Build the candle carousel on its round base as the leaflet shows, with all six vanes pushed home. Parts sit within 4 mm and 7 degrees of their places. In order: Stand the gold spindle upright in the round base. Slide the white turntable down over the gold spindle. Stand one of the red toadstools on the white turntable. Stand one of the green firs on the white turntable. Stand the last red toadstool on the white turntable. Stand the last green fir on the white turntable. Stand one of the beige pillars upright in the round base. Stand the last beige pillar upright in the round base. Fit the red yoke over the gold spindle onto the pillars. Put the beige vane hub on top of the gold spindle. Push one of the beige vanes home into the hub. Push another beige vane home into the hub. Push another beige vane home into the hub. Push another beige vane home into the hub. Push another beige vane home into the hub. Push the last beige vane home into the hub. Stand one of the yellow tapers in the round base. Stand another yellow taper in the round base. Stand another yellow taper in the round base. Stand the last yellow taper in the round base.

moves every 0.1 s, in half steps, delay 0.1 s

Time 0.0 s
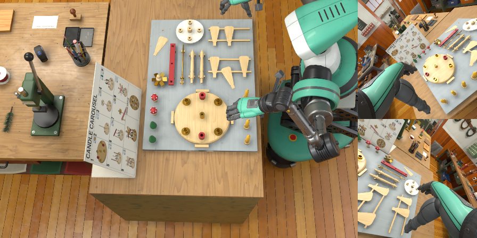C568 R537859513500600501402500519096t515488623i521606624m504606625r487607622l472604602e599851574 L539847393500600500598500481096t515512623i521394624m504394625r487393622l472396602e611862363

hold
B500504503
B501513509
L500500496 B501526518
B502538527
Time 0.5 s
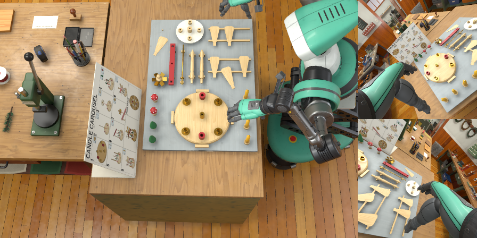C568 R536859509500600500401500517096t515488623i521606624m504606625r487607622l472604602e598851571 L540846389500600499598500483096t515512623i521394624m504394625r487393622l472396602e612862361

B502549534
B502556539
B501561542
B501561543
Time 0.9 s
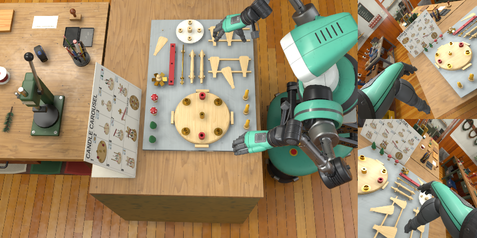C568 R528860476500600501400500507096t515488623i521606624m504606625r487607622l472604602e586851547 L544847357500600500600500492096t515512623i521394624m504394625r487393622l472396602e618862339

B502558541
B502551537
B502543530
B501531522
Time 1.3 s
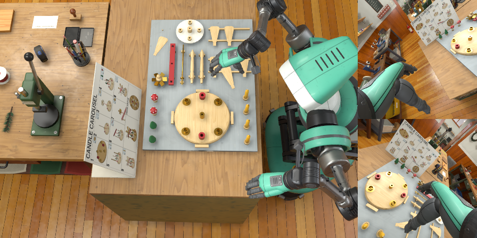C568 R525860438500600501400500496096t515488623i521606624m504606625r487607622l472604602e573851516 L553847322500600500600500503096t515512623i521394624m504394625r487393622l472396602e629862313

B501518513
hold
hold
hold
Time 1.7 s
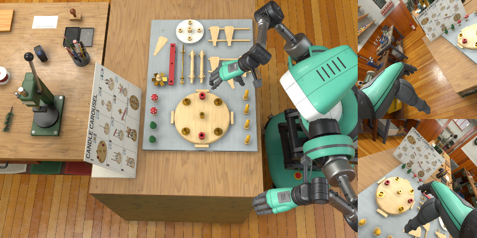C568 R525859428500600501400500493096t515488623i521606624m504606625r487607622l472604602e570851503 L557847313500600500600500507096t515512623i521394624m504394625r487393622l472396602e634862303

hold
R502498496
hold
hold
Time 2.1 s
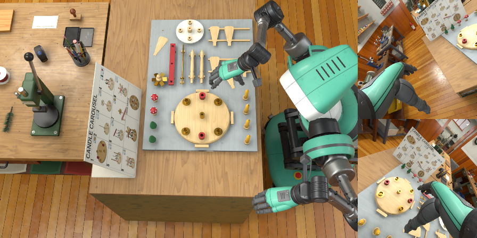C568 R524859428500600501400500493096t515488623i521606624m504606625r487607622l472604602e570851504 L557847313500600500600500507096t515512623i521394624m504394625r487393622l472396602e634862303

hold
hold
hold
hold
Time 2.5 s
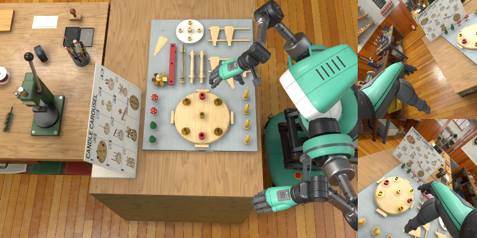C568 R524859429500600501400500493096t515488623i521606624m504606625r487607622l472604602e570851504 L557846313500600500600500507096t515512623i521394624m504394625r487393622l472396602e634862303

Ri499500500m500493500r500499500
Ri497500500m500467494r500480501l501492504
Ri495500500m501444473r501448487l503463506
Ri495500500m502449457r502437457l507439486
Rm501472460r502458447l506446460
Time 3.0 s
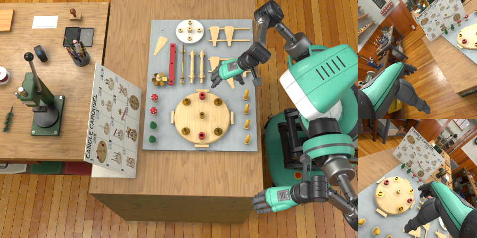C568 R524859429500600501400500493086t515488623i518605624m505572618r488582622l473592608e570851504 L557846313500600500600500507096t515512623i521394624m504394625r487393622l472396602e634862303

Rr502486460l505473455
Rm501497492r501499487l501496473
Rm501499495r500500498l500500491
Rr500500498
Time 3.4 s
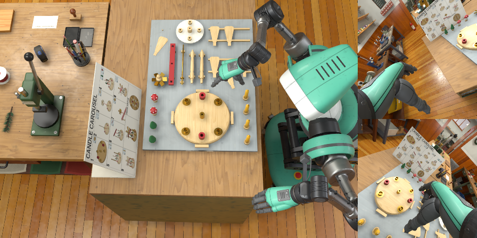C568 R524859429500600501400500493072t515488623i515605624m506544578r490540569l479539565e570851504 L557846313500600500600500507096t515512623i521394624m504394625r487393622l472396602e634862303

Rr500500498l500500498
Rr500500498
Rr500500498l500500498
Rl500500498
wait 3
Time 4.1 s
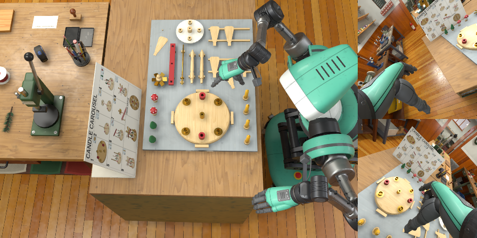C568 R524859429500600501400500493071t515488623i515605624m507543575r490540566l478539560e570851504 L557846313500600500600500507096t515512623i521394624m504394625r487393622l472396602e634862303

R490510512t500503501i500491502
R478522524500502498500t500509502i500486502
R467534539t500511501i500484497
R461540545500502496500t500511501i500488493
R457544551t500509498i500489486
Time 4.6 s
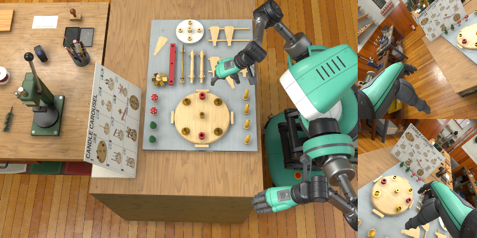C568 R521863433501600501400501494056t515496625i515591625m507543575r490540566l478539560e569853507 L557847313500600500600500507096t515512623i521394624m504394625r487393622l472396602e634862303

R455546553500502498500t500509493i501489486
R453548553500502498500t500511486i501490490
R451548555500504496500t500511484i501491496
R451550555500504496500t500510488i501491499
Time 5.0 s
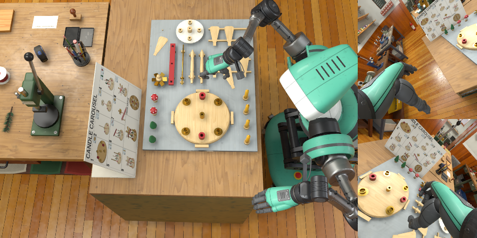C568 R512873443503600501400503495035t516509618i516576609m507543575r490540566l478539560e568861514 L557846313500600500600500507096t515512623i521394624m504394625r487393622l472396602e634862303

R453548555t501511494i501488500
R453548553500502498500t501510498i501492500
R453548555500504496500t502511500i501495500
R453548555i500497500e504522520
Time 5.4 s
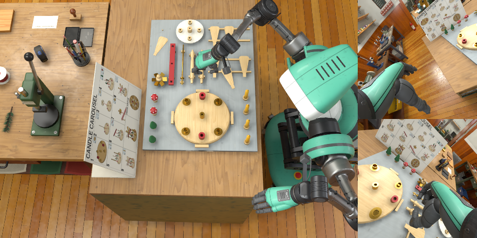C568 R502883454506600500400506497016t516522607i518564608m507543575r490540566l478539560e568867520 L557846313500600500600500507096t515512623i521394624m504394625r487393622l472396602e634862303

R453548555500502498500t501506500
R453548553500502498500t499500499i500497499
R453548555500504498500t500502498i502493497m500500498r500500498l501501498
R453548553500504498500t500501500i500499500m499500500r500500501l501500500
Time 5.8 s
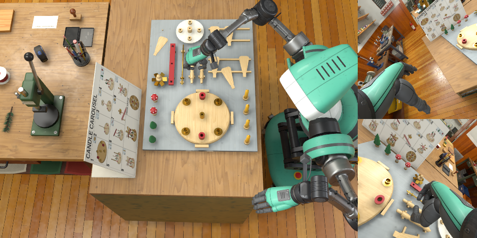C568 R492893465508600500400508499006t518531607i518561608m507543575r490540566l478539560e569872524 L557846313500600500600500507096t515512623i521394624m504394625r487393622l472396602e634862303

R453550555500504498500t500503500r500500501
R451554557500502496500t501503499i500499499m500501500r500500501l500500501
R451560557500502498500t500502500i500502500m500501500
R463564541500502498500
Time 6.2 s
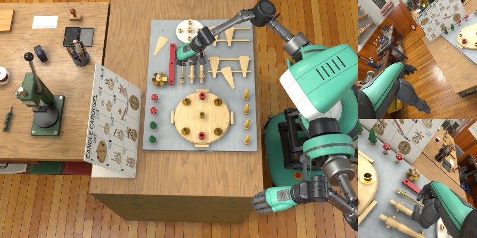C568 R483903477511599500401511501003t518533606i518559608m506543574r490540566l479539560e568877525 L557847313500600500600500507096t515512623i521394624m504394625r487393622l472396602e634862303

R480560524
R494540508
R500518502
R500506500
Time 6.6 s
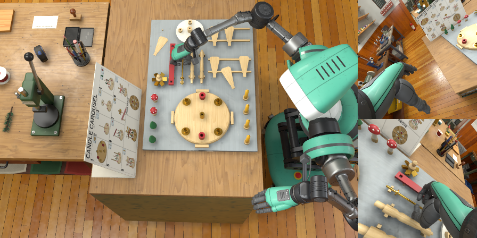C568 R477915482512599500401512502003t518534606i519560608m506544574r490540566l479539560e567882526 L557847313500600500600500507096t515512623i521394624m504394625r487393622l472396602e634862303

hold
R500502500
hold
hold
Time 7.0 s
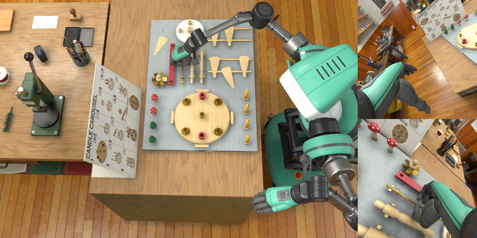C568 R477916482512599500401512502003t518534606i519560608m506544574r490540566l479539560e567883527 L557847313500600500600500507096t515512623i521394624m504394625r487393622l472396602e634862303

R502502500502500500500
R504506500
R504510500
R502512500
R502510500
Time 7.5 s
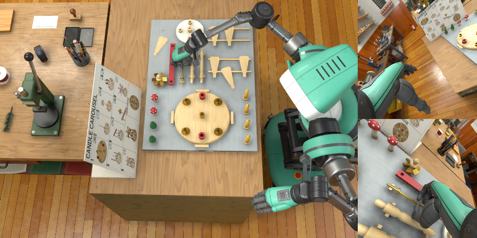C568 R478917483512599501401512502003t518534606i519560608m506544574r490540566l479539560e567883527 L557847313500600500600500507096t515512623i521394624m504394625r487393622l472396602e634862303

hold
hold
hold
Rt500504500i500495500
hold
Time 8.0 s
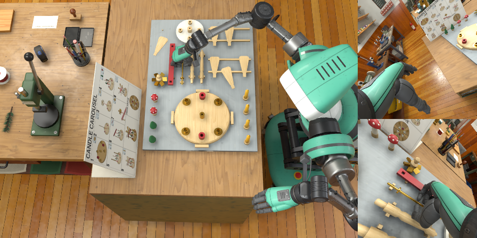C568 R478918482512599501401512502003t518534606i519560608m506544574r490540566l479539560e567883527 L557847313500600500600500507096t515512623i521394624m504394625r487393622l472396602e634862303

Ri500495500
Ri501495500
Rt500501500i500501500
R500498500t501504497i502493496m500500499r500500499l500500499
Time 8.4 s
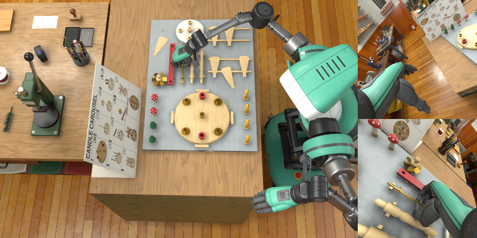C568 R478918483512599501401512502000t518538606i519556609m506544574r490540566l479539560e568883527 L557847313500600500600500507096t515512623i521394624m504394625r487393622l472396602e634862303

Rt502512492i503486490m500500497r500500497l500500497
Rt503518487i504481486l501500497
R500496500m500500497r500500497
R502492500t502518488i504481487m500500497r500500497l501501497
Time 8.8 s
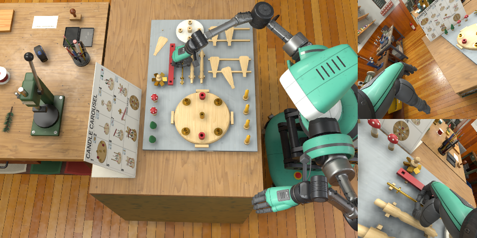C568 R478918483512599501401512502000t518540604i519554607m506544571r490540563l479539557e567883527 L557847313500600500600500507096t515512623i521394624m504394625r487393622l472396602e634862303

R502482500m500500497
R500472500m500500497r500500497
R502458490506500502500m500500497r500500497l500500498e496476488
R508444474514498502500e488466476
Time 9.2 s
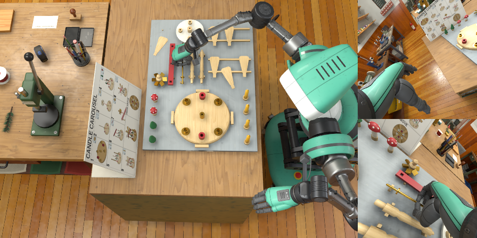C568 R478914483512599501401512502000t518540605i519553607m506544568r490540560l479540554e567882527 L557846313500600500600500507096t515512623i521394624m504394625r487393622l472396602e634862303

R515436458526498504500m500500497r500501497l500500498e483460464
R519436446532496503500e479452452
R519440440538496505500
R519440438538496505500m500501498r499501499l500501499
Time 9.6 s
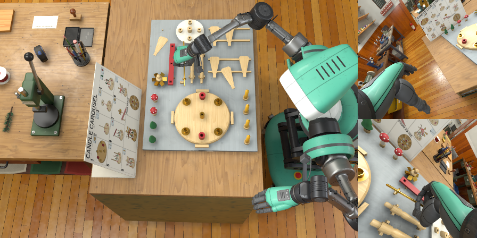C568 R480902474509598519400509502000t518540605i519553607m506544564r490541557l479540552e564875520 L557846313500600500600500507096t515512623i521394624m504394625r487393622l472396602e634862303

R521442438538496503500
R521444438538494503500
R521448438538494503500r500502499l500501499
R521452438538496505500
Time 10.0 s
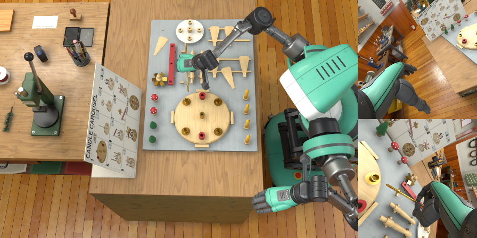C568 R484891463505589544400505500000t518540605i519553608m506545563r490542556l478541551e561865507 L557847313500600500600500507096t515512623i521394624m504394625r487393622l472396602e634862303

R519456440538496505500
R519462440538494505500
R519468440538496503500
R521472440538496505500
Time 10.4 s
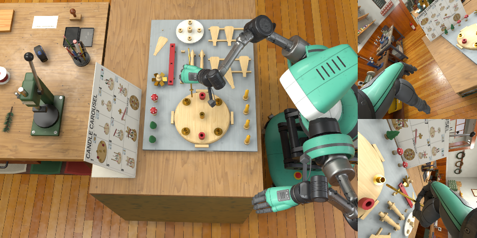C568 R488882451500575567400502498000t518540605i519553608m506545563r490543556l478542551e559858492 L557847313500600500600500507096t515512623i521394624m504394625r487393622l472396602e634862303

R521478440538496505500
R521482442538494505500
R521488442538494503500
R521492444538496503500
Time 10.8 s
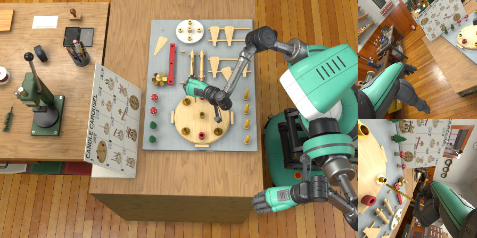C568 R492876440495554584400499495000t518540605i519553608m506545563r490543556l478542551e560854477 L557847313500600500600500507096t515512623i521394624m504394625r487393622l472396602e634862303

R521496442538496505500
R519498442536494505500e503514436
R519498444536494505500e499522440
R519500446538496503500e505522440
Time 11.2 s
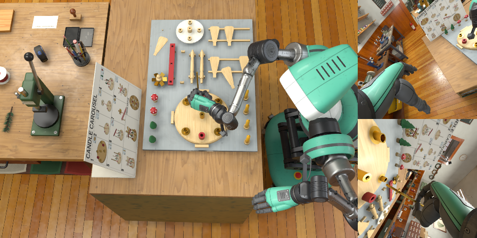C568 R496875429491530595400498491000t518540605i519553608m506545563r490543556l478542551e561855462 L557847313500600500600500507096t515512623i521394624m504394625r487393622l472396602e634862303

R517510452534496503500e511514444
R515528464526496504500e509510458
R510532478516498504500
R504524492
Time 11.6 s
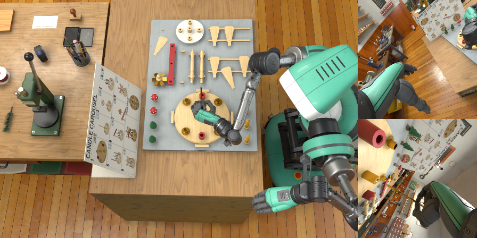C568 R499877420487509599401497488000t518540605i519553608m506545563r490543556l478542551e563858452 L557846313500600500600500507096t515512623i521394624m504394625r487393622l472396602e634862303

R502512498
R500506502
hold
hold
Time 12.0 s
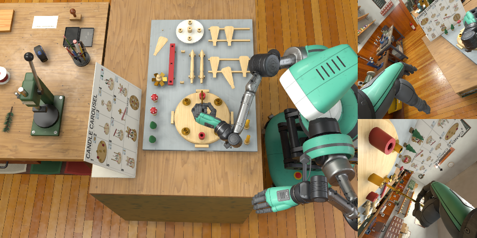C568 R499880419488508599401497488000t518540605i519553608m506545563r490543556l478542551e562860450 L557847313500600500600500507096t515512623i521394624m504394625r487393622l472396602e634862303

hold
R500508502
R500516504
R500520504
R500520500
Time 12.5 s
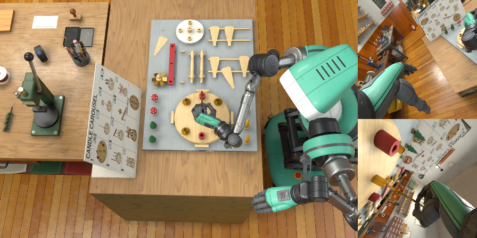C568 R499882420488508599401497488000t518540605i519553608m506545563r490543556l478542551e562860450 L557847313500600500600500507096t515512623i521394624m504394625r487393622l472396602e634862303

R500522498502500500500
R502524496504500500500e502506488
R502524496506500500500
R502522496
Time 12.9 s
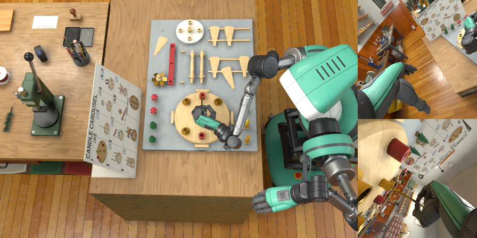C568 R499887419488506599401497488000t518540605i519553608m506545563r490543556l478542551e561862450 L557847313500600500600500507096t515512623i521394624m504394625r487393622l472396602e634862303

R500514498502500500500
R500506498t503518488i504481485
R500502500
hold
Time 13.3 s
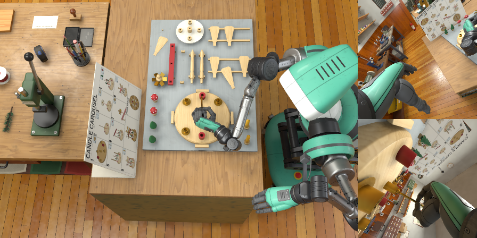C568 R499889419488504599401498488000t518540605i519553608m506545563r490543556l478542551e561863448 L557846313500600500600500507096t515512623i521394624m504394625r487393622l472396602e634862303

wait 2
R500500500t502510495i502490494
Rt501500500i500499500
Rt500499500i500501500
Rt500498500i500502500
Rt500498499i500502499
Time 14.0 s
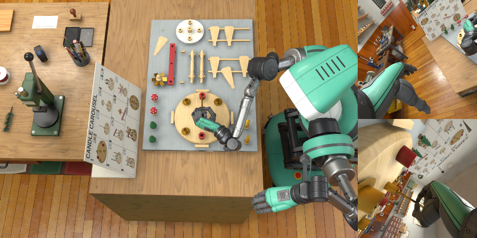C568 R499890419488504599401498488000t518538606i519555608m506545563r490543556l478542551e561863448 L557847313500600500600500507096t515512623i521394624m504394625r487393622l472396602e634862303

Rt500497499i500503499
Rt500492502i499509500m500499504r500498504l500499503
R502498496t499487501i498514500m500498507
R504500478t499490500i498513500m500498507r500498507l501498506
R507498456t499492500m500500506l500499503
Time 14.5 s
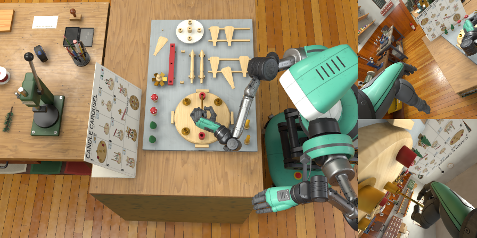C568 R499890419488504599401498488009t517530606i518564608m506544566r490541559l478541553e561863448 L557846313500600500600500507096t515512623i521394624m504394625r487393622l472396602e634862303

R507484450492496498500m500500505l500500503e509516468
R505464458482490498500r500500502l500500502e502504492
R502444486472486499500i500501500m500500502r500500502
R500432508468484499500r500500502
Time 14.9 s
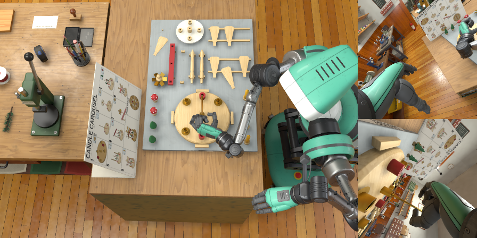C568 R500887410485510598401498485020t517522606i517571607m506543573r490541563l478540557e563866443 L557847313500600500600500507096t515512623i521394624m504394625r487393622l472396602e634862303

R500424520464484499500r500500502l501500501
R500426520464484499500
R498428520464484497500
R496428524462486497500l500499501
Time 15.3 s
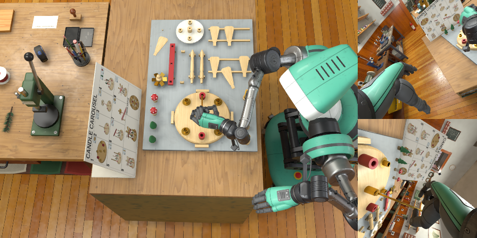C568 R499874412475533591403494475020t517522606i517572607m506543574r490540566l479540558e563857454 L557846313500600500600500507096t515512623i521394624m504394625r487393622l472396602e634862303

R497430532462488499500
R495436546462492499500
R493446564462498497500
R491456574464504497500
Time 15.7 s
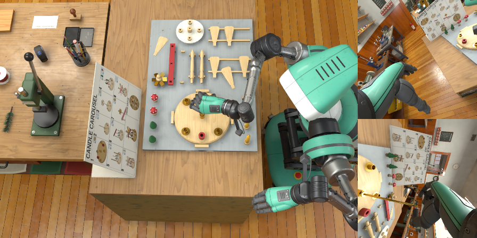C568 R498861417468556577406489469020t517522606i517572607m506543574r490540566l479539559e564851467 L557847313500600500600500507096t515512623i521394624m504394625r487393622l472396602e634862303

R493474552476504498500
R496490522
hold
hold
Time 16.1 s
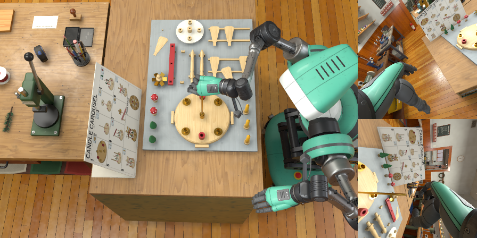C568 R497855427470569566405485473020t516522606i517572607m506543574r490540566l478539559e564850478 L557846314500600500600500507096t515512623i521394624m504394625r487393622l472396602e634862303

hold
Rt500499501i500501502m500500501
Rt501495509i500508511m499501512
R502498500t502483516i501520517m499513534
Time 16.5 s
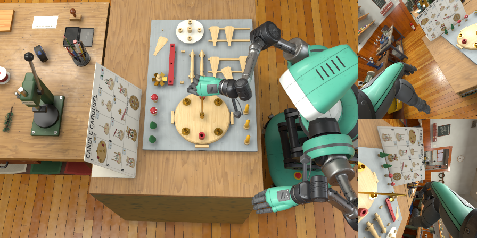C568 R497855427470569566405485473021t516522607i517572608m506543574r490540566l478539559e564850478 L557846313500600500600500507096t515512623i521394624m504394625r487393622l472396602e634862303

Rt500472515i505528513m499544547
Rt500473508i505521506m501558537
Rt499482501i503512500m501548516
Rt498493499i503504499m501526502
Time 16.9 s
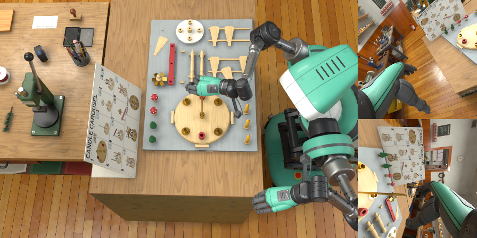C568 R497855427470569566405485473080t517496624i520601625m505580623r490540566l478539559e564850478 L557847313500600500600500507096t515512623i521394624m504394625r487393622l472396602e634862303

Rt498497499
hold
hold
R496508524492504500500t499510501i501497500m500494500
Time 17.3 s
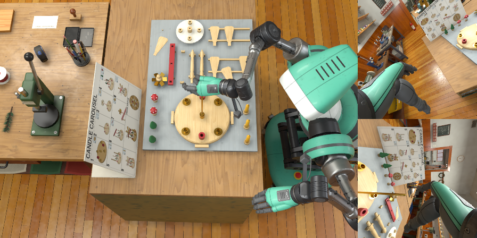C568 R497855427470569566405485473096t516488623i523601626m506606625r490540566l478539559e564850478 L557847313500600500600500507096t515512623i521394624m504394625r487393622l472396602e634862303

R493520552482506498500t500512502i501492500m500488500
R490532584472508497500t500514501i501492499m500488500
R488538600468510497500t500512500m500488500
R488540608466512495500t500511500i500494499m500488500
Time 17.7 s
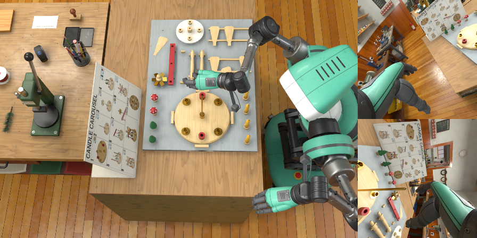C568 R496859436473576560404483478080t515499625i524593627m506596625r490540566l478539559e563852488 L557847313500600500600500507096t515512623i521394624m504394625r487393622l472396602e634862303

R488542608464512495500t500511500i500489500m500488500
R490542610464512495500t500512500i500488500m500488500
R488542610464512497500t500510500i500488500m500488500
R488542610464512495500t500509500i500490500m500495500
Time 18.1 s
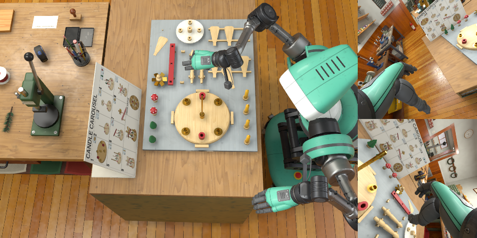C568 R493868457479589541402482490053t515513625i524582625m506581625r490540566l479539559e565861510 L557847313500600500600500507096t515512623i521394624m504394625r487393622l472396602e634862303

R488542610466512495500t500502500i500495500m500495500
R490542610466512495500t500503500i500496500m500497500
R488542608464512497500t500502499m500497499
R488544608464512497500t500511498i499493499m500494498r500500498l500501498
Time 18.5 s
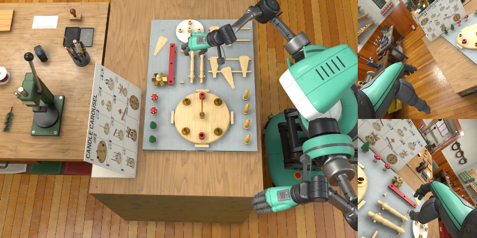C568 R491877479485597519401484502038t515520625i524573625m506573625r490540566l478539559e572872527 L557847313500600500600500507096t515512623i521394624m504394625r487393622l472396602e634862303

R488544610464512497500t500501500i500499500m500499500r500499500l501500500
R490544610466512497500i500501500m500501501
R490544610466512497500r500500501l500500501
R490546610464512497500
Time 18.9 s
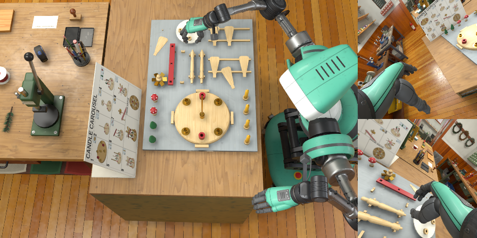C568 R489887500488599495402489514031t515524624i524570625m506571625r490540566l479539559e582883539 L557846313500600500600500507096t515512623i521394624m504394625r487393622l472396602e634862303

R488546610464512497500t500499500
R490546606466510497500
R490548598470510497500
R493556570478508498500
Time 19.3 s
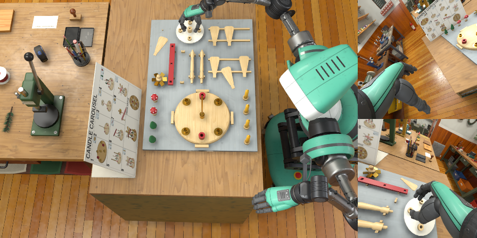C568 R487896521490595472403497524034t515522624i524572625m506572625r490540566l478539559e590889544 L557846313500600500600500507096t515512623i521394624m504394625r487393622l472396602e634862303

R497556538488506498500
R500540514496502500500
R500518504
R502508500
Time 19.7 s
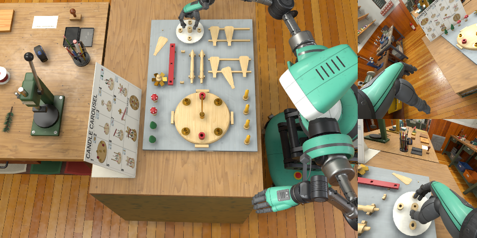C568 R486906530490592462404501528034t515522624i524572625m506572625r490540566l478539559e593893546 L557846314500600500600500507096t515512623i521394624m504394625r487393622l472396602e634862303

R500504500
R500502500
hold
hold
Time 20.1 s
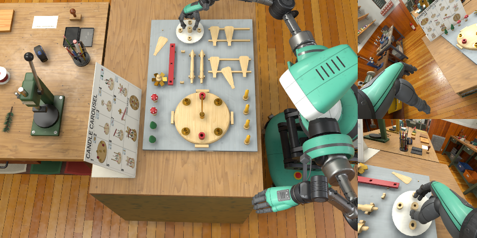C568 R486907531490592462404501527034t515522624i524572625m506572625r490540566l478539559e594893546 L557846313500600500600500507096t515512623i521394624m504394625r487393622l472396602e634862303

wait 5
R502504500t500505500i500495500m500495500
R504510500498500500500
R504516500t500505500i500495500m500495500
R504516498498502502500t500504500i500495500m500495500
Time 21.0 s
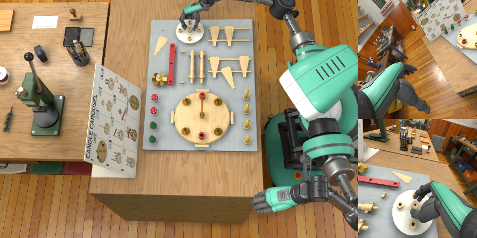C568 R486909531490592461404501528026t515526624i524567625m506568625r490540566l478539559e595893546 L557847313500600500600500507096t515512623i521394624m504394625r487393622l472396602e634862303

Rt500504500i500495500m500495500
Rt500504500i500495500m500495500
R502500500t500504500i500495500m500494500
Rt500499500i500495500m500500499
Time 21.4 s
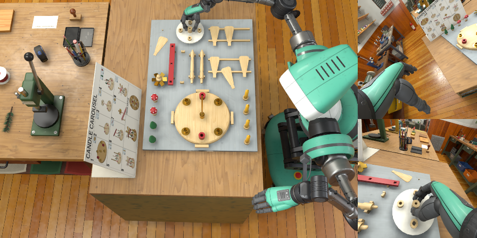C568 R486911530489591461404500528018t515530625i524562626m506563626r490540566l478539559e596894547 L557846313500600500600500507096t515512623i521394624m504394625r487393622l472396602e634862303

Rm500500499
R500500500t500509498i499497499m500495498r500500499
Rt501517496i499496498m500492498r500500497l501500497
R500498500t501512497i499498499m500495499
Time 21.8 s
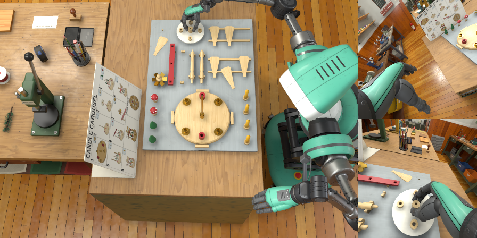C568 R486911530489591461404500528015t515530625i524559626m506562625r490540566l478539559e596894547 L557847313500600500600500507096t515512623i521394624m504394625r487393622l472396602e634862303

R500494500t501512496i499496498m500494497r500500497
R500488500t501513496i499494498m500492497r500500497l501500498
R500476500t501514496r500500497l501500498
R502462496r500500497l500500498e492486498
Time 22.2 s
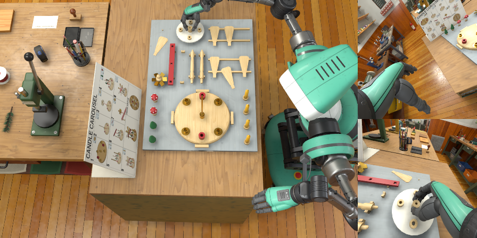C568 R486909530489591461404500528014t516531624i524560625m507562625r490540562l479539556e596894547 L557846313500600500600500507096t515512623i521394624m504394625r487393622l472396602e634862303

R504444478502500500500r500500497l500500498e488480494
R507430456t501515495m499491496l500500498
R509424432t501517495i499493498m499490496r500501497l500501498
R508424418502500498500t501519494i498492497m499489495
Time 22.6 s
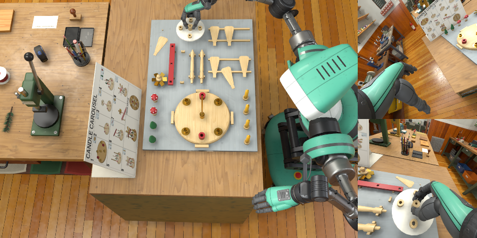C568 R487898525489592462404500528014t516532624i524560625m506562626r491540559l479540553e594891545 L557846314500600500600500507096t515512623i521394624m504394625r487393622l472396602e634862303

R510426410t501519493i498491497l500501499
R512432406502498498500r499501499l500501499
R512438402502498500500i499492497
R512442398502500500500e465464473
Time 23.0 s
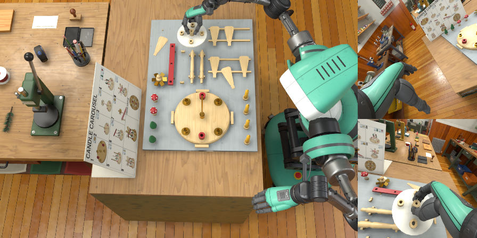C568 R489884506490592463404501528013t516532624i523559625m506562625r490541557l478541552e587886542 L557847313500600500600500507096t515512623i521394624m504394625r487393622l472396602e634862303

R512446398t501519494r500502499l500501499e465462471
R512446398e465460467
R512446398500498500500
R514448398502498500500
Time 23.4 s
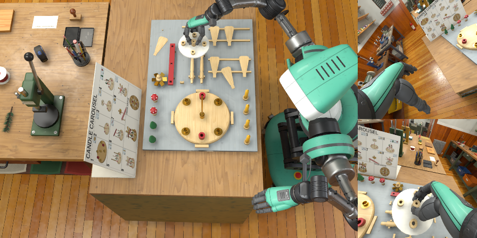C568 R491873486489593464404500528013t516532624i524559625m506562625r490543556l478542551e580879536 L557846313500600500600500507096t515512623i521394624m504394625r487393622l472396602e634862303

R514448398
R512446398
R512446398500500498500
R512448398
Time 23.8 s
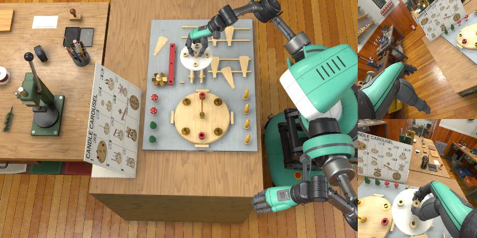C568 R494862465490593465404500528013t516532624i524559625m506562625r490543556l478542551e572870526 L557847313500600500600500507096t515512623i521394624m504394625r487393622l472396602e634862303

R512448398502500500500
R512448398
R514448396e486446416
R514454394502500500500
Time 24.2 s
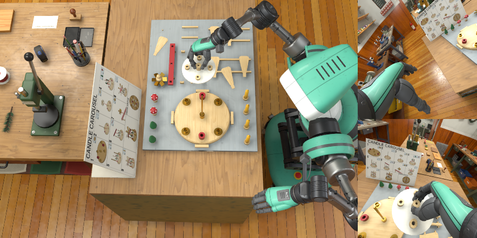C568 R496852444490593466404500528013t516532624i524559625m506562625r490543556l478542551e566861511 L557847313500600500600500507096t515512623i521394624m504394625r487393622l472396602e634862303

R514466392m499488494
R514482394502500500500
R510508414
R507528442502500500500
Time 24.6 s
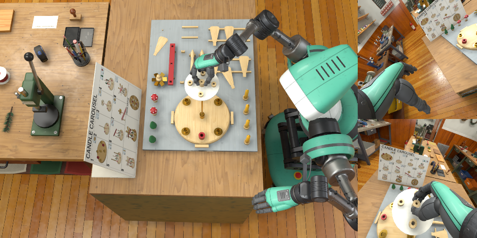C568 R499846422491594467404500528013t516532624i524559625m505561625r490543556l478542551e564852493 L557847313500600500600500507096t515512623i521394624m504394625r487393622l472396602e634862303

R503530472
R502516490
R500506500
hold
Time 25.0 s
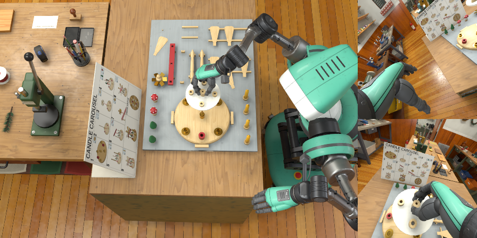C568 R500851417491594468404500528013t516532624i524559625m505561625r490543556l478542551e563852489 L557847313500600500600500507096t515512623i521394624m504394625r487393622l472396602e634862303

hold
hold
R500502502498494502500
R500506504496490504500
R498508506496488504500
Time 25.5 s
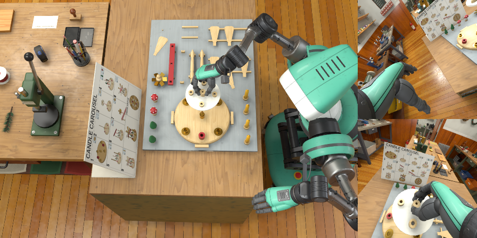C568 R500852417491594468404500527013t516532624i524559625m505561625r490543556l478542551e562853490 L557847313500600500600500507096t515512623i521394624m504394625r487393622l472396602e634862303

R498510504496488504500
R500512502
R500520500498496502500t500519493
R500536500
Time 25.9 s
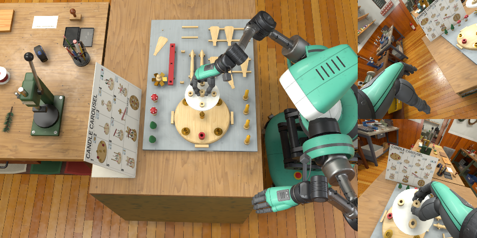C568 R500854417491593465402498519013t516532624i524559625m505561625r490543556l478542551e561856495 L557847313500600500600500507096t515512623i521394624m504394625r487393622l472396602e634862303

R500554500
R500572500
R500584500
R500592500
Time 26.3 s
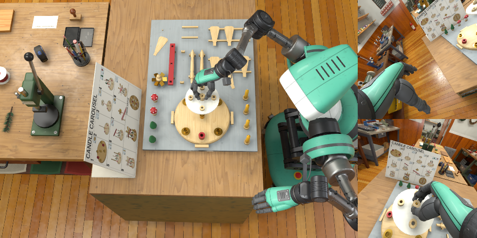C568 R499864417490593464402497519013t516532624i524559625m505561625r490543556l478542551e560861500 L557847313500600500600500507096t515512623i521394624m504394625r487393622l472396602e634862303

R500592500
R500590500
R500588500
R500576500e496526516
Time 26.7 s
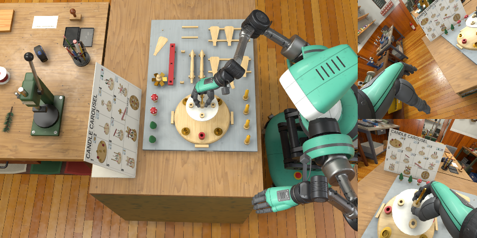C568 R500883417491593464402497519013t516532624i524559625m505561625r490543556l478542551e558869506 L557847313500600500600500507096t515512623i521394624m504394625r487393622l472396602e634862303

R500564500e498518512
R500546500
R502532500502500500500t499516495i499494498m501490496
R502516500t498513496i499496498m501491496
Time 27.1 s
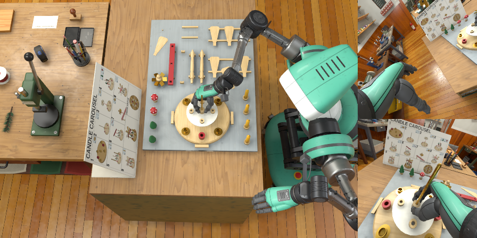C568 R499897417491593464402498519013t516532624i524559625m505561625r490543556l478542551e557874509 L557846313500600500600500507096t515512623i521394624m504394625r487393622l472396602e634862303

R500508500
Ri499496499
hold
Rt499515495i499494499m499490496
Rt499517495i498493498m499489496
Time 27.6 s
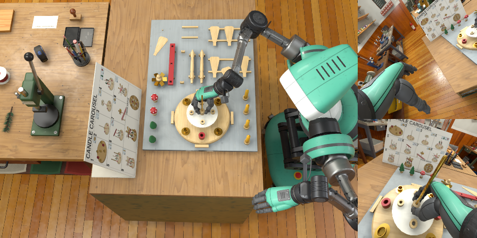C568 R500899417491593465402497519014t515532624i524559625m507562625r490543556l478542551e557874509 L557846313500600500600500507096t515512623i521394624m504394625r487393622l472396602e634862303

Rt500519494m499488495
Rt500510498i499496499m500494498
Rt500499500i501500500m501500500
R500500502i501501500m500501500
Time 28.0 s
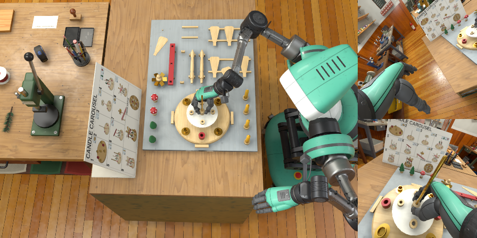C568 R500899417491593465402497519014t515531624i524559625m506562625r490543556l478542551e557874509 L557847313500600500600500507096t515512623i521394624m504394625r487393622l472396602e634862303

Rt500499500i500502500m500502500
Rt500499500i500503500m500502500
Rt500498500i500503500m500503500
Rt500491500i500510500m500508500r500498504l500498503
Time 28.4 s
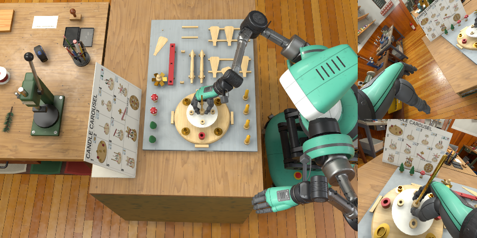C568 R500899417491593465402497519019t515529625i524562625m507564625r490543556l478542551e557874509 L557847313500600500600500507096t515512623i521394624m504394625r487393622l472396602e634862303

Rt500488500i500514500m500512500r500499504l500499503
R502488504r500498507l501498506
R504468512t500495500i499506500l501499503
R506442518r500500504
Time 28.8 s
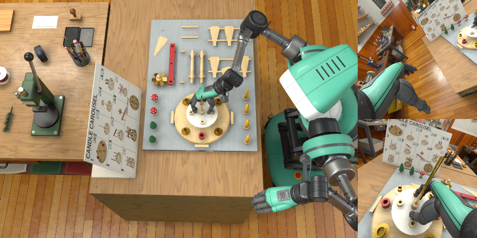C568 R500898418491593465402497519042t515518625i524575625m507576625r490541561l478540555e557874509 L557847313500600500600500507096t515512623i521394624m504394625r487393622l472396602e634862303

R506422520r500500502l500500502
R504406514r500500502
R502394508
R500386502500502500500r500500502l500500502
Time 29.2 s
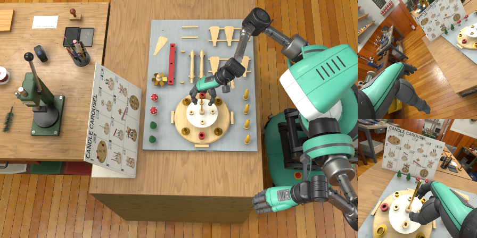C568 R500882421491593465402497519044t515517625i523576625m507576625r490541565l478540558e559870509 L557846314500600500600500507096t515512623i521394624m504394625r487393622l472396602e634862303

R500384500
R492388498
R476394500500502500500l501499501
R472420501
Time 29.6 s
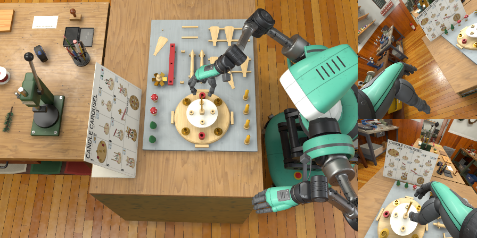C568 R499859421491593465402498520044t515517625i523576625m507576625r490541566l478540559e561860501 L557846313500600500600500507096t515512623i521394624m504394625r487393622l472396602e634862303

R482460500
hold
hold
hold
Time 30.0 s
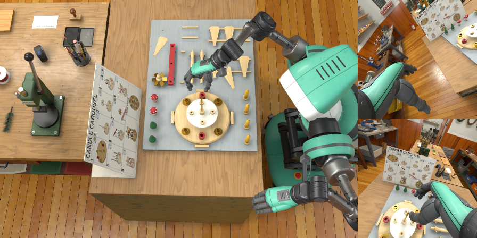C568 R496851421490593465402498520044t515517625i523576625m507576625r490541566l479539560e561856494 L557847313500600500600500507096t515512623i521394624m504394625r487393622l472396602e634862303

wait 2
Rt500499500i500502500m500499500
Rt500493501i499509502m499490495
Rt500483501i496520501m498475479
Rt500476499i494524499m499469460
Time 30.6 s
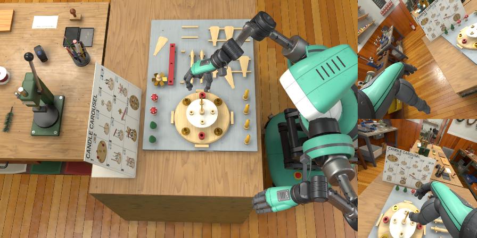C568 R496851421490593465402497521046t515515625i523579626m506574624r490541566l479539560e561856494 L557846313500600500600500507096t515512623i521394624m504394625r487393622l472396602e634862303

Rt500478497i494520496m501480461
Ri495510497m501492474
Rm501499488
Ri499503499m500499494
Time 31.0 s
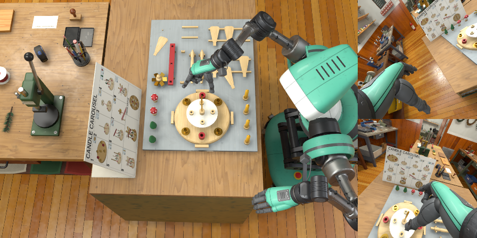C568 R496851421490593465402497521068t515490623i516603625m506544581r490541566l479539560e561856494 L557846313500600500600500507096t515512623i521394624m504394625r487393622l472396602e634862303

Rm500500496
hold
hold
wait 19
R474500500500502498500t500511502i500495502 L486514516504502508500
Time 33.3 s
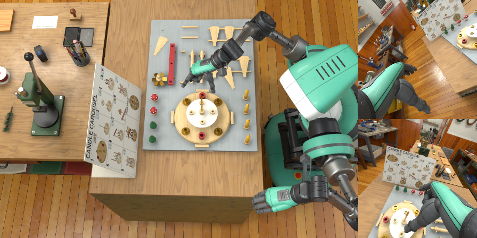C568 R496851421490593465402497521072t515488623i515606624m506544574r490541566l479539560e561856494 L557847313500600500600500507096t515512623i521394624m504394625r487393622l472396602e634862303

R446504503t500517502i500489502 L471530533510506516500
R416514502498504498500t500516501i500489501 L451548547516508522500
R402522502498504500500t500512500i500488500 L439556557520510526500
R400538504498504500500t500511500i500490500 L435560565523512530500
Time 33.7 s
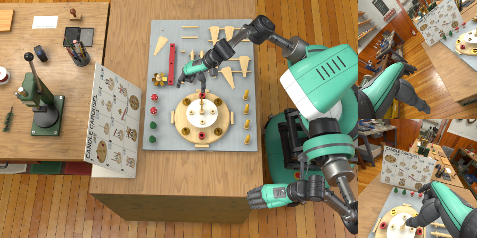C568 R486852422491593465402499522052t515503625i515595626m506544574r490541566l479539560e560856488 L551852319491599506600509503096t515512623i521394624m504394625r487393622l472396602e633869300

R404554506500504500500i500488500 L435562567523512532500
R414570506500504500500t500507500i500488500 L435564567523512534500
R424582503500504500500 L435564569525512534500
R434592503498504502500 L435564569525512532500
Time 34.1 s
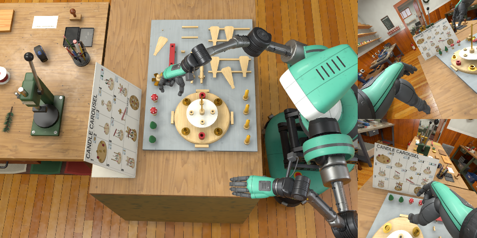C568 R467862422491593465403500524034t515513625i515581626m506544574r490541566l479539560e556861476 L537864333472593522596529498096t515512623i521394624m504394625r487393622l472396602e628886294

R442596503498504502500t500502500 L433564567523512532500
R448598503i500496500 L433566567523512532500
R450600503500504500500t501510499i501488498m500500498r500500498l500501498 L435564565523512532500
R452598501t500501500i500498500m500500501r500499500l500501500 L443558559521510528500
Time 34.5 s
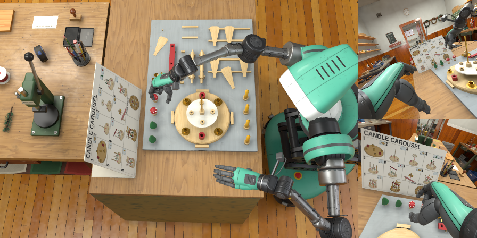C568 R455882423491593464403500526029t515516625i515576626m506544574r490541566l479539560e551870475 L523877348455581539587550496096t515512623i521394624m504394625r487393622l472396602e623903294

R458592501i499504500m500500501 L453546547516508524500
R472582503i499507501r500500501l500500501 L471528531510504516500
R486568502 L486512514506502508500
R494542502 L496504504
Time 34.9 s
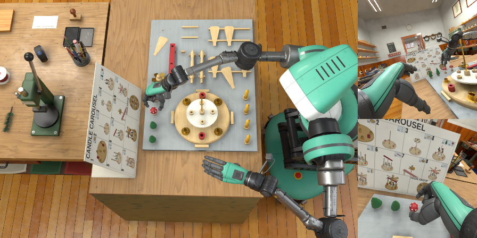C568 R447901423491593464404501527027t515518625i515576625m506544575r490540566l479540560e548879472 L514886358446568551578563498096t515512623i521394624m504394625r487393622l472396602e622910295

R498518502500502500500 L498502500
R502504498
R502504498 L500500500
hold
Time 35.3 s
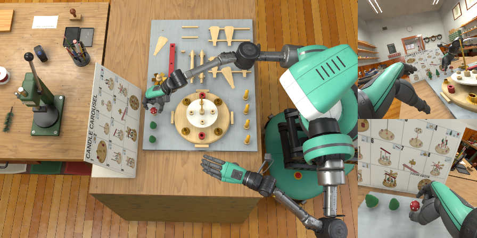C568 R446907423490593464404500528028t515517625i515576626m506544575r490540566l479540560e548881474 L513886359446566551577564498096t515512623i521394624m504394625r487393622l472396602e622910295

R500500502
hold
hold
R502506502t500507500i500494500
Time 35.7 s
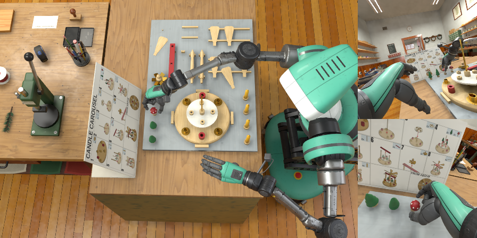C568 R446907423490593464404501528028t515517625i515576626m506544575r490540566l479540560e548882475 L513886359446567551577564498096t515512623i521394624m504394625r487393622l472396602e622910295

R502512502
R502512502i500494500
Rt500505500i500494500
Rt500504500i500494500
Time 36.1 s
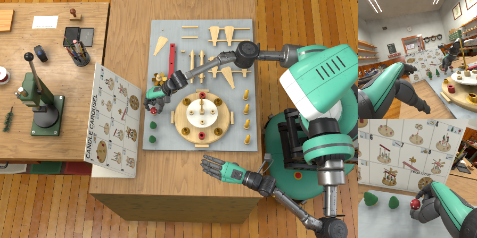C568 R446909424490593464404501528018t515524625i515570626m506544575r490540566l479540560e547882476 L513886359446567551577564498096t515512623i521394624m504394625r487393622l472396602e622910295

Rt500505500i500494500
Rt500504499i500495499m500500499r500500499l500500499
Rt500505498i501494498m500500497r500500497l500500498
R500494500l500500497
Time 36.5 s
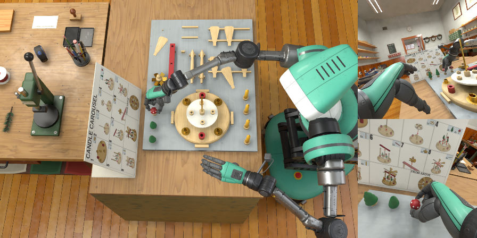C568 R446909424490593464404501528016t515525625i515568626m506544574r490540566l479540559e547882476 L513886359446567551577564498096t515512623i521394624m504394625r487393622l472396602e622910295

R500488500m500500497r500500497
R502476500i500496499m500500497r500500497l501500498
R506468502m500500497l501501498
R524454504
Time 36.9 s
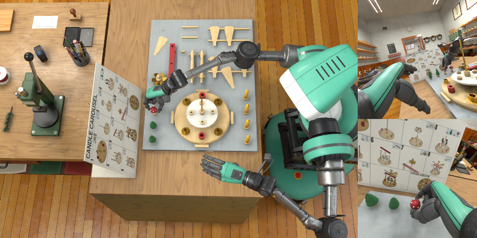C568 R446906424490593465404501528016t515525624i515568625m506544570r490540562l479540556e548882475 L513886359446567551577564498096t515512623i521394624m504394625r487393622l472396602e622910295

R546444507500502502500m500500498r500501498l500501498
R570440513500504502500
R588442514498506500500
R596446514498506500500
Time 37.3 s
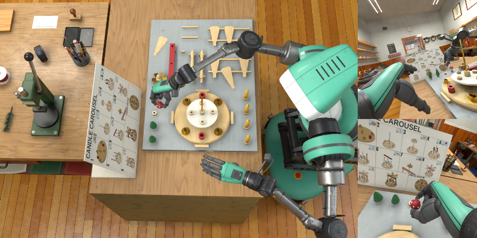C568 R456895425488593465405499530016t515525624i515568625m506544568r490541560l479541554e549877485 L513886359446567551577564498096t515512623i521394624m504394625r487393622l472396602e622910295

R596446512500506498500e531466565
R596446512500506498500
R596446512500506498500
R596446512500506498500
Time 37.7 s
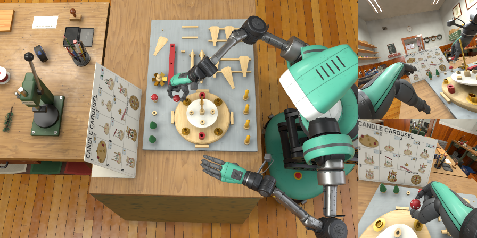C568 R475885428486592464406499534016t515525624i515568625m506544568r490541560l479541554e555870499 L513887359446567552577564498096t515512623i521394624m504394625r487393622l472396602e622910295

R596446512500504498500
R596444512500506498500
R596450510500506498500
R594472492500508500500
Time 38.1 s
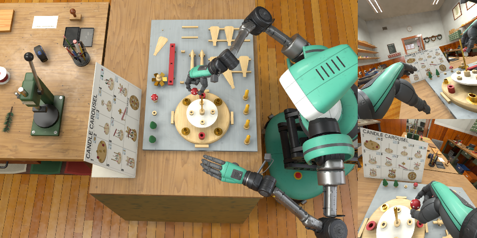C568 R494874430484592465408499539016t515525624i515568625m506544568r490541560l479541554e561865507 L513886359446567551577564498096t515512623i521394624m504394625r487393622l472396602e622910295

R588502472500510500500
R565536451500512498500
R541562441500510498500
R521572452500506498500
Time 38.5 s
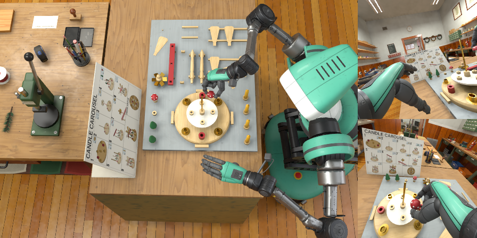C568 R510876424481592465411499545016t515525624i515568625m506544568r490541560l479541554e563862508 L513886359446567551577564498096t515512623i521394624m504394625r487393622l472396602e622910295

R509566472500504500500
R504542488
R502520496
R502506500
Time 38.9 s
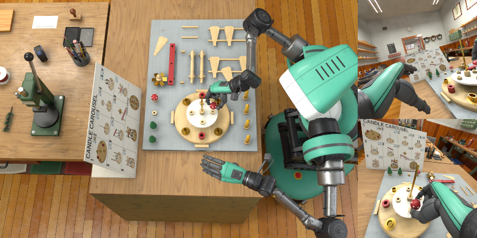C568 R512887419480592466412499547016t515525624i515568625m506544568r490541560l479541554e560865505 L513886359446567551577564498096t515512623i521394624m504394625r487393622l472396602e622910295

hold
R500502500
R500500500e504494502
hold
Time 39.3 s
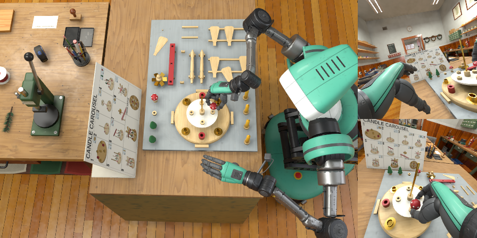C568 R512888419481592466412499547016t515525624i515568625m506544568r490541560l479541554e560865505 L513886359446567551577564498096t515512623i521394624m504394625r487393622l472396602e622910295

hold
hold
R498504498500500494500
R496510494500500490500
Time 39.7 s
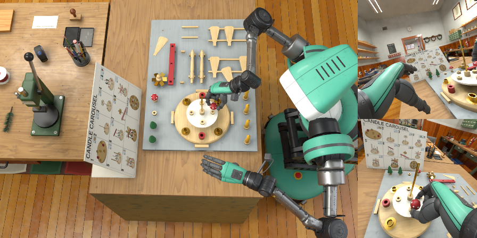C568 R512888419481592466412499547016t515525624i515568625m506544568r490541560l479541554e560864505 L513886359446567551577564498096t515512623i521394624m504394625r487393622l472396602e622910295

R496514492500500492500
R500516494500500496500
R500518498500500498500
R500518502
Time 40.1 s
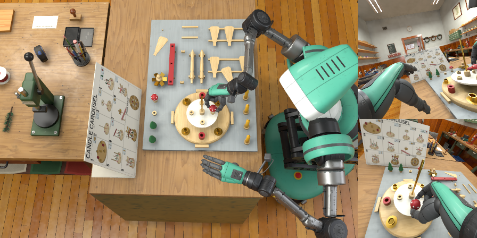C568 R511891417485593466412504547016t515525624i515568625m506544568r490541560l479541554e559865504 L513886359446567551577564498096t515512623i521394624m504394625r487393622l472396602e622910295

R500514502
hold
hold
hold
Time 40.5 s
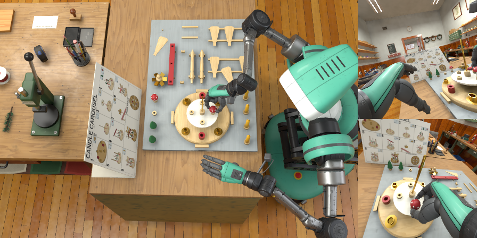C568 R511894417486593466412504547016t515525624i515568625m506544568r490541560l479541554e558867504 L513886359446567551577564498096t515512623i521394624m504394625r487393622l472396602e622910295

R502490500496504504500
R504482500490510510500
R508474502484514516500
R508474502480518520500
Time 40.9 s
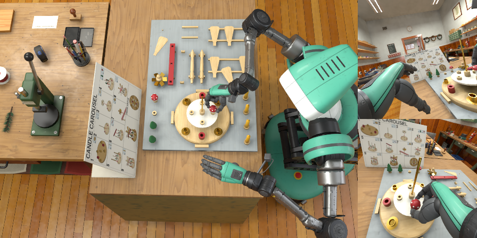C568 R511891417480591462414502551016t515525624i515568625m506544568r490541560l479541554e559866505 L513886359446567551577564498096t515512623i521394624m504394625r487393622l472396602e622910295

R508478502478518522500
R506486502478520522500
R506490502478520522500
R506494502480520522500
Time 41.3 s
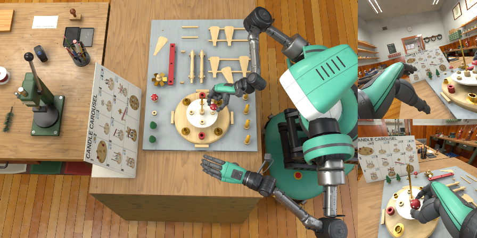C568 R512887417461580454421498562016t515525624i515568625m506544568r490541560l479541554e560866507 L513886359446567551577564498096t515512623i521394624m504394625r487393622l472396602e622910295

R506494502480520522500
R506496500478520522500
R506496500478520522500
R506496500478520522500
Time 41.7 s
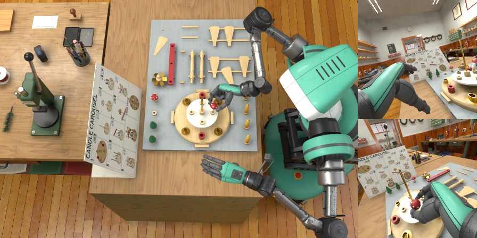C568 R512886417443565449431496573016t515525624i515568625m506544568r490541560l479541554e560866507 L513886359446567551577564498096t515512623i521394624m504394625r487393622l472396602e622910295

R504494500480520522500
R504496498480520522500
R504496498478520522500e500482478
R506500498478518522500e506472478
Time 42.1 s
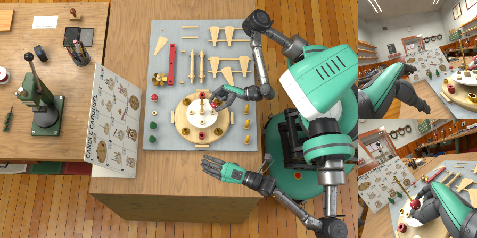C568 R513884417427547450443498582016t515525624i515568625m506544568r490541560l479541554e559866504 L513886359446567551577564498096t515512623i521394624m504394625r487393622l472396602e622910295

R504514500484514518500e506474478
R502532500490510512500e502482478
R500530500494506504500e502488486
R500516500e500498492
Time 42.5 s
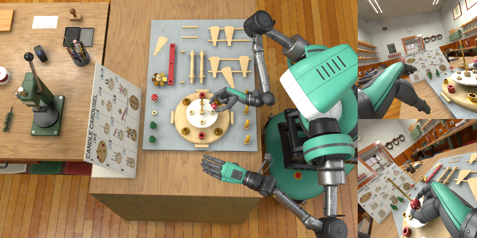C568 R513888417418533453450500587016t515525624i515568625m506544568r490541560l479541554e560861500 L513886359446567551577564498096t515512623i521394624m504394625r487393622l472396602e622910295

R500506502
R500504502
hold
hold
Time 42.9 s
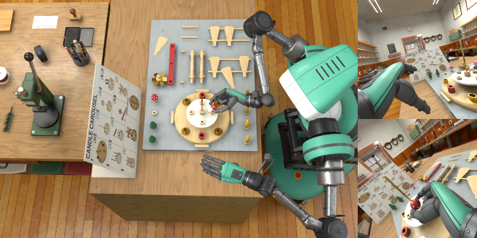C568 R513889417418533453451501587016t515525624i515568625m506544568r490541560l479541554e560861499 L513886359446567551577564498096t515512623i521394624m504394625r487393622l472396602e622910295

hold
R500496500506498496500
R500494500510494488500
R498490500516492480500
R498488500518490476500
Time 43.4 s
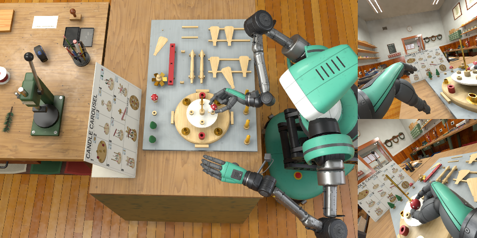C568 R513889417421540453449500586016t515525624i515568625m506544568r490541560l479541554e560861500 L513886359446567551577564498096t515512623i521394624m504394625r487393622l472396602e622910295

R498488500522488474500
R496488500521486472500
R496490500521488472500
R496490498521488472500
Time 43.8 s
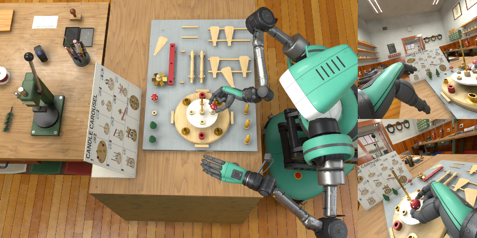C568 R512888417435561454442498581016t515525624i515568625m506544568r490541560l479541554e562859502 L513886359446567551577564498096t515512623i521394624m504394625r487393622l472396602e622910295

R498490498521488472500
R496488498521488472500
R496490498522488474500
R496488498522488474500
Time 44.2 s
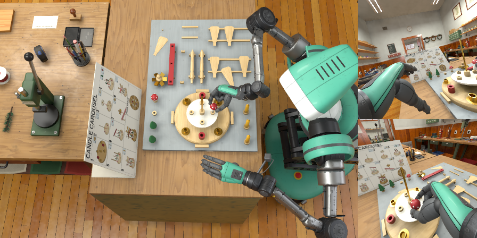C568 R512886417452578461435498576016t515525624i515568625m506544568r490541560l479541554e562858501 L513886359446567551577564498096t515512623i521394624m504394625r487393622l472396602e622910295

R496484498522488474500
R494482496522488474500
R494500498518490478500
R494518498512494484500
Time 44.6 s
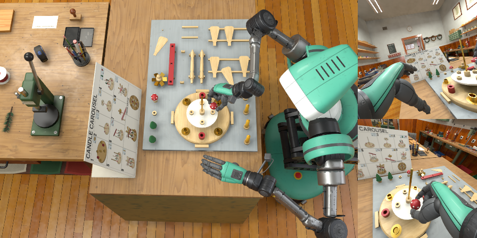C568 R512884417471591470429500570016t515525624i515568625m506544568r490541560l479541554e562856496 L513886359446567551577564498096t515512623i521394624m504394625r487393622l472396602e622910295

R496522500506498492500
R500514500
hold
R502504502
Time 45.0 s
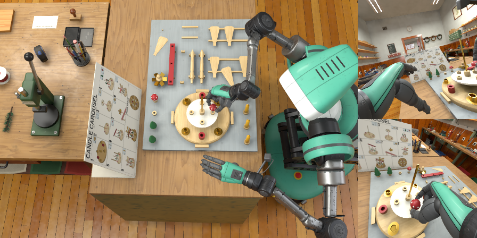C568 R511888417476593473427501569016t515525624i515568625m506544568r490541560l479541554e561857494 L513886359446567551577564498096t515512623i521394624m504394625r487393622l472396602e622910295

hold
hold
hold
R498510500498500498500
R498520500
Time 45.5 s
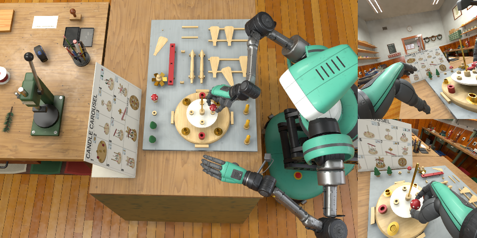C568 R511888417476593473427501569016t515525624i515568625m506544568r490541560l479541554e561857495 L513886359446567551577564498096t515512623i521394624m504394625r487393622l472396602e622910295

R498526500498500498500
R500522500
R500514500
R500508500
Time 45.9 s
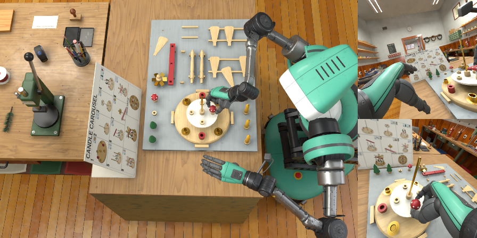C568 R511893417477593472427503569016t515525624i515568625m506544568r490541560l479541554e560859496 L513886359446567551577564498096t515512623i521394624m504394625r487393622l472396602e622910295

Re504494502
hold
hold
hold
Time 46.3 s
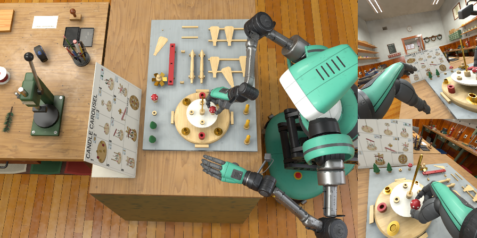C568 R511894417477593472427503569016t515525624i515568625m506544568r490541560l479541554e560859496 L513886359446567551577564498096t515512623i521394624m504394625r487393622l472396602e622910295

hold
hold
R502498500t500503500i500497500
Rt500501500i500499500
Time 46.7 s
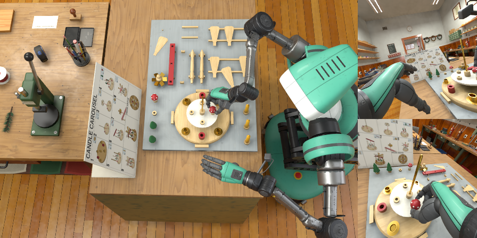C568 R511894417477593472427503569016t515525624i515568625m506544568r490541560l479541554e560859496 L513886359446567551577564498096t515512623i521394624m504394625r487393622l472396602e622910295

R500498500t500499500i500501500
R500498500t500498500i500501500
Rt500498500i500502500
R502494500t500497500i500503500
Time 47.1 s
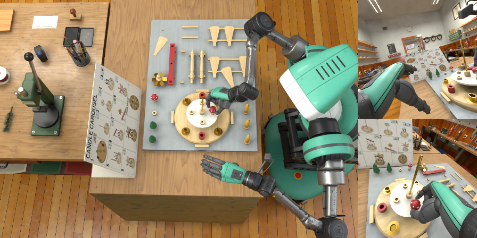C568 R511894417477593472427503569018t515524624i515569626m506544567r490541560l479541554e560859496 L513886359446567551577564498096t515512623i521394624m504394625r487393622l472396602e622910295

R500476500t500493500i500507500m500500502r500500502l500499501
R498454504500498500500t500494500m500499503
R490438522498492500500m500500505l500500503
R477434544496484502500i500502500m500500504r500500502l500500503
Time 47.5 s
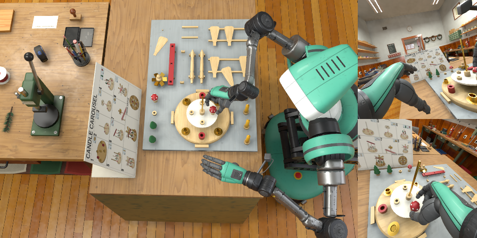C568 R511889417477593472427503568026t515518624i515575626m506543569r490541561l478540555e561857495 L513886359446567551577564498096t515512623i521394624m504394625r487393622l472396602e622910295

R459446571494474504500m500501503
R444462585492466504500m500500502r500500502l500500502
R423488579490462504500r499500502
R407508560490462506500l500500501
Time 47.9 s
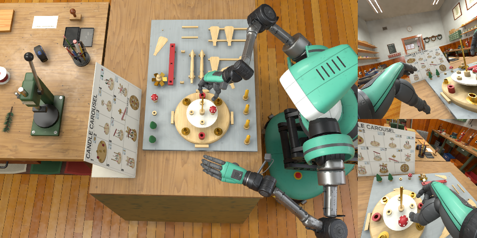C568 R503878429481592465417504555029t515516624i515577626m506544573r490541563l478540558e564860508 L513886359446566551577564498096t515512623i521394624m504394625r487393622l472396602e622910295

R395528534492466506500r500500502
R390540516492472506500l501499501
R390548506492474504500r500499501e472534483
R392550504494474506500
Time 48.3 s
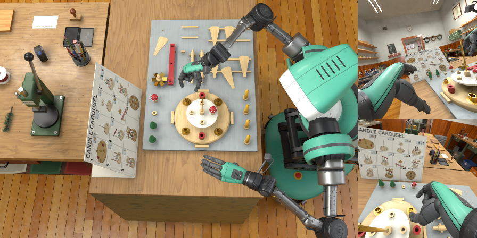C568 R483883437488589456406504533029t515516624i515577626m506543574r490541566l478540559e562870514 L513886359446567551577564498096t515512623i521394624m504394625r487393622l472396602e622910295

R392548506494472506500
R392552504492474506500
R394550504492474504500
R402550502494476504500
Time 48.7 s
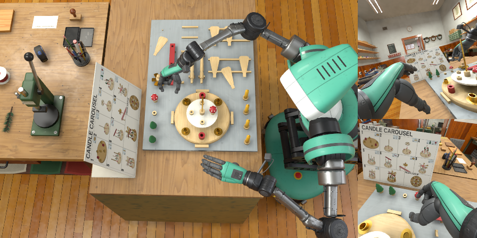C568 R462892439495587451401503515029t515516624i515577626m506543574r490540566l479539560e555877506 L513886359446567551577564498096t515512623i521394624m504394625r487393622l472396602e622910295

R430556501496484504500
R460562499496492504500
R482546498
R494522498
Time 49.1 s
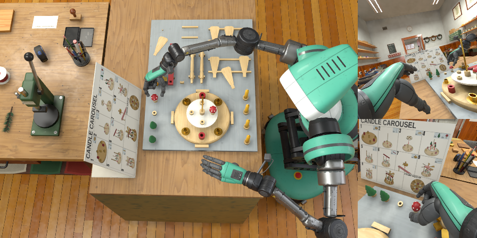C568 R447904439500585448400501502029t515516624i515577626m506543574r490540566l479539560e549884493 L513887359446567551577564498096t515512623i521394624m504394625r487393622l472396602e622910295

R500506496
R502504498500500500500
hold
hold
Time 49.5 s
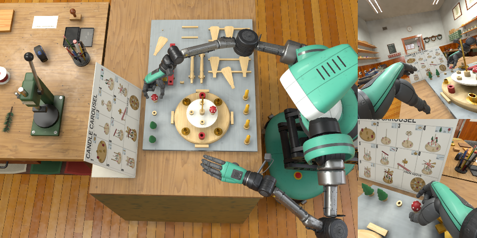C568 R446907439500585447400501502029t515516624i515577626m506543574r490540566l479539560e549886493 L513886359446567551577564498096t515512623i521394624m504394625r487393622l472396602e622910295

hold
R502506502t500502500i500497500
R504512506502500500500t500505500i500494500
R504512506i500494500
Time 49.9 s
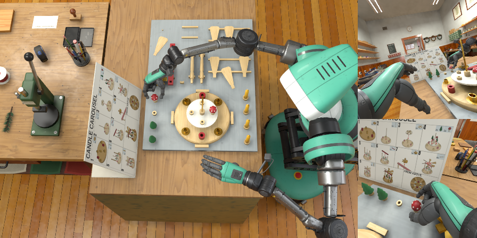C568 R446908439500585447400501502027t515517624i515576626m506543574r490540566l479539560e549886494 L513886359446567551577564498096t515512623i521394624m504394625r487393622l472396602e622910295

Rt500504500i500494500
Rt500504500i500494500
Ri500494500
Rt500504500i500493500
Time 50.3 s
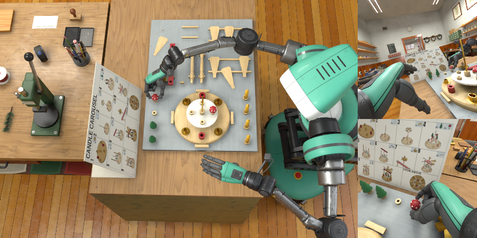C568 R447909440500585448400501502018t515522624i515569626m506543574r490540566l479539560e549887495 L513886359446567551577564498096t515512623i521394624m504394625r487393622l472396602e622910295

Rt500499500i500498499
Rt500504499i500494498m500500499r500500499l500500499
Rt501505499i501495498m500500497r500500497l500500497
R500496500t501507499
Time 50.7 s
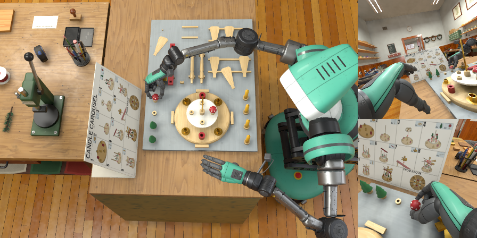C568 R447909440500585448400501502017t515522624i515565625m506543574r490540565l479539559e549887495 L513886359446567551577564498096t515512623i521394624m504394625r487393622l472396602e622910295

R500490500m500500497r500500497
R500478500t500506499m500500497r500501497l501501498
R502466498m500500497
R516452490500494502500t500504499i500496499m500500497l500501498
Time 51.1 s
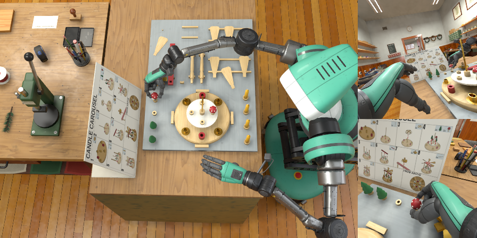C568 R447906440500585448400501502012t515526624i516563625m507543570r490540561l479540556e549886494 L513886359446567551577564498096t515512623i521394624m504394625r487393622l472396602e622910295

R534442481500486502500i500497500r500501499
R553434471500480502500r500501499
R567436465500474500500t500501500
R575440459500472500500t500501501i500500501m500500507r500499506l501499505
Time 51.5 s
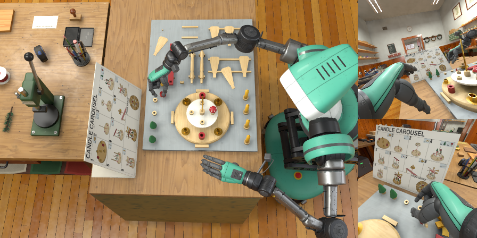C568 R454895435504585448400499492009t516528623i516560624m507543567r490541560l478541554e550882496 L513886359446567551577564498096t515512623i521394624m504394625r487393622l472396602e622910295

R579446457500470500500t500502501i500499501
R583454454500468502500t499502501i500498501
R573468461500470502500t499504500i500496500
R544486477500482500500t499505500i500495500
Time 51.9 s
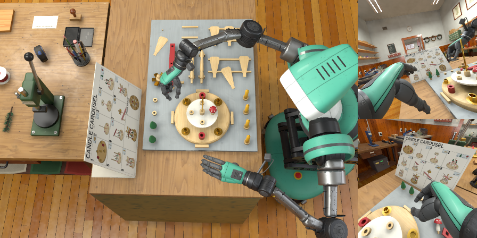C568 R471885427513586450404498471006t515530624i516559626m507543574r490540566l479539559e552879500 L513886359446567551577564498096t515512623i521394624m504394625r487393622l472396602e622910295

Rt500505500i500494500
R500500500t500504500i500495500
Rt500504500i500495499
Rt500504500i500497499
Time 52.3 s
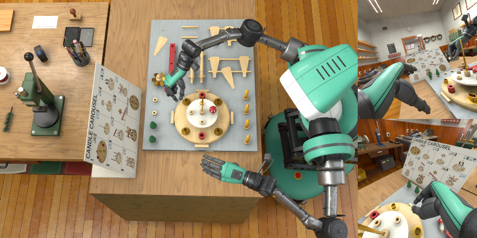C568 R474884425516586451406499466000t515536624i516553626m507543574r490540566l479539559e553879501 L513886359446567551577564498096t515512623i521394624m504394625r487393622l472396602e622910295

Rt500504500i500498500
Rt500504500
Rt500505500
Rt500503499i500497499
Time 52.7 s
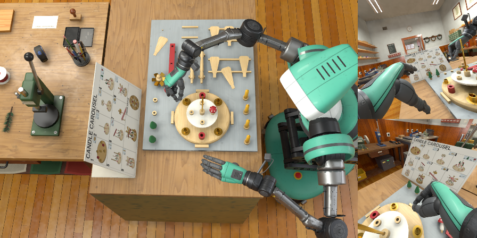C568 R474884425516586451406499466000t515539625i516552626m507543574r490540566l479539559e552879501 L513886359446567551577564498096t515512623i521394624m504394625r487393622l472396602e622910295

Rt501506498i501493498m500500498r500500498l500500498
R500498500500502500500t501504498i501494498m500500497
R492492494500508500500t500499500i500501500m500500498
R482486488498518500500t500488500i499514501m500500501r500500501l500500501
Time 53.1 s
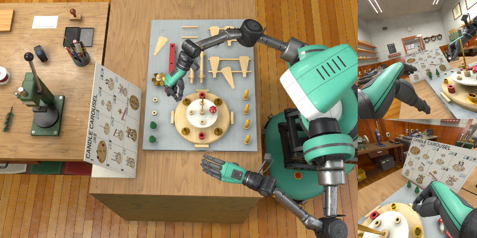C568 R474884425516586451405499467000t515539625i517550625m507543572r490540564l479539558e552879501 L513886359446567551577564498096t515512623i521394624m504394625r487393622l472396602e622910295

R466488477498528500500t500482500i498523502m500500503
R453498469498534500500t500483500i498522500r500500502
R439516459498538500500i499513499l500500501
R427534453496538500500
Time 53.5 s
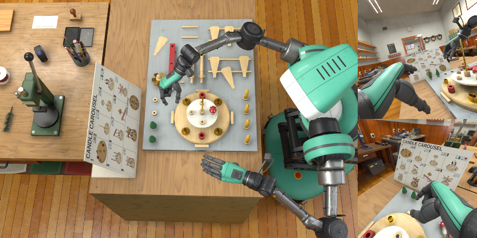C568 R466882420506585447401499486020t515522625i515571626m507543574r490540566l479539559e552876496 L513886359446567551577564498096t515512623i521394624m504394625r487393622l472396602e622910295

R423548451496540500500
R427558453498540500500
R443568461498538500500
R459576471498534500500
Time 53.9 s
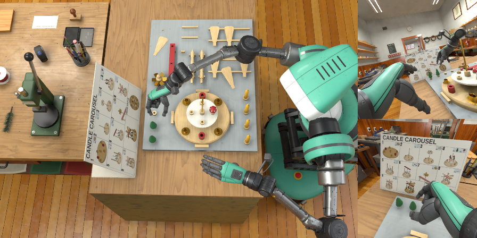C568 R451892410493584446401500513024t515520625i515574626m507543575r490540566l478539560e549877479 L513886359446567551577564498096t515512623i521394624m504394625r487393622l472396602e622910295

R476576486498526500500
R488568494498514500500
R496544500
R498522500
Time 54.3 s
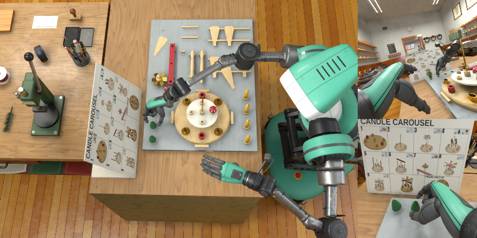C568 R446907408485583446404501527024t515519625i515574626m507543575r490540566l478539560e548882474 L513886359446567551577564498096t515512623i521394624m504394625r487393622l472396602e622910295

hold
R502502498
hold
hold
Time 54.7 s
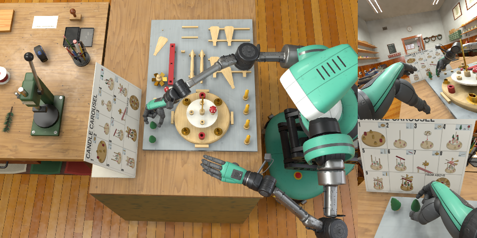C568 R446908407485583446404500527024t515519625i515574626m507543575r490540566l478539560e547883474 L513886359446567551577564498096t515512623i521394624m504394625r487393622l472396602e622910295

hold
R500508500502502502500t500505500i500496500
R500516500t500507500i500494500
Rt500507500i500494500
R500504502t500506500i500493500
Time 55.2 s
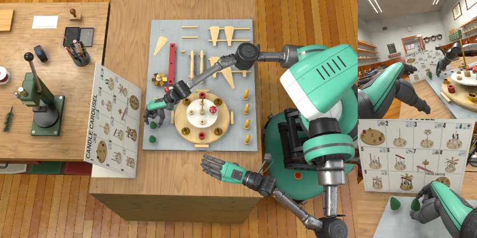C568 R446910407484583447404499528019t515523625i515571626m507543575r490540566l478539560e547884475 L513886359446567551577564498096t515512623i521394624m504394625r487393622l472396602e622910295

Rt500505500i500493500
Rt500505500i500493500
Rt500502500i500498500
Rt500504498i501494498m500500499r500500499l501500499
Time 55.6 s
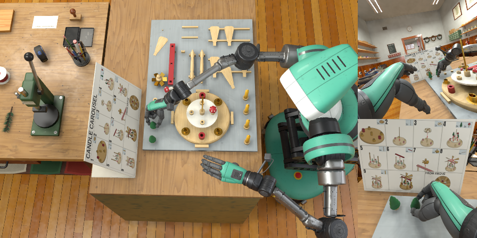C568 R446911407484583447404499528010t515529625i515565626m507543575r490540566l478539560e547884475 L513886359446567551577564498096t515512623i521394624m504394625r487393622l472396602e622910295

Rm500500497r500500497l501500498
Rt500507498i501492498
R502496500t501507499m500500497r500500497l500500497
R502490500m500500497r500500497
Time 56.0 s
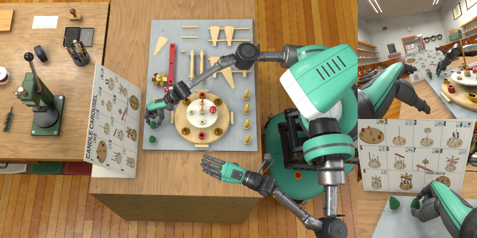C568 R446911407484583447404499528010t515529624i515564626m507544572r490540564l479539558e547884475 L513886359446567551577564498096t515512623i521394624m504394625r487393622l472396602e622910295

R502478500
R504466500
R520450506500494500500
R538442515500488500500
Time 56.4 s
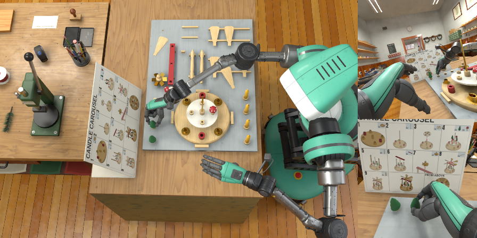C568 R446907408484583447404499528009t515529625i515564626m507544570r490540561l479539556e547883474 L513886359446567551577564498096t515512623i521394624m504394625r487393622l472396602e622910295

R559438527500482500500
R573438531500478500500
R581440533500476500500
R585442532500474500500
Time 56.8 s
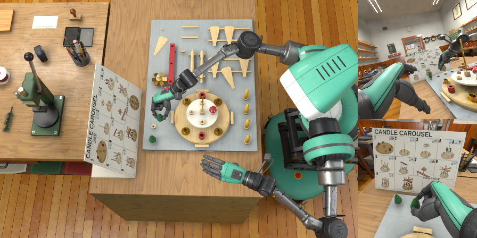C568 R457896412489583446402499518009t515529625i515563626m507544570r490540561l479539556e549878488 L513886359446567551577564498096t515512623i521394624m504394625r487393622l472396602e622910295

R587452534500472500500
R591460536500472500500
R593474540502472500500e535500579
R595482540502470500500
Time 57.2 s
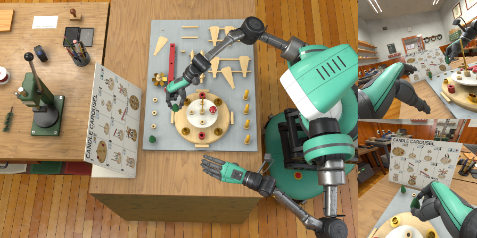C568 R474886418498583445400498500009t515529625i515563626m507544569r490540561l479539556e555876505 L513886359446566552577564498096t515512623i521394624m504394625r487393622l472396602e622910295

R597494540502470498500
R593502536500470498500
R573520529500476498500
R548534519500484498500
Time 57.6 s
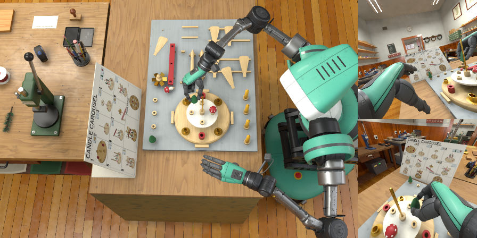C568 R493884426508584446402497481009t515529625i515563626m507544569r490540561l479539556e562879519 L513886359446566552577564498096t515512623i521394624m504394625r487393622l472396602e622910295

R522532510500492498500
R506518504
hold
R502504500
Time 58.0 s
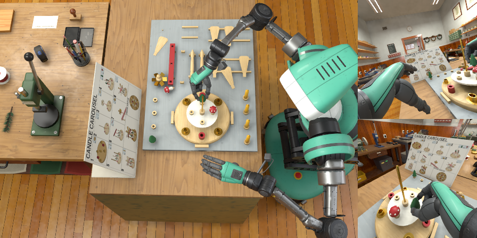C568 R500889429513584446403498474009t515529625i515563626m507544569r490540561l479539556e565883525 L513886359446567551577564498096t515512623i521394624m504394625r487393622l472396602e622910295

hold
hold
hold
R498510500
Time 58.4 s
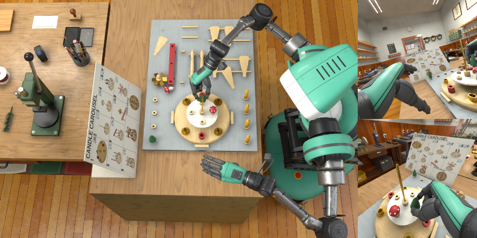C568 R500890429513584447403498474009t515529625i515563626m507544569r490540561l479539556e565883525 L513886359446567551577564498096t515512623i521394624m504394625r487393622l472396602e622910295

R498520500
R498526500
R500522500498500500500
R500514500
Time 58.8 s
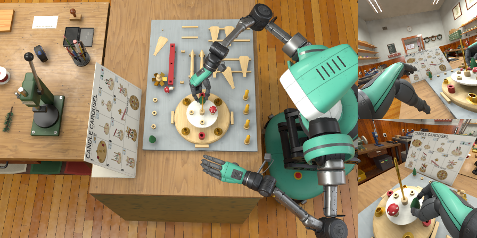C568 R499894429513584447404498474009t515529625i515563626m507544569r490540561l479539556e566884525 L513886359446567551577564498096t515512623i521394624m504394625r487393622l472396602e622910295

R500508500
hold
hold
hold
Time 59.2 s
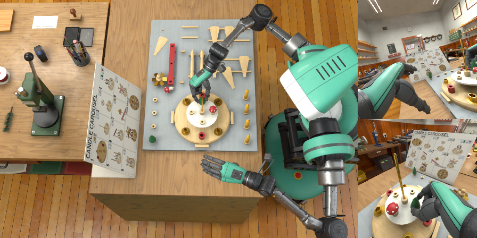C568 R499895429513583446404498474009t515529625i515563626m507544569r490540561l479539556e566885526 L513886359446567551577564498096t515512623i521394624m504394625r487393622l472396602e622910295

R498488522t500504499i501495499m500500499r500501499
R495476542502500500500t500502500i500498500r500501500
R487472552508506500500t500499500i500501500m500500501r500499500
R481478546516512498500t500496500i499505500r500499501l500500501e504476498
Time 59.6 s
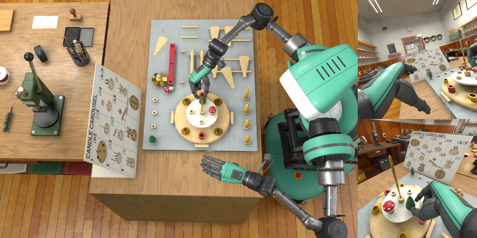C568 R498893434513584447403498474006t515531624i515561626m507544569r490541561l479539556e567885527 L513886359446567551577564498096t515512623i521394624m504394625r487393622l472396602e622910295

R473492531524518498500t500491500i500510500m500500502r500500502l500500502e492468482
R466502515530520497500t500487500i500513500m499500502r500501503e481462466
R454510509532522497500t500491500m499500502r500501503l500500502e473466456
R446514511532524497500m500500502r500500502l500500502
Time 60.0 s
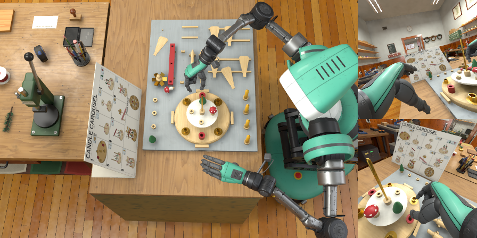C568 R492892440509591460401503486023t515520625i515573626m506544571r490540564l478539557e566880524 L513886359446567551577564498096t515512623i521394624m504394625r487393622l472396602e622910295

R436522515532526497500m500500503r500500502
R428520515534524499500t500499500m500500502
R428522515534524499500
R428522513532524499500
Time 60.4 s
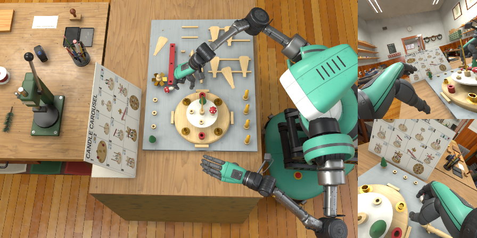C568 R479896444505598481400506504028t515517624i515577626m506544574r490541566l478539559e559874513 L513886359446567551577564498096t515512623i521394624m504394625r487393622l472396602e622910295

R432520513532526499500
R440518511534524499500
R450516507534524499500
R460516505532524499500
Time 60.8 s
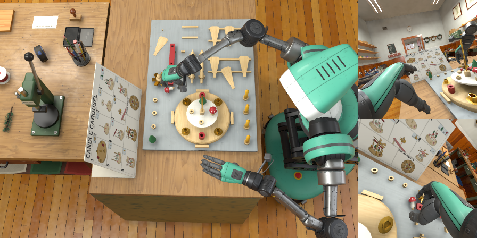C568 R466900448505600502403505522028t515517624i515577626m506544574r490541566l478539559e553871496 L513886359446567551577564498096t515512623i521394624m504394625r487393622l472396602e622910295

R472528503526520500500
R482542502520514500500
R492536502
R498520502
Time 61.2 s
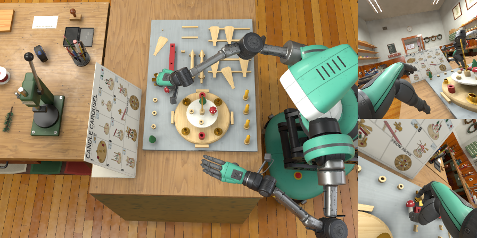C568 R460906449508598518406501534028t515517624i515577626m506544574r490541566l478539559e550873481 L513886359446567551577564498096t515512623i521394624m504394625r487393622l472396602e622910295

R500506502
R500504500
hold
hold
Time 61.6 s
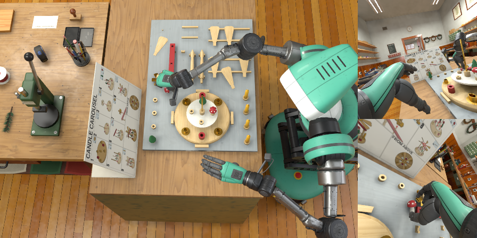C568 R460908449507598518406500535028t515517624i515577626m506544574r490541566l478539559e550874481 L513886359446567551577564498096t515512623i521394624m504394625r487393622l472396602e622910295

hold
hold
R502512500502502500500
R502526500502504498500
R504532500504506498500
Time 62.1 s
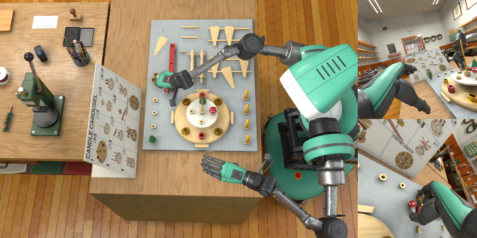C568 R460910449507598519406500535028t515517624i515577626m506544574r490541566l478539559e550874481 L513886359446567551577564498096t515512623i521394624m504394625r487393622l472396602e622910295

R504526500504504496500
R506514498504502496500
R506504496504500496500
R506500494504500496500
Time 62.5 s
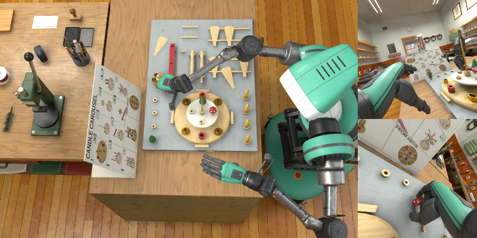C568 R461914449510597521407502538028t515517624i515577626m506544574r490541566l478539559e549876480 L513886359446567551577564498096t515512623i521394624m504394625r487393622l472396602e622910295

R506500494504498494500
R506500494504498494500
R508498496504498496500
R508498494504500496500
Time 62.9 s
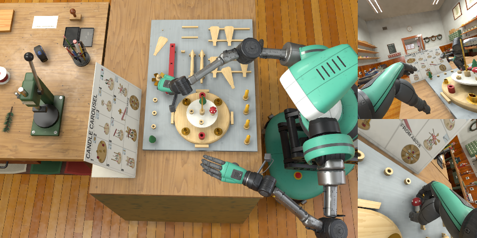C568 R462914448514596524407504537028t515517624i515577626m506544574r490541566l478539559e549876477 L513886359446567551577564498096t515512623i521394624m504394625r487393622l472396602e622910295

R506498496504500496500
R506500494504498494500
R506500496504498494500
R508500494504498496500
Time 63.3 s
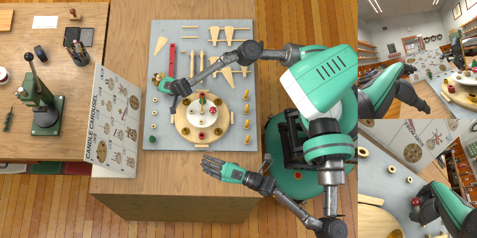C568 R464914447517595527407506536028t515517624i515577626m506544574r490541566l478539559e549876474 L513886359446567551577564498096t515512623i521394624m504394625r487393622l472396602e622910295

R508500496504498496500
R506498496504498496500
R506498496504500494500
R504500496504500494500
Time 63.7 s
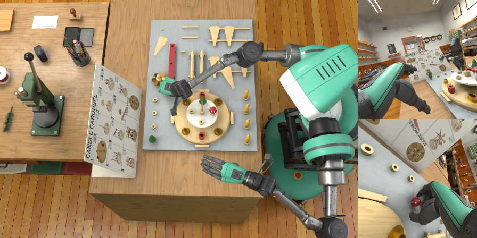C568 R465914446519594529407508535028t515517624i515577626m506544574r490541566l478539559e549876472 L513886359446567551577564498096t515512623i521394624m504394625r487393622l472396602e622910295

R504500496504498496500
R504500498502498498500
R506498498502500498500
R504498498502500498500
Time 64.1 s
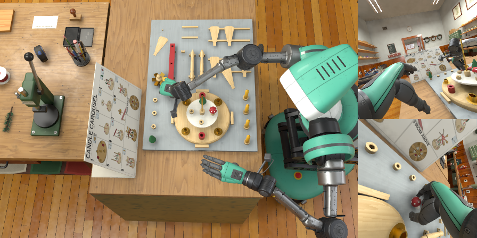C568 R466914446522592531407510535028t515517624i515577626m506544574r490541566l478539559e549877469 L513886359446567551577564498096t515512623i521394624m504394625r487393622l472396602e622910295

R504498496
hold
hold
hold
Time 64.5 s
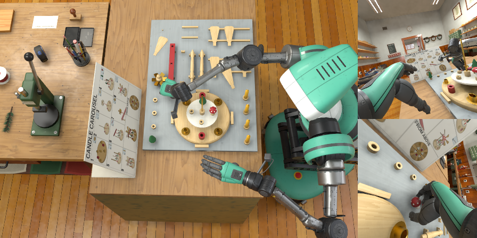C568 R467914445522592532407511535028t515517624i515577626m506544574r490541566l478539559e549877469 L513886359446567551577564498096t515512623i521394624m504394625r487393622l472396602e622910295

R500500500
hold
R494502502498506500500
R490502506496512502500
R492502504498512502500
hold
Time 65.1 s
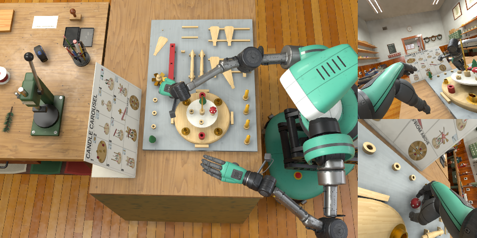C568 R466915446523592530408511538028t515517624i515577626m506544574r490541566l478539559e549878466 L513886359446567551577564498096t515512623i521394624m504394625r487393622l472396602e622910295

R500498500500500500500
hold
hold
R500498498500498500500t500505500i500494500
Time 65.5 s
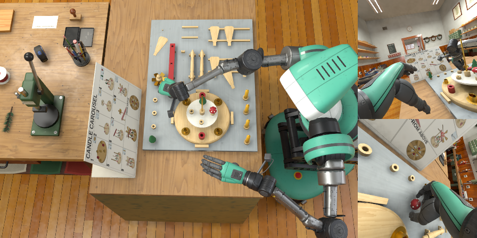C568 R465915446524593529409511540028t515517624i515577626m506544574r490541566l478539559e550878464 L513886359446567551577564498096t515512623i521394624m504394625r487393622l472396602e622910295

R502496498498496502500
Rt500505500i500494500
R502498500t500505500i500493500
Rt500504500i500493500
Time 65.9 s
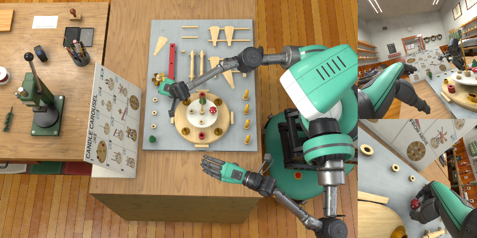C568 R465914446522593529408510539021t515522625i515571626m506544574r490541566l478539559e549877467 L513886359446567551577564498096t515512623i521394624m504394625r487393622l472396602e622910295

Rt500504500i500493500
Rt500502499i500496499
Rt501506499i501494498m500500498r500500498l501500499
R500496500m500500497r500500497l501500497
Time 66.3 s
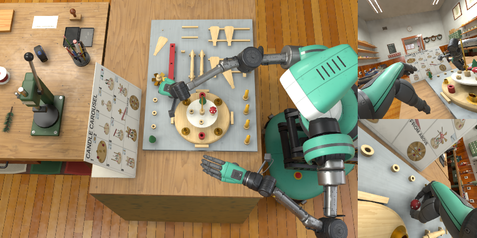C568 R465914445522593529408510539017t515524625i515567626m506544574r490541566l478539559e549877467 L513886359446567551577564498096t515512623i521394624m504394625r487393622l472396602e622910295

R500490500t500508499i500493499m500500497
R500476500t500507499m500500497r499500497
R500464500m500500497r499500497l500500498
R500446494492496500500
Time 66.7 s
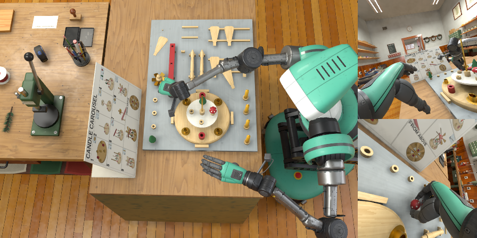C568 R465912445523593529408510539016t515524625i515567626m506544571r490540563l479539556e550877465 L513886359446567551577564498096t515512623i521394624m504394625r487393622l472396602e622910295

R500434488484490500500
R502428484474484500500
R504436480470482501500i501493498m500500498r500501499l500501499
R508450480468480501500
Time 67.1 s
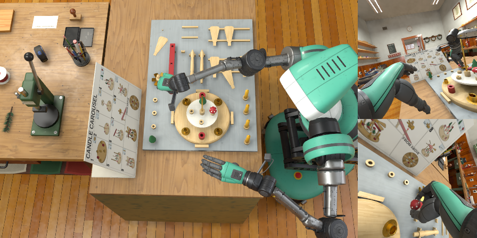C568 R465901443521595521406514532016t515524625i515566626m506544569r490540561l479540555e552873461 L513886359446567551577564498096t515512623i521394624m504394625r487393622l472396602e622910295

R514466480468480501500
R520476484466480501500
R524482484466480501500e494506590
R526484482466480499500
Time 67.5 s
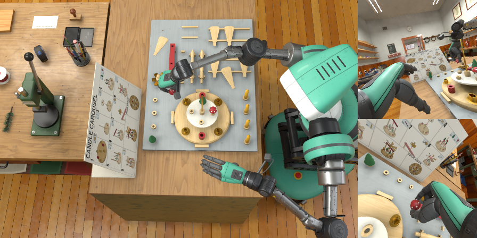C568 R467893438519598502403519515016t515524625i515566626m506544567r490541560l478541554e552869473 L513886359446567551577564498096t515512623i521394624m504394625r487393622l472396602e622910295

R526486482466480499500
R526488482466480499500
R526488482466480501500
R526488482466480501500
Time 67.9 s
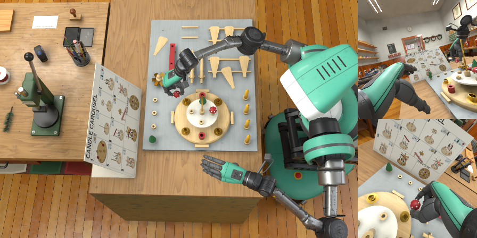C568 R472890433521596482402521496016t515524625i515566626m506544567r490541560l478541554e551872488 L513886359446566551577564498096t515512623i521394624m504394625r487393622l472396602e622910295

R524488482466482499500
R524488482466480499500
R524488482466480499500
R524490482466480501500
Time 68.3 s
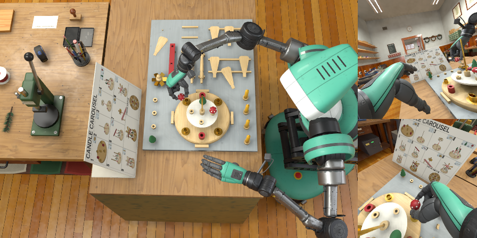C568 R477887429525590463404518478016t515524625i515566626m506544567r490541560l478541554e552877497 L513886359446567551577564498096t515512623i521394624m504394625r487393622l472396602e622910295

R524488480466480501500
R524488480466480501500
R524488480466480499500
R524490480468480499500
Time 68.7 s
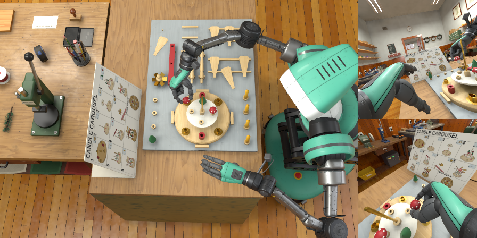C568 R482885424531579447408510462016t515524625i515566626m506544567r490541560l478541554e552884502 L513886359446567551577564498096t515512623i521394624m504394625r487393622l472396602e622910295

R522494482468482501500
R518510486474486500500
R512528490482488500500
R506528494490494500500
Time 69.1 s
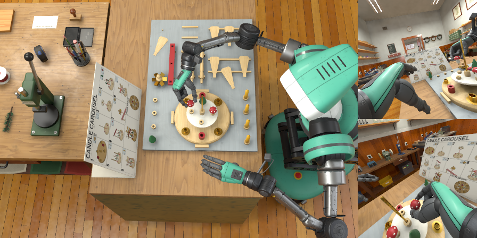C568 R487884420538567436414501450016t515524625i515566626m506544567r490541560l478541554e552892505 L513886359446567551577564498096t515512623i521394624m504394625r487393622l472396602e622910295

R502516496
R502506500498500498500
R502504500
Rt499507498
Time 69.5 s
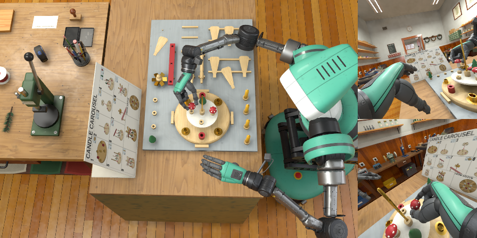C568 R488887419540564434415498447016t515524625i515566626m506544567r490541560l478541554e552896506 L513886359446567551577564498096t515512623i521394624m504394625r487393622l472396602e622910295

hold
hold
hold
hold
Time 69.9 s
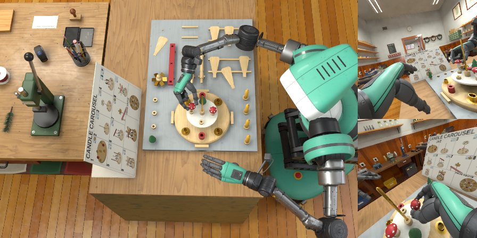C568 R488888419540563434415499447016t514524624i515566626m506544567r490541560l478541554e552896506 L513886359446567551577564498096t515512623i521394624m504394625r487393622l472396602e622910295

Re502486506
Re506474512
Re508468514
Re508468512
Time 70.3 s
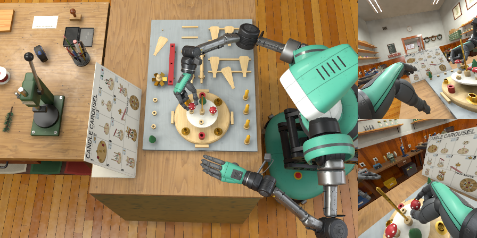C568 R488888419540563434415499447016t514524624i515566626m506544567r490541560l478541554e553894507 L513886359446567551577564498096t515512623i521394624m504394625r487393622l472396602e622910295

hold
hold
hold
R498506500498500498500
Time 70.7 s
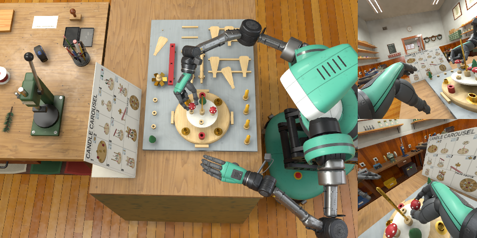C568 R488888419540563434415499447016t514524624i515566626m506544567r490541560l478541554e554890509 L513886359446567551577564498096t515512623i521394624m504394625r487393622l472396602e622910295

R496512500494500494500
R496518498494500494500t501507499
R498518498496500496500
R500518498e502504506
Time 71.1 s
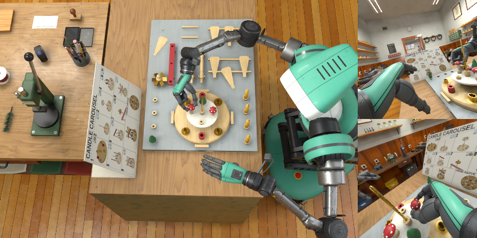C568 R487891418542560432415500447016t514524624i515566626m506544567r490541560l478541554e553892509 L513886359446567551577564498096t515512623i521394624m504394625r487393622l472396602e622910295

R500518500
R500514502
hold
R502500500
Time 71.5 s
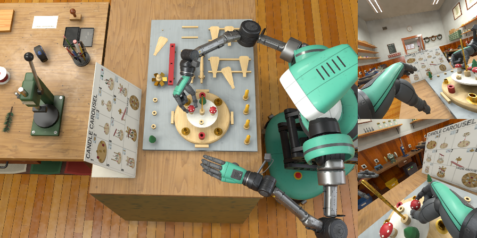C568 R487894419543560432415500447016t514524624i515566626m506544567r490541560l478541554e554893510 L513886359446567551577564498096t515512623i521394624m504394625r487393622l472396602e622910295

hold
hold
hold
Lm500501500
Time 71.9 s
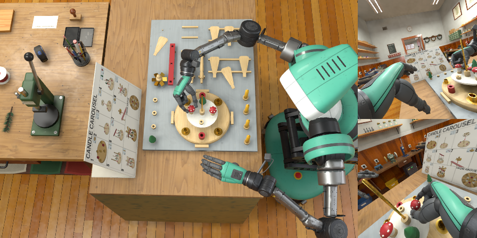C568 R487894418542560432415500447016t514524624i515566626m506544567r490541560l478541554e554893510 L513886359446567551577564498096t515512623i521394624m504394625r487393622l472396602e622910295

Li498500500m500515500r500508501l500501501
Li496500500m500547485r500538496l502520507
Li495500500m501555465r502563471l505552499
Lm502542453r502554450l507563471
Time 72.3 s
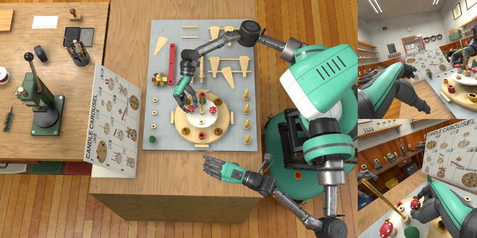C568 R487894418542560432415500447016t514524624i515566626m506544567r490541560l478541554e554893510 L513886359446567551577564498086t515512623i518395624m504427619r487419621l473408607e622910295

Li498500500m502518464r502527451l505542452
Lr501505473
Ll500500484
Lr501500498l501500498
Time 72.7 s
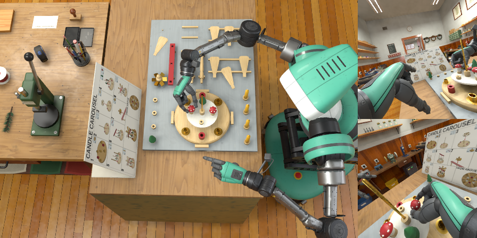C568 R487894418542560432415500447016t514524624i515566626m506544567r490541560l478541554e554893510 L513886359446567551577564498072t515512623i516395624m506456575r490460568l478462563e622910295

Rt501504499i500497499 L494496494504498498500t500495501i500505501r500500498l501499497
R500498500t499500500i500499500 L484490480512496496500t500489501i500511501
Rt500499500i500501500 L471482467520494494500t500488501i500511501
Rt500498500i500501500 L461476453526492490500t500487500i500512500e496458496
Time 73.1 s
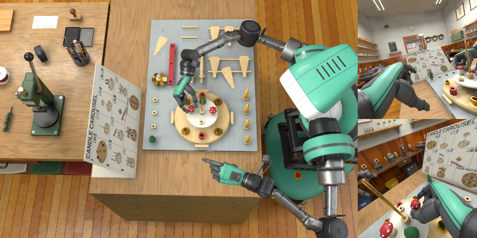C568 R487894418543560432415500447017t514523624i515567626m506544567r490541560l478541554e554893510 L511885357446565554578562503060t515504624i516403625m506457575r490460566l479461560e622909294

Rt500498500i500502500 L455474447530490487500t500488500i500513500e486472498
Rt500497500i500503500 L453474451528490487500t500487500i500513500e462510505
R500500500t500492500i500510500m500500502r500500502l500500502 L451480461526492488500t500486500i500513500
R496486506t501494500m500501503r500499503 L439482467526494486500t500497500i500503500m500500499
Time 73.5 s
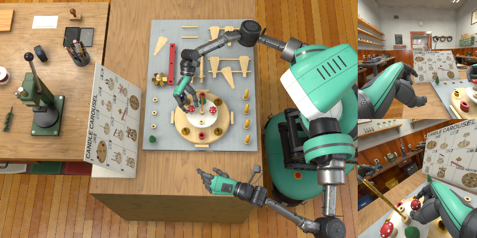C568 R487894418542560432415500447021t514520624i515570626m506544567r490541560l478541554e554893510 L502880347448558563583553519037t515489624i516419625m506457575r490460566l479461560e618905294

R492470514t501497500m500500505r500498503 L423484471528496481500t500490499i500510499m500500498r500499498l500500499
R492454524m500500505r500499503l500500502 L410488482528498477500t499500500i500503500m500500499r500499500l500501500
R495448532498502498500m500499504 L400492492526498474500t500497500
R507446548496506498500r500500502 L394494506521498472500t500496500i500504500r500500501
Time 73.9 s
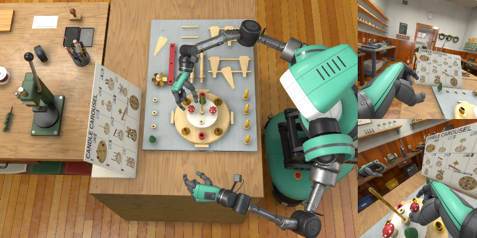C568 R486888422542560432415500447030t515516624i515578626m506544573r490539564l478540557e553891509 L486878343455552573589536529026t515482624i516427625m506457573r490460565l479461559e599913301

R521450566492510496500r500500502l501500501 L394494520515498470500t501485497i501515497m500500498r500500498l500499498
R533456575490512496500 L397496536509498470500t501500500i499500500m500500501r500500501l500499500
R535460577490512494500r500501501 L401496548505496470500t500504501i499494501r500500501
R533464567492510494500l500499501 L407500562499494470500
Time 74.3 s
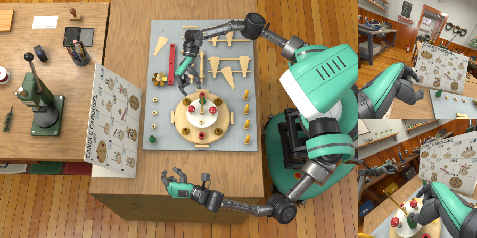C568 R490878434538555426411499454030t515516624i515578626m506543574r490540566l479540558e558889517 L465877348467553578594513531016t516476623i516432624m506457573r490460565l478461559e575907315

R527470556494508494500 L415502572493490470500
R519480536496506498500 L427506581487486472500
R510490518e512494514 L440512589484482474500
R504496506l501500501e504494504 L458526591480476480500
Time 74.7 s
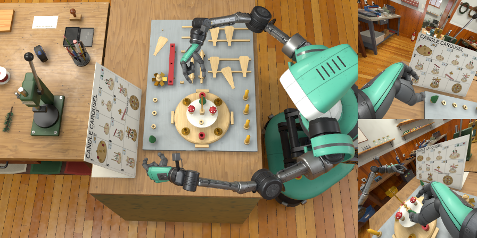C568 R494872444535550421409500459030t515516624i515578626m506543574r490540566l478540559e565890526 L449878363475563573593495536025t515481625i515426625m506457574r490460566l478461560e560889336

R502496504500500498500e506496504 L474542588478472484500
L489560580476470490500
R502498500500500500500 L501568576476470494500
R500500498 L507572570478470496500
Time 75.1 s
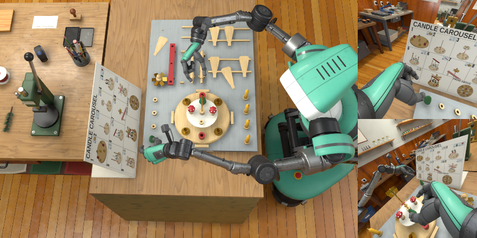C568 R494872445536550421409501459030t515516624i515578626m506543574r490540566l479540560e566889527 L444887380469576557584494554025t515481625i515426625m506457574r490460566l478461560e556885349

L509572566480472498500e494526514
L509570548486480498500
L506564526492488498500
L502546508
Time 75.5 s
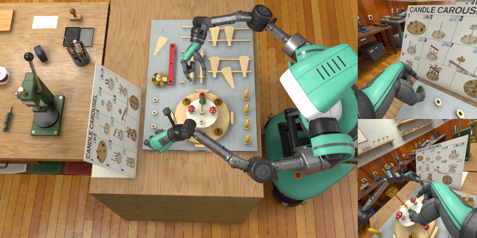C568 R494872445535550421409500459030t515516624i515578626m506543574r490540566l479540560e566889527 L446902391462582542574500568025t515481625i515426625m506457574r490460566l478461560e555892351

L500522502
R502498500 L500508500
hold
hold
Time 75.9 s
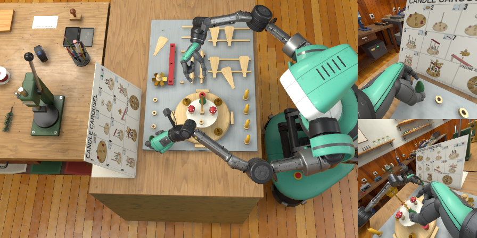C568 R494872445535550421409501459030t515516624i515578626m506543574r490540566l479540560e566889527 L446907391462583541573500568025t515481625i515426625m506457574r490460566l478461560e555895351

L500500500
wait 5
L502498500
hold
L502498498
hold
hold
hold
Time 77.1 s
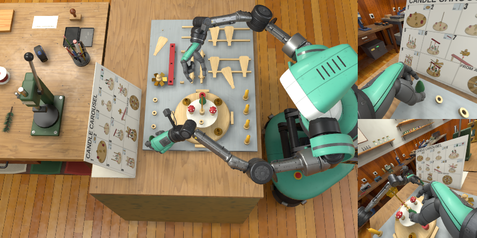C568 R494872445535550421409501459030t515516624i515578626m506543574r490540566l479540560e566889527 L446907391462583541573500568025t515481625i515426625m506457574r490460566l478461560e555895351

L500508502t500493500i500505500
L500516502
L500516502t500493500i500506500
L500506500498500500500t500494500i500506500
Lt500495500i500506500
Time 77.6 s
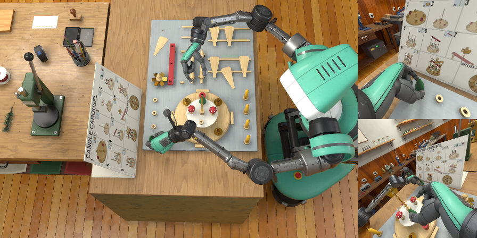C568 R494872445535550421409501459030t515516624i515578626m506543574r490540566l479540560e566889527 L446910391462583541573500568016t515475625i515430626m506457574r490460566l478461560e555897350

Lt500495500i500506500
Lt500495500i501506500
Lt500497499i500504499r500500499
Lt500496498i500505498m500500497r500500497l501500498
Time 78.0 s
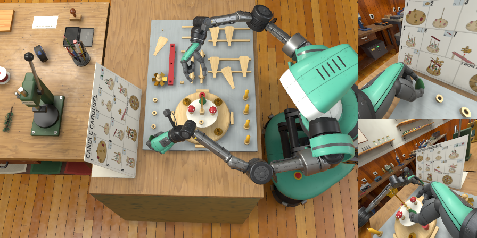C568 R494872445535550421409501459030t515516624i515578626m506543574r490540566l479540560e566889527 L446910391462583540573501568010t515470625i515435626m506457574r490460566l478461560e555897351

Li500505498
Li501504499m500500497r500500497l500500497
Lm500500497r500500497
L500494500
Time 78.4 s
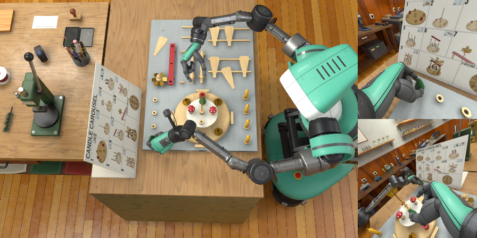C568 R494872445535550421409501459030t515516624i515578626m506543574r490540566l479540560e566889527 L445910391462583540573500568010t515471624i515436625m506456572r490460563l479460557e555897351

L500488500m500500498r500499498l500499499
L502476500
L506464500500502500500
L526446506500508500500
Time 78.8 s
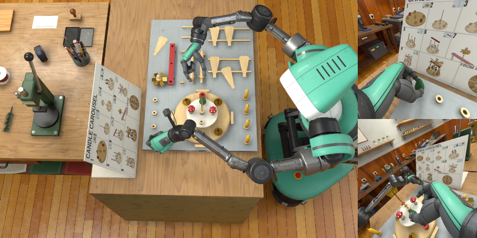C568 R494872445535550421409501459030t515516624i515578626m506543574r490540566l479540560e566889527 L445908391462583540573500568010t515470624i516436626m506456569r490459561l478460556e555895351

L552438513500516500500
L574434519500524500500e515490446
L588436520500528500500
L596442524498530498500
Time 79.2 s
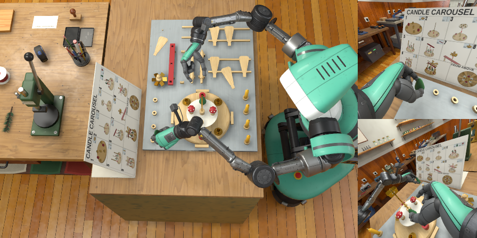C568 R494872445535550421409501459030t515516624i515578626m506543574r490540566l479540560e566889527 L454897394466583544579501561010t515470624i516436626m506456569r490459561l478460555e556893345

L600448526498532498500
L603458528500534498500
L605466528500536498500e521502456
L607478528498536498500
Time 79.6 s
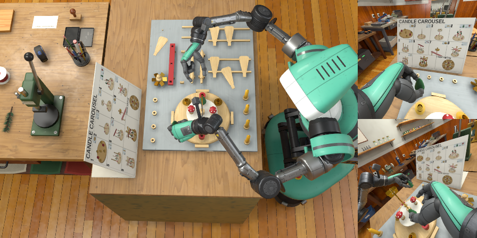C568 R494872445535550421409501459030t515516624i515578626m506543574r490540566l479540560e566889527 L474886399475583549590501543010t515470624i516436626m506456569r490459561l478460555e560893335

L604488526498534498500t502496499i500504499m500500499l501500499
L586512522500528498500
L560530515500520498500
L532530507500512498500
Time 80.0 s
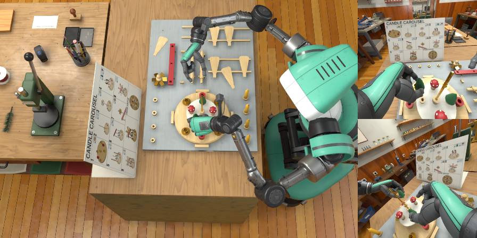C568 R495872445535550421409500459030t515516624i515578626m506543574r490540566l479540560e566889527 L495884405487584553597502522010t516470624i515436626m507456568r490459561l479459555e564896328

L512516502
L502506502
L500504500
L500502500
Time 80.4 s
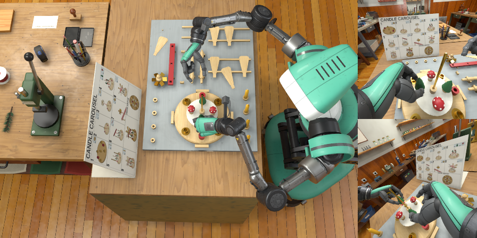C568 R494872445535550421409501459030t515516624i515578626m506543574r490540566l479540560e566889527 L499888406490584553598501517010t516470624i515436626m507456568r490459560l479460555e566899325

Lt499496500
hold
hold
hold
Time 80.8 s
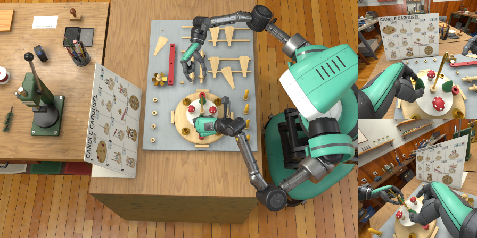C568 R494872445535550421409501459030t515516624i515578626m506543574r490540566l479540560e566889527 L499889405490584553598501517010t516471625i515436625m507456568r490459560l479460555e566899325

L502504502500500504500
L502510502498500508500
L502516502498500508500
L502516500500500506500
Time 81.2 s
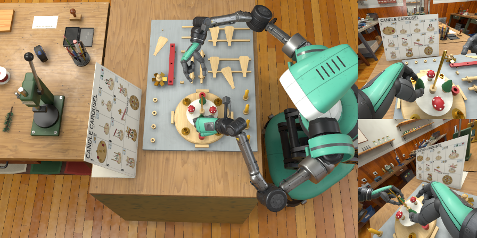C568 R494872445535550421409501459030t515516624i515578626m506543574r490540566l479540560e566889527 L499889406488584553598503517010t515470625i515436626m507456568r490459560l479460555e566900325

L502518500500500504500
L500518500
L500514500
L500506500
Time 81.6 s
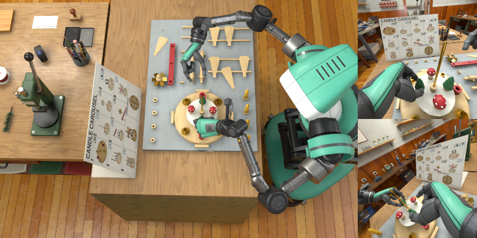C568 R494872445535550421409501459030t515516624i515578626m506543574r490540566l479540560e566889527 L499893406485584553598506517010t515470625i515436626m507456568r490459560l479460555e567902323

hold
hold
L502500500
L504500500
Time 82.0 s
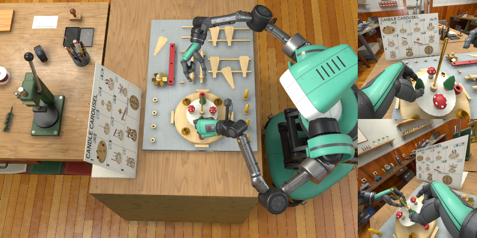C568 R494872445535550421409501459030t515516624i515578626m506543574r490540566l479540560e566889527 L499894406485584553598506517010t515470625i515436626m507456568r490459560l479460555e568903323

L506500500
L506498500
hold
hold
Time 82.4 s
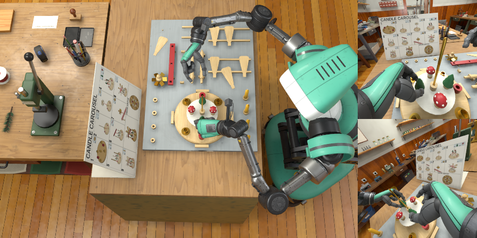C568 R494872445535550421409501459030t515516624i515578626m506543574r490540566l479540560e566889527 L500894406485584553598506517010t515470625i515436626m507456568r490459560l479460555e568903323

hold
Ri500501500
Rt500494501i500508501
Rt500484501i500518500
Rt500476499i500523498
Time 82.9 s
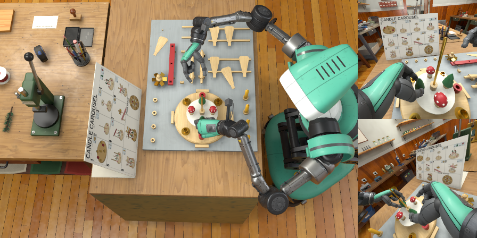C568 R494872445535550421409501459035t515513625i515583627m506543574r490540566l479540560e566889527 L500894406485584553598506517010t515470625i515436626m507456568r490459560l479460555e568903323

Rt501478498i501519497
hold
hold
hold
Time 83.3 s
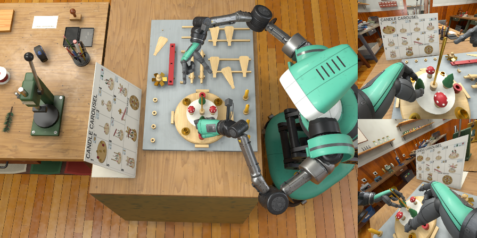C568 R494872445535550421409501459071t515489623i515605624m506543574r490540566l479540560e566889527 L500894406485584553598506517010t515470625i515436626m507456568r490459560l479460555e568903323

hold
R500504508508502500500t500510501i500495501 Lt500498499i500502499
R500510516516506502500t499515502i499489502 L500498500t500501500i500501500
R498516524524508502500t499515499i499489501 Li500499500
R499520530528508501500t500512493i500487496 Lt500502500i500498500
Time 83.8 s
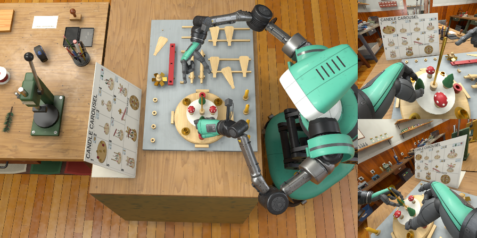C568 R494873446534554423408502461060t515496624i515600625m506543574r490540566l479540560e567888527 L500894406485584553598506517010t515471625i515435625m507456568r490459560l479460555e568903323

R497528538532508501500t500511486i500489491 Lt500502500i500497500
R497534544534510501500t501510484i501488484 L502496496t500503500i500497500
R497538548534510501500t501509488i501489486 L508488480t500508500i500492500m500500502r500500502l500500502
R495540552534510503500t501512494i501490491 L513478460t500509500i500492500e522490474
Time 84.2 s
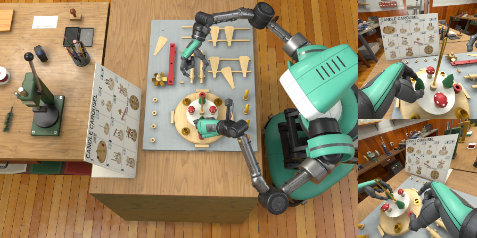C568 R493880454529570434406509468035t516513612i515583616m506543574r490540566l479540560e569885529 L500894406486584553598506517014t515474625i515432626m507456568r490459560l479460555e568903323

R495544556536510503500t501510498i501490497 L521474440500504498500m500499503e533488461
R495546560536510503500t501508500i501495500 L529470423498510498500t500503500m500500504r500500502l500500502
R495550562536510501500t501505500i501495500 L536478411496518494500
R493550562534510501500t500501500i500499500 L542484405496524492500m500501503r500500502
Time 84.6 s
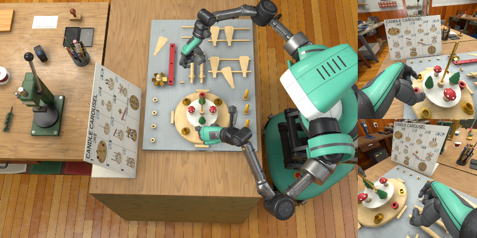C568 R492889466523584451404514477017t517524606i517570608m506543574r490540566l479540560e572884531 L504889395487584553599506514027t515482625i515425626m507456571r490459563l479460557e574901316

R493550560534510501500t499497499i500496498m500500499r500500499l500500499 L540488413496524492500r500500502l500501501
R493546556534510501500t500497500i500498500m500500501r500500499l500499500 L535490429496520494500
R495540550534510503500t500501500i500499500r500499500 L523492458496512496500r500501501
R495536542536510503500t501506499i501496499m500500499r500500499l500500499 L512496480498506498500r500501501l501500501
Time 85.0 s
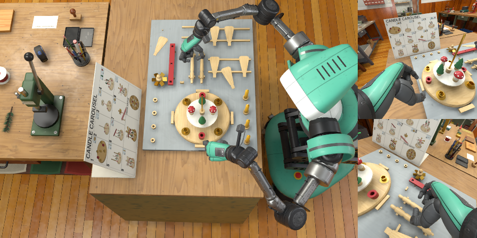C568 R490900479520594471402517488016t517524606i517567607m506543573r490540566l479539559e574884533 L512887377499586551600502500026t515482625i515424626m507457574r490459565l478460559e584902307

R497536534536510501500t500501500i500499500m500501500r500500501l500501500 L504498492l501500501
R497536528536510501500t500502500i500498500r500501500l500501500e500490498 L500500496500502498500
R498546518526508502500t501506498i501494498m500500498r500501498l500500499 L500500498
R500552510514504502500t500501500i500499500m500500501r500500499l500499500
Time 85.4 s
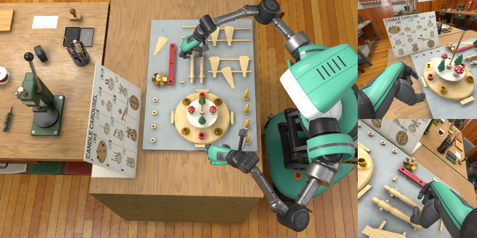C568 R489908488517598493401517499012t517527606i518565607m506544574r490540566l479540559e574884533 L513886374501586550600500497026t515482625i515424626m507457574r490460566l479461560e585902306

R500544504506502500500i499502501m500500501r500500501
R500522502i499504502
Rr500500501
R502502500
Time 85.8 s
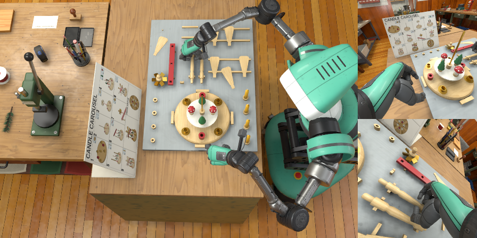C568 R489916489516599500401516502011t517529606i517565607m506544574r490540566l478539559e575885534 L513886375502586550600500496026t515482625i515424626m507457574r490460566l479461560e585902306

hold
hold
hold
R502506498t500502500i500497500
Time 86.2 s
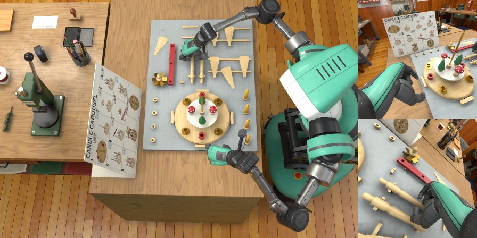C568 R489916489516599500401516502011t517528606i517566608m506544574r490540566l478539559e575885534 L513886375502586550600500496026t515482625i515424626m507457574r490460566l479461560e585902306

R502514498500498500500t501504500i501495500
R502512500
Rt500503500i500495500
Rt500502500i500495500
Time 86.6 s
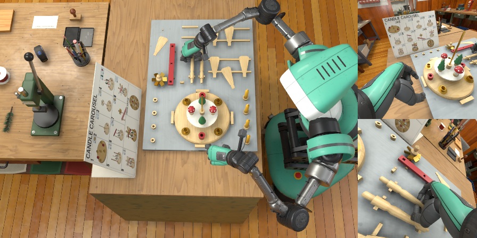C568 R489918489516599500401516501006t518532606i518561608m506544574r490540566l478539559e575886535 L513886374502586550600500496026t515482625i515424626m507457574r490460566l479461560e585902306

Rt500502500i500499500
Rt500502500i500501499
Rt500503500 L502498500
Rt500499500i500497499
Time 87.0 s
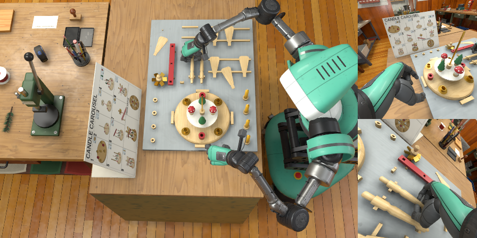C568 R489918489516599500401516501003t518534606i518561608m506544574r490540566l478539559e575886535 L513886374502586550600500496026t515482625i515424626m507457574r490460566l479461560e585902306

Rt500502498i501494498m500500498r500500498l501501499
R500496500t501505497i502491497m500500497r500500497l501501497
R500490500t501506497m500500497
R502476500i501492497m500500497r500500497l501500497
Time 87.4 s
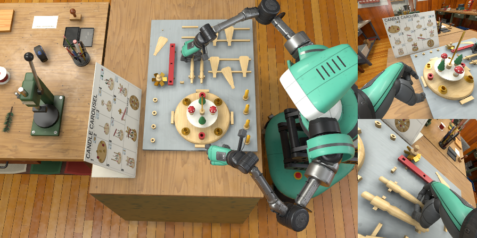C568 R489918489516599500401516501001t518535605i519558607m507544572r490540564l479540557e575886535 L513886374502586550600500496026t515482625i515424626m507457574r490460566l479461560e585902306

R502460498t501507497m500500497r500500497
R502438498508498502500t500507497m500500497l500500498
R500418496516494506500m500500497r500500497l500500498
R502410490524490510500m500500497l500500498
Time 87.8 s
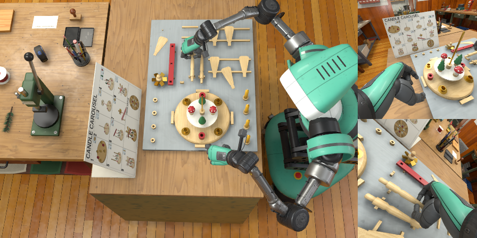C568 R489908489515599503401515501001t518535606i518558608m507544568r490540561l479540555e574884533 L513886375502586550600500496026t515482625i515424626m507457574r490460566l479461560e585901306

R504414486530486511500
R506430478534486513500m500500497r500501497l500501498
R507450472534486513500e494462478
R509464466534486513500e494470480
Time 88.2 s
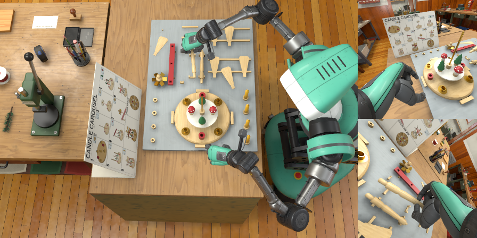C568 R489893486506597525400507494001t517535606i518558608m507544565r490541558l479540552e571877528 L513886374502586550600500496026t515482625i515424626m507457574r490460566l479461560e585901306

R509466466534486513500m500501498r499501499l500501499e492472478
R509468466534486511500
R507468468534486511500
R509470468532484513500r500502499l500501500
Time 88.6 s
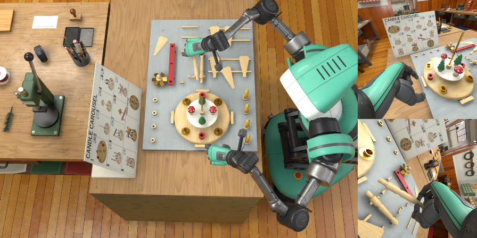C568 R491885481494588547401501485001t517535606i518558608m507545563r490542556l478541551e570871524 L513886374502586550600500496026t515482625i515424626m507457574r490460566l479461560e585901306

R509470468532484513500
R509468468534486513500
R509468466534486513500
R509472464534486513500
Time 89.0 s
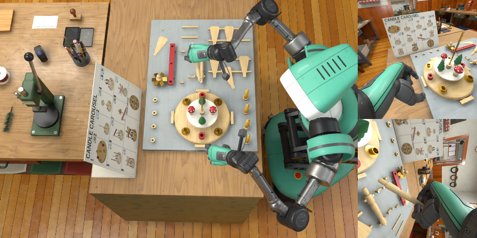C568 R492879475480573565403496475001t517535606i518558608m507545563r490543556l478542551e568867520 L513886374502586550600500496026t515482625i515424626m507457574r490460566l479461560e585901306

R509474464532486511500
R509480462532486511500
R511484460534486513500
R513492454534486513500
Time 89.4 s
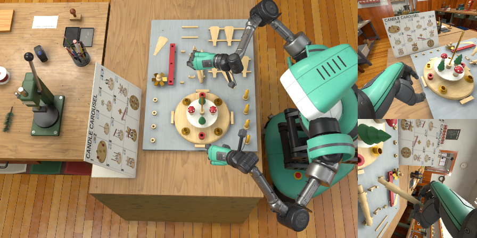C568 R493873468467555577407495464001t517535606i518558608m507545563r490543556l478542551e567862515 L513886374502586550600500496026t515482625i515424626m507457574r490460566l479461560e585901306

R513496450534486513500
R513502446532486513500
R513506444532486513500
R515512440532484511500e493480460
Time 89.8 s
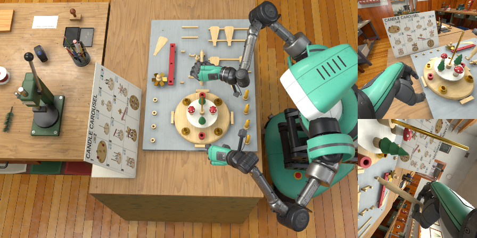C568 R495872457455532583412496453001t517535606i518558608m507545563r490543556l478542551e566859510 L513886374502586550600500496026t515482625i515424626m507457574r490460566l479461560e585901306

R515516438532486511500e501466452
R515516444528488511500e501470452
R513514454524490510500
R507512470514492506500
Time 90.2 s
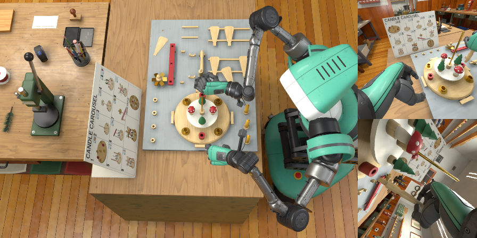C568 R498874446445509583416500445001t517535606i518558608m507545563r490543556l478542551e565854501 L513886374502586550600500496026t515482625i515424626m507457574r490460566l479461560e585901306

R504506486506496502500
R502502494
hold
R500500498500500500500
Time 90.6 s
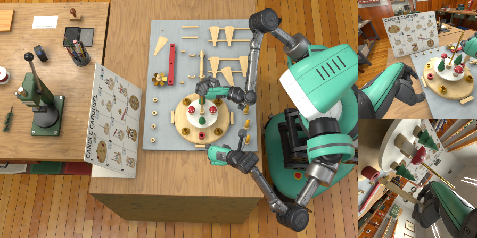C568 R498876442443505582418501443001t517535606i518558608m507545563r490543556l478542551e564853497 L513886374502586550600500496026t515482625i515424626m507457574r490460566l479461560e585902306

hold
hold
Ri501492495
hold
R500504502
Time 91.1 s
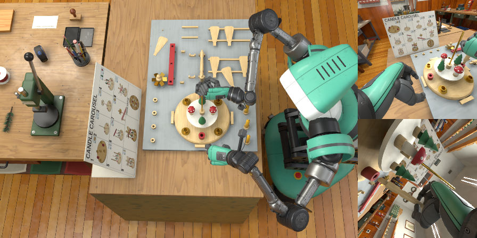C568 R498876442443505582418501443001t517535606i518557608m507545563r490543556l478542551e564853497 L513886374502586550600500496026t515482625i515424626m507457574r490460566l479461560e585902306

R496512504e502496498
R494518506e504494496
R498518504e506490494
R502518500502500502500e504492492
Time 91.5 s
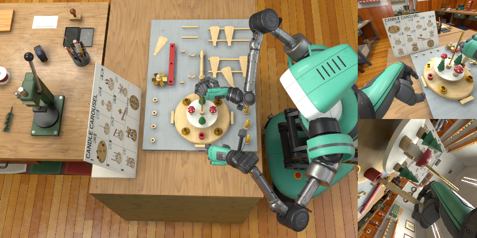C568 R497878443443505582418501443001t517535606i518557608m507545563r490543556l478542551e564853497 L513886374502586550600500496026t515482625i515424626m507457574r490460566l479461560e585901306

R504518498
R504520498502500502500
R504522498502500504500
R504518498
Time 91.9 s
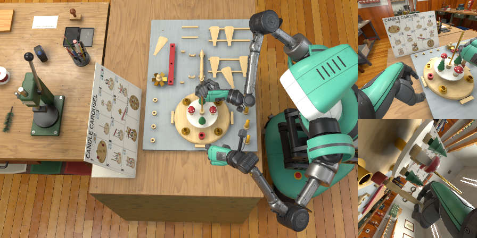C568 R498882443443503582418501443001t517535606i518557608m507545563r490543556l478542551e565852495 L513886374502586550600500496026t515482625i515424626m507457574r490460566l479461560e585902306

R502512500
hold
hold
R500502500
hold
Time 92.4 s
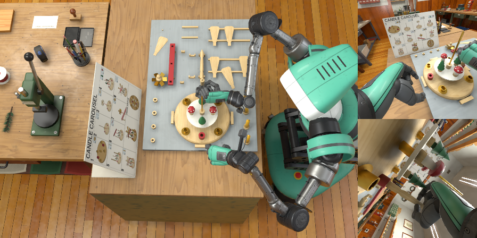C568 R498884443443501582418500443001t517535606i518557608m507545563r490543556l478542551e564853494 L513886374502586550600500496026t515482625i515424626m507457574r490460566l479461560e585901306

hold
R502500500t501503499i501496498 L500498476
Rt501500500i500499500 L497498450
R500498500t500499500i500501500 L497498432
Rt500498500i500502500 L497500434e532494481
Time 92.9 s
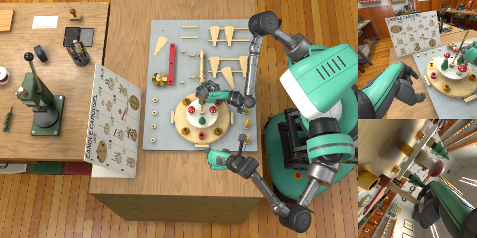C568 R499884443443502582418500443002t517534606i518558608m507545563r490543556l478542551e564853494 L513886368502586550600500496026t515482625i515424626m507457574r490460566l479461560e587902305

Rt500497500i500502499 L499498454498500500500e524494486
R502496500t500497501i500502499 L500498478
R510480490498500500500t500494500i499507500m500499504r500498504l501498502 L500500494
R516456482494502498500t500496500m500499506r500499503l500499503 L500498496
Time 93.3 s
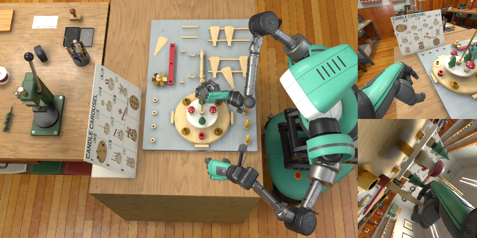C568 R499884442443502582418500443007t517531607i518561607m507545563r490543556l478542551e564853494 L513886360502587550600500496026t515482625i515424626m507457574r490460566l479461560e591901302

R514430488484506496500m500500507r500498507l501498505
R506410504474510492500m500500506r500500504l500499503
R498400518466512491500m500500505r500500504
R496400524464510489500m500499504r500500502l500500502
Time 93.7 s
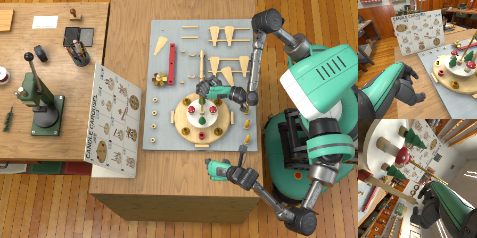C568 R501870441447515584415496447013t517527606i517567608m507544571r490541562l478540556e567849494 L513886359502587550600500496026t515482625i515424626m507457574r490460566l479461560e591901302

R498408526464510489500r500500502
R498420526466512491500
R499438528466512491500r500499501l500500502
R497458532464512491500r500499501
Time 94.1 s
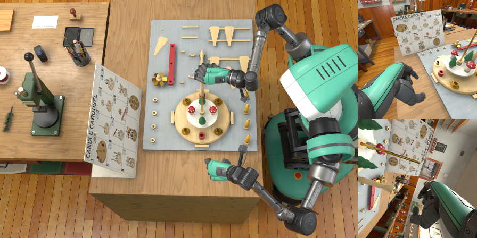C568 R500853446456539581411491456013t517527606i517567608m507543574r490541564l478540558e570847497 L513886359502587550600500496026t515482625i515424626m507457574r490460566l479461560e591901302

R497480538464512489500
R497500542466512489500r500500501
R499524546466512491500r500500501l501499501
R499542548466512491500
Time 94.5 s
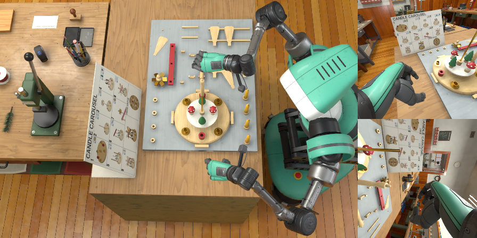C568 R500851454467561572406488467013t517527606i517567608m507543574r490541566l478540559e571848501 L513886359502587550600500496026t515482625i515424626m507457574r490460566l479461560e591901302

R499560552464512491500
R499572552464510489500
R499580554464512489500
R499580556466512489500
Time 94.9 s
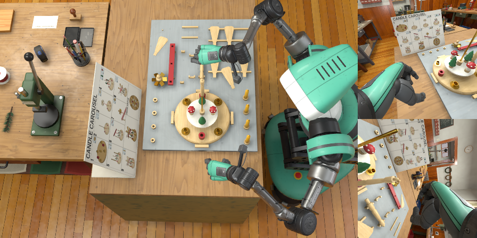C568 R500864463477580556403488477013t517527606i517567608m507543574r490540566l479539560e571855512 L513886359502587550600500496026t515482625i515424626m507457574r490460566l479461560e591901302

R499580556466512489500
R499580556464512489500
R501582556464512489500
R501582556464512489500
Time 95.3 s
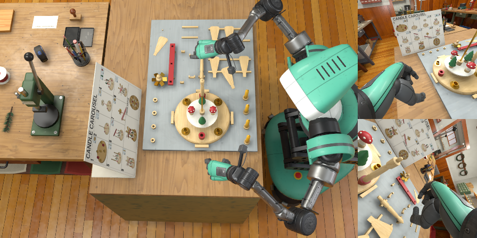C568 R500882474488593536401491488013t517527606i517567608m507543574r490540566l479539560e573867525 L513886359502587550600500496026t515482625i515424626m507457574r490460566l479461560e591901302

R499582556466510489500
R499582556466510489500
R499584552468510491500
R501582546470510493500
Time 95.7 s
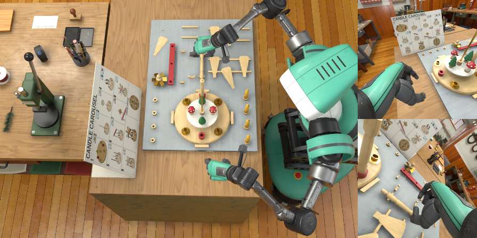C568 R500899484497599513400497497013t517527606i517567608m507543574r490540566l479539560e581879537 L513886359502587550600500496026t515482625i515424626m507457574r490460566l479461560e591901302

R501574530480508494500
R502562516490504496500
R500540504
R500520500 L500500500
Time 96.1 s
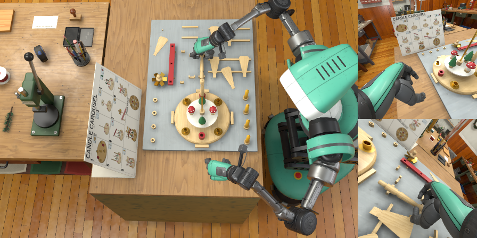C568 R501913489501600501400501502013t517527606i517567608m507543574r490540566l479539560e587887542 L513886360502587550600500496026t515482625i515424626m507457574r490460566l479461560e591901302

R500506500
R502504500
hold
hold
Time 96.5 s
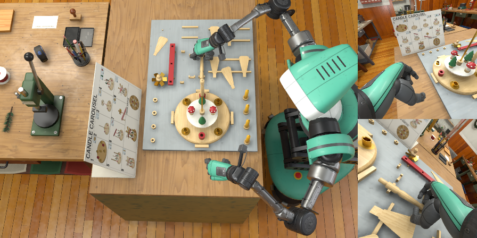C568 R501915489501600501400501502013t517527606i517567608m507543574r490540566l479539560e588888543 L512886360502587550600500496026t515482625i515424626m507457574r490460566l479461560e591901302

hold
R500508500t500505500i500495500
R498516498e502498504
R498516498i500495500e504498502
Ri501495500
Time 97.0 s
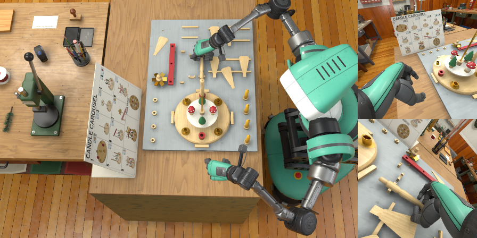C568 R501917489501600501400501502008t517531606i518563608m507543574r490540566l479539560e588888543 L512886360502587550600500496026t515482625i515424626m507457574r490460566l479461560e591901302

Rt500501500i500495500
Rt500501500i500495500
Rt500503500i500500499
Rt500503500
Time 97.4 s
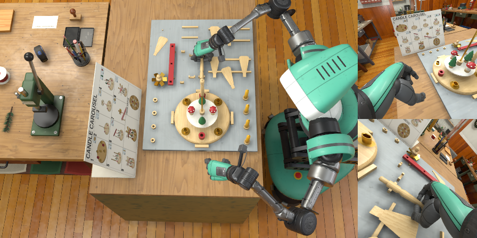C568 R500918489501600501400501502003t517533606i518559609m507543574r490540566l479539560e588887543 L512886360502587550600500496026t515482625i515424626m507457574r490460566l479461560e591901302

Rt500499500i500498499
Rt501501498i501494498m500500499r500500499l500500499
Rt501504497i502491497m500500497r500500497l500500497
Rt501507497i502491496l501500497
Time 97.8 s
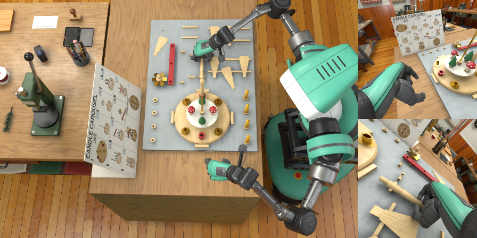C568 R500918489501600501400501502003t517534606i518559608m507543574r490540566l479539560e588887543 L512886360502587550600500496026t515482625i515424626m507457574r490460566l479461560e591901302

R504494498m500500497r500500497
R504488498i501492496m500500497r500500497l501501497
R502476498m500500497
R504462496500498502500m500500497r500500497
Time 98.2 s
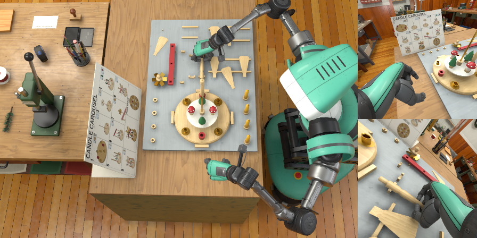C568 R500917489501600501400501502000t518535606i519558608m507543570r490540562l479539556e588887543 L512886360502587550600500496026t515482625i515424626m507457574r490460566l479461560e591901302

R514442488508494506500m500500497r500500497l500500498
R524426476518490508500
R533418465526484510500m500500497r500501497l500500498
R539418459528480511500
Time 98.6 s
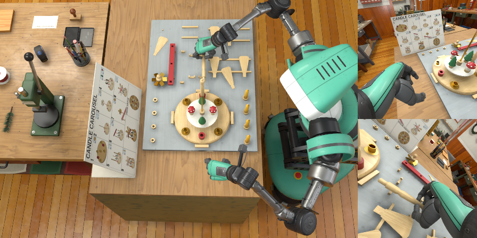C568 R502907487498600506400498498001t518535606i519557608m507543566r490540559l479540553e587884542 L512886360502587550600500496026t515482625i515424626m507457574r490460566l479461560e591901302

R543422455530480513500e488460482
R541424451532480513500m500501498r499501499l500501499e484454476
R537430445532480513500e479448468
R531442435532482511500e469454463
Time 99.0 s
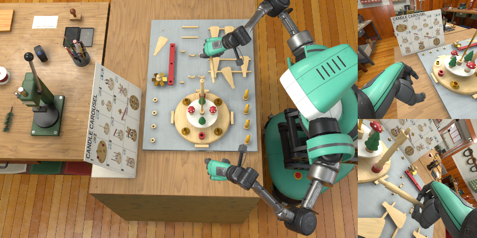C568 R510891479487596526402491483001t518535606i519557608m507544564r490541557l479540552e584877538 L512886360502587550600500496026t515482625i515424626m507457574r490460566l479461560e591901302

R527452425532482511500m500501500r500501499l500501499e465448453
R522462418534482511500
R516470408534482513500
R512482400534484513500
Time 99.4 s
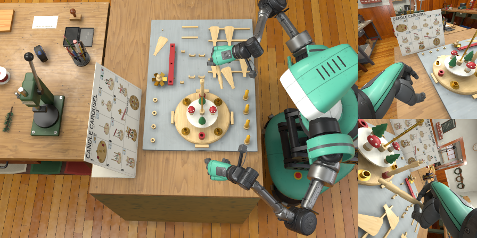C568 R515880465474586545406488468001t518535606i519557608m507545563r490542556l478541551e577866529 L512886360502587550600500496026t515482625i515424626m507457574r490460566l479461560e592901302

R508490392534484511500
R506494388534484511500
R504498386532484511500
R504498386532484513500e480458388
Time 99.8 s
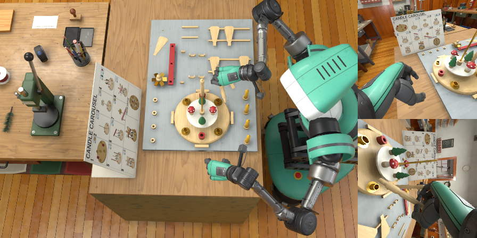C568 R516877444461570560411490455001t518535606i519557608m507545563r490542556l478542551e568856510 L512886360502587550600500496026t515482625i515424626m507457574r490460566l479461560e592901302

R502498388534484513500
R498496390534484515500
R488496398532484515500
R478494406532486515500
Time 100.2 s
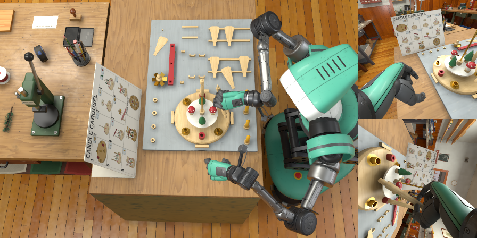C568 R516876422449550570418494444001t518535606i519557608m507545563r490542556l478542551e565849487 L512886360502587550600500496026t515482625i515424626m507457574r490460566l479461560e591901302

R463492419532488517500
R451488429532488519500
R441488439532488521500e499514436
R437490445530488521500e485530446
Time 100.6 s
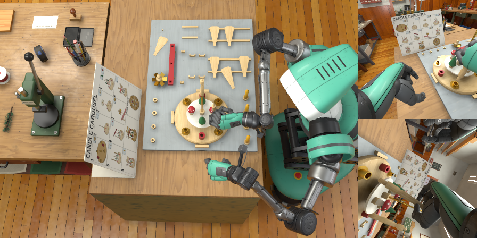C568 R509873404438527574423499436001t518535606i519557608m507545563r490542556l478542551e566848468 L512886360502587550600500496026t515482625i515424626m507457574r490460566l479461560e591901302

R445510457524490518500e473544460
R459526473518492514500e472546477
R478528488e478534490
R490516498e484522500
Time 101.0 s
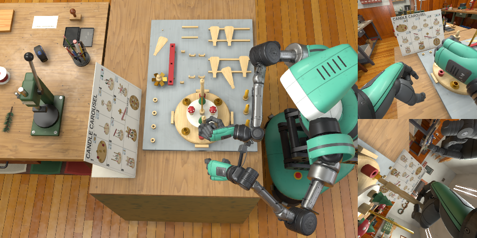C568 R499874395432506573427502432001t518535606i519557608m507545563r490542556l478542551e562855458 L512886359502587550600500496026t515482625i515424626m507457574r490460566l479461560e592901302

R498504502e488514504
Re488516504
R500502500
hold
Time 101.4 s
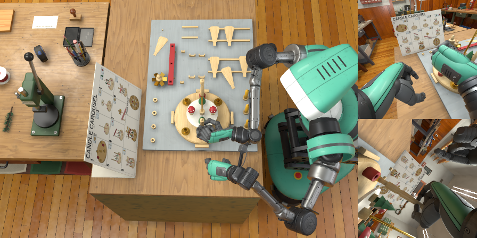C568 R497876394431504572428501431001t518535606i519557608m507545563r490542556l478542551e559859459 L513886360502587550600500496026t515482625i515424626m507457574r490460566l479461560e592901302

hold
hold
hold
hold
R500508502
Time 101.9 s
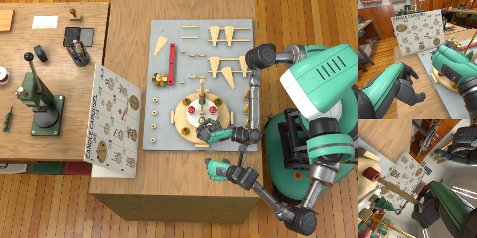C568 R497876394431504572428501431001t518535606i519557608m507545563r490542556l478542551e559860459 L513886360502587550600500496026t515482625i515424626m507457574r490460566l479461560e592901302

R500516502
R498522502e490516500
R500524500e488520500
R500526500e486524500
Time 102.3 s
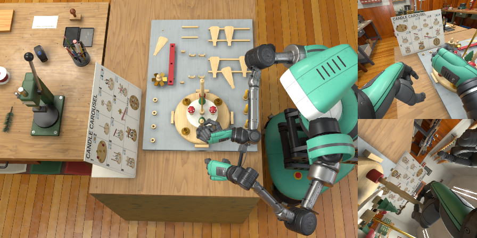C568 R497879394431504572428501431001t518535606i519557608m507545563r490542556l478542551e558861459 L512886360502587550600500496026t515482625i515424626m507457574r490460566l479461560e591901302

R500524500e488522500
R500516502502500500500e492516498
R500508502
hold
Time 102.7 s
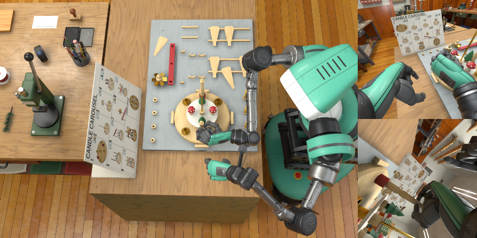C568 R497884394431504572428502431001t518535606i519557608m507545563r490542556l478542551e556865459 L512886360502587550600500496026t515482625i515424626m507457574r490460566l479461560e591901302

hold
R502500500
hold
hold
hold
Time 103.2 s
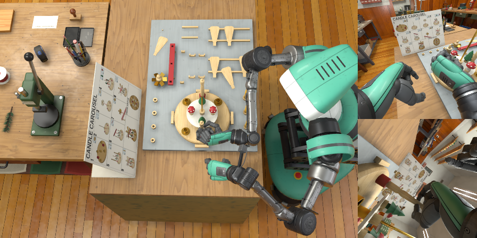C568 R497884394431503572428502431001t518535606i519557608m507545563r490542556l478542551e556865459 L512886360502587550600500496026t515482625i515424626m507457574r490460566l479461560e591901302

Rt501505497i501495497
R500498500t500502499i500498499
Rt500499500i500501500
Rt500498500i500501500
Rt500497501i500502500
R504498498t500497501i500502500
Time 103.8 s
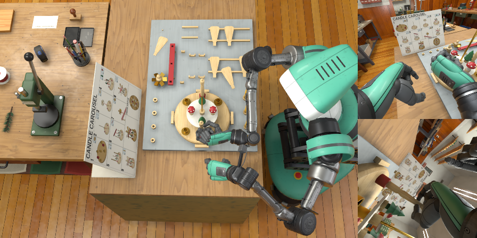C568 R497884394431503572428502431004t518533606i518559608m507545563r490542556l478542551e556865459 L512886360502587550600500496026t515482625i515424626m507457574r490460566l479461560e591901302

R518500484t499495500i499507500m500499502r500499501l500499501
R529496469498502500500t499490501i498511500m500499505r500497503
R533474469492504498500t499491500i498511500m500498507r500498506l501498505
R526446484486506494500m500499507l501499504
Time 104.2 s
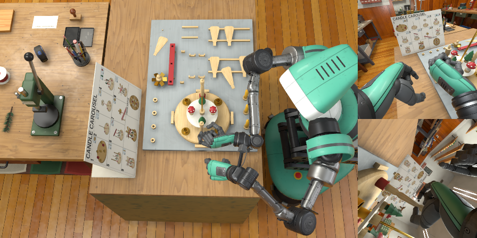C568 R501884391431504573427501431016t517525607i517568608m507544566r490540558l478541552e557865456 L512886360502587550600500496026t515482625i515424626m507457574r490460566l479461560e591901302

R508416508478510492500m499500506e522462502
R493400530472512491500i500501499r500500502l500500502e522454516
R481392544468514489500r500500502e524450526
R481404546470512489500m500500501r500500502l500500502e522456524
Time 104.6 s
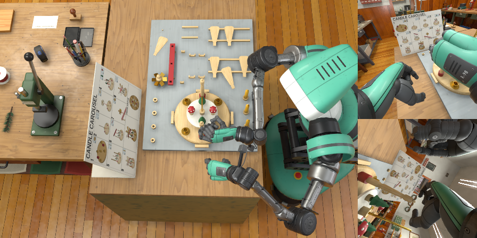C568 R502867393438520576422495437022t517521607i517572608m506543573r490540563l478540556e561859455 L512886360502587550600500496026t515482625i515424626m507457574r490460566l479461560e591901302

R487438532480508492500r500500502
R496476512r500500502l500500502
Rr500500502
R500498500
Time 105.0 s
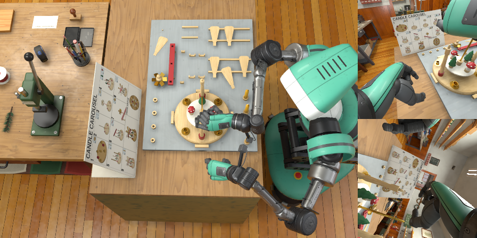C568 R500857398443532575419492442022t517521607i517572607m506543574r490540565l478539558e564853458 L513886360502587550600500496026t515482625i515424626m507457574r490460566l479461560e592901302

Rl501500501
hold
Ri500500501
R500500500t500498504i500503506m500500505
Rt501490513i501514515m499505523
Rt501478517i503525516m499527543
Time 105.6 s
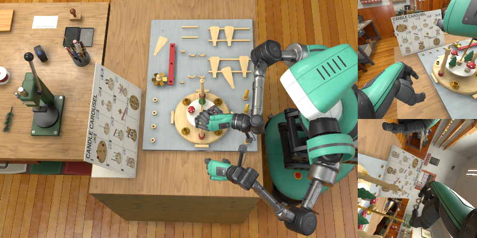C568 R500857398442532575419492442022t517521607i517573609m506543575r490540566l479539559e564853458 L512886360502587550600500496026t515482625i515424626m507457574r490460566l479461560e592901302

Rt500471512i505527510m500552544
Rt500477504i505515503m501555527
Rt498488499i504507500m501537508
Rt498496499i503503500m501517500
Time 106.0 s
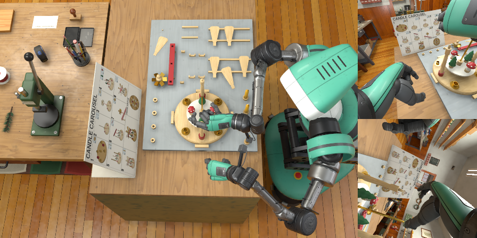C568 R499857398442532575419492442089t517492624i521603625m505589625r490540566l479539559e564853458 L512886360502587550600500496026t515482625i515424626m507457574r490460566l479461560e592901302

hold
hold
R490498522494504498500t499502501i500495501m500497500
R479496548486506496500t499508501i500488501m500491500
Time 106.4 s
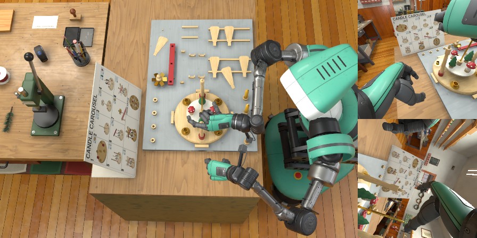C568 R499857398442532575419492442096t516488623i524606624m506606625r490540566l479539559e564853458 L512886360502587550600500496026t515482625i515424626m507457574r490460566l479461560e592901302

R465494577478510492500t500512501i500484501m500488500
R458494593472512491500t500513501i500487500m500489500
R454494603470514489500i500488500m500488500
R454496603468514489500i500488500m500488500
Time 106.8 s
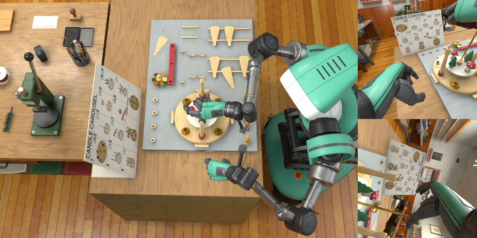C568 R493857411449544574415488448078t515499626i524590625m506594625r490540566l479539559e561853469 L512886360502587550600500496026t515482625i515424626m507457574r490460566l479461560e592901302

R454496603468512489500t500503498i500488500m500488500
R454500603468512489500t500507499i500490500m500488500
R454506603468514489500t500510500i500495500m500490500
R456514599468514487500t500511500i500497500m500495500
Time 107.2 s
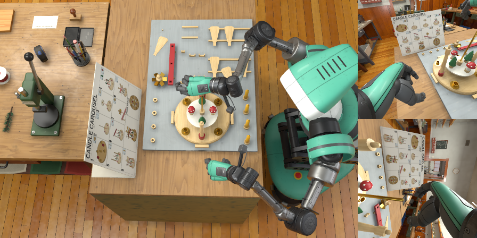C568 R484857432460564566410485459056t515506624i524575625m506579626r490540566l479539559e559856484 L512886360502587550600500496026t515482625i515424626m507457574r490460566l479461560e592901302

R460526595468514487500t500511500m500497500
R464534593468514489500t500503500i500497500m500497500
R466544587468516489500t501510498i499493499m500492498r500500498l500500498
R470552583468516489500t500503500i500501500m500499500r500501500l500499500
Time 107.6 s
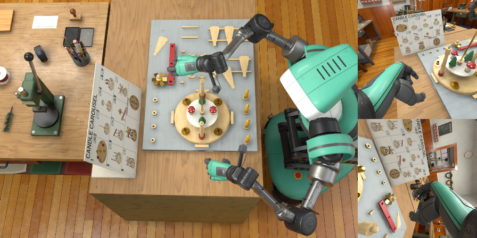C568 R476863451472581552405486472039t515518625i524572625m506573626r490540566l479539559e558861496 L512886360502587550600500496026t515482625i515424626m507457574r490460566l479461560e592901302

R471564577468514489500t500508499i500498500m500498499r500500499
R475574572466514489500t499499501i501504501m500504501r500500501l500500501
R477580568466514489500i500502500
R479586566468514487500
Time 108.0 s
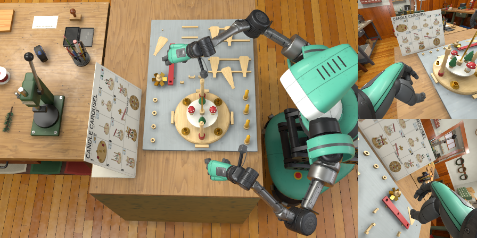C568 R471876466484593534402489485030t515524624i524570625m506570625r490540565l479539559e558869507 L512886360502587550600500496026t515482625i515424626m507457574r490460566l479461560e592901302

R479588564468514487500
R481588562468514489500t500499500
R483588558470512491500
R487584550476510490500
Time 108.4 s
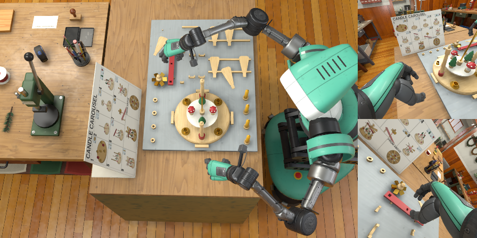C568 R467894478495599513400496497035t515522625i523572625m506572625r490540566l479539559e560879516 L512886360502587550600500496026t515482625i515424626m507457574r490460566l479461560e592901302

R491574532484508494500
R496562516492504498500
R500540504
R500518502500500500500
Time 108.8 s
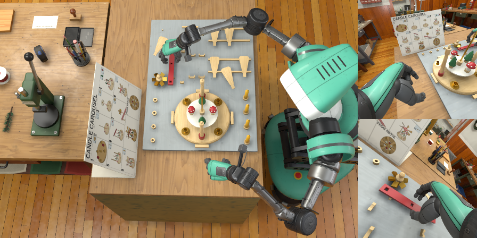C568 R465910485500600501400500503036t515521625i523572625m506572625r490540566l479539559e562887521 L512886360502587550600500496026t515482625i515424626m507457574r490460566l479461560e592901302

R500506498
R500504498
hold
hold
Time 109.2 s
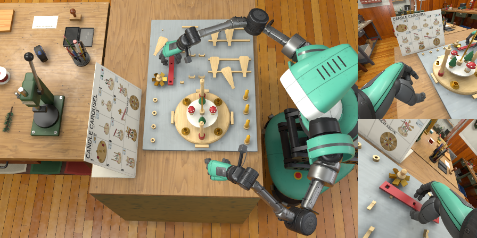C568 R465913485500600501400500503036t515521625i523572625m506572625r490540566l479539559e562888522 L512886360502587550600500496026t515482625i515424626m507457574r490460566l479461560e592901302

hold
R500506500t500506500i500496500m500495500
R500514498
R500514498i500496500m500495500
Rt500505500i500496500m500495500
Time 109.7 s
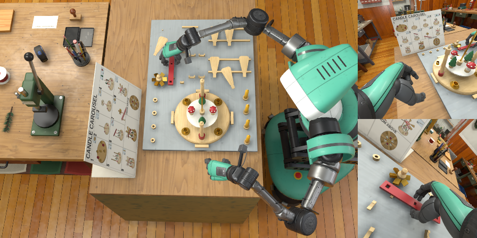C568 R465914485500600501400500503029t515525625i523569625m506569625r490540566l479539559e562889522 L512886360502587550600500496026t515482625i515424626m507457574r490460566l479461560e592901302

Rt500505500i500496500m500495500
Ri500496500m500494500
Rt500500499i500495500m500500499
Rt500504499i500499500m500497499
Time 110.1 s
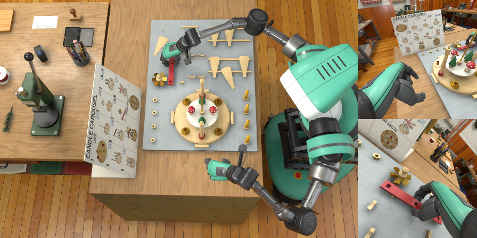C568 R465915485500600501400500503021t515529625i524565625m506565626r490540566l479539559e562889522 L512886360502587550600500496026t515482625i515424626m507457574r490460566l479461560e592901302

Rt501512497i500497499m500495498r500500498l500500499
Rt502519495i499495498m500492497r500500497l501500497
R500496500t502520494i499493497m499491496
R500490500m499490496r500500497l501501497
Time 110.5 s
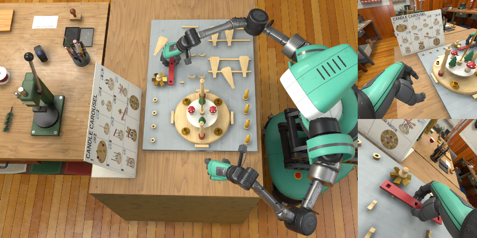C568 R465915485500600501400500503019t515530624i524565625m507564626r490540564l479539558e562889522 L512886360502587550600500496026t515482625i515424626m507457574r490460566l479461560e592901302

R500478500498498500500t501518495i499492498r500500497l501500498
R502464498l500500498
R508444488500500500500r500500497l500500498
R515428472
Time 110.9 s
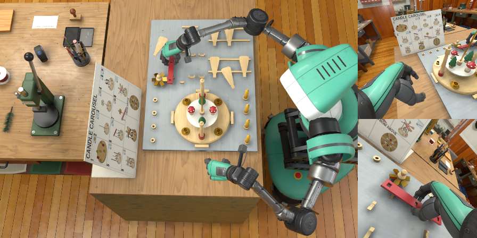C568 R465911485501600500400501502019t515530625i524565625m506564625r490540561l479539555e562888522 L512886360502587550600500496026t515482625i515424626m507457574r490460566l479461560e592901302

R523418456r500501497l500501498
R527416445
R531418437
R535422431r499501498l500501499
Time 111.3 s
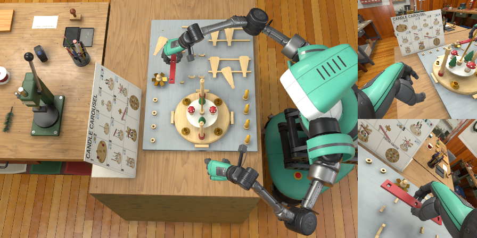C568 R468896477500600500400500502019t515530625i524565625m506564625r490541558l479540553e560881517 L512886360502587550600500496026t515482625i515424626m507457574r490460566l479461560e592901302

R539428427
R541432425
R541434423r500502499l500501499
R539434423
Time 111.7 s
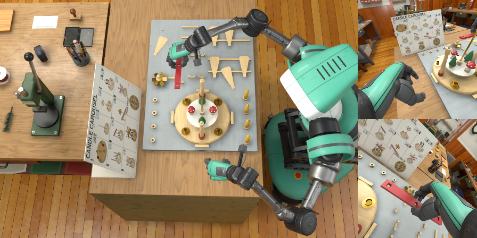C568 R476881463500600500400500502019t515530625i524565625m506564625r490542556l478541552e558874510 L512886360502587550600500496026t515482625i515424626m507457574r490460566l479461560e592901302

R539434423
R541434423
R541432423
R541432423
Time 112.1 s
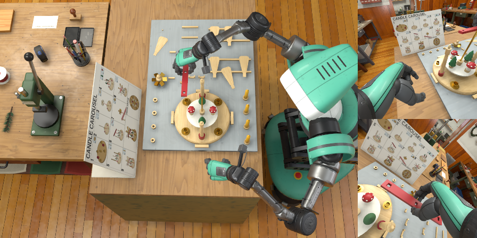C568 R484868447500600500400500502019t515530625i524565625m506564625r490543556l478542551e557865500 L512886360502587550600500496026t515482625i515424626m507457574r490460566l479461560e592901302

R541434423
R541438421
R542448417
R544466415500498500500
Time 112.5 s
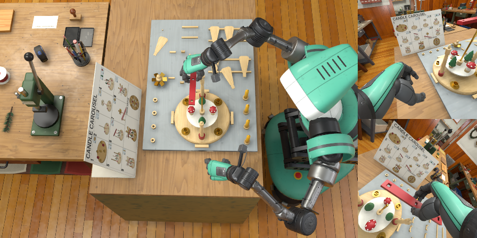C568 R492855432500600500400500503019t515530625i524565625m506564625r490543556l478542551e559856485 L512886360502587550600500496026t515482625i515424626m507457574r490460566l479461560e592901302

R537498431
R525524454
R512528480e498502508
R504516494
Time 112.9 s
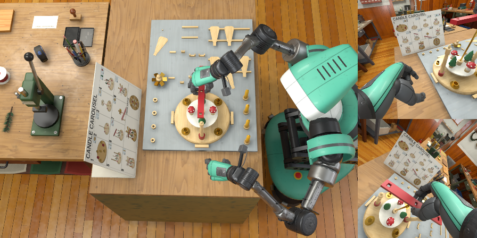C568 R499853417500600501400500502019t515530625i524565625m506564625r490543556l478542551e560853477 L513886359502587550600500496026t515482625i515424626m507457574r490460566l479461560e592901302

R502504500
hold
hold
hold
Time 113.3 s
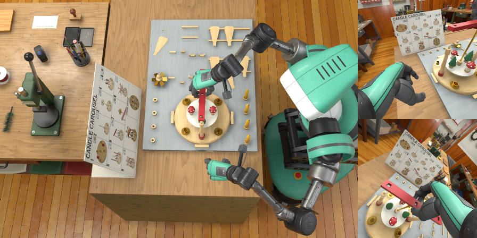C568 R500855416500600500400500502019t515530625i524565625m506564625r490543556l478542551e561853478 L512886360502587550600500496026t515482625i515424626m507457574r490460566l479461560e591901302

R500500502
hold
R500504500500500498500
R498512500500496496500t500518494m500491497
R496520502500496494500
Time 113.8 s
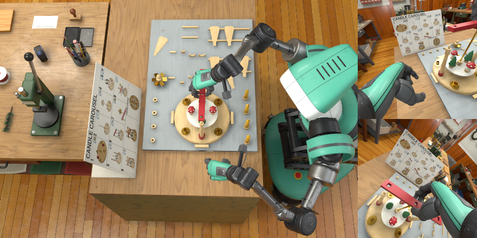C568 R500856417501600500400501502019t515530625i524565625m506564625r490543556l478542551e560854478 L512886360502587550600500496026t515482625i515424626m507457574r490460566l479461560e591901302

R498522502
R500526502
R500532500
R500536500
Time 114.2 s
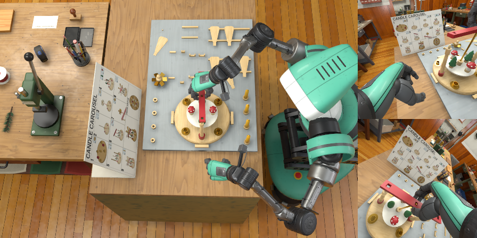C568 R499861417504600500400504500019t514531624i524565625m506565626r490543556l478542551e559856480 L512886360502587550600500496026t515482625i515424626m507457574r490460566l479461560e591901302

R500536500
R502532500
R502528500
R502522500
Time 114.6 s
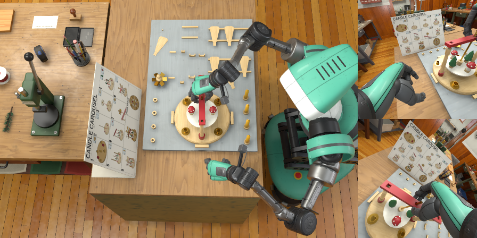C568 R499869417503600500400503500019t514531624i524565625m506565626r490543556l478542551e557859484 L512886360502587550600500496026t515482625i515424626m507457574r490460566l479461560e591901302

R500514500
hold
hold
hold
Rt501509498i499496499m500495499 L486490510500508500500
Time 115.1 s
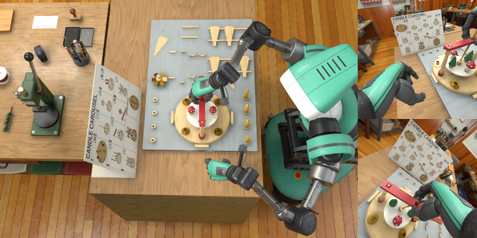C568 R499871417503600500400503500019t514531624i524565625m506565626r490543556l478542551e556861485 L513886360502587550600500496026t515482625i515424626m507457574r490460566l479461560e591901302

R500500502t500501500i500499500m500499500 L472478523500516500500
R500500502t500499500i500501500m500501500 L455466535500526500500
Rt500499500i500502500m500502500 L445458541500532500500
Rt500499500i500503500m500503500 L441454545500536500500
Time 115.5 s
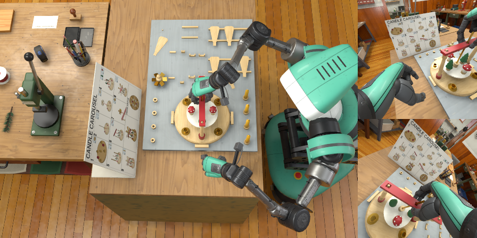C568 R499871417503600500400503500021t514529625i524565625m507565626r490543556l478542551e556861485 L508882363507587549599500486026t515482625i515424626m507457574r490460566l479461560e583899307

R500494500t500498500i500503500m500503500 L443454547500536502500
R502476500t500491499i500508500m500507499r500498504l501498502 L451460543500532502500
R502454500i500506500r500499503l500499502 L461468535500526502500
R502430498t501494500i500503500r500498507l500499504 L476480520500514500500
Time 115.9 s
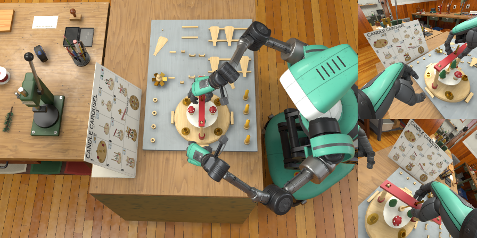C568 R499869417504600500400504500029t514526625i524570625m507570626r490543556l478542551e557860484 L496874372519587546593500462026t515482625i515424626m507457574r490460566l479461560e568890323

R500416500498502502500m500501500r500500504l500499503 L488490508500506502500
R490406508494506502500r500500504l501498504 L496496502500502502500
R476412524488510504500r500500502l501498503 L498498500
R455450549484514504500r500500502l501499504
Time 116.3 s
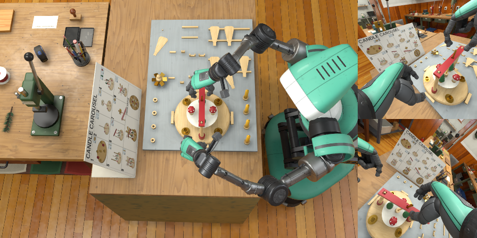C568 R498853417503600498400503502038t515520625i524573625m507574625r490541563l478540556e561853476 L493871375522587544590500456026t515482625i515424626m507457574r490460566l479461560e564886329

R433492571480516506500r500500502l500500502 L500498502
R421522581480516506500r500500502
R421534581480516506500r500499501l500500501
R427542575482516506500r500499501
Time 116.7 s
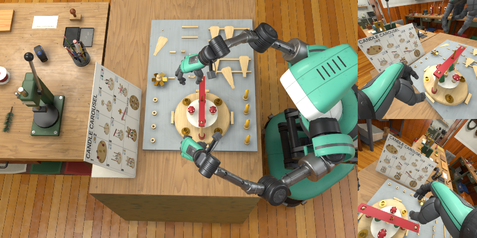C568 R486849429499599486401501512038t515520625i524573625m507573625r490541565l478539559e561853479 L493871375522587544590500456026t515482625i515424626m507457574r490460566l479461560e564886329

R431552571486514504500
R437566565488510502500
R441576559490508502500 L500500500
R445584555492506502500
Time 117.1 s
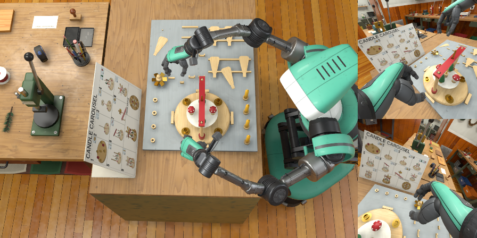C568 R472859443495597476402500521038t515520625i524573625m507573625r490540566l479539560e557861490 L493871375522587544590500456026t515482625i515424626m507457574r490460566l479461560e564886329

R449586551494504502500
R453588551496504502500
R453588551496504502500
R451588549496504502500
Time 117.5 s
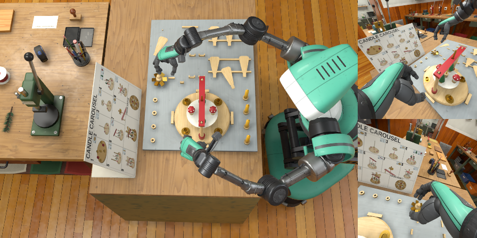C568 R461877454493596471403500524038t515520625i524573625m507573625r490540566l479539560e554871499 L493871375522587544590500456026t515482625i515424626m507457574r490460566l479461560e564886329

R453588547494504502500
R465580539496504502500
R476568526
R488542512498502502500
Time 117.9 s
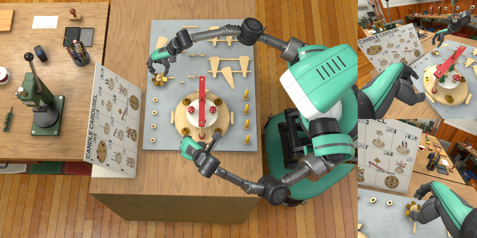C568 R452895463492595469404500526038t515520625i524573625m507573625r490540566l479539560e553880504 L493871375522587544590500456026t515482625i515424626m507457574r490460566l479461560e564886329

R496520504
R502506500
R502502500
hold
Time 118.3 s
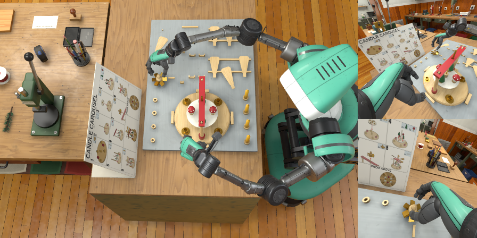C568 R450901464490594468404500527038t515520625i524573625m507573625r490540566l479539560e553883506 L493871375522587544590500456026t515482625i515424626m507457574r490460566l479461560e564886329

R500500500
hold
hold
R502508500t500506500i500495500m500495500
R504518500500500498500
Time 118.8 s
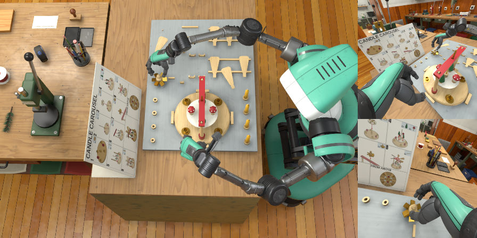C568 R450901464490594468404500527038t515520625i524573625m507573625r490540566l479539560e553884506 L493871375522587544590500456026t515482625i515424626m507457574r490460566l479461560e564886329

R504526502t500506500i500495500m500495500
R504524502t500506500i500495500m500495500
R502516502t500505500i500495500m500495500
Rt500505500i500494500m500495500
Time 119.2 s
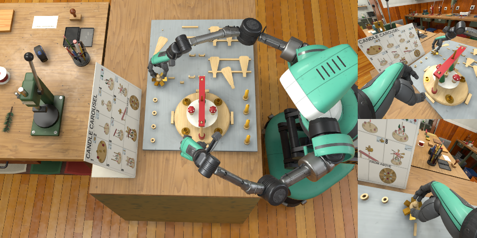C568 R451906465491594468404500527023t515528625i524566626m507566625r490540566l479539560e554886507 L493871375522587544590500456026t515482625i515424626m507457574r490460566l479461560e564886329

Rt500505500i500494500m500495500
Rt500505500i500494500m500495500
Rt499506500i500494500m500495500
Rt500502499i500498499m500499499
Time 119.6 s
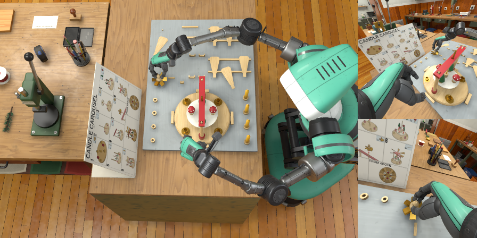C568 R451906465491594468404500527013t515532625i524560626m507561626r490540566l479539560e554886508 L493871375522587544590500456026t515482625i515424626m507457574r490460566l479461560e564886329

Rt500507498i499497499m500497499r500500499l500500499
Rt501512496i499495498m499495498r500500497l501501498
Rt501515495i499494498m499494497l501500497
Rr500500497l501501497
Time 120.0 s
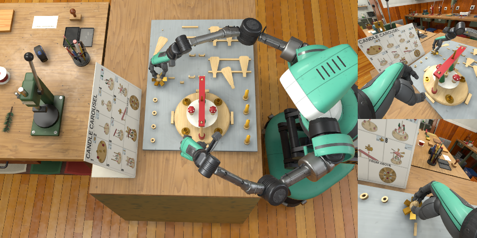C568 R451906465491594468404500527011t515534625i524559626m506560626r490540564l479539558e554886508 L493871375522587544590500456026t515482625i515424626m507457574r490460566l479461560e564886329

Ri498493498m500493497r500500497
Rm500492497r500500497l501500498
R502494500r500500497l500500498
R502490500
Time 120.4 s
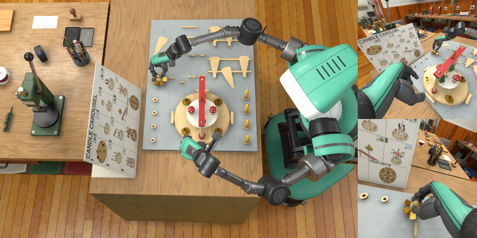C568 R451906465491594468404500527010t515535624i523558626m506561625r490540561l479539555e554886508 L493871375522587544590500456026t515482625i515424626m507457574r490460566l479461560e564886329

R500476500i499493497r500501497l500500498
R502464496
R514444486502498500500r500501498l500501498
R528430473502494500500
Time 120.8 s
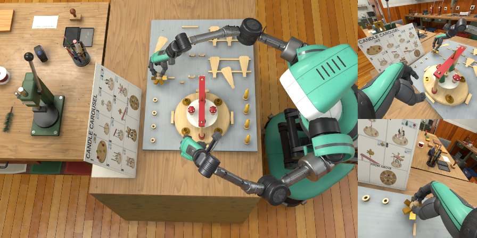C568 R451901464491594468404501527010t515534624i524558625m506560625r490541558l479540553e553884506 L493871375522587544590500456026t515482625i515424626m507457574r490460566l479461560e564886329

R541418459502488500500r499501498
R549418451502486500500
R553418449502486500500r500501499l500501499
R553418447502486500500
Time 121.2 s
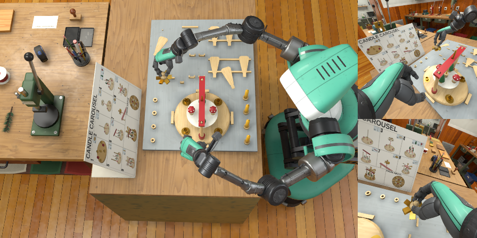C568 R459886456494595469402500520010t515534624i524558625m506560625r490542556l478541552e554878504 L493871375522587544590500456026t515482625i515424626m507457574r490460566l479461560e564886329

R553416447502484500500
R555418445502484500500
R557420445502484498500
R557424443502484498500
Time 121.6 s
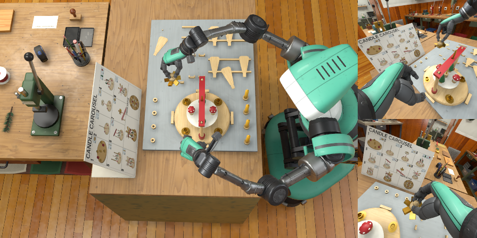C568 R470869445497595470400499510010t515534624i524558625m506560625r490542556l478542551e555870500 L493871375522587544590500456026t515482625i515424626m507457574r490460566l479461560e564886329

R559428441502484500500
R561430439502482500500
R563432439502482500500
R565434437502482500500
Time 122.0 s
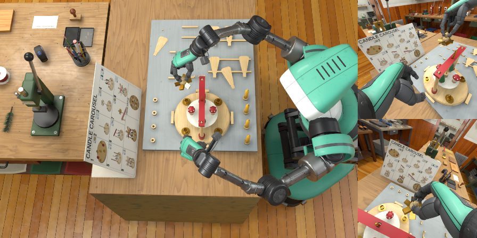C568 R482854433501596471400500498010t515534624i524558625m506560625r490542556l478542551e557862494 L493871375522587544590500456026t515482625i515424626m507457574r490460566l479461560e564886329

R565436437502482500500
R563442437500482500500
R553470447500486500500
R541498461502490500500
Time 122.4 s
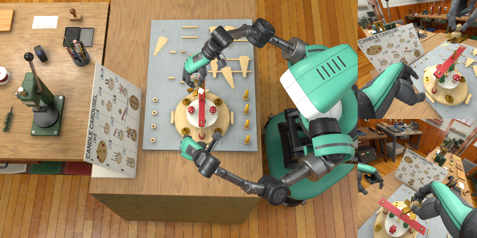C568 R495843420504596472401500486010t515534624i524558625m506560625r490542556l478542551e560854485 L493871375522587544590500456026t515482625i515424626m507457574r490460566l479461560e564886329

R522512482502494500500
R508510496
R500506500
R500504500
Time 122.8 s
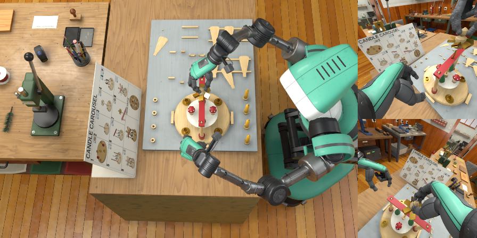C568 R499844417505596473402500482010t515534624i524558625m506560625r490542556l478542551e560855485 L493871375522587544590500456026t515482625i515424626m507457574r490460566l479461560e564886329

hold
hold
hold
R504506500500496502500
R506514498502494504500
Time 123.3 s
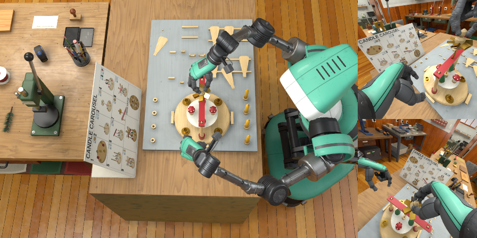C568 R499845417505596473402500482010t515534624i524558625m506560625r490542556l478542551e560855485 L493871375522587544590500456026t515482625i515424626m507457574r490460566l479461560e564886329

R504518498
R502518500
R500518500
R500520500
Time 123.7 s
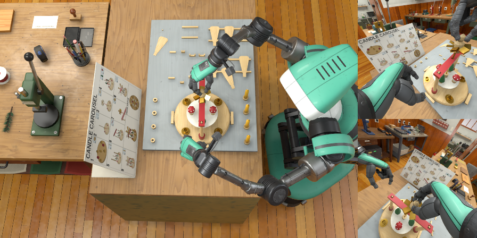C568 R500849417504597474402498479010t515534624i524558625m506560625r490542556l478542551e559857488 L493871375522587544590500456026t515482625i515424626m507457574r490460566l479461560e564886329

R502520500
R502520500
R500514502
R500506500
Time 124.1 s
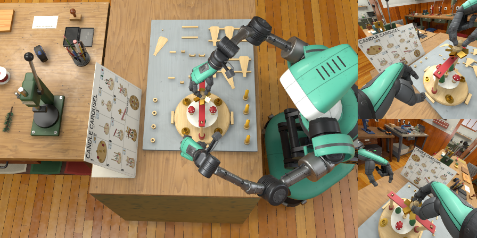C568 R500853416504596474402498479010t515534624i524558625m506560625r490542556l478542551e558860491 L493871375522587544590500456026t515482625i515424626m507457574r490460566l479461560e564886329

R502502500
hold
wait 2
R500500500t501507498i499497499m500496498
Rt500499500i500499500m500499500
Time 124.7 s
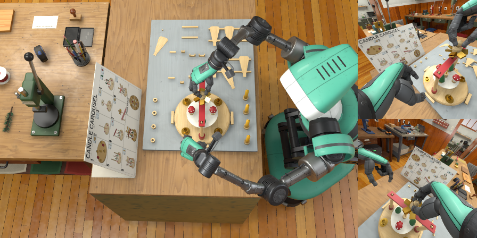C568 R500853417504596474402498479010t515534624i524558625m506560625r490542556l478542551e558860491 L493871375522587544590500456026t515482625i515424626m507457574r490460566l479461560e564886329

Ri500501500m500501500
Rt500499500i500502500m500502500
Rt500499500i500503500m500503500
R500494500t500498500i500503500m500503500
R500476506t500492500i500509500m500508500r500500503l500500502
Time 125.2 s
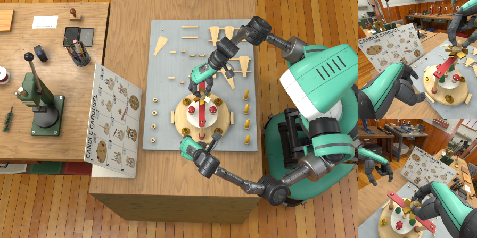C568 R500853417504596474402499479014t515532624i524560625m506563625r490542556l478542551e558860491 L493871375522587544590500456026t515482625i515424626m507457574r490460566l479461560e564886329

R500454514498500500500t500487500i500514500m500513500r500499504l500499503
R500440524492500498500t500486500i500514500m500513500r500497505l501497504
R503438530486500494500m500508500r500499506l501498505
R502458524488500496500i500504500l500500503
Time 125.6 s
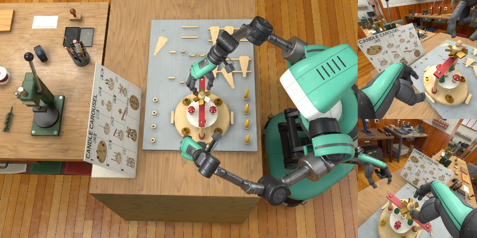C568 R499846419505596472402499479038t515521625i524573625m506575625r490541560l478540554e559857489 L493871375522587544590500456026t515482625i515424626m507457574r490460566l479461560e564886329

Rr500501503l500500503
Rr500500502
hold
Rl500500501
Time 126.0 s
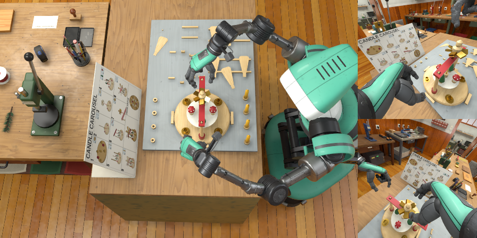C568 R500841422506594467402499479047t515516624i524577625m506578625r490541565l478539558e560855489 L493871375522587544590500456026t515482625i515424626m507457574r490460566l479461560e564886329

Rt500499500i499502500m500499500
Rt500493501i498509502m499489495
Rt500484501i495519501m499474480
Rt500477499i495523498m500468460
Rt500479498i494518497m501480461
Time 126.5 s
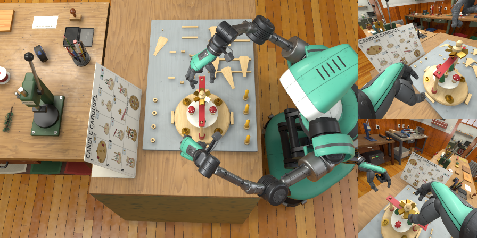C568 R500841422506594467402499480052t515509625i522587627m505565619r490540565l478539559e560855489 L493871375522587544590500456026t515482625i515424626m507457574r490460566l479461560e564886329

Rm501491474
Ri497504499m501499488
Rm500499494
Rm500500496
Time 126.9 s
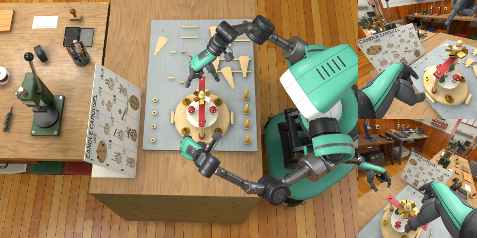C568 R500841422506594467402499480071t515488623i516606624m506543579r490540565l478539559e560855489 L493871375522587544590500456026t515482625i515424626m507457574r490460566l479461560e564886329

R500494506494500498500t500510501i500495501
R502486516486500494500t500515502i500489502
R503476528478502490500t500515499i500488501
R505470538470502489500t500511493i500492499
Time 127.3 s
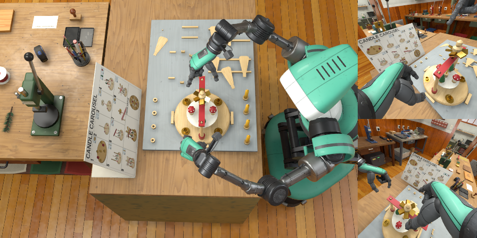C568 R500839423508593463402500479059t515497624i515598626m506543575r490540565l478539559e560856490 L493871375522587544590500456026t515482625i515424626m507457574r490460566l479461560e564886329

R505464544464502487500t500511486
R507464548462502485500t501510485i500494491
R505464546462500485500t500505491i500489483
R507466544462500485500t500502497i500491489
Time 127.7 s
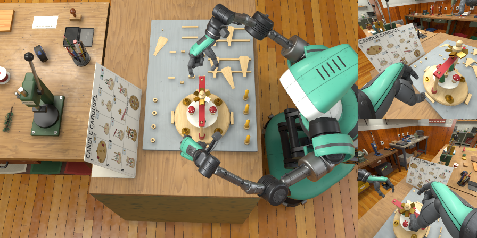C568 R501832430515580443402505481038t516513612i515588624m506543575r490540565l478539559e560858497 L493871375522587544590500456026t515482625i515424626m507457574r490460566l479461560e564886329

R505466544464502485500t500507497i500497503m500500498r500500499
R507466544464502485500t501501498i500502501m500500499r500500501
R507468544462500485500t500501500i501498497
R507472542462500485500t500506500i501489491m500500498r500500498l501500498
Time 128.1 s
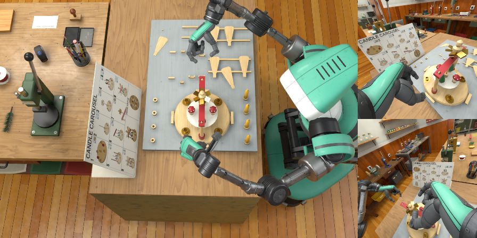C568 R502825438522561424403510480028t516518607i515580617m506543573r491540565l478539559e561862503 L493871375522587544590500456026t515482625i515424626m507457574r490460566l479461560e564886329

R505472542464502485500t500499499i500500495m500500501r499500500l501500501
R507474540464502483500t500501499i500501501m500500501l500500501
R507476538464500483500t500498499i500502498
R507478538464500481500t500498500i500501498
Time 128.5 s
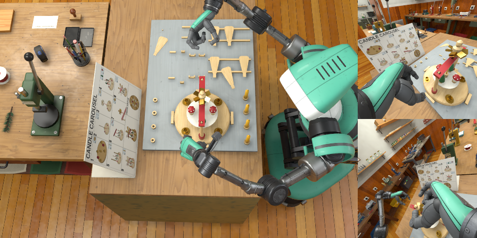C568 R503818446526536411404515478027t516518607i516577610m506543574r490540566l479539559e561868510 L493871375522587544590500456026t515482625i515424626m507457574r490460566l479461560e564886329

R505480538464500481500
R505482538464500481500t500498500
R505484536464500481500
R507486534466500481500
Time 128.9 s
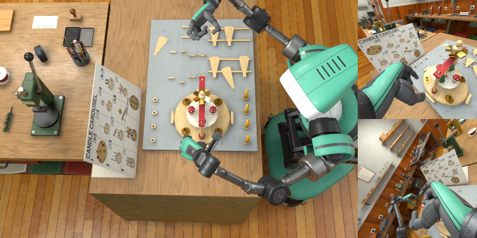C568 R504813454529509405406522473029t516517607i516578608m506543574r490540566l478539560e561875516 L493871375522587544590500456026t515482625i515424626m507457574r490460566l479461560e564886329

R507488532466500479500
R507490534466500479500e515534534
R507492532466498479500e517538532
R507494532466498479500
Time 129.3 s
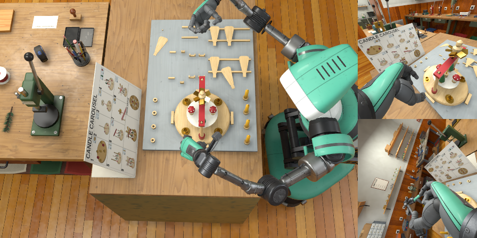C568 R505809460528481406410528468029t516516607i516578608m506543574r490540566l478539560e563882522 L493871375522587544590500456026t515482625i515424626m507457574r490460566l479461560e564886329

R507494530466498479500
R507496528468498477500
R507496528468498477500
R507496528468498477500
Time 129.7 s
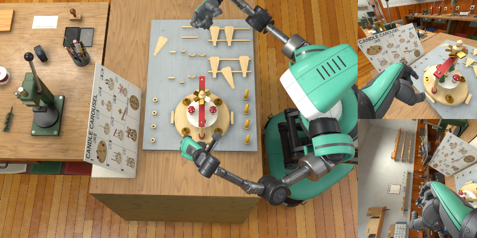C568 R506807467524455414415533460029t516516607i516578608m506543574r490540566l478539560e566890527 L493871375522587544590500456026t515482625i515424626m507457574r490460566l479461560e564886329

R506498526468498479500
R506498526468498479500
R506498526466498477500
R508498526466496477500
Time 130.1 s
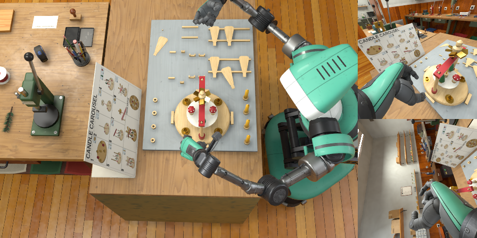C568 R507806473515434427421536451029t516516607i516578608m506543574r490540566l478539560e571897532 L493871375522587544590500456026t515482625i515424626m507457574r490460566l479461560e564886329

R508498524468496479500
R508498524468496479500
R506498522468498477500
R506498522468496477500
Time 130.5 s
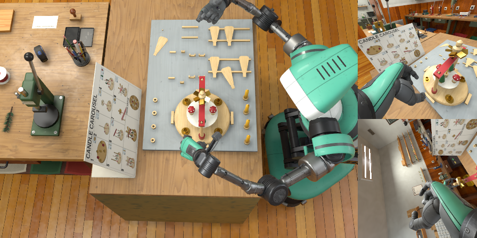C568 R508805479504417445428536441029t516516607i516578608m506543574r490540566l478539560e576902536 L493871375522587544590500456026t515482625i515424626m507457574r490460566l479461560e564886329

R508498522468496477500
R508498522468496477500
R508498522468498477500
R508498520468496479500
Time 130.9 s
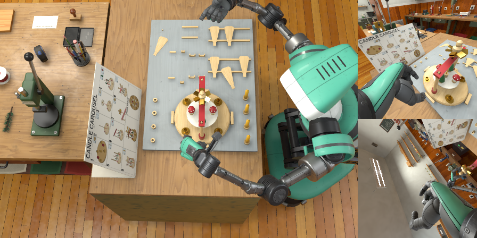C568 R509805484490407465435533431029t516516607i516578608m506543574r490540566l478539560e583903541 L493871375522587544590500456026t515482625i515424626m507457574r490460566l479461560e564886329

R508500520468496479500
R506500520468496477500
R506498520468496477500
R508496518466496477500
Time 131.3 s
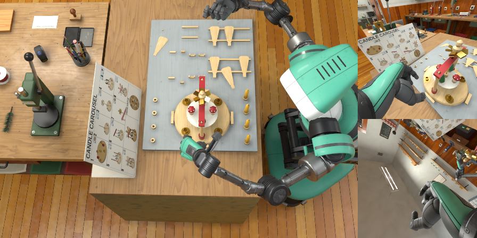C568 R509805489475404486442526423029t516516607i516578608m506543574r490540566l478539560e591900545 L493871375522587544590500456026t515482625i515424626m507457574r490460566l479461560e564886329

R508498518466496477500
R508498522468496477500
R508498522468498479500
R508498522468498479500
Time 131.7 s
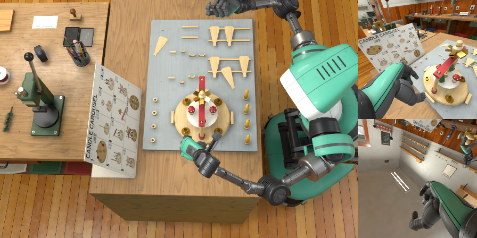C568 R510804494460409508448516416029t516516607i516578608m506543574r490540566l478539560e600893548 L493871375522587544590500456026t515482625i515424626m507457574r490460566l479461560e564886329

R506500520468498477500
R506500518466496477500
R506500516466496477500
R506500516466498477500
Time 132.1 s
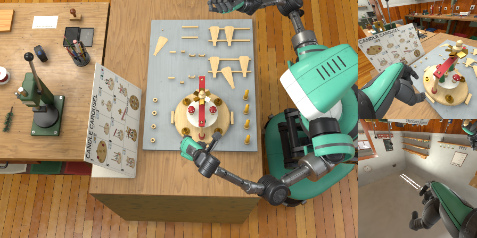C568 R511804499446420527450504413029t516516607i516578608m506543574r490540566l478539560e603891548 L493871375522587544590500456026t515482625i515424626m507457574r490460566l479461560e564886329

R506498518468498477500
R506498518466498479500
R506498518466500479500
R506500518466500479500
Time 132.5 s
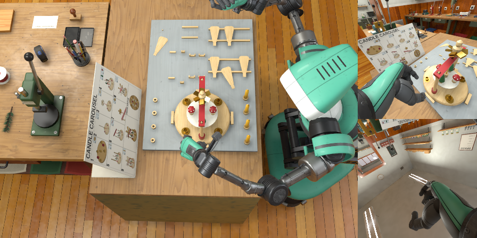C568 R511805503434438543451491413029t516516607i516578608m506543574r490540566l478539560e602889548 L493871375522587544590500456026t515482625i515424626m507457574r490460566l479461560e564886329

R506500518466500479500
R506498518466500479500
R504498518466500479500
R504500518466502479500
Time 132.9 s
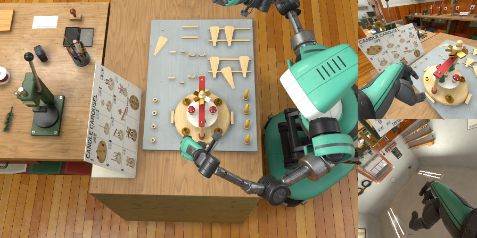C568 R512806507426461555449478417029t516516607i516578608m506543574r490540566l478539560e599887547 L493871375522587544590500456026t515482625i515424626m507457574r490460566l479461560e564886329

R504502518466502479500
R504502518466502479500
R504504520466502479500
R504510518466502479500
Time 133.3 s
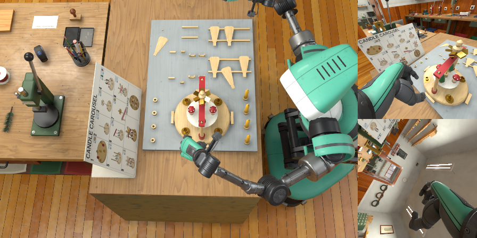C568 R513808512423487563444467424029t516516607i516578608m506543574r490540566l478539560e594883545 L493871375522587544590500456026t515482625i515424626m507457574r490460566l479461560e564886329

R504514518466504479500
R502520518468504479500
R502528518468504477500
R502534520468506477500
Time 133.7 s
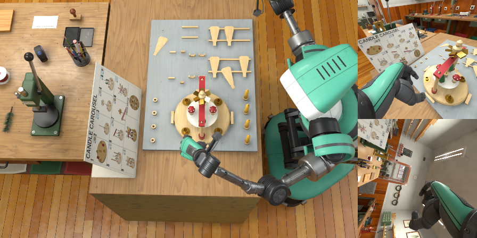C568 R513812515425514564437460434029t516516607i516578608m506543574r490540566l478539560e591880543 L493871375522587544590500456026t515482625i515424626m507457574r490460566l479461560e564886329

R502540520466506479500
R502546518468506479500
R502554520468508477500
R500560520468508477500
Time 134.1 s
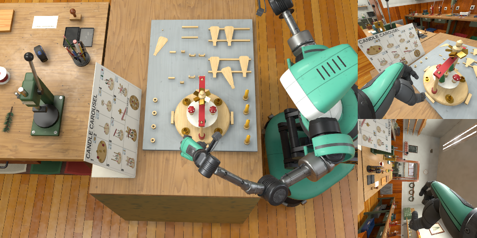C568 R514821519431540561428456447029t516516607i516578608m506543574r490540566l478539560e590880542 L493871375522587544590500456026t515482625i515424626m507457574r490460566l479461560e564886329

R500550514474506480500e510506506
R500526508e510500504
R502506502
hold
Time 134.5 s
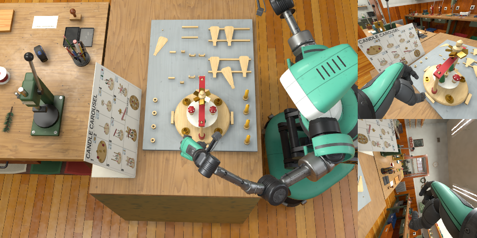C568 R514831522440558555420458457029t516516607i516578608m506543574r490540566l478539560e592881543 L493871375522587544590500456026t515482625i515424626m507457574r490460566l479461560e564886329

R502498498500500500500
hold
R500504500498502498500
R500530508488504490500
R498562516476506482500
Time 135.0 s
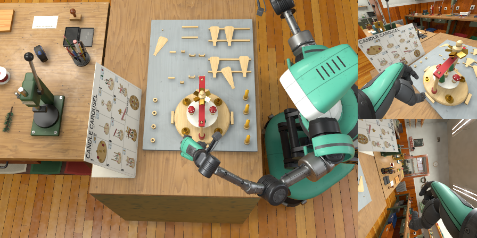C568 R514831522440558555420458458029t516516607i516578608m506543574r490540566l478539560e592881543 L493871375522587544590500456026t515482625i515424626m507457574r490460566l479461560e564886329

R500582520470508477500
R500590520470510475500
R500596518470512475500
R498602518470512475500
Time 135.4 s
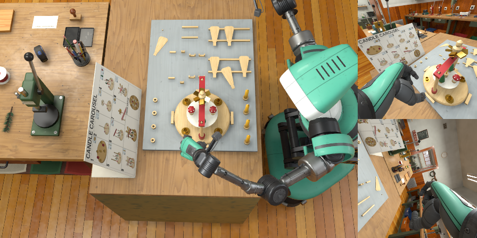C568 R515847525453575546412463470029t516516607i516578608m506543574r490540566l478539560e596885545 L493871375522587544590500456026t515482625i515424626m507457574r490460566l479461560e564886329

R498606520470512475500
R500608520470510475500
R500608520470510475500
R500608520470512475500
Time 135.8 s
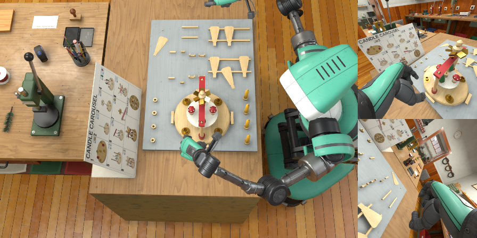C568 R515869528471590531404475484029t516516607i516578608m506543574r490540566l478539560e604891548 L493871375522587544590500456026t515482625i515424626m507457574r490460566l479461560e564886329

R498610520472512475500
R498612520472512475500
R498608518472510477500
R500602516474510480500
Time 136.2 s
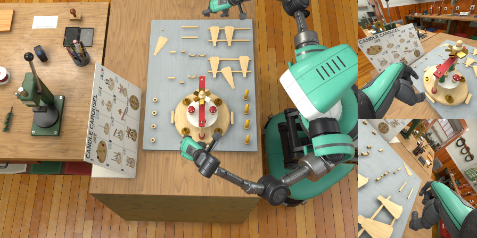C568 R516892532490599514401491496029t516516607i516578608m506543574r490540566l478539560e611893550 L493871375522587544590500456026t515482625i515424626m507457574r490460566l479461560e564886329

R500590512482506486500
R500574508492504492500
R500544502
R500520500
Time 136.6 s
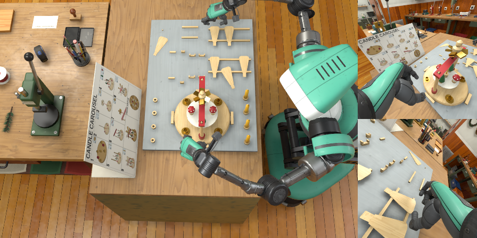C568 R516911534501600501400501502029t516516607i516578608m506543574r490540566l478539560e617894550 L493871375522587544590500456026t515482625i515424626m507457574r490460566l479461560e564886329

R502506500
R502504500
hold
hold
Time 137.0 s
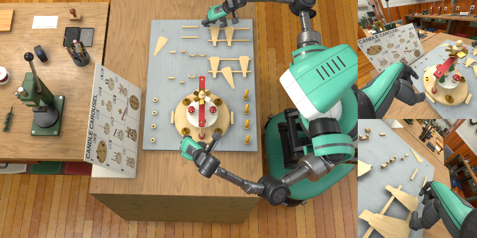C568 R516914534501600501400501502029t516516607i516578608m506543574r490540566l478539560e618894550 L493871375522587544590500456026t515482625i515424626m507457574r490460566l479461560e564886329

R500498500
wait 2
R502504498498500500500
R502510498
R502518498e504508502
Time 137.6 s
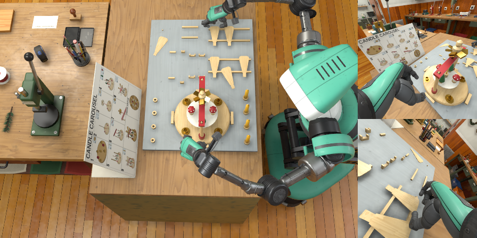C568 R517915533502600500400502502029t516516607i516578608m506543574r490540566l478539560e618894550 L493871375522587544590500456026t515482625i515424626m507457574r490460566l479461560e564886329

R500520498
hold
R502506500
hold
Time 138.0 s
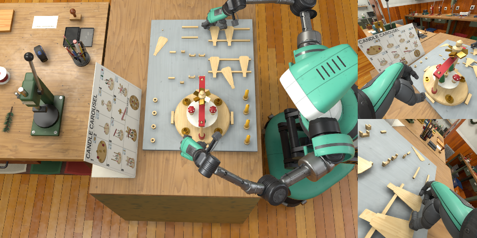C568 R517918533501600500400501502029t516516607i516578608m506543574r490540566l478539560e619895550 L493871375522587544590500456026t515482625i515424626m507457574r490460566l479461560e564886329

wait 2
R500498500t501505500i501495500
R500496500
Ri501495500
Rt500500499i500499499
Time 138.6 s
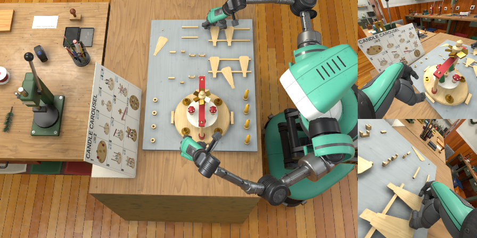C568 R517918533502600500400502502025t517519607i517575608m506543574r490540566l478539560e619895550 L493871375522587544590500456026t515482625i515424626m507457574r490460566l479461560e564886329

Rt499502499i500496499m500500499r500500499l501500499
Rt500505498i501494498m500500497r500500497l501500497
R500496500
R500490500t500507498i501493498m500500497r500500497l501500497
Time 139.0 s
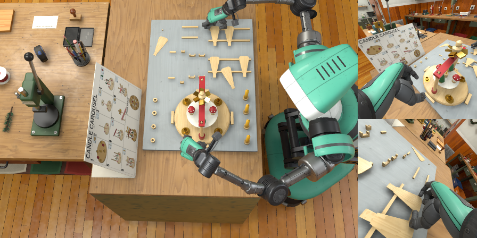C568 R517918533501600500400502502026t516518607i516575608m506543573r490540565l479539559e619895550 L493871375522587544590500456026t515482625i515424626m507457574r490460566l479461560e564886329

R500486500m500500497r500500497l501501497
R500482500m500500497
R498472498m500500497r500500497l500500498
R492460490498496502500m500500497r500501497l500500498
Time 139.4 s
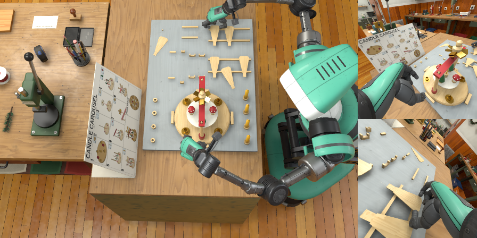C568 R516916533502600500400502502025t517519607i516575608m506544569r490540561l479540555e618895550 L493871375522587544590500456026t515482625i515424626m507457574r490460566l479461560e564886329

R473452468496486506500
R455448447492474510500m500500497r500501497l500501498
R443446431490468514500
R439446427488466516500
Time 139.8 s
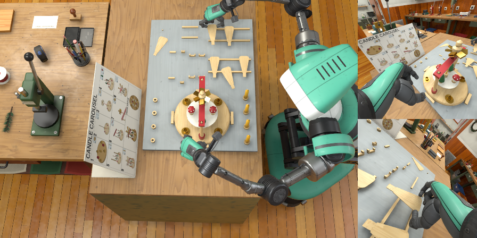C568 R511907527498600497400498493025t516519607i516575608m506544566r490541558l478540553e611894550 L493871375522587544590500456026t515482625i515424626m507457574r490460566l479461560e564886329

R439446425488466516500m500501498r500501499l500501499
R439446423488466516500
R441448421490468516500
R444452417490468514500e429484471
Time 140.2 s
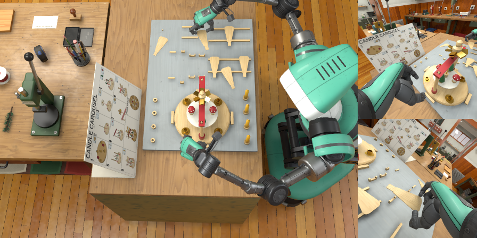C568 R498896512490599487406486470026t516519607i516575608m506544563r490542556l478541551e596893547 L493871375522587544590500456026t515482625i515424626m507457574r490460566l479461560e564886329

R446454415490470514500
R450454413490472514500
R452456409490472514500
R454458407490474512500
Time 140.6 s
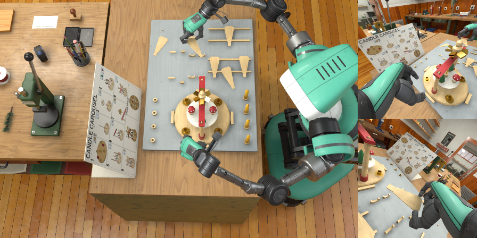C568 R487886494484596478416475452026t516519607i516575608m506545563r490542556l478542551e582890540 L493871375522587544590500456026t515482625i515424626m507457574r490460566l479461560e564886329

R458460405490476512500
R460462403492476512500
R462462401492476512500e445482441
R462462401492476512500e447478435
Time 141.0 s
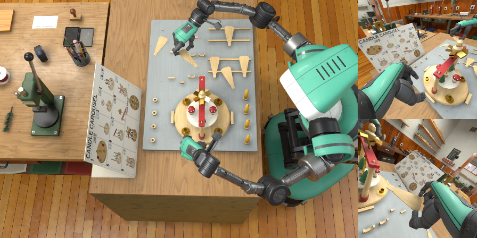C568 R478878474482593469429466439026t516519607i516575608m506545563r490542556l478542551e569888529 L493871375522587544590500456026t515482625i515424626m507457574r490460566l479461560e564886329

R460462403492478512500e451478429
R460464403492478512500
R460462403492476512500
R466462405492478512500
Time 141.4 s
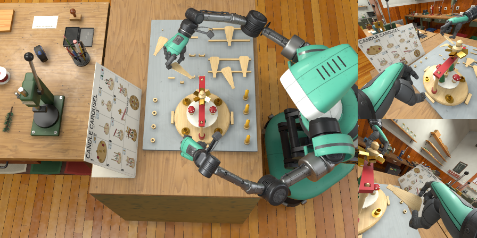C568 R470871454481590461442457430026t516519607i516575608m506545563r490542556l478542551e558883514 L493871375522587544590500456026t515482625i515424626m507457574r490460566l479461560e564886329

R490472416494484508500
R513480434496490506500
R517490464
R512496484498498502500
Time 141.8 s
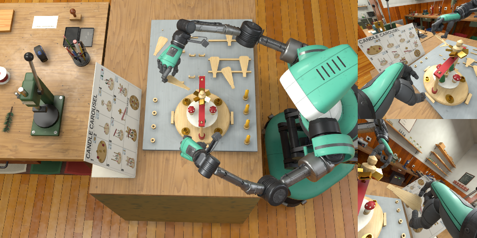C568 R467865436481587455454452425026t516519607i516575608m506545563r490542556l478542551e552879500 L493871375522587544590500456026t515482625i515424626m507457574r490460566l479461560e564886329

R506498496
R504498498
R504498500
hold
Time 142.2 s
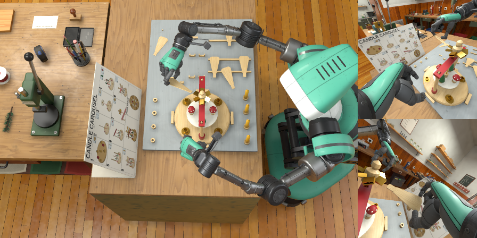C568 R469864434481587454455451425026t516519607i516575608m506545563r490542556l478542551e552880500 L493871375522587544590500456026t515482625i515424626m507457574r490460566l479461560e564886329

hold
hold
R508496498498498500500
R516494498496498502500
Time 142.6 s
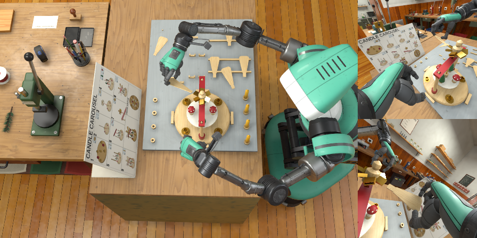C568 R469864434481587454455451425026t516519607i516575608m506545563r490542556l478542551e552880501 L493871375522587544590500456026t515482625i515424626m507457574r490460566l479461560e564886329

R520494496
R518498494
R516500490e506500514
R518500490
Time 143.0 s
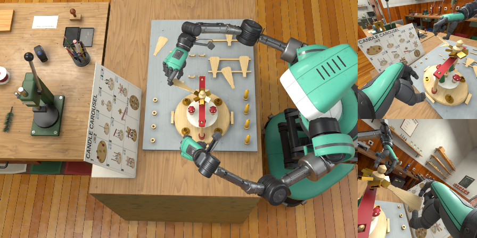C568 R472864433480586452456449426026t516519607i516575608m506545563r490542556l478542551e553882504 L493871375522587544590500456026t515482625i515424626m507457574r490460566l479461560e564886329

R520498490
R518500490
R512500492
R508498496
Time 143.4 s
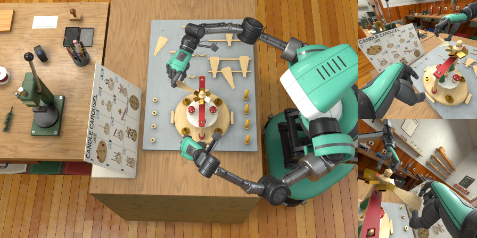C568 R476864431480586453456449426026t516519607i516575608m506545563r490542556l478542551e554882506 L493871375522587544590500456026t515482625i515424626m507457574r490460566l479461560e564886329

hold
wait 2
Rt500504499i501494498r500501499
R502502498t500501500i500498500r500501500
Rt500499500i500501500r500499500
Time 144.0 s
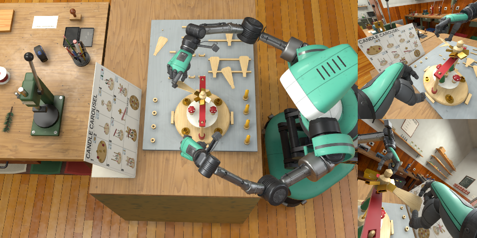C568 R476864431480586452456449426026t516519607i516575608m506545563r490542556l478542551e554882507 L493871375522587544590500456026t515482625i515424626m507457574r490460566l479461560e564886329

R500500500t499499500i500502500r500499500
Rt499498501i500503500
R502494502t500498500m500499504r500499502l500499501
R506476512m500499506r500499506l501498505
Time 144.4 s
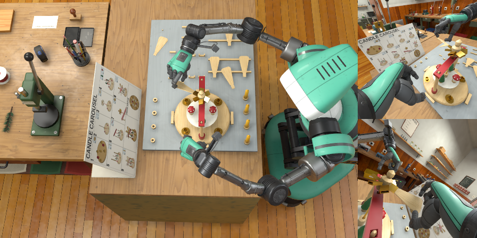C568 R476864431480586452456449426028t516518607i516577608m506545563r490542556l478542551e554883507 L493871375522587544590500456026t515482625i515424626m507457574r490460566l479461560e564886329

R508460526m500500507r500499505l500499504
R507462546502508496500m500500506l500499503
R501482562504520492500i500500499m500500505r500500502l500500502
R489510574506530488500m500500504r500500502
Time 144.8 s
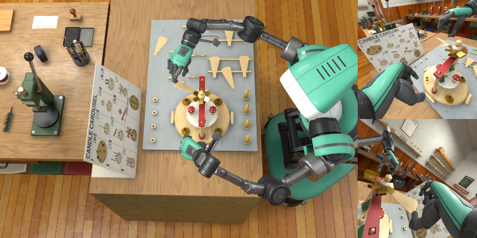C568 R477858435480586453455450426029t516516607i516578608m506544570r490540561l478540555e555880507 L493871375522587544590500456026t515482625i515424626m507457574r490460566l479461560e564886329

R481534576506534486500r500500502l501500502e527504548
R477548576508536486500r500500502
R479548576508538486500r500500502l500500502
R479548576508538486500r500500502l500500502
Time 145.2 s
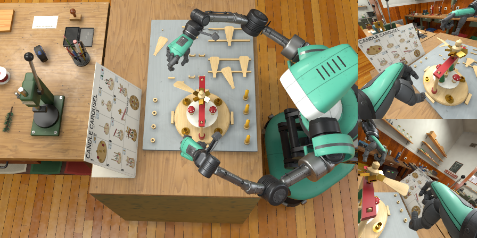C568 R474864451478590462435457437029t516516607i516578607m506544574r490540564l479540557e560880516 L493871375522587544590500456026t515482625i515424626m507457574r490460566l479461560e564886329

R477548576508538486500
R477548576508536486500
R477548574508536486500
R477548576508538486500e512500516
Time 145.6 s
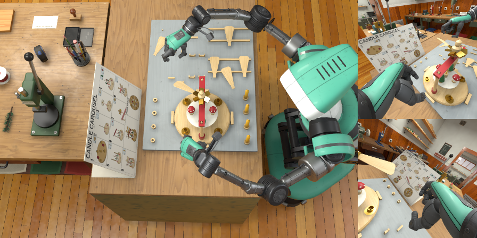C568 R469874467479594472417468455029t516516607i516578607m506544574r490540566l478540559e564882522 L493871375522587544590500456026t515482625i515424626m507457574r490460566l479461560e564886329

R477548576508538486500e512498514
R477548576508538486500e506498508
R477550576508538486500e502502504
R475548576508538486500
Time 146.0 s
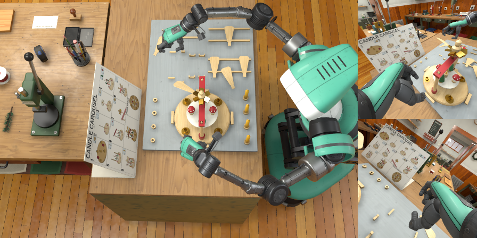C568 R465884483482597482405479478029t516516607i516578607m506544574r490540566l478540559e566882525 L493871375522587544590500456026t515482625i515424626m507457574r490460566l479461560e564886329

R477548574508538486500
R477550574508538486500
R475550576508538486500
R475550576508536486500
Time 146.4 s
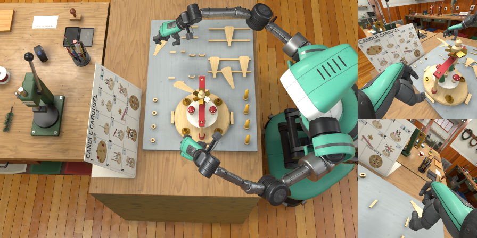C568 R460894499489599491401489503029t516516607i516578607m506544574r490540566l478540559e565883524 L493871375522587544590500456026t515482625i515424626m507457574r490460566l479461560e565886329

R475548574508536486500
R477548574508536486500
R477550570508534488500
R485558550506526492500e480504476
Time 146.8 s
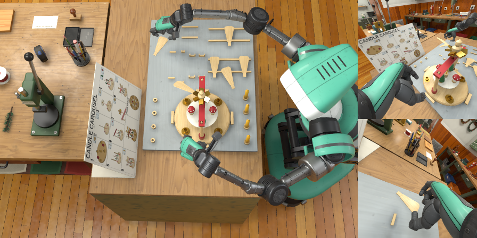C568 R456904514497600497404498528029t516516607i516578607m506544574r490540566l478540559e561883519 L493871375522587544590500456026t515482625i515424626m507457574r490460566l479461560e565886329

R491560528504516494500e494512492
R496544512
R500522506
R500502500
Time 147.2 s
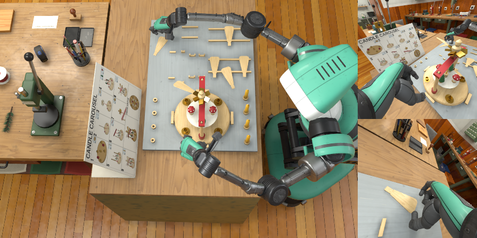C568 R454916522503600500408502540029t516516607i516578607m506544574r490540566l478540559e558885516 L493871375522587544590500456026t515482625i515424626m507457574r490460566l479461560e564886329

R502500498
hold
hold
hold
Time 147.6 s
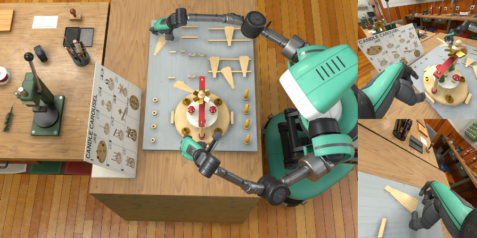C568 R454916522502600500408502540029t516516607i516578607m506544574r490540566l478540559e558886516 L493871375522587544590500456026t515482625i515424626m507457574r490460566l479461560e564886329

hold
hold
R502486498
R502480496500502502500
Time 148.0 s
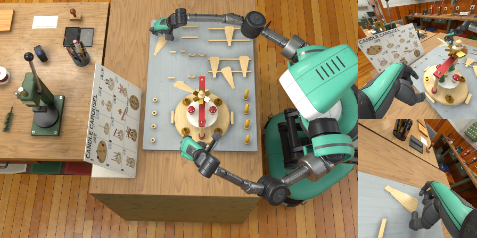C568 R453916522502600500408502540029t516516607i516578607m506544574r490540566l478540559e558886516 L493871375522587544590500456026t515482625i515424626m507457574r490460566l479461560e564886329

R502494494
R502516496
R502522500
R502514502
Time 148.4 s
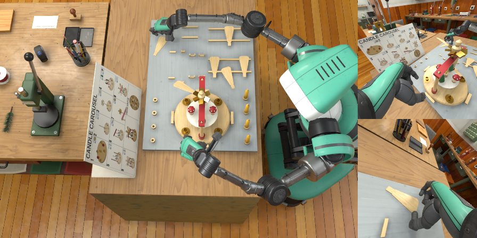C568 R454916521501600501409501541029t516516607i516578607m506544574r490540566l478540559e559886517 L493871375522587544590500456026t515482625i515424626m507457574r490460566l479461560e564886329

R502504502
R500502500
hold
hold
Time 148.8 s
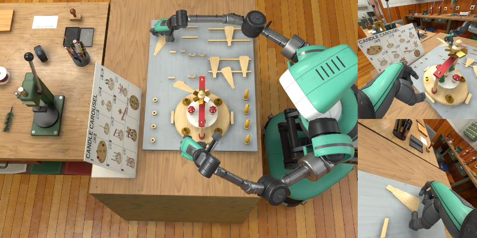C568 R454918521501600500409501541029t516516607i516578607m506544574r490540566l478540559e559887518 L493871375522587544590500456026t515482625i515424626m507457574r490460566l479461560e564886329

hold
R502498500
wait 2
R502502500
R502508500502500498500
R502514500
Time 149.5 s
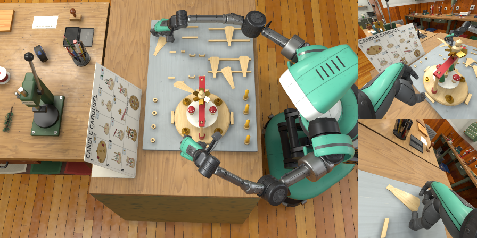C568 R454918521501600501409501541029t516516607i516578607m506544574r490540566l478540559e559887518 L493871375522587544590500456026t515482625i515424626m507457574r490460566l479461560e564886329

R502516500
R502510500
hold
hold
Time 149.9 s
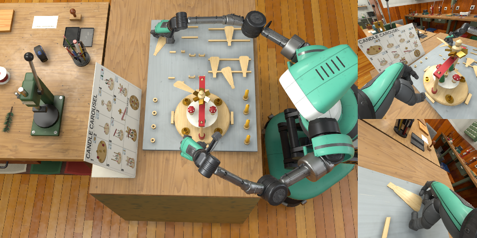C568 R454921521502600501409501541029t516516607i516578607m506544574r490540566l478540559e559888518 L493871375522587544590500456026t515482625i515424626m507457574r490460566l479461560e564886329

R500498500t500505500i500495501
R500496500
Ri500495500
Rt500500499i500499499
Rt500503498i500497498m500500499r500500499l500500499
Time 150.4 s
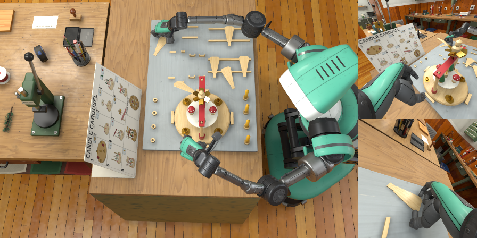C568 R454920521502600501409501541025t516519607i516575608m506544574r490540566l478540559e559888518 L493871375522587544590500456026t515482625i515424626m507457574r490460566l479461560e564886329

Rt500505498i501494498m500500497r500500497l500500497
R502496500t500506499l501500497
R502490500m500500497r500500497
R500484500m500500497r500500497l501501498
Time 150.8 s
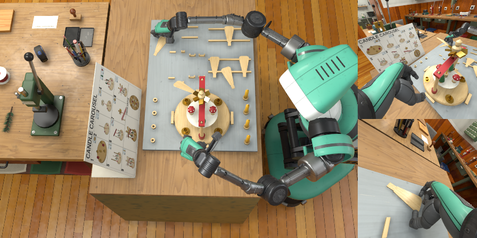C568 R454920521502600501409502541025t516519607i516575608m506544571r490540563l479540557e559888518 L493871375522587544590500456026t515482625i515424626m507457574r490460566l479461560e564886329

R500480500m500500497l500500498
R502472496500500502500m500500497r500500497l500500498
R506458492500498504500m500500497r500500497l500500498
R518438478500492510500
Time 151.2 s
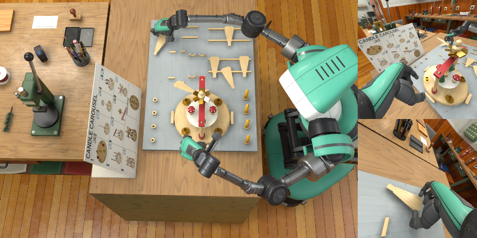C568 R454916521501600501409501541026t516519607i516575608m506544568r490540560l479540554e559886517 L493871375522587544590500456026t515482625i515424626m507457574r490460566l479461560e564886329

R533422459500488514500m500500497r500501498l500501498
R545416445500486518500e543480547
R551418437500486518500
R555426429500488516500m500501498r499501499l500501499
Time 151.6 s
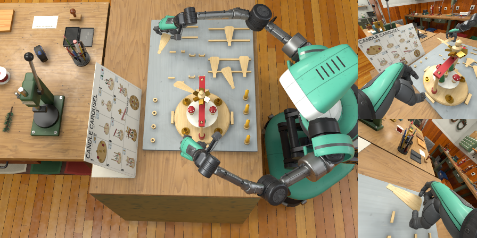C568 R460901512491600502406491533026t516519607i516575608m506544564r491541557l479541552e565883524 L493871375522587544590500456026t515482625i515424626m507457574r490460566l479461560e564886329

R559434425500488512500
R559438423500490512500
R561438423500490512500t501506499r500501499
R561438423500490512500e518478508
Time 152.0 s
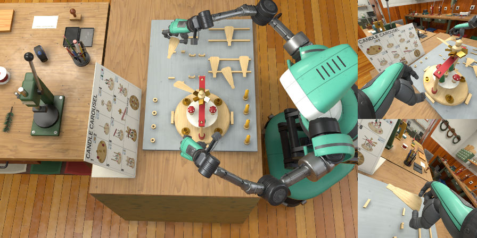C568 R471887497480598501405481526026t516519607i516575608m506545563r490542557l478542551e571881530 L493871375522587544590500456026t515482625i515424626m507457574r490460566l479461560e564886329

R561436421500490512500e512474502
R561438421500490510500
R561440421500490510500
R561440421500488512500
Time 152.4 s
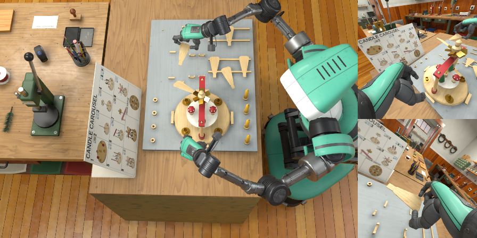C568 R483875482472596500406472520026t516519607i516575608m506545563r490542556l478542551e574877531 L493871375522587544590500456026t515482625i515424626m507457574r490460566l479461560e564886329

R561442421500488514500
R565456419500484518500
R562476417500482522500e508490502
R547490421500484520500
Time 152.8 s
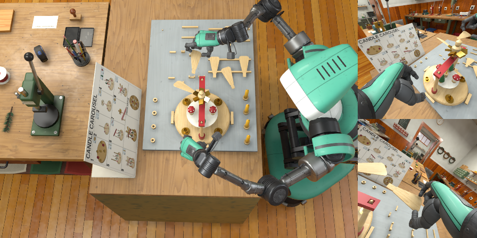C568 R495864465461592497408461510026t517519607i516575608m506545563r490542556l478542551e573873529 L493871375522587544590500456026t515482625i515424626m507457574r490460566l479461560e564886329

R529496431500490512500
R513500452
R504500478500498502500
R500500492
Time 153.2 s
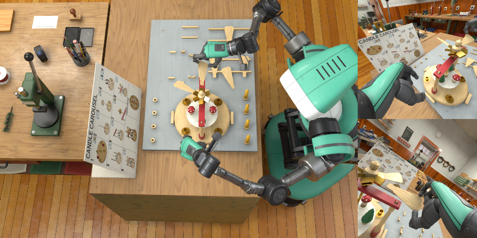C568 R500864453454589495411454505026t517519607i516575608m506545563r490542556l478542551e572871527 L493871375522587544590500456026t515482625i515424626m507457574r490460566l479461560e564886329

hold
hold
hold
R500498494504498498500
R500498488506498498500
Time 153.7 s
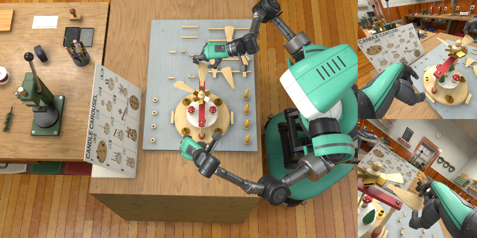C568 R500864453453588495411454505026t517519607i516575608m506545563r490542556l478542551e572871526 L493871375522587544590500456026t515482625i515424626m507457574r490460566l479461560e564886329

R500498482506498498500
R500498482
R500498480
R500498478
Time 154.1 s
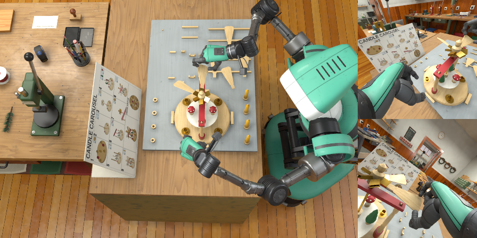C568 R500864449455589497411455502026t517519607i516575608m506545563r490542556l478542551e570870524 L493871375522587544590500456026t515482625i515424626m507457574r490460566l479461560e564886329

R500498478
R500500478
R502500484
R502500488
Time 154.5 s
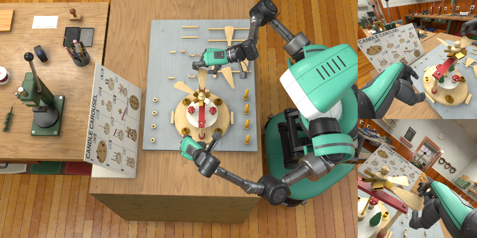C568 R500863445455589497411455502026t516519607i516575608m506545563r490542556l478542551e568868521 L493871375522587544590500456026t515482625i515424626m507457574r490460566l479461560e564886329

hold
hold
hold
R500498496502500502500
R500498494502498504500
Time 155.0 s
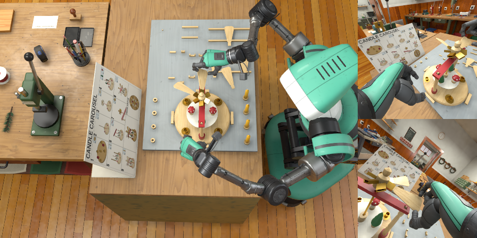C568 R500863444455589497411455502026t516519607i516575608m506545563r490542556l478542551e567868520 L493871375522587544590500456026t515482625i515424626m507457574r490460566l479461560e564886329

R502498492502498506500e506490500
R502498494502500504500e504492500
R502496494502500504500
R502498494
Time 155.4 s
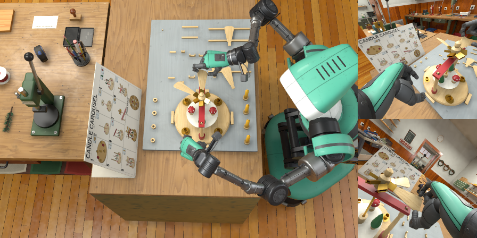C568 R500863443452588498412452501026t516519607i516575608m506545563r490542556l478542551e568867520 L493871375522587544590500456026t515482625i515424626m507457574r490460566l479461560e564886329

hold
hold
hold
R492500498502492500500
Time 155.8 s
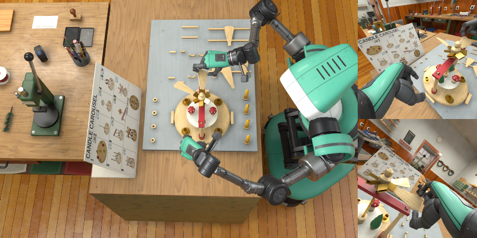C568 R500863443451587499413451501026t516519607i516575608m506545563r490542556l478542551e568867519 L493871375522587544590500456026t515482625i515424626m507457574r490460566l479461560e564886329

R484500502502482500500
R474500504500472500500
R470500505500466500500
R466500501500464500500
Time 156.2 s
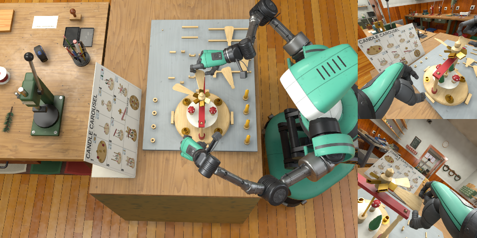C568 R496863443452587493413451488026t516519607i516575608m506545563r490542556l478542551e568869522 L493871375522587544590500456026t515482625i515424626m507457574r490460566l479461560e565886329

R466500497498464500500
R466498493498464500500
R466500493498464500500
R468500489500462500500
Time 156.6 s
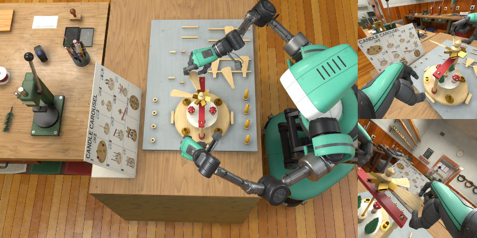C568 R489863442456588481419452467026t516519607i516575608m506545563r490542556l478542551e568875524 L493871375522587544590500456026t515482625i515424626m507457574r490460566l479461560e565886329

R468500487500462500500e484514490
R470498483498462502500e482512484
R470498483498464500500e478510476
R472500481500464500500e473508468
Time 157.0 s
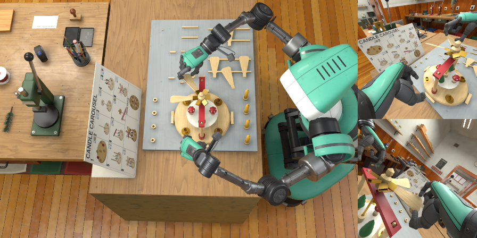C568 R483863438463588470430452446026t516519607i516575608m506545563r490542556l478542551e564877522 L493871375522587544590500456026t515482625i515424626m507457574r490460566l479461560e564886329

R474498478500464500500e471508463
R476500476500464502500
R478502476498464500500
R482500478498468500500
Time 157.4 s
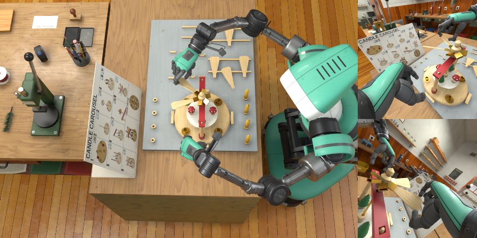C568 R478864433473588461446453430026t517519607i516575608m506545563r490542556l478542551e558879514 L493871375522587544590500456026t515482625i515424626m507457574r490460566l479461560e564886329

R488500484500474500500
R494498490500484502500
R496498494
R498500496
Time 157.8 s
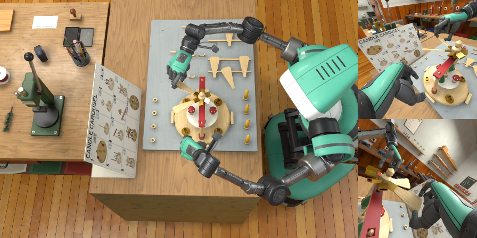C568 R476864430479588457458452423026t517519607i516575608m506545563r490542556l478542551e554880505 L493871375522587544590500456026t515482625i515424626m507457574r490460566l479461560e564886329

R498500498500500500500
hold
hold
hold
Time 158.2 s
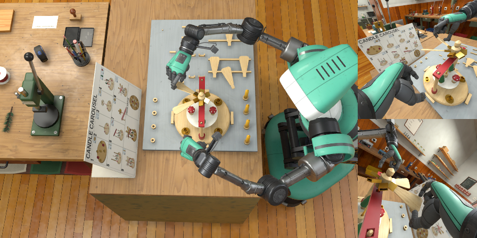C568 R475864430479588457458452423026t517519607i516575608m506545563r490542556l478542551e554880504 L493871375522587544590500456026t515482625i515424626m507457574r490460566l479461560e564886329

Rt500505499i501495499
R500500500t500502500i500498500
Rt500499500i500501500
Rt500498500i500502500
Ri500503500
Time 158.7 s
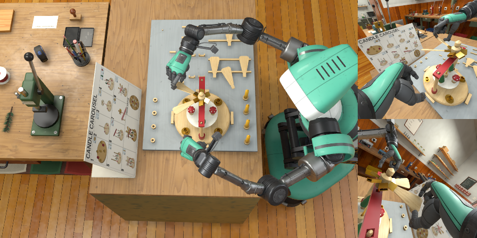C568 R475864430479588457458452423026t516518607i516575608m506545563r490542556l478542551e554880504 L493871375522587544590500456026t515482625i515424626m507457574r490460566l479461560e564886329

R502496500t500498500m500499504r500498502l500499501
R506482506m500498507r500498506l501498505
R508466514m500498508l500499504
R512454522m500500506l501498504
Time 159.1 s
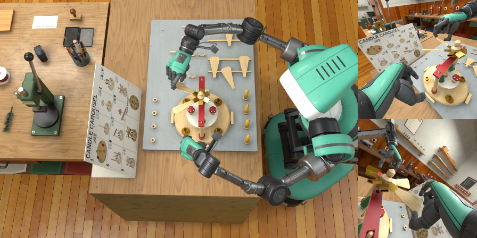C568 R475863430479588457458452423029t517516607i516577608m506544566r490541558l478541553e554879504 L493871375522587544590500456026t515482625i515424626m507457574r490460566l479461560e564886329

R512454522m500501504r500500502l501498503
R508468516m500501503r500500502l501499503
R504484508m500500502r500500502
R502494504r500500502
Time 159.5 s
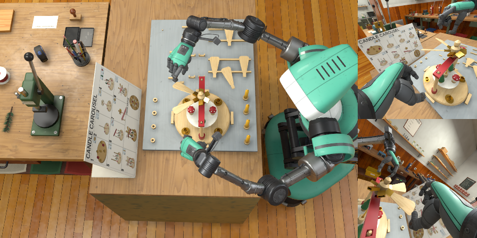C568 R477855434479588457458452423029t517516607i516578608m506544573r490540563l479538558e555875503 L493871375522587544590500456026t515482625i515424626m507457574r490460566l479461560e564886329

Rr500500502l500500501
R500496502r500500502l500500501
hold
hold
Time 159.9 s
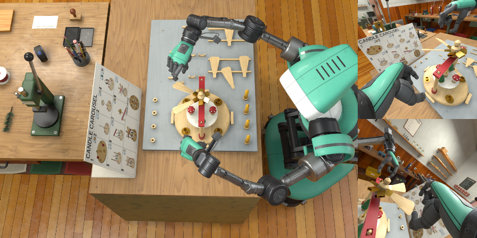C568 R477854434479588457458452423029t517516607i516578608m506543574r490540565l479539559e555875503 L493871375522587544590500456026t515482625i515424626m507457574r490460566l479461560e564886329

hold
R502498500 L500498500
R506484500e500494492 L504484500e500490508
R508464500500498502500e498486478 L506466500500500502500e500476518
R510446500e501470468 L510446502e504456526
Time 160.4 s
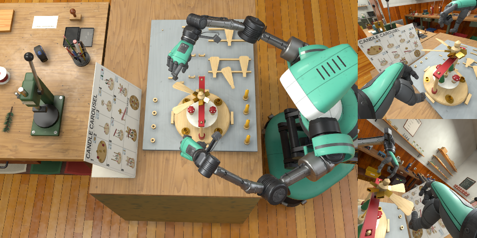C568 R478852435479588457458452423029t517516607i516578608m506543574r490540566l479539559e554874503 L493869375522587545590500456026t515482625i515424626m507457574r490460566l479461560e564885330

R508440500e505458462 L508440502e507444530
R504442500e507450462 L504440502e507440532
R500460500502502500500e507460472 L500460500e506452524
R496464500e510458476 L498464500e510452520
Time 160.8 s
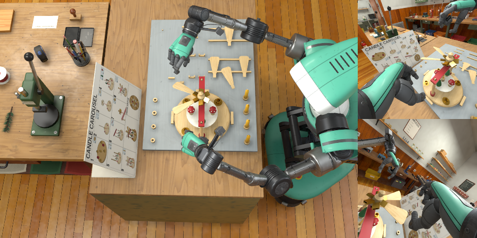C568 R479840434479587456459451423029t517516607i516578608m506543574r490540566l479539559e555866495 L494857375521587545590501456026t515482625i515424626m507457574r490460566l479461560e565875336

R498460500e514452476 L498460500e512446520
R500458500e516446474 L500458500e512442522
R500460500500500500500e515444472 L500460500500500500500e512442524
R494468500500500498500e515446472 L496466500e512444524
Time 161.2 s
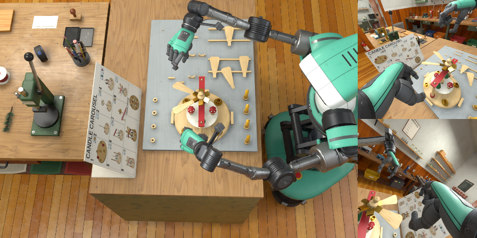C568 R479832435478588457459452423029t517516607i516578608m506543574r490540566l479539559e558856490 L494849375521587545590501456026t515482625i515424626m507457574r490460566l479461560e567864340

R492482498e512458476 L494480500500500498500e510456522
R492498498e506482484 L492498500e502482516
Re498498492 L496506500
hold
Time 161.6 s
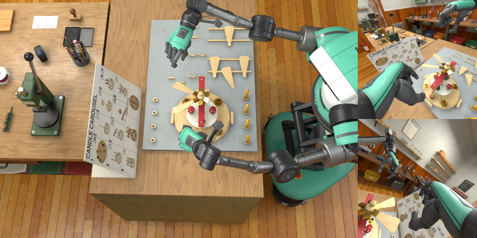C568 R478829434479588457459452423029t517516607i516578608m506543574r490540566l479539559e560848485 L493846375522587545590500455026t515482625i515424626m507457574r490460566l479461560e569855344

R500494500500500500500
hold
hold
R510512514502508498500
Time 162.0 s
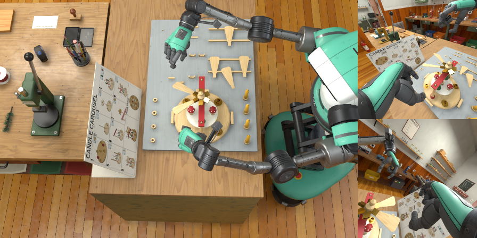C568 R477829434480588457458452423029t517516607i516578608m506543574r490540566l479539559e560849485 L493846375522587545590500456026t515482625i515424626m507457574r490460566l479461560e569856344

R517534528504514494500
R527558544506522490500
R537570553508528488500
R543576557510532486500 L502496502
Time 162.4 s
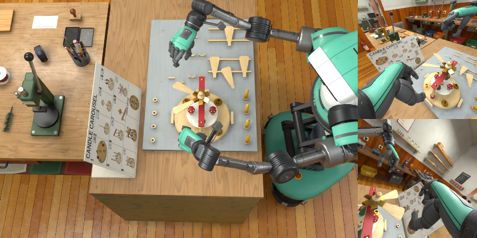C568 R481837441479590462447457427029t517516607i516578608m506543574r490540566l479539559e559860492 L493846375522587545590500456026t515482625i515424626m507457574r490460566l479461560e569856344

R543576557510532486500
R541576555508530486500
R539578557508530486500
R539578559510532484500
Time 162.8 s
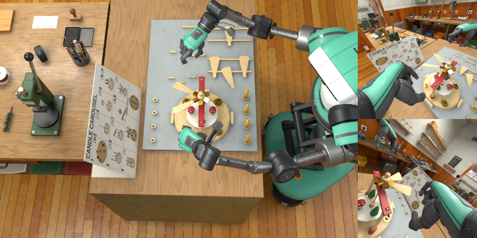C568 R490853453479594472429466439029t517516607i516578608m506543574r490540566l479539559e564877507 L493846375522587545590500456026t515482625i515424626m507457574r490460566l479461560e569856344

R539578559510532484500
R539578557510532486500
R539578557510530486500
R539578559510530486500
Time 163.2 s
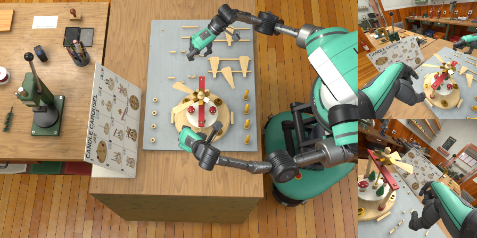C568 R498870465483597483414477455029t517516607i516578608m506543574r490540566l479539559e573887519 L493846375522587545590500456026t515482625i515424626m507457574r490460566l479461560e569856344

R539578559510532484500
R539578557510532486500
R537576557510532486500
R537578557508532486500
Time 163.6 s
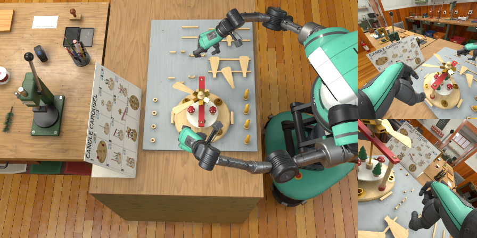C568 R506886477490599492404488474029t517516607i516578608m506543574r490540566l479539559e584892529 L493846375522587545590500456026t515482625i515424626m507457574r490460566l479461560e569856344

R537578557508532486500
R535578553510528486500
R531574547508526488500
R523570534506518492500
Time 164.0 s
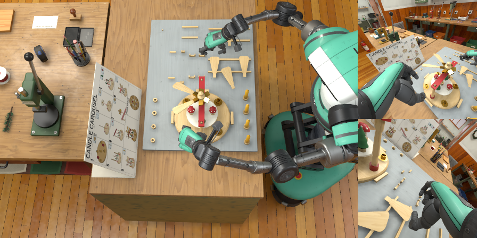C568 R513902489498600499400498495029t517516607i516578608m506543574r490540566l479539559e596895536 L493846375522587545590500456026t515482625i515424626m507457574r490460566l479461560e569856344

R512562518504510494500
R504540506
R500518502
R500506500
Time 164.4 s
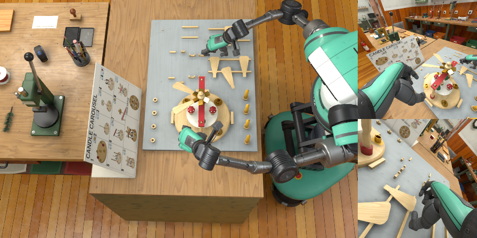C568 R516913492502600501400502502029t517516607i516578608m506543574r490540566l479539559e603896539 L493846375522587545590500456026t515482625i515424626m507457574r490460566l479461560e569856344

hold
hold
hold
R500488494
R500482490
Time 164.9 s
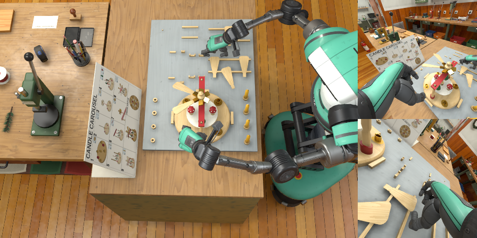C568 R516913492502600501400502502029t517516607i516578608m506543574r490540566l479539559e603896539 L493846375522587545590500456026t515482625i515424626m507457574r490460566l479461560e569856344

R500496490
R502520494
R502524498
R502516500
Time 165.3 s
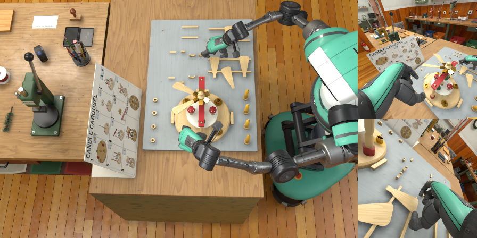C568 R516914491502600501400502502029t517516607i516578608m506543574r490540566l479539559e602896539 L493846375522587545590500456026t515482625i515424626m507457574r490460566l479461560e569856344

R500506500
hold
R500502500
hold
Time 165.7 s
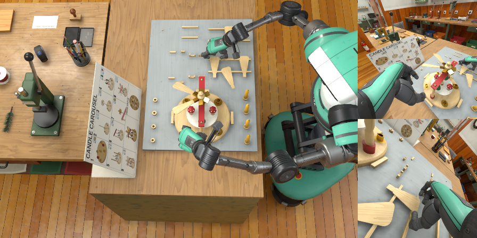C568 R516915491501600501400501502029t517516607i516578608m506543574r490540566l479539559e603897539 L493846375522587545590500456026t515482625i515424626m507457574r490460566l479461560e569856344

hold
hold
R500510500498502500500
R500520500
R502518500
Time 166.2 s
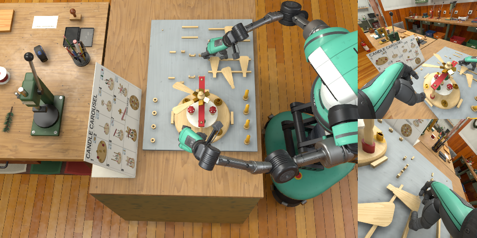C568 R516917491502600500400502503029t517516607i516578608m506543574r490540566l479539559e603897539 L493846375522587545590500456026t515482625i515424626m507457574r490460566l479461560e569856344

R502506500500500502500
Rt499500500i499500500
hold
hold
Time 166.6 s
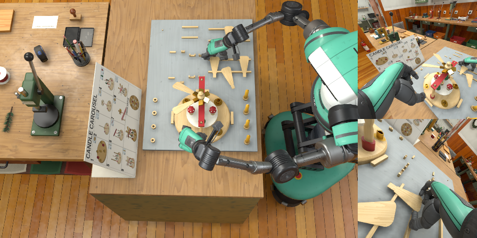C568 R516918490501600500400501503029t516517607i516578608m506543574r490540566l479539559e604898539 L493846375522587545590500456026t515482625i515424626m507457574r490460566l479461560e569856344

R500498502t501506500i501495500
hold
Ri501495500
R500498500t500500499i500498499
Rt499503498i500496498m500500499r500500499l500500499
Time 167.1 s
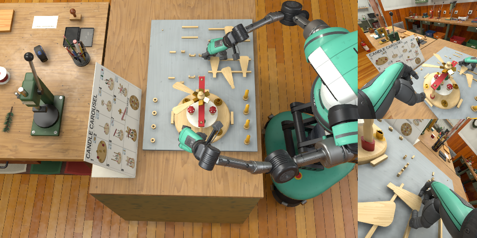C568 R516918491501600500400501503025t517519608i517575608m506543574r490540566l479539559e604897539 L493846375522587545590500456026t515482625i515424626m507457574r490460566l479461560e569856344

Rt500505498i501494498m500500497r500500497l501500497
R500494500t500506498
R500490500t500507498i501494498m500500497r500500497
R500488500m500500497r500500497l501500497
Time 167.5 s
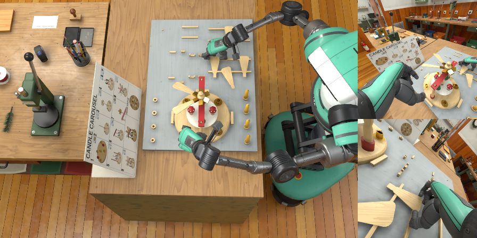C568 R516918491501600500400501503025t516519607i517575608m506544572r490540564l479539557e604897539 L493846375522587545590500456026t515482625i515424626m507457574r490460566l479461560e569856344

R500486500t500506499m500500497
R500476498i501493498m500500497r500500497
R500464496m500500497r500500497l500500498
R496442490500500504500
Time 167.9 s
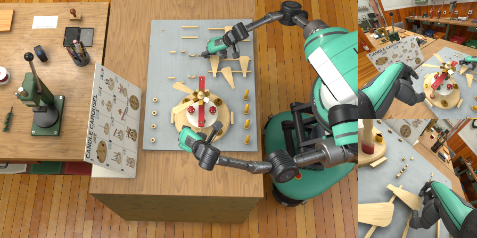C568 R516915491501600500400501503025t516519607i516575608m506544568r490540561l480539554e603897539 L493846375522587545590500456026t515482625i515424626m507457574r490460566l479461560e569856344

R492422484500500508500m500500497r500501497l500501498
R490406476498500510500
R487402472498500512500
R485398470498498512500m500501498r499501499l500501499
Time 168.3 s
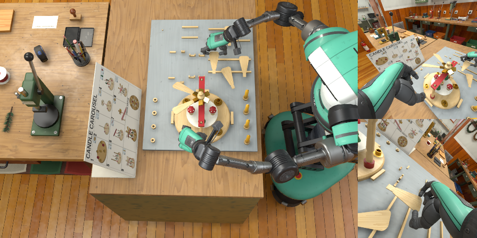C568 R514900488496600500400496503025t516519607i517575608m506544565r491541557l479540552e596895536 L493846375522587545590500456026t515482625i515424626m507457574r490460566l479461560e569856344

R485398470500498512500
R487398470500500512500
R487400472500500514500r500502499l500501500
R487400470498500514500
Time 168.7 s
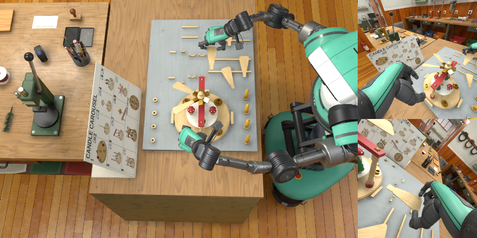C568 R511880482488599499401488502026t516519607i517575608m506545563r490541557l479541551e584890530 L493846375522587545590500456026t515482625i515424626m507457574r490460566l479461560e569856344

R485404466498498514500
R477424450498498522500
R471454435499498530500
R467492423497498534500
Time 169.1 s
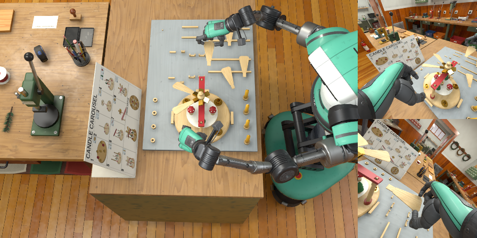C568 R507861474477597498403477501026t516519607i517575608m506545563r490543556l478542551e574882522 L493846375522587545590500456026t515482625i515424626m507457574r490460566l479461560e569856344

R469518419497498532500e494526480
R477526422498498524500
R487518434498500516500
R493508456498500508500
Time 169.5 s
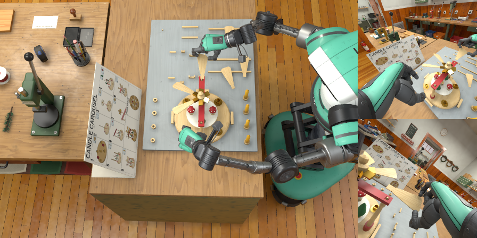C568 R500862458458590497409458501026t516519607i517575608m506545563r490543556l478542551e571885517 L493846375522587545590500456026t515482625i515424626m507457574r490460566l479461560e569856344

R498502478
R500500494
R502500498
hold
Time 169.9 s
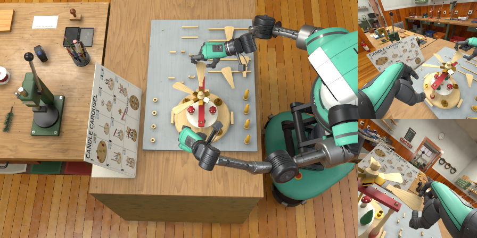C568 R499863452454589496411454501026t516519607i517575608m506545563r490543556l478542551e570886513 L493846375522587545590500456026t515482625i515424626m507457574r490460566l479461560e569856344

hold
hold
R500498492498498498500
R502496484498496498500
R502496480
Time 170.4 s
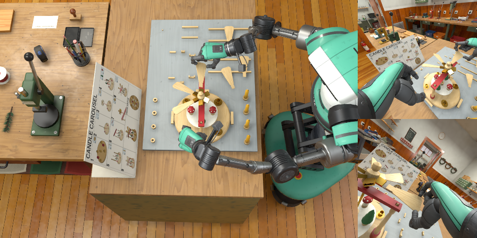C568 R499863451455589495411455501026t516519607i517575608m506545563r490543556l478542551e569887513 L493846375522587545590500456026t515482625i515424626m507457574r490460566l479461560e569856344

R500498480
R500500480
R500500480
R500500480
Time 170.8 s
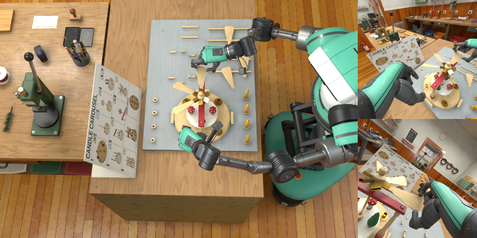C568 R499862447455589494411455500026t516519607i517575608m506545563r490543556l478542551e568886510 L493846375522587545590500456026t515482625i515424626m507457574r490460566l479461560e569856344

R502500480
R502500484
hold
R500498496
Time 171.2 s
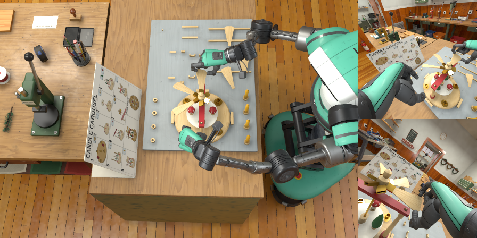C568 R499863443455589494411455500026t516519607i517575608m506545563r490543556l478542551e566886507 L493846375522587545590500456026t515482625i515424626m507457574r490460566l479461560e569856344

hold
hold
Rt502506498
hold
R496500500500496500500
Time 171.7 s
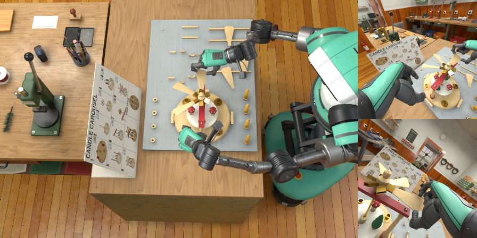C568 R499862443455589494411455500026t516519607i517575608m506545563r490543556l478542551e566886507 L493846375522587545590500456026t515482625i515424626m507457574r490460566l479461560e569856344

R488500502500486500500
R478500502500476500500
R470500503498466500500
R464500499498462500500
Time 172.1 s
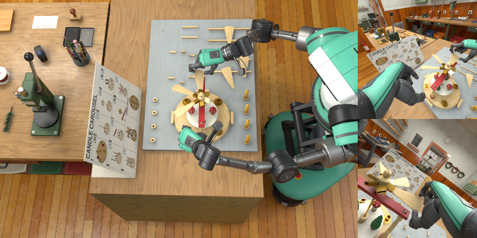C568 R496863443456589489411455489026t517519607i517575608m506545563r490543556l478542551e567886509 L493846375522587545590500456026t515482625i515424626m507457574r490460566l479461560e569856344

R462500495498460500500
R464500491500460500500
R466500487500460500500
R466498485498460502500
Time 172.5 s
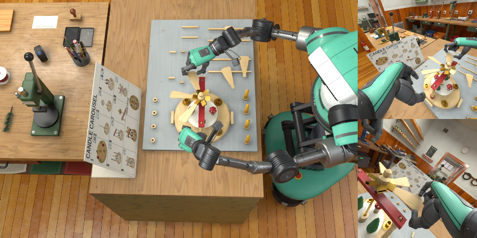C568 R488863441462590477417456465026t518519607i517575608m506545563r490543556l478542551e568887510 L493846375522587545590500456026t515482625i515424626m507457574r490460566l479461560e569856344

R466498483498460502500
R468500481498460500500
R470500477500460500500
R472498475500460502500
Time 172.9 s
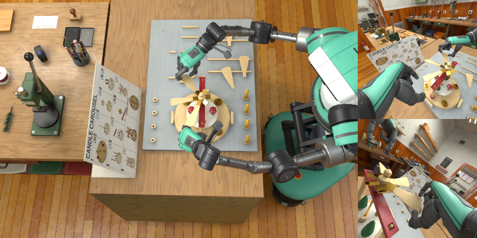C568 R482863437471590467430456443026t518519607i517575608m506545563r490543556l478542551e565885505 L493846375522587545590500456026t515482625i515424626m507457574r490460566l479461560e569856344

R472498475500460502500
R478500476498464500500
R484500480498468500500
R490500484500478502500
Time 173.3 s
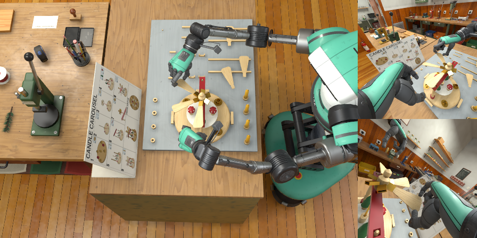C568 R477863432481589459448456427026t518519607i517575608m506545563r490543556l478542551e561879497 L493846375522587545590500456026t515482625i515424626m507457574r490460566l479461560e569856344

R494498490500488502500
R496498494
hold
R498498498500500500500
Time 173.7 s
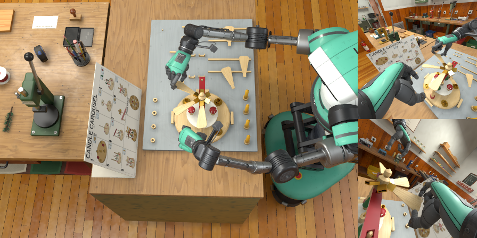C568 R476863430483589458455455423026t518519607i517575608m506545563r490543556l478542551e559875492 L493846375522587545590500456026t515482625i515424626m507457574r490460566l479461560e569856344

hold
hold
R502500500
hold
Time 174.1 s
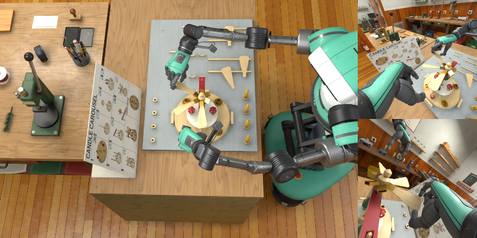C568 R475863430484589458455455423026t518519607i517575608m506545563r490543556l478542551e559875491 L493846375522587545590500456026t515482625i515424626m507457574r490460566l479461560e569856344

hold
Rt499505499i500495499
R500500500t500502500i500498500
Rt500499500i500501500
Rt499498500
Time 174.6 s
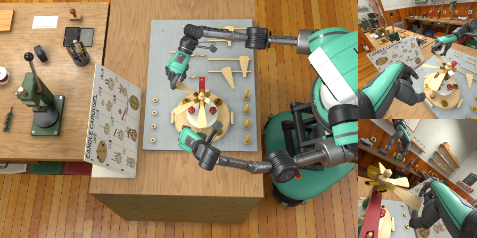C568 R476863430484589458455455423026t517519607i516575608m506545563r490543556l478542551e559875492 L493846375522587545590500456026t515482625i515424626m507457574r490460566l479461560e569856344

Ri500503500
R502496502t500498500m500499504r500499502l500499502
R504478510t500499500m500499506r500498506l500499503
R510458522502500500500m500500506r500499504l501497504
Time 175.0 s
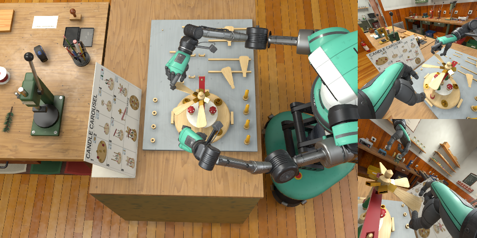C568 R476863430484589458455455423029t516517607i516577608m506544563r490543556l478541551e559875492 L493846375522587545590500456026t515482625i515424626m507457574r490460566l479461560e569856344

R525460542504504498500m500500506r500497504l501499505
R539480557508510496500m500500505r500498504l500500503
R551514569512516492500m500500504l500500503
R557540575514520492500e536544583
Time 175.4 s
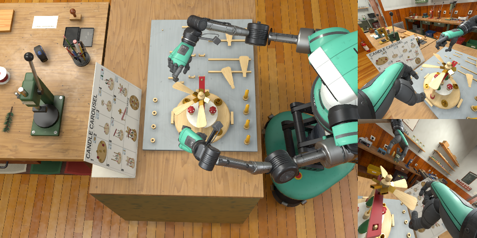C568 R480857437483590461452458423029t517517607i516578608m506544572r490539562l479539557e560874497 L493846375522587545590500456026t515482625i515424626m507457574r490460566l479461560e569856344

R559554577514522490500m500500501r500501502l500500502
R561558577516522490500m500500501
R563558575516522488500
R563560571516524488500
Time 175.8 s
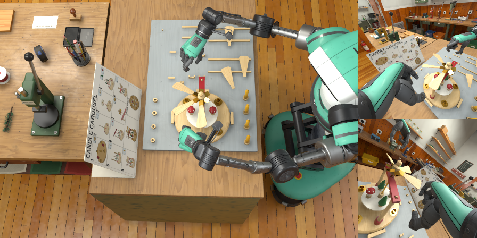C568 R491866453483595472438468428029t517516607i516578608m506544574r490540565l478539559e569883514 L493846375522587545590500456026t515482625i515424626m507457574r490460566l479461560e569856344

R565564565518526488500
R567568559520526488500
R571572549520528488500
R571576541520530486500
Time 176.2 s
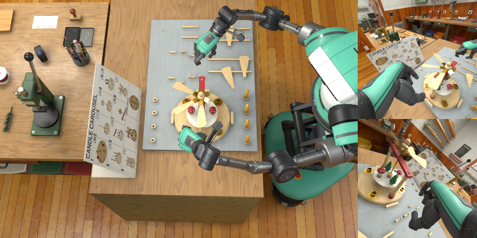C568 R504879467487598487424481438029t517516607i516578608m506544574r490540566l478540559e582888528 L493846375522587545590500456026t515482625i515424626m507457574r490460566l479461560e569856344

R573580531520530486500
R570580523522530486500
R566582517522530486500
R560580513518526488500
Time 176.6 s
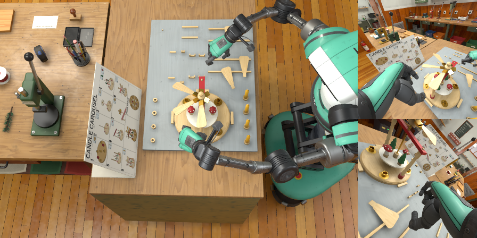C568 R519895475494600503411496454029t517516607i516578608m506544574r490540566l478540559e595889538 L493846375522587545590500456026t515482625i515424626m507457574r490460566l479461560e569856344

R542576509512518490500
R524566506508510494500
R510544504
R504522502
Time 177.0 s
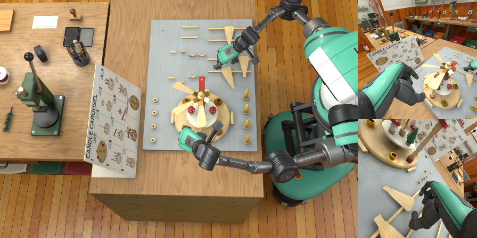C568 R529910477501599512406505467029t517516607i516578608m506544574r490540566l478540559e602889541 L493846375522587545590500456026t515482625i515424626m507457574r490460566l479461560e569856344

R500506500
hold
hold
R500500500
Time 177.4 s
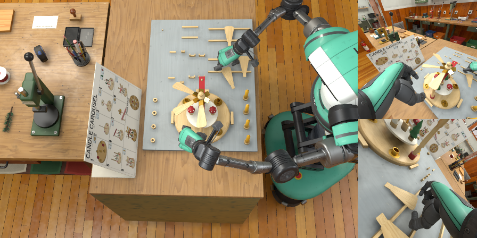C568 R529914478502599513406506467029t517516607i516578608m506544574r490540566l478540559e603889542 L493846375522587545590500456026t515482625i515424626m507457574r490460566l479461560e569856344

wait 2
R500486496
R500478492
R498492490498502502500
R500516492
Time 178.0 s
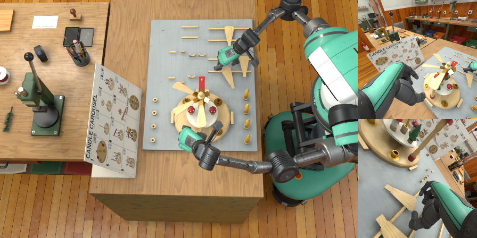C568 R529911477502599513406506467029t517516607i516578608m506544574r490540566l478540559e602890541 L493846375522587545590500456026t515482625i515424626m507457574r490460566l479461560e569856344

R500522496
R500512500
R500506500
hold
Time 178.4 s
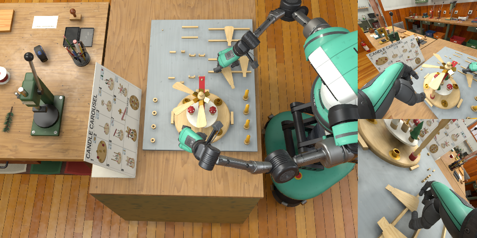C568 R529914476501599512405505468029t517516607i516578608m506544574r490540566l478540559e602891541 L493846375522587545590500456026t515482625i515424626m507457574r490460566l479461560e569856344

hold
hold
R502504500
R502510500
R502516500
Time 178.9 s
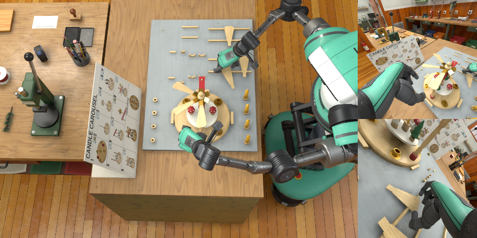C568 R529915476501599512405505468029t517516607i516578608m506544574r490540566l478540559e603891541 L493846375522587545590500456026t515482625i515424626m507457574r490460566l479461560e569856344

R502518502
R502514502
hold
Ri499500500
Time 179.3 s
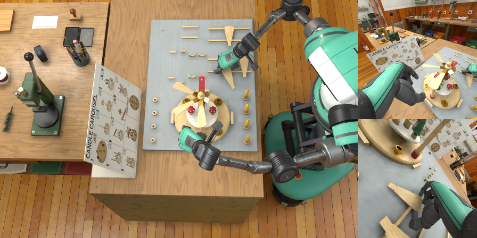C568 R529918476501599512405505468029t517516607i516578608m506544574r490540566l478540559e604891542 L493846375522587545590500456026t515482625i515424626m507457574r490460566l479461560e569856344

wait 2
R500500500t500505499i500495500
R500498500
Rt500505499
Rt499500500i500499500
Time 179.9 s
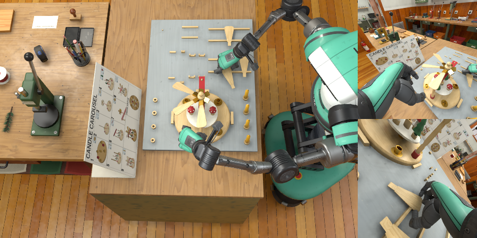C568 R529918476501599512405505468026t517519607i516575607m506544574r490540566l478540559e604891541 L493846375522587545590500456026t515482625i515424626m507457574r490460566l479461560e569856344

Rt500502499i501497499m500500499r500500499l501500499
R500498502t501505499i501494498m500500497r500500497l501500497
R500496502t501506499
R500492500m500500497r500500497
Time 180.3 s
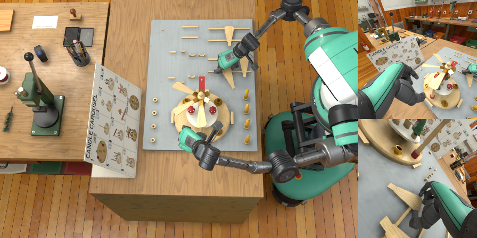C568 R529918476501599512405505468026t517519607i517575607m506544572r490540564l479540558e604891541 L493846375522587545590500456026t515482625i515424626m507457574r490460566l479461560e569856344

R500486500m500500497r500500497l500500498
R500482500m500500497l500500498
R500474500m500500497r500500497l501501498
R498462498m500500497r500500497l501501498
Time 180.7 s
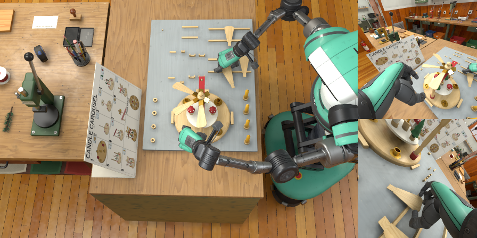C568 R529915476501599512405505468026t517519607i516575607m506544569r490540561l479540555e603891541 L493846375522587545590500456026t515482625i515424626m507457574r490460566l479461560e569856344

R490438492496504508500
R482418488492508516500m500500497r500501498l500500498
R476406484490512522500
R474400482490514524500
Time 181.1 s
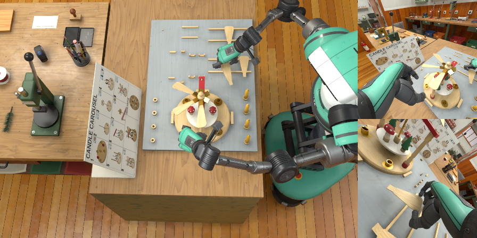C568 R526902474495599509404497471026t517519607i516575607m506544565r491540558l479541553e599890540 L493846375522587545590500456026t515482625i515424626m507457574r490460566l479461560e569856344

R472398483488514526500m500501498r499501499l500501499e458488479
R472398483488514526500e458484477
R472398483488514526500e453482473
R470400481488514526500r500501499
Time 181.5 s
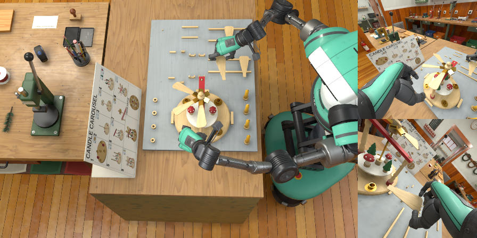C568 R519881470477597503404478482026t517519607i516575607m506545563r490541557l479541552e590888535 L493846375522587545590500456026t515482625i515424626m507457574r490460566l479461560e569856344

R462410475488514526500
R449420467490512526500
R433450455492510522500
R425478447492510518500
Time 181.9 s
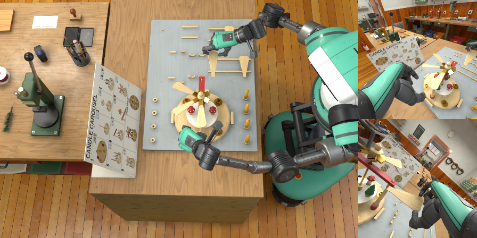C568 R510863465461592499408461493026t517519607i516575607m506545563r490542556l478542551e580885527 L493846375522587545590500456026t515482625i515424626m507457574r490460566l479461560e569856344

R439498441494506512500
R461504443496504508500
R483502458
R496502478
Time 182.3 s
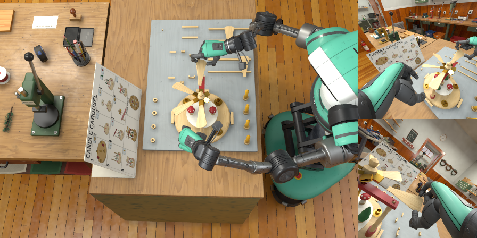C568 R498862453454589497411454498026t517519607i516575607m506545563r490542556l478542551e571884517 L493846375522587545590500456026t515482625i515424626m507457574r490460566l479461560e569856344

hold
R500502498
L500500500
R500500498
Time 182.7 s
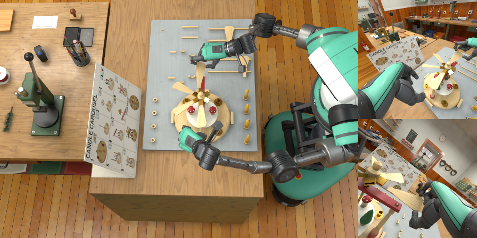C568 R498863451454589497411454498026t517519607i516575607m506545563r490542556l478542551e570884514 L493846375522587545590500456026t515482625i515424626m507457574r490460566l479461560e569856344

hold
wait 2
R502498500496496502500
R502498500492494504500
R502498502488492504500
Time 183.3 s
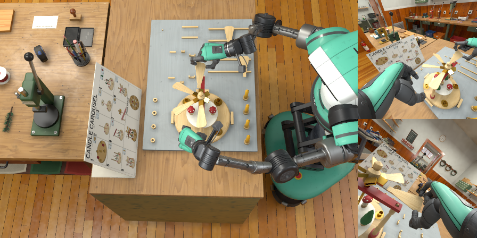C568 R498862451454588496412453498026t517519607i516575607m506545563r490542556l478542551e570885515 L493846375522587545590500456026t515482625i515424626m507457574r490460566l479461560e569856344

R502498502486492504500
R500500504486492502500
R500502504488492502500
R500502502492494502500
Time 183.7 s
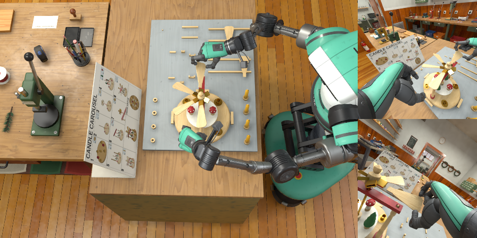C568 R498862451452586486413451497026t517519607i516575607m506545563r490542556l478542551e573888517 L493846375522587545590500456026t515482625i515424626m507457574r490460566l479461560e569856344

R502498498494498502500
R504496496
hold
hold
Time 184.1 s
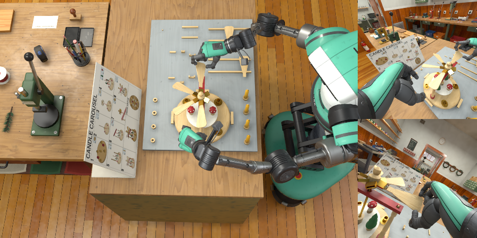C568 R498862451451585481413450498026t517519607i516575607m506545563r490542556l478542551e574889518 L493846375522587545590500456026t515482625i515424626m507457574r490460566l479461560e569856344

hold
R500498492500498498500
R500498482
R500500474500498498500
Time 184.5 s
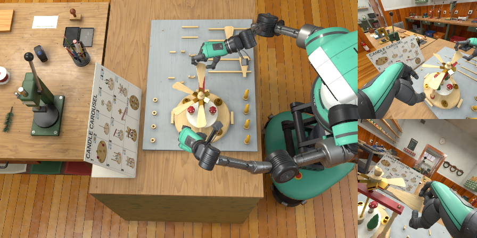C568 R499862450452586480413451497026t517519607i516575607m506545563r490542556l478542551e574889518 L493846375522587545590500456026t515482625i515424626m507457574r490460566l479461560e569856344

R502500474e490494488
R502500474
R502498476
R500500482
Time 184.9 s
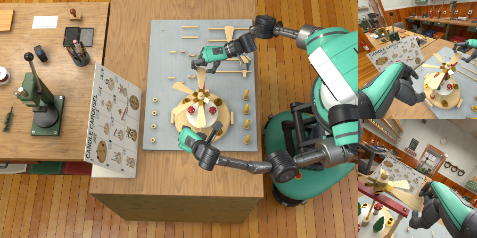C568 R499862444453586480413451496026t517519607i516575607m506545563r490542556l478542551e571888515 L493846375522587545590500456026t515482625i515424626m507457574r490460566l479461560e569856344

R500500490
hold
hold
hold
hold
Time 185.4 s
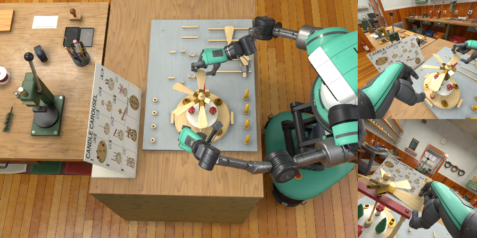C568 R499862443453586480413451497026t516519607i516575607m506545563r490542556l478542551e570888513 L493846375522587545590500456026t515482625i515424626m507457574r490460566l479461560e569856344

hold
R492498500500490500500
R484498502500480500500
R474500502498470500500
R468500501498464500500
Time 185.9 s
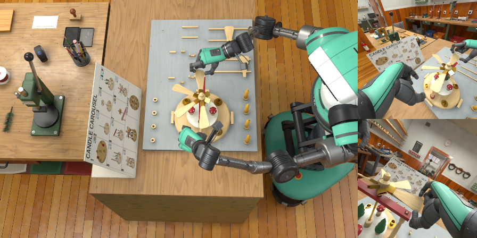C568 R497862443455586476413451489026t516519607i516575607m506545563r490542556l478542551e571888514 L493846375522587545590500456026t515482625i515424626m507457574r490460566l479461560e569856344

R462500499500462500500
R462498495500462502500
R464498489500460502500
R466498487498460502500
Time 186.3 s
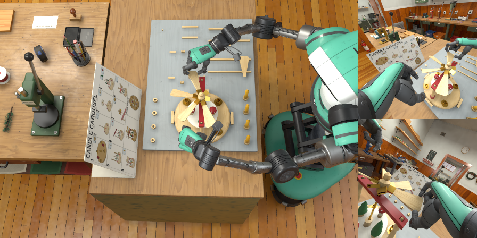C568 R489863441463586465419451466026t517519607i516575607m506545563r490542556l478542551e571888514 L493846375522587545590500456026t515482625i515424626m507457574r490460566l479461560e569856344

R468500485498460500500
R468500483498460500500
R470500479500460500500
R470498477500462502500
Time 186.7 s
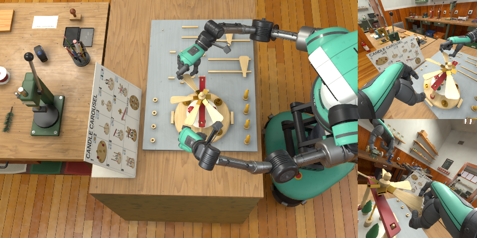C568 R483863437475586455432451445026t517519607i516575607m506545563r490542556l478542551e567886509 L493846375522587545590500456026t515482625i515424626m507457574r490460566l479461560e569856344

R472498475500462502500
R474500474500462500500
R480500478500466500500
R488500484500472502500
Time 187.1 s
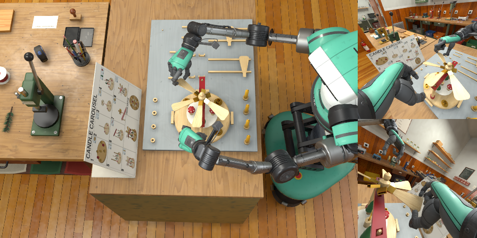C568 R478863432489586450450452429026t517519607i516575607m506545563r490542556l478542551e561879498 L493846375522587545590500456026t515482625i515424626m507457574r490460566l479461560e569856344

R494498490500484502500
R496498494500494500500
R496498496500498500500
R498500496
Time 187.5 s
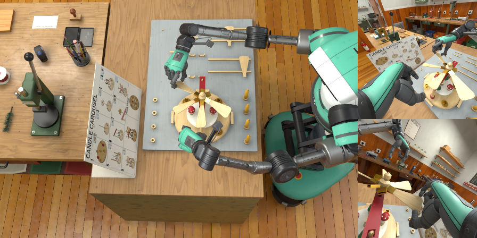C568 R477863430494586449458451424026t517519607i516575607m506545563r490542556l478542551e559873491 L493846375522587545590500456026t515482625i515424626m507457574r490460566l479461560e569856344

hold
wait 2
R500500502t500505499i500495499r500501500
Rt500502500i500498500
R500500500t500499500i500501500r500499500
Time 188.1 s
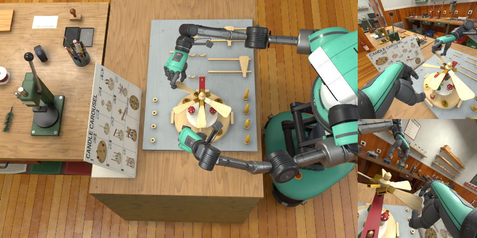C568 R476863429494586449458451424026t517519607i516575607m506545563r490542556l478542551e559872490 L493846375522587545590500456026t515482625i515424626m507457574r490460566l479461560e569856344

Rt500498500i500502500r500499500
hold
R502496502i500502500m500499504r500499502l500499502
R502478512t499499500m500498507r500499506l500499503
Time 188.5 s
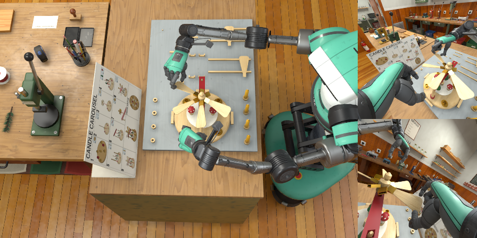C568 R476863429494586449458451424028t517517607i516577607m506545563r490542556l478542551e559872490 L493846375522587545590500456026t515482625i515424626m507457574r490460566l479461560e569856344

R506460524500498500500t499499500m500498508l500499503
R517458538502490502500m500500506l501497503
R527472546504482504500m500501504r500500502l501498503
R537498545506474508500m500501503r500500502l501499503
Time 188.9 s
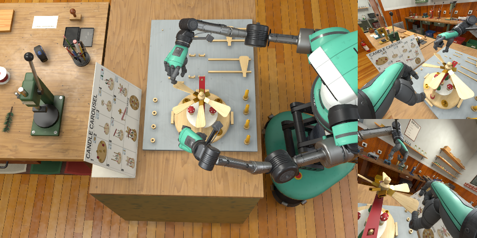C568 R478857434494586449460451422029t516516607i516578607m506543571r490540562l478540555e559868491 L493846375522587545590500456026t515482625i515424626m507457574r490460566l479461560e569856344

R543520539508466508500r500500502
R547534535508462508500r500500502l500500502
R547536535508462508500r500500502
R549536537508462510500
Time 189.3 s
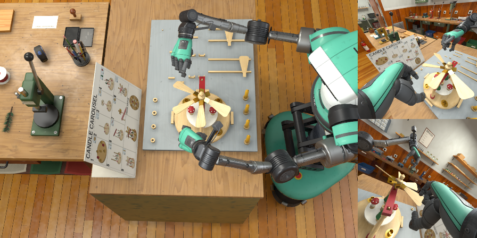C568 R486859442500588452480453414029t516516607i516578607m506544574r490540564l479539558e559868494 L493846375522587545590500456026t515482625i515424626m507457574r490460566l479461560e569856344

R549534535508462510500l500501501
R549536537510462508500
R549536535510460508500
R549536535510460508500e508508520
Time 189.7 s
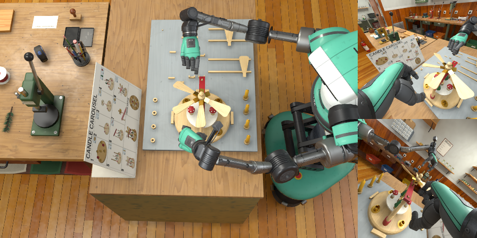C568 R495867450505591458506458409029t516516607i516578607m506544574r490540566l479539559e560872498 L493846375522587545590500456026t515482625i515424626m507457574r490460566l479461560e569856344

R549536535508462508500e511506530
R549536537508462508500e513506534
R549534535508462508500e515500538
R549536533510462508500e519490548
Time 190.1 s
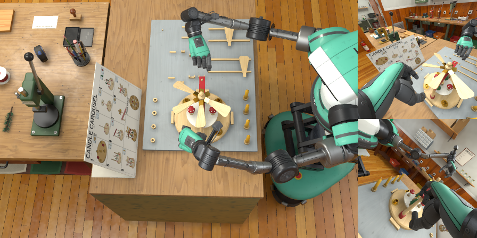C568 R505874458510593466533464413029t516516607i516578607m506544574r490540566l479539560e562873503 L493846375522587545590500456026t515482625i515424626m507457574r490460566l479461560e569856344

R549534535510462510500e523478556
R551536535508462508500e527472556
R551536535508462508500e527468552
R551536535508462508500e527466546
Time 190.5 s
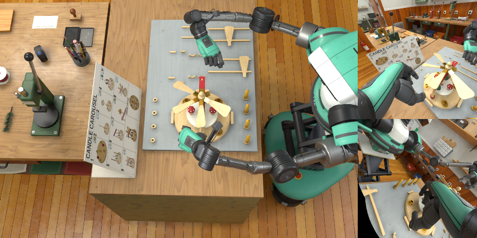C568 R515881465511596474557473423029t516516607i516578607m506544574r490540566l479539560e567870514 L493846375522587545590500456026t515482625i515424626m507457574r490460566l479461560e569856344

R551536537508462508500e527468542
R551534535508462508500e531464539
R551536535508462508500e527464534
R549536535508462508500e527468530
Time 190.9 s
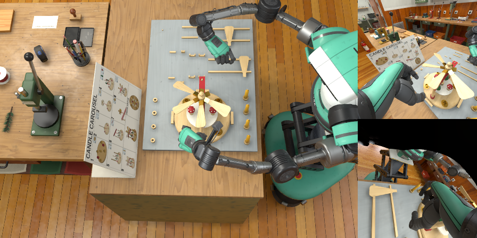C568 R525888473511598483577481439029t516516607i516578607m506544574r490540566l479539560e573864523 L493846375522587545590500456026t515482625i515424626m507457574r490460566l479461560e569856344

R549536535508462508500e531472529
R551536535508462508500e529478527
R551534535508462508500e531480527
R551532535508464508500e531490527
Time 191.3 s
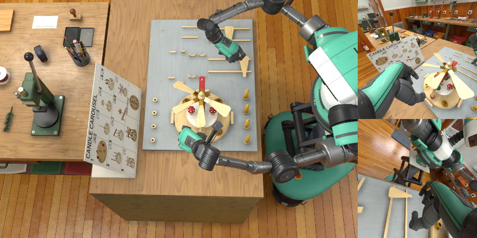C568 R535896480508599491591489461029t516516607i516578607m506544574r490540566l479539560e579858529 L493846375522587545590500456026t515482625i515424626m507457574r490460566l479461560e569856344

R551534535510464510500e535494529
R549536535510464510500e535494527
R545538533508466508500
R534548525506474504500
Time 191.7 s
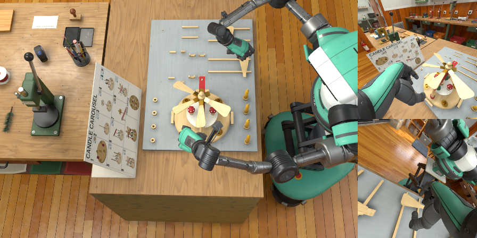C568 R545903488503600498599497485029t516516607i516578607m506544574r490540566l479539560e586856535 L493846375522587545590500456026t515482625i515424626m507457574r490460566l479461560e569856344

R520556516504484502500
R508542506
R502520500
R500506500
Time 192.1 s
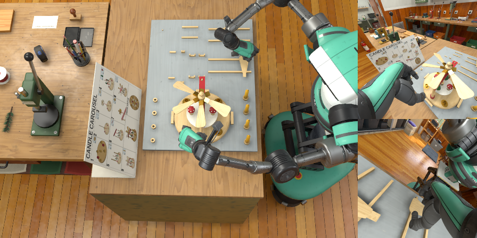C568 R550913492501600501600499499029t516516607i516578607m506544574r490540566l479539560e589859538 L493846375522587545590500456026t515482625i515424626m507457574r490460566l479461560e569856344

hold
R502502500
hold
R500500500
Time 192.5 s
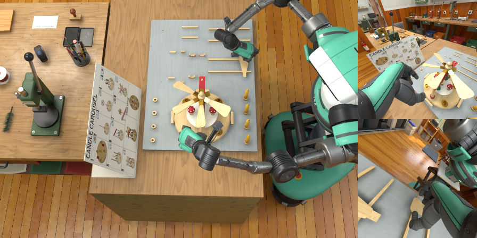C568 R550914492501600501600499498029t516516607i516578607m506544574r490540566l479539560e589859538 L493846375522587545590500456026t515482625i515424626m507457574r490460566l479461560e569856344

hold
hold
R502486496
R502478492
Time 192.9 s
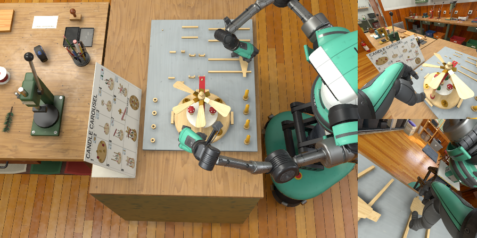C568 R550914492501600501600499498029t516516607i516578607m506544574r490540566l479539560e589859538 L493846375522587545590500456026t515482625i515424626m507457574r490460566l479461560e569856344

R500490492498500502500
R500512492
R500520496
R500514498
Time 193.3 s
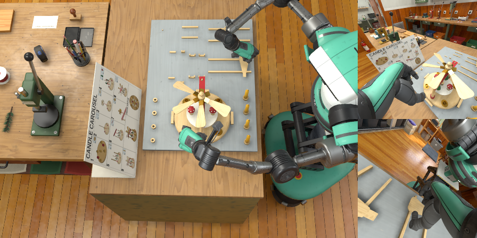C568 R550913490500600500600500498029t516516607i516578607m506544574r490540566l479539560e589859537 L493846375522587545590500456026t515482625i515424626m507457574r490460566l479461560e569856344

R500506500
R502502500
hold
R500500500
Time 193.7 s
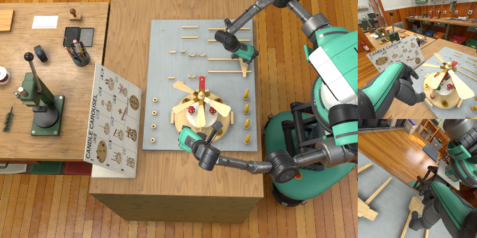C568 R550915490500600500600500498029t516516607i516578607m506544574r490540566l479539560e588860537 L493846375522587545590500456026t515482625i515424626m507457574r490460566l479461560e569856344

hold
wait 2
R500512500e500496500
R500522502
R500520502
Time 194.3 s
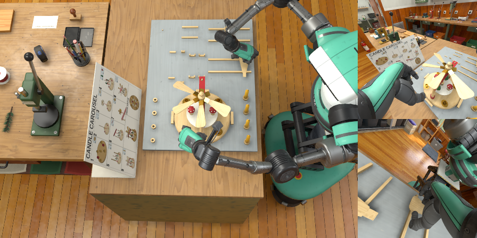C568 R550915490500600500600500498029t516516607i516578607m506544574r490540566l479539560e588859537 L493846375522587545590500456026t515482625i515424626m507457574r490460566l479461560e569856344

hold
hold
hold
hold
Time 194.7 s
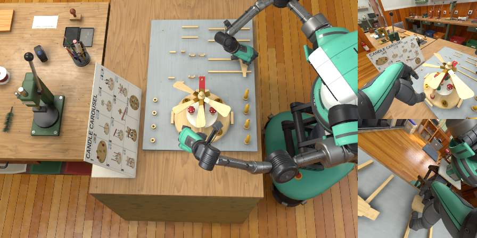C568 R550918490500600500600500498029t516516607i516578607m506544574r490540566l479539560e588860537 L493846375522587545590500456026t515482625i515424626m507457574r490460566l479461560e569856344

hold
Rt500502500i500497501
R500498500t500505500i500495501
hold
Rt501504500i501495500
Rt500501499i500498499
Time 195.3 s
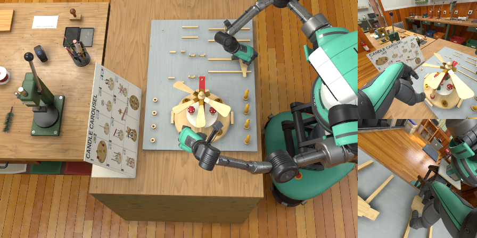C568 R549918490500600500600500498025t516519607i516575608m506544574r490540566l479539560e588860537 L493846375522587545590500456026t515482625i515424626m507457574r490460566l479461560e569856344

Rt501503498i501496498m500500498r500500498l500500498
R500496500m500500497r500500497
R502492500t501505499i501495499m500500497l501500497
R502486500t500505499i501494498m500500497r500500497
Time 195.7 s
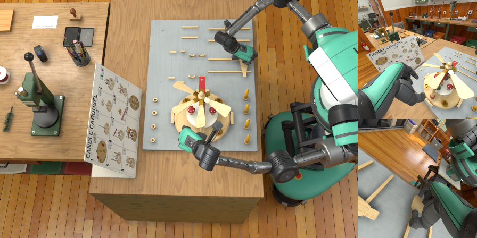C568 R549917490500600500600500498025t517519606i517575608m506544572r490540564l479539558e588860537 L493846375522587545590500456026t515482625i515424626m507457574r490460566l479461560e569856344

R500480498i501493498m500500497r500500497l501501498
R500470496m500500497l500500498
R498460492502504502500t500506499m500500497r500500497l500500498
R495450472504514506500
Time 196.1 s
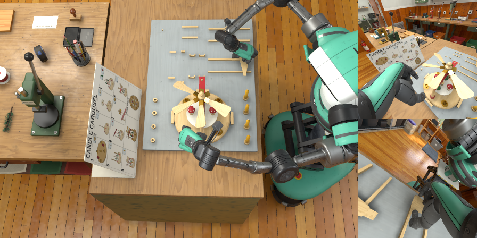C568 R549913490500600500600500498025t517519607i517574608m506544568r491540561l479540555e588859537 L493846375522587545590500456026t515482625i515424626m507457574r490460566l479461560e569856344

R489446452508526512500m500500497r500500497l500501498
R487442438508532516500e484468482
R487442436508534516500m500500497r499501498l500501498e484466480
R487442434508534516500e482468476
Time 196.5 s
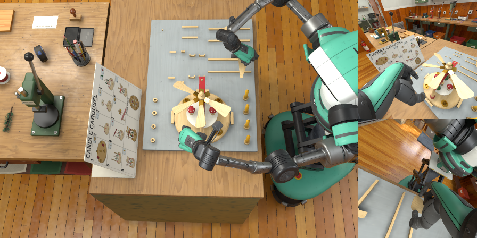C568 R547902480492599507598509481025t516519607i517574608m506544565r491540558l479541553e586855535 L493846375522587545590500456026t515482625i515424626m507457574r490460566l479461560e569856344

R487444434508534516500e479468472
R487444434508534518500t500506498m500501499r500501499l500501499e481462470
R487442434508534518500
R485442434508534518500
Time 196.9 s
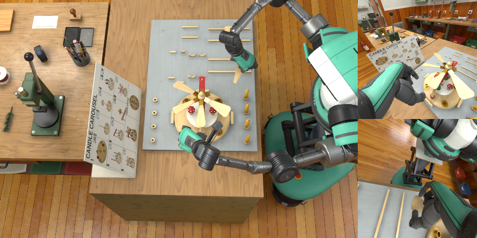C568 R544890467483597517588523459025t516519607i517574608m506545563r490541557l478541552e582847529 L493846375522587545590500456026t515482625i515424626m507457574r490460566l479461560e569856344

R487444434508534518500r500502499
R485444434508534518500
R485444434508534518500e487452452
R485444434508534518500
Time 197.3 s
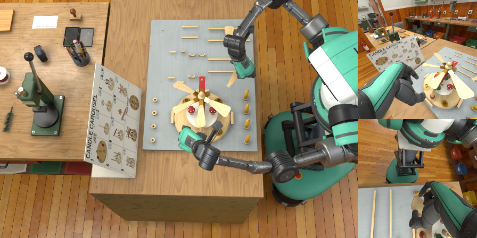C568 R540879454476593528573536442025t516519607i517574608m506545563r490543556l478542551e578840521 L493846375522587545590500456026t515482625i515424626m507457574r490460566l479461560e569856344

R487442434508534518500
R485444434508534518500
R483446436508532516500
R471458443506526514500e493464434
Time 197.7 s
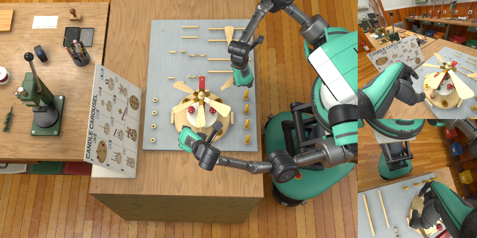C568 R537867441473588540552548429025t516519607i517574608m506545563r490543556l478542551e575830509 L493846375522587545590500456026t515482625i515424626m507457574r490460566l479461560e569856344

R461474451504516510500e491476438
R469488471502508506500
R484496486
R494500498
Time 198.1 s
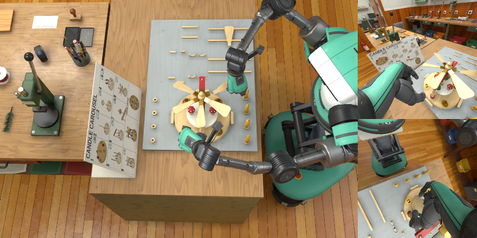C568 R531862433473585546541553426025t516519607i517574608m506545563r490543556l478542551e574825497 L493846375522587545590500456026t515482625i515424626m507457574r490460566l479461560e569856344

R498500500
hold
hold
R490498498502500502500
R482496496504502504500
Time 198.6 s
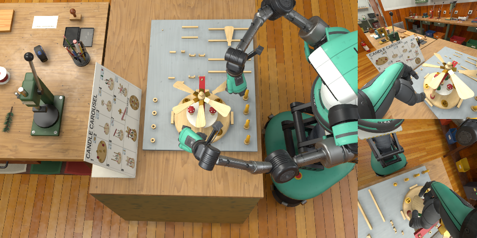C568 R530862433473585545541553426025t516519607i517574608m506545563r490543556l478542551e573825496 L493846375522587545590500456026t515482625i515424626m507457574r490460566l479461560e569856344

R482496492
R484498490
R484500490
R482500490
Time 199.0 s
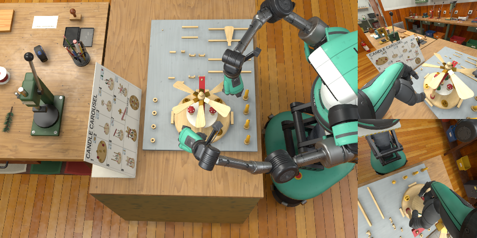C568 R526862432472584547539555426025t516519607i517574608m506545563r490543556l478542551e572825493 L493846375522587545590500456026t515482625i515424626m507457574r490460566l479461560e569856344

R482500490
R482500490500500502500
R486500492
hold
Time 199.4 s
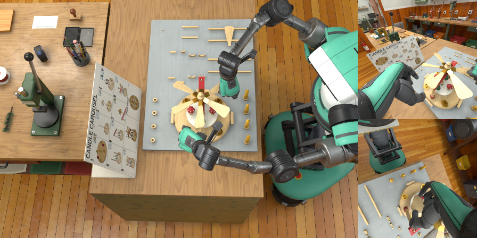C568 R523862430472583547539555426025t516519607i517574608m506545563r490543556l478542551e571826489 L493846375522587545590500456026t515482625i515424626m507457574r490460566l479461560e569856344

hold
R498500500
hold
hold
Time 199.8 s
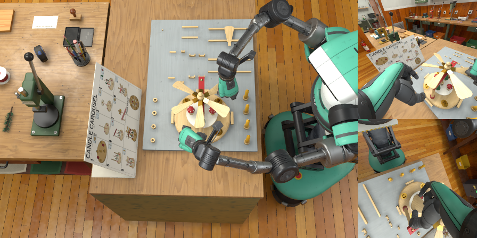C568 R522862429471583547539555426025t517519607i517574608m506545563r490543556l478542551e570826488 L493846375522587545590500456026t515482625i515424626m507457574r490460566l479461560e569856344

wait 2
Rt499504499i500495499
R500502500t500501500i500499500
Rt500499500i500501500
Rt500498500i500502500
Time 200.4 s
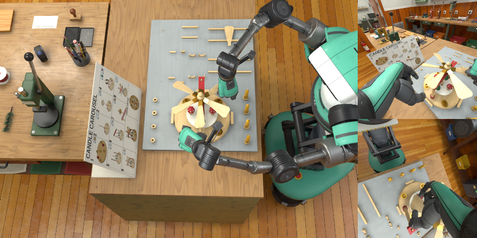C568 R522862429471583547539555426025t517519607i516574608m506545563r490543556l478542551e570826488 L493846375522587545590500456026t515482625i515424626m507457574r490460566l479461560e569856344

Ri500503500
R502496498t500498500i500503500m500499505r500499502l500500502
R508478488t499499500m500498507r500498506l500499503
R516458480500502500500t499499500m500498508r500498504l500498503e512480476
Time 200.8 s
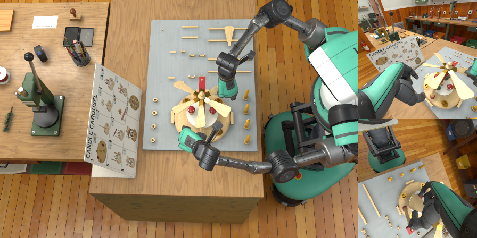C568 R521862429471583547539555426028t517517607i516577608m506545564r490543556l478542551e570826488 L493846375522587545590500456026t515482625i515424626m507457574r490460566l479461560e569856344

R524450490496510500500m500500506r500498507l501498506e518474492
R528456509494522502500m500501504
R527472536490530504500r500499505
R525488554490536506500l500500502
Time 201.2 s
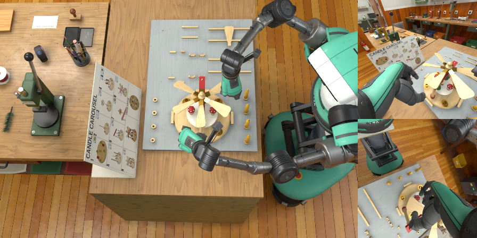C568 R526854427474584548533554423029t516516607i516578608m506543573r490540564l479539558e573822487 L493846375522587545590500456026t515482625i515424626m507457574r490460566l479461560e569856344

R523496562488538506500m500500501
R521498562488538506500
R521500562488538506500e537502579
R521502564488540506500e541504575
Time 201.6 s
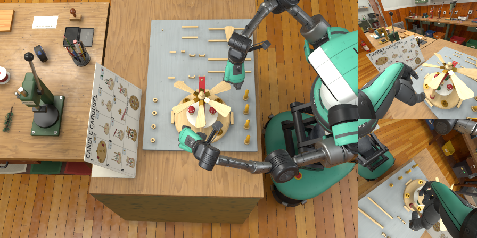C568 R530852439482587546509548413029t516516607i516578608m506544574r490540566l478539559e579822503 L493846375522587545590500456026t515482625i515424626m507457574r490460566l479461560e569856344

R519506566488540504500e541510573
R515514568488538504500e539520571
R511518570488538506500e541524569
R511524570490538506500e537540569
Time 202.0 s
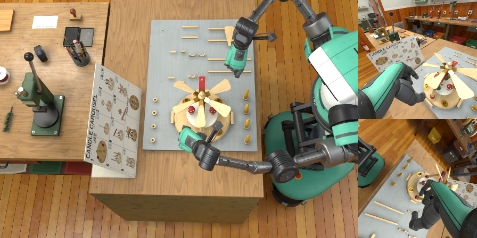C568 R534854452491590543483541410029t516516607i516578608m506544574r490540566l478539559e587824518 L493846375522587545590500456026t515482625i515424626m507457574r490460566l479461560e569856344

R509528572490538506500e533552567
R505534574490538504500e537554565
R501540576488538504500e545552561
R501544578488538506500
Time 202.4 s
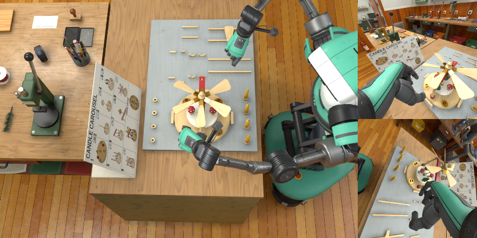C568 R536860466498593537457533416029t516516607i516578608m506544574r490540566l478539559e595833532 L493846375522587545590500456026t515482625i515424626m507457574r490460566l479461560e569856344

R499550578488538506500
R497552580490538506500
R497554580490538506500
R497554580490538506500
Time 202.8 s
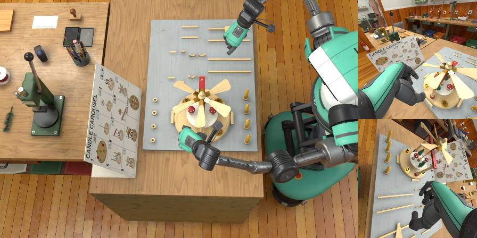C568 R536870482502596529435524428029t516516607i516578608m506544574r490540566l478539559e605846543 L493846375522587545590500456026t515482625i515424626m507457574r490460566l479461560e569856344

R497554580490538506500
R497554580490538504500
R497552580488538506500
R497552580488538506500
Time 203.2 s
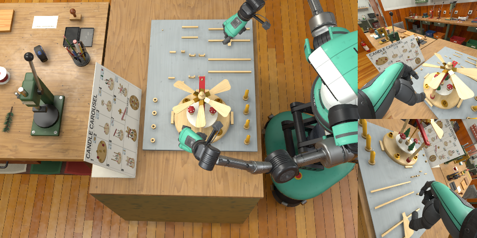C568 R536881498505598521417516447029t516516607i516578608m506544574r490540566l478539559e616859549 L493846375522587545590500456026t515482625i515424626m507457574r490460566l479461560e569856344

R498554582490538506500
R497554580490538506500
R497554580490538506500
R499554580490538506500
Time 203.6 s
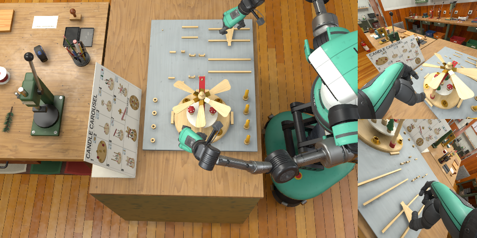C568 R535892514505599511405508470029t516516607i516578608m506544574r490540566l478539559e627871551 L493846375522587545590500456026t515482625i515424626m507457574r490460566l479461560e569856344

R499556580490538506500e544540493
R499556574490536506500
R499560554492526504500
R501562530496514502500
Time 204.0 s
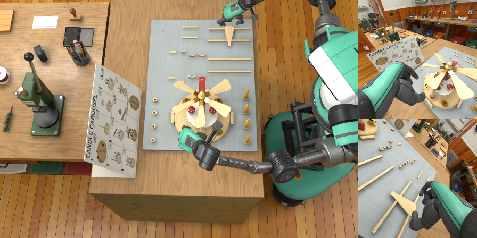C568 R535904529503600502400503495029t516516607i516578608m506544574r490540566l478539559e636879550 L493846375522587545590500456026t515482625i515424626m507457574r490460566l479461560e569856344

R500544512500506502500
R500520502
R500506500
R500502500
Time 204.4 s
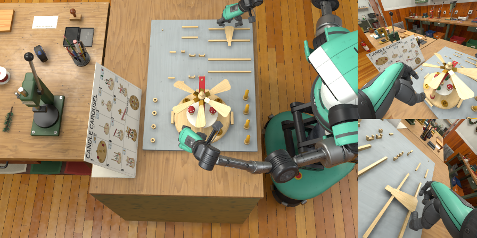C568 R535913533502600500400502502029t516516607i516578608m506544574r490540566l478539559e640880549 L493846375522587545590500456026t515482625i515424626m507457574r490460566l479461560e569856344

R500502500
hold
hold
hold
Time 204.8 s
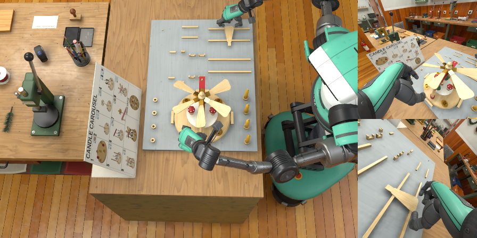C568 R535913533502600500400502502029t516516607i516578608m506544574r490540566l478539559e640880549 L493846375522587545590500456026t515482625i515424626m507457574r490460566l479461560e569856344

R500478496
R498466494
R498490494e492502500
R500526498
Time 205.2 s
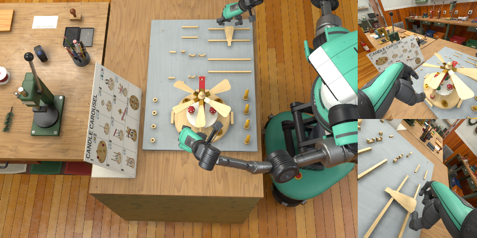C568 R534909533501600501400501502029t516516607i516578608m506544574r490540566l478539559e639880549 L493846375522587545590500456026t515482625i515424626m507457574r490460566l479461560e569856344

R502534500
R502518502
R500506500
R500504500
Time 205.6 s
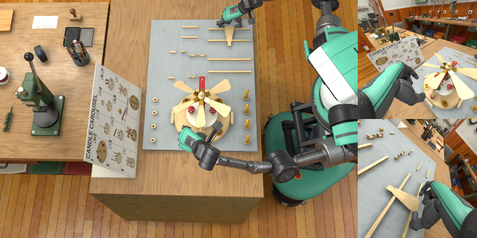C568 R534915533501600501400501502029t516516607i516578608m506544574r490540566l478539560e640881549 L493846375522587545590500456026t515482625i515424626m507457574r490460566l479461560e569856344

hold
hold
hold
R502512500
R502522500500502498500
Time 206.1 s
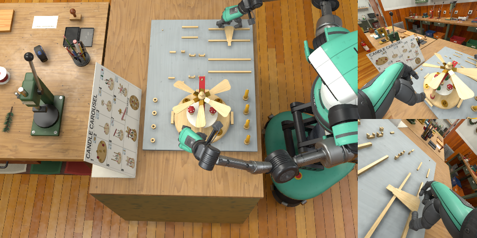C568 R534915533501600501400501502029t516516607i516578608m506544574r490540566l478539560e640881549 L493846375522587545590500456026t515482625i515424626m507457574r490460566l479461560e569856344

R502520500
hold
hold
R500500500t501502499i500497500
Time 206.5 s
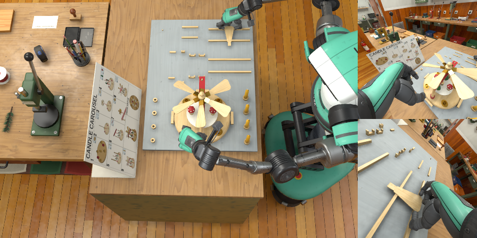C568 R535918533502600500400502503029t516516607i516577607m506544574r490540566l478539560e640881549 L493846375522587545590500456026t515482625i515424626m507457574r490460566l479461560e569856344

R500498500t501505499i500495500
Rt501505500
Rt500503500i500498500
R500498500t499502500
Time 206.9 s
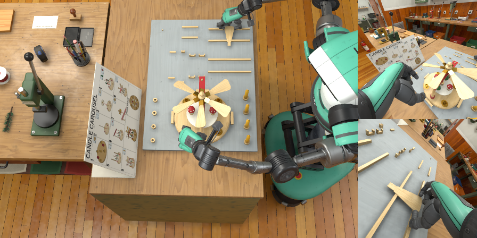C568 R535918533502600500400502503026t517518607i516575608m506544574r490540566l478539559e640880549 L493846375522587545590500456026t515482625i515424626m507457574r490460566l479461560e569856344

Rt500504499i501495499m500500497r500500498l501500498
R500494500t500506498i501494498r500500497
R500490500m500500497l501500497
R500486500i501493498m500500497r500500497
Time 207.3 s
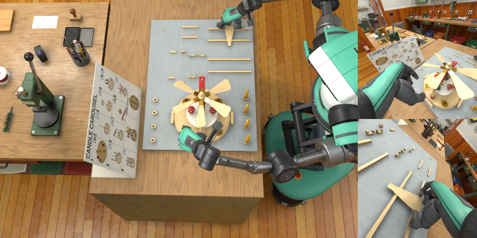C568 R535917533502600501400502503025t516519607i516575608m506544571r490540564l479539558e640880549 L493846375522587545590500456026t515482625i515424626m507457574r490460566l479461560e569856344

R500482500m500500497r500500497l500500498
R498472496m500500497r500500497l500500498
R494460488500500502500m500500497r500500497l500500498
R483446462500500506500e476492504
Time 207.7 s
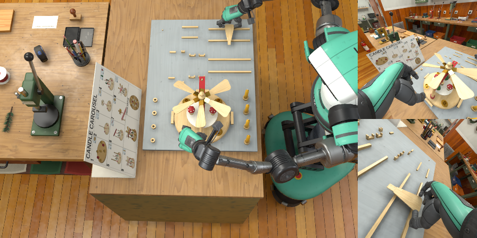C568 R534913532502600500400502503025t516519607i516575608m506544568r490540561l479540555e639880549 L493846375522587545590500456026t515482625i515424626m507457574r490460566l479461560e569856344

R473436436500500510500m500500497r500501497l500501498
R467432421500498512500
R464430415500498514500m500500497l500501498
R464432415500500514500
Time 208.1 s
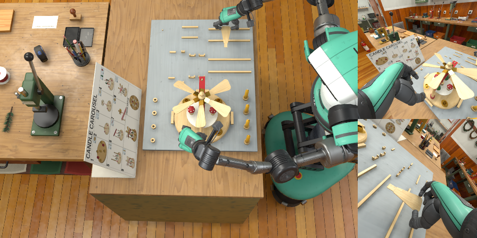C568 R528900520495600501400495502025t516519607i516575608m506544565r491540558l479540553e633876551 L493846375522587545590500456026t515482625i515424626m507457574r490460566l479461560e569856344

R462432415500500514500m500501498r499501499l500501498
R462432415498500514500
R462430413498500514500
R464430415498500514500r500502499
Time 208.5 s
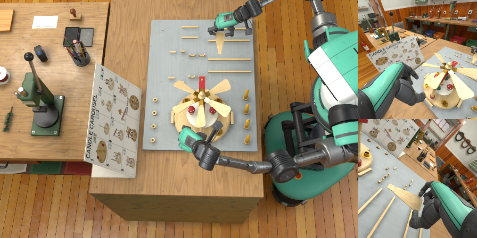C568 R520887502485599501401485502026t516519607i516575608m506545562r490541557l478542551e621866550 L493846375522587545590500456026t515482625i515424626m507457574r490460566l479461560e569856344

R464430415500500514500e438434477
R464432415500500516500e441430471
R462432415500500516500
R462440413498500516500
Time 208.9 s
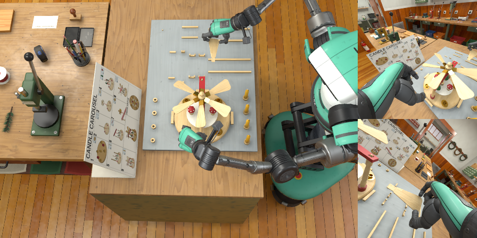C568 R512873485475597501403475502026t516519607i516575608m506545562r490543556l478542551e607852546 L493846375522587545590500456026t515482625i515424626m507457574r490460566l479461560e569856344

R460446409498498520500
R462466403498498526500
R464484401501500530500e445464451
R472498406500500524500e449468451
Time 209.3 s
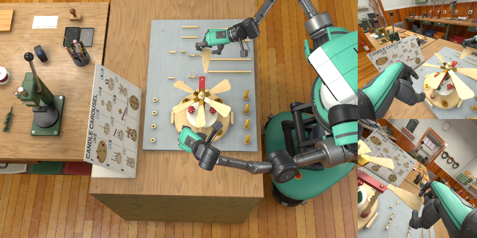C568 R504863466461592500408461502026t516519607i516575608m506545562r490543556l478542551e595842537 L493846375522587545590500456026t515482625i515424626m507457574r490460566l479461560e569856344

R481502422500500516500e457474455
R491500452498500508500
R500502478
R502498494
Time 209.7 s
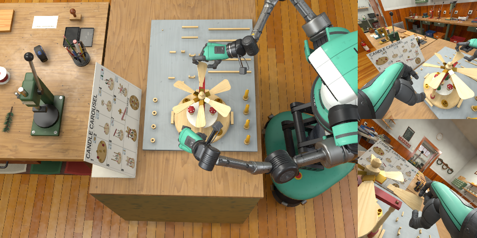C568 R500864452453588501412453502026t516519607i516575608m506545562r490543556l478542551e587836528 L493846375522587545590500456026t515482625i515424626m507457574r490460566l479461560e569856344

R500500498
R500500498
hold
hold
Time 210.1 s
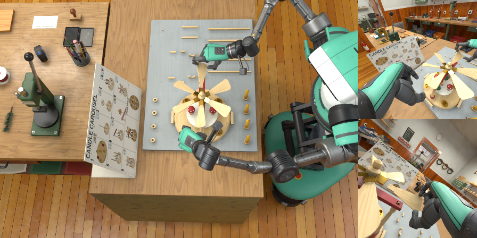C568 R500864452453588500412453502026t516519607i516575608m506545562r490543556l478542551e586836527 L493846375522587545590500456026t515482625i515424626m507457574r490460566l479461560e569856344

hold
R504494498498496506500
R506492494498494510500
R506492490498496510500
R502496486498498506500
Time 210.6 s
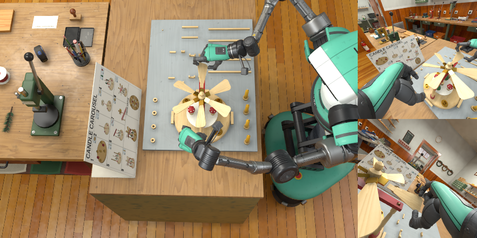C568 R500863451449586498414450501026t516519607i516575608m506545562r490543556l478542551e587837528 L493846375522587545590500456026t515482625i515424626m507457574r490460566l479461560e569856344

R500498480
R500500476
R500500474
R500502474
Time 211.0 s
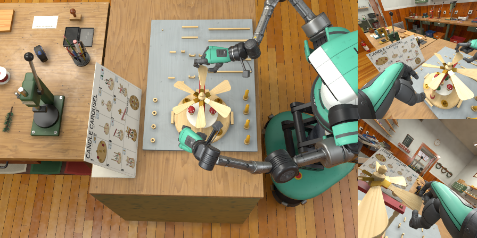C568 R500862447447585497415447500026t516519607i516575608m506545562r490543556l478542551e585836526 L493846375522587545590500456026t515482625i515424626m507457574r490460566l479461560e569856344

R500500482
hold
hold
hold
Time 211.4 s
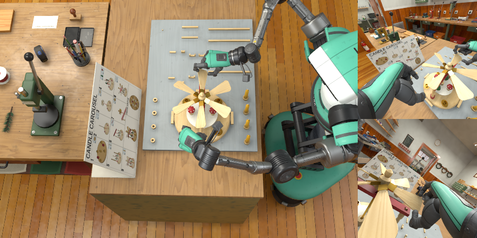C568 R500863444447585497415447500026t516519607i516575608m506545562r490543556l478542551e583835524 L493846375522587545590500456026t515482625i515424626m507457574r490460566l479461560e569856344

R502500498500500502500
R502500496500500504500e502494498
R502500494500500504500
hold
R502500496500500502500
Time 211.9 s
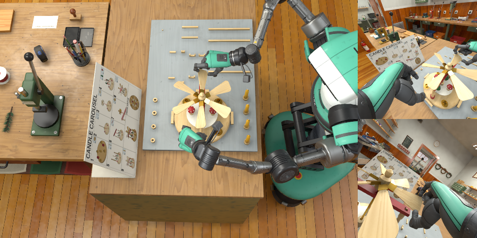C568 R500863443446584497416446501026t516519607i516575608m506545562r490543556l478542551e583835523 L493846375522587545590500456026t515482625i515424626m507457574r490460566l479461560e569856344

R502500496
hold
hold
R498498502500496500500
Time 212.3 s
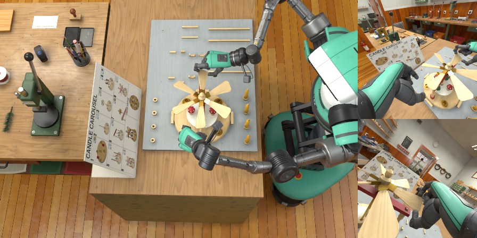C568 R500863443445583497417445501026t516519607i516576608m506545562r490543556l478542551e583835523 L493846375522587545590500456026t515482625i515424626m507457574r490460566l479461560e569856344

R496500506500492500500
R494500506
R496500506
hold
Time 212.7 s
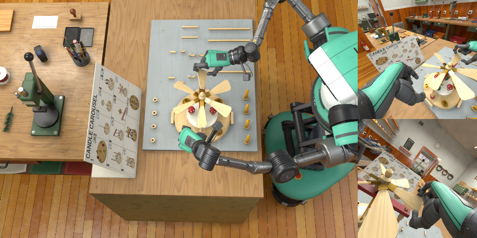C568 R499863444445583495416445498026t516519607i516575608m506545562r490543556l478542551e584836525 L493846375522587545590500456026t515482625i515424626m507457574r490460566l479461560e569856344

hold
hold
Rt500503500i500496499 L524500506506502496500t500494500i500505500
R500500500t501500500i500499500 L550506511512504494500
Rt499499500i500501500 L572526513516504492500t500494500i500506500e511596460
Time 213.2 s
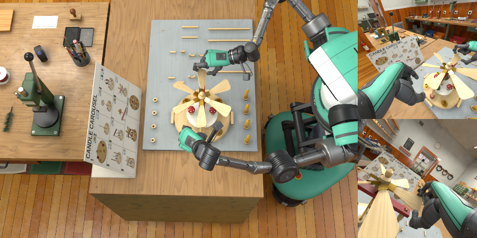C568 R499863444445583495417445498026t516519607i516575608m506545562r490543556l478542551e584836525 L494846376523586546589500455025t515481625i515425626m507457574r490460566l479461560e569857344

Rt500498500i500502500 L584544514516504492500t500495499i500505499e527606441
R502500500i500503500 L590562516514506492500t501488497i501512497m500500498r500500498l500500498e541606435
R504496500m500499505r500499502l500499501 L588570518512506492500t500499500i500501500m500499500r499500500l500501500e553596435
R512480502t500499500m500498507r500498506l500498505 L586574520510504492500e561586441
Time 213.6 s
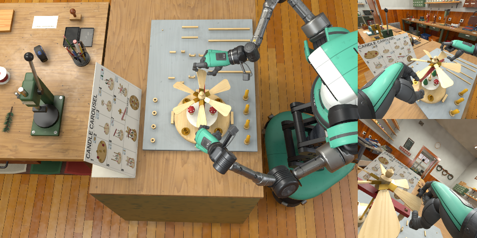C568 R499863444445584495416445498028t516517607i516577608m506545562r490543556l478542551e584836525 L510853379528580553588501453012t515472624i515434625m507457574r490460566l479461559e574877333

R522466504m500498508r500499505l500499504 L586574520510504492500r500500501l500500501e565584453
R536456511500500496500m500500506r500499503l501499506 L586574520512506494500t500503500
R546458523502502490500i500500499m500501505r500498503 L584576518512506494500
R549476543504504480500r500498504l501499504 L578580517512504492500
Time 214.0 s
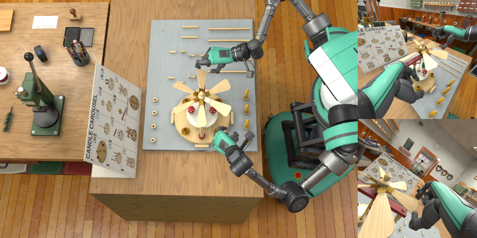C568 R503857445446584495416446498029t516516607i516578608m506543571r490541561l478540555e586835527 L528868383532574558587501451015t515474625i515432625m507456574r490460566l479461560e587895323

R545498557506506474500r500499503l500500502 L572584517512504492500
R539510555505506472500r500500502e532502525 L562590515512506492500
R531512545506506476500r500501501 L550592511512506492500
R519506528504504484500r500501501 L532584505508504494500
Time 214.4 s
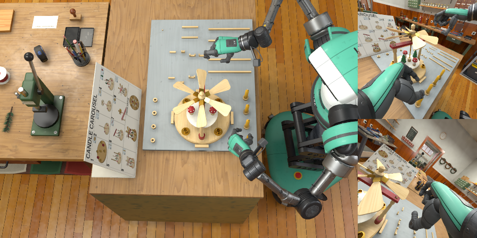C568 R513856455459591499409459500029t516516607i516578607m506544574r490539565l479539559e593835532 L542884387537568563586501449016t515475624i515432625m507456574r490460566l479461560e603910320

R508502514 L516570502504502496500
R502500506500502498500 L506544502
R502502504500502498500 L502522500
R502500502 L500506500
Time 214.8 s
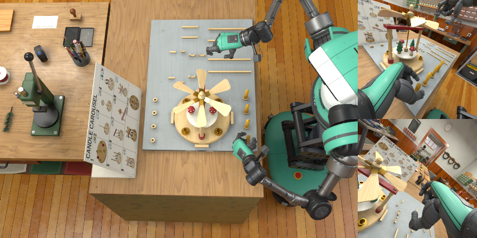C568 R516857459466594501406466501029t516516607i516578607m506544574r490540566l478539559e595835534 L547898388540564566585501447016t515475624i515432625m507456574r490460566l479461560e613917321

L500502500
hold
hold
L498510500t500495500i500505500
L496520500
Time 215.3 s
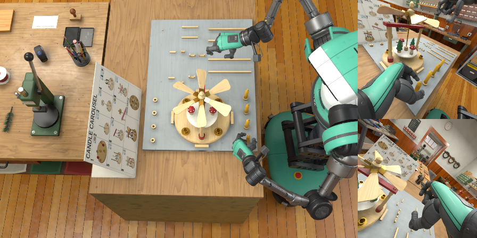C568 R516857459466594502406466502029t516516607i516578607m506544574r490540566l478539559e595835534 L547899388540564565585500447016t515475624i515432625m507456574r490460566l479461560e614917321

Li500505500
L500506500t500496500i500505500
Li500505500
Lt500497500i501505500
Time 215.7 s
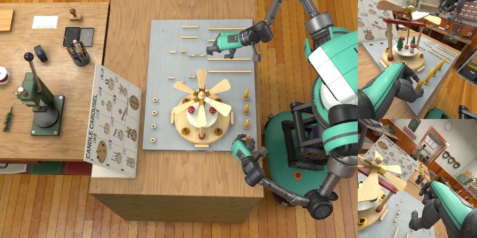C568 R516857459466594502406466502029t516516607i516578607m506544574r490540566l478539559e595835534 L546902388540564565585500447008t515470624i515438626m507456574r490460566l479461560e615918321

Lt500496500i501506500
Lt500499499i500502499
Lt500495499i500506498m500501498r500499498l500500498
Lt500494498m500500497r500500497
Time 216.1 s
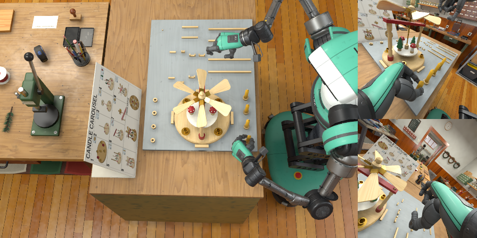C568 R516857459466594502406466502029t516516607i516578607m506544574r490540566l478539559e595835534 L547902388540564565585500447005t515468625i516441626m507456574r490460566l479461560e615918321

L500496500i501506498l501500497
L500490500m500500497r500500497
L500478500m500500497r500500497l501499498
L502464498t501494499m500500497l500500498
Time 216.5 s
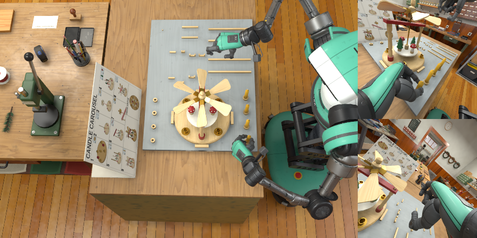C568 R516857459466594502406466502029t516516607i516578607m506544574r490540566l478539559e595835534 L546902388540564565585500447004t515468624i516442625m507456571r490460563l479461557e614918321

L506444488500496500500m500500497r500499498l500499498
L506430476500492500500
L485428468500490500500
L457438469500488500500m500500499r499499499l500500499
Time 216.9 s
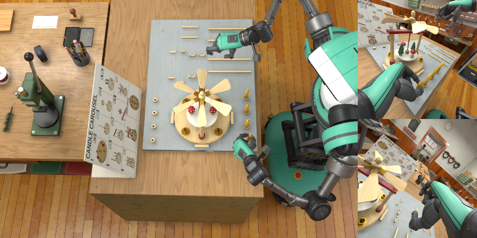C568 R516857459466594502406466502029t516516607i516578607m506544574r490540566l478539559e595835534 L547891385538564566586500450004t515468624i516442625m507456568r490459560l479460554e611914319

L424464481500490500500
L404488496500492500500
L392498504500492500500
L390500504500492500500
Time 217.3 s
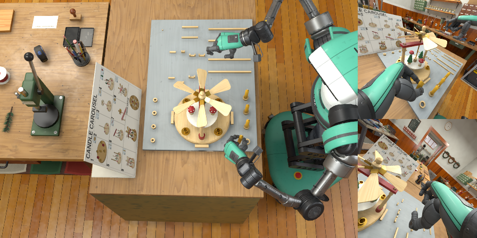C568 R516857459466594502406466502029t516516607i516578607m506544574r490540566l478539559e595835534 L534883381534564569589500455004t515468624i516442625m507456567r490458559l478460554e601908319

L392500504500492502500
L392502506500492502500
L392500506500492502500
L390500508500492502500
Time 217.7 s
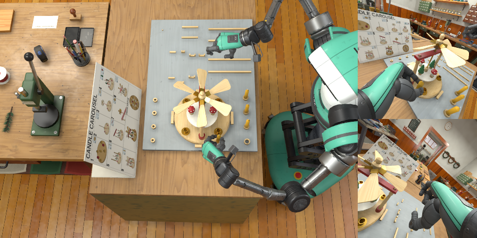C568 R516857459466594502406466502029t516516607i516578607m506544574r490540566l478539559e595835534 L511883382531564570591500459004t515468624i516442625m507456567r490458559l478460553e587901327

L394500514500490502500
L400502528500490502500
L419502555498488502500
L441504579498486500500
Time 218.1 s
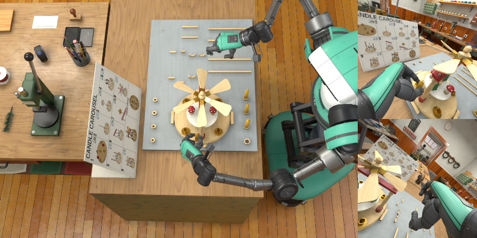C568 R516857459466594502406466502029t516516607i516578607m506544574r490540566l478539559e595835534 L490883385527564572593500464004t515468624i516442625m507456567r490458559l478460553e575889337

L465520575
L479536552500492502500
L490534526
L498518510
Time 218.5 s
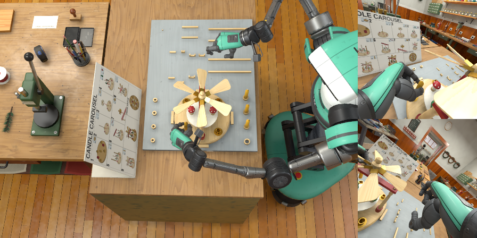C568 R516857460466594502406466502029t516516607i516578607m506544574r490540566l478539559e595835534 L481887398523565573595500470004t515468624i516442625m507456567r490458559l478460553e571887346

L500508500
hold
L500502500
hold
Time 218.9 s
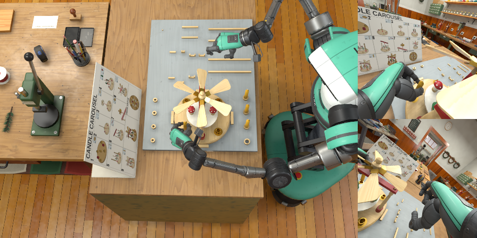C568 R516857459466594502406466502029t516516607i516578607m506544574r490540566l478539559e595835534 L481890399522565573596501471004t515468624i516442625m507456567r490458559l478460553e571889346

hold
hold
L500504502500500496500i501504499
L498510502500500492500
L498514502500500492500
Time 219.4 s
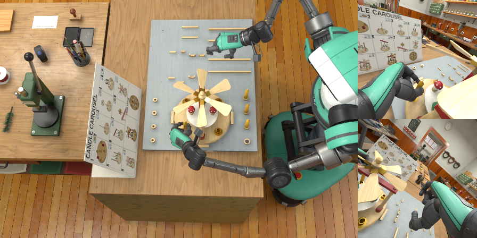C568 R516857459466594502406466502029t516516607i516578607m506544574r490540566l478539559e595835534 L480890399523564573596499471004t515468624i516442625m507456567r490458559l478460553e571889347

L500514500
L500516500500500498500
L500518500
L500520500
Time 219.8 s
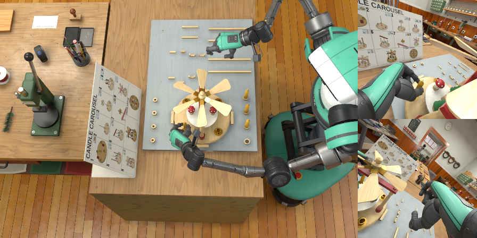C568 R516857459466594502406466502029t516516607i516578607m506544574r490540566l478539559e595835534 L480894399525563573596496471004t515467624i516442626m507456567r490458559l478460553e571889348

L502520500
L500514500
L500506500
hold
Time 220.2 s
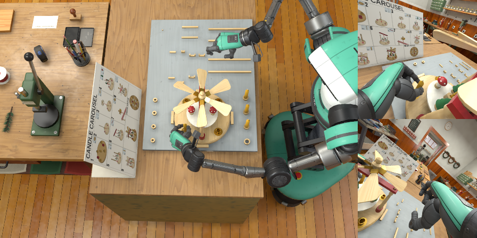C568 R516857459466594502406466502029t516516607i516578607m506544574r490540566l478539559e595835534 L480897399525563573596496471004t515467624i516441626m507456567r490458559l478460553e571891348

hold
Rt500499501i500501502
Rt501495508i498506510
Rt501487515i498517516
Rt499478515i499521514
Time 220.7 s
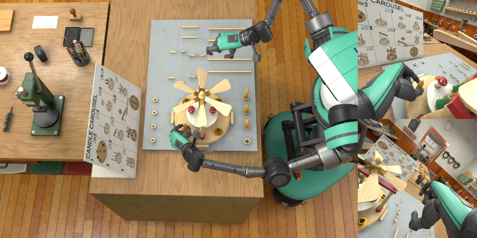C568 R516857459466594502406466502032t517515609i516580611m506544574r490540566l478539559e595835534 L480897399525563573596496471004t515467624i516441626m507456567r490458559l478460553e571891348

Rt497477508i501516507
Rt501485501
Rt500494499i501504499 Lt502494498
Rt499498499
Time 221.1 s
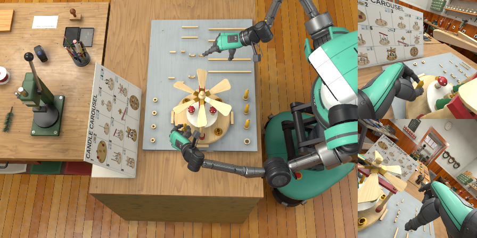C568 R516857459466594502406466502068t516490624i515603625m506544574r490540566l478539559e595835534 L480897399525563573596496471004t515467624i516441626m507456567r490458559l478460553e571891348

Rt498499500
hold
hold
hold
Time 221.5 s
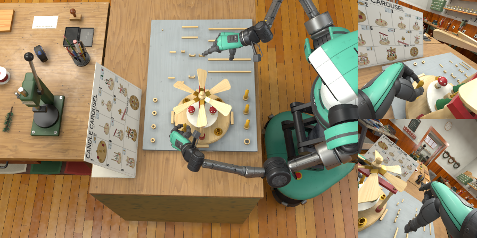C568 R516857459466594502406466502072t515488623i515605624m506544574r490540566l478539559e595835534 L480897399525563573596496471004t516467624i516441626m507456567r490458559l478460553e571891348

hold
hold
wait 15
R504504498496494496500t500505502i499489502 Lt500497499i500503499
R510510496490488492500t500511502i499483502 Lt499500500i500501500
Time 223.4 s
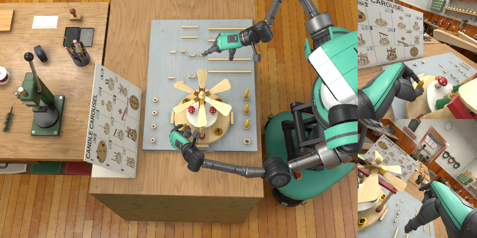C568 R516857459466594502406466501071t515488623i515605624m506544574r490540566l478539559e595835534 L480897399525563573596496471004t516467624i516441626m507456567r490458559l478460553e571891348

R516516496486482486500t500511501i500484501 Lt500501500i500499500
R520522494482478484500t500512500i500489500 Lt500502500i500498500
R522528492480476482500t500509500i500489500 Lt501502500i500497500
R526532490480474480500t500510500i500488500 L500498496t501503500i500497500
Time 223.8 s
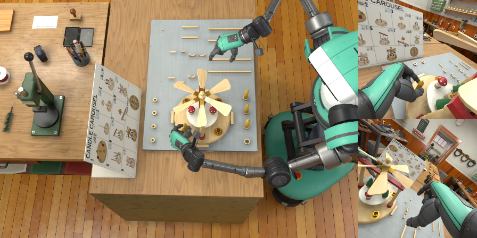C568 R520861458476596488403475492047t515502625i515586625m506544574r490540566l478539559e597840537 L480897399525563573596496471006t516469624i516440626m507456567r490458559l478460553e571891348

R530536485480474480500t500511500i500489500 L494498478t500507500i499491500m500500502r500500502l500500502
R534538483478474482500t500510500i500489500 L487500460t499505500m500501505r500500503l500500503
R536540481478474482500t500509500i500494500 L483496450494494502500r500499503l500500503
R538544481480474480500t500509500i500495500 L483490452486490504500t499501500m499500505r500500502
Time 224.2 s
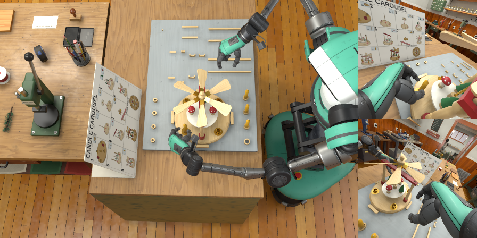C568 R527869454493595471404486477028t515514625i515572626m506544574r490540566l478539559e600847542 L478897394525564573596496471016t516475624i515431626m507457570r490458562l478460556e571889347

R540548479480474480500t500510500 L487482472476484506500m499500502r500500502l500500502
R542550479478474480500t501505499i501492498 L494478494472480507500m500500502
R542552479478474480500t500501500i500499500 L498476508470478509500r500500502
R542550479480474480500t500502500 L498476508470480509500
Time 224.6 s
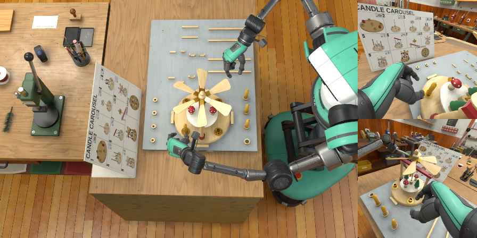C568 R535878449512590457408494461016t515524624i515566625m506544574r490540566l478539559e604854545 L476894389513576564599496484017t515475624i515430626m506457573r490458564l478460558e571887344

R538548479480474482500 L496468508474482508500r500501501l501500501
R532544481480476482500 L492462506478486506500r500501501
R528538485480476480500 L494470506486490504500l501501501
R524532488480474480500 L496484506r500501501
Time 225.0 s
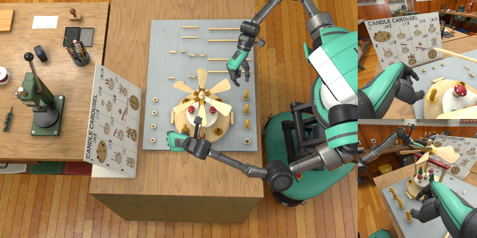C568 R544887445532580449416499446016t515525625i515568626m506544574r490540566l478539559e605859546 L474888390502586551600500496017t515476624i515430626m507457574r490459565l478460559e571885343

R518528488480474482500e484506496 L498494502498498500500
R514530488480476482500
R510542494484484486500
R508552498490490492500 L500498500
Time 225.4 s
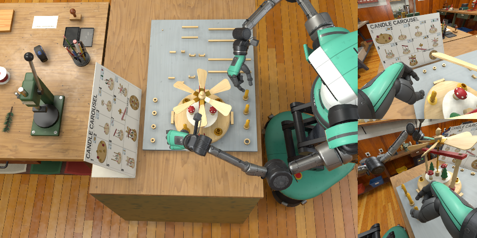C568 R548893442551567446426501432016t515525625i515568626m506544574r490540566l478539559e602861545 L474887391501587550600500497017t515476624i515430626m507457574r490460566l479461559e570883343

R504540500
R502520500
R500506498
R500504500
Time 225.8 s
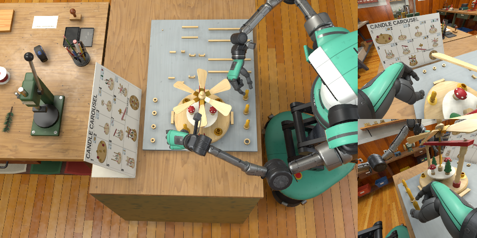C568 R549900442553564445428500430016t515525625i515568626m506544574r490540566l478539559e600863544 L474887391501587550600500497017t515476624i515430626m507457574r490460566l479461559e570883343

R500502500
hold
hold
R502508500500498498500t500504500i500496500
R502514498t500506500i500494500
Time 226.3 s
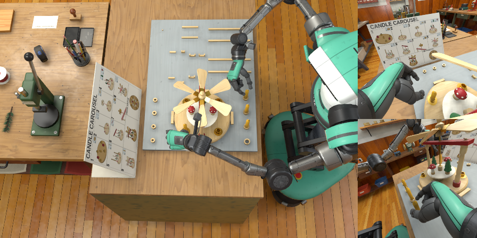C568 R549900442553565445428500430016t515525625i515568626m506544574r490540566l478539559e600863544 L474887391501587550600500497017t515476624i515430626m507457574r490460566l479461559e570883343

R500514498i500494500
Rt500505500i501494500
Rt500505500i501494500
Rt500505500i501494500
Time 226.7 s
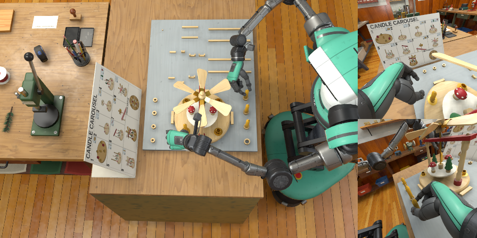C568 R549903442555564446429501430006t515531625i515562626m506544574r490540566l478539559e599864544 L474887391501587550600500497017t515476624i515430626m507457574r490460566l479461559e570883343

Rt500502499i500497499
Rt500506498i501493498m500500499r500500499l500500499
Rm500500497r500500497l501500497
Rt500508498i501493498
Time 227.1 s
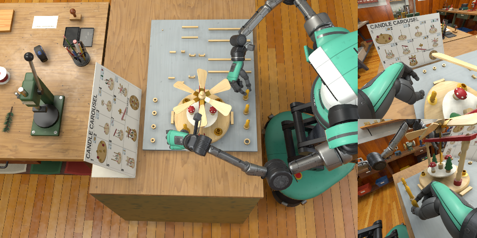C568 R549903442554564446429501430004t515533625i516559626m506544574r490540566l478539559e599864544 L474887391501587550600500497017t515476624i515430626m507457574r490460566l479461559e570883343

R502494500m500500497r500500497
R500488500m500500497r500500497l500500498
R500478500
R502466502500502500500t501507498m500500497r500501498l500501498
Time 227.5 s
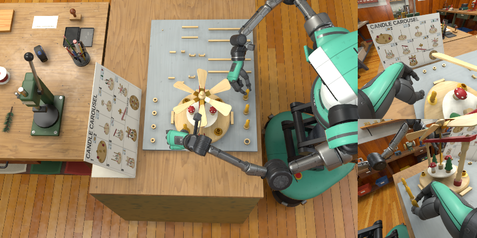C568 R549902442554564446429501430003t515533625i516559626m506544570r490540562l479539556e600864544 L474887391501587550600500497017t515476624i515430626m507457574r490460566l479461559e570883343

R508446514500508500500
R508430526500514500500
R489428534500520500500m500500499r499501499
R463438535500524500500
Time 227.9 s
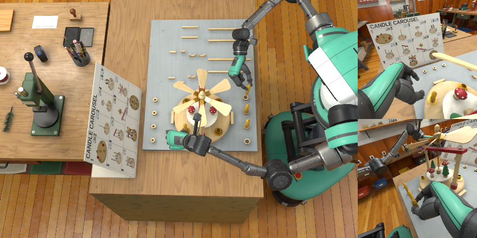C568 R549892444551564443425501434003t515533625i516559626m507544567r490541560l479540554e604863546 L474887391501587550600500497017t515476624i515430626m507457574r490460566l479461559e570883343

R428464525500522500500e484482494
R404486514500516498500
R392500506500512498500
R392502506500512500500
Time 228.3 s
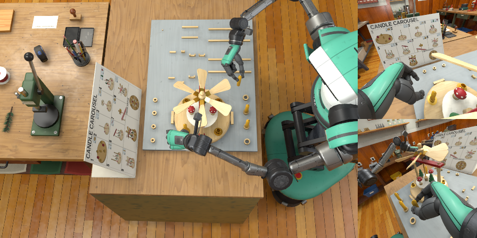C568 R537884449543564436416501445003t515533625i516559626m507544567r490541559l479541554e603860545 L474887391501587550600500497017t515476624i515430626m507457574r490460566l479461559e570883343

R394500506500514502500
R394500506500514502500e439488461
R394502506502514500500e441486457
R392502504502514500500e439492451
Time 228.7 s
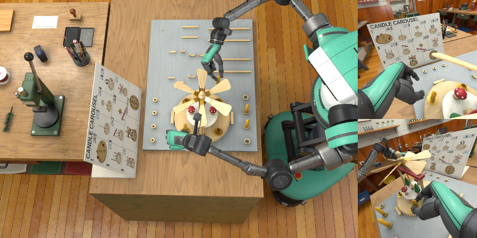C568 R515884450537564433412502452003t515533625i516559626m507544567r490541559l479541554e590858538 L474887391501587550600500497017t515476624i515430626m507457574r490460566l479461559e570883343

R394502496500516502500e439508449
R400502484500518502500e441510445
R417504456500522502500e451498447
R437504429500524502500
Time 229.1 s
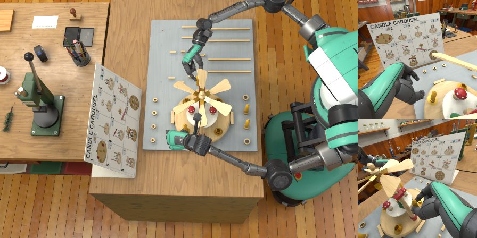C568 R493884449531564430408502461003t515533625i516559626m507544567r490541559l479541554e578858528 L474887391501587550600500497017t515476624i515430626m507457574r490460566l479461559e570883343

R463520429500520502500
R479536450500514500500
R492534476500508500500
R498518492
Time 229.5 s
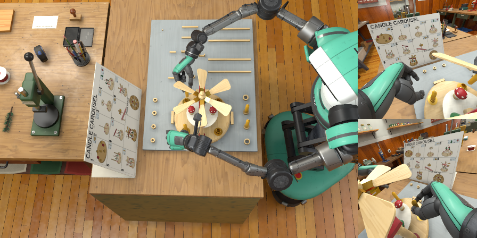C568 R483888437521565427404502473003t515533625i516559626m507544567r490541559l479541554e571857519 L474887390501587550600500497017t515476624i515430626m507457574r490460566l479461559e570883343

R500506498
hold
hold
hold
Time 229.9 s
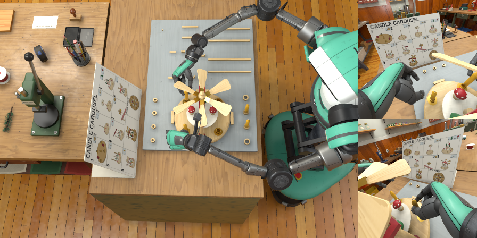C568 R483891436520565426403502475003t515533625i516559626m507544567r490541559l479541554e571858519 L474887391501587550600500497017t515476624i515430626m507457574r490460566l479461559e570883344

hold
R500510500
R500518500
R500524500
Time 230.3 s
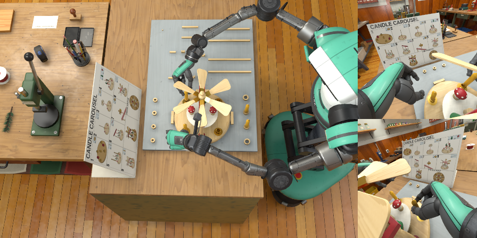C568 R483892436520565427403501475003t515533625i516559626m507544567r490541559l479541554e571858519 L474887391501587550600500497017t515476624i515430626m507457574r490460566l479461559e570883343

R500522502
R500522502
R500520500500500498500
R500516500
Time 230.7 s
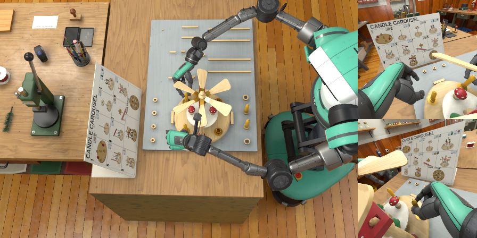C568 R483897436520565426403502475003t515533625i516559626m507544567r490541559l479541554e571861519 L474887391501587550600500497017t515476624i515430626m507457574r490460566l479461559e570883343

hold
R500502500
hold
hold
Rt501505499i501495499 L524498490
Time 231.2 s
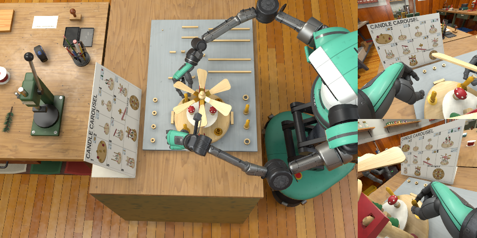C568 R482898436520564426403502475003t516533625i516559626m507544567r490541559l479541554e570862519 L474887391501587550600500497017t515476624i515430626m507457574r490460566l479461559e570883343

R500500498t500502500i500498500 L550498477
Rt500499500i500501500 L577498465e543538431
R502498498t499499500 L593498460
Rt500498499i500502499 L607498464
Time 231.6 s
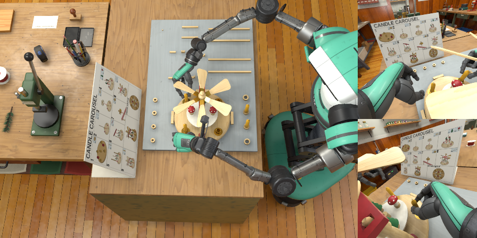C568 R482898436521564426403502475004t516532625i516559626m507544567r490541559l479541554e570862519 L482886387501587550600501497017t515476624i515430626m507457574r490460566l479461559e575888336

R500498504t500498500i500503500 L612498476
R494500524t500495500i499507500m500500501r500500501l500500501e502496504 L614498490
R493500544t499493500i499509500m500499503r500499503l500499502 L614498502
R511498560500498500500m500499505r500498503l501498503 L612498516
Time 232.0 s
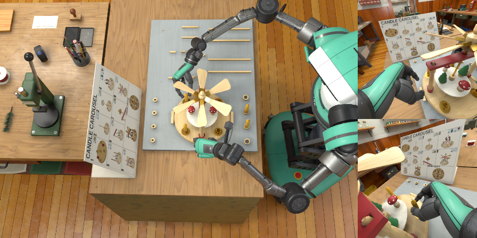C568 R482898437521565426403502475009t516529625i516563626m507544567r490541560l478541554e570861519 L504886382500587550600501498017t515476624i515430626m507457574r490460566l479461559e588895322

R535496561500494500500m500500505r500498503l501499504 L609498528
R571494549500490500500t500499500i500501500m500499503r500500502l501499502 L595498532
R595494534500486500500m500500502r500501503l500500502 L577498531
R608492526500484500500m500500502r500500502e569496563 L546498521
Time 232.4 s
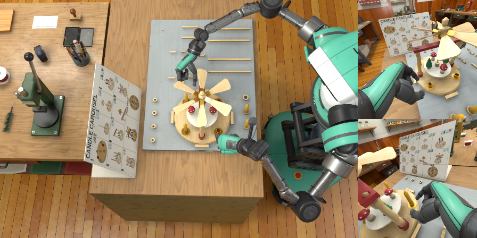C568 R488898449523565427404502472018t515524624i515570626m507543572r490539564l479539558e577862528 L525886386500587550600501497017t515476624i515430626m507457574r490460566l479461559e597899315

R610494524500484500500r500500502e571496557 L522500512
R610494522500484500500 L508500504500502498500
R610496520500484500500 L504502502
R608492510500482500500
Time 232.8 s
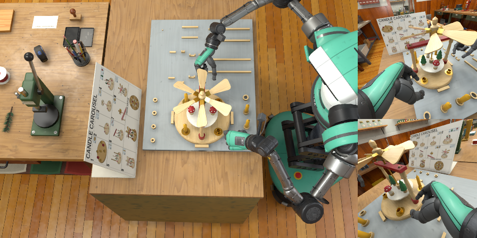C568 R511897454530565430407502462018t515524625i515570626m507543574r490540566l478539559e592862540 L531886389501586550600500497017t515476624i515430626m507457574r490460566l479461559e599899314

R608492494500478498500
R599492466500476498500
R587492438500474498500
R568492415500474500500e474488488 L500500500
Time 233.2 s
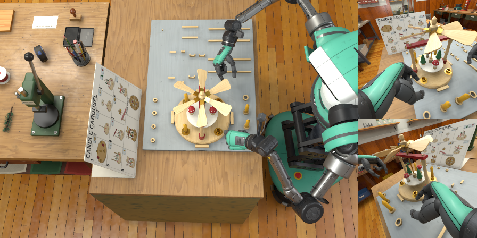C568 R532895453539565434413502451018t515524625i515570626m507543574r490540566l478539559e604864546 L531886389502586550600500496017t515476624i515430626m507457574r490460566l479461559e599899314

R552492401498474500500e448484475
R540494395498476500500e435482467 Le502496496
R534500399500480498500
R527518423500486500500
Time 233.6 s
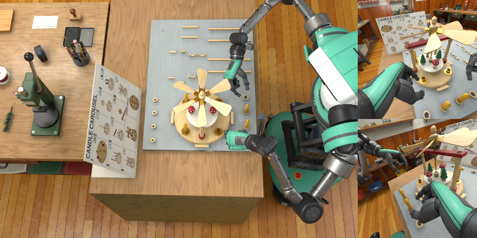C568 R545894435550564442423502436018t515524625i515570626m507543574r490540566l478539559e596862542 L531886389502586550600500496017t515476624i515430626m507457574r490460566l479461559e599899314

R517540456500492500500
R508536482
R500518496
R500506500
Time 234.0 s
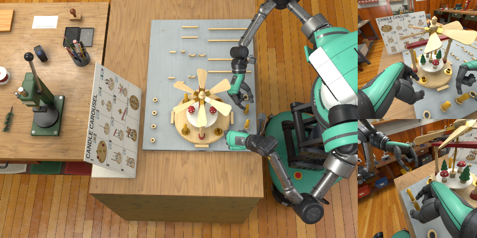C568 R549899424554564446428502430018t515524625i515570626m507543574r490540566l479539559e588862537 L531886389502586550600500496017t515476624i515430626m507457574r490460566l479461559e599898314

R500504500
hold
hold
hold
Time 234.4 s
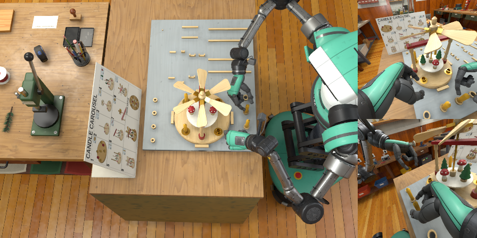C568 R549900424554564446428502431018t515524625i515570626m507543574r490540566l479539559e588863537 L531886389502586550600500496017t515476624i515430626m507457574r490460566l479461559e599898314

R500510502498498500500t500506500i500494500
R500518502498498502500
R500516502i500494500
Rt500505500i500494500
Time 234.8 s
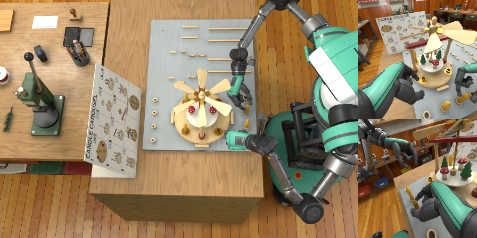C568 R548903424554564445429500430010t515529625i515565626m507543574r490540566l479539559e588864537 L531886389502586550600500496017t515476624i515430626m507457574r490460566l479461559e599898314

Rt500504500i501494500
Rt500505500i501493500
Rt500505500i501493500
Rt500503499i500496499
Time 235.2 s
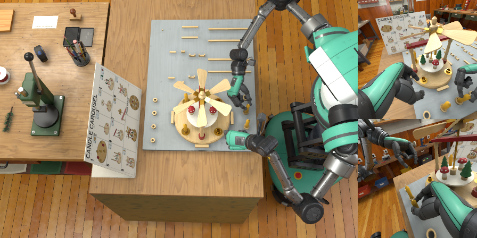C568 R548903424554564445429500430004t515532625i516559626m507543574r490540566l479539559e588864537 L531886389502586550600500496017t515476624i515430626m507457574r490460566l479461559e599898314

Rt500506498i500493497m500500497r500501498l500501498
Ri501494497r500500497l501500497
R502496500t501510498i502491498m500500497l501500497
R502490500i501492498m500500497r500500497l501501498
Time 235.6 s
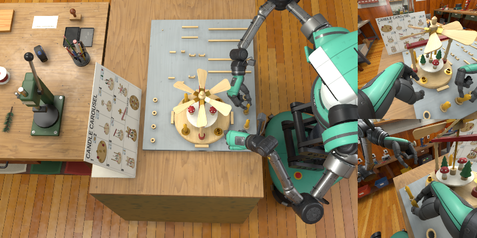C568 R548903424554564446429500430003t515532625i516558626m507543572r490540564l479539557e588864537 L531886389502586550600500496017t515476624i515430626m507457574r490460566l479461559e599898314

R500478500
R498466500i501491497m500500497r500501497l500501498
R494452502500508500500
R488444506500518500500e516472508
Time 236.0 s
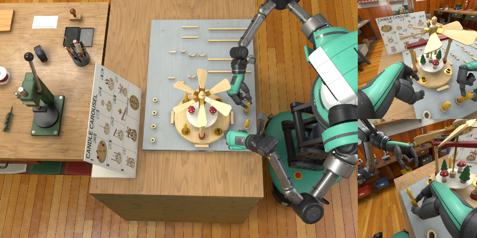C568 R548898424554564445428501430003t515533625i516558626m507543569r490541561l479540555e588863537 L531886389502586550600500496017t515476624i515430626m507457574r490460566l479461559e599898314

R482444510500528500500m500501498r500501498l500500499
R476448514500534500500
R470460517500536500500
R462468517500538500500
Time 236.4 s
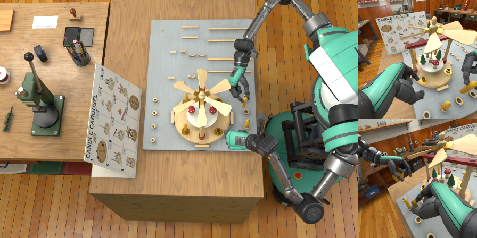C568 R543887426541565436416501446003t515533625i516558626m507544567r490541559l478540553e592858540 L531886389502586550600500496017t515476624i515430626m507457574r490460566l479461559e599898314

R454480519498538500500
R448490521498536500500
R446498523500536500500e506482498
R444500523500538500500e502480496
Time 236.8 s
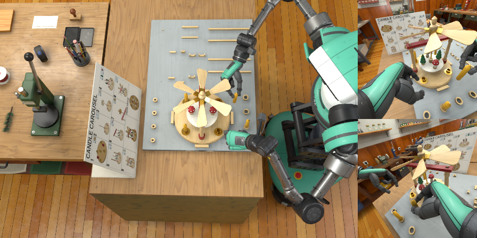C568 R533884430523564427405500470003t515533625i516558626m507545566r490542559l478540553e596855541 L531886389502586550600500496017t515476624i515430626m507457574r490460566l479461559e599898314

R444500521500538500500e500480496
R446502521500536500500e494484492
R458518517500528500500
R472534513500520500500
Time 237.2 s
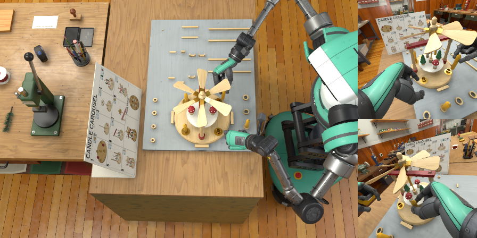C568 R521885434504564424400500495003t515533625i516558626m507545566r490542559l478540553e596851540 L531886389502586550600500496017t515476624i515430626m507457574r490460566l479461559e599898314

R486532506
R494516502
R500506500502502500500
R502504500
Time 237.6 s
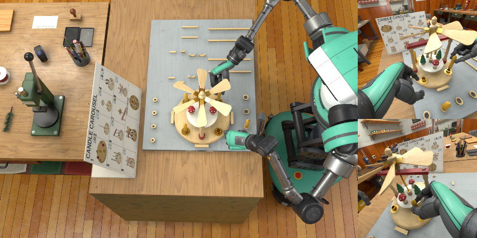C568 R518890435500564423400501501003t515533625i516558626m507545566r490542559l478540553e595852540 L531886389502586550600500496017t515476624i515430626m507457574r490460566l479461559e599898314

hold
R500500500
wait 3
R500508500
R500518500
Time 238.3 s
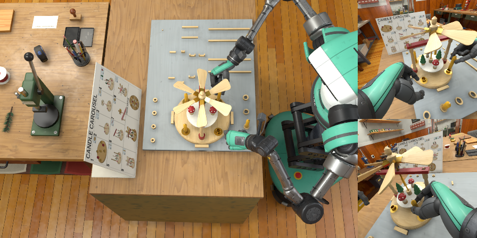C568 R518890435499565424400501501003t515533625i516558626m507545566r490542559l478540553e594852540 L531886389502586550600500496017t515476624i515430626m507457574r490460566l479461559e599898314

R498524502
R498522502498500498500
R498522502496500496500
R498522502496500494500
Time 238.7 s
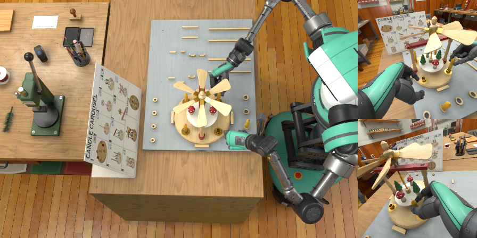C568 R518894435500565424400501501003t515533625i516558626m507545566r490542559l478540553e594853540 L531886389502586550600500496017t515476624i515430626m507457574r490460566l479461559e599898314

R498516502
R498508500
hold
hold
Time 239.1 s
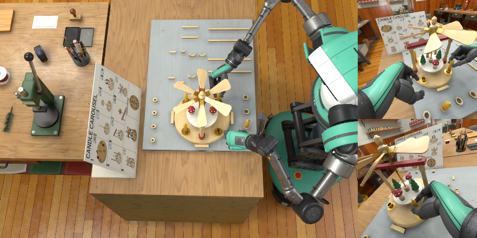C568 R518898436501563423400504501003t515533625i516558626m507545566r490542559l478540553e593855540 L531886389502586550600500496017t515476624i515430626m507457574r490460566l479461559e599898314

hold
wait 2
R500502502
hold
hold
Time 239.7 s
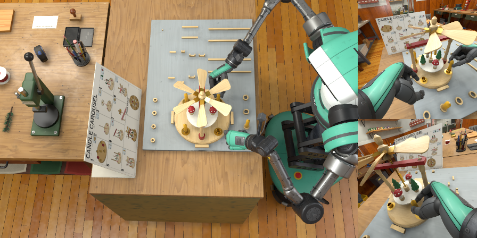C568 R518898436501563423400503501003t516533625i516558626m507545566r490542559l478540553e593855540 L531886389502586550600500496017t515476624i515430626m507457574r490460566l479461559e599898314

hold
R500500498t500505499i501496499 L506492506504508500500t500499500i500502500
Rt499500500i499500500 L514486514510514498500
Rt500499500i500501500 L522480524516522496500
R500500500t500498500i500502500 L529478527518528494500
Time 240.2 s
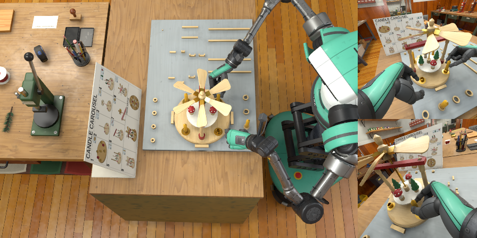C568 R517898436501563423400503501004t516532625i516558626m507545566r490542559l478540553e593855540 L533884390505585553600500492016t515475624i515431626m507457574r490460566l479461559e599899314

Rt500498500i500502500 L531484531520532494500
R500498504t500497500i499503500 L531498531522532494500
R500498520t500494499i499508499m500500502r500500502l500500502e516498508 L529518531522532494500
R503498538t500493499i500509499m500501503r500498503l500499504e528498513 L531534533520532494500
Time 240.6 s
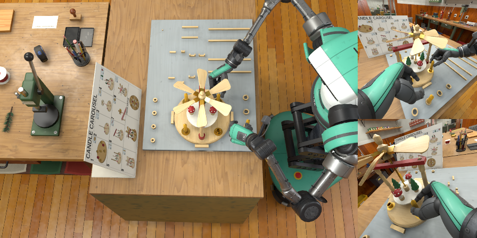C568 R517898436501563423400504501008t516529625i516561626m507545566r490542559l478540553e593855540 L539881397520577561596498471015t515475624i515432626m507457574r490460566l479461559e598902317

R507488550504500500500t500496499i500507499m499501504r500497504e538504521 L531548533520530494500
R517474550510500500500m499500502r500498503l501499504 L529558531520528496500
R531446529520500502500m500500502r500500502l501500502 L518564520514520496500
R544426503530500501500m500500502r500500502 L510562510508512498500
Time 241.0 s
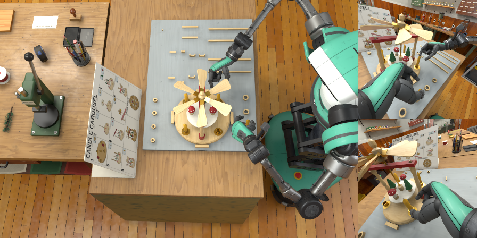C568 R519896445501565424400504502018t515524624i515569625m506545570r490539563l478539558e600855544 L546890404536567565588500452015t515475624i515432626m507457574r490460566l479461559e603911321

R550414487534500501500r500500502l500500501 L504542504
R550416483534498501500r500500502 L502520500
R544426487530498501500m500499501r500501501e494448482 L500506500
R536440489526500500500r500501501 L500504500
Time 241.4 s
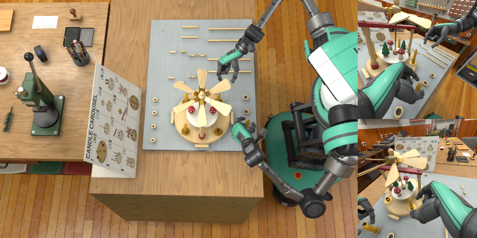C568 R528881445500580440400502502018t515524624i515570625m506545572r490539565l479539559e603850543 L547899405540564566585501447015t515475624i515432626m507457574r490460566l479461559e608915322

R522462494516500500500m500499501
R510482496m500500501
R504492498502500500500m500500501e494504498
R502494500502500500500m500500501e494508500
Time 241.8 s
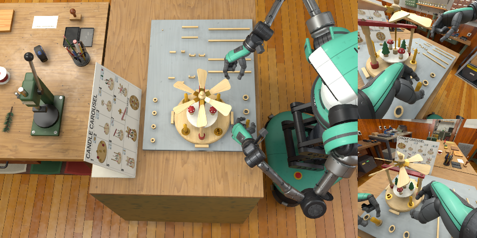C568 R533873444500587450400501502018t515524624i515570625m506544573r490540566l479539559e602843541 L547899405540564566585501447015t515475624i515432626m507457574r490460566l479461559e608916322

hold
hold
hold
hold
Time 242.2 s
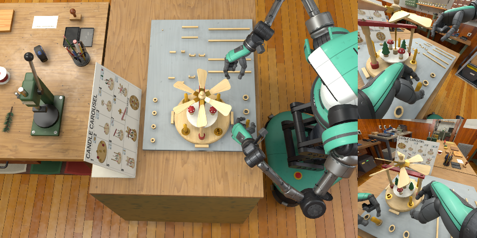C568 R533872444500587451400501502018t515524624i515570625m506544574r490540566l479539559e601844541 L547899405540564565585501447015t515475624i515432626m507457574r490460566l479461559e608916322

hold
L500510500t500496500i500506500
L500518500500500498500
L500514500t500496500i500507499
Lt500496500i501507499
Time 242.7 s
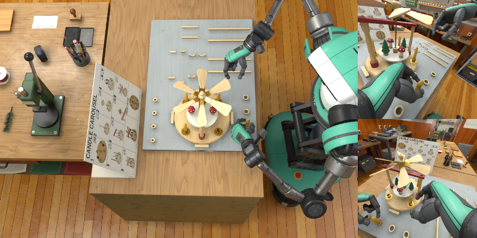C568 R533872444500587451400501502018t515524624i515570625m506544574r490540566l479539559e601844541 L547902405540564565585500447010t515471624i515437626m507457574r490460566l479461559e609916322

Lt500496500
Lt500496500
Lt500499500i500501500
Lt500495498i500505498m500500499r500500498l500500499
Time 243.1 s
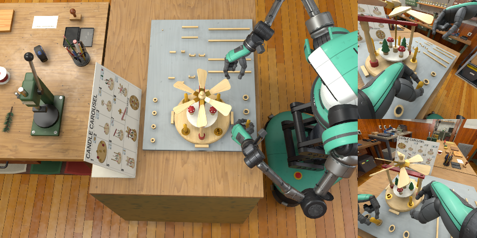C568 R533872444500587451400501502018t515524624i515570625m506544574r490540566l479539559e601844541 L547902405540564565585500447005t515469625i516441625m507457574r490460566l479461559e609916322

Lm500500497r500500497l500500497
Lt500494498i501506498
L500496500i501505499m500500497r500500497
L500490500m500500497r500500497l501499498
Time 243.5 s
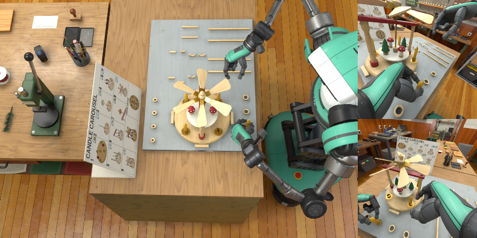C568 R533872444500587451400501502018t515524624i515570625m506544574r490540566l479539559e601844541 L547902405540564565585500447004t515468624i516442625m507457571r490460563l478461557e609916322

L500480500m500500497l501499498
L498468500500498500500
L484452496500490500500m500499498r500499498l500499498
L466444491500482500500
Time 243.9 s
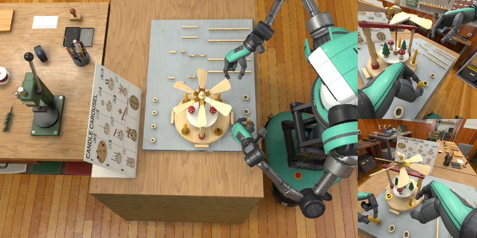C568 R533872444500587451400501502018t515524624i515570625m506544574r490540566l479539559e601844541 L547897405540564566586500448004t515468624i516442625m507457568r490460561l479460555e607915322

L446442485500472500500
L436448483500466500500
L432458483500464500500
L430470483500462500500
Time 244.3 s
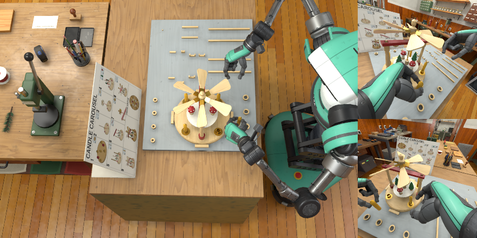C568 R533872444500587451400501502018t515524624i515570625m506544574r490540566l479539559e601844541 L535886402526564572594500466004t515468624i516442625m507455567r490459559l478459553e600910321

L430482483500462500500
L434496483500464500500
L448518487500472502500
L464536491500480502500
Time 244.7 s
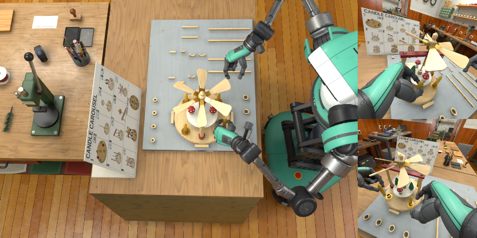C568 R533872444500587451400501502018t515524624i515570625m506544574r490540566l479539559e601844541 L520883399508564577600499490004t515468624i516442625m507455567r490459559l478459553e596907322

L482534496500488500500
L494518498
L500506500
hold
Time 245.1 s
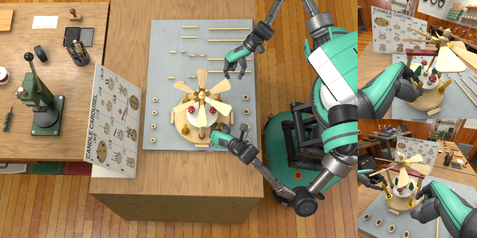C568 R533872444500587451400501502018t515524624i515570625m506544574r490540566l479539559e601844541 L517889398502564577600500497004t515468624i516442625m507455567r490459559l478459553e598909322

L502502500t502495499m500500499r500499499
hold
hold
hold
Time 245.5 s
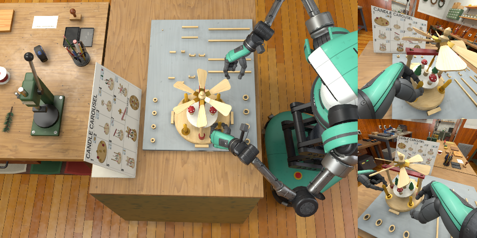C568 R533872444500587451400501502018t515524624i515570625m506544574r490540566l479539559e601844541 L517889398502564577600500497004t516468624i516442625m507455566r490458559l478459553e598909322

L498508500
L498518500
L498524500
L500520500
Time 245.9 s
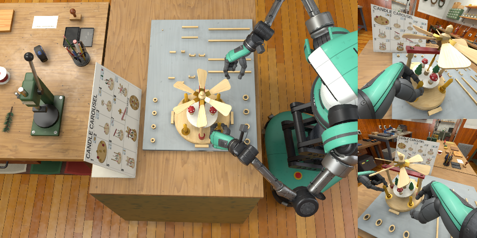C568 R533872444500587451400501502018t515524624i515570625m506544574r490540566l479539559e601844541 L516892398503564577600500497004t516468624i516442625m507455566r490458559l478459553e599910322

L500522500498500500500
L500524502498500498500t499495499
L498518502
hold
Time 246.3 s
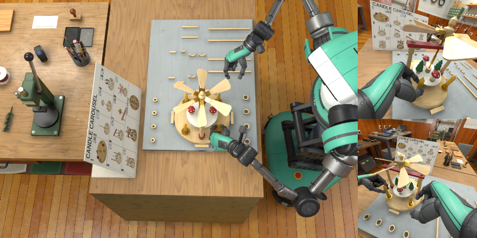C568 R533872444500587451400501502018t515524624i515570625m506544574r490540566l479539559e601844541 L516896398503564576600499497004t517468624i516442625m507455566r490458559l478459553e601911322

L500504500
hold
hold
hold
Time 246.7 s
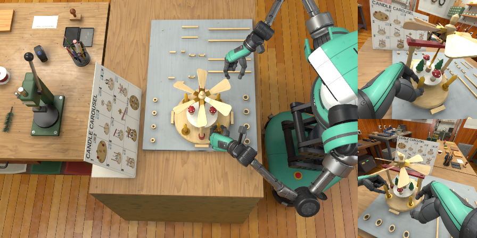C568 R533872444500587451400501502018t515524624i515570625m506544574r490540566l479539559e601844541 L516897398503564576600499497004t516468624i516442625m507455566r490458559l478459553e601912322

R520500500t500499500i500501500 L500498500t499496499
R542500499 Lt500499500i500502500
R556500499 Lt500501500i500499500
R556498497 Lt500501500i500499500
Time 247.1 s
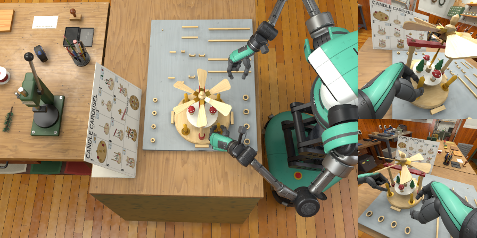C568 R538872444500587451400501503019t515523624i515571625m506544574r490540566l479539559e603845542 L516897398503564576600499497005t516468624i516442626m507455566r490458559l478459553e601911322

R540500497 Lt500502500i500498500
R520500500 L500498498t500502500i500497500
R508500500 L500500484t500505500i499493500m500500501r500500501l500500501
R504498500 L499500466t499506500i499491500m500501503r500500503l500502503
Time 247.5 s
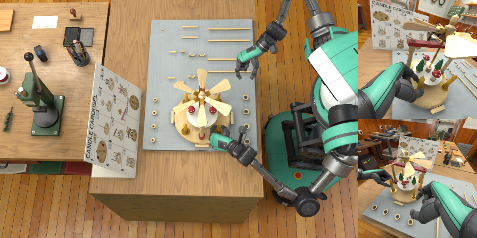C568 R545872444499587451400501503019t515523624i515571625m506544574r490540566l479539559e606847544 L516896398503564576600499497009t516471624i516439626m507455566r490458559l478459553e601911322

L497500448t499504500m500501505r500500504l500501504
L497500436m499501505l500500503
L497500428m499500505r500500502l500500502
L499500422m500500502r500500502l500500502
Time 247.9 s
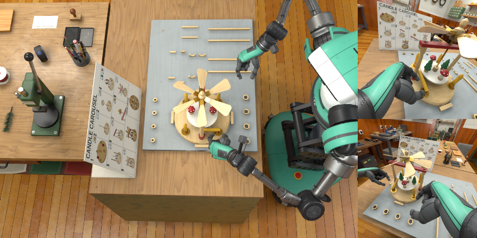C568 R545872444500587451400501502019t515523624i515571625m506544574r490540566l479539559e606847544 L516897387503564576600499497017t515475624i515431626m506457571r490458563l478460557e604910319

L499500428m500500502
L499500442r500500502
L499500464r500501501l501501501
L500498482r500501501
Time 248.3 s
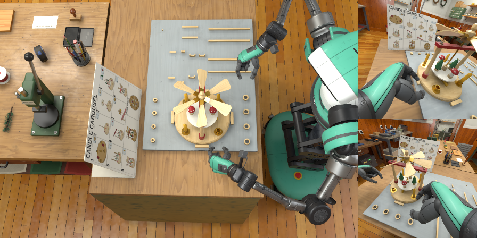C568 R545872444500587451400501502019t515523624i515571625m506544574r490540566l479539559e606847544 L515897374503564576600499497017t515476624i515430626m506457574r490459565l478460559e609909315

L500500492r500501501
hold
L500500498
hold
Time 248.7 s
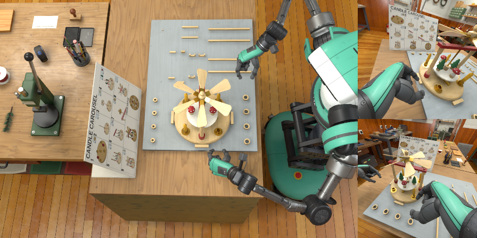C568 R545872444500587451400501502019t515523624i515571625m506544574r490540566l479539559e606847544 L515897372503564576600499497017t515476624i515430626m506457574r490460566l479461560e609908314

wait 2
R498502506500490500500 L502498504494504506500
R496506512498480498500 L504498510486508512500
R494510518498472498500 L506498516478512518500
R492512522496466498500 L506498520474514522500
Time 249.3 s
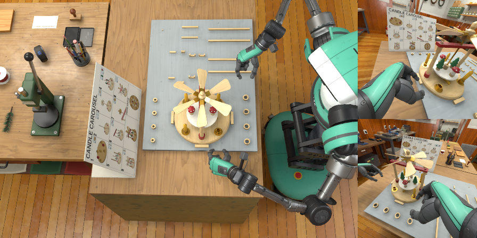C568 R545873445504587450400502496019t515523624i515571625m506544574r490540566l479539559e607849545 L515897373502568573600503495017t515476624i515430626m506457574r490460566l479461560e609908314

R488512526496462498500 L506498520472516525500
R489514530496462496500 L506500520472516525500
R489518532496462496500 L506500522472516523500
R487520534496460496500 L506500520472516525500
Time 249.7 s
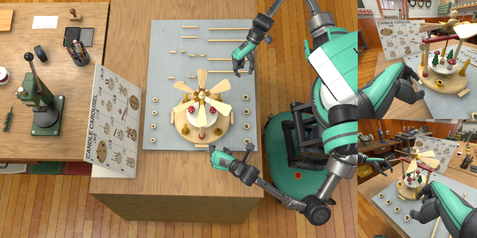C568 R544875450518585451404504471019t515523624i515571625m506544574r490540566l479539559e609855547 L516897376497580559597516482017t515476624i515430626m506457574r490460566l479461560e608906313

R487520536496460498500 L508500522472516525500
R487522540498460498500 L508500520472516525500
R485524542498460498500 L508500520472516523500
R485524544496460496500 L508500520472516525500
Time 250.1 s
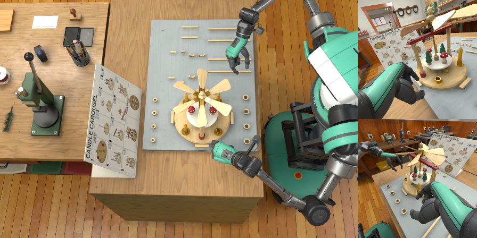C568 R542879457533583456416505446019t515523624i515571625m506544574r490540566l479539559e608857547 L518898380489589543590527467017t515476624i515430626m506457574r490460566l479461560e607905313

R485526544496460496500 L508502522472516525500
R485526544498460498500 L508502522472516525500
R485524542498460498500 L508502520472516525500
R487522540496460498500 L508502520472516525500
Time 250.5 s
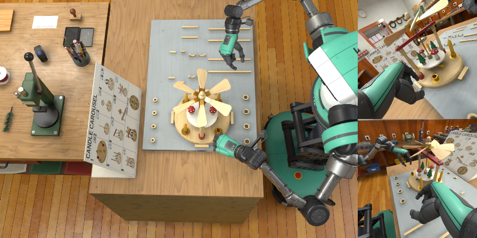C568 R539885467547581465435505424019t515523624i515571625m506544574r490540566l479539559e603857545 L519898383477593527580534451017t515476624i515430626m506457574r490460566l479461560e606904313

R487522536496460496500 L510502520472516525500
R487522534498460496500 L510502522472516523500
R489520532498462496500e451492471 L508504520472516523500
R491518530498462498500e457492471 L508504520472516525500
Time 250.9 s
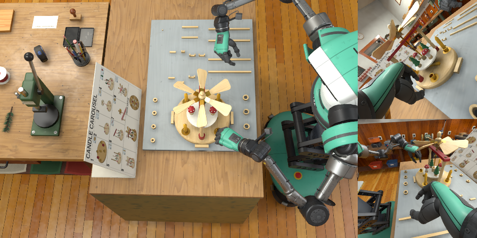C568 R537889475557579477458504409019t515523624i515571625m506544574r490540566l479539559e594857541 L520899387463592512568536436017t515476624i515430626m506457574r490460566l479461560e606903312

R490516526496460498500e455494467 L510504520474516524500
R492514520498462496500 L510504520474516524500
R494510514498466496500 L508504520472516525500
R496506508498472498500 L508504518472516525500
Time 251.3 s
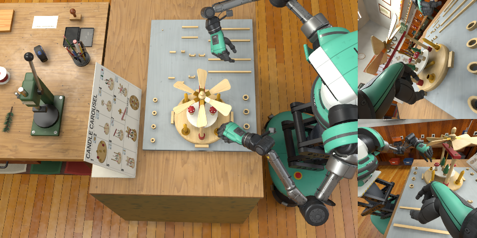C568 R535892481564577491484502401019t515523624i515571625m506544574r490540566l479539559e585856534 L521900391448586500554533423017t515476624i515430626m506457574r490460566l479461560e606903312

R498504506500482500500 L510504520472516525500
R500502506500490500500 L510506522472516523500
R500502506 L515506532472516525500
L517510542472516525500
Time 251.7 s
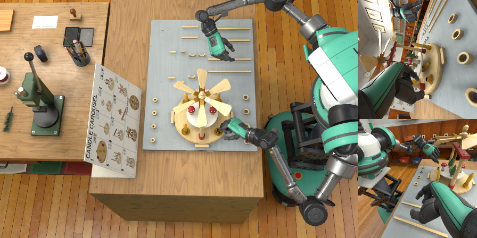C568 R534893483565576499498501400019t515523624i515571625m506544574r490540566l479539559e581857530 L522900394434574491540524412017t515476624i515430626m506457574r490460566l479461560e605903312

L521512558472516525500
L525514572472516523500
L530516583472516523500
L526520584474514522500
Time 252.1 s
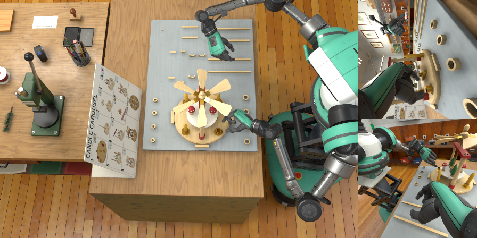C568 R534894483565576500499501400019t515523624i515571625m506544574r490540566l479539559e580857530 L526902405421560486527512404017t515476624i515430626m506457574r490460566l479461560e601906318

L503522562480510518500
L479524534488508510500
L462524509
L460520497
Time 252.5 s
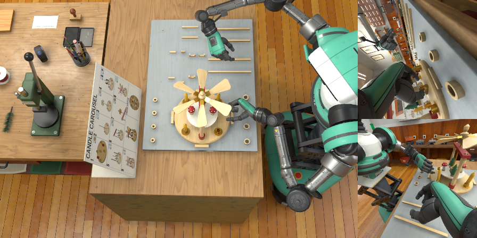C568 R534894483565576500499501400019t515523624i515571625m506544574r490540566l479539559e580857530 L527906418413547484518501402017t515476624i515430626m506457574r490460566l479461560e595910326

L472512495
L486506496
L496502498
L498502498
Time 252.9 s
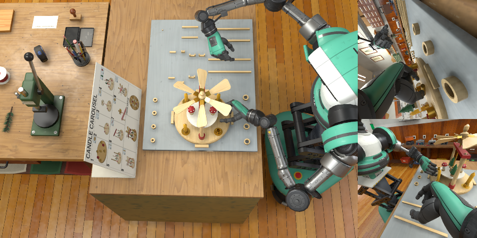C568 R534894483565576500499501400019t515523624i515571625m506544574r490540566l479539559e580857530 L521909417413547485517500402017t515476624i515430626m506457574r490460566l479461560e595910327

L498500500
hold
hold
hold
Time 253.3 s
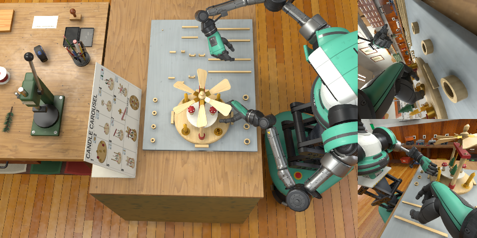C568 R534894483565576500499501400019t515523624i515571625m506544574r490540566l479539559e580857530 L520909417413547485517501402017t515476624i515430626m506457574r490460566l479461560e595910327

L494502496
L486504494
L480506492
L480506494500500502500
L486504496
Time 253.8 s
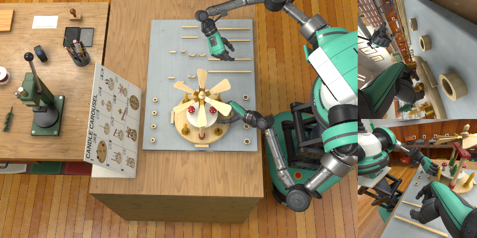C568 R534894483565576500499501400019t515523624i515571625m506544574r490540566l479539559e580857530 L518910416413547485517501402017t515476624i515430626m506457574r490460566l479461560e595910326

L494502498
L498500500
hold
hold
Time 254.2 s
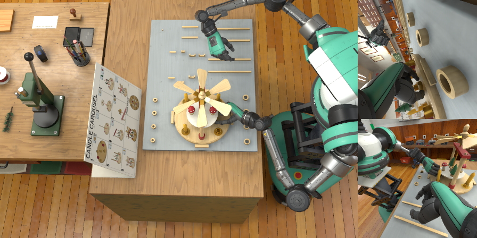C568 R534894483565576500499501400019t515523624i515571625m506544574r490540566l479539559e580857530 L516911416413546485517501402017t515476624i515430626m506457574r490460566l479461560e595910326

Lt500497500i500504500
Lt500495500i500506500
Lt500495500i500506500
Lt500495500i500506500
Lt500496500i501506500
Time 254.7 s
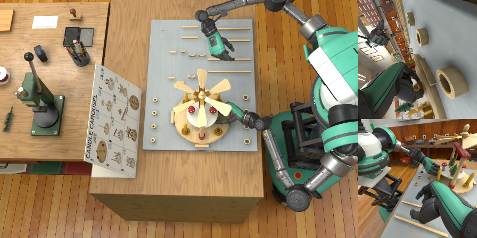C568 R534894483565576500499501400019t515523624i515571625m506544574r490540566l479539559e580857530 L516911416413546485517501402010t515472624i515435626m506457574r490460566l479461560e595910326

Lt500496500i501506500
Lt500496500i501506500
Lt500499499i500503499
Lt500495499i500506498m500500499r500500499l500500499
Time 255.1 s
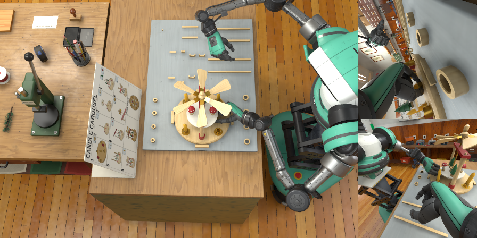C568 R534894483565576500499501400019t515523624i515571625m506544574r490540566l479539559e580857530 L516911416413546485517501402004t515468625i516441626m506457574r490460566l479461560e595910326

Lt501493498i501508497m500500497r500500497l500500497
L502500500t501492498l501500497
L510498502t500491498i501508498m500500497r500500497
L518496502m500500497r500500497l501499498
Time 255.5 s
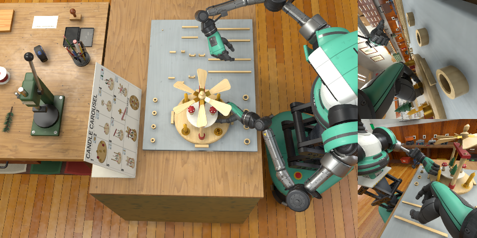C568 R534894483565576500499501400019t515523624i515571625m506544574r490540566l479539559e580857530 L516911416413546485517501402003t515468624i516442626m506457572r490460563l479461557e595910326

L524494504t501492498m500500497l500500498
L528494505m500500497r500500497l500500498
L536496507m500500497l500500498
L544498507
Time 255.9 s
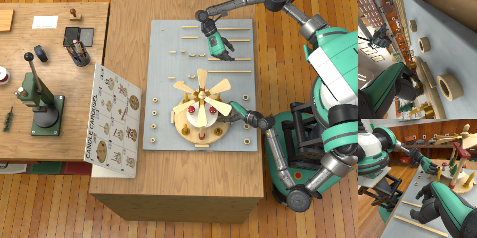C568 R534894483565576500499501400019t515523624i515571625m506544574r490540566l479539559e580857530 L520910417413546485517501402003t515467625i516442626m506456568r491460560l479461555e596911326

L548496509m500500497r499499498l500499499
L550496509
L550496509
L550496509m500499499r500498499l500499499
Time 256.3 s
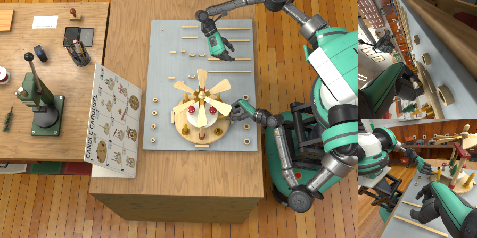C568 R534894483565576500499501400019t515523624i515571625m506544574r490540566l479539559e580857530 L529909418413546485517501402003t515467625i516442626m506456565r490459558l479460553e598912326

L548496509
L544498509
L530498505
L516498504
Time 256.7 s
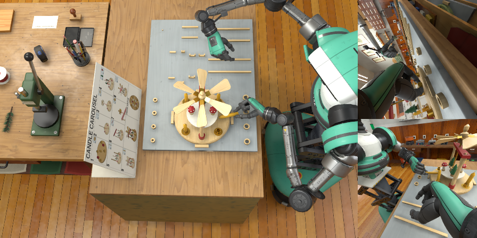C568 R534894483565576500499501400019t515523624i515571625m506544574r490540566l479539559e580857530 L539909420413546485517501402004t515467625i516442626m506455564r490458557l478459552e600915327

L508498502
hold
L502500500
hold
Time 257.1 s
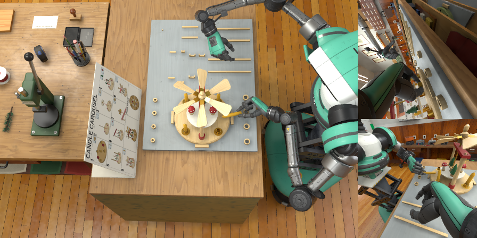C568 R534894483565576500499501400019t515523624i515571625m506544574r490540566l479539559e580857530 L542908420413546485517501402004t515467625i516442626m506455564r490458557l478459552e600915327

hold
L506494520500504500500
L515490540500508500500
L519486558500510502500
R500500502 L519484564500510502500
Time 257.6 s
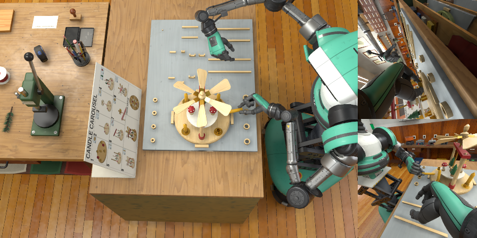C568 R534894483565576500499501400019t515523624i515571625m506544574r490540566l479539559e580857530 L543907426412546488514501401004t515467625i516442626m506455564r490458557l478459552e598916330

L519486570500512502500
L519492570500514502500
L515498572500514502500
L513502576500514502500e477500550
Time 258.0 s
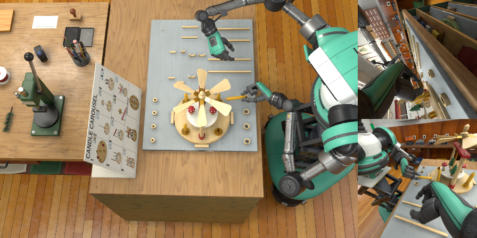C568 R534894483565576500499501400019t515523624i515571625m506544574r490540566l479539559e580857530 L547905440411545495506501400004t515467625i516442626m506455564r490458557l478459552e592918342

L511506578502514502500
L509510574502514504500
L507522556500512502500
L505530536500508502500
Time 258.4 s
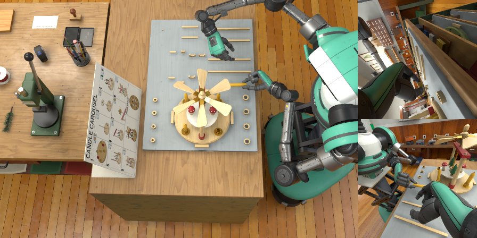C568 R534894484565576500499501400019t515523624i515571625m506544574r490540566l479539559e580857530 L549907455410543504497501400004t515467625i516442626m506455564r490458557l478459552e589919353

L502534518
L502534506
L502526500
L502520498500502500500
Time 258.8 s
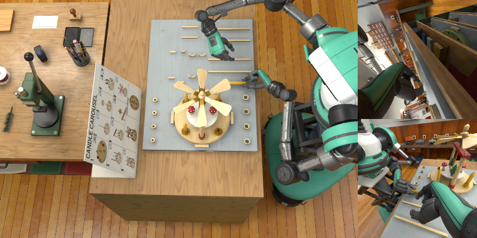C568 R534894483565576500499501400019t515523624i515571625m506544574r490540566l479539559e580857530 L549913459410543506494501400004t515467625i516442626m506455564r490458557l478459552e590921354

L500512500
L500506500
hold
hold
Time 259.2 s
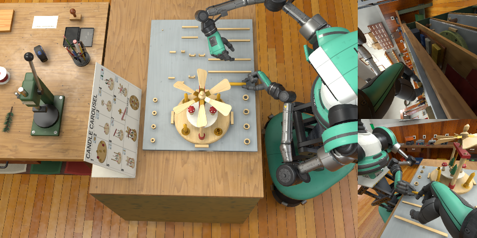C568 R534894483565576500499501400019t515523624i515571625m506544574r490540566l479539559e580857530 L550916459410543506493501400004t515467624i516442626m506455564r490458557l478459552e591921353

hold
Rt500501500 Lt501496499i501504499
Rt500508499i500493499m500500499r500500499l500500499 L500498500t501500500i500501500
Rt500502500i500499500m500500501r499500500l501500500 Lt500501500i500499500
Rt500505499i500496499m500499500 Lt500502500i500498500
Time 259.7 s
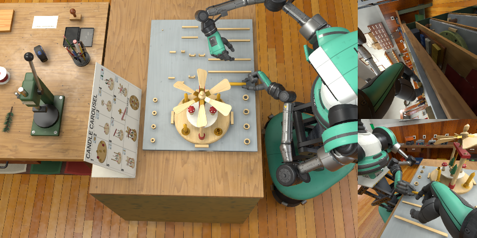C568 R534894483565576500499501400014t515527624i515568625m506544573r490540566l479539559e580857530 L550915459410543506493501400005t515468625i516441626m506455564r490458557l478459552e591921353

Rt501513497i502488497m500500498r500501498l500500498 Lt500502500i500498500
Rt500498501i500501501m500500501r500501500l500500501 L500496500t500503500i499497500
Rm500500501r500500501l500500501 L500476500t500507500i499491499m500500502r500500502l500501502
Rt499491502 L500452496500500498500i499491499m500499504l501502503
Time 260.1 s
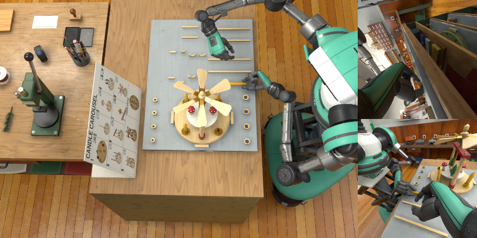C568 R534894483565576500499501400007t516532623i516564625m506543573r490541565l479539559e580857530 L550915459410543506494501400009t514471625i515439626m506455564r490457557l478459552e591921353

Ri499502500 L498436476502500492500m500501506r500502506l501503503
L495434452506498486500t501501500i500497500m500500504r500502505l501502503
L493442420510498478500r500500503l500500502
R500500494 L492452398511498472500m500500502r500500502l500500502
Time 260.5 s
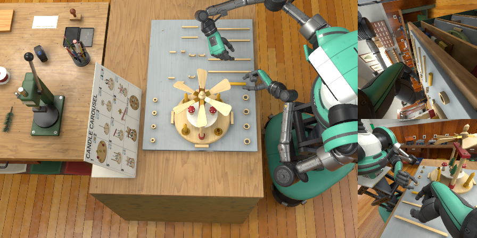C568 R534894484565576500499500400015t515525625i515568625m506543574r490540566l479539560e580857530 L549903453413549507494504400018t515476625i515430625m507456570r490459563l479462556e588918352

R500510476 L490458386511498468500r500500502
R501522454 L488462386511498466500m500500502l501500502
R501536430 L484464386511496466500m500500502r500500502
R498544414500502500500e476508476 L482466386511496466500r500501501
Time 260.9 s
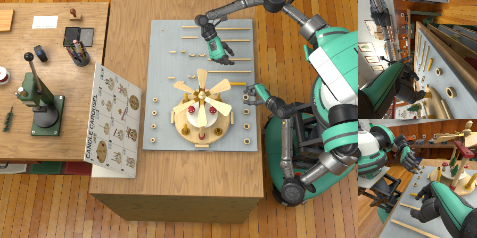C568 R534897477565576500499501400015t515525625i515568625m506543574r490540566l479539560e579857529 L547896430426566511497513401018t515476625i515430626m507456572r490459565l479462558e591914336

R498550410 L474468386511498466500m500500502l500499501
R499554420e476526474 L466472387511498466500
R501558446500502500500e482534482 L458474389513496464500m500500501
R502556474 L452478391513496464500
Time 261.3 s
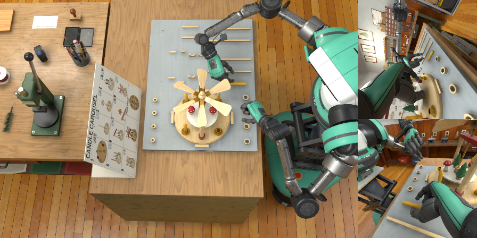C568 R534907461565576500498501400015t515525625i515568625m506543574r490540566l479539560e574861524 L542890408442580516502521402018t515476625i515430626m507456574r490460566l479461559e599907321

R500540492 L444484391513498466500
R500520498 L438486393511498466500
R500506500 L434490395511498466500
R500502500 L430492401511498468500
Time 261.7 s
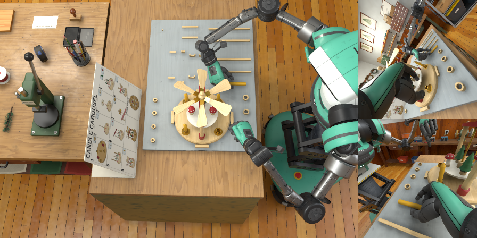C568 R534914459565576499497501400015t515525625i515568625m506543574r490540566l479539560e573865523 L532887386463590523510529405018t515476625i515430626m507456574r490460566l479461559e602903315

R500502500 L428496403511496468500
L430496405511496468500
L438498415509498472500
L449498433506498478500
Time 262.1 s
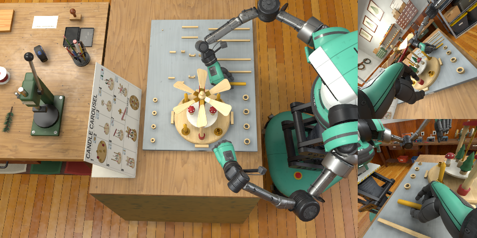C568 R534915458565576499497501400015t515525625i515568625m506543574r490540566l479539560e573865523 L518887367484594531519534408018t515476625i515430626m507456574r490460566l479461559e595897316

L469498459502498486500
L486498480500498494500
L496500494
L498500496
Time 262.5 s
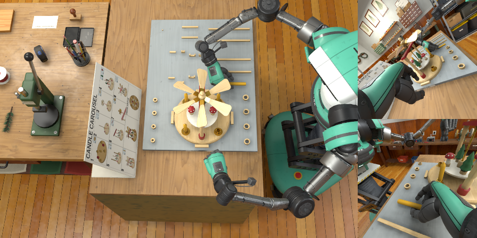C568 R534915458565576499497501400015t515525625i515568625m506543574r490540566l479539560e573865523 L513886359492594533522534409018t515476625i515430626m507456574r490460566l479461559e589892319

L498500498500500500500
hold
hold
hold
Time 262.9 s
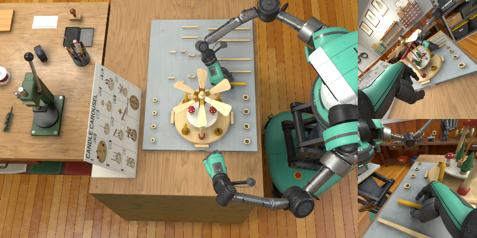C568 R534915459565576499497501400015t515525625i515568625m506543574r490540566l479539560e573865523 L512886359492594533522534409018t515476625i515430626m507456574r490460566l479461559e589892319

R498504502500500502500t500507500i500496500
R498510504500500504500
R498508504i500496500
Rt500505500i500495500
Rt500505500
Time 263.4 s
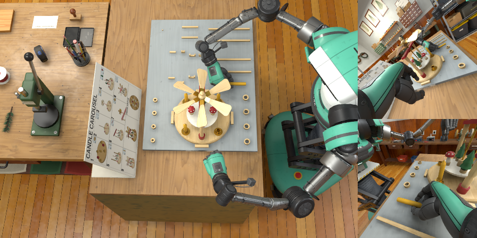C568 R534916459564577499497501400007t515532625i515564625m506543574r490540566l479539560e573865523 L512886359492594533522534409018t515476625i515430626m507456574r490460566l479461559e589892319

Rt500505500i501495500
Rt500501500
Rt500504498i501495498m500500499r500500499l500500499
Rt500506498m500500497r500500497l500500497
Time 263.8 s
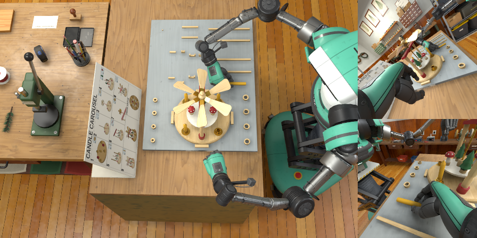C568 R534916459564577499497501400003t515534625i516561626m506543574r490540566l479539560e573865523 L512886359492594533522534409018t515476625i515430626m507456574r490460566l479461559e589892319

Rt500508498i500495499l501500497
R500496500m500500497r500500497
R500490500t501507498i501494499m500500497r500500497l501501498
R500478500i501493498m500500497l500501498
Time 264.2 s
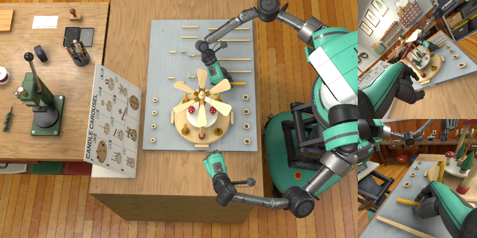C568 R534916459564577499497501400001t515536625i515561626m507543571r490540563l479539557e573865523 L512886359492594533522534409018t515476625i515430626m507456574r490460566l479461559e589892319

R504466502502500502500m500500497r500501498
R522462512504504510500r500501498l500501498
R544464525508508520500m500500498
R563472537513512528500e581474577
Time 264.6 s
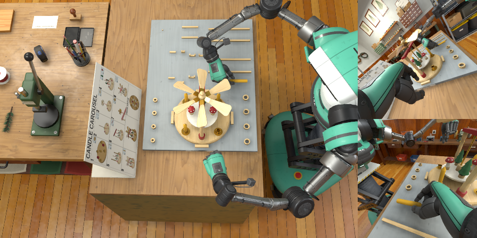C568 R536910460560580499496503400002t515535624i516560626m507544568r490541560l478541554e575863525 L512887359492594533522534409018t515476625i515430626m507456574r490460566l479461559e589892319

R569480537515514532500e593478574
R566486525515514532500
R558484507515514534500
R548486481515514534500
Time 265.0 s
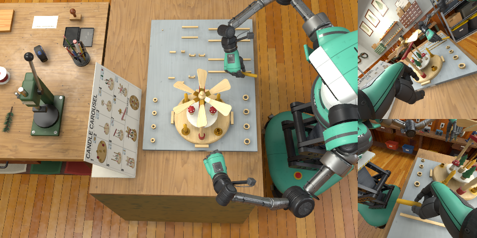C568 R548906467541591503485510402002t515535624i516560626m507544567r490541560l478541554e593859540 L512886359492594533522534409018t515476625i515430626m507456574r490460566l479461559e589892319

R535482455515514534500 L500500500
R521482426515514532500
R508480404515512530500
R502480390515512530500e435448453
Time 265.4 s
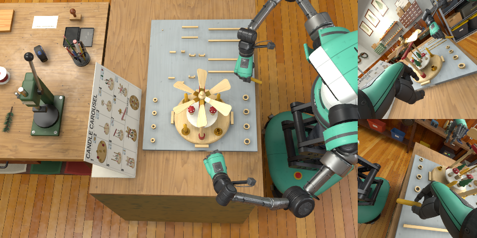C568 R554903457519598510472516405002t515535624i516560626m507544567r490541560l478541554e599858544 L513886359492594533522534409018t515476625i515430626m507456574r490460566l479461559e589892319

R498480384515512532500e425436437
R498482384513514532500e425430421
R498480384513512530500e424426399
R496482386513512530500
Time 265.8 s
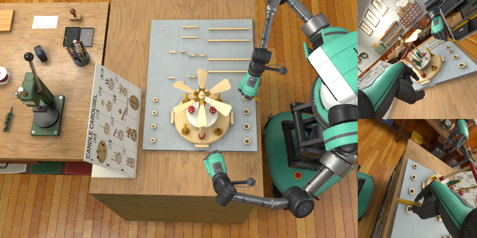C568 R552899434499598520460518410002t515535624i516560626m507544567r490541560l478541554e585846531 L512886359492594533522534409018t515476625i515430626m507456574r490460566l479461559e589892319

R490482386515514532500
R480484394515514534500
R472484404515514536500e472442366
R461484421515514536500e488450376
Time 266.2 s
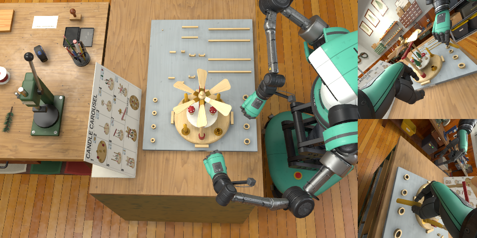C568 R549896413480593531449517416002t515535624i516560626m507544567r490541560l478541554e573832506 L512887359492594533522534409018t515476625i515430626m507456574r490460566l479461559e589892319

R453486433515516536500
R443488447515516536500
R433488459515514536500
R423490473517514534500
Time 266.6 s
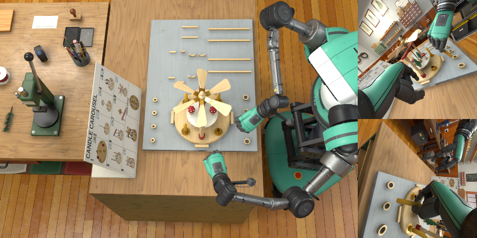C568 R538893400462582542437511423002t515535624i516560626m507544567r490541560l478541554e571825483 L512886359492594533522534409018t515476625i515430626m507456574r490460566l479461559e589892319

R420492485515514532500e505498434
R422494495515512530500e505500446
R432494503512510526500e503502460
R454496505508506518500
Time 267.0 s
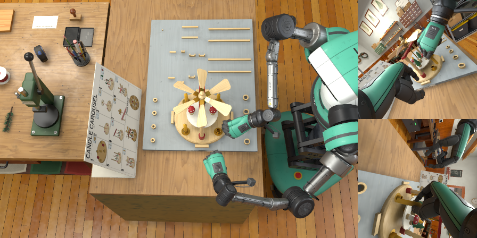C568 R523891398451568554429504430002t515535624i516560626m507544567r490541560l478541554e572824470 L512886359492594533522534409018t515476625i515430626m507456574r490460566l479461559e589892319

R476498504
R492500502502502504500
R496500502
hold
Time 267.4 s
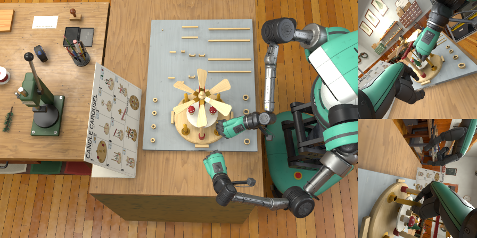C568 R518890398448564557427502431002t515535624i516560626m507544567r490541560l478541554e572825466 L512886359492594533522534409018t515476625i515430626m507456574r490460566l479461559e589892319

R498498502
hold
Rt502507498i501493498r500501499
hold
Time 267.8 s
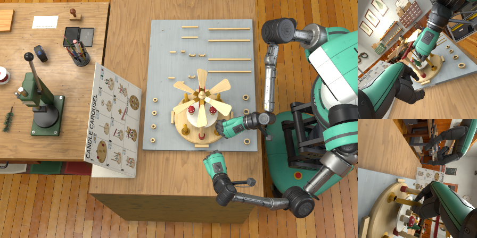C568 R518890398448564557427502431002t515535624i516560626m507544567r490541560l478541554e572825466 L512886359492594533522534409018t515476625i515430626m507456574r490460566l479461559e589892319

R502502500498500502500
R502508500492500502500
R502514500490500502500
R502518500
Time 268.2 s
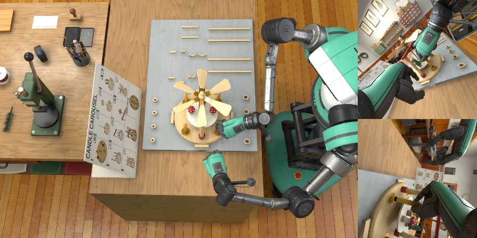C568 R518891398447565555427499431002t516535625i516560626m507544567r490542559l478541554e571825467 L512886359492594533522534409018t515476625i515430626m507456574r490460566l479461559e589892319

R502522500
R502526500
R500522500
R500512500
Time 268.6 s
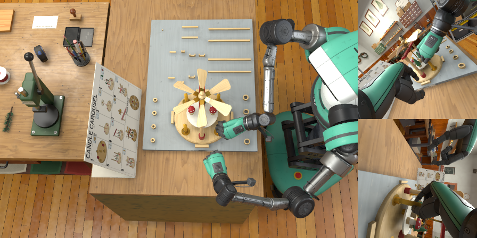C568 R518896398447566554427497431002t516535625i516560626m507544567r490542559l478541554e570827467 L512886359492594533522534409018t515476625i515430626m507456574r490460566l479461559e589892319

R500504500
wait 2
Rt500503499i500496499
Rt501500500i500499500
R500498500t500499500i500501500
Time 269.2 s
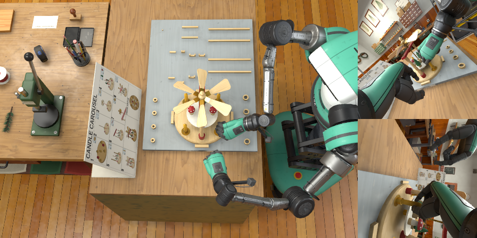C568 R518897398447566554427497431002t515535625i515560626m507544567r490542559l478541554e570828466 L512886359492594533522534409018t515476625i515430626m507456574r490460566l479461559e589892319

Rt501499500i500502500
Rt500498500i500503500
R502498498t500497500i499503500
R516492486t500491500i500508500m500500502r500500502l500500502e500504492
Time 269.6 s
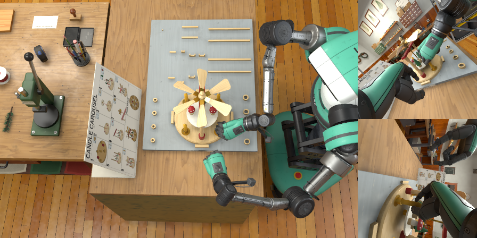C568 R518897398447566554427497431005t516533625i515563626m507544567r490542559l478541554e570828466 L512886359492594533522534409018t515476625i515430626m507456574r490460566l479461559e589892319

R531486471t500492500i500506500m500500505r500498503e494516484
R551484465r500498504e488526484
R565482465m500500505r500498503l500500502e488528482
R574488477m500500502r500500502e484536486
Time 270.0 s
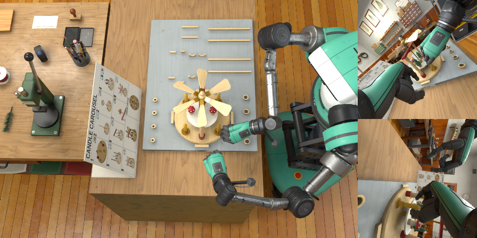C568 R525894392447566553427497431016t516525625i515569626m507543571r490540562l478541556e569830464 L512886359492594533522534409018t515476625i515430626m507456574r490460566l479461559e589892319

R570494491502500500500m499500502r500500502l500500502e482540492
R546498499e484534498
R522500502r500500502e490522500
R506500500m500500501l501498502e492518500
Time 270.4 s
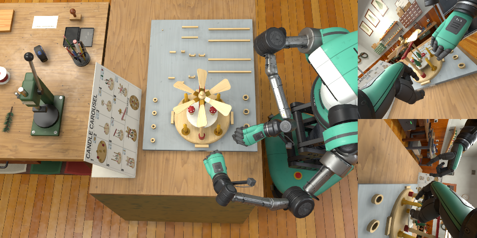C568 R537893390447565554428497431017t515524625i515570626m506543573r490540565l478541558e565837462 L512886359492594533522534409018t515476625i515430626m507456574r490460566l479461559e589892319

R504502500r500501501e492518502
Rl500499501
hold
hold
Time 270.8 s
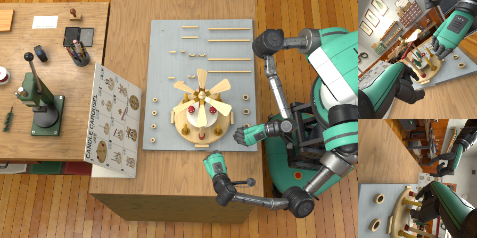C568 R538893390447565554427498431017t515524625i515570626m506543574r490540566l479539559e564840463 L512887359492594533522534409018t515476625i515430626m507456574r490460566l479461559e589892319

R502498500l501500500
hold
hold
hold
hold
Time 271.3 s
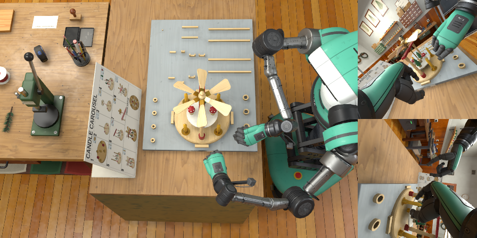C568 R538893390447565554427498431017t515524625i515570626m506543574r490540566l479539559e564840463 L512886359492594533522534409018t515476625i515430626m507456574r490460566l479461559e589892319

hold
hold
hold
hold
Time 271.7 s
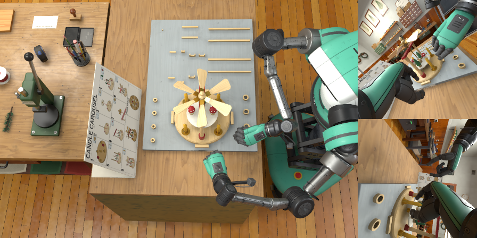C568 R538893390447565554427498431017t515524625i515570626m506543574r490540566l479539559e564840463 L512886359492594533522534409018t515476625i515430626m507456574r490460566l479461559e589892319

hold
hold
hold
hold
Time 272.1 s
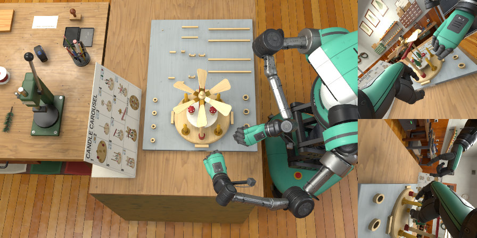C568 R538893390447565554427498431017t515524625i515570626m506543574r490540566l479539559e564840463 L512886359492594533522534409018t515476625i515430626m507456574r490460566l479461559e589892319

done
